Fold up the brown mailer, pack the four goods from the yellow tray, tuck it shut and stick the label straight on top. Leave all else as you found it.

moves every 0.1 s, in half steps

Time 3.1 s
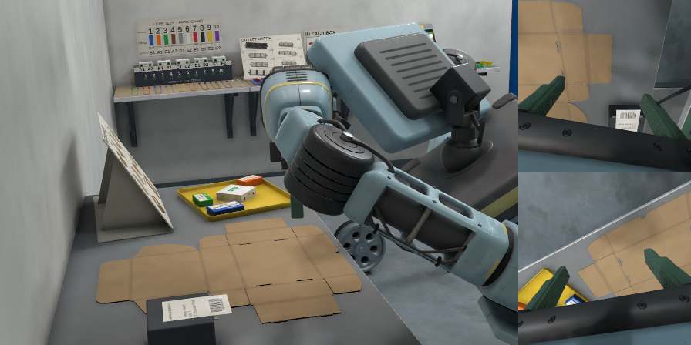C515 R530594649501600500493500400110e605555659 L508594549500600501493501400110e515558474

hold
R500494500e497504505 L500494500e491514505
R502478499e495500512 L503478501e481530512
R502464499e496490514 L503462501e480530521
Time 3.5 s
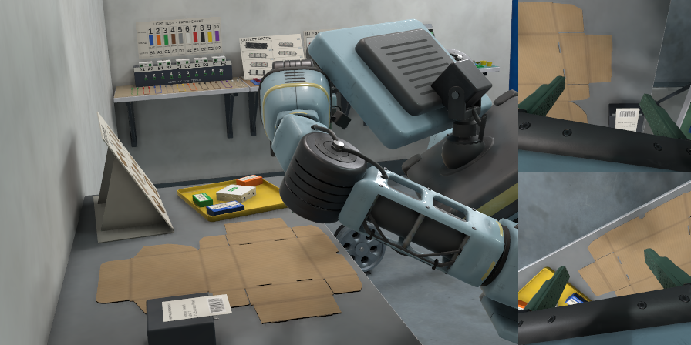C515 R530591649501600500493500400110e604555660 L508591549500600501493501400110e513561475

R500456500e495478510 L500456500e485520524
R500458500e494474508 L500460500e490512522
R498468501500500500500e496478508 L498470501e496500514
Re496492506 L498488501
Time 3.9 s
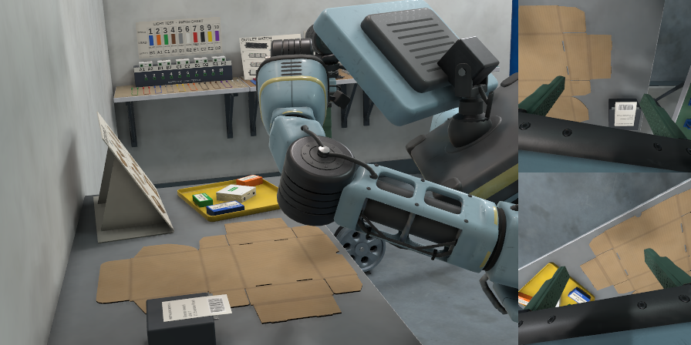C515 R530583649500600500493500400110e603550662 L508583549500600501493501400110e511563479

hold
hold
hold
hold
hold
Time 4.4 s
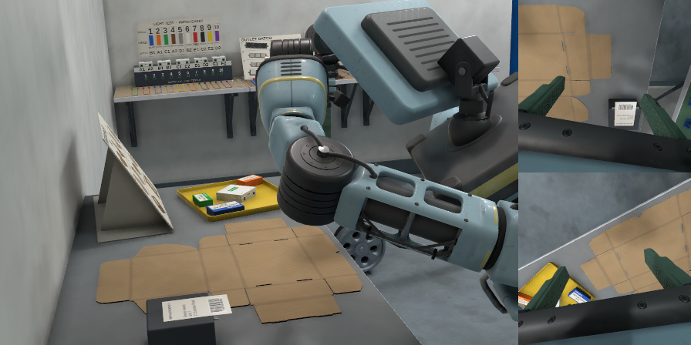C515 R530583649501600500493500400110e603550663 L508583549500600501493501400110e511563479

L500500500 B500499500
B499496501
B498493502
B497490503
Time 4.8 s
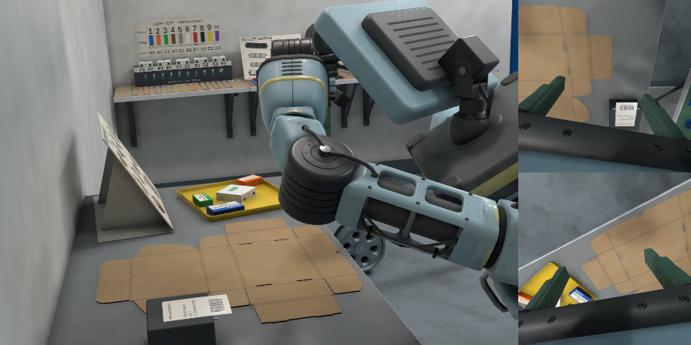C515 R530583651501600500493500400110e603550664 L508583550500600501493501400110e511563480

B496488504
B495485505
B495482505
B494479506
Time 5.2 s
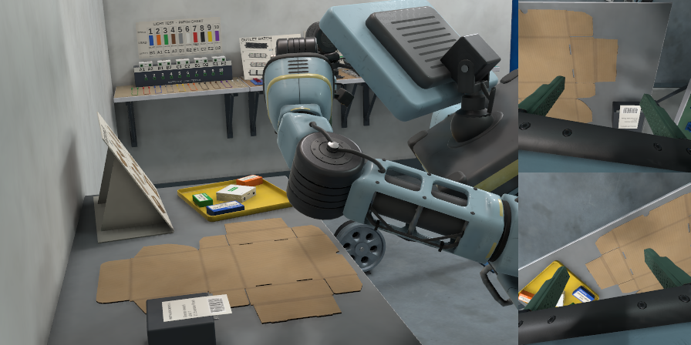C515 R531583656501600500495500400110e603550670 L511583555500600501495501400110e514563485

B494477506
B493475507
B492473508
B491471509
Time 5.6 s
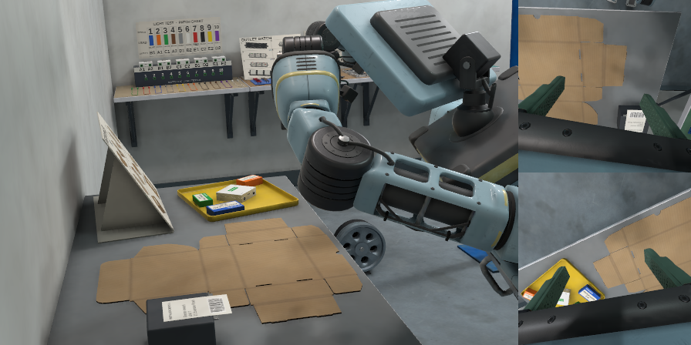C515 R532583666501600500497500400110e604550681 L514583564500600501497501400110e519563494

B491469509
B491467510
B490465510
B490464510
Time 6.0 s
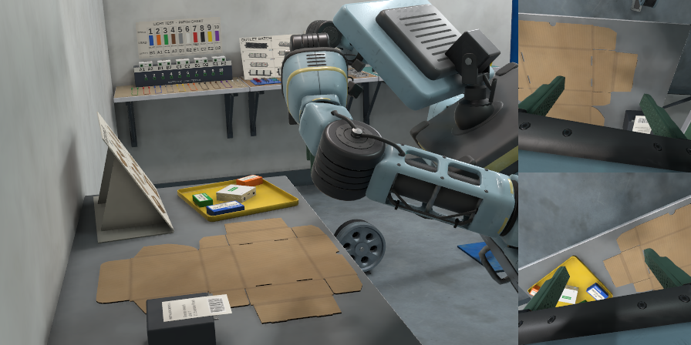C515 R533583676501600500500500400110e604550694 L517583574500600501500501400110e525563505

B490463511
B489462512
B489462511
B489461511
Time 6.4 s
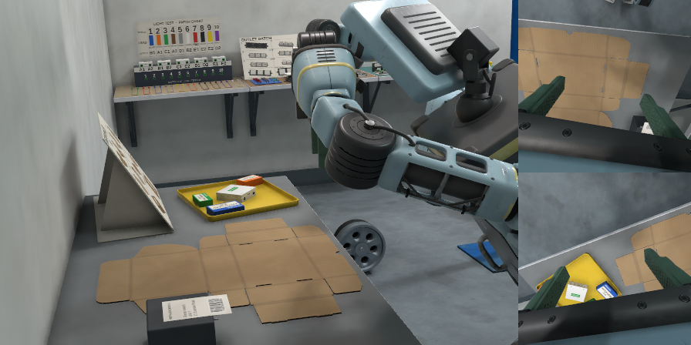C515 R533583690501600500503500400110e604550710 L521583587500600501503501400110e532563518

B489460512
B489460512
B489461511
B489461511
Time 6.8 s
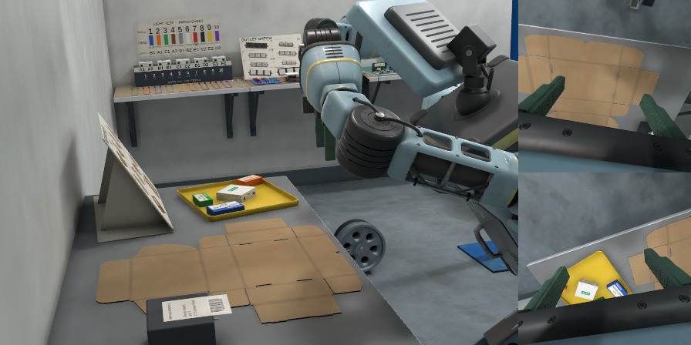C515 R534583704501600500506500400110e604550727 L525583601500600501506501400110e538563533

B489461512
B489462512
B489463511
B489464510
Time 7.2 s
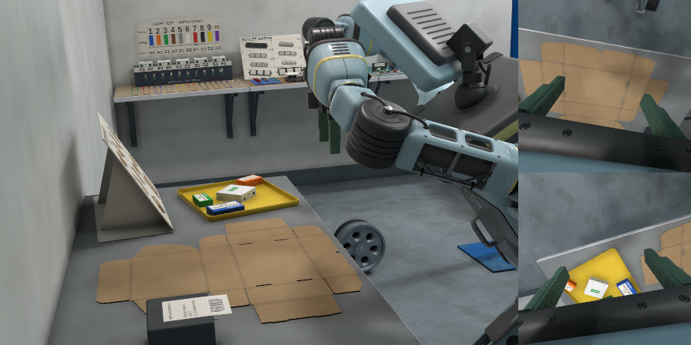C515 R533583717501600500510500400110e602550743 L528583614500600501510501400110e543563546

B490466510
B491467510
B491469509
B492471508
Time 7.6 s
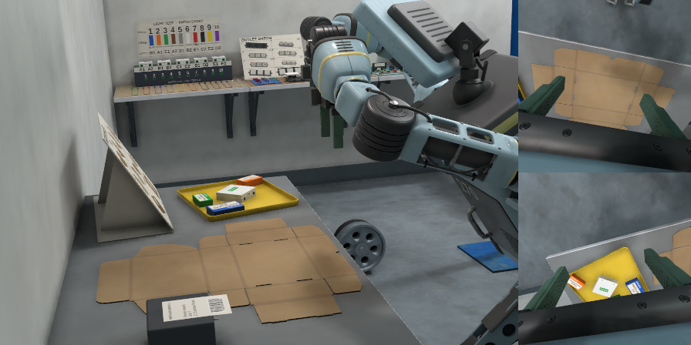C515 R533583729501600500513500401110e601550757 L531583626500600501513501401110e548563559

B492473508
B493475508
B493477507
B494479506
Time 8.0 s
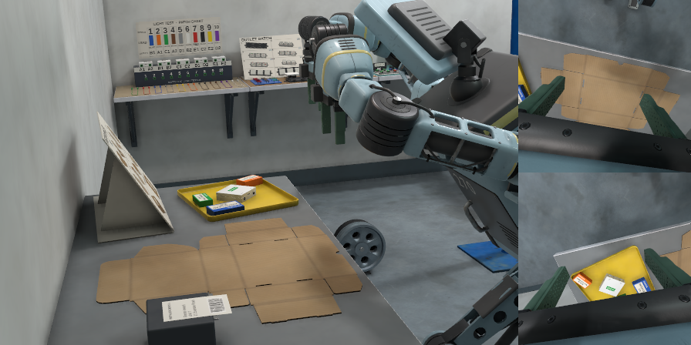C515 R532583738501600500515500401110e600550767 L533583635500600501515501401110e551563568

B495482505
B496485504
B496488503
B497491503
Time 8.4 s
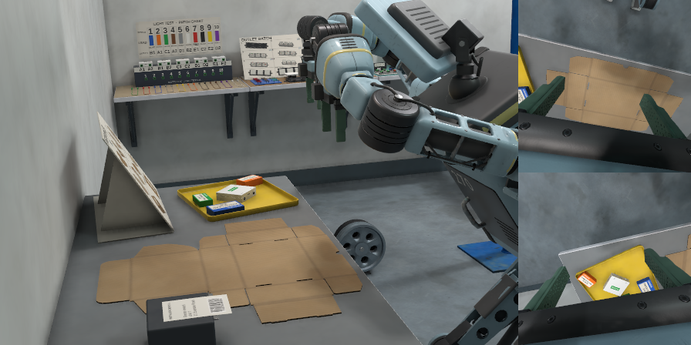C515 R531583744501600500516500401110e599550774 L533583641500600501516501401110e553563574

B498493502
hold
hold
hold
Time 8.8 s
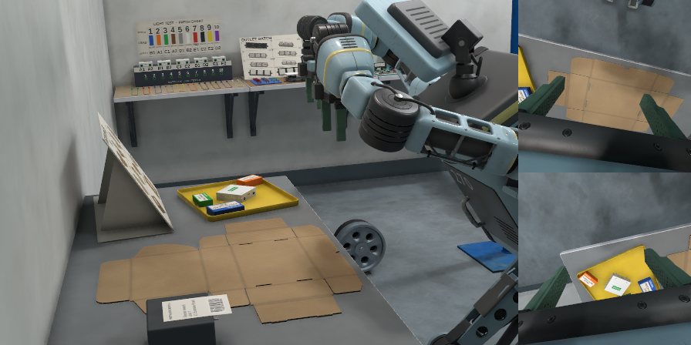C515 R531583745501600500517500401110e599550776 L534583642500600501517501401110e553563576

hold
hold
hold
hold
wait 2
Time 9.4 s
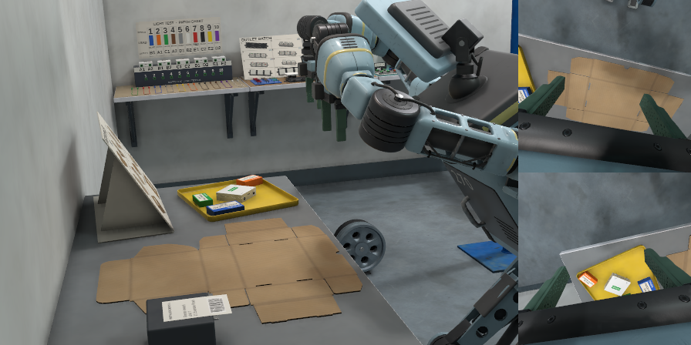C515 R531583745501600500517500401110e599550776 L534583642500600501517501401110e553563575

L498500501
L493502504503500503500
L487504506504498507500
L483504505505498509500
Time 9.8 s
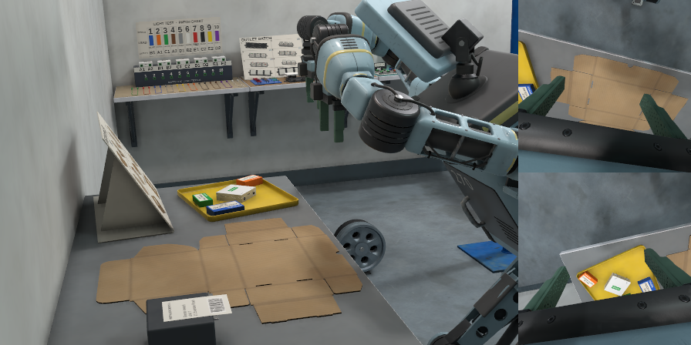C515 R531583745501600500517500401110e599550776 L532584643497600503518503402110e553563575

L478506509507498510500
L470506512511496513500e501498489
L466506513511496515500e502496487
L461504515512498519500e502496487
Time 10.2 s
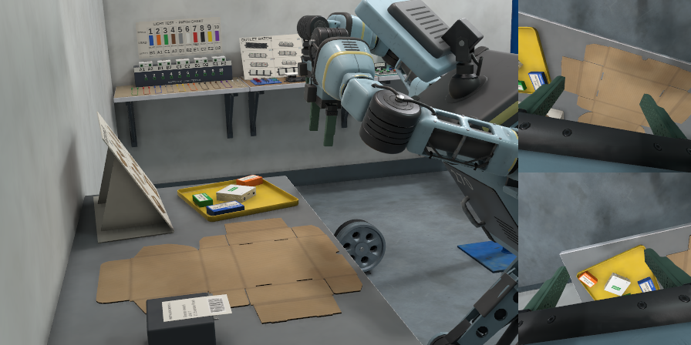C515 R531583745501600500517500401110e599550776 L525585646487599510519513403110e553563573

L455504517516498522500e500504485
L449500516516498524500e501504483
L444498516515500527500e501500485
L440494517516502531500e502502480
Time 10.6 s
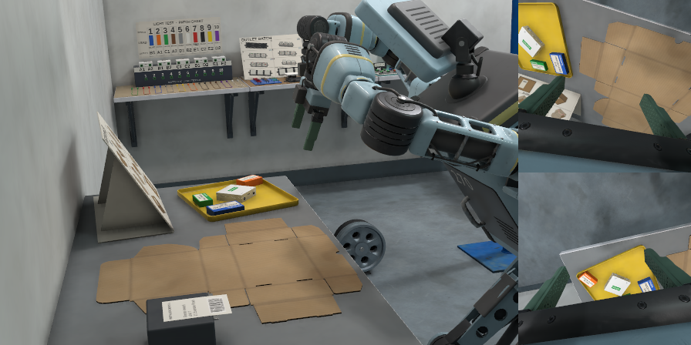C515 R531583745501600500517500401110e599550776 L514585650468592521516528405110e553564570

L438488516517502534500e502504479
L435484514519504538500e501506477
L435476514517506541500e503502476
L437470512516510543500e503502476
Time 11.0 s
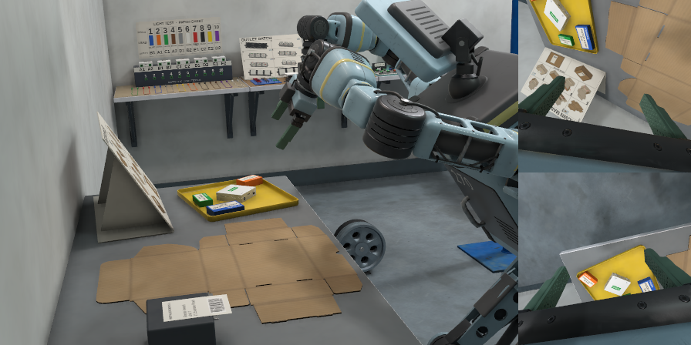C515 R531583745501600500517500401110e599550776 L499581653445576534502542409110e554564566

L441460513515512546500e505502471
L447454511515514548500e505502471
L453444511515518552500e506506467
L463436508511520555500e507502468
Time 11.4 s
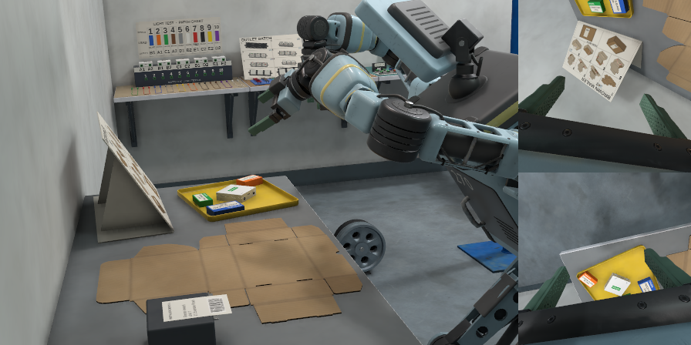C515 R531583745501600500517500401110e599550776 L488569655426547549474548416110e555565560

L475430508508522556500e509500468
L490426507506526559500e510502465
L504422505502530560500e512498465
L521422506499532561500e514496464
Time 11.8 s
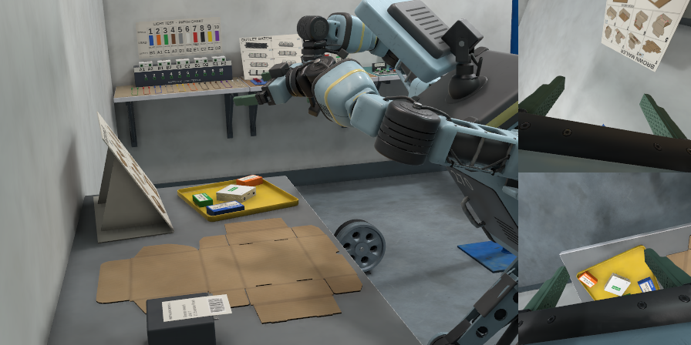C515 R531583745501600500517500401110e599550776 L487553657425511565440531426110e557564552

L538424507495534564500e515498462
L556436505491536564500e517498461
L570448503485536564500e517502461
L580464502480538563500e519502460
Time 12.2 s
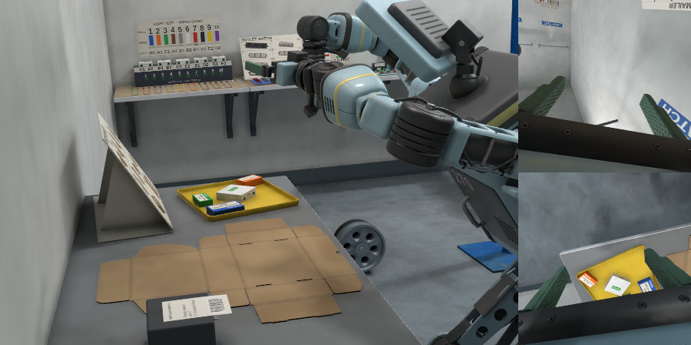C515 R531583745501600500517500401110e599550776 L500540657447486583417489445110e561564544

L590482499476540562500e521496462
L592506494471540560500e523496461
L593526489466538557500e525498460
L589548482460536553500e526498462
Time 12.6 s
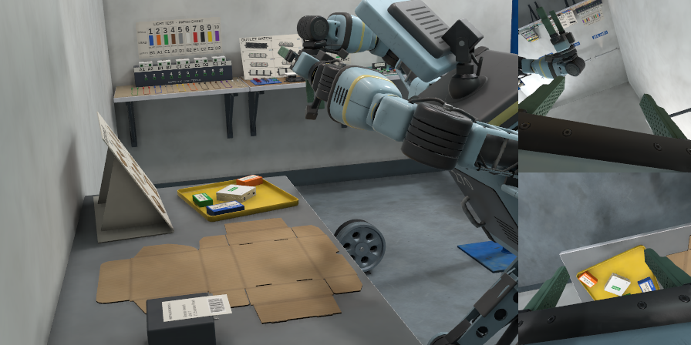C515 R531583745501600500517500401110e599550776 L521543655479491597421442478110e566563535

L582564474457536549500e524500465
L572580462454534546500e525498467
L561592453449530544500e526498469
L547596443448526540500e526498471
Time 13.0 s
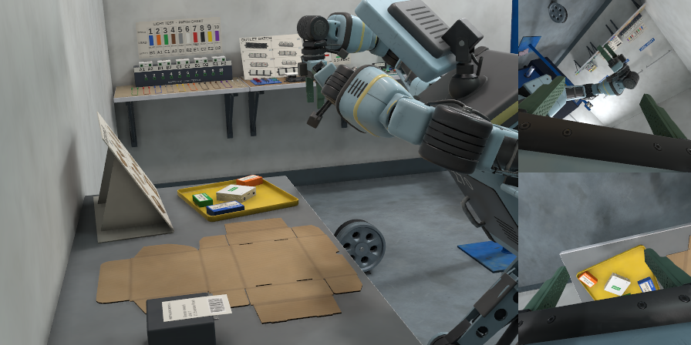C515 R531583745501600500517500401110e599550776 L536561646501523597447418520110e572563527

L536600434446524536500e528496470
L526598423445520532500e526496475
L515594415444516528500e524500476
L506588408443514527500e522502478
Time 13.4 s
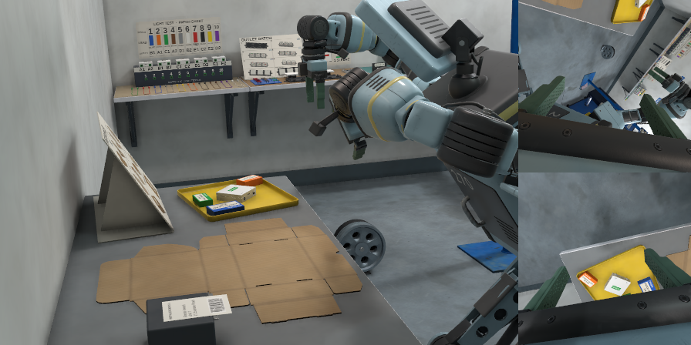C515 R531583745501600500517500401110e599550776 L540582629503561580472424559110e578563521

L501578403446510521500e526498477
L495568401447506519500e523500480
L493558399449504518500e521504481
L490548402452502515500e520502483
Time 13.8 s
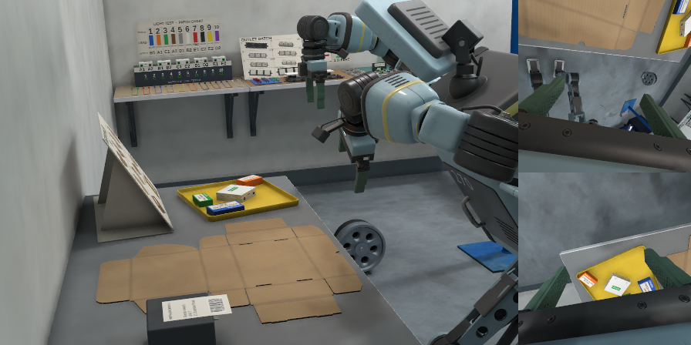C515 R531583745501600500517500401110e599550776 L539597607495586551485449585110e583564516

L490538404454500515500e520498485
L490530409457498512500e519500486
L492522415461498510500e517498488
L492516423467496508500e515502489
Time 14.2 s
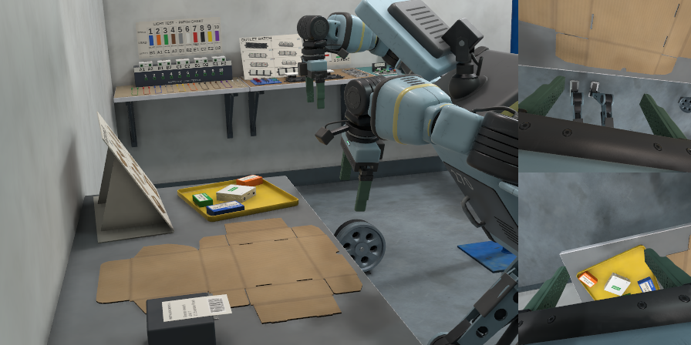C515 R531583745501600500517500401110e599550776 L537603589487596526488473595110e587564513

L495510430471496507500e515502489
L498508440473496507500e510502493
L498504448477494505500e509500495
L497502457480494504500e507500496
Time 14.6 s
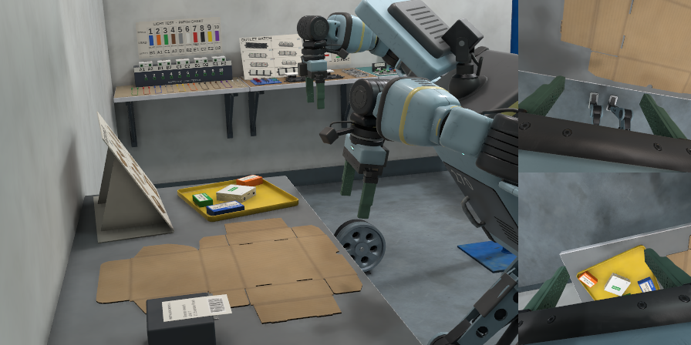C515 R531583745501600500517500401110e599550776 L536604575481598505485492598110e590564510

L498500467486496502500e505502496
L499498477490498501500
L500500485
L500500494496500501500
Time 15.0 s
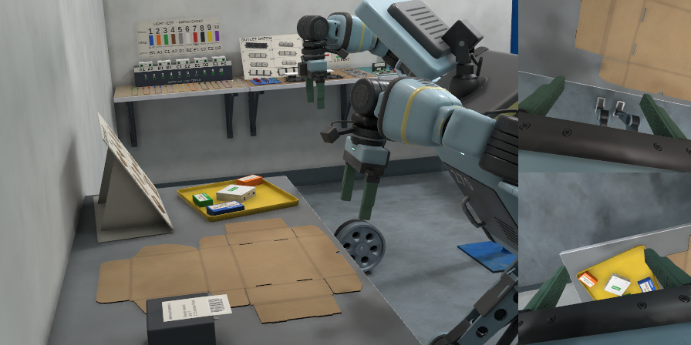C515 R531583745501600500517500401110e599550776 L535604570480598497483499599110e591564510

hold
hold
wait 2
R498502501
R494504500499500504500
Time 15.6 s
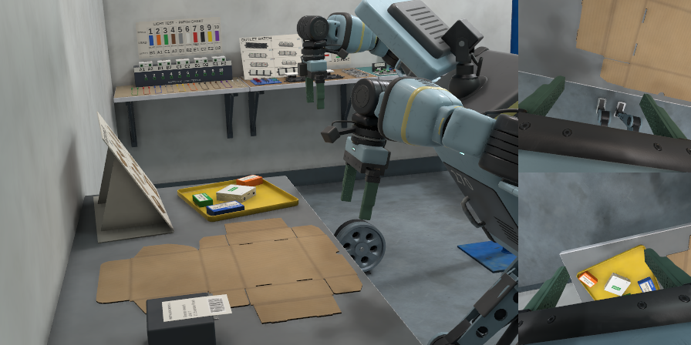C515 R531583745501600500517500401110e598550776 L535604570479598496483500599110e591564510

R492508501500500506500e505502503
R490510501498498507500e507500502
R485512500499498509500e505504503
R481516500497498511500e506508504
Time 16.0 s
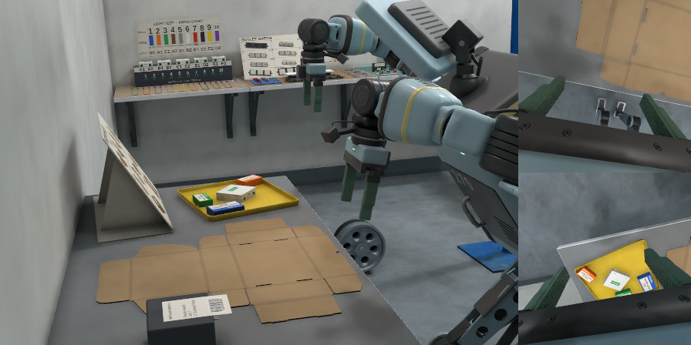C515 R528586745494600499518500402110e600551776 L536605570479598496483500599110e591564510

R477518501499496515500e508508506
R475518500499496517500e511510507
R474520498497496518500e511512507
R472520498498494520500e511512507
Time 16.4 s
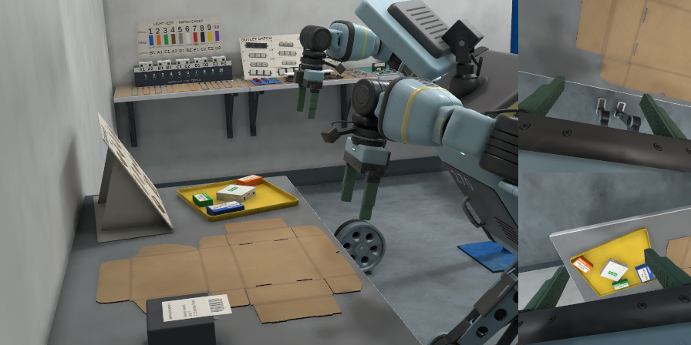C515 R523590745481598497521501402110e601553777 L535604570479598496483500599110e591564510

R468520498497492522500e511512507
R467520494497492524500e511514507
R466520492498490526500e511518509
R463520489496488527500e513518508
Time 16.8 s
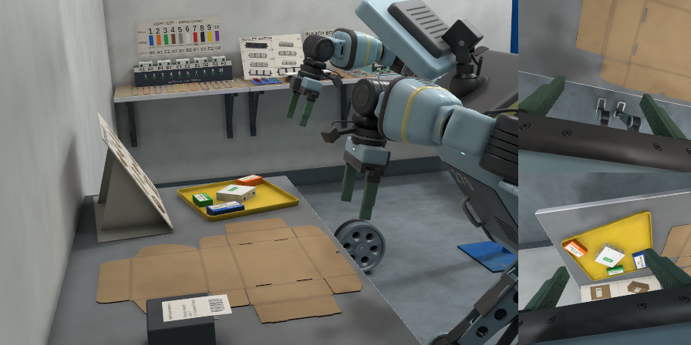C515 R515595744464593493527503404110e604556779 L535604570479598496483500599110e591564510

R464520484495488529500e513518508
R464516480495486531500e513520508
R464512474496482533500e511522509
R464508467496478535500e509524510
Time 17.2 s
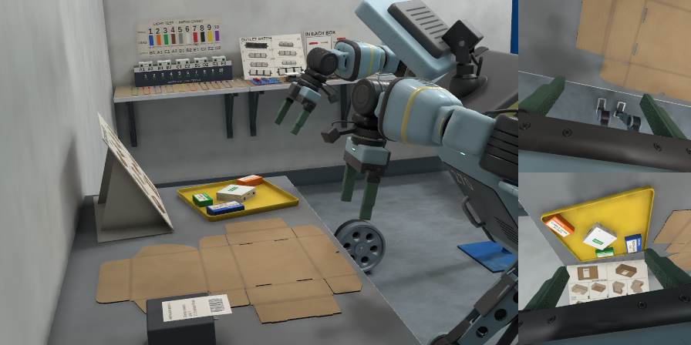C515 R507598739445582485537508408110e606560781 L536604570479598496483500599110e591564510

R464500461498476539500e509526510
R467494456499474542500e507526508
R469486449498472545500e505530509
R471474442496470547500e501530508
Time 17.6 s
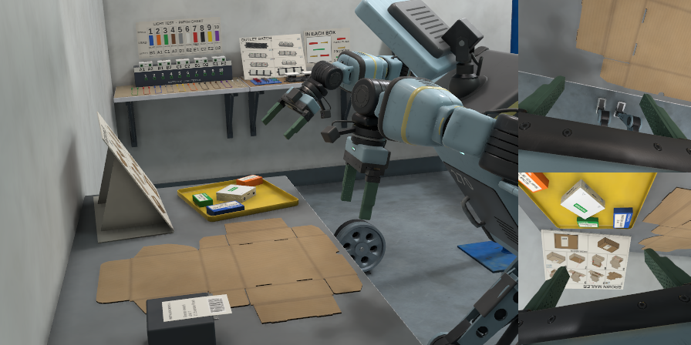C515 R500596729426560470551521416110e607566783 L535604570479598496483500599110e591564510

R473460441495472550500e496532508
R465438450492480553500e485538507
R463424455488484554500e477540505
R470418453486482555500e470544503
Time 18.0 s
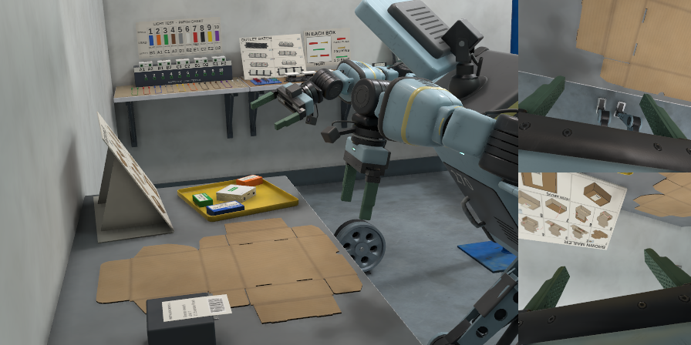C515 R492583718414525455552537423110e604575784 L535604570479598496483500599110e591564510

R484414444487478552500
R498416435489474552500
R515422428491468551500
R529428421495464550500
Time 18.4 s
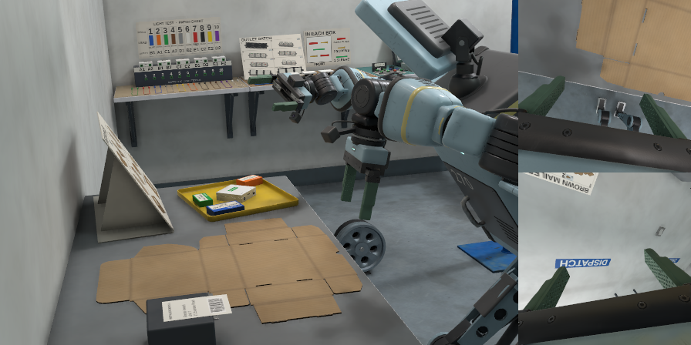C515 R492567706421493439550550429110e596583784 L535604570479598496483500599110e591564510

R543438417498460547500
R557450415502458546500
R567464414508454544500
R575478413513452540500
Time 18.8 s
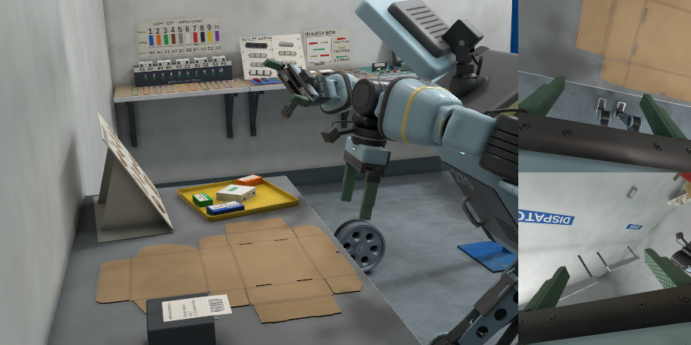C515 R505555685455471415549571450110e586588782 L536604570479598496483500599110e591564510

R580498416519452538500e451508484
R584514421524454536500e452500482
R584528427528454535500e454498481
R580544435533456531500
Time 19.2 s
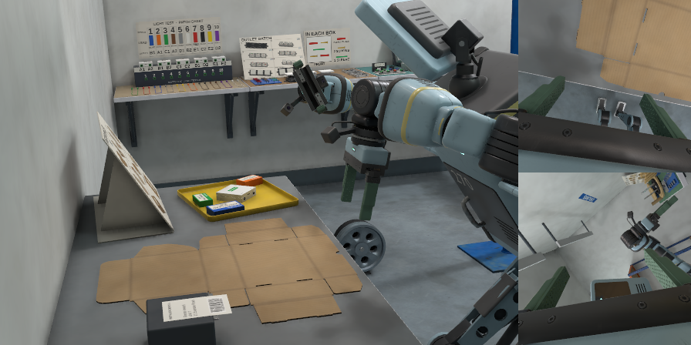C515 R523559667495482402540590481110e576589778 L536604570479598496483500599110e591564510

R573556445539458530500
R564568456543462528500
R552574466545466530500
R541578476546470527500
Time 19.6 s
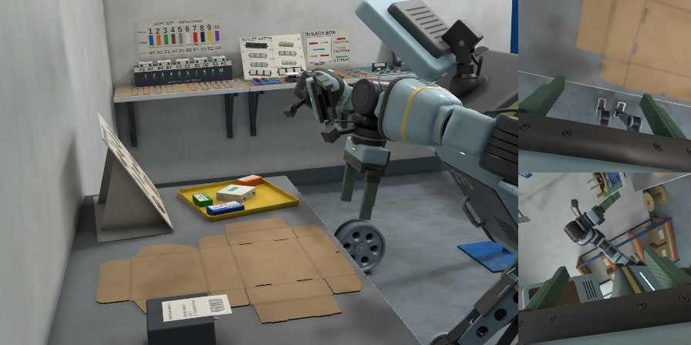C515 R535571659520511403522596516110e566587773 L535604570479598496483500599110e591564510

R530580488548474527500
R516580499550480526500e467470475
R504576507550484526500
R494568513550488526500
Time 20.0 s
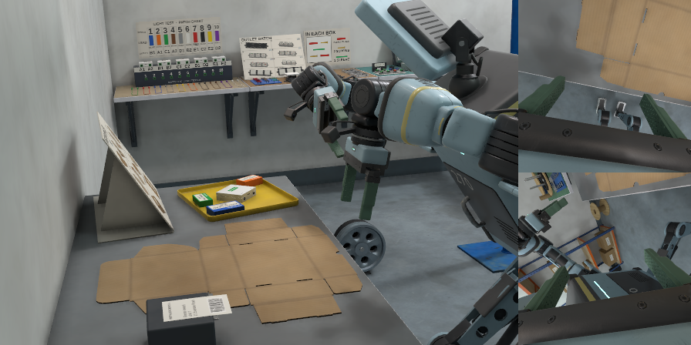C515 R540591658529554421496583556110e559582767 L536604570479598496483500599110e591564510

R483562520550492526500
R476554524548496527500
R471546528546500525500
R465536530542502526500
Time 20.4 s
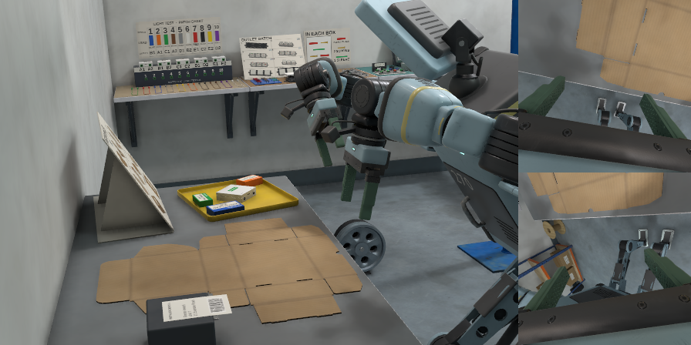C515 R534602663518583447482556581110e554576762 L535604570479598496483500599110e591564510

R464528531540504525500
R462520531537504524500
R462512531535506523500e492466482
R464506531530508522500e495468483
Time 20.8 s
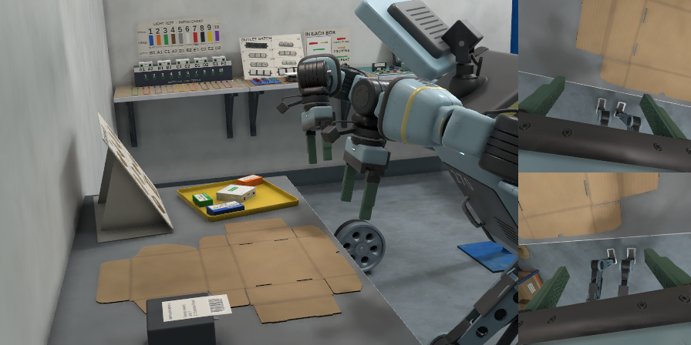C515 R526606670500596471477528593110e551570757 L535604570479598496483500599110e591564510

R467500527528508521500
R470498524523508518500
R473496521520506517500
R476494518518506515500
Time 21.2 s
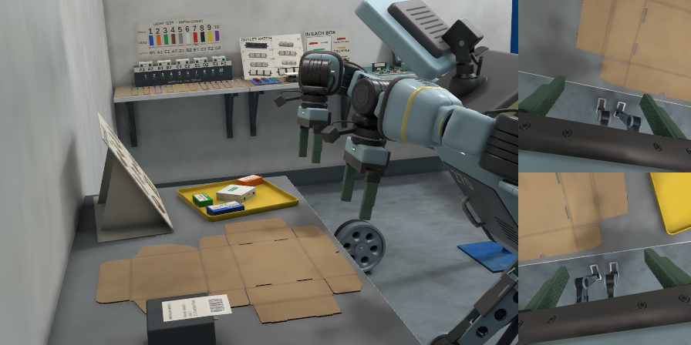C515 R520606675486598488480509598110e550566754 L535604570479598496483500599110e591564510

R481492514514506512500
R485494511511504509500
R490496507508502506500
R494496506504502505500
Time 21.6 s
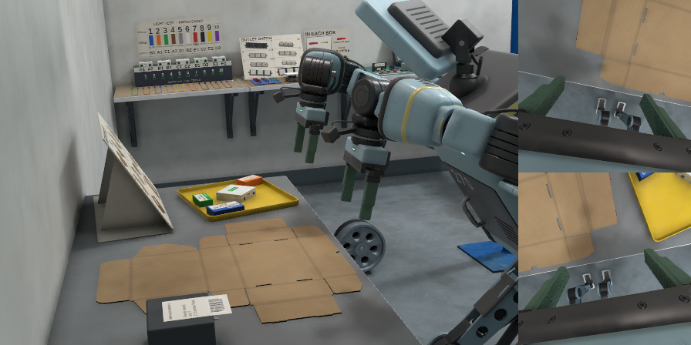C515 R517604678480598496482500598110e549564752 L535604570479598496483500599110e591564510

hold
hold
hold
R482512491499500496460 L481510506
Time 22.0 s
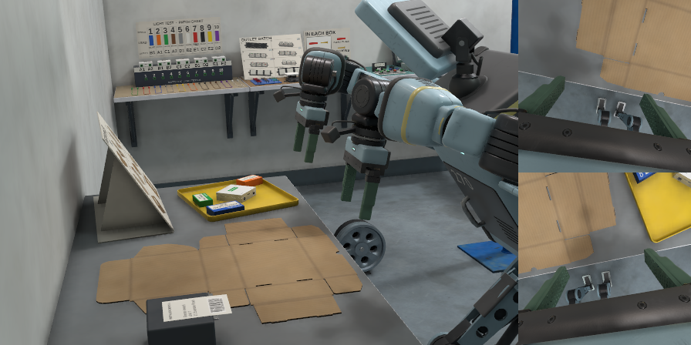C515 R516604678479598496483500599110e549564753 L535605570479598496483500599110e591564510

R462524479500500494460 L457522516
R439536467499500492460 L431534528499500498500
R424544459497500490460 L414542534499500496500
R416548455496498489466 L409546538
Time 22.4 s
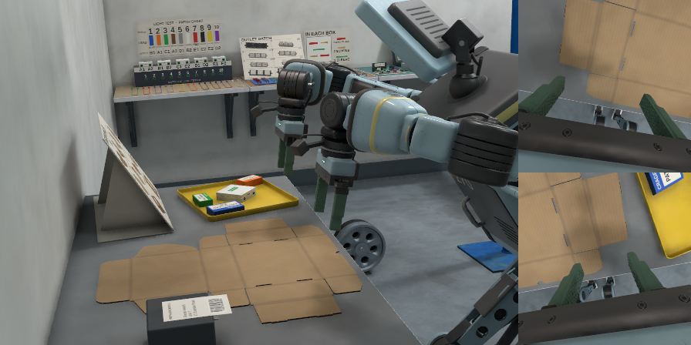C515 R502613670487599495483503598057e542567744 L520612576482598496483501599110e580566517

R416548455496498489500e460520433 L407548538498500501500
R418546453496500489500e462520426 L407548538498500501500
R418546453496500489500e464524419 L407546538497500499500
R416548453496498489500 L407546536
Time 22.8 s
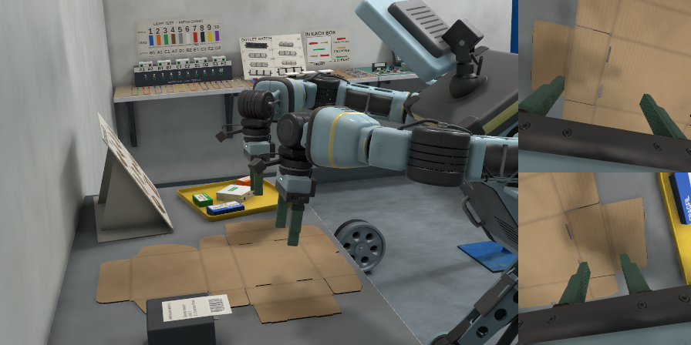C515 R484623661496600492483507598045e533572728 L499623585483598494483503598110e566571532

R419546457497500490500 L410546535
R434536464498500492500 L428536529500498500500
R454526473498500494500 L448524521
R477514486 L472512511499500503500
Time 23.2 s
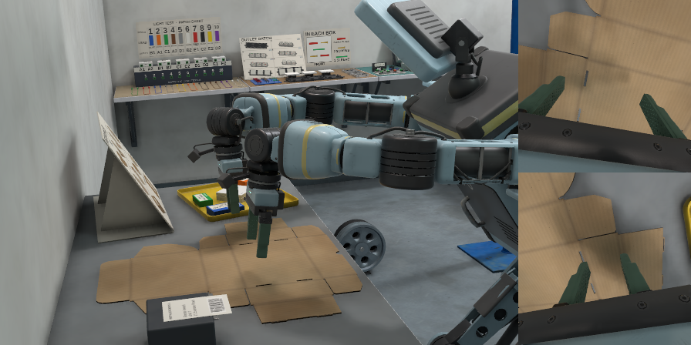C515 R472630654502600491483509598045e529578709 L486629590484599494482503598110e557576547

R492502496 L491504505
R498498501499500503500
L500498500
hold
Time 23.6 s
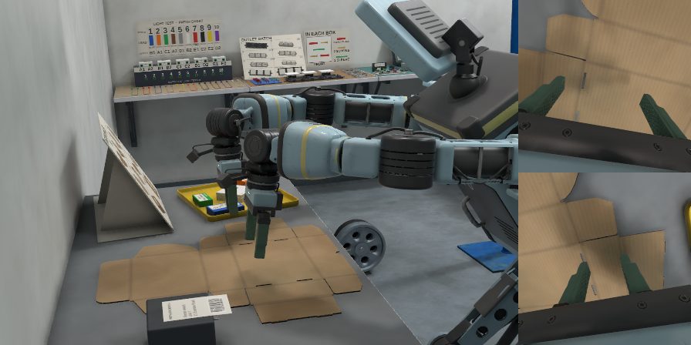C515 R471630654502600490483510598045e529579708 L485630591483598493482503598110e556576548

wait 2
L497500499
hold
L500500500
hold
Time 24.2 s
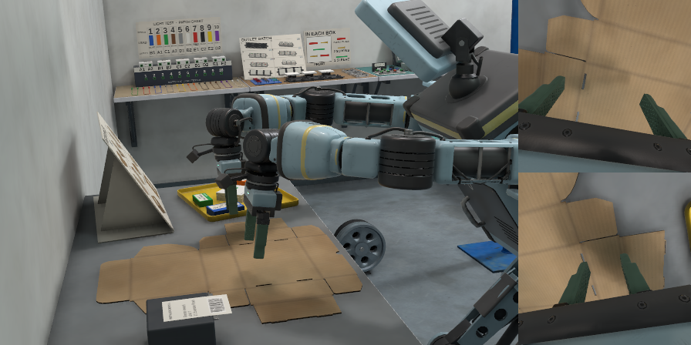C515 R471630654502600490483510598045e529579708 L485630590483598494482503598110e556576548

hold
L501516502
L501536504500502500500
L502554508
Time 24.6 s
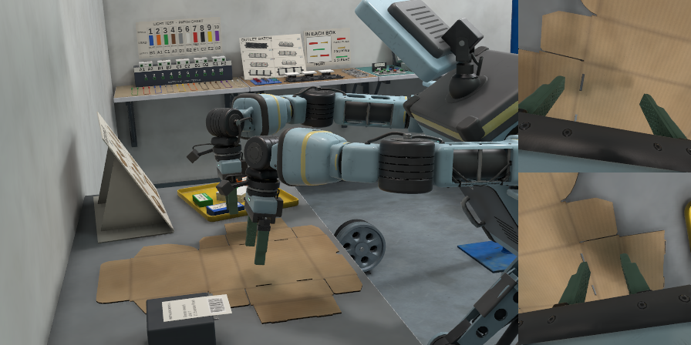C515 R471630654502600490483510598045e529579708 L485635591483598494483503598110e556578548

L501562508500502500500e494524506
L500556506
L501540504
L501528502
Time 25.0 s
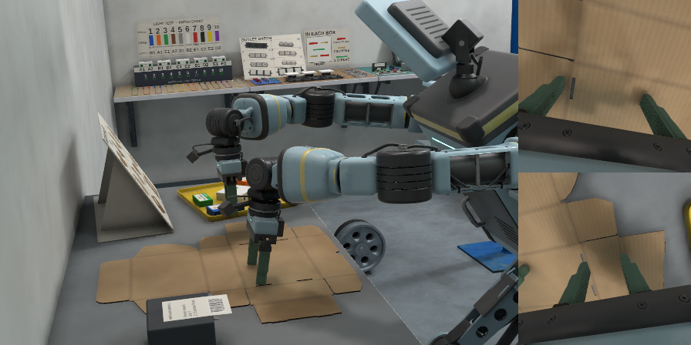C515 R471630654502600490483510598045e529579708 L485645592483598494483503599110e555583548

L502518499
L511514501
R498504501 L522514503
R498510501 L537514505
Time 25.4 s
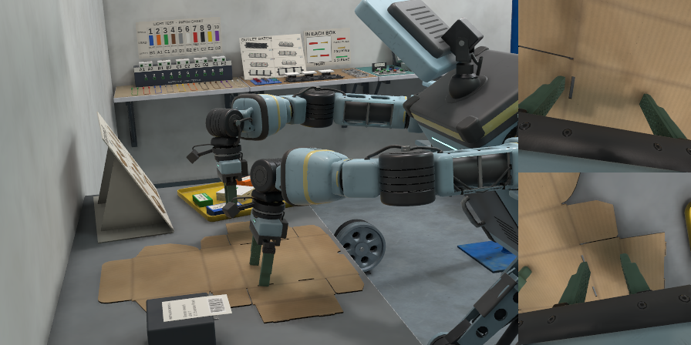C515 R470631654502600490483510598045e529579708 L487646593481598495482501598110e556583546

R497520503 L550514505
R493532504500502500500 L555514508
R492540507 L552512506
R494536506 L544512505
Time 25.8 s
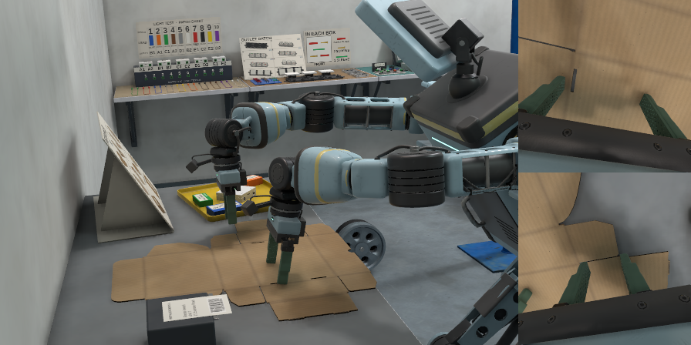C515 R469638655502600490484510598045e528582708 L497646594482598495482501598110e558582541

R495526504 L537514503496504495500
R496512501 L523514501
hold
hold
R500500500500502500500
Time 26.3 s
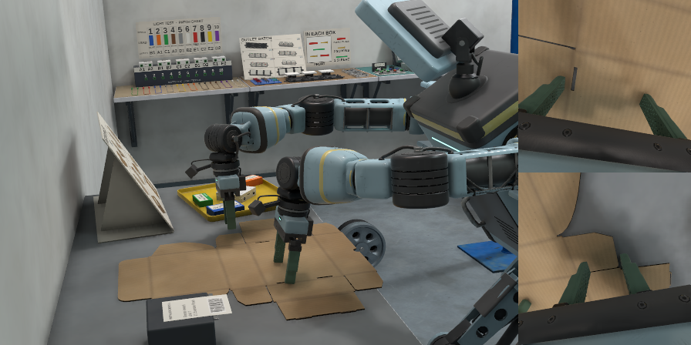C515 R469640655502600490484510598045e528584708 L500646594482598496483501598110e560582538

hold
L506512500
R498502501
R494512500500498500500
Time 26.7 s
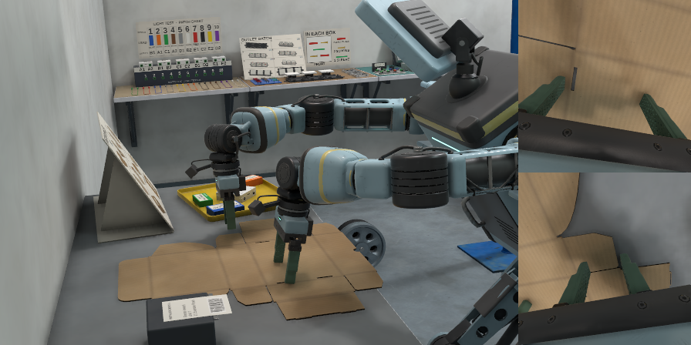C515 R469640655501600490485510598045e528584708 L500646594482598496483501598110e560582539

R491522499
R492528501500498500500
R496528499500498500500
R497524499
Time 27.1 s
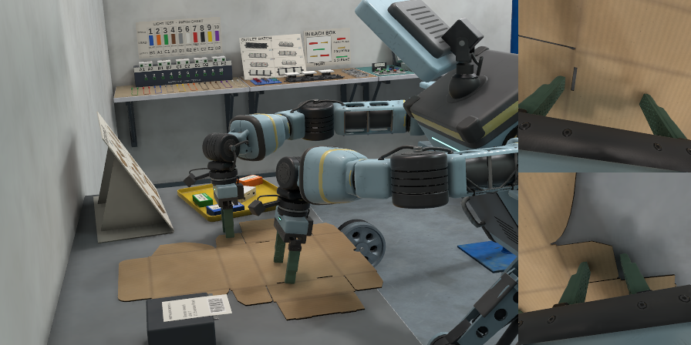C515 R467646655502600490483510598045e528587706 L500646594482598496483501598110e560582539

R499516498
R500508500
hold
hold
R501506489
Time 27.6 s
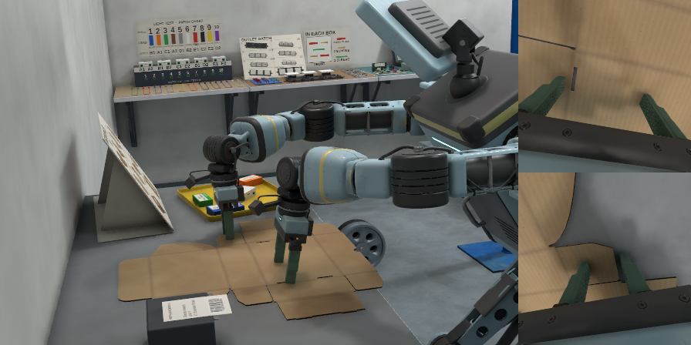C515 R467647655501600491483509598045e528587706 L500646594482598496483501598110e560582539

R504502480
R504496480493500498500
R503490489487500498500
R501480491475500495500
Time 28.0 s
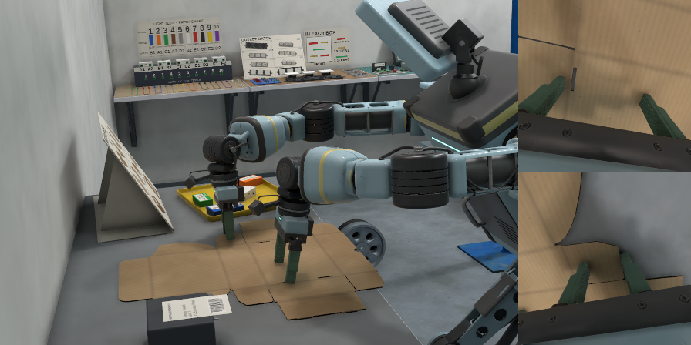C515 R468646653502599489484511598046e528587706 L500646594482598496483501599109e560582538

R501470491467500494500
R502462487462500493500
R504458480462500493500
R507456468470498493500
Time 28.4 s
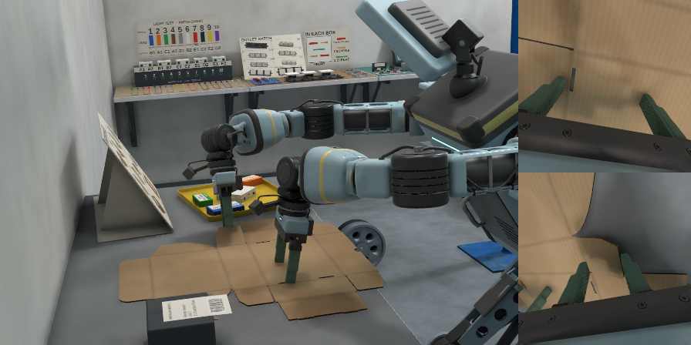C515 R468639652505594467485534593047e529589714 L500646595482598496483501599109e560582538

R509458455480498496500
R511468438491500499500
R515484428502500499500
R515502422508498499500
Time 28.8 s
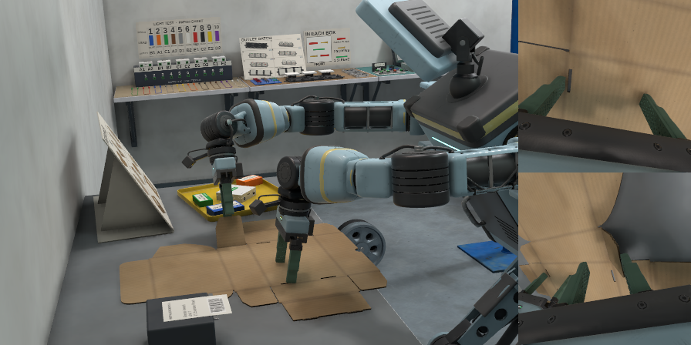C515 R469629643506591459485541590046e528585709 L501646595483598496484502599109e560582538

R515522422513498500494
R513548429515500501500
R510568440515500501496
R504584461517500501500
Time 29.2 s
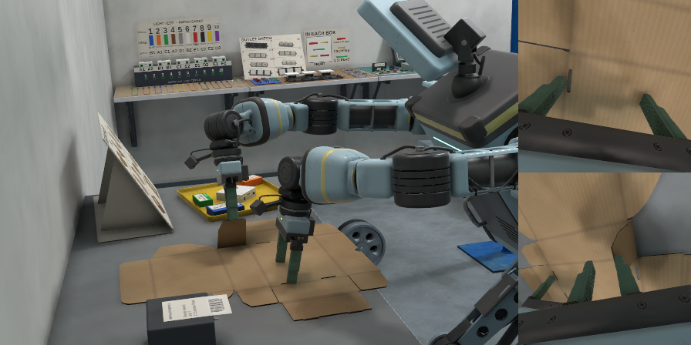C515 R472629628505595470484530594033e528582693 L501646594482598496483501599110e560582539

R498584475518500503500
R500548475514500504500
R504544480514500504500
R501530489
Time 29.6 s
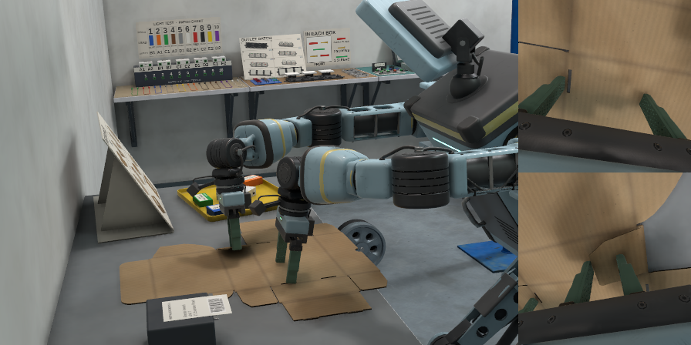C515 R473643623503598482484518597035e530588682 L501646595483598496484501599109e560582539

hold
hold
R497490503497500499500
R498472507496498499515
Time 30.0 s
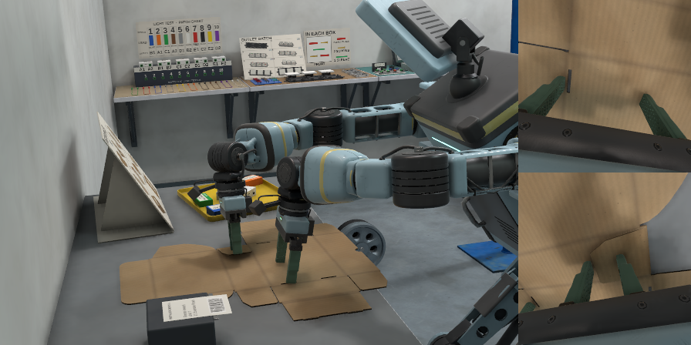C515 R473644623503598482484518597035e530588682 L501646595483598496484501599109e560582539

R505452515497492499500
R516442524500484500500
R535448531501468504500
R553462535503452510500
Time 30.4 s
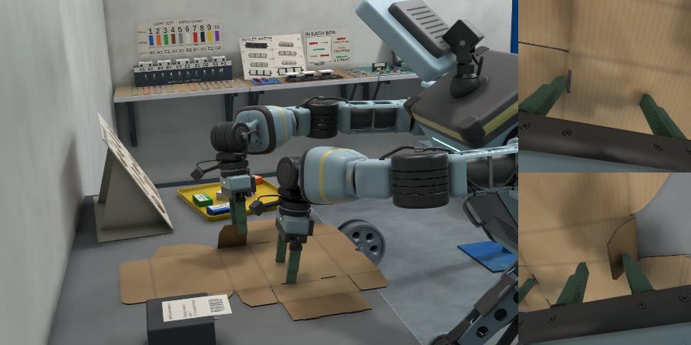C515 R476634627504598482474518595050e529582692 L501646595483598496484501599109e560582539

R567482533504442511500e498472585
R576496528504436513500e501480575
R584506526503432516500
R595508526504424518500
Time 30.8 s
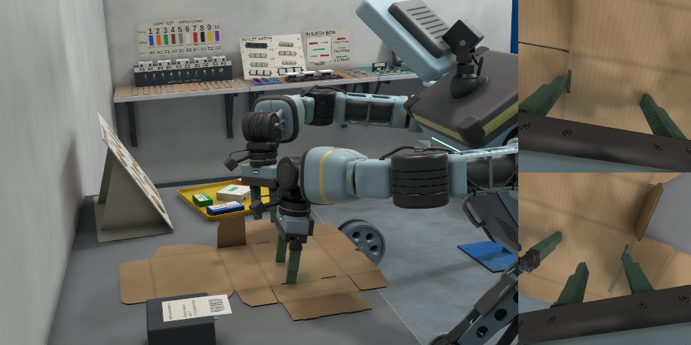C515 R494630634500599486429509570050e529578710 L501646595483598496484501599109e560582538

R605508525504416520500
R610510509509420520500
R613514491514432523500
R613516479518440524500e498474469
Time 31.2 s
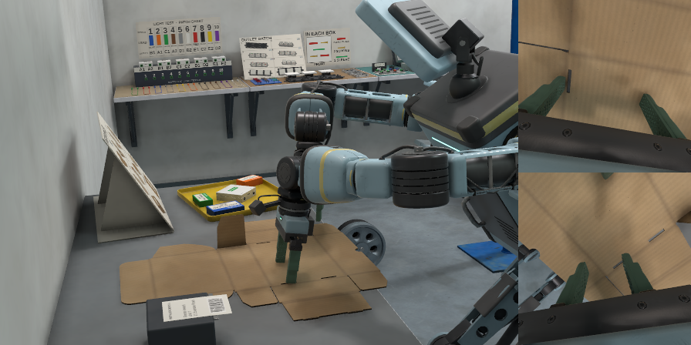C515 R518632636490599490402492520050e530576718 L501646595483598496484501599109e560582538

R608518472519446526500
R584524475513458527500
R557534482507470527500
R528536489502486525500
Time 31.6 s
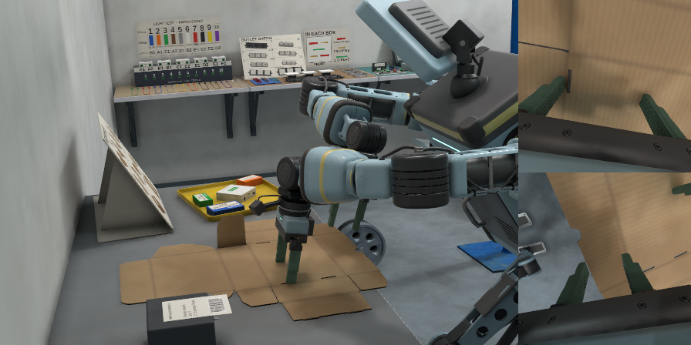C515 R537638631471596495405471486050e529572706 L501646595483598496484501599109e560582539

R507532496499496517500
R497520499499500509500
R498508501499500503500
R498500501
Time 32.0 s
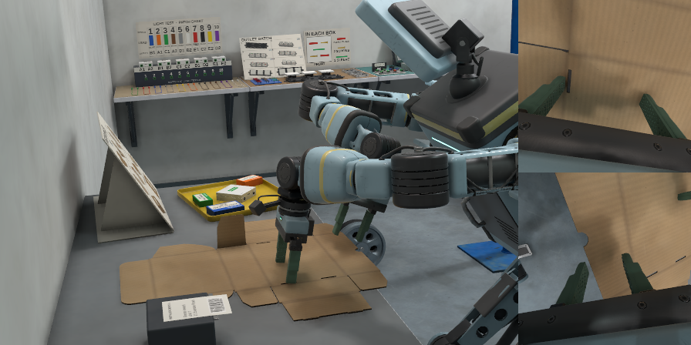C515 R538642631463593494409462485050e529573703 L501646595483598496484501599109e560582538

hold
R497504499500500500500
R495516497499496504500
R491530497500494506500
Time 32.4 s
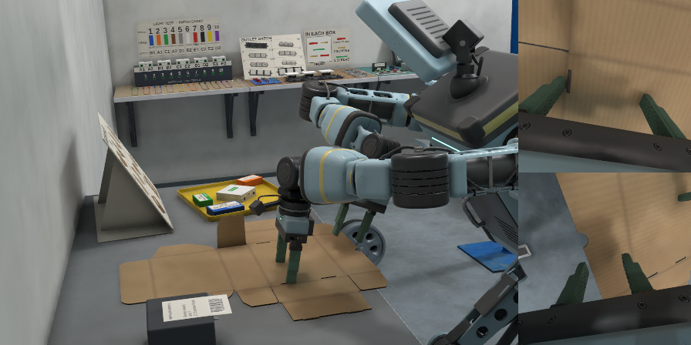C515 R538644630462592493409461484050e529574703 L501646595483598496484501599109e560582538

R486530496499496504500
R482520497
R485498499499500503500
R489478497499500504500e503480503
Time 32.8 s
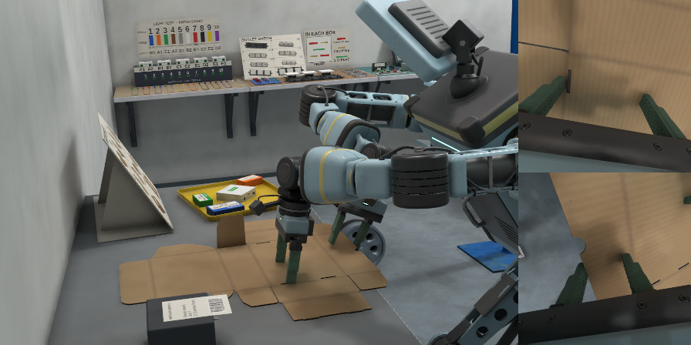C515 R535647630460591492411459482051e529577703 L501646595483598496484501599109e560582539

R486462496498500507500e505470503
R479452494496500508500e506468511
R468446491491498505500
R456446489483494499493
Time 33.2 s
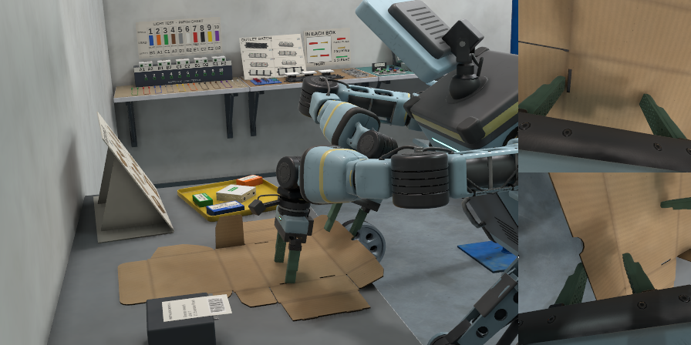C515 R532639629457590489412456482052e530571705 L500646594482598496483501599110e560583539

R444454489477490495500
R440470490475488489500
R438488489476488483500
R438500489477490480494
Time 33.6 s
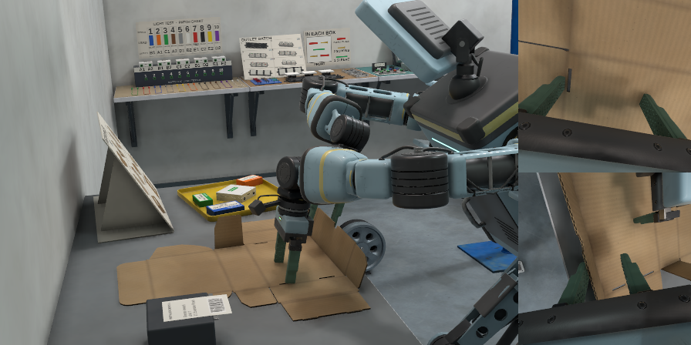C515 R523632627465589473411459482046e531574719 L500646594482598496483501599110e559582539

R440514490481492479500
R447528492485492480494e500536521
R456538493492496482500
R465542495498500482500
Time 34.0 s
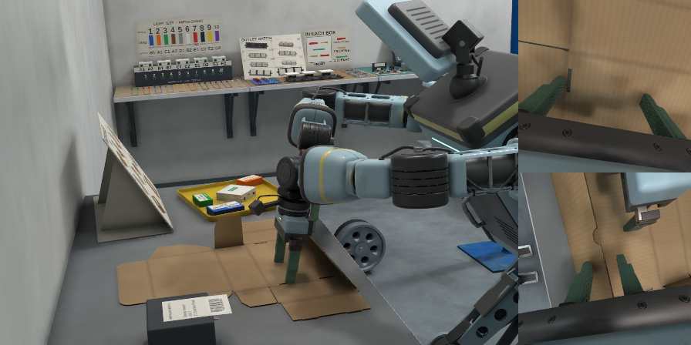C515 R510635625483589459406473481035e531581723 L500646594482598496483501599110e560582539

R473544496503500484500
R479544498505500488500
R481542500
R485538499502502499500
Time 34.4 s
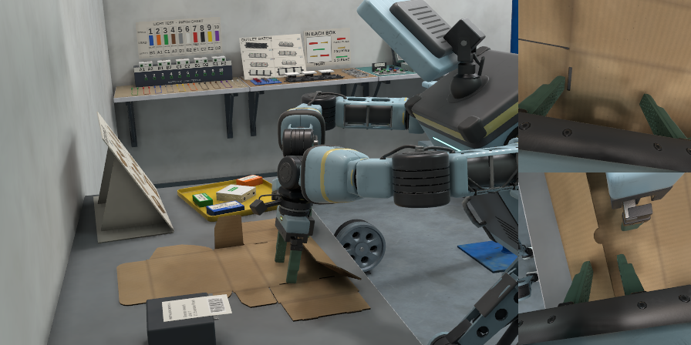C515 R508638624492591459403483480036e530584721 L501646595482598495483502598110e559582539

R487536500503502501500
hold
hold
hold
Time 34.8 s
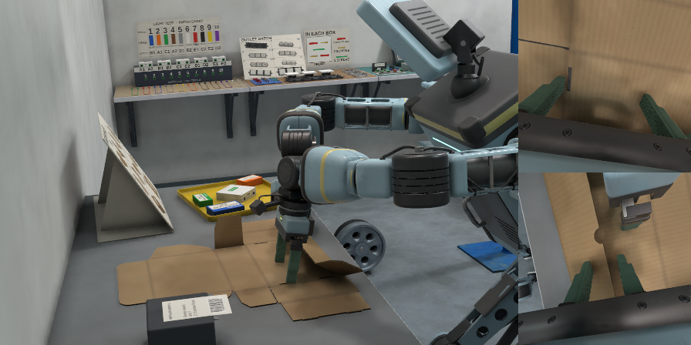C515 R507639624493591459403484481036e530585720 L500646595482598495483501599110e559582539

hold
hold
hold
hold
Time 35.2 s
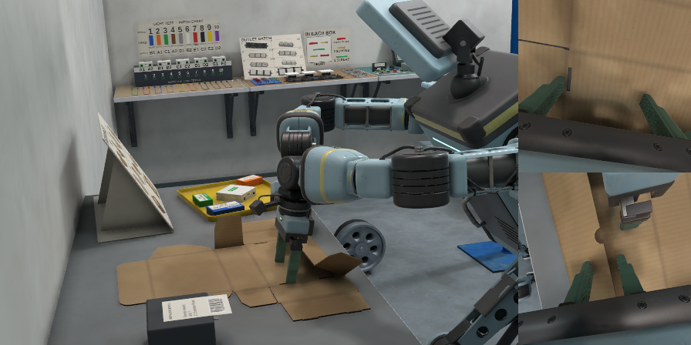C515 R507640624493591459403484481035e530585720 L500646595482598496483501599110e559582539

hold
hold
hold
hold
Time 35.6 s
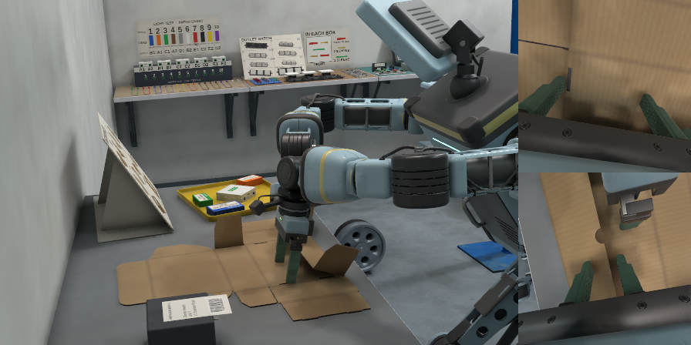C515 R507641624492591460403483481035e530585720 L500646595482598496483501599110e559582539

hold
hold
R499502504503498501500
R504486507502498499495
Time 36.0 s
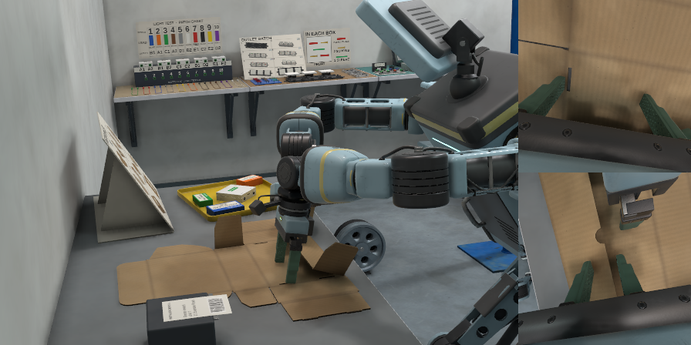C515 R507640624492591460403483480035e530585720 L500646595482598496483501599110e560582539

R511464515507496489500
R517446526512496479494
R526442536514496472500
R535448543514496470500
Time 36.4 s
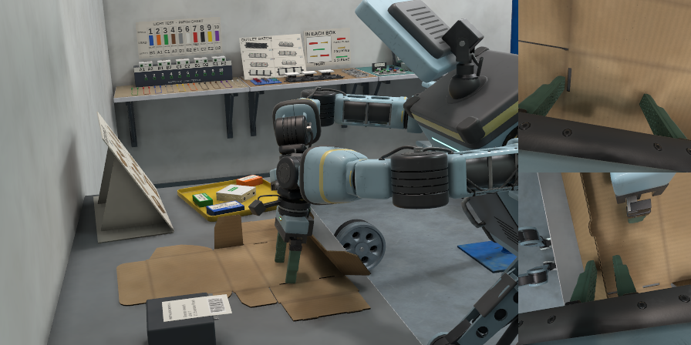C515 R511630629506594466403497477025e530580721 L500646595482598496484501599110e560582539

R546466552e512478538
R558484557499502496500
R564496557493504504500
R558508551492502507500
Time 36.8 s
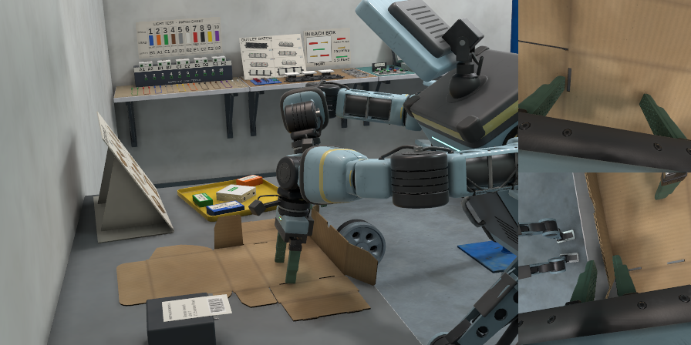C515 R523626641510594467403503478025e535578734 L500646595482598496484501599110e560582539

R540534533493502504500
R523560518
R509562508e503524510
R502552508
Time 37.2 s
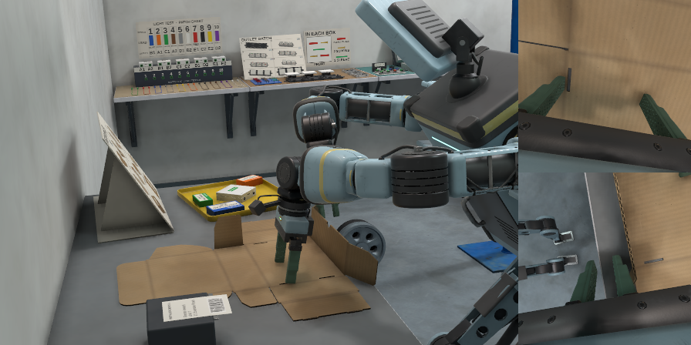C515 R530636646508593464402500479025e538583741 L500646595483598496484501599110e560582539

R513534534
R520520563
R497508568
R467504555500500500510
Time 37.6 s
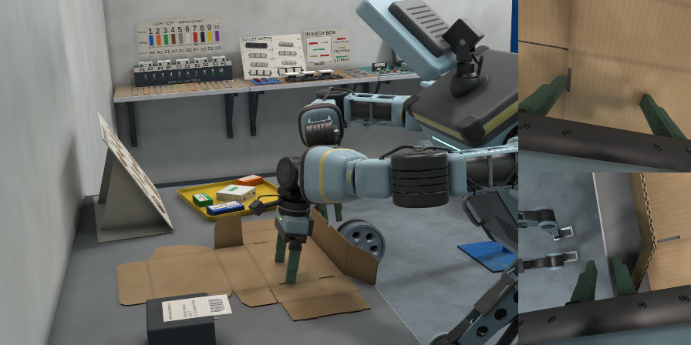C515 R531641656508593463402500479024e543586751 L500646595482598496484501599110e560582539

R446502536
R438502518500500500521
R444502497
R457500478500500500517e477494467
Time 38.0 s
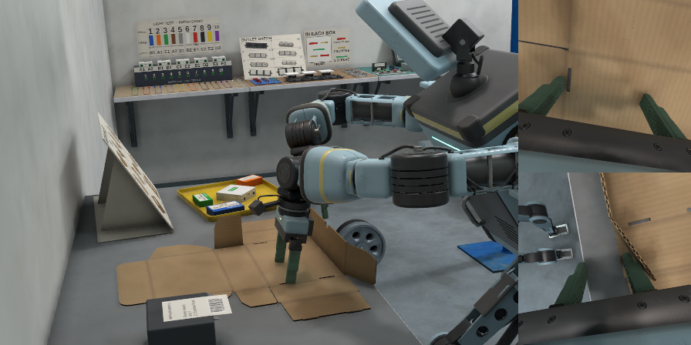C515 R520641661508593463402500479052e544587752 L500646595482598496484501599110e560582539

R470500457
R479500442500500500493
R493500431
R508502428500500500472
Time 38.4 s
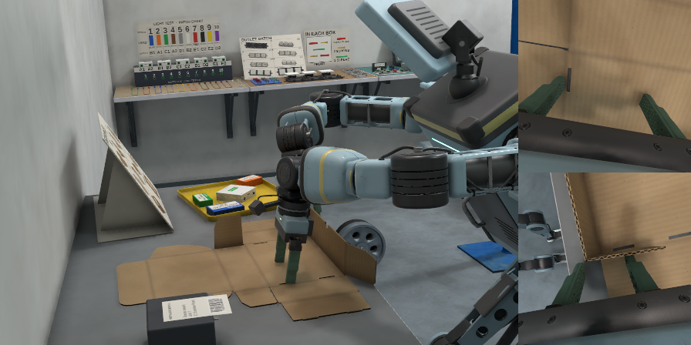C515 R515641649508593463402500479057e537586741 L500646595483598496484501599110e560582539

R520500437
R524500450
R516500472e492494482
Re498492494 Le496496508
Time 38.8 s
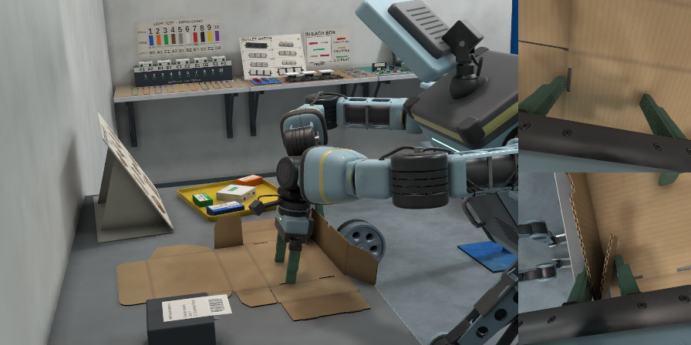C515 R519641639508593463402500479030e534586733 L500646595482598496484501599110e560583539

hold
R498500501500500500470
hold
hold
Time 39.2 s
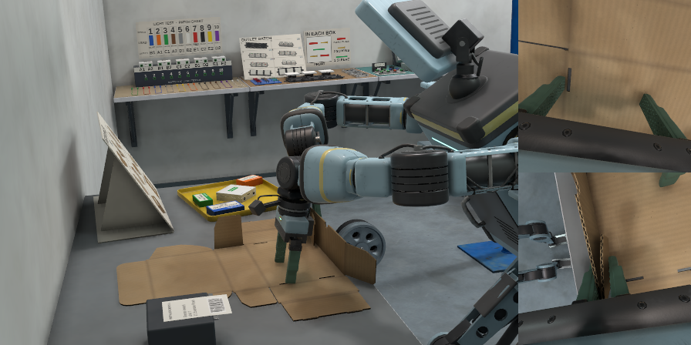C515 R519641639508593463402500479010e534585733 L500646595483598496484501599110e560582539

hold
hold
hold
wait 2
R496498499499498498521
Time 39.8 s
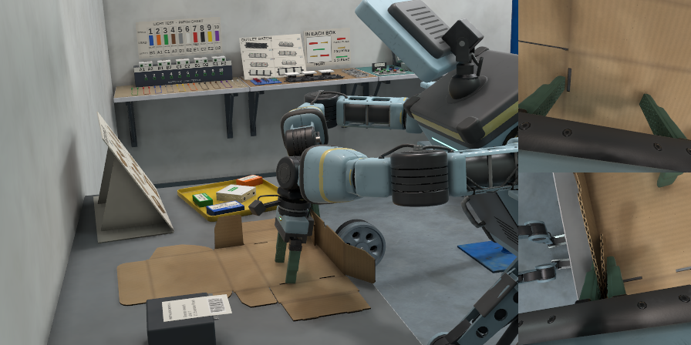C515 R519641639507593463402500479008e534585733 L500646595483598496484501599110e560582539

R489494499
R489480499500498500500
R492462502 L503508497496500499460
R495440504500500500500 L512492492496498501460
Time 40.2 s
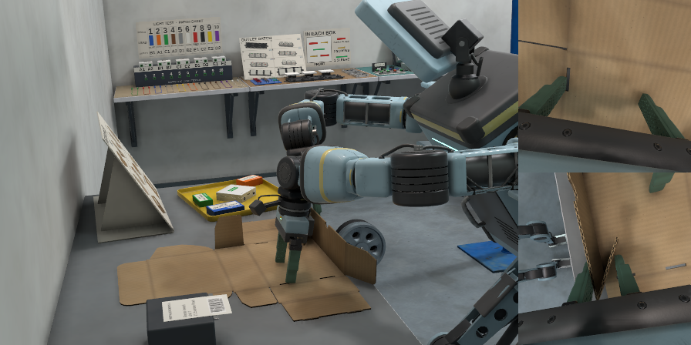C515 R517635639508593463402500479030e534583733 L501646595482598496484501599098e560582539

R495426504500506500520 L522470484499498503460
R491436497502526499500 L536442480502510506460
R486460490504548499500 L548428478502530508460
R482482483506566498500e500458479 L556430478503558510463
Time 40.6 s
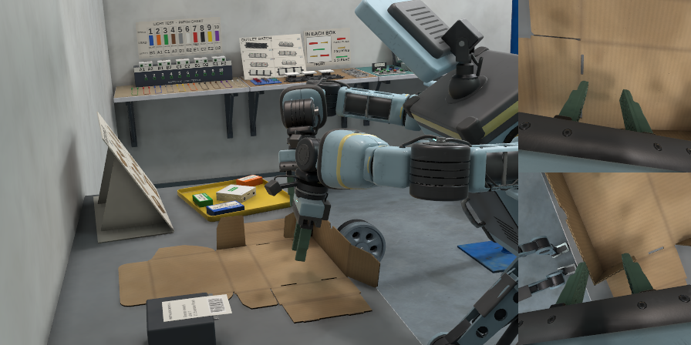C515 R515623638499593464400501504050e534576732 L509633590477597500499499600040e566576530

R481494479506580498500e497460470 L563440482503580510500
R478498478506586500500e494462456 L567448487502588508500
R479502480508588498500 L568456497502590508500
R479516481506588498500 L573474512504592507500
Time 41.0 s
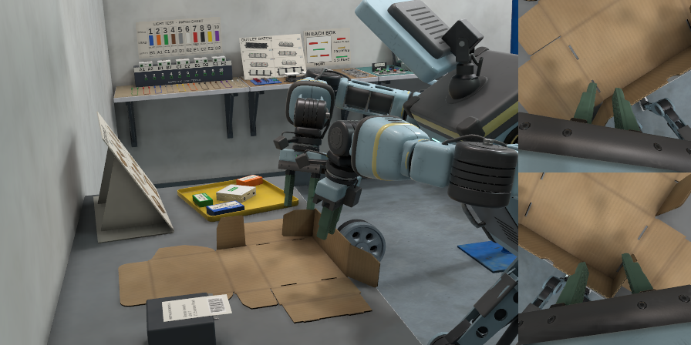C515 R511623634484595474418501557050e533568723 L522624588476596516554500584025e579575516

R481528479504588499500 L576490526508592506500e536514469
R483548480503584497500 L575502531510588505500e530516476
R486564481503576495500 L569512531508580504500
R491576486501552497500e489528451 L549544522505554503500
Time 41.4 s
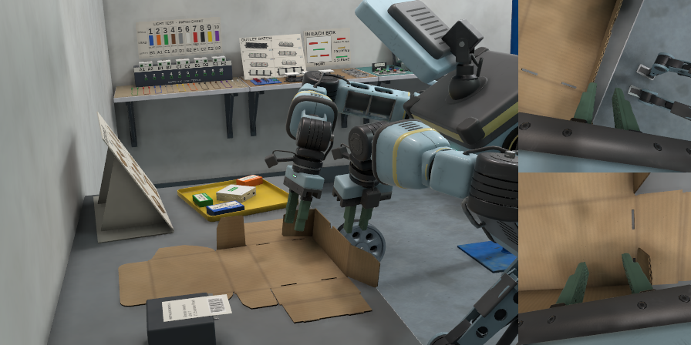C515 R507635629475597492471500596050e530569710 L540624594489593535596500529025e586578510

R496572493500528500500e492528467 L525570513504528501500
R497558499500512500500e494526487 L510574505502512499500
R500540500e496518495 L504558501
R500524500 L500530500
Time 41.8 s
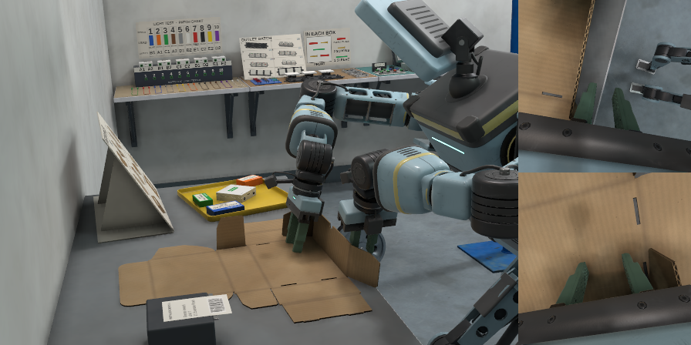C515 R506646629475597495479500598049e529574705 L542638595492593536598500521025e586585509

R502516499 L500512500500500500500
R500516500
hold
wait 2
L524506465
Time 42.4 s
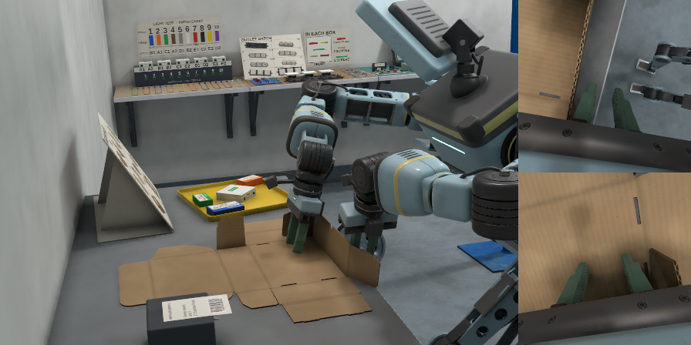C515 R506646629474596494479501598049e529574705 L542639596492593536598500521025e586586509

L548512432
L530510423
L493504431500500500510
L463502443
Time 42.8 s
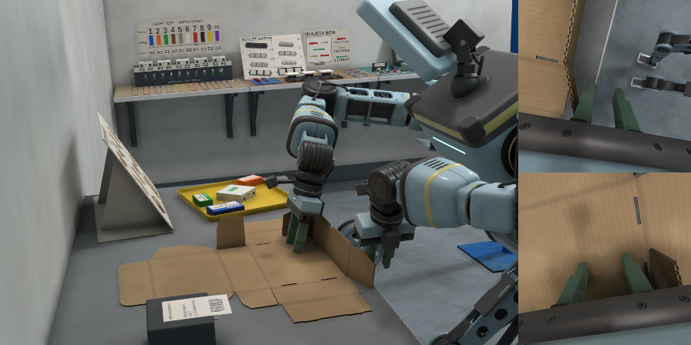C515 R506646629474596494479500598049e529574705 L548640582491593537598501522025e601588501

L451502457499500498520
L449502479
L452500501500500500517
L453500523
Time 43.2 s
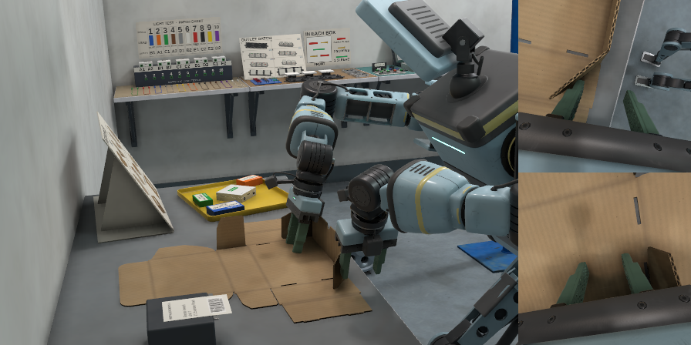C515 R506646629474596494479501598049e529574705 L537640576492593537598500521065e597588503

L455500542500500500493e446492528
L465502560
L476502569500500500472
L489502564
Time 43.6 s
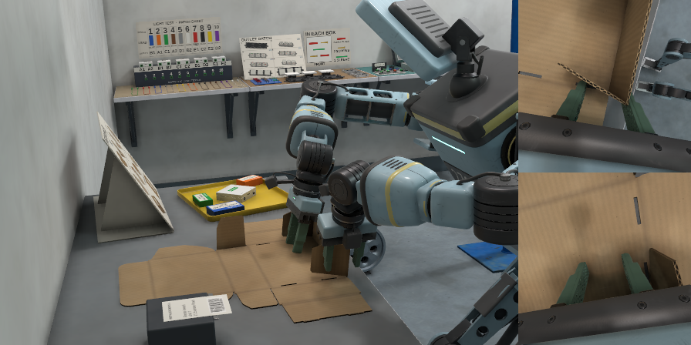C515 R506646629474596494479501598049e529574705 L529640588493593537598500521044e585588510

L499500555
L502500531
L501500510
hold
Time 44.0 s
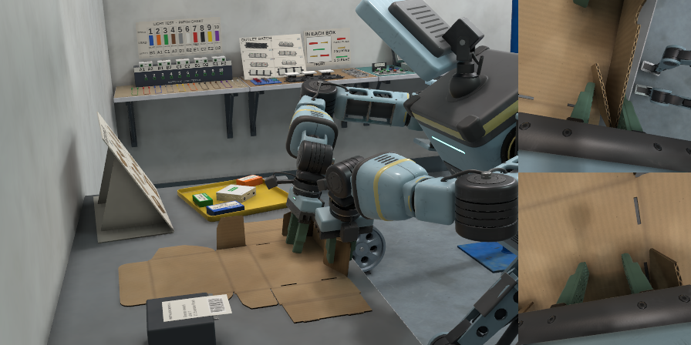C515 R506646629474596494479501598049e529574705 L530640595492593536598500521030e580588513

L497502499500500500490
L497502499500500500490
L497502499500500500490
L499502498500500500490
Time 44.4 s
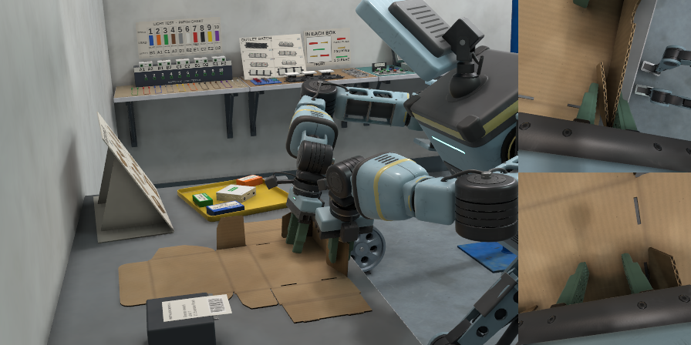C515 R506646629474596494479501598049e529574705 L530640595492593536598500521020e580588513

L499502498500500500490
L497502499500500500495
L497502499500500500495
hold
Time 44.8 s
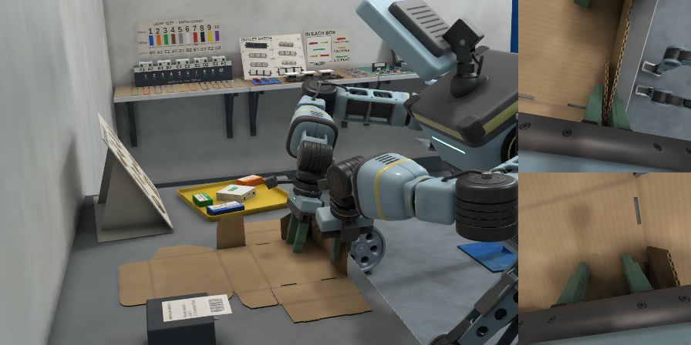C515 R506646629474596494479501598049e529574705 L530640595491593536598501522009e580588513

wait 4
L493500498502502499521
L486494496
L488480495
L495462497
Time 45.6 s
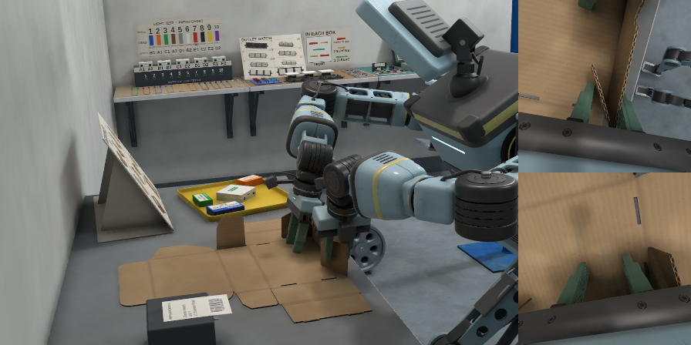C515 R506646629474596494479501598049e529574705 L528638595492593537598500521030e580587513

L496438493500498500500e501464502
L494426487497494499515
L486438469492476496500
L475460447489454493500
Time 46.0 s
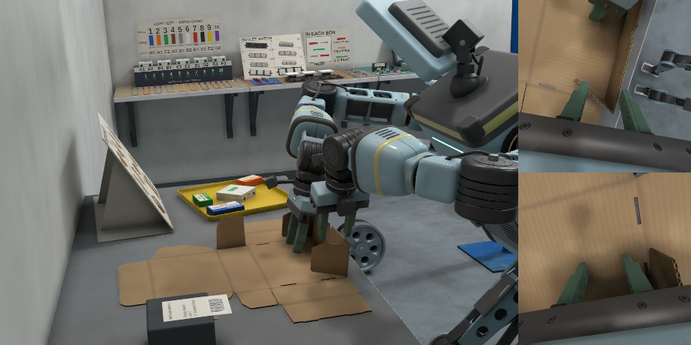C515 R506646628474596494479501598049e529574705 L527625591490594534596500529045e581580513

L462480428484434488500
L455496420483422487500
L445512425486418483500e486482515
L432524433491416480500e471488526
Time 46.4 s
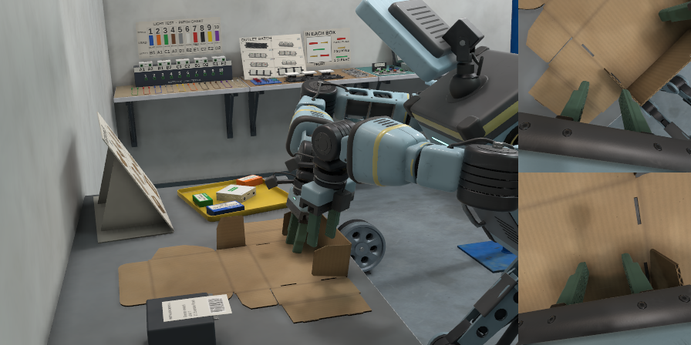C515 R506646628474596494479501598049e529574705 L517623575486598516566497575045e581575514

L421532443495416478500e459498536
L417538451499418477500
L416546455502420479500
L418550461501428483500
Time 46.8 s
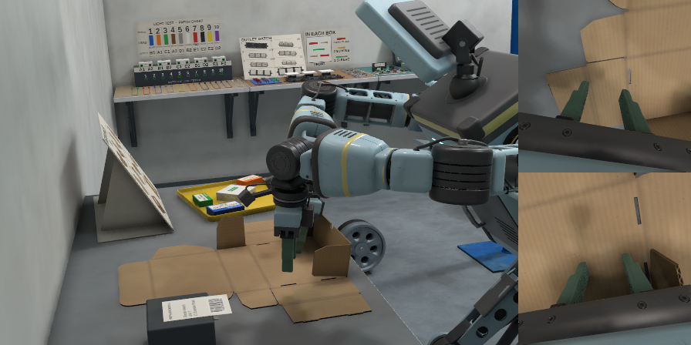C515 R506646628474596494479501598049e529574705 L500630564496599510508491599045e571577523

L430562470501448489500
L441570481501468496500
L463562489500484500500
L482544495
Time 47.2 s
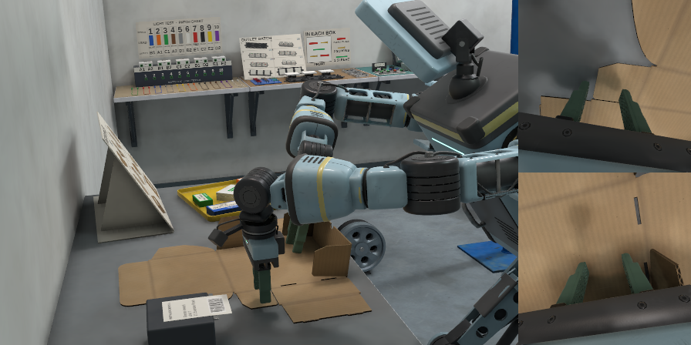C515 R506646628474596494479501598049e529574705 L488643560499600510479490597045e563584533

L493528498
L496520501
hold
hold
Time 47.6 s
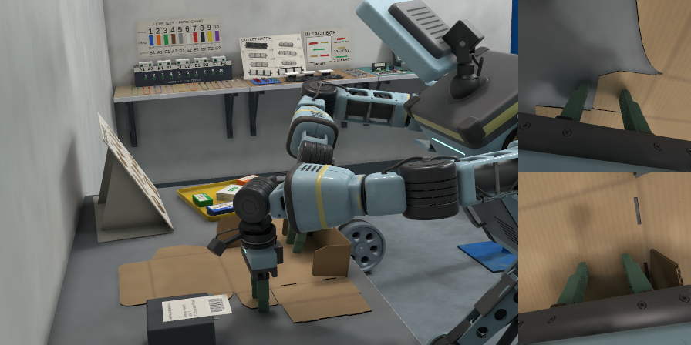C515 R506646628474596494479501598049e529574705 L487646559498600509479491597045e562586534

L495504516
L492500528503500501500
L493496525507500502500
L497488509511500503500
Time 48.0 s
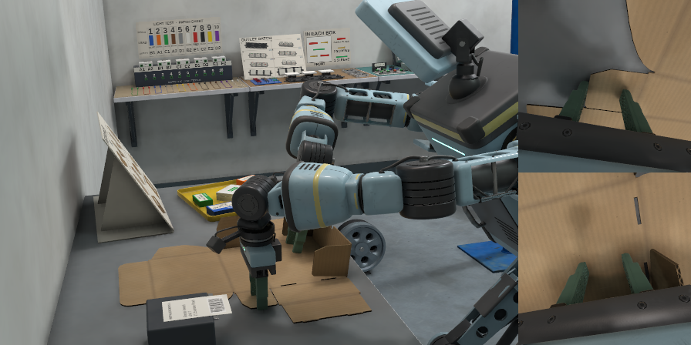C515 R506646628474596494479501598049e529574705 L487646562498599510478490597047e562586535

L499480509523500505500
L497472511533500506500
L497464516538502507500
L495458523537502509500
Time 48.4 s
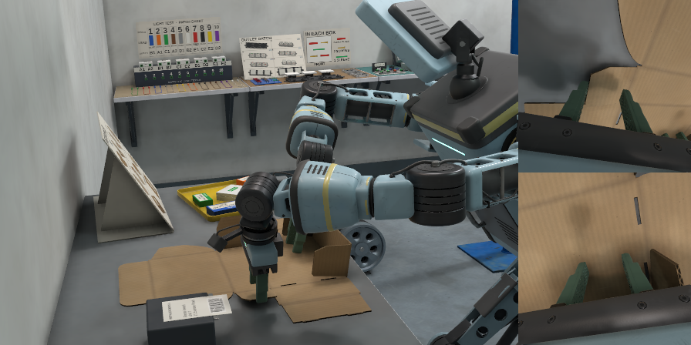C515 R506646628474596494479500598049e529574705 L486640563494595530479470593047e565587529

L492458534530500507500
L490462547520500504500
L487472563509502501500
L485486576499502498500
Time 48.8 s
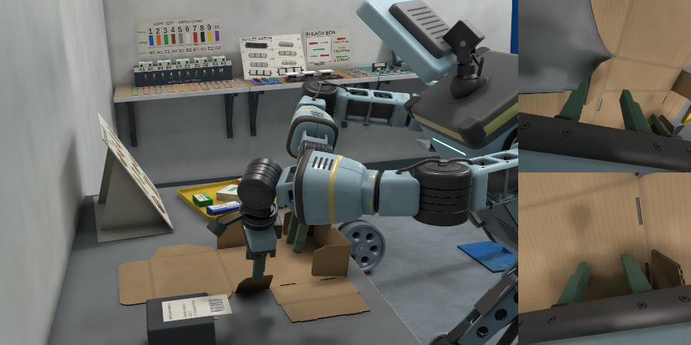C515 R506646628474596494479500598048e529574705 L485630569489590541480457588047e565585529

R500516500 L484506581492502496500e467484548
L485528578488502495494
L486552568486502494500
L488568554485500492500
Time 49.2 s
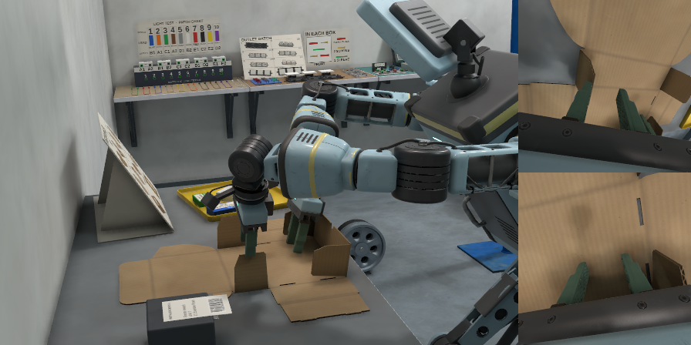C515 R506646628474596494479501598049e529574705 L482626585491594533481466592035e559580541

L492582534483500493500
L490566528484500497495
L493544523485500499500
L495544518487500498500
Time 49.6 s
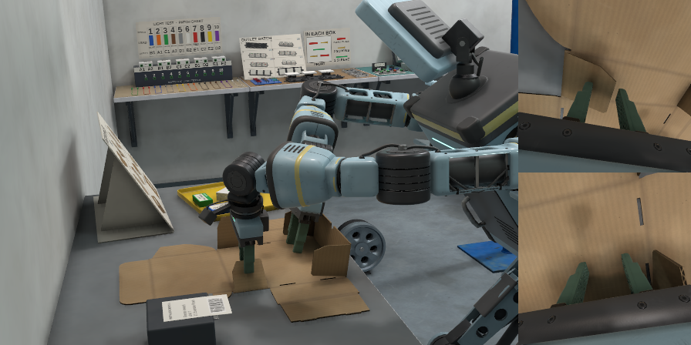C515 R506646628474596494479501598049e529574705 L480640591495598521479479595035e554584550

L496532508491500499500
hold
hold
L498482492497500499500
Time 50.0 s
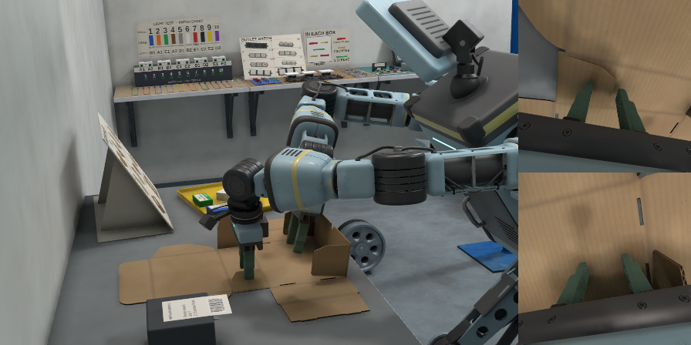C515 R506646628474596494479501598049e529574705 L480644592496599517479483596035e553585553

L501462483493500498500
L504454472489500497500
L507462462484500497493
L500470454482500495500
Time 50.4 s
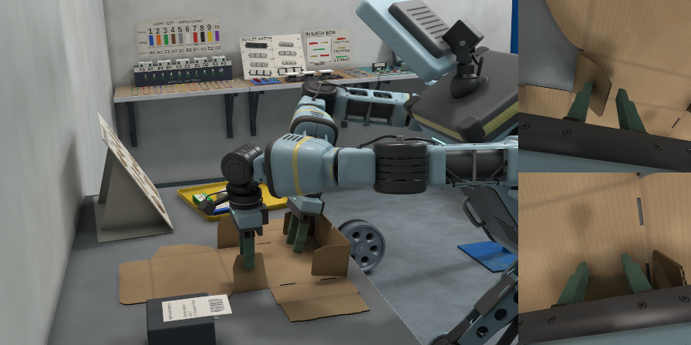C515 R506646628474596494479501598049e529574705 L481635587498600508478491597035e554580553

L492480448484500495481
L494490447491500497500
L498496448496500499500
L499498465
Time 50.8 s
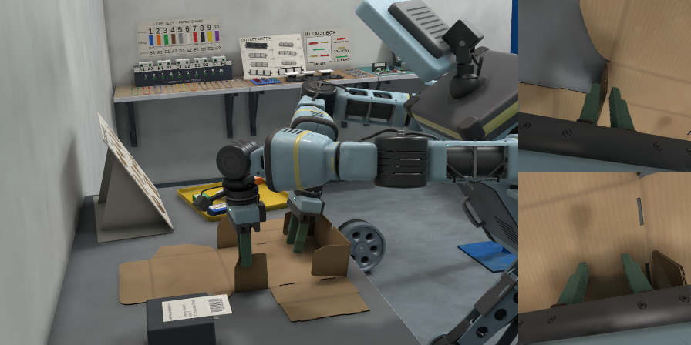C515 R506646628474596494479501598049e529574705 L481632575500600500478500598016e554578552

hold
hold
L498502501500500500484
hold
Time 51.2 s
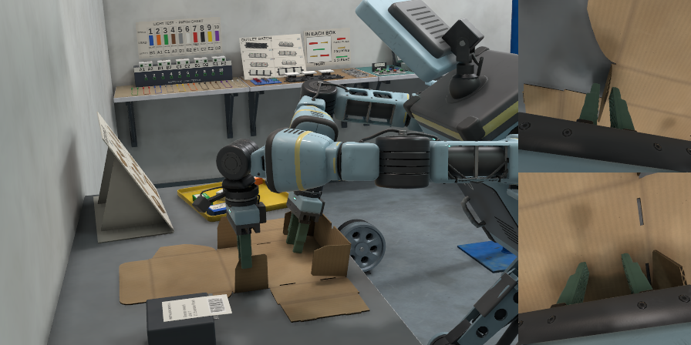C515 R506646628474596494479501598049e529574705 L481632574500600500478500598016e554578551

hold
hold
L498502494
hold
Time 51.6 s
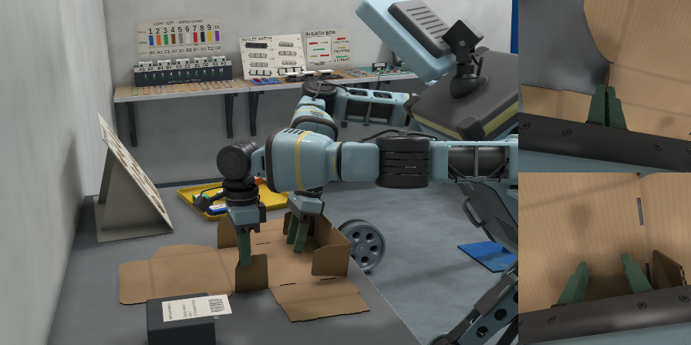C515 R506646628474596494479501598049e529574705 L481632575499600501479499598002e554578551

hold
L503496497493500511500
L511492501489500525500
L519490500488500533500
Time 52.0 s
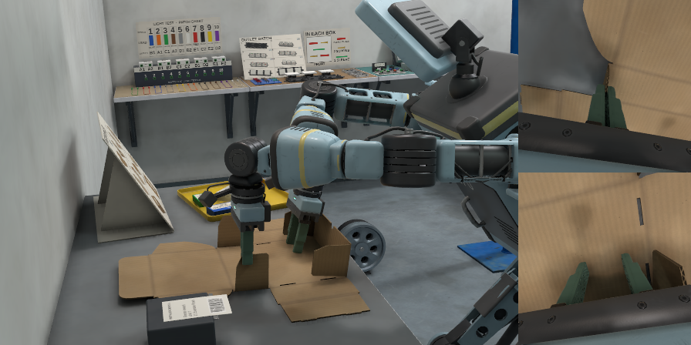C515 R506646628474596494479501598049e529574705 L482631575490600498479500598002e557575545

L523488501489500537500
L528490502491500538500
L535492504490500541500e545472444
L545496509491502538500
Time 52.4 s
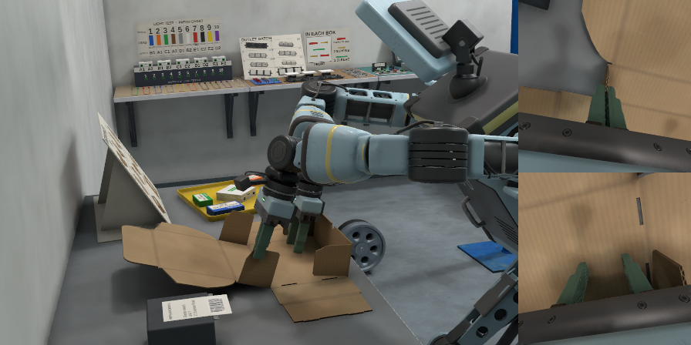C515 R507646628475597494478501598049e529574705 L488629576460591490478501598002e567569531

L552504513495502523500
L557512515
L558524517503502491500
L556534518503504484500
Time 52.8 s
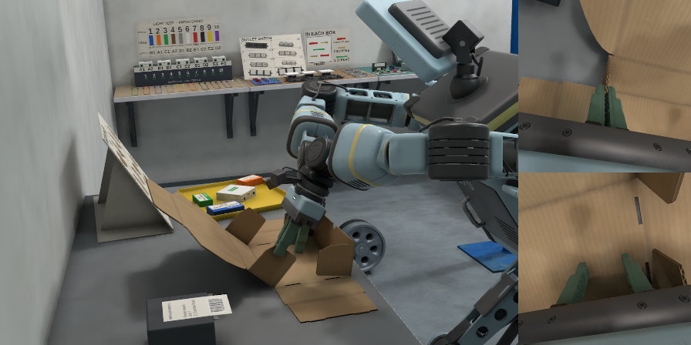C515 R507646628475597494478501598049e529574705 L498629578449585488477501597003e572568524

L552542517503504482500e503504495
L545548515503504482500
L535550510
L524548509
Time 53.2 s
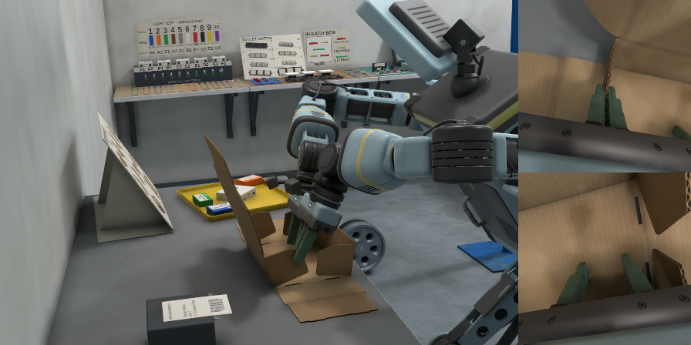C515 R507646628475597494478501598049e529574705 L507635580456589489477501597003e573569523

L503546503
L485546499
L473546494
L470542491
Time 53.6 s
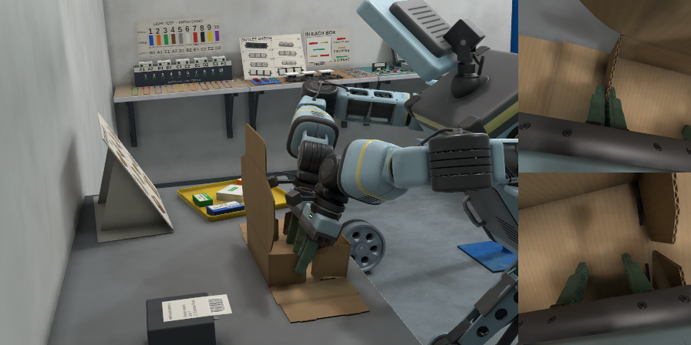C515 R506646628474596493479501598050e529574705 L507640581456589491479500598003e572572523

L476536491
hold
hold
R501512504 L491524490
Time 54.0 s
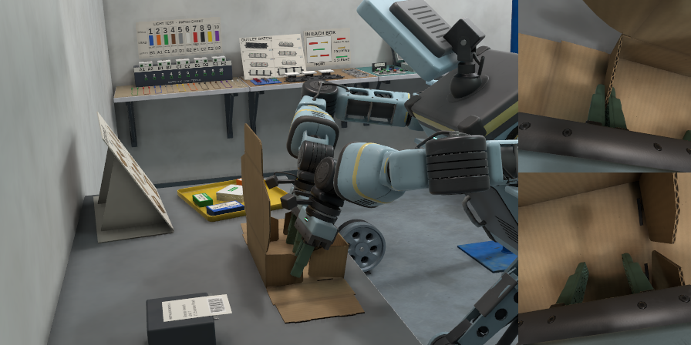C515 R506646628473596494479501598050e529574705 L505642580456590491480500598002e571573524

R504498505 L493512492501500489500
R508478506 L498500492501500483500
R509446503 L501500496501498485500
R512424505
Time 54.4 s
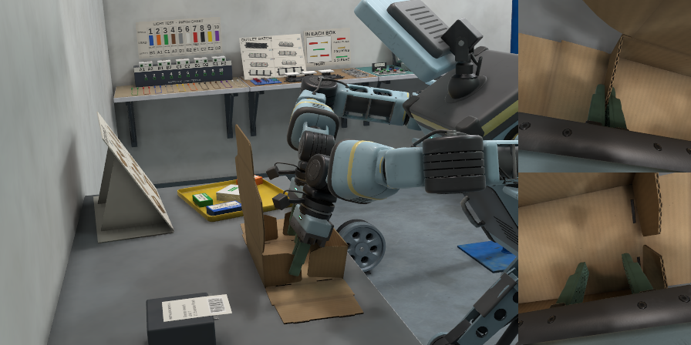C515 R508639629475597494479500598050e530571707 L504641580463593492480500598002e571573525

R515420508 L504506499
R512424511500500500460
R499438530494500500460
R487454550485498500460e516484577
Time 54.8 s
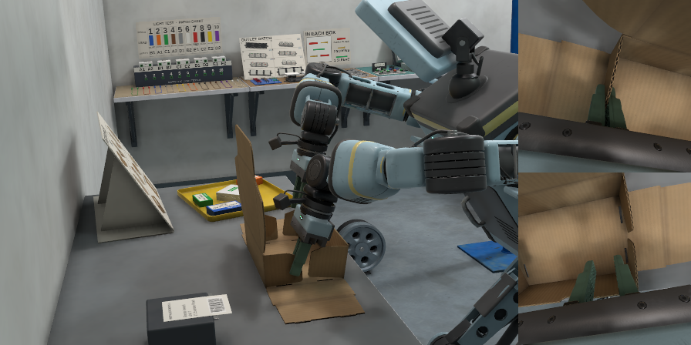C515 R510624632474596492479502598027e532564713 L504641580463593492480500598002e571573525

R473474574479496500472
R463484587475496502500
R460490593473496500500
R460490593473496500500
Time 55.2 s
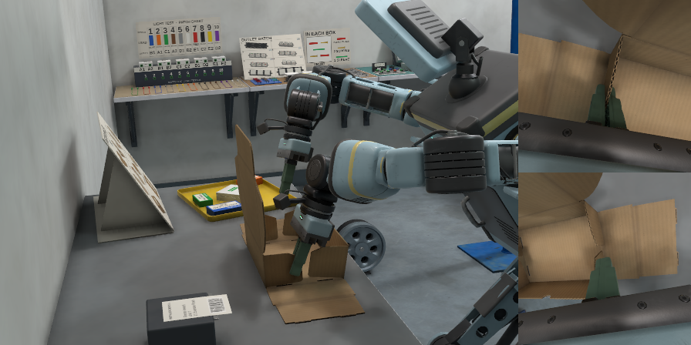C515 R502619653474592472475522594000e539568738 L505641580463593492479500598002e571573525

R465496593473494500500e556540608
R470500596475494500500e563536599
R475506598476492497500 Le497494505
R476508596477492495500
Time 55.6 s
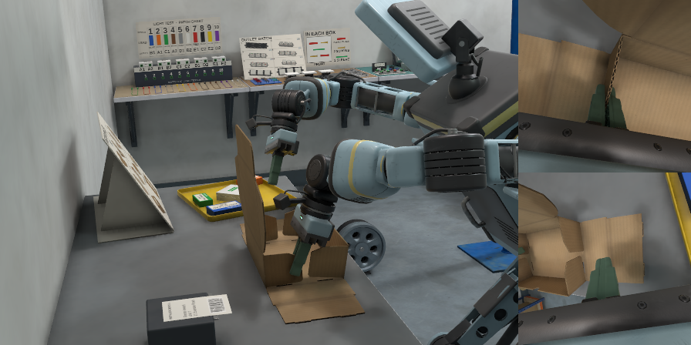C515 R496619674476585453471540587000e552576760 L505641580463593492479500598002e571572525

R481506578482494495500
R488506554489494497500
R494502527
R496500508497500499500
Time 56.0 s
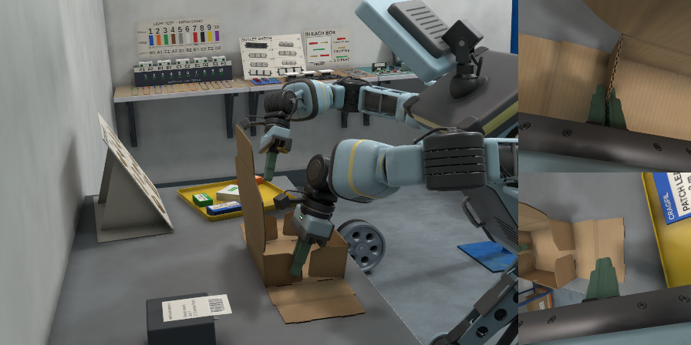C515 R493620684479581446469547583000e559581767 L505641580463593492479500598002e571572525

hold
R500502500
R500502500
R498510501498498501500 L501504496506500498500
R496522501496498499500 L501504496513500500500
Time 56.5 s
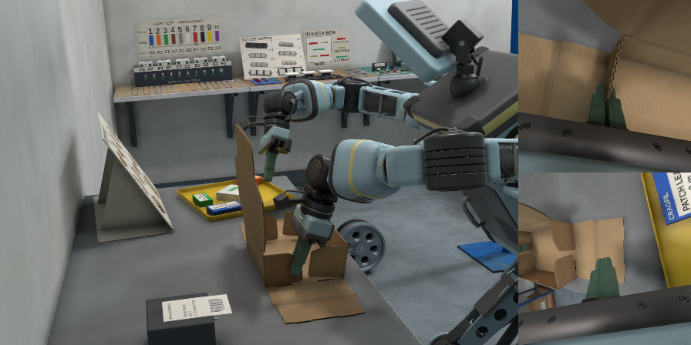C515 R493621684479581445469548582000e560582768 L505641580463593493480499598002e571572524

R493532504493496498500 L503504495515498501500
R491540505491494499500 L503506495518498503500
R493536504491496499500 L501506496518500503500
R496530501493498498500 L501504497517500501500
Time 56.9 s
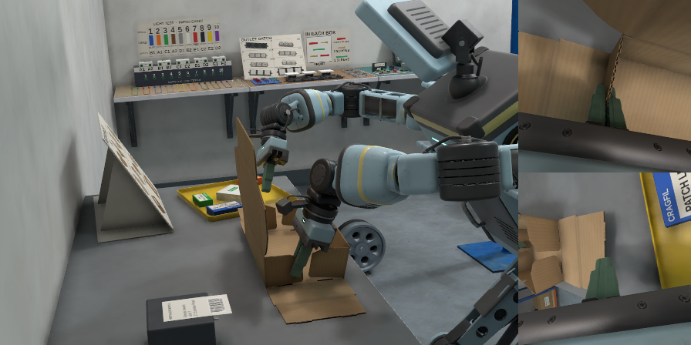C515 R492628685482578440467553578000e560586768 L505640579461592504480487597002e576575519

R499536484 L501504497
R506546467
R510538453 L500506500502498499500
R508522451
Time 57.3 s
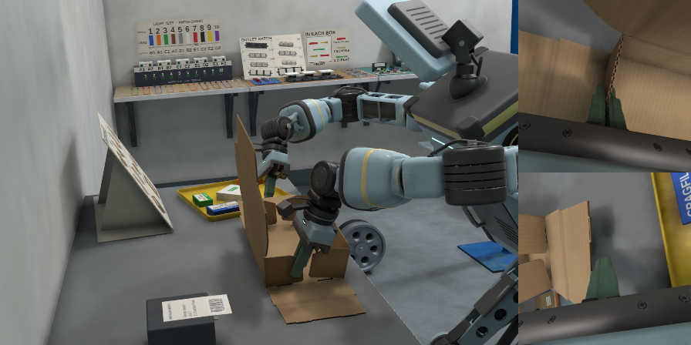C515 R492637679482577439467554577000e557588766 L505640578461592508480483596002e577576518

R505504465e482492485 L501506502491500497500
R505492477 L501506510482502495500
R502484480499498503500 L501506516477504493500
R502480480499498503510 L500506515479504494500
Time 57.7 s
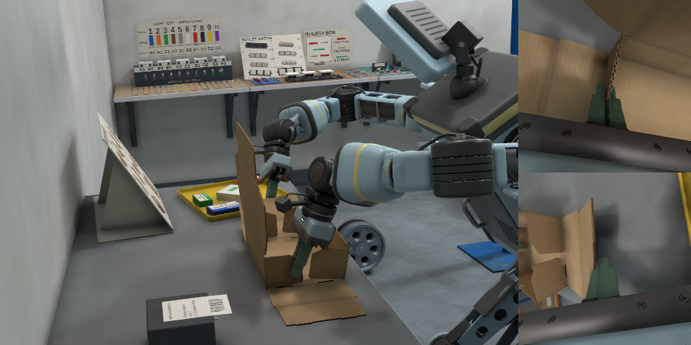C515 R493636674482577438466554577000e555587764 L505641579463593494478497597003e572573523

R504466472494498502508 L501506508488504495500
R506456460489496497520 L501506504
R506462448484494495500
R504476442477490495533
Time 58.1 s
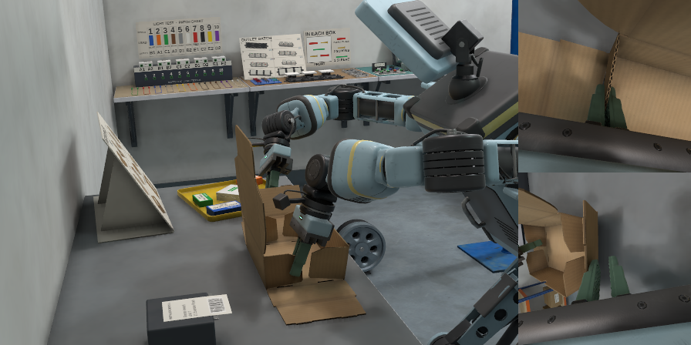C515 R494628666485572432465560572022e552586762 L505641579464593490478502598003e570572525

R504492440473490494500
R504498442475490493521
R506502439482492495500
R506504435489496499500
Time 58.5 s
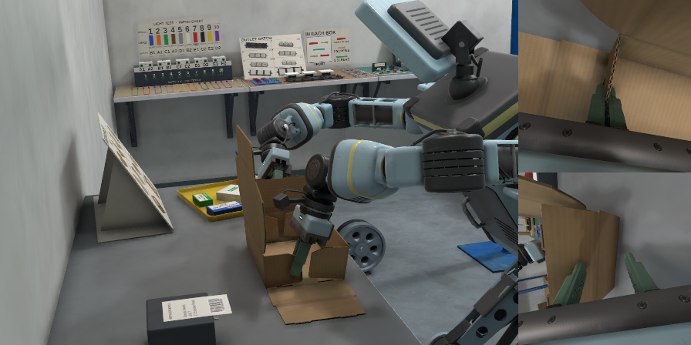C515 R495627653492560420463573558056e548591757 L505641579464593490478502598003e570572525

R505506444500500500500e475490468
R504506455509504503490
R502506461519508507500
R501510464527512506490
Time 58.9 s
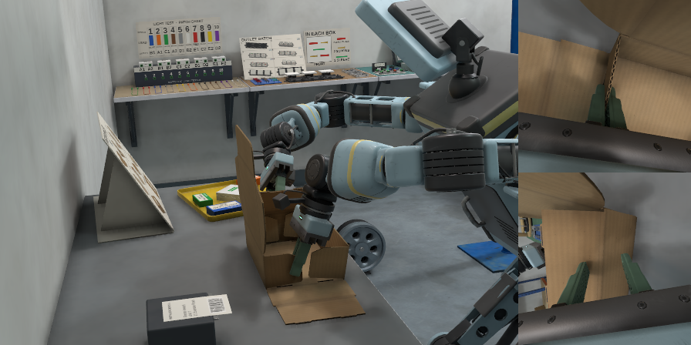C515 R496627643489564424463569563046e542587750 L505641579464593490478502598003e570572525

R497516472536514507500
R495518477541516510500
R493524483544518511500
R492534488544518511496
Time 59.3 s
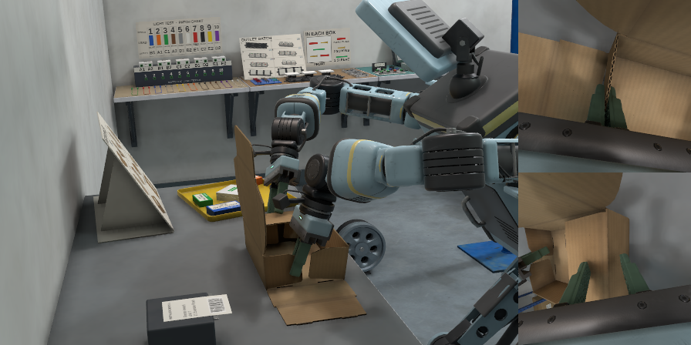C515 R496629638478581446467546582044e537574738 L505641579464593490478502597003e570572525

R489538493545518511500e478452419
R486536502545520511493e482458418
R488530508544520511500e487464420
R494534513541518510500
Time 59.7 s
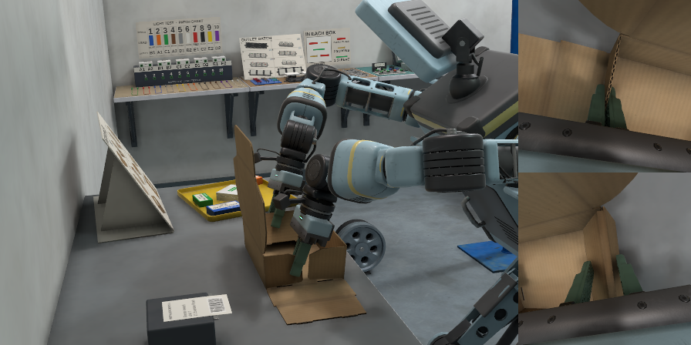C515 R495636637467591477477516596034e533566721 L505641579464593491478501598003e570572525

R494536513540516508500
R495530510536514507486
R497518511520510504500 L500506500
R498512513506502500490
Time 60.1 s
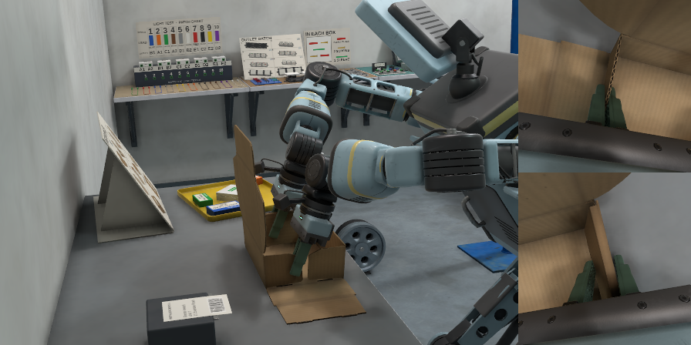C515 R494641639462592500485494599028e532564709 L505641580464593491479501598002e570572525

R497512516497500499490
R497514518497498499490
R497516516499500498490
R498516513504500499490
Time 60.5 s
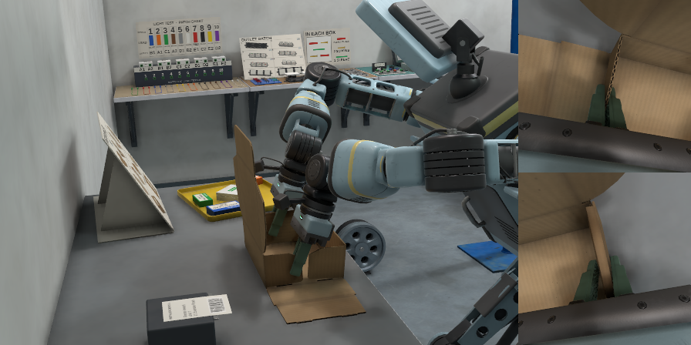C515 R494641640462592494483499599018e532564713 L505641580464593491480501598002e570572525

R497516511506502498491
R497516511506502498491
R497516511506502498492
R497516509508502499493
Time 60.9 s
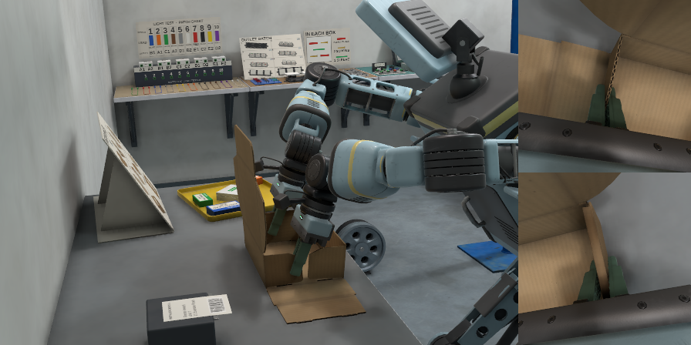C515 R494641641462592493483500599011e532565714 L505641580464593491479501598002e570572525

R498514507508502499494
R497514505506502498495
R497514505506502498495
R498514507506502498495
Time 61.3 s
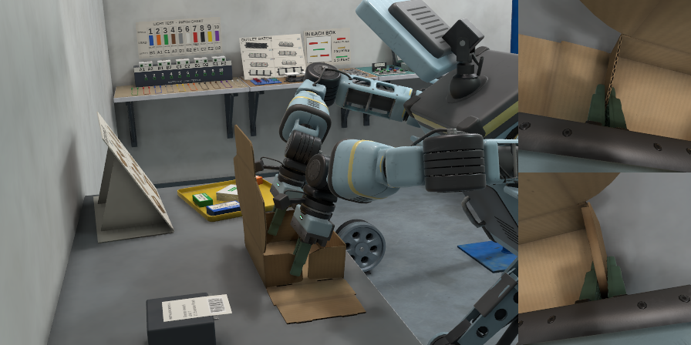C515 R494641641462592494483499599009e532565714 L505641580464593491479501598002e570572525

R498514507506502498510
hold
R496508501
R500508500
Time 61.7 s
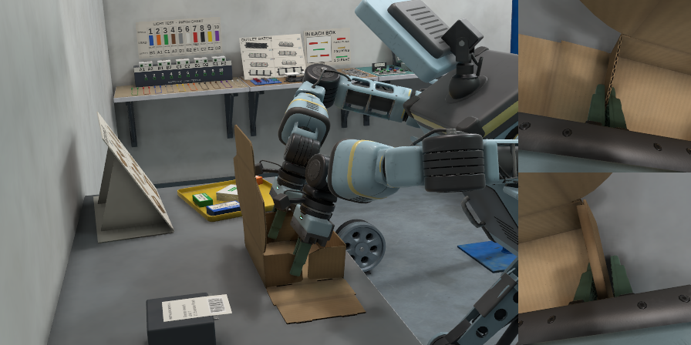C515 R493643642463593496483498599019e532565714 L505641580464593491479501598002e570572525

R501516502
R499520503502500499491
R499524503
R499528503500500500500e497510497
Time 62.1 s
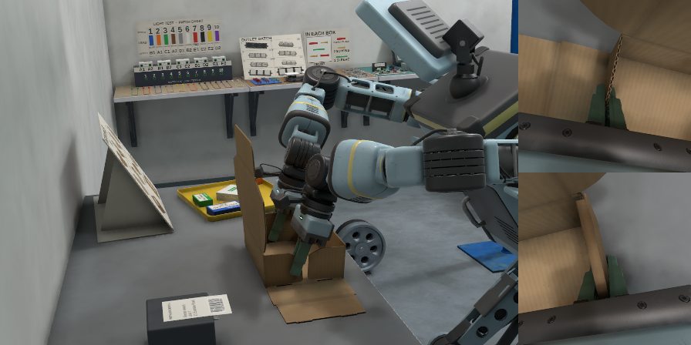C515 R494645641463593496483497599012e531567713 L505641580464593491480501598002e570572525

R498532501498500501500e498508501
R497532499496498501500
R497530499497498503500
R496530499
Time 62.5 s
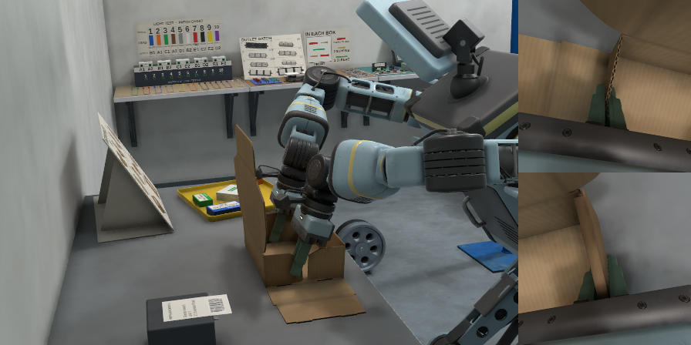C515 R494646641466594494483500599012e531567713 L505641580464593491479501598002e570572525

hold
hold
R494514500
R494502500501500508488 L499506498497500497528
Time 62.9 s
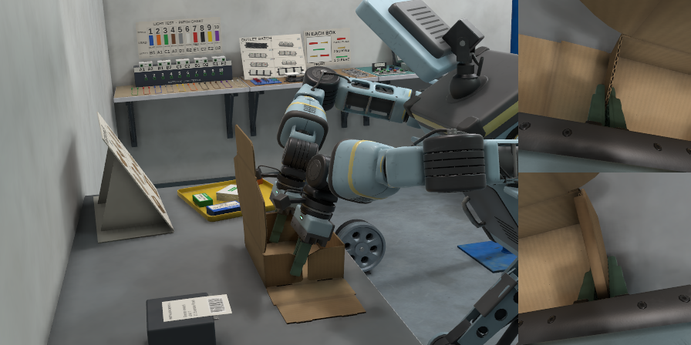C515 R494646641467594494483500599012e531567713 L505641580464593491479501598002e570572525

R493498498
hold
hold
L500496500
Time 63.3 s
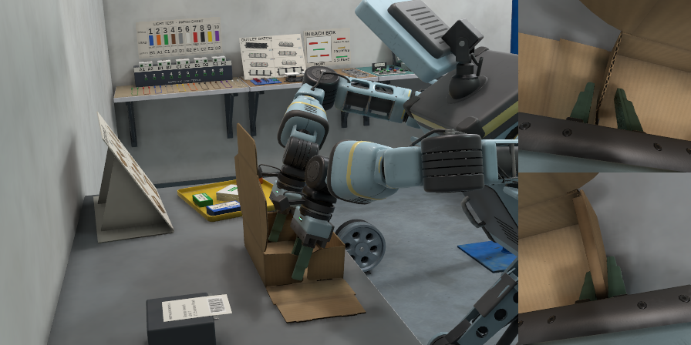C515 R494645641465594494483500599009e531567713 L505641580465593490479503598030e570573525

L504482501
L509464501
L513442500e513468496
L518426498500500500470e521456493
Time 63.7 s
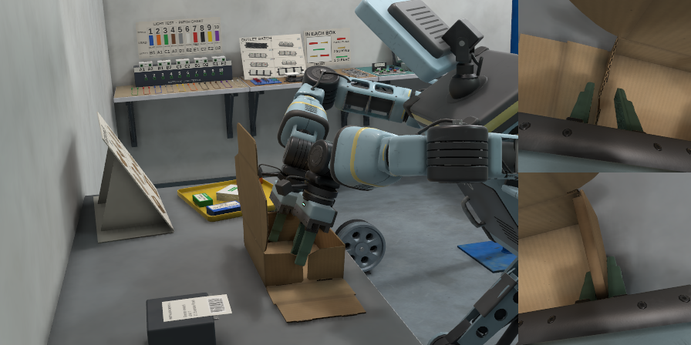C515 R494645641465593494483500598009e531567714 L507632580465593490479503598028e572569525

L521426487506502500500
L522440470515506501500
R498504501 L523458442530514503500
L525474421541518504500
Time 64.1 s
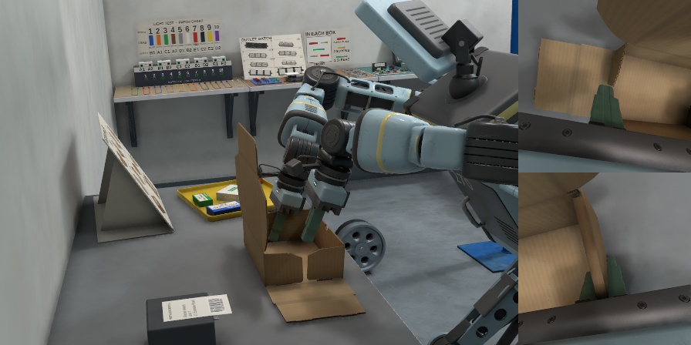C515 R494645641465593494483500599009e531567713 L512620573463593503485491598000e584566514

L523486407541518504500
L519494402535514504500
L516502398528512504500
L514506399525510505500e572534471
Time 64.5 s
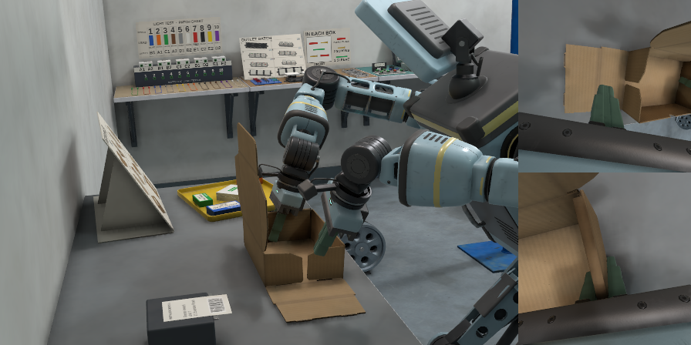C515 R494645641465593494483500599009e531567714 L516618549463586534498462592000e605578500

L511506417520506504500e549522482
L506504441513504502500e529514491
L503504470507504502500e511508496
Le504498501
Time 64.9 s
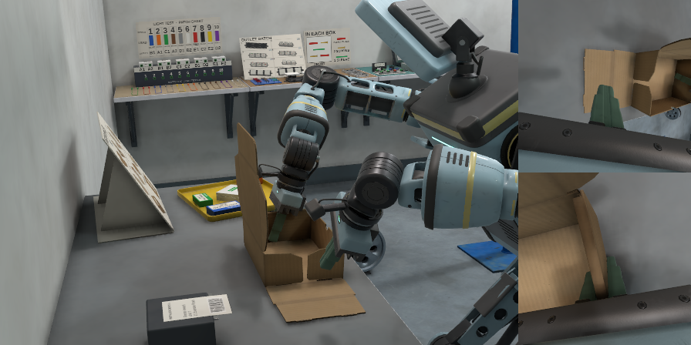C515 R494645641465593494483500598009e531566714 L518619538462582544502454589000e613581497

hold
hold
R499504503495500504500 L499510498502500499500
R497504503488500502500 L503524495504500499500
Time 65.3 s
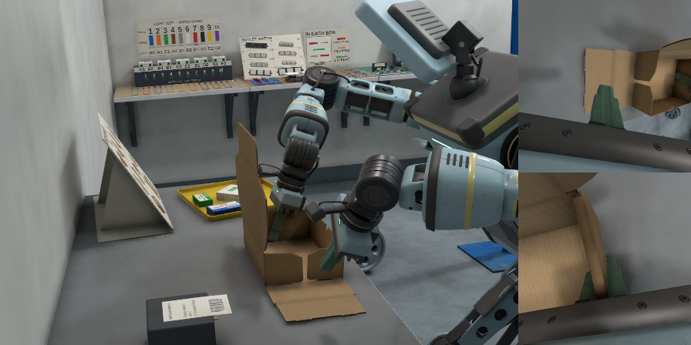C515 R494645641465593491483503598009e531567714 L518621538462581544502453588000e614581497

R497504503483500499500 L504536492506500500500
R498504501481500500500 L504540492509500501500
R498504501484500501500 L504536494509500501500
R498504501484500501500 L501530497507502502500
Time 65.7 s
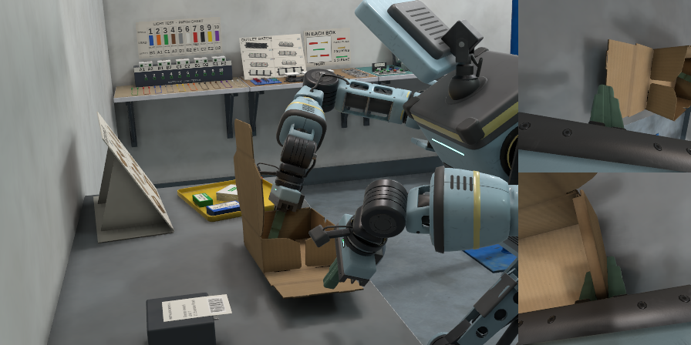C515 R494645641467592481483514598009e532569721 L519628537462578549502448585000e616584497

R498504501488500502500 L498538513
R498504501 L493546532
L491538545
L491522549
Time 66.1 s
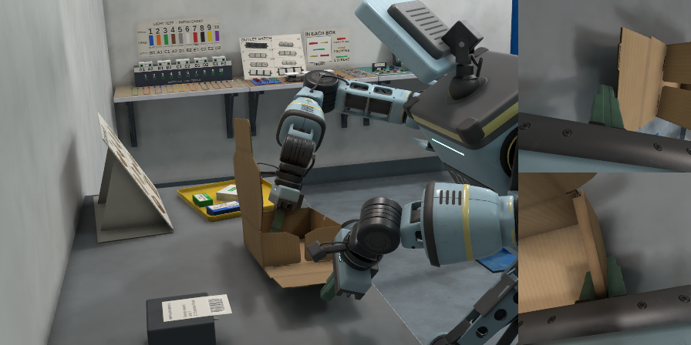C515 R494645641468592478484518597009e532570723 L517636544462578550503447585000e613586497

R497504499510500505500e497488478 L493504536
R498504494520500508500 L496492527
R501502489522500510500 L495486523501500502500
R499504490520500508500 L493482517501500504510
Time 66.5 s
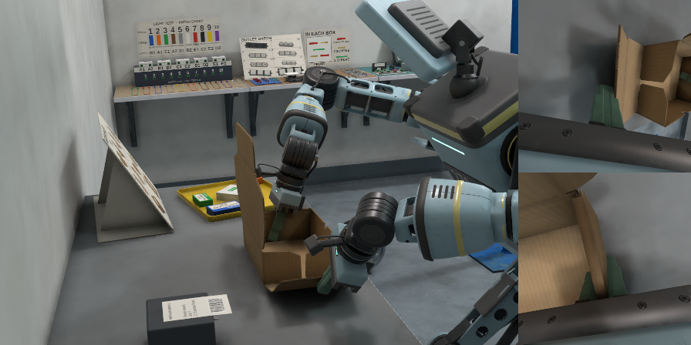C515 R494645641465594493484501599009e532567716 L516635548461577550503447585000e611585498

R498504494511498507500 L492466528505502503508
L490456541511504501522
R500506500504500505500 L485464551518508503500
L482478556525510505527
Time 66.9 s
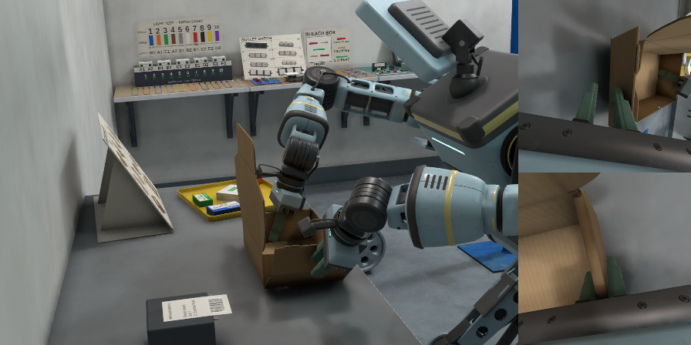C515 R494645641465594494483500599009e531567713 L514627557462571559507439579028e608585498

L482492554527510504500
L482498554524510503521
L482504561518506503500
L482508562511504503500
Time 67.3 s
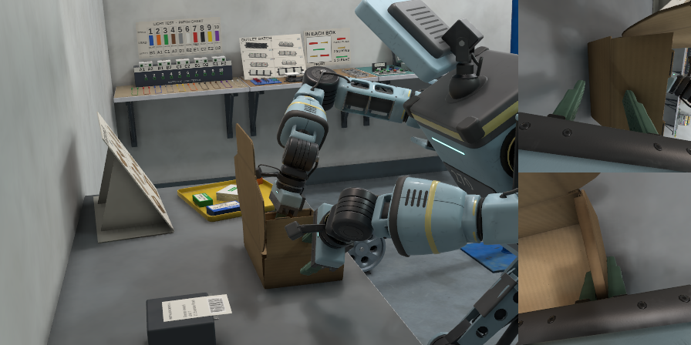C515 R494645641465594494483500599009e531567713 L510626570464560571513427568056e602588501

L484506555500500500500e465492515
L487506544489496499489e469474514
L487506538480492498500
L488508533473490496489
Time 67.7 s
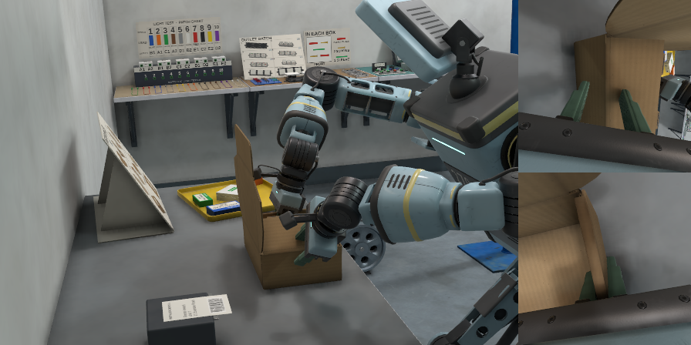C515 R494645641466594495484500599009e531567713 L508627579462567564510434575043e595584504

L488514527465488495500
L488518523458486493500
L489524512456484493500
L489526504456482495496
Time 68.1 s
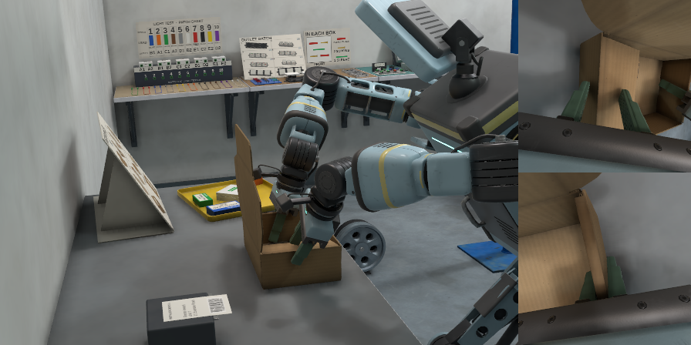C515 R494645641466594495484499599009e531567713 L506631583460584538499459591040e586573511

L491526497456482495500
L492526494456482493493
L496532489458482493494e452462560
R497502497503498510500 L498538486460482492497
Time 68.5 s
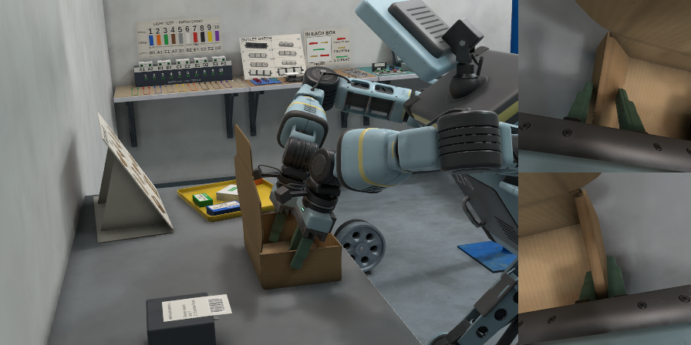C515 R494645641466594495484499599009e531567713 L505636582461592504485489598034e576564522

L498540486460484492500
L500534487464486493486
L502520487480490496500
L503514482493496498490
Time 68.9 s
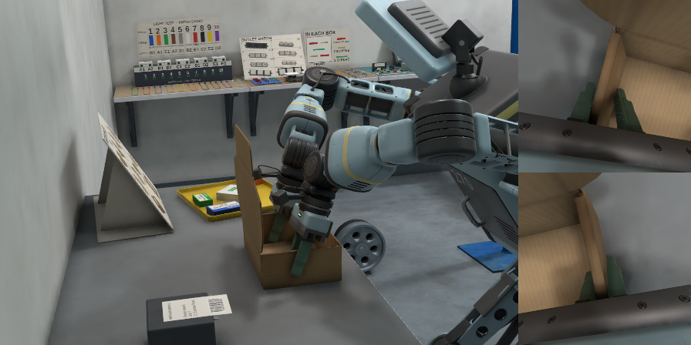C515 R494645641466594495483499599009e531567713 L504640581465592486478507597030e568561532

L504516480500500500490
L504518480502500499490
L504518480499500498490
L503518482495498497490
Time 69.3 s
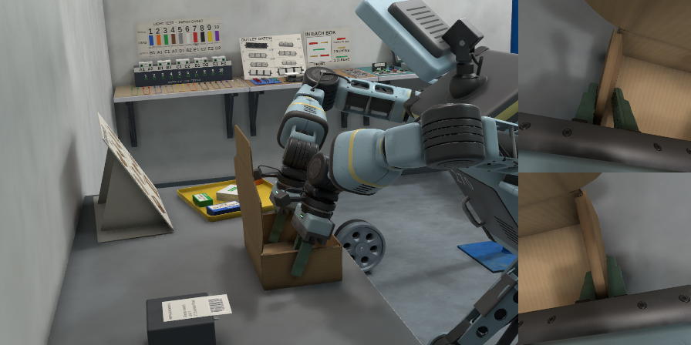C515 R494645641466594495483499599009e531567713 L505640580463592492480501598023e571562529

L503518482494496496490
L503518482492496496490
L503518482492498496490
L503518482490498495490
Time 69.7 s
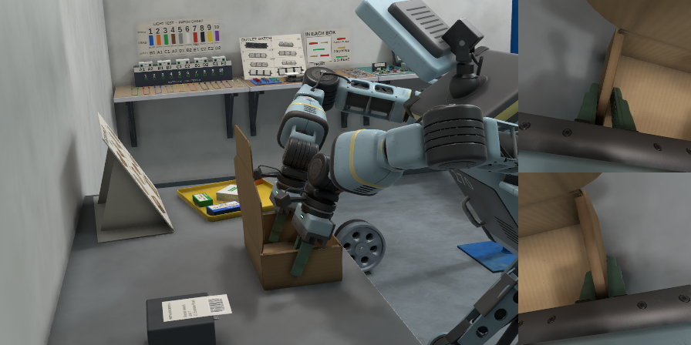C515 R494645640466594495483499599009e531567712 L505640580462592493480500598019e571563528

L503518482490496495491
L503518482492496494491
L503518482492498494491
hold
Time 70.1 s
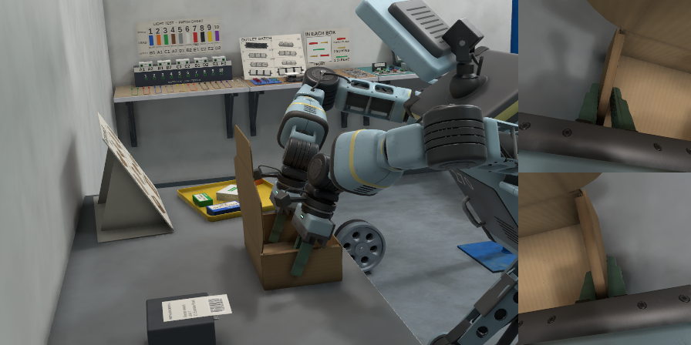C515 R494645640466594495483499599009e531567712 L505640580462592492480500598018e571563528

hold
L501514485492496494508
L501512485492496494490
L500508487495498497490
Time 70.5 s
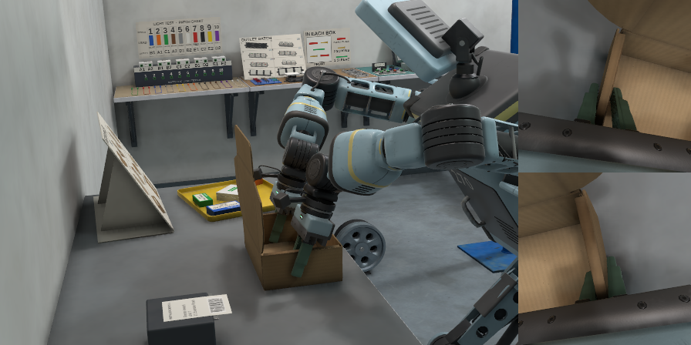C515 R494645640466594495483499599009e531567712 L505640579464593491480502598017e571562529

L500508487495500497490
L501508489495498497492
L501508489495498497493
L501508491495498497494
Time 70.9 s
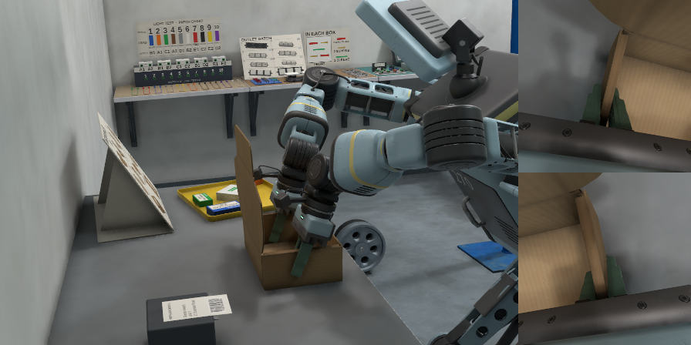C515 R494645640466594495483499599009e531567713 L505640579463593491480502598011e571563528

L500508494495496497494
L500508494495496497494
L500508494495496497495
L500508494495496497495
L500508494495496497495
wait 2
L500508494495496497510
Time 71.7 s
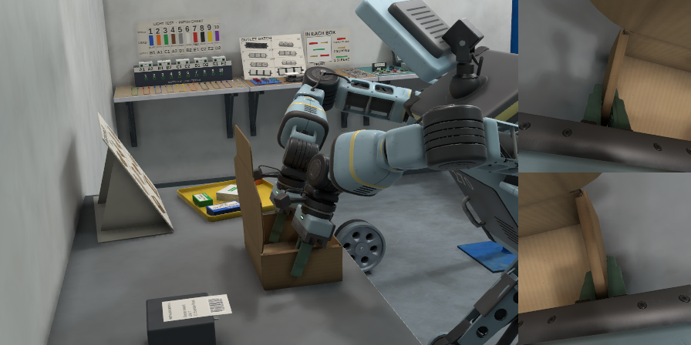C515 R494645640466594495483499599009e531567713 L505640579463593491481502598010e571563528

hold
L501514496
L499518498e494498508
L499524496
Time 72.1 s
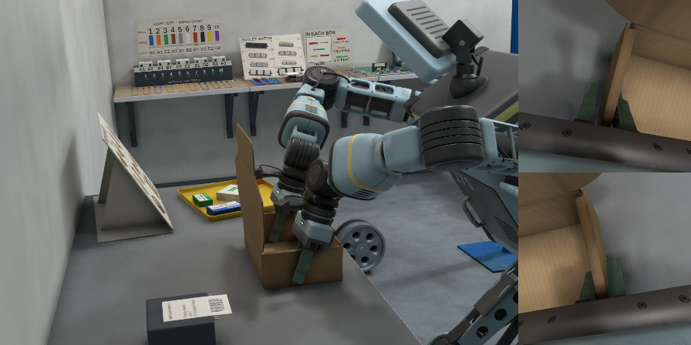C515 R494645640465593495483499599009e531567713 L505644578464593489479504598020e570563529

L499524498500500500491
L499524498
L499528498500500500500
L499530498501500502500
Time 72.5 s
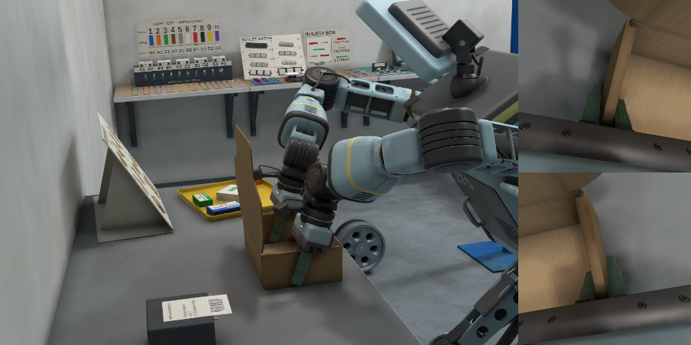C515 R494645640466594495483499599009e531567712 L505645578465593491480502598012e570564529

L500530500503500503500
hold
hold
L497528497
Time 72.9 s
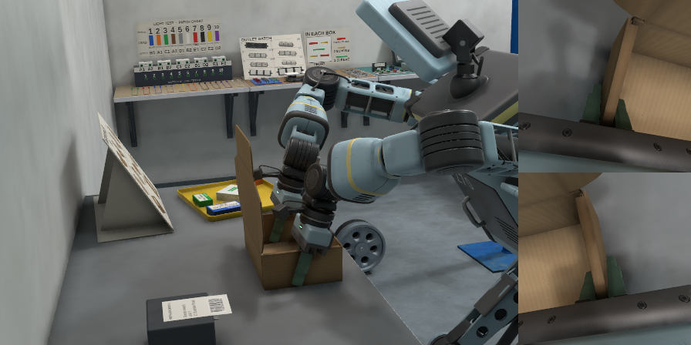C515 R494645640466594495484499599009e531567713 L505645579467594493480501598012e570565529

hold
hold
R492502502502498508521 L497502497496500508518
R494500502 L497478497
R499484504 L501460497
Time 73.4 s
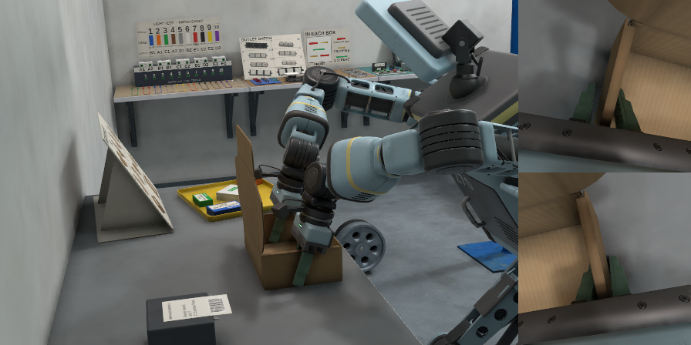C515 R494645641465594495483499599016e531567713 L505645579467594492480501598027e570564528

R506464506 L508450499500500506500
R514436506e515458514 L517436501
R520418508501500502520 L523424499501500502520e527478481
R518414517 L523422486e533486473
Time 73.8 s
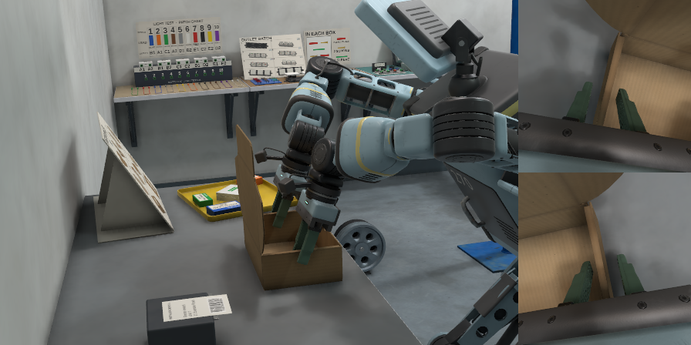C515 R497633642463593496483498598044e534559716 L508630579464593492480501598043e575559525

R514422529 L524432469500502500500e542488466
R504442558497498499500 L520446445500510500500e551510450
R491462589497496499540 L512456427499520504500e564524438
R477484606497486499540 L501462437502540512500
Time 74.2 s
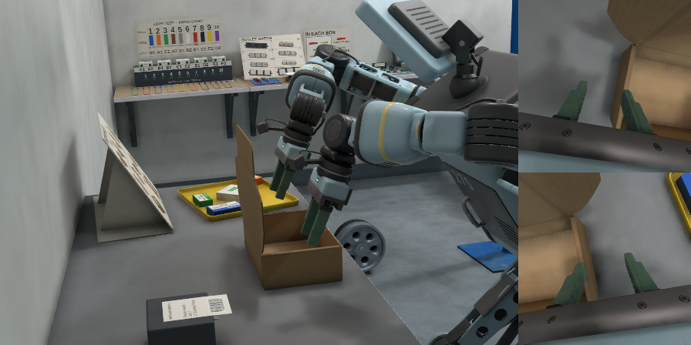C515 R498619654463593494481499598064e540554730 L513617567462592495488500599050e587560514

R468496609499476498540 L491456459504558518500
R464504610501468497532 L485454473504568520500
R463506606501466497500e541536583 L481452481505572523500e543542465
R463508602501466497500e541532569 L477448486512570524500e525552473
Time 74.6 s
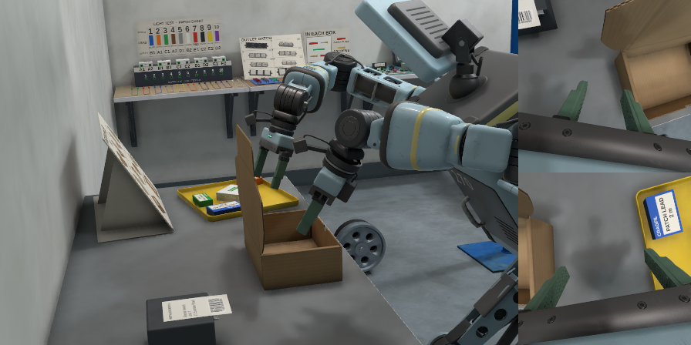C515 R491619678466593485460500592110e549562751 L510607561452585520536499593050e599568505

R465508601501466497500 L472444490516568522500e500556487
R464508604501466497500 L465436495522568522500e477560499
R463508608501464497500 L461430496528570521500e454546515
R465508601502466499500 L463432497527566519500e441522527
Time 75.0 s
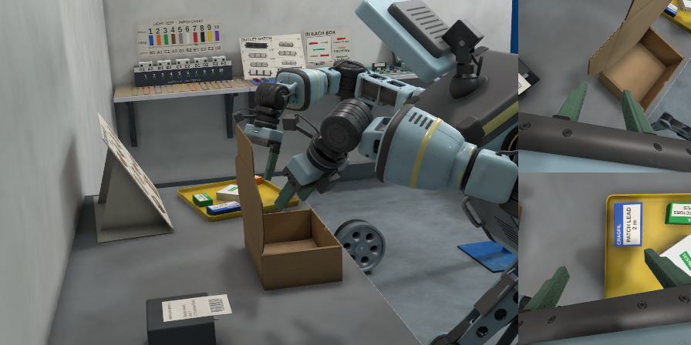C515 R484621698471593478441500581110e557569763 L504595559456573552573495568050e595579504

R470508589502470499500 L468438500524558517500e434504536
R474506582502472499500 L473444500522552516500
R470506591501470497500 L477450499519544515500
R467506599501468497500 L480460498516536512500
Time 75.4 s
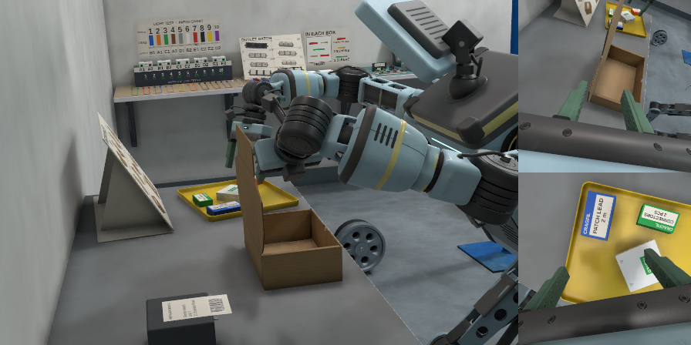C515 R477622721478594472422500562110e559573766 L497580558479555581596498527050e580579514

R470506589502472499500 L489476497510522505500
R478504564502478499500 L496492499503508501500
R490502535502486499500
hold
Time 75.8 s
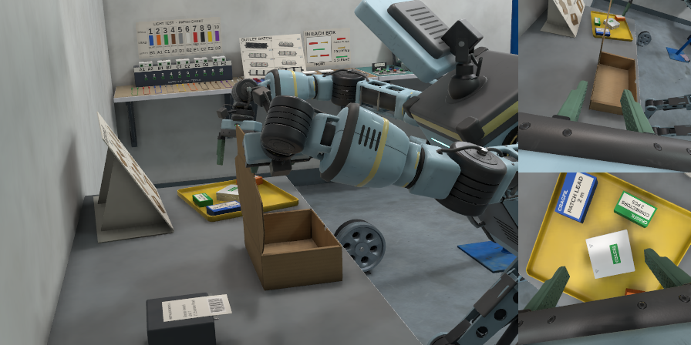C515 R472623736484594470413500548110e556575764 L496577558486551585599499516050e575577519

L500502500
hold
R498502501
R496516499
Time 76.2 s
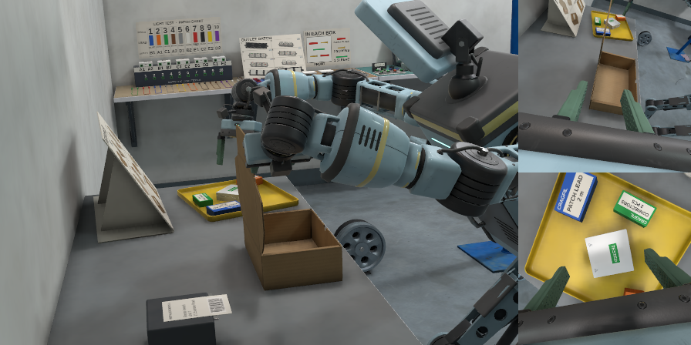C515 R472623736484594470412500548110e556575764 L496577558486551585599499517050e575577519

R495532497
R493552498e492510496
R491566497
R491566499
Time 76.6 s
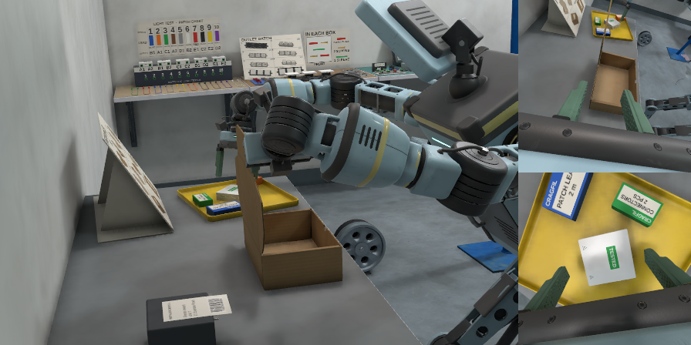C515 R470633735484594470413500548110e555578763 L496577558486551585599499517050e575577519

R496558499
R499542498
R500530500
R500516500
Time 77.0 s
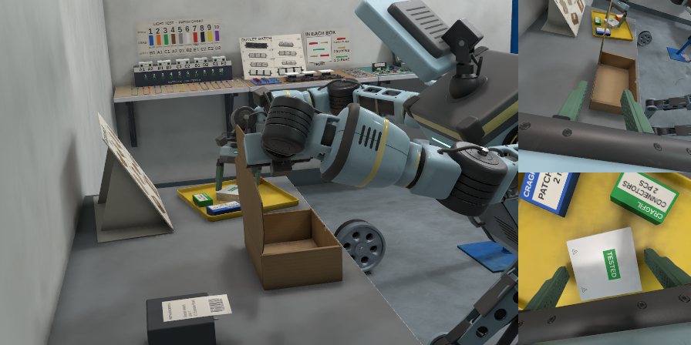C515 R469644735484594470413500549110e554582763 L496577558486551585599499517050e575577519

R500506500
hold
R500500500500502500460
R500500500500502500460
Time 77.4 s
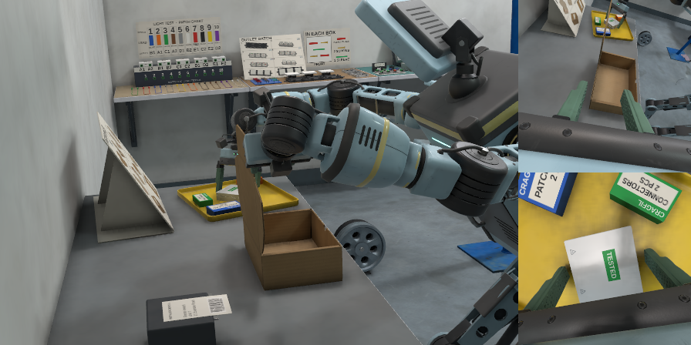C515 R469644735483594471413500549108e554582763 L496577558486551585599499517050e575577519

R500500500500500500460
R500500500500500500460
R500500500500500500490
R500500500500500500490
R500500500500500500490
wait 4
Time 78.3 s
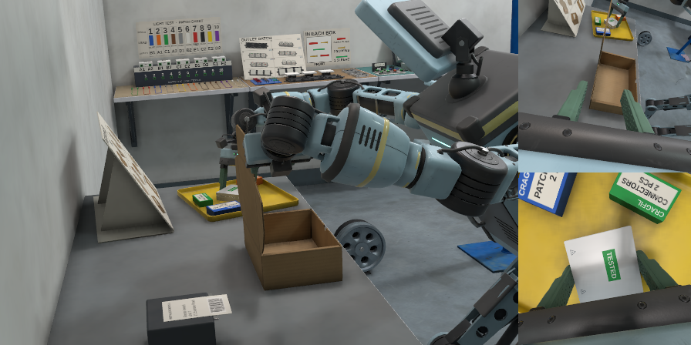C515 R469644735483594471413500549085e554582763 L496577558486551585599499517050e575577519

R500480500
R502458499
R512436490
R526426475
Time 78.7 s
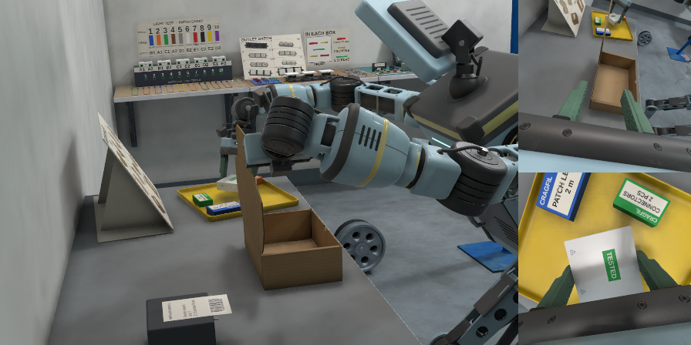C515 R471634734483594470413500549085e555580764 L496577558486551585599499517050e575577519

R546430447500502500500e529468520
R565442420500506500500
R562462398500518500500
R549478384500532500500
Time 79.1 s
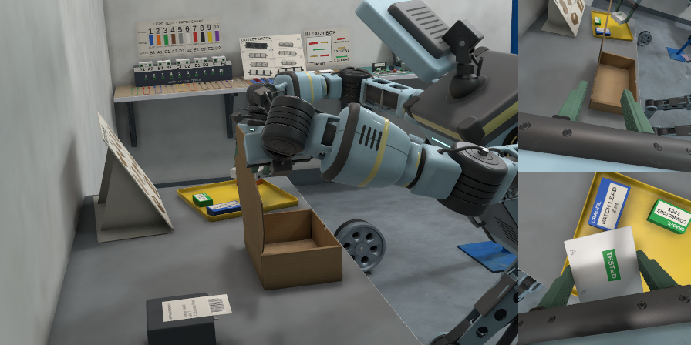C515 R483623715480594473418499558085e561574768 L496577558486551585599499517050e575577519

R539490374498540501500e480472477
R534494369498544501500e466462460
R534496369498548501500
R534496369498548501500
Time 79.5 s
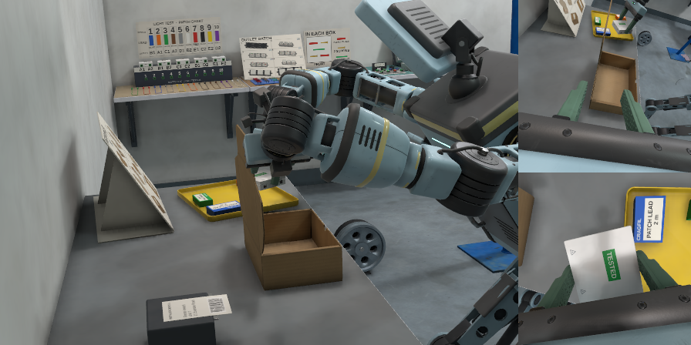C515 R491622687472594481442500582085e554567760 L496577558486551585599499517050e575577519

R534494369498548501500
R534494371498546501500e446450398
R534494371498544501500e450450382
R534496369500542500500e454460368
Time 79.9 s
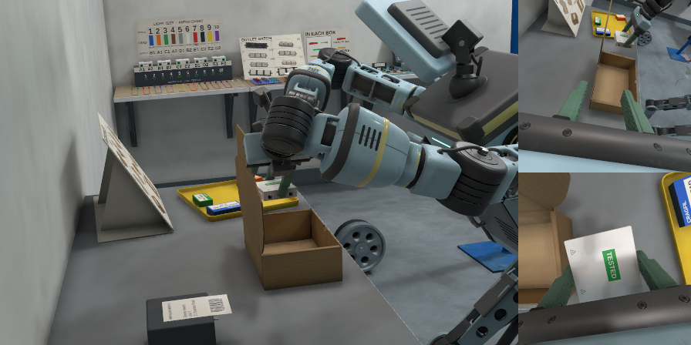C515 R498621658467594491473500596085e542557738 L496577558486551585599499517050e575577519

R527498367500530500500e462474367
R522500365498516501500e472484368
R519498364498506501500e482494371
R517500364e491502373
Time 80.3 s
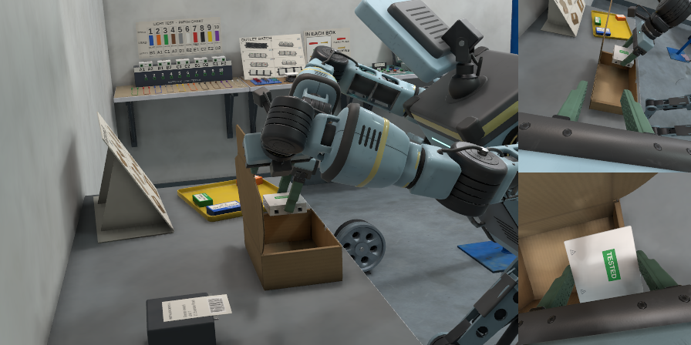C515 R503621628467594495484500599085e536553708 L496577558486551585599499517050e575577519

R516500367
R512506372
R502526396
R493548427
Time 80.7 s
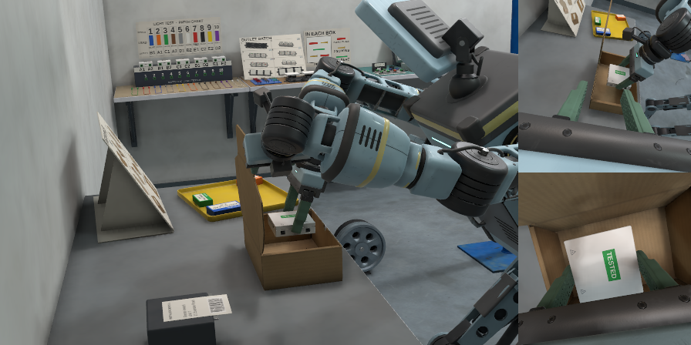C515 R504625603467594495484499599085e536558682 L496577558486551585599499517050e575577519

R490568461
R491580486
R496576499
R499560503
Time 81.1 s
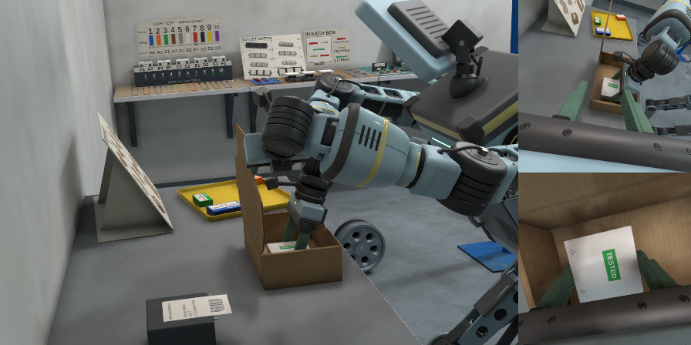C515 R503641600467594495484500599085e535567675 L496577558486551585599499517050e575577519

R500540500
R500522500
R500508500e501500497
Re501498497
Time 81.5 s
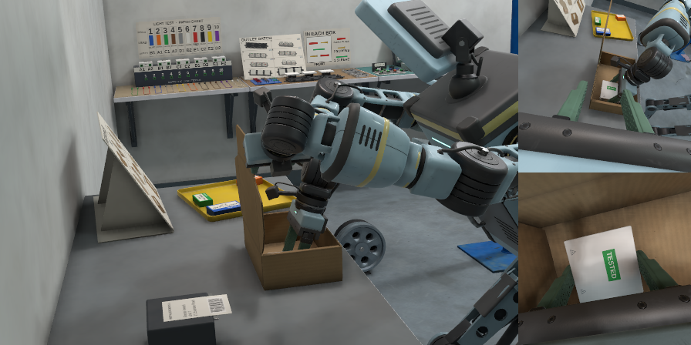C515 R503645600467594494484500599085e535570675 L496577558486551585599499517050e575577519

R501504502
hold
R501504502500500500512
hold
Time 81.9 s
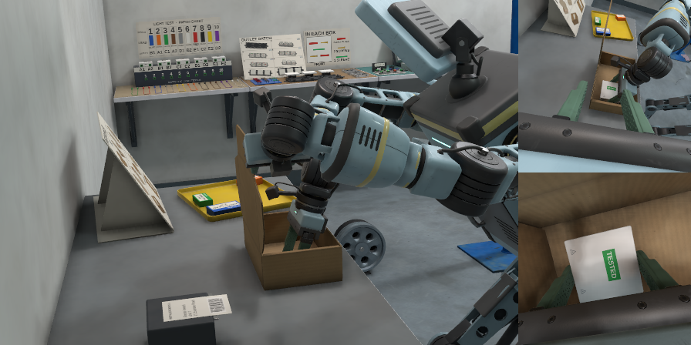C515 R503645600467594494484501599093e535570675 L496577558486551585599499517050e575577519

hold
R498500501
R498496501
R500482500
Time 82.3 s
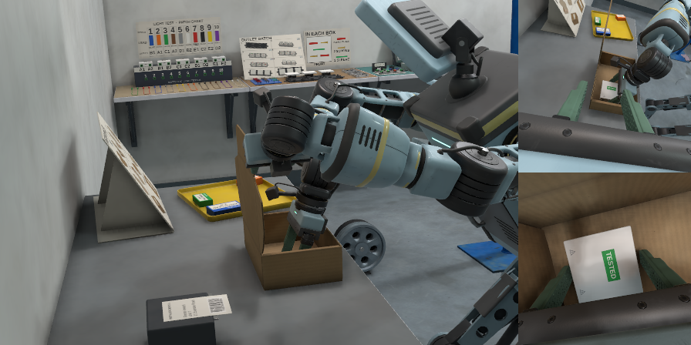C515 R503645600467594494484500599097e535570675 L496577558486551585599499517050e575577519

R501462502
R507430508
R510408518
R509412541e508438544
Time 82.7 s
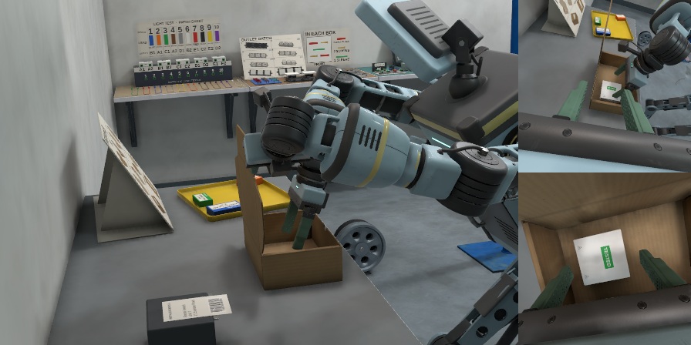C515 R504631602466594494484501599097e535562679 L496577558486551585599499517050e575577519

R505432570e502446566
R496462598502500499500
R487486617
R481498626
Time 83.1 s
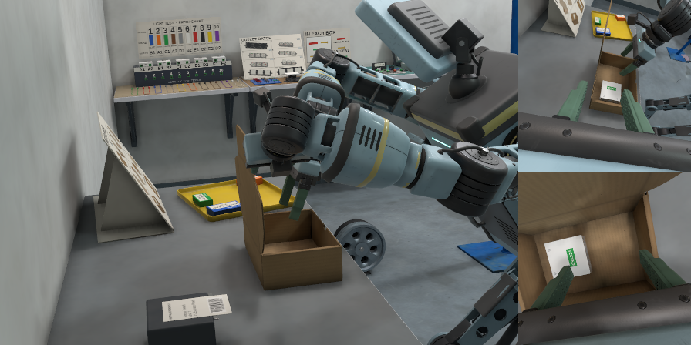C515 R504621625466594494483500599097e535554699 L496577558486551585599499517050e575577519

R481498626500500500473
R480498626e516498617
R472498622502498499500e523504610
R455500615502492499500e524514601
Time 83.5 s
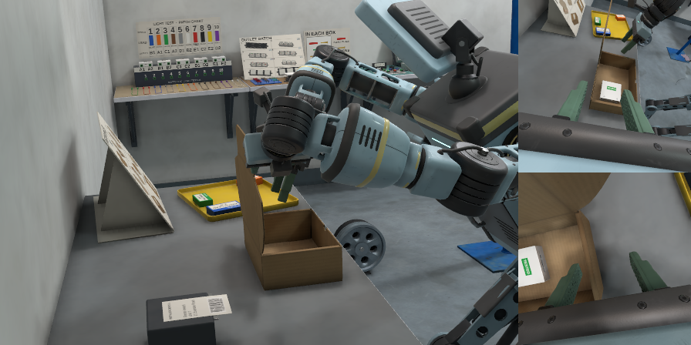C515 R498621652466594494482500598070e538554724 L496577558486551585599499517050e575577519

R441504609502488499500
R431506606502486499500
R429506605501486497500
R428504603499486498500
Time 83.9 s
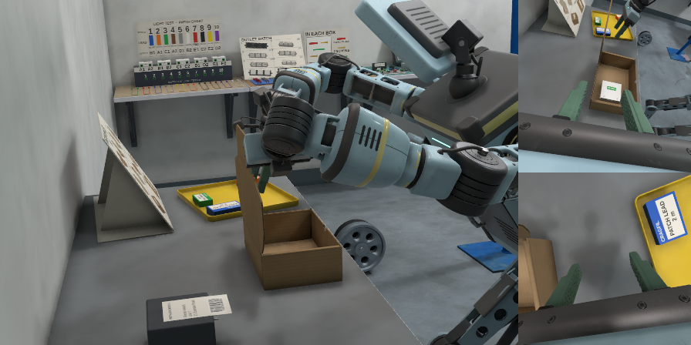C515 R483622675468594490471500596070e543561742 L496577558486551585599499517050e575577519

R427504601500484500500e519526546
R428506603500484500500e515522535
R431506600500486500500
R444504581503488501500
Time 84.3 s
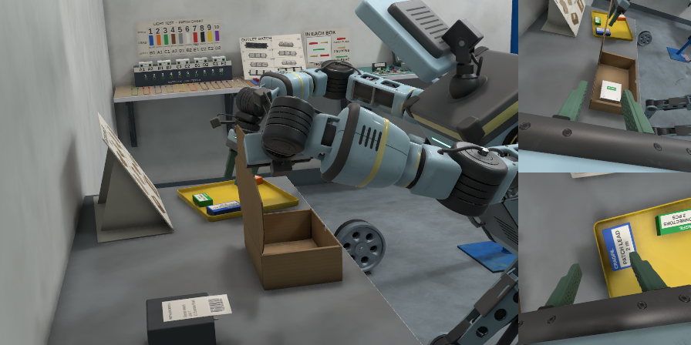C515 R468623697469594486461501592070e546567750 L496577558486551585599499517050e575577519

R459502557503490501500
R478500530
hold
R500500500
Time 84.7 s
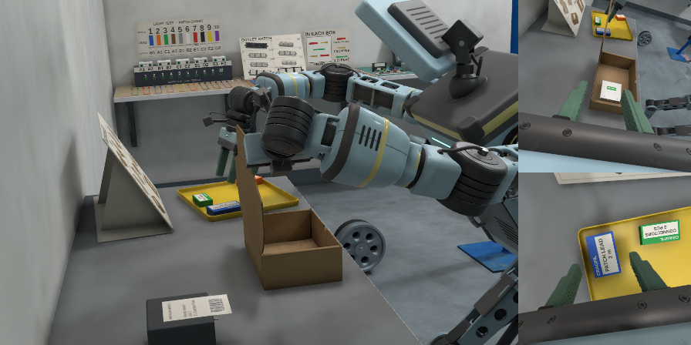C515 R464623703469594486458500591070e546569751 L496577558486551585599499517050e575577519

hold
R500502500500500500503
R499516498
R496534495500498500500
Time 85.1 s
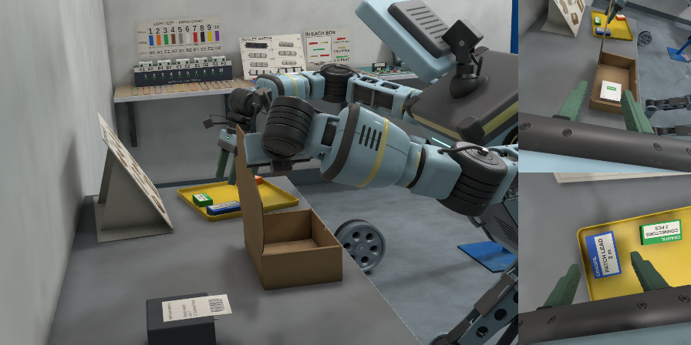C515 R464625703469594486458500591073e546569751 L496577558486551585599499517050e575577519

R494556494
R492566494500496500500
R495566497
R497556499e495520497
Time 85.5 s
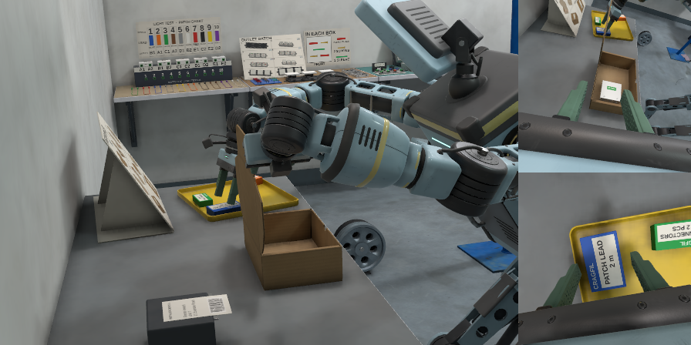C515 R463639702470594485456500590073e544575750 L496577558486551585599499517050e575577519

R500542500e497512499
R500528500e497508499
R500514500e500504500
Re500502500
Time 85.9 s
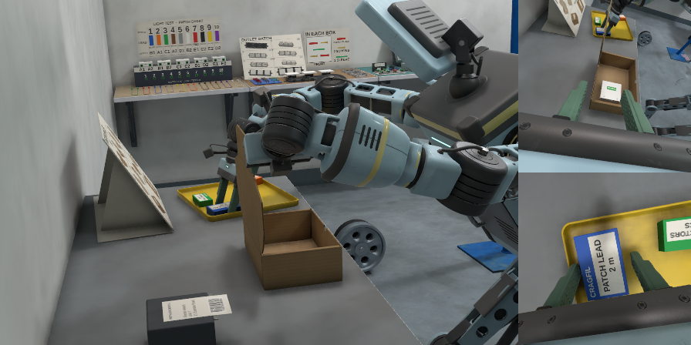C515 R463645702469594485456500590073e543577750 L496577558486551585599499517050e575577519

hold
R500498500498500501460
R500502500500500500460
R500502500500500500460
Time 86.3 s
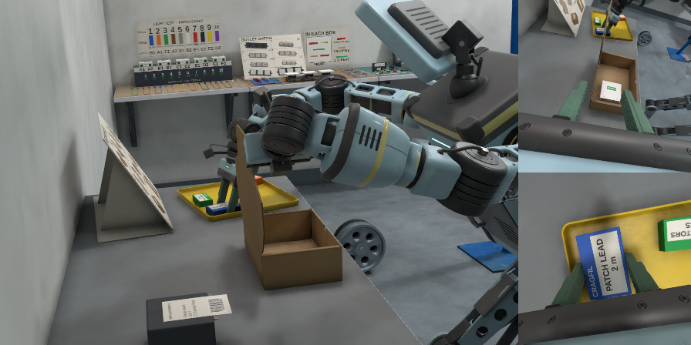C515 R463644702469594485456500590057e543577750 L496577558486551585599499517050e575577519

R500500500500500500460
R500500500500500500490
R500500500500500500490
R500500500500500500490
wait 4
R500482500
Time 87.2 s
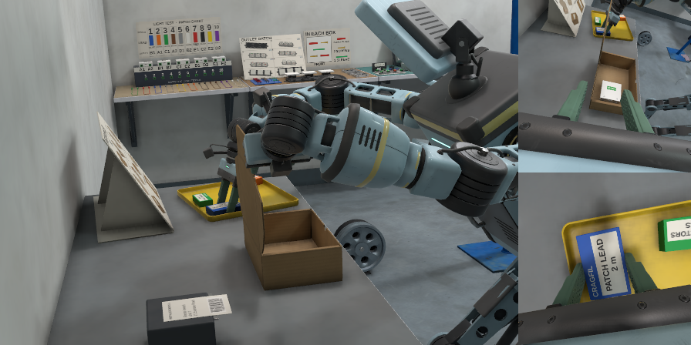C515 R463644702469594485456500590056e543577750 L496577558486551585599499517050e575577519

R502460499
R512440492
R529430485
R559434467e523462518
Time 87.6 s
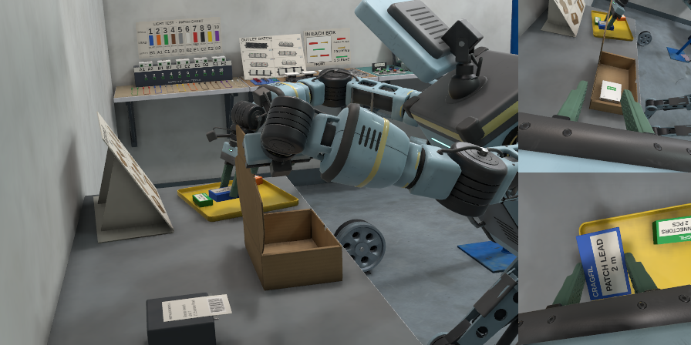C515 R467631699469594485456500590056e546572751 L496577558486551585599499517050e575577519

R585448450e528460521
R592462433500506500500
R584472416500512500500
R568482398500516500500
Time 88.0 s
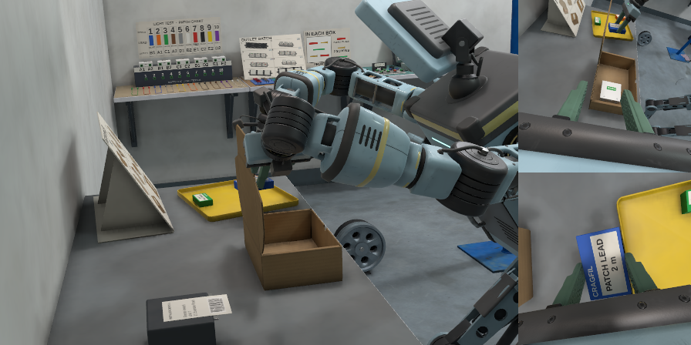C515 R486623683468594487461500592056e549565753 L496577558486551585599499517050e575577519

R558490385499522498500e466464433
R554492380499524498500e461458412
R552492380500524500500e464460400
R545494378498520501500e466472393
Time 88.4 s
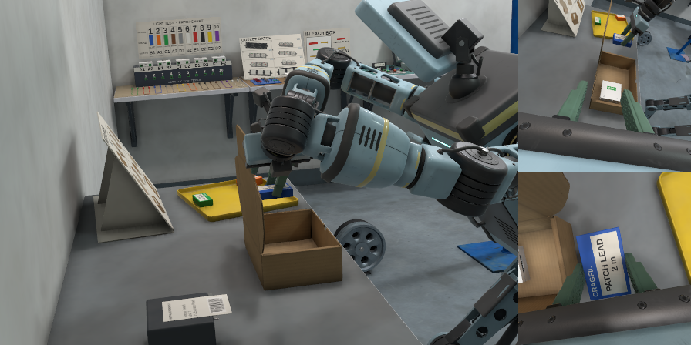C515 R497621657467594493478500598056e541556735 L496577558486551585599499517050e575577519

R536496377498516501500e470480386
R521502376e475488382
R508510382e480502385
R495530407e483518409
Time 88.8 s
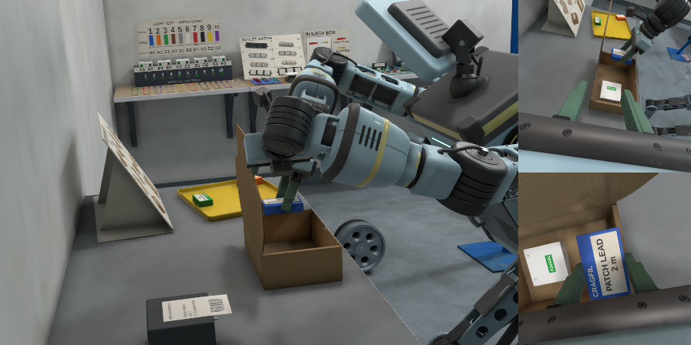C515 R501623631467594495483500599056e535554710 L496577558486551585599499517050e575577519

R489552439
R488570470
R494578489
R497572499
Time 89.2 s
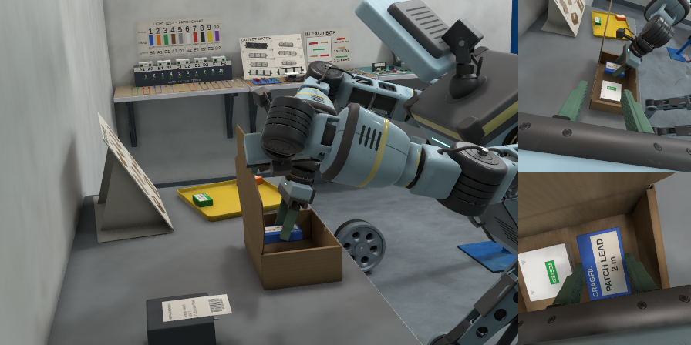C515 R499638625467594494483500599056e532562700 L496577558486551585599499517050e575577519

R500556500
R501538502
R500522500
hold
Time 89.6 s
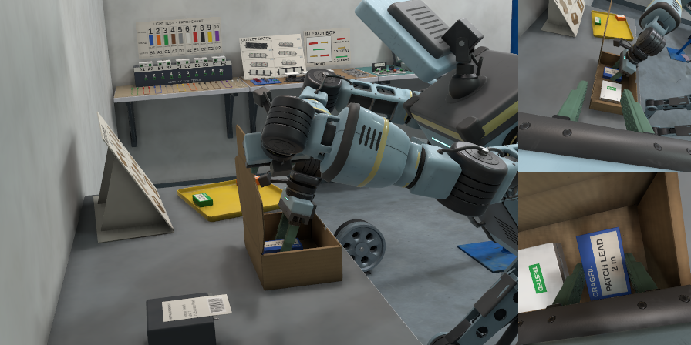C515 R499645625467594494483500599056e531567699 L496577558486551585599499517050e575577519

hold
hold
R500504500500502500512
hold
hold
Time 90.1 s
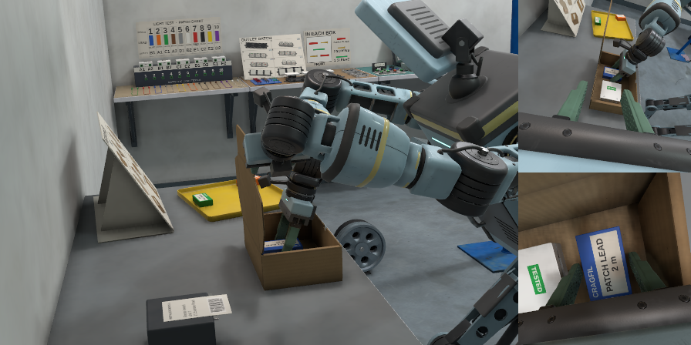C515 R499645625467594495484500599068e531567698 L496577558486551585599499517050e575577519

hold
R501488502
R501468502e506478504
R504440505e512458513
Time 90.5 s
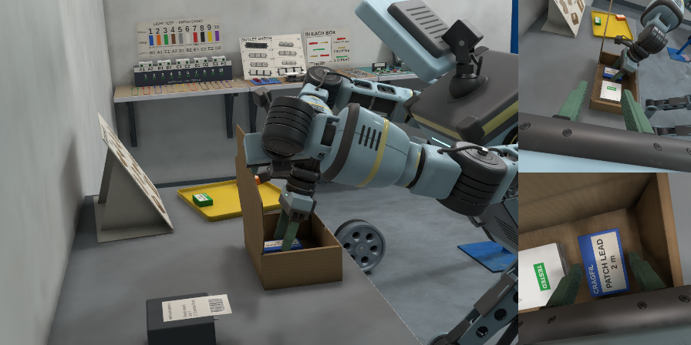C515 R499641625466594495484500599068e531565699 L496577558486551585599499517050e575577519

R509408514
R511404541
R509424573
R499454603500498500500
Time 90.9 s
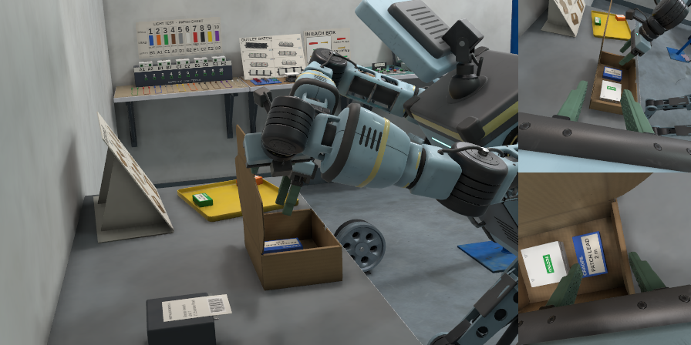C515 R501623636466594494483500599068e535555710 L496577558486551585599499517050e575577519

R490478625500496500500
R485494637502492499500e535506628
R481502638502488499500
R478504635501484497500e545546626
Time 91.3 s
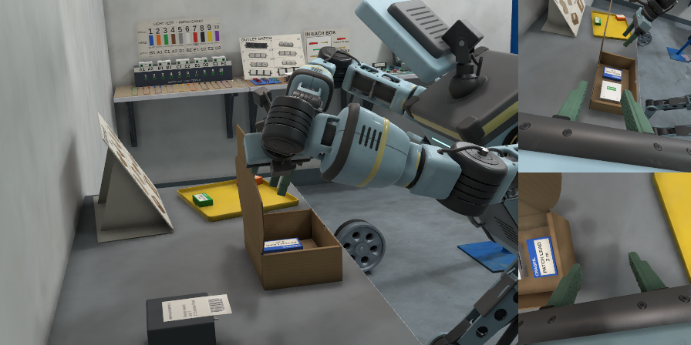C515 R498621666466594492476500597068e543556737 L496577558486551585599499517050e575577519

R477504638501482497500e551560620
R477506638502482499500e561550606
R477506638502482499500e567542592
R479504637502482499500e570542581
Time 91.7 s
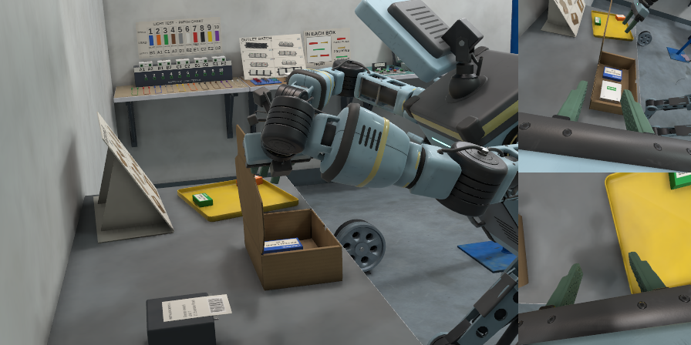C515 R493622696468594487463500593068e556568761 L496577558486551585599499517050e575577519

R478504635500482500500e568538567
R476504636500482500500e561532552
R476504636501482497500
R478504635501482497491
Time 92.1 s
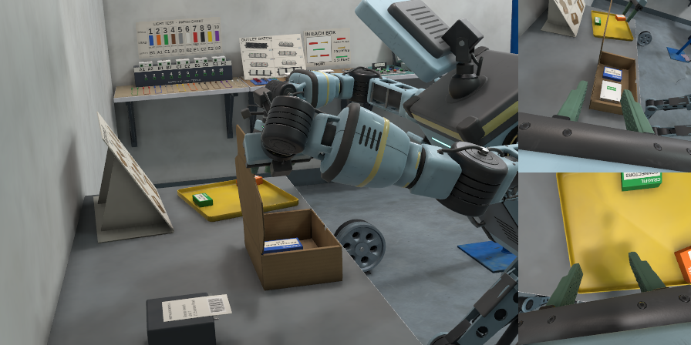C515 R489623726471594483450501587068e569575773 L496577558486551585599499517050e575577519

R478502635502482499500
R479500637502484499500
R479500637500486500500
R480500620500488500500
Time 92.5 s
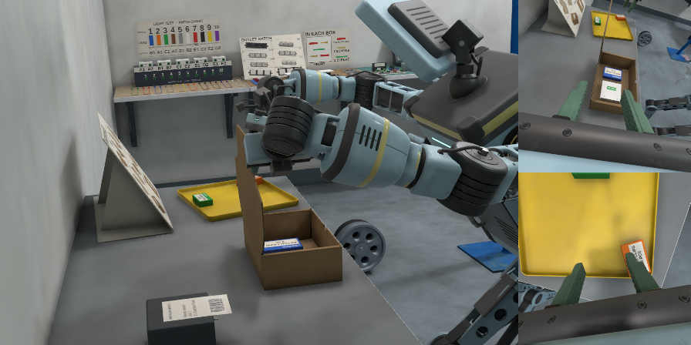C515 R484623756473594479441501581059e575580777 L496577558486551585599499517050e575577519

R485500591502490499500e492492494
R490498554502492499500
R495496523
hold
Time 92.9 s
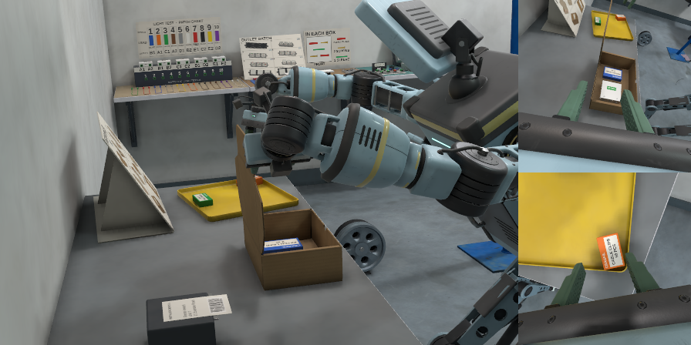C515 R482623766474594478437501578059e573579776 L496577558486551585599499517050e575577519

hold
hold
R485512492501500502497
R472526484
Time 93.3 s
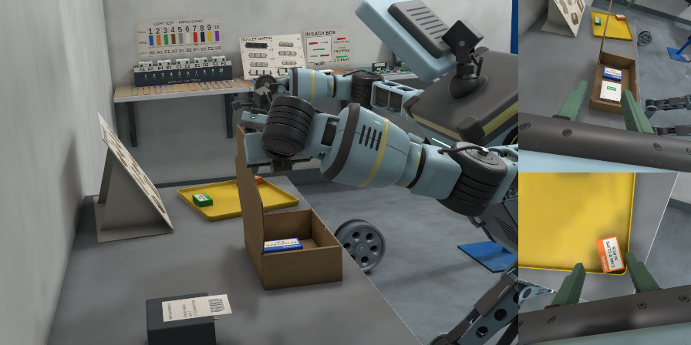C515 R480625765473594479437500578056e572579776 L496577558486551585599499517050e575577519

R471546482
R477564486500498500500
R487570494
R497566499
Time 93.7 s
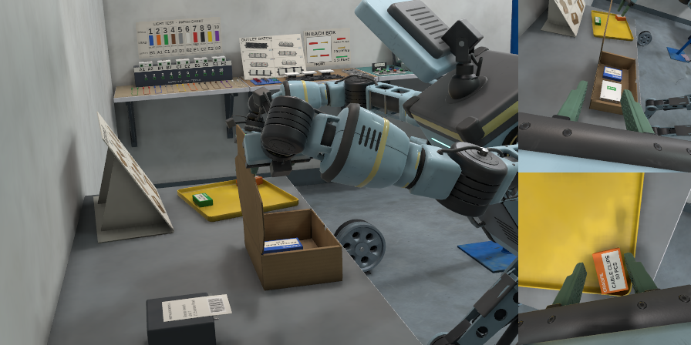C515 R476638762474594479437500577056e567581773 L496577558486551585599499517050e575577519

R500550500
R500534500
R500518500
hold
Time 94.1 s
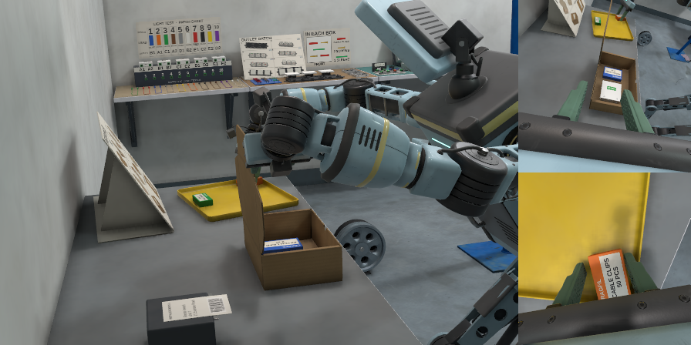C515 R476644762473594479437500577056e567583773 L496577558486551585599499517050e575577519

hold
R500500500500500500460
R500500500500500500460
R500500500500500500460
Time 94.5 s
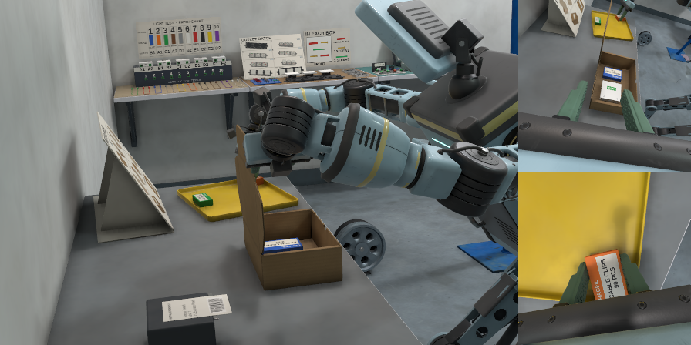C515 R476644762473594479437500577044e567583773 L496577558486551585599499517050e575577519

R500500500500500500490
R500500500500500500490
R500500500499500498490
hold
R500500500500500500500
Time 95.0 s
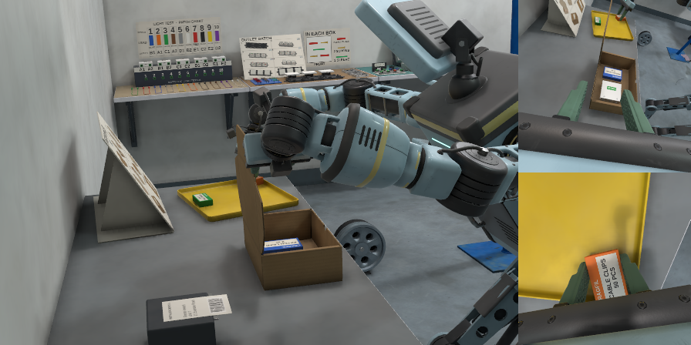C515 R476644762474594478437500577044e567583773 L496577558486551585599499517050e575577519

hold
hold
hold
R500480500
R501458497
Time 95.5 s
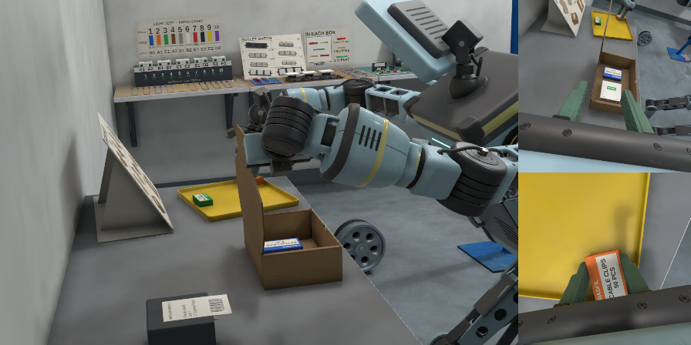C515 R476643762474594478437500577044e567583773 L496577558486551585599499517050e575577519

R506436486
R511424467e514474504
R521428434500502500500
R528442403500506500500
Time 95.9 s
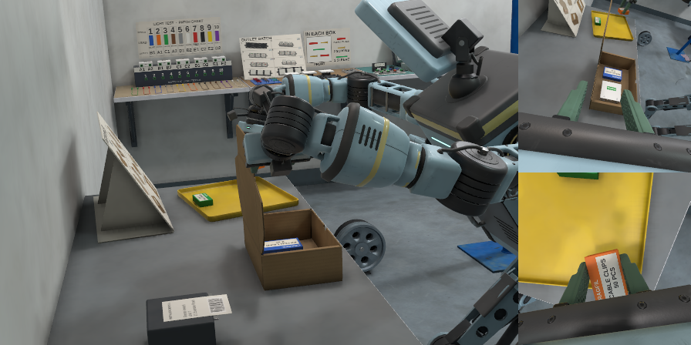C515 R479628754473594478437500578044e570579774 L496577558486551585599499517050e575577519

R530464383500510500500
R529480373500514500500
R527492367500518500500e481482485
R527494367498520501500e469470474
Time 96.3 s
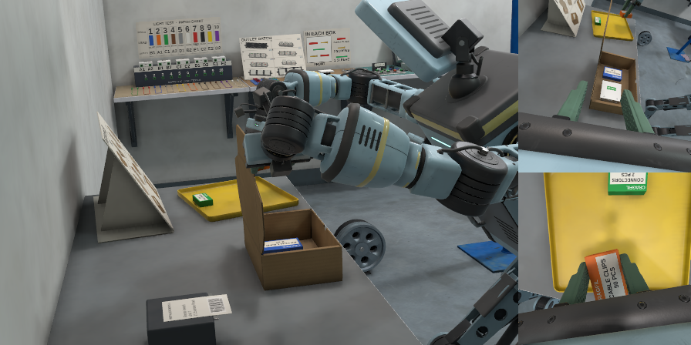C515 R485623727471594482445500584044e568576773 L496577558486551585599499517050e575577519

R527496367498522501500
R527496367498520501500
R527498367500520500500
R529498367500520500500e438460432
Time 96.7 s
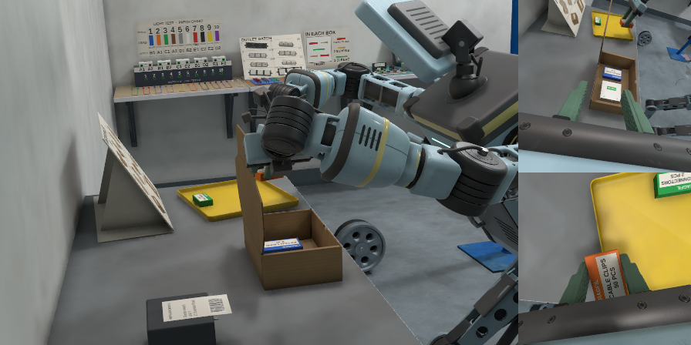C515 R490622702469594485457500590044e558569764 L496577558486551585599499517050e575577519

R529496367498520501500e438456419
R527494367498520501500e439460408
R527498367498520501500e442464397
R527496367498520501500e447466387
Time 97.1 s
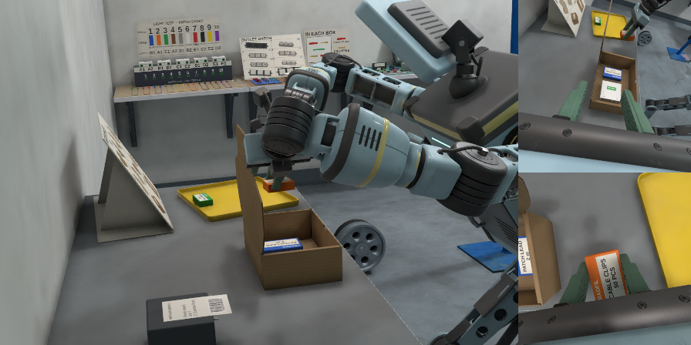C515 R497621669467594491473500596044e544560744 L496577558486551585599499517050e575577519

R527496367498518501500e455470380
R524498366500514500500
R520500366
R517500364498502501500
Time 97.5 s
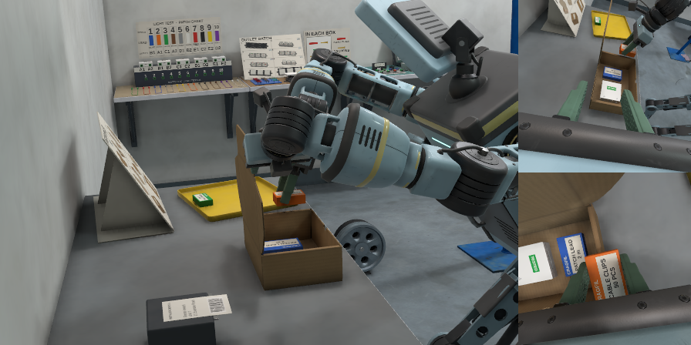C515 R502621640467594495483499599044e536556716 L496577558486551585599499517050e575577519

R517500364e491500373
R516502367e501504372
R509508377e507514378
R504522394
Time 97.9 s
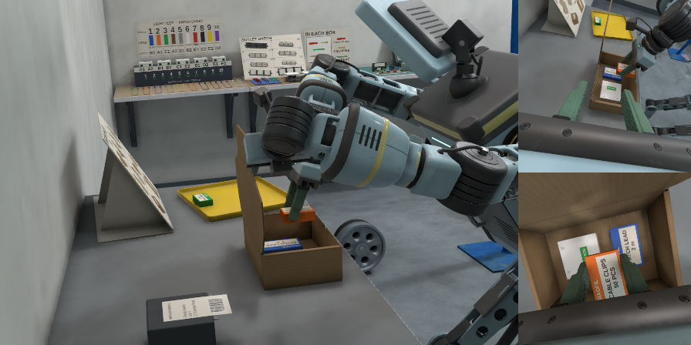C515 R505622611467594495484500599044e535557688 L496577558486551585599499517050e575577519

R495548430
R488568464
R490568488
R496556499
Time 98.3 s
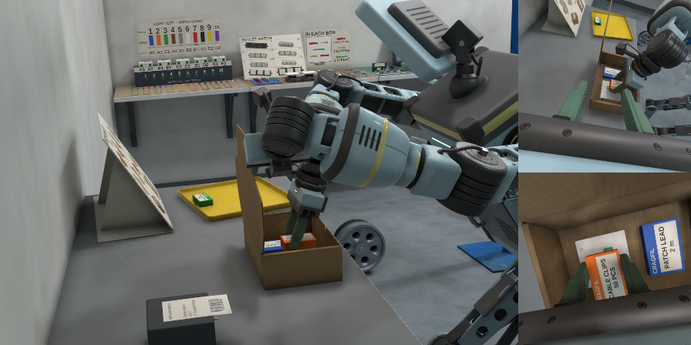C515 R503634600467594494484500599044e535566677 L496577558486551585599499517050e575577519

R499538503
R498522501
R498512501
hold
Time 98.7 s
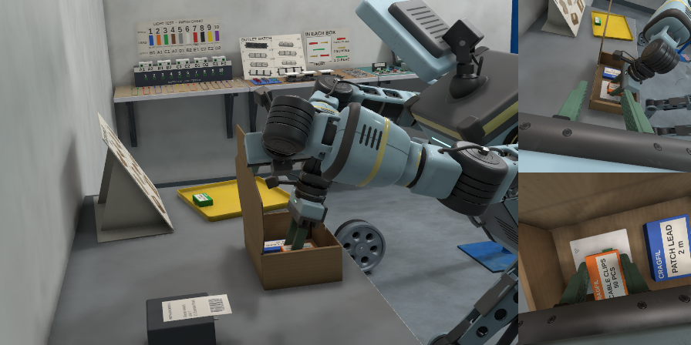C515 R503639600466594494484500599044e534568677 L496577558486551585599499517050e575577519

hold
R500512500500500500512
hold
R498510501
hold
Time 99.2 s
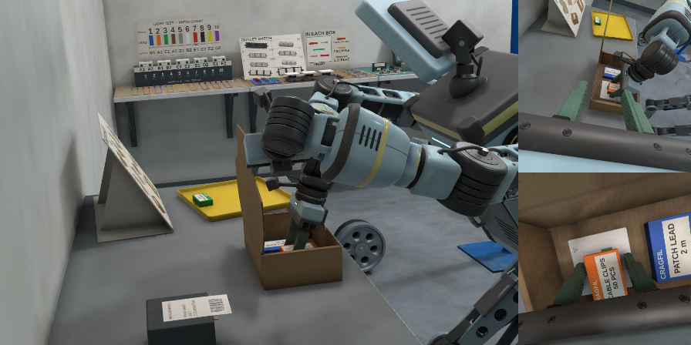C515 R503640600467594494484500599056e534569677 L496577558486551585599499517050e575577519

R499492503
R499474503
R503446510
R510420526
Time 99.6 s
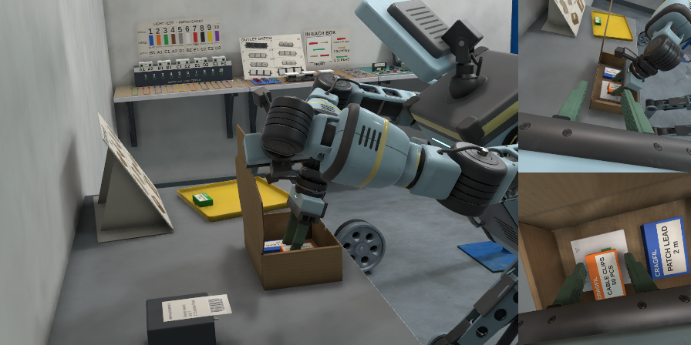C515 R504634601466594494483500599056e535566678 L496577558486551585599499517050e575577519

R509422556
R501448590e497454589
R491474616
R485488631
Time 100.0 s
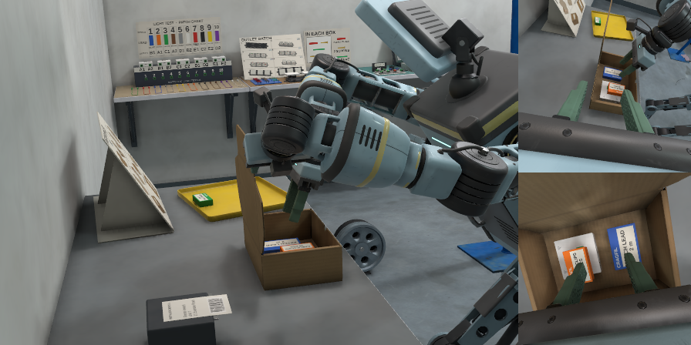C515 R504622619466594494483500599056e534556697 L496577558486551585599499517050e575577519

R481496636
R479498637502500499500e515500625
R469500632502498499500e523504619
R454502624502496499500e526514607
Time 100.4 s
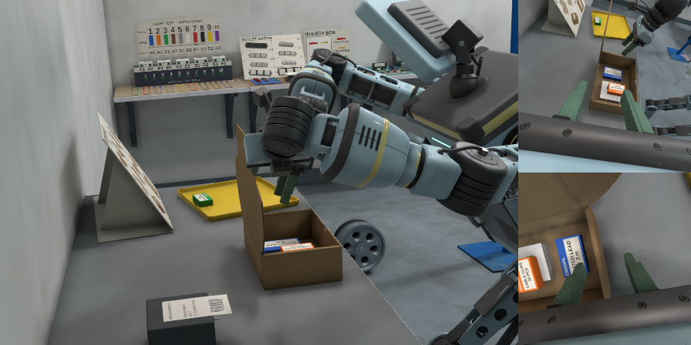C515 R501621644466594494483500599056e537556724 L496577558486551585599499517050e575577519

R439504618502494499500e525522593
R427506614502494499500
R422506611501492497500
R422506611499492498500
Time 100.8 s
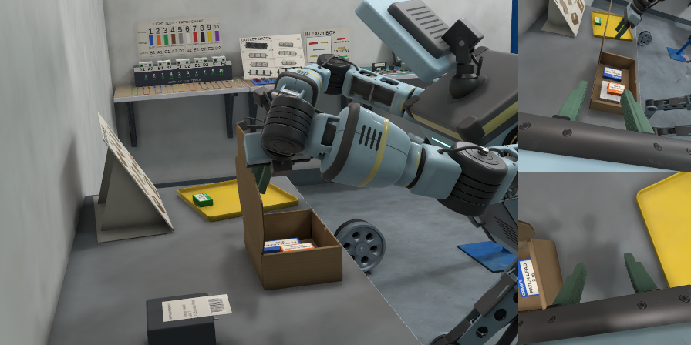C515 R485622673467594492477500597056e543562742 L496577558486551585599499517050e575577519

R424506610500492500500
R424506610503492501500e515522533
R423504609500492500540e509520522
R422504609500492500500e504520513
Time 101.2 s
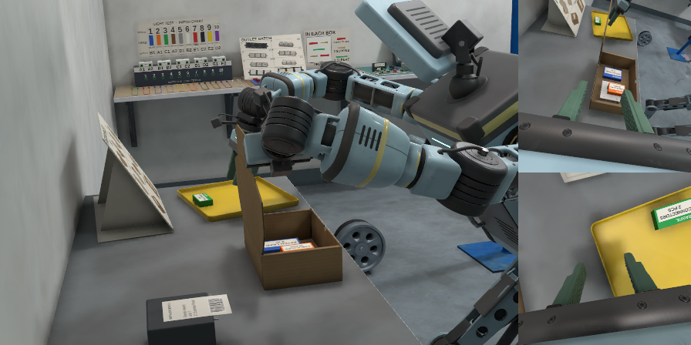C515 R468623697468594490472500596059e546568750 L496577558486551585599499517050e575577519

R422502611500492500500
R424500610502492499500
R432500597501494502500
R447500571501496502500
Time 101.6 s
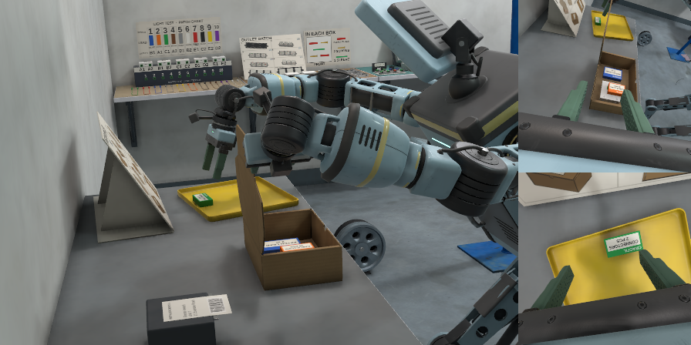C515 R454623719468594488467501594096e543573749 L496577558486551585599499517050e575577519

R466500545
R487500517500498500500
hold
hold
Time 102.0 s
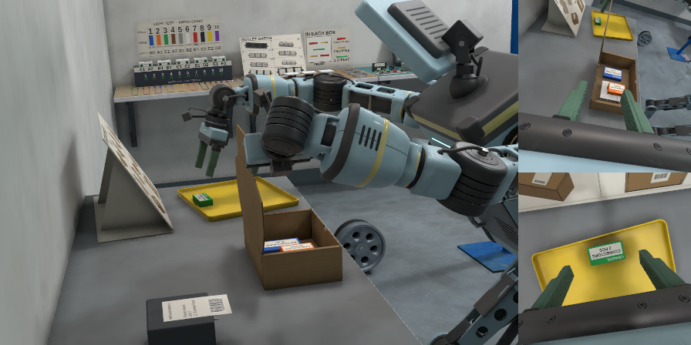C515 R448623727468594487465501594096e541575746 L496577558486551585599499517050e575577519

hold
R495516497
R492534496
R490554495
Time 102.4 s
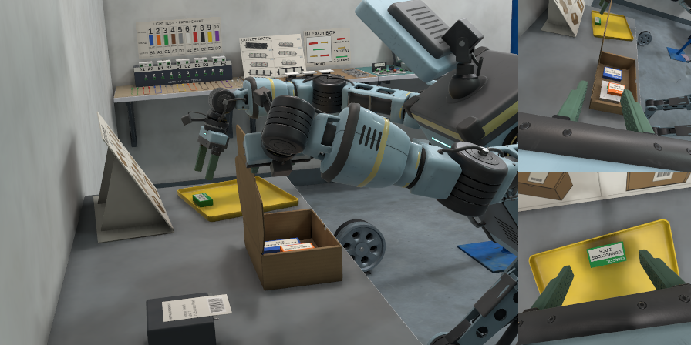C515 R447627727468594488465501594096e540576745 L496577558486551585599499517050e575577519

R490564495
R492564496
R497554499
R500542500
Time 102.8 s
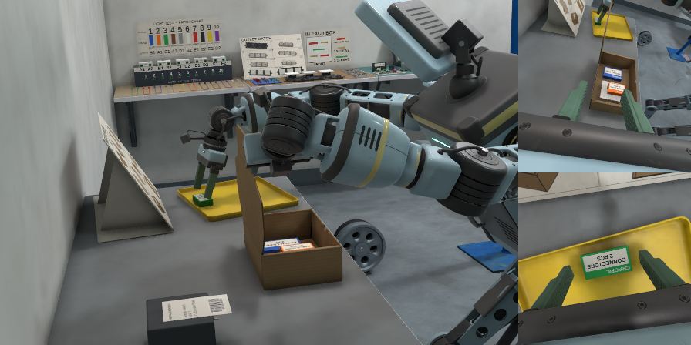C515 R445639726468594488465500594096e539582743 L496577558486551585599499517050e575577519

R500530500
R500514500
hold
hold
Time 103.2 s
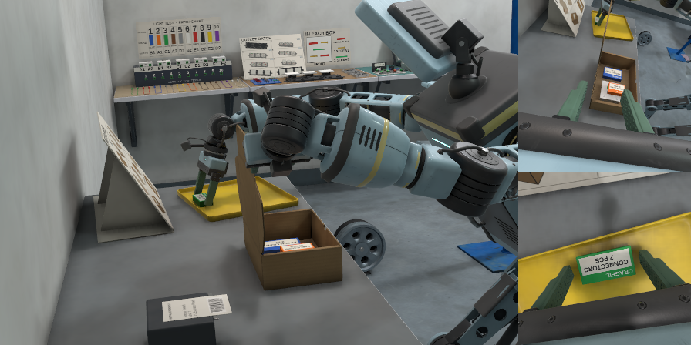C515 R445644726468594488465500594096e539584743 L496577558486551585599499517050e575577519

R501500502500498500460
R501500502500498500460
R500500500500500500460
R500500500500500500460
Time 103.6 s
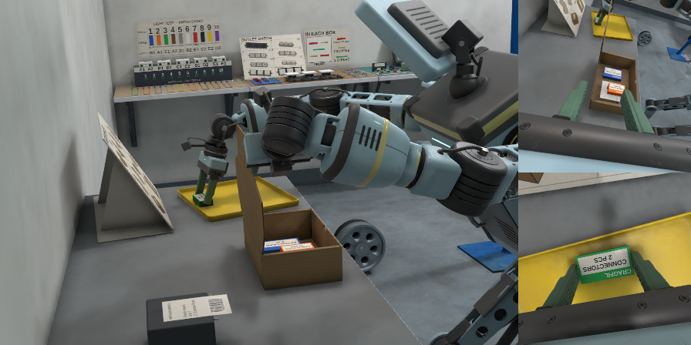C515 R445644726468594488464500593074e539584743 L496577558486551585599499517050e575577519

R500500500500500500490
R500500500500500500490
R500500500500500500490
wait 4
R500482500
R502462499
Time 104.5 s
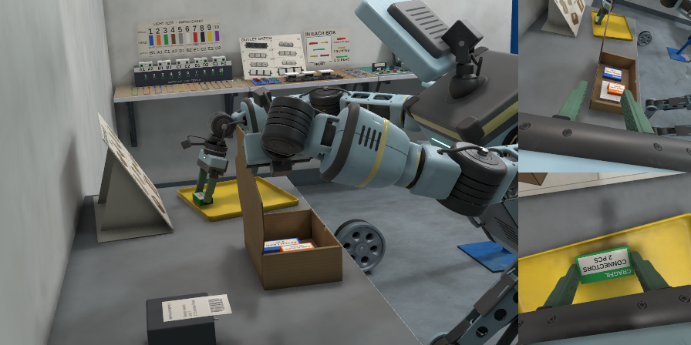C515 R445641726468594487464500593073e539584744 L496577558486551585599499517050e575577519

R511442496e511462513
R527434491
R553444481502500499500
R576460476
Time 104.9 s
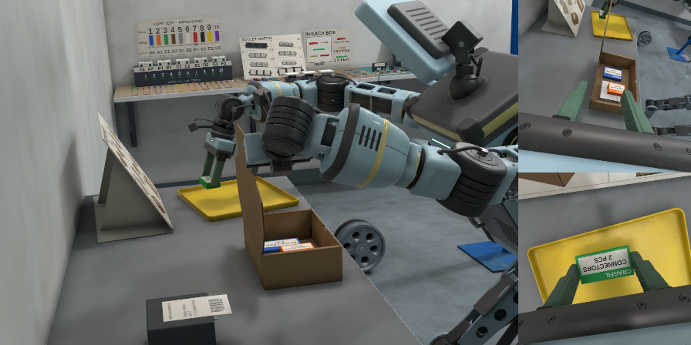C515 R454629723468594488464499593073e544576750 L496577558486551585599499517050e575578519

R589468469500500500500
R601470461
R599474443500502500500
R583482417500506500500
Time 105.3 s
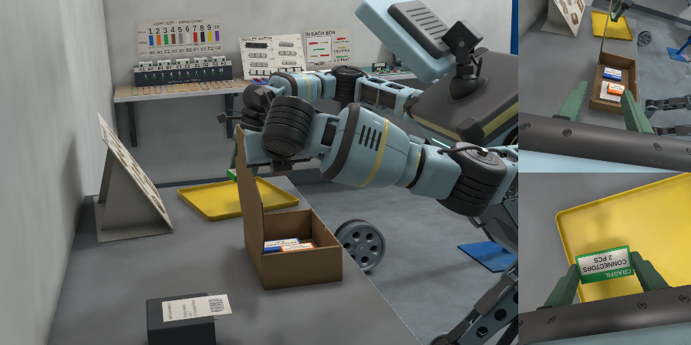C515 R475623712467594489466499594073e555572762 L496577558486551585599499517050e575578519

R563490396499508498500e491476484
R551494385499510498500e474470464
R548496380500510500500e463472449
R547496378498510501500e460472439
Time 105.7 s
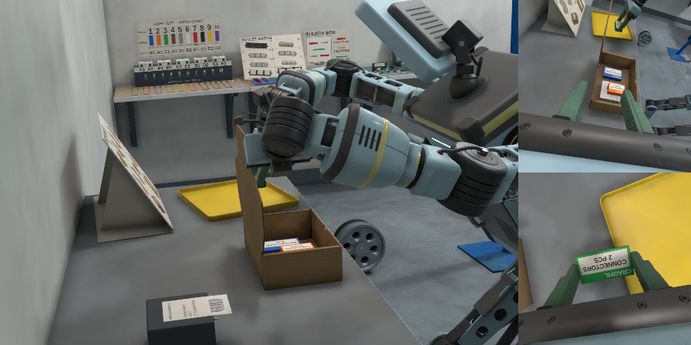C515 R486622687467594491473499596073e551566755 L496577558486551585599499517050e575577519

R547494378498510501500e459468431
R550494379500510500500e458470421
R548496380500510500500e459474412
R545498378498510501500e463476403
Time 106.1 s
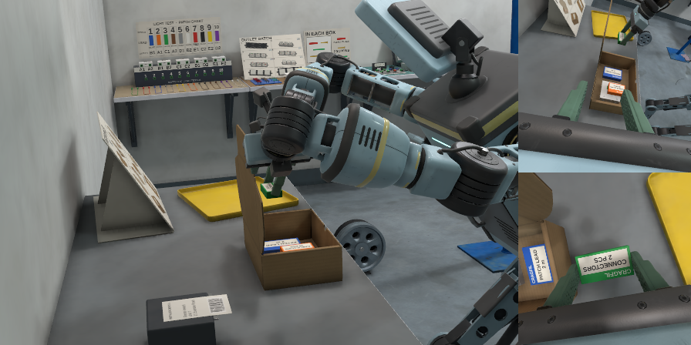C515 R496621661466594494481499598073e541560738 L496577558486551585599499517050e575577519

R536496377498508501500e468476393
R525498374e471484383
R513504378e476496386
R503518392e482508397
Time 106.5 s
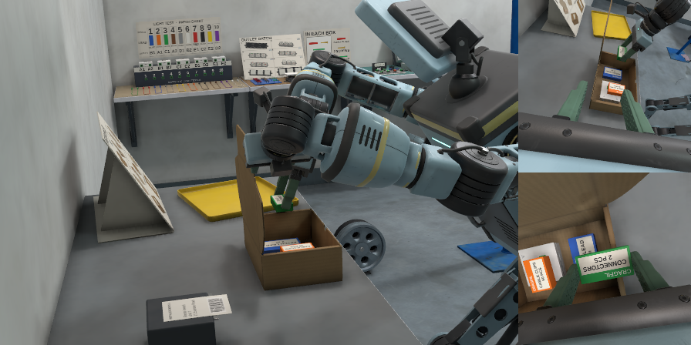C515 R501621634466594495483499599073e535556714 L496577558486551585599499517050e575577519

R495536418
R489558453
R489568480
R494562496
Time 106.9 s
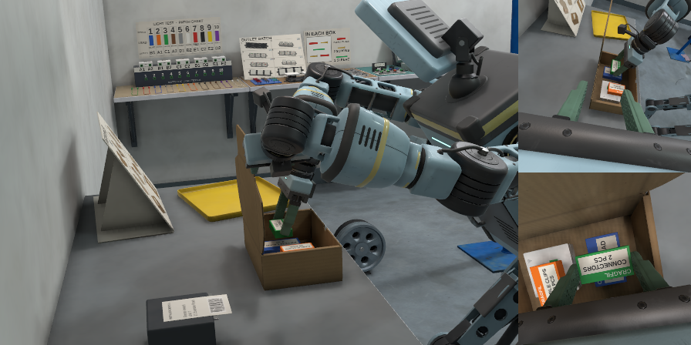C515 R499634625466594495483500599073e532563701 L496577558486551585599499517050e575577519

R498546501
R501528502
R501516502
hold
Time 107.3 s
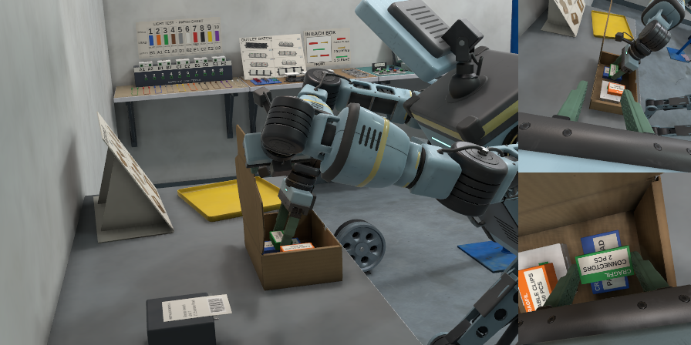C515 R499639625466594495483500599073e531566700 L496577558486551585599499517050e575577519

hold
R500504500
R500508500
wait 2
R500508500502500499512
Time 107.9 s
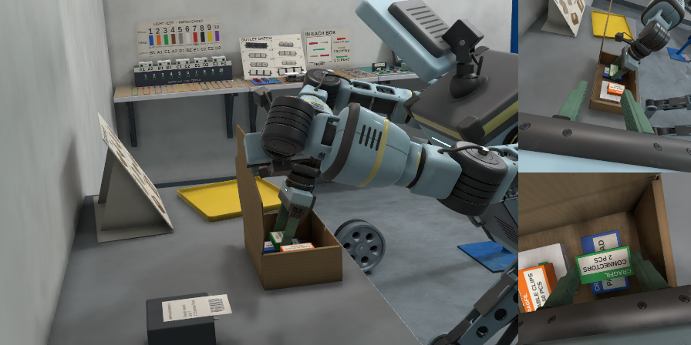C515 R499640625466594494483500599073e531567700 L496577558486551585599499517050e575577519

hold
hold
hold
R500496500
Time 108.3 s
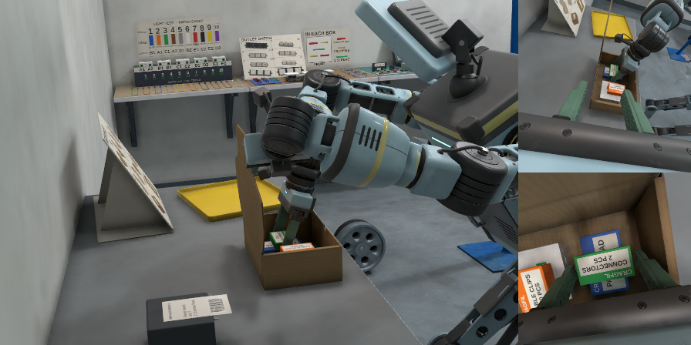C515 R499641625466594495483500599085e530567700 L496577558486551585599499517050e575577519

R500478500
R501456504e509470508
R507432517
R513416534
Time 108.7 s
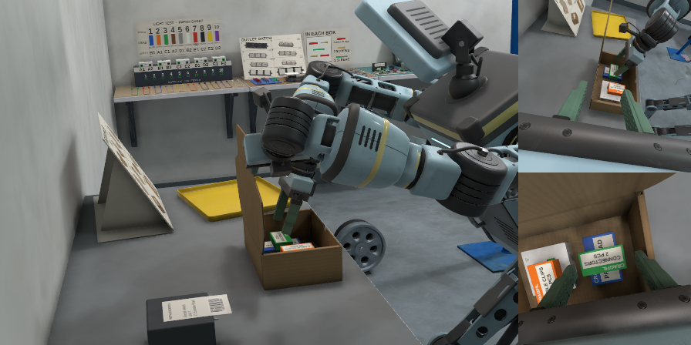C515 R500632626466594495483500599085e532562702 L496577558486551585599499517050e575577519

R509430568
R502458598500500500460 L499502504
R488476607497488503460 L492508521
R477480600492472509460e531508624 L486516540501500502500
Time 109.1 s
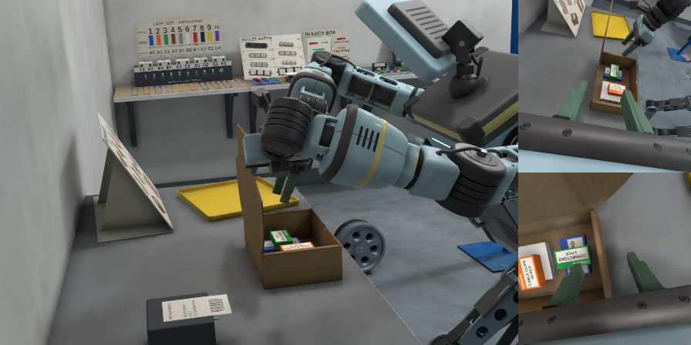C515 R500620647464593490477501597057e536557723 L495578561486551585599500517050e575578519

R466478578487452517460e538524626 L480526561
R461472555481434525472e545536620 L478532574
R461472542481430525500 L479530566502500499500
R467474534482438523500 L488522548
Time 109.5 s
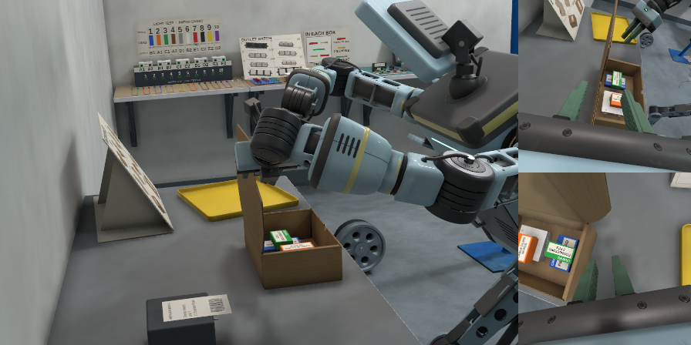C515 R492614659460583460435506576022e546564748 L490584575486550585599500517050e571581522

R471476528483442520500 L493520536
R468476519483444518500 L493520532501500502500
R464478512482444516500e502560520 L493518532
R463480508481446514500e488576502 L495518529e497502503
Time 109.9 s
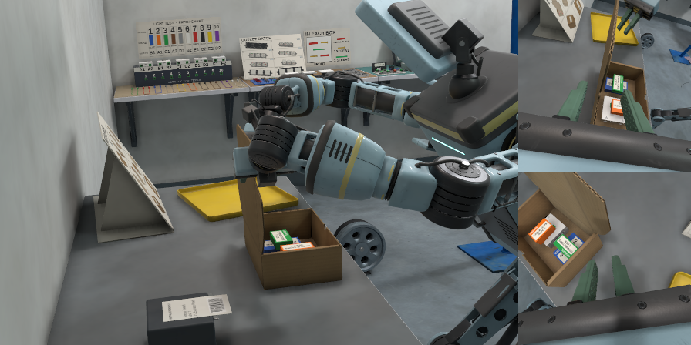C515 R486609663470572438412503547022e549575757 L489588581485550585599500517050e570584523

R460482500480448511500e474572479 L495514525e495502504
R456482489481452506500e461552456 L497510518e492510507
R454482481480454502500e453532437 L498508513e496506506
R456484481480454502500 L497508509500500500460
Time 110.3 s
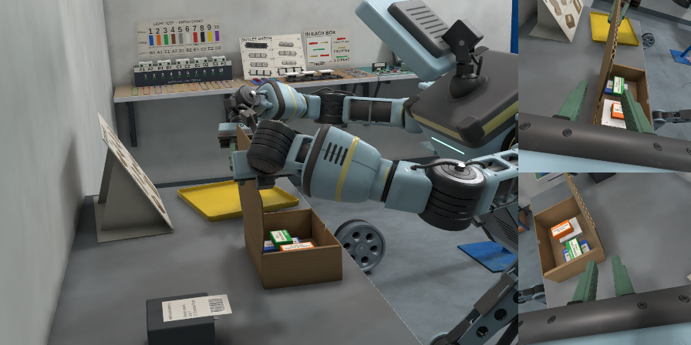C515 R475604661496559419400503508022e542587749 L488591586486550585599500517050e569585524

R460486475482460504500 L498504507500500500460
R466490465486466502500 L501502502500500500460
R473494456488474502500 L502500499500500500467
R486500444494486502500
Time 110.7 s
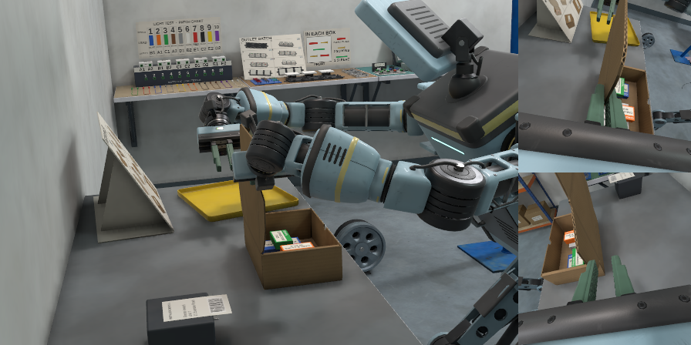C515 R468602653514550414401500484022e532589728 L488591587485550585599500517003e569585524

R496506440 L500500500
R499506450 L500502500
R498504467
R498502486
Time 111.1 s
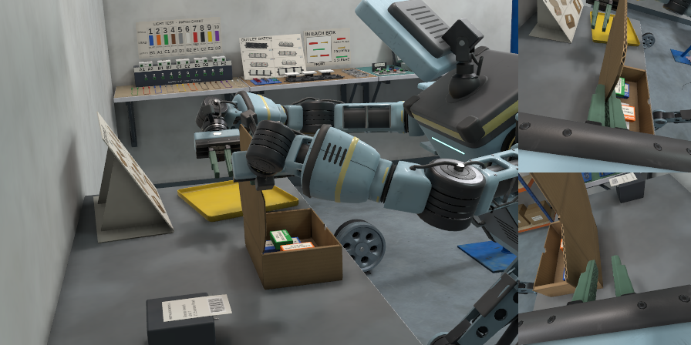C515 R468603644514550415401500483022e530589720 L488591587485550585599501517003e569585525

R499502496
hold
hold
R516500512500500500511
R533500519500500500526
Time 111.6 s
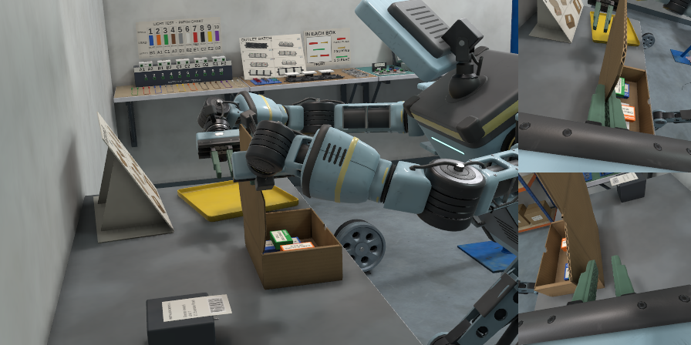C515 R470604645514550415401500484022e530589722 L488591587485550585599500517003e569585525

R536498514
R533498498500500500540
R530500482
R530500469500500500533
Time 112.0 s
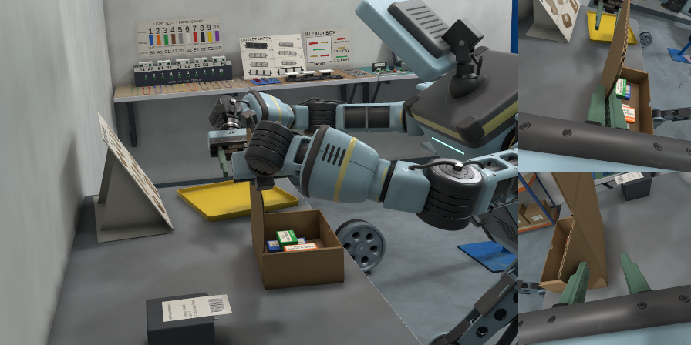C515 R477603644514551415401500484053e533591731 L489591586488550586599500514004e568585525

R528500455
R521500449497498499497
R513500448
R508500447500500500466e491492473
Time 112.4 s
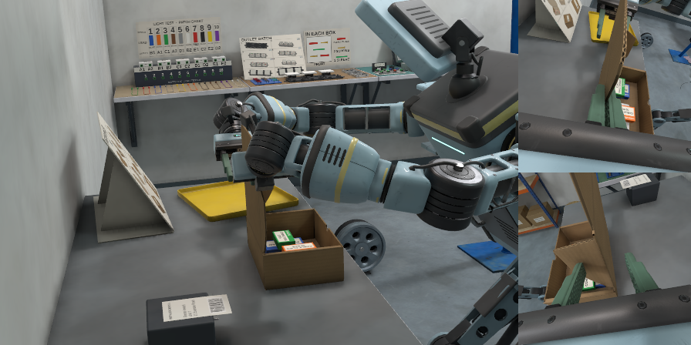C515 R481603634515550415401500483051e532592728 L488591586486550586599500516003e569585525

R504500448
R504500453
R501500470
hold
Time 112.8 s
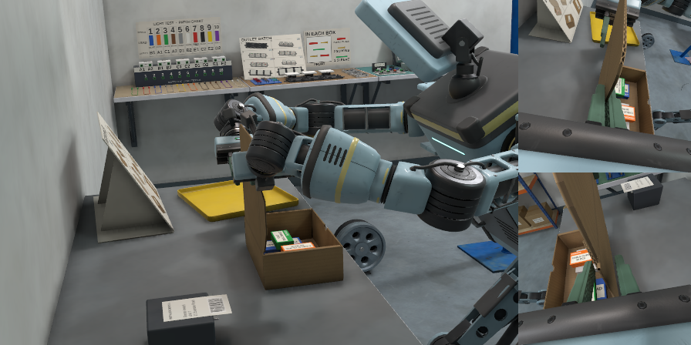C515 R481603627515550415401500483030e530590723 L488591586486550586599500517003e569585525

hold
R499500498500500500470
hold
hold
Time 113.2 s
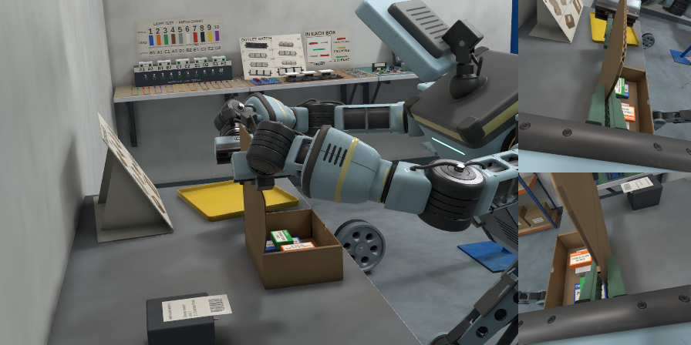C515 R481603626514550415401500483009e530590723 L488591586486550586599500516003e569585525

hold
hold
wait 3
R500502500 L501502502500500500519
R500504500 L500502500
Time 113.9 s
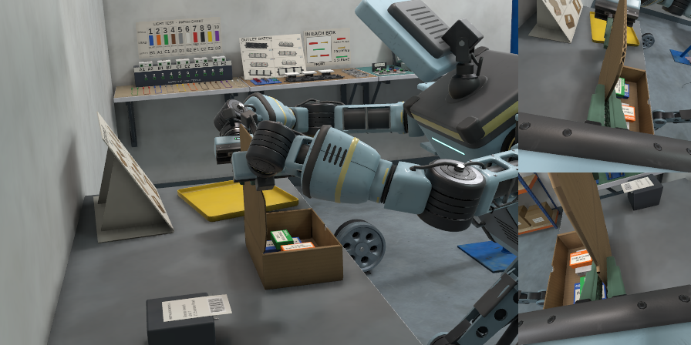C515 R481603626515550415401500483008e530590723 L488591587486550586599500516011e569585524

L502494487
L503482470
L505470450
L499466439504500501500
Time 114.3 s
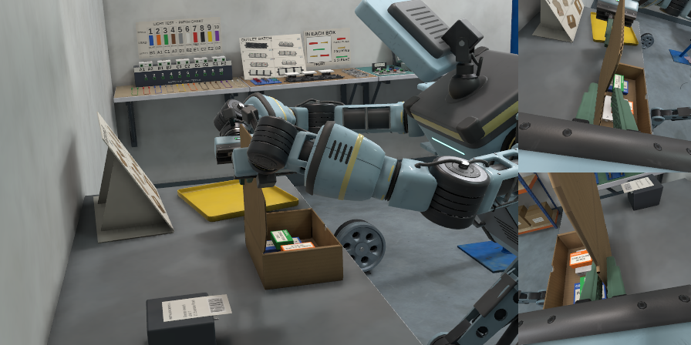C515 R481603626515550415401500483008e530590723 L489587579485549586599500517022e570584523

L482474437511500503500
L465492442520500502500
L464516461524500503500
L473538481524500503500
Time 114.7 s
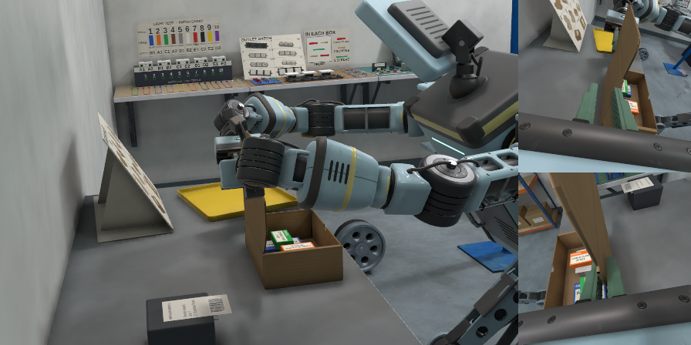C515 R481603626515550415401500483008e530590723 L483587568485536592599500516022e566584528

L482554497522500503500
L491562505520500504500
L496554506516500503500
L497538503511500503500
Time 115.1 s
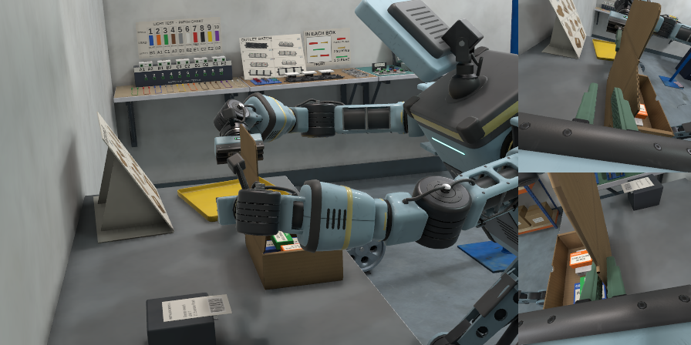C515 R481603626515550415401500483008e530590723 L481599568484522596599500516022e565595530

L497520505
hold
hold
hold
L520500496500500500511
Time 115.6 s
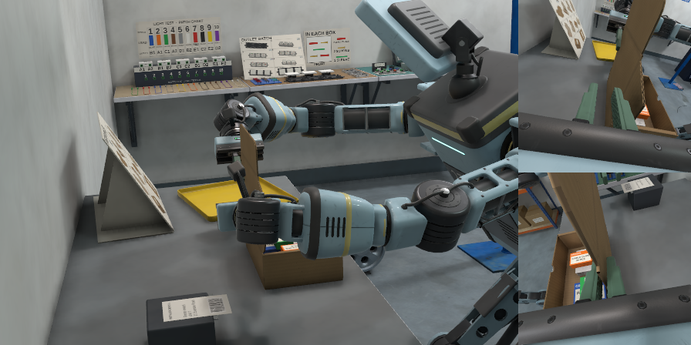C515 R481603626515550415401500483008e530590723 L481600569484521596599500516022e565596530

L538500494500500500526
R500504500500502500500 L540500500
L532500515500500500526
R494504502 L522500531
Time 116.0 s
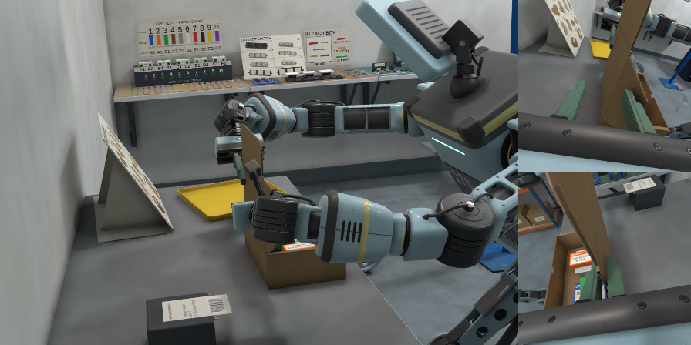C515 R482603626516550415402500481009e530591722 L488600569483521596599500517060e574601521

L516500543502502499505e515504487
L508500550
L501500554500500500493
L492500553
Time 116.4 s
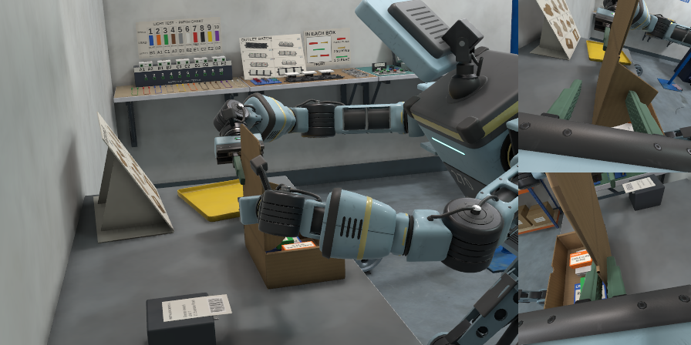C515 R481603627515550415402500482008e530591723 L490600578483521596599500517062e575601519

L489500550500502500468
L488500548
L488502542
L492502528
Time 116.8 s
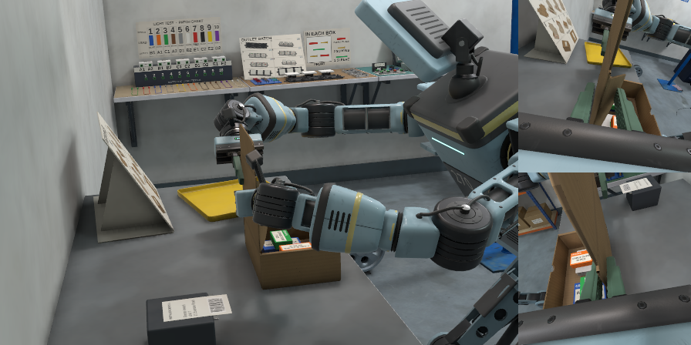C515 R481603627514550414401500484008e530591723 L488600588484521597599500516030e572602523

hold
L499500503500498500500
L498500501500498500470
hold
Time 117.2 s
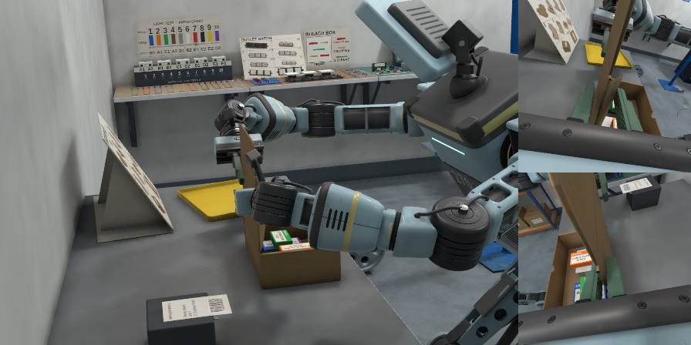C515 R481603627514550414401500484008e530591723 L488600589484521597599500516024e572602523

hold
hold
L498500501
hold
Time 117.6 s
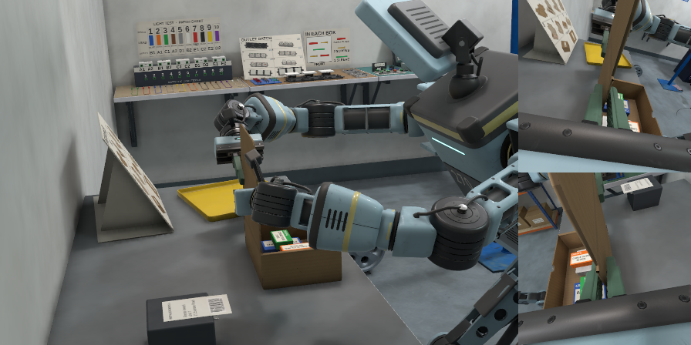C515 R481603627514550415401500483008e530591723 L488600589485521597599500516008e571602523

hold
hold
R506502500500502500520
R511500503
R509492516 L498500501
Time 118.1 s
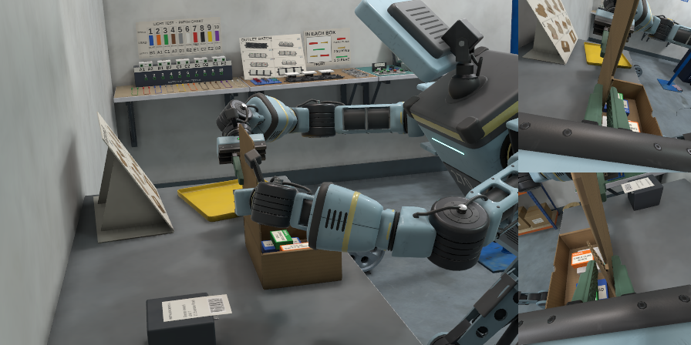C515 R483603627514550414401500484028e531591724 L488600589485521597599500516008e571602523

R498480532
R492466553502500499500
R494454567504500501511 L499500498501498502500
R511436561511500503500 L510502499497498511500
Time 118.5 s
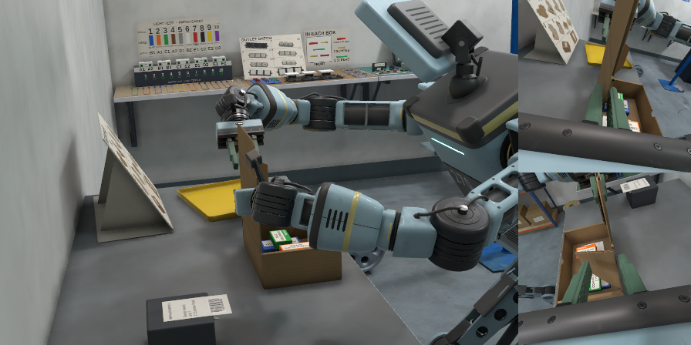C515 R482595639513552416401500484040e533588730 L488600590484521596599502516008e572602523

R532424547522500503500 L524502503495500523500
R546414532529500505500 L533506504494500533500
R550416518533500506500e515412500 L540512506493500542500
R540438481537502511500 L542516506493502544500
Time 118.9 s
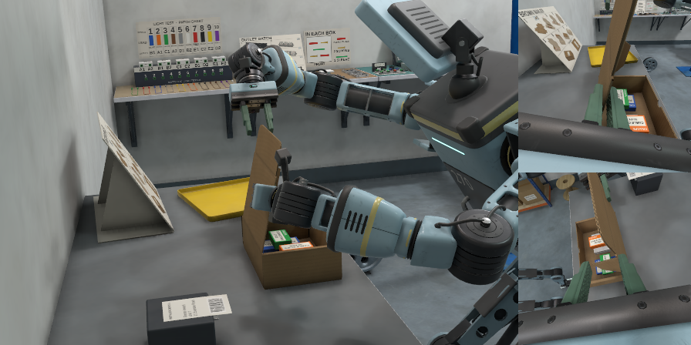C515 R492577645511570429401499484040e536572734 L496601591477520595594529516008e579606517

R527460441541502516500 L542520506493502544500
R517480408544502519500 L537524505493502544500
R512490393542504520500 L535526504493502542500
R511502391536504520500 L521520502495500525500
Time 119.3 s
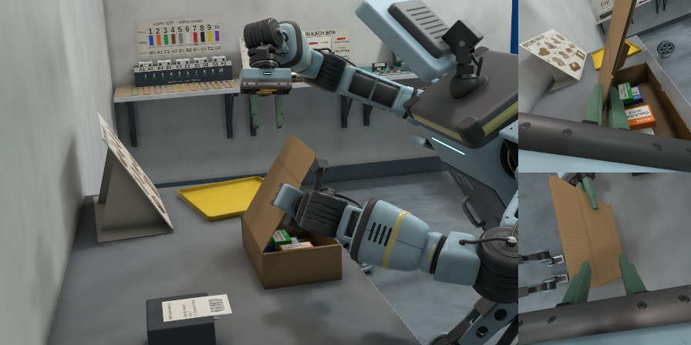C515 R496573624498589454402490485040e535556712 L503606592472517595580558514008e588613512

R515514395528502516500 L506512498498500507500
R521532414516502510500 L499506498
R526548437506500504500
R523544467
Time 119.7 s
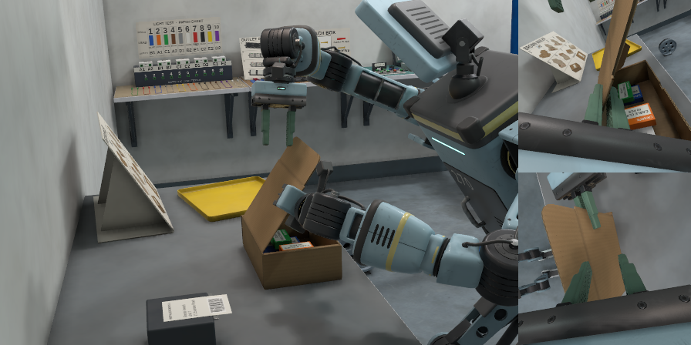C515 R501581608493593465402486484040e536552693 L504606592472516594579559514008e589613512

R519532486
R509516495
hold
hold
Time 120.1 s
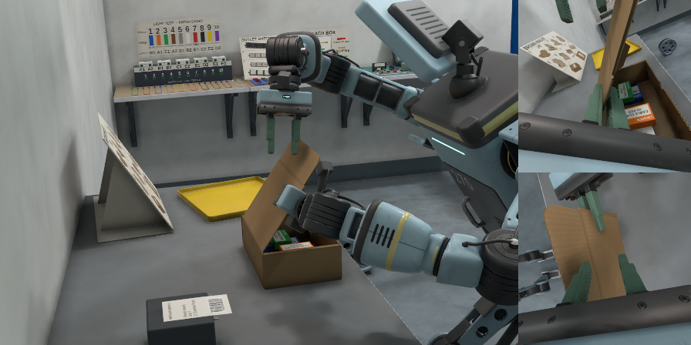C515 R502584607492593464402486484040e536554694 L504606592472516594580559514008e589613512

R525512505e502490518 L501508497499500503500
R551526509500500500508e499494536 L506510498498500507500
R556542510499500504500e496502541 L508514499498500513500
R549558508498500507500 L508516499497500516500
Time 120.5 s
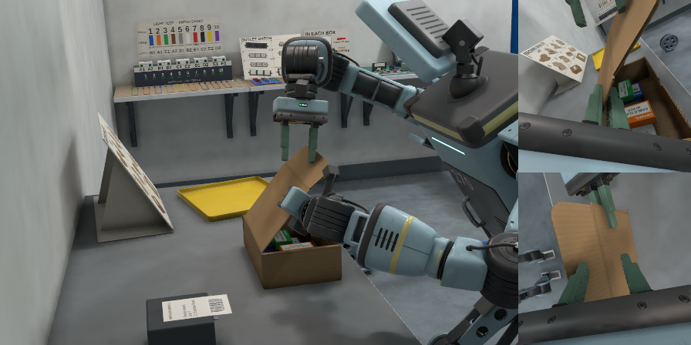C515 R512590608490592463403483484047e535553700 L506608592471516594574566511008e591615511

R538574507499500511500 L508516499497498518500
R525582505499500515507 L508512499500498519500e520508491
R507580502497498522500 L511512501500500519500e519510494
R494572500497498524500 L513512500500500519500
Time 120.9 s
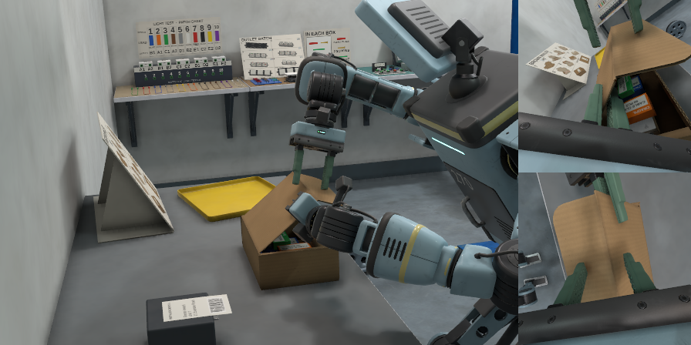C515 R516605609478589461406470485054e534556706 L508612593468514594562578510008e594617510

R485566499498500526500 L513516502498500521500
R480558498496500528500 L516518503499502523500
R489548497496500527500 L516520503499502523500
R496540499498500521500 L514522504497502524500
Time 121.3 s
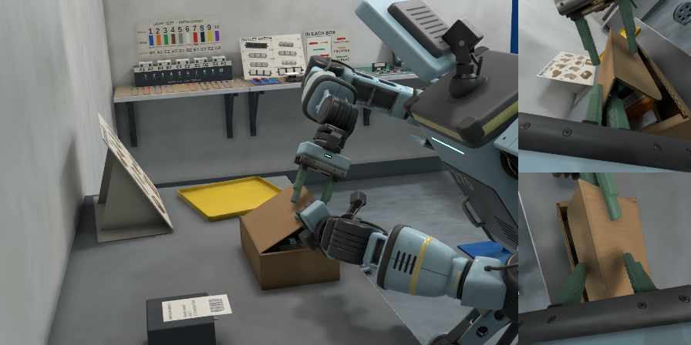C515 R514616609462583459413453486054e533558707 L511616593465510593546589508008e599622510

R500534500497500518500 L514522504497502522500
R503528501497500516500e500500494 L511522503498502520500
Re501498496 L508514504
R496506499
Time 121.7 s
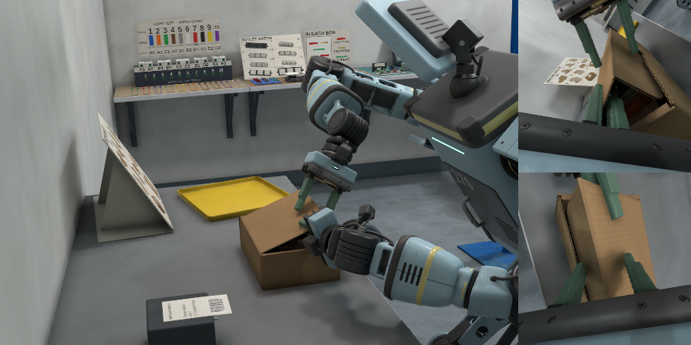C515 R516621609456579458417446486054e533559706 L512619593463507593534594506008e602627511

L503504503501504497500
hold
hold
L503504503501504497512
L504506501
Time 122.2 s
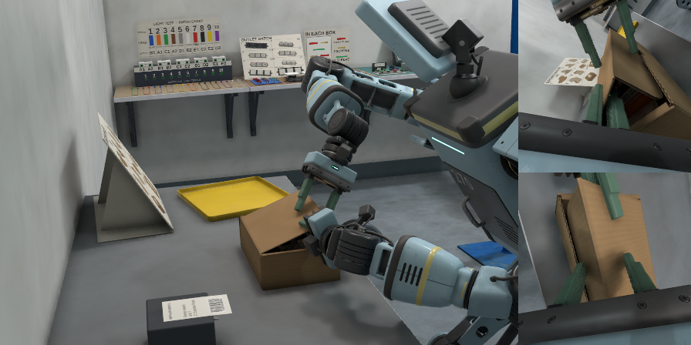C515 R515621609456579458417446486054e533559706 L512619593464507593534594506008e602627511

L506504486
L505500465
L511498442
R500502500501502497512 L513498429
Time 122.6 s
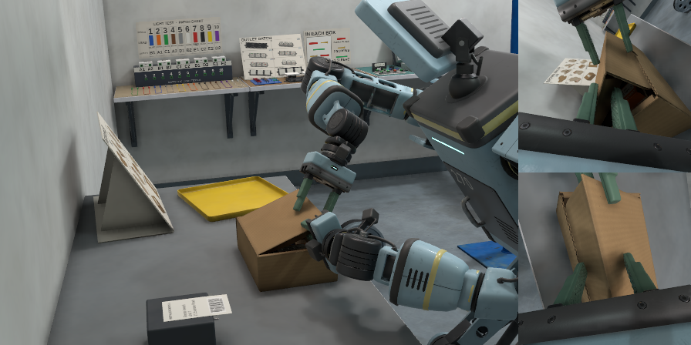C515 R515621609455579458417446486054e533559706 L514619586465507593535594506020e605626509

R507504502506502479500 L509498436
R514506504509500462519 L508496453
R520510504507500458500 L506490460
R525516505504500461500 L507482458e514480485
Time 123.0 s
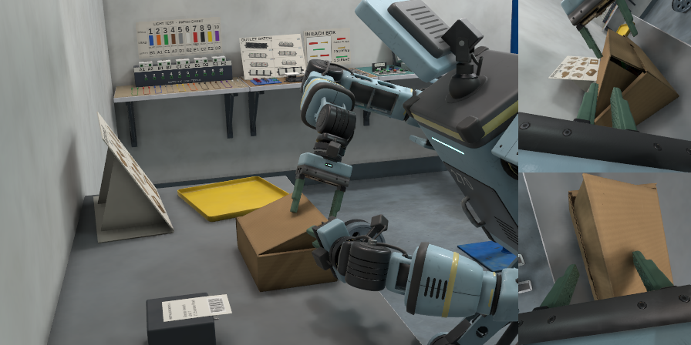C515 R517622609474588462407466485079e532561706 L516618574465507593535594506020e610624506

R522522503505500469500 L507478456e514478485
R513524502503500478500 L507478458
R508526499503500489500 L504486473
R504528501
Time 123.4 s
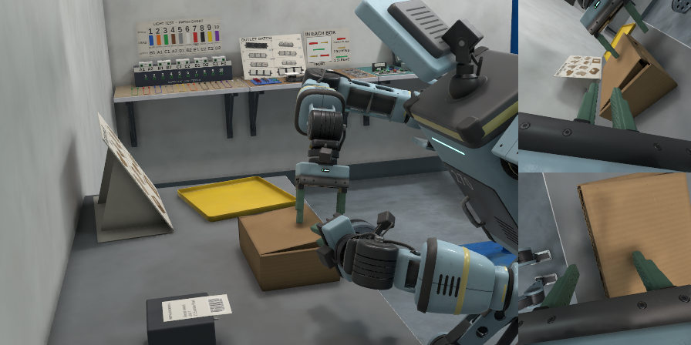C515 R521626610489592464403482485079e531566706 L517614566465507593535594506020e612620504

R503524501
R500518500
R500510500
hold
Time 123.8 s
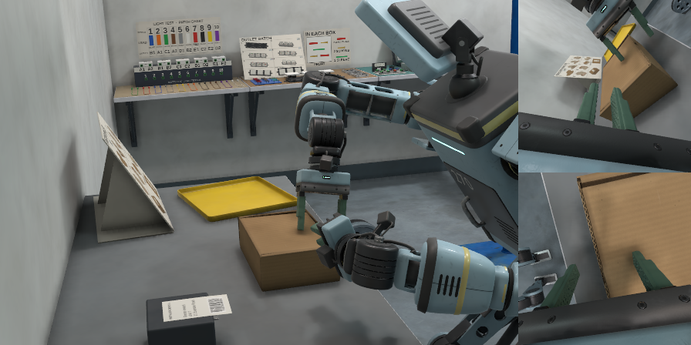C515 R521630610489592464403482485079e530568705 L517614566465507593535594506020e612620504

hold
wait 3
L500502500
hold
hold
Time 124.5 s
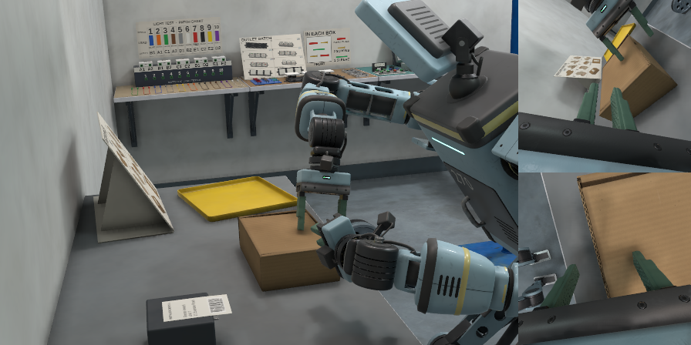C515 R521630610488592464403482485079e530568705 L517614566465507593535594506020e612620504

hold
R494484502501500497460 L485494486505494482500
R487464504501500497460 L469486470510488459500
R471446507499498496460 L454478454515482436500
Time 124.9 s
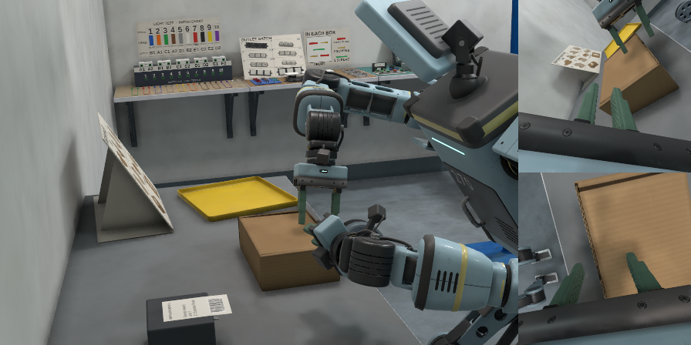C515 R519625610490593464403483484055e531567706 L513612562462510592553584513020e610618503

R458438513498498492466e505486515 L443474441519478421500
R441444519496498489500e502494514 L437472434521476414500
R431452520495496485500 L437472434523474413500
R426458524496496482500 L439474435524472412500
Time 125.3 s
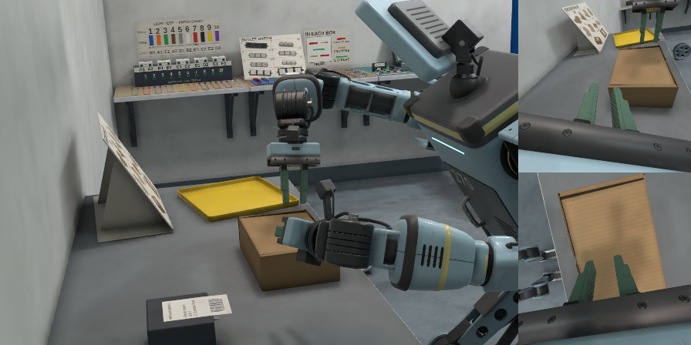C515 R508614614498592461402490483028e531566709 L501607550457521588586540532020e601608504

R430460523496496482500 L446480437528472416500
R443468518496498487500 L459490444536470423500
R460478513498498492500 L470502451546466428500
R481488506499498496500 L477508453553462435500e503496497
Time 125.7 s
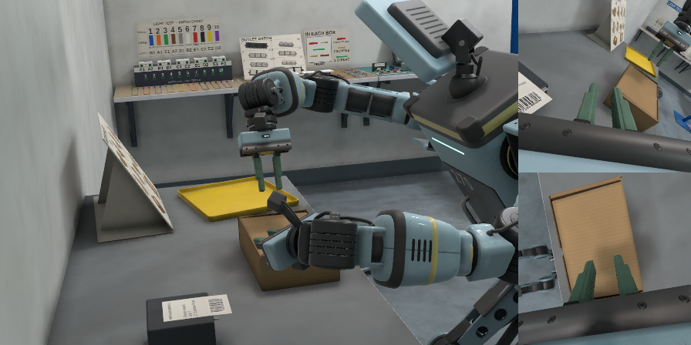C515 R495607618508591459402500480028e530568706 L491604537453525585581475553020e592602507

L478512452555458436500
R500500500 L480514452556458438500
L479518454556458438500
L478518452557458436500
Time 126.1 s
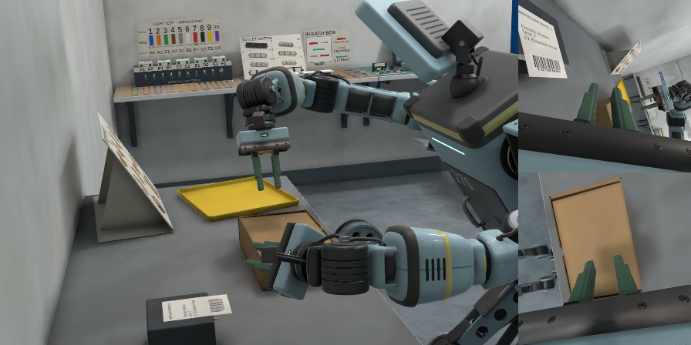C515 R494606618509590458402500480028e530568705 L486608526436517575532417546020e595603505

L480520452558460437508
L487528454558462437500
L493538458558468439500
L498540469549478451500
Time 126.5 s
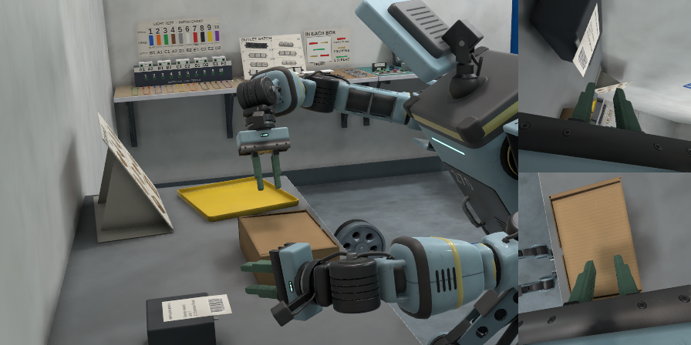C515 R494606618508591458402500480028e530568705 L483614516426519565481402508028e597602504

L502536479537488465500
L501520491520494483500
L499506498506498494500
L500500500
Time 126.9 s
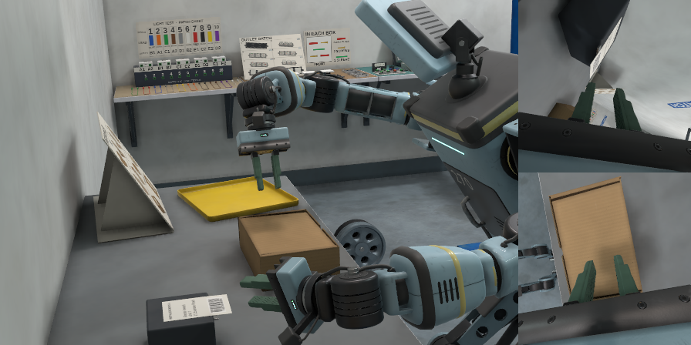C515 R494606618508591458402500480028e530568705 L483618514426520565469405494028e597603504

hold
L500502500
L497510503499500503500
L493520504499500504500
L488530508498500507500
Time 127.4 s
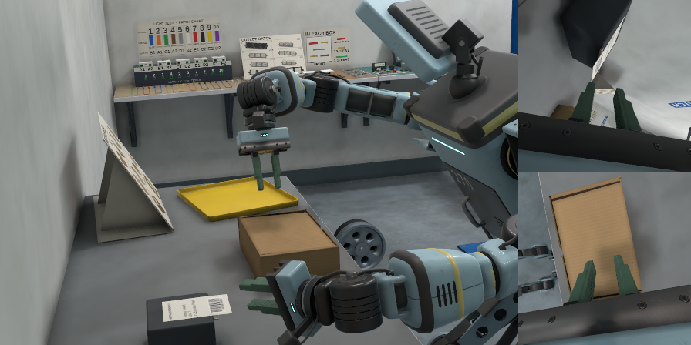C515 R494606618508591458402500480028e530568705 L483620515426519565470405495028e596604505

L482536510498500507500
L473530513498500507500
L465520515500500506500
L466510517
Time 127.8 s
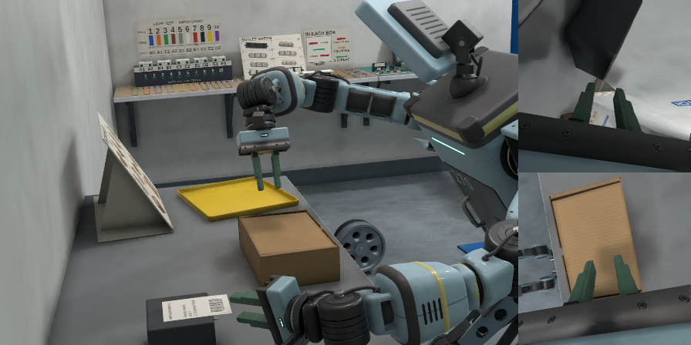C515 R494606618508591458402500480028e530568705 L478626517425516565475403496028e590609510

L469504516
L478502511498500501500
L486502509
L493500504
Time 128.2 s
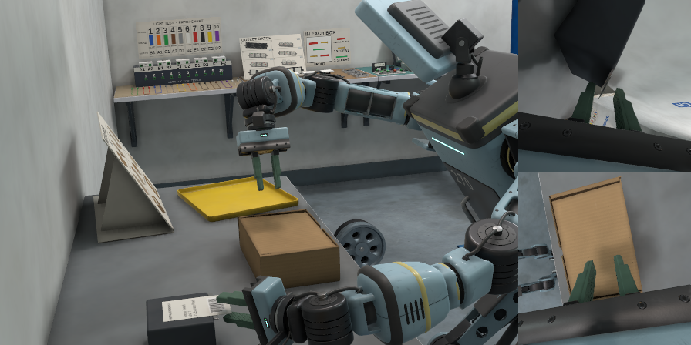C515 R494606618508591458402500480028e530568705 L472627520425515565476403496028e584609514

hold
L499500498
L499500498500500500472
hold
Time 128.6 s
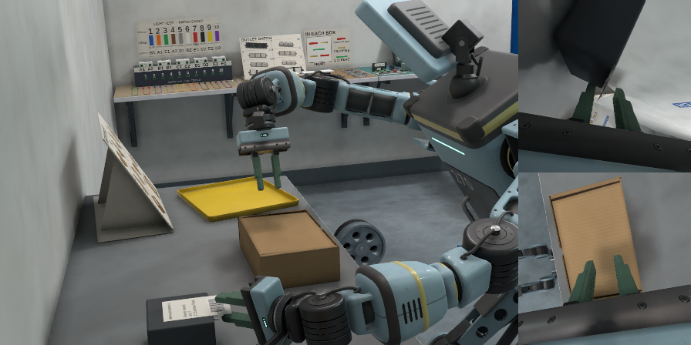C515 R494606618508591458402500480028e530568705 L472627520425515565476403496020e584609514

hold
hold
hold
hold
hold
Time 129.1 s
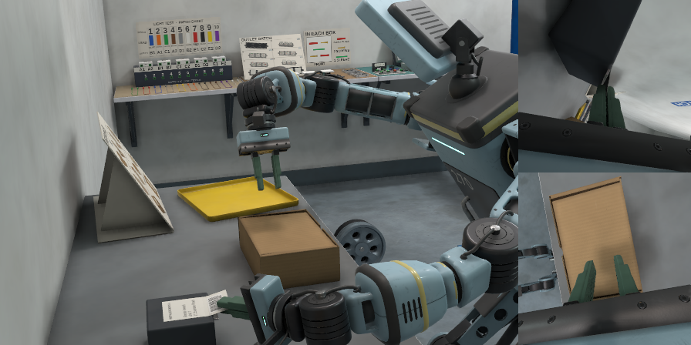C515 R494606618508590458402500480028e530568705 L472626520425514565477403496000e584609514

hold
L500500500
L500492500
L498474501
L494456500500500500500
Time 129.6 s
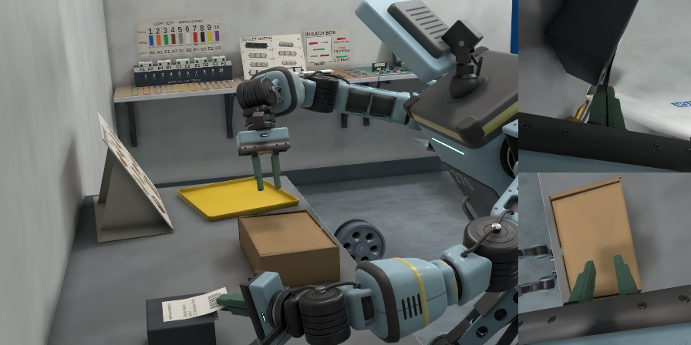C515 R494606618508591458402500480028e530568705 L471624520425515565477403496000e584607513

L491438499499500503500
L488428502499500504500
L480434523499500504500e494470500
L472448549499498504500e494478500
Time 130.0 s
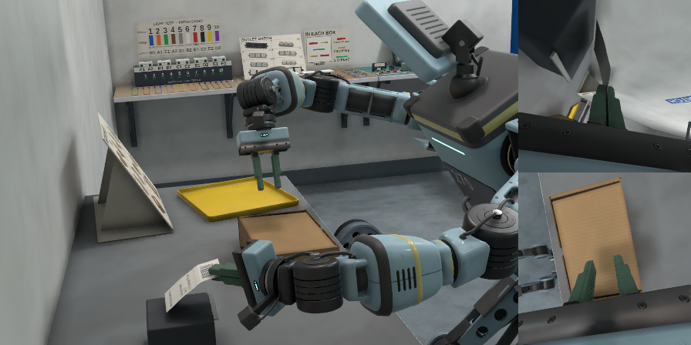C515 R494606618508591458402500480028e530568705 L469610522425514565479402496000e582601513

L463468575499498504500e490492507
L460484591499498504500e481500514
L458490598499498504500e479502519
L462492598499498504500e475502521
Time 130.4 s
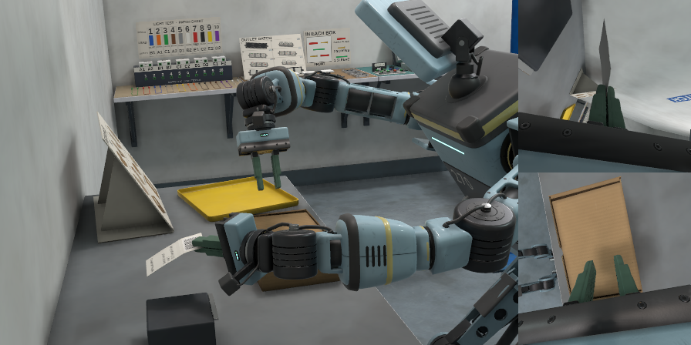C515 R494606618508591458402500480028e530568705 L460605541424512563482402497000e579600516

L477494593499498504500e487504512
L498494587e502498499
L538498574
L573500563
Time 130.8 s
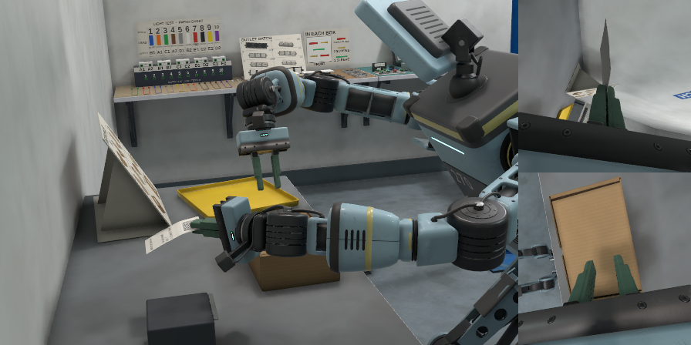C515 R494606619508590458402500480028e530568705 L460604560423511563484401497000e580600515

L590504557501500497500
L592502559501502496500
L590502559501502496500
L590502559
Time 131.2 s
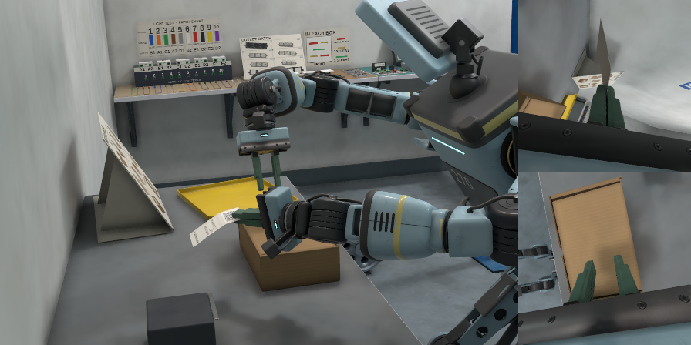C515 R494606618508590458402500480028e530568705 L480605572423512562482402496000e592594505

L593502561501502497500
L593500561501502496500
L589502562503502495500
L581504564502502493500
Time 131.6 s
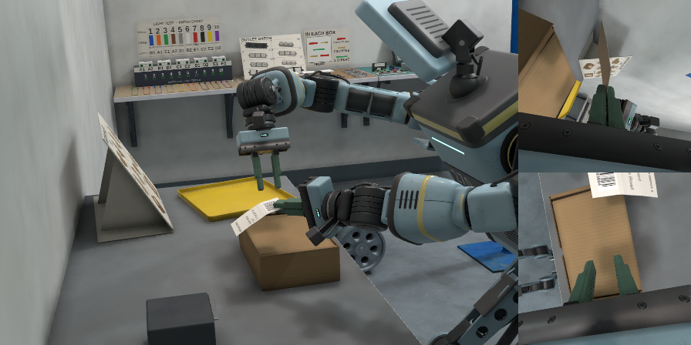C515 R494606618508590458402500480028e530568705 L500605585423513563479402495000e600582502

L562508577505502482500
L541508588505500471500
L521512579504500472500
L510510558503500476500
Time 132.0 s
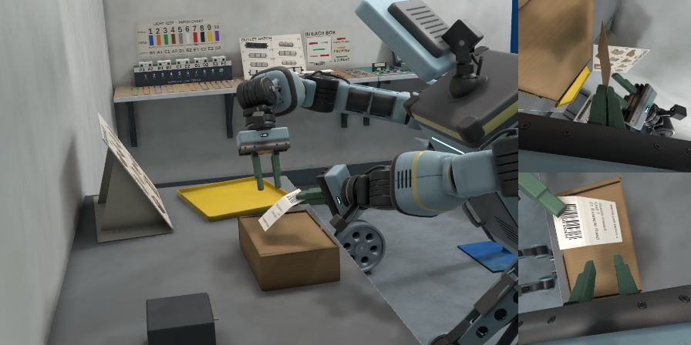C515 R494606619508590458402500480028e530568705 L510607602427524563463407492000e593568508

L505506530
L502500508501500496500
L500500500
hold
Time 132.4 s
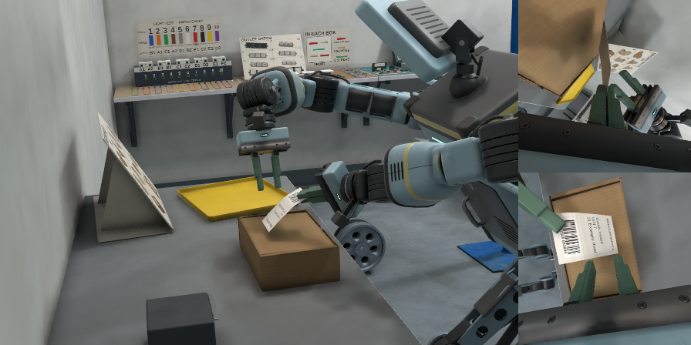C515 R494606618508591458402500480028e530568705 L511608606428528564457410491000e590564511

hold
hold
L500506500
L499514503
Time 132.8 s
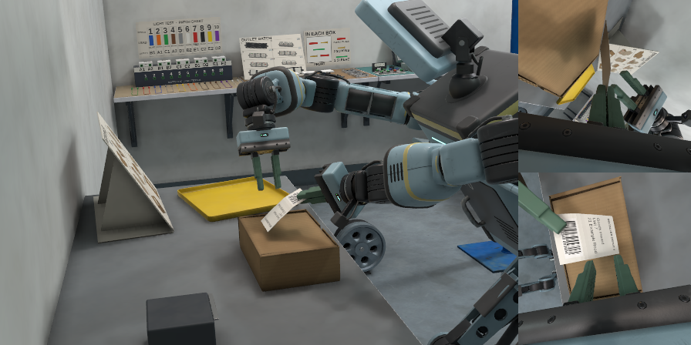C515 R494606618508591458402500480028e530568705 L511609606428528564457410491000e590565511

L497522503
L499528503
L501530502
R499502498 L503530501
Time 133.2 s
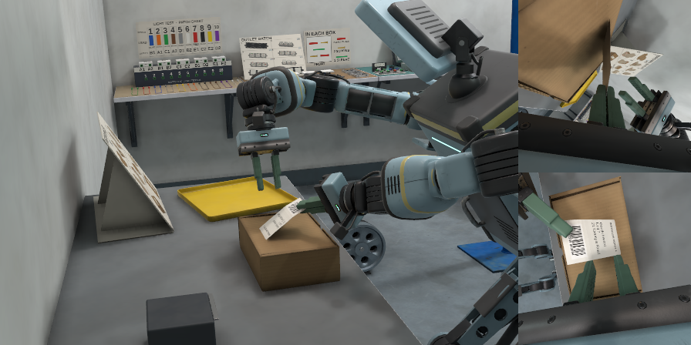C515 R494606618508591458402500480028e530568705 L511614607428528564457410491000e587570511

R501514489 L504530501
R504530480 L507530502e494518500
R508550466 L507530502
R509562457 L507530502
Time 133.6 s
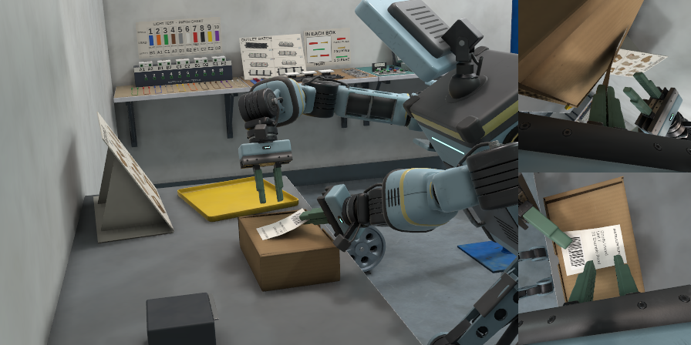C515 R495614613509591458402500480028e529571702 L512621607428528564457410491000e586574510

R508564460 L504524501
R507558468 L504518501
R505546482
R502536493
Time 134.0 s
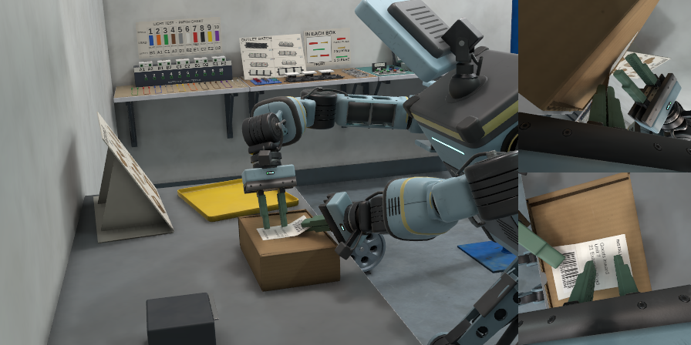C515 R496626607508591459402500480028e529578697 L513624607428528564457410491000e586578510

R502526499
R501522502 L500498500
hold
hold
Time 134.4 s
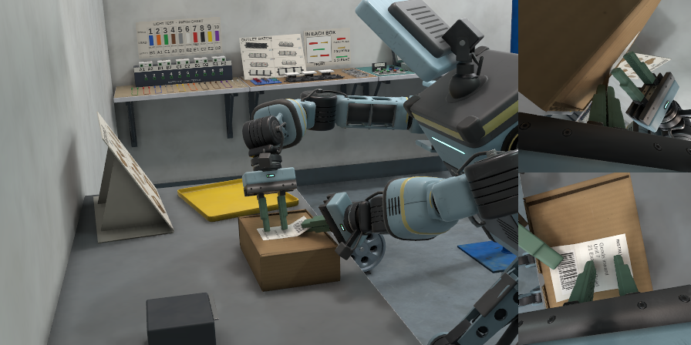C515 R496627607508590458402500480028e528579697 L513625607428529563457410491000e586578510

L500496500501500502510
L500496500501500502509
hold
hold
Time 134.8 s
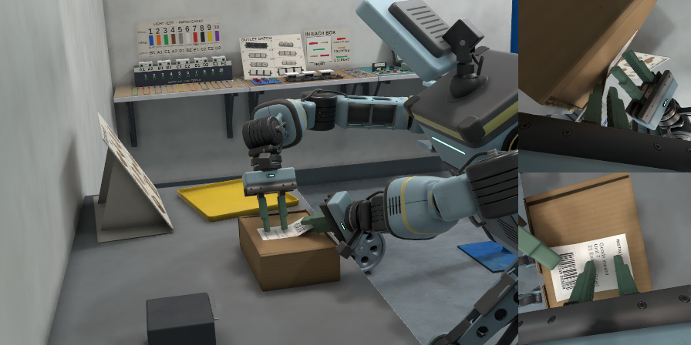C515 R496627607509590457402500480027e528579697 L513624607428528564457410491009e586578510

L501500496
L505498488
R501516502 L512496477
R503506501 L516494470
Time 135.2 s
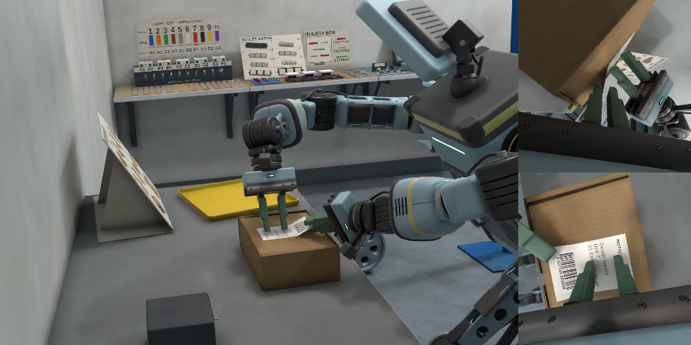C515 R496627607509590458402500480027e528579697 L515623604428528564457410491009e589578508

R509494503 L513478462500500500521
R523484505 L506456458
R534480508e502476525 L498444461
R541490510 L493448466
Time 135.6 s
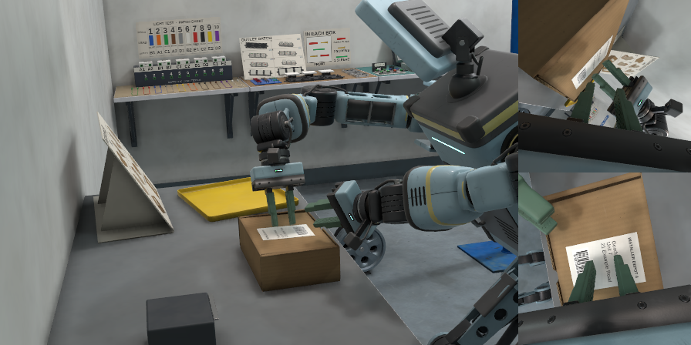C515 R502624608508591458402500480028e529576700 L516614595428528564458410491030e599573503

R536504507 L493464477
R523518505 L495484491
R511520503
R504516501
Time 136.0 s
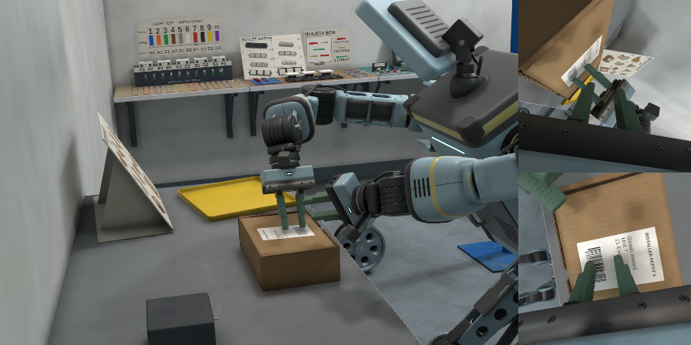C515 R507627609508591458402500480028e529576704 L515610593428528564457410491030e602570503

R502510499
hold
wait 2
R501488502 L496492499500500500530
R500468506502502499532 L489482497
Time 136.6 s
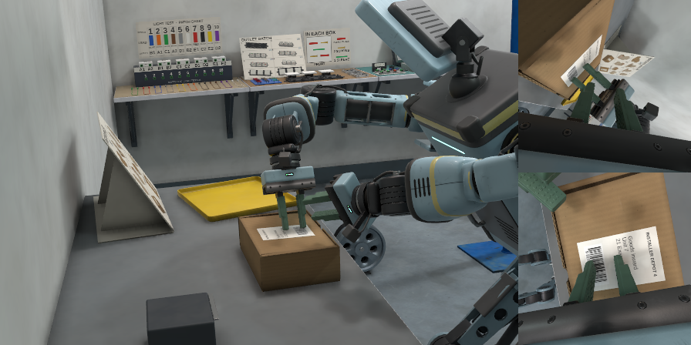C515 R507627609508591458402500480028e529576704 L515610593428528564457410491030e602569503

R496446520500506500500 L484470495
R493438536498512501500 L480462496
R489440556496520499500 L478458497
R486448568494526500500 L478456497
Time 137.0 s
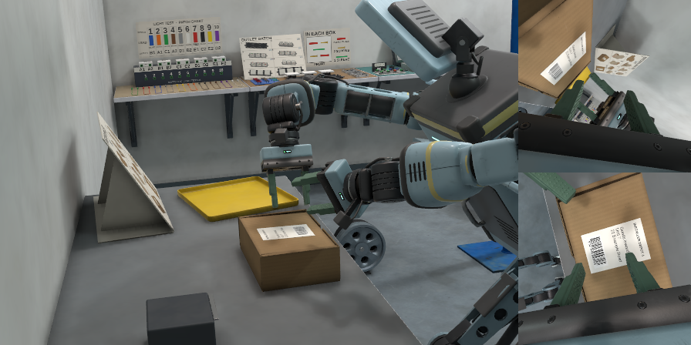C515 R505614617504590457401500489060e530570712 L511602592428528564458410491060e601563505

R486454574494528500500e521474579 L477456495
R488454573494528500500e526470576 L477460495
R486454574494530500500e527478571 L482468497
R487454571496528499500e527486565 L487476498
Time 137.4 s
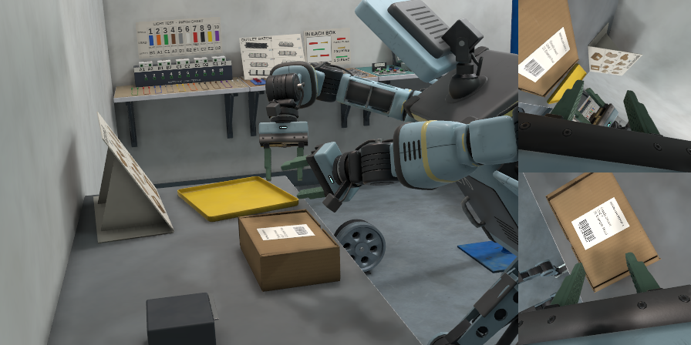C515 R503604633494588452401499512060e536564729 L506593592428528564458410491060e601557507

R490464560496522499500e525488551 L493488498
R493476542498516501500
R494488521500508500500
R497496505
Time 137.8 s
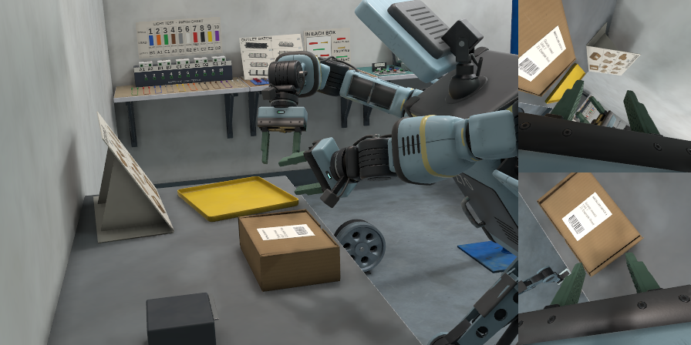C515 R501598643488587452403500524060e540562738 L505592591428528564458410491060e601556508

R500500500500500500500
L500500500
hold
hold
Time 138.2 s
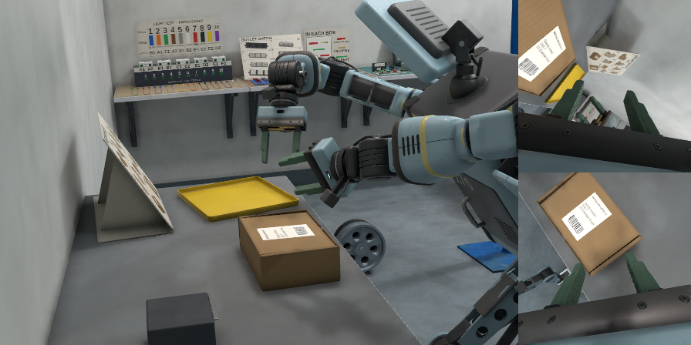C515 R501598643488587452403500524060e540562738 L505592591428528564458410491060e601556508

hold
hold
hold
hold
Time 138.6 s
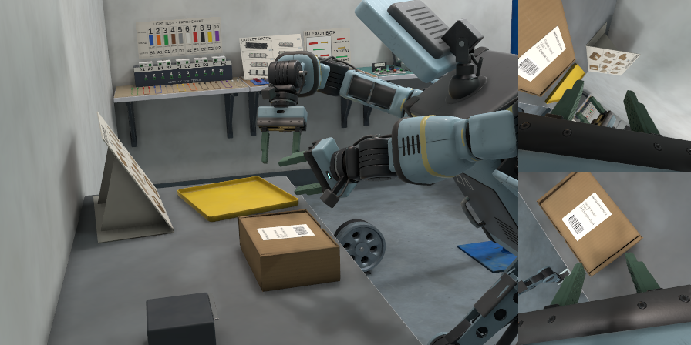C515 R501598643488587452403500524060e540562738 L505592591428528564458410491060e601556508

hold
hold
hold
hold
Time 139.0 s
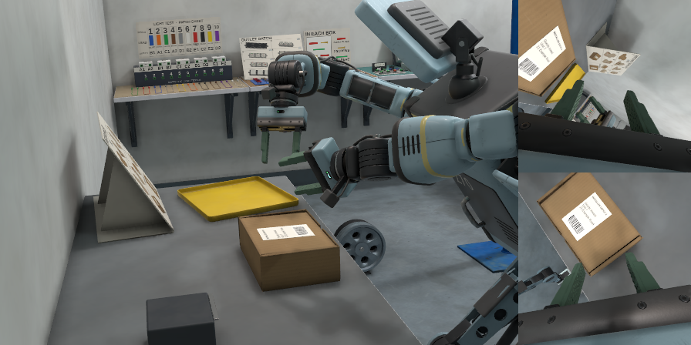C515 R501598643488587452403500524060e540562738 L505592591428528564458410491060e601556508

done
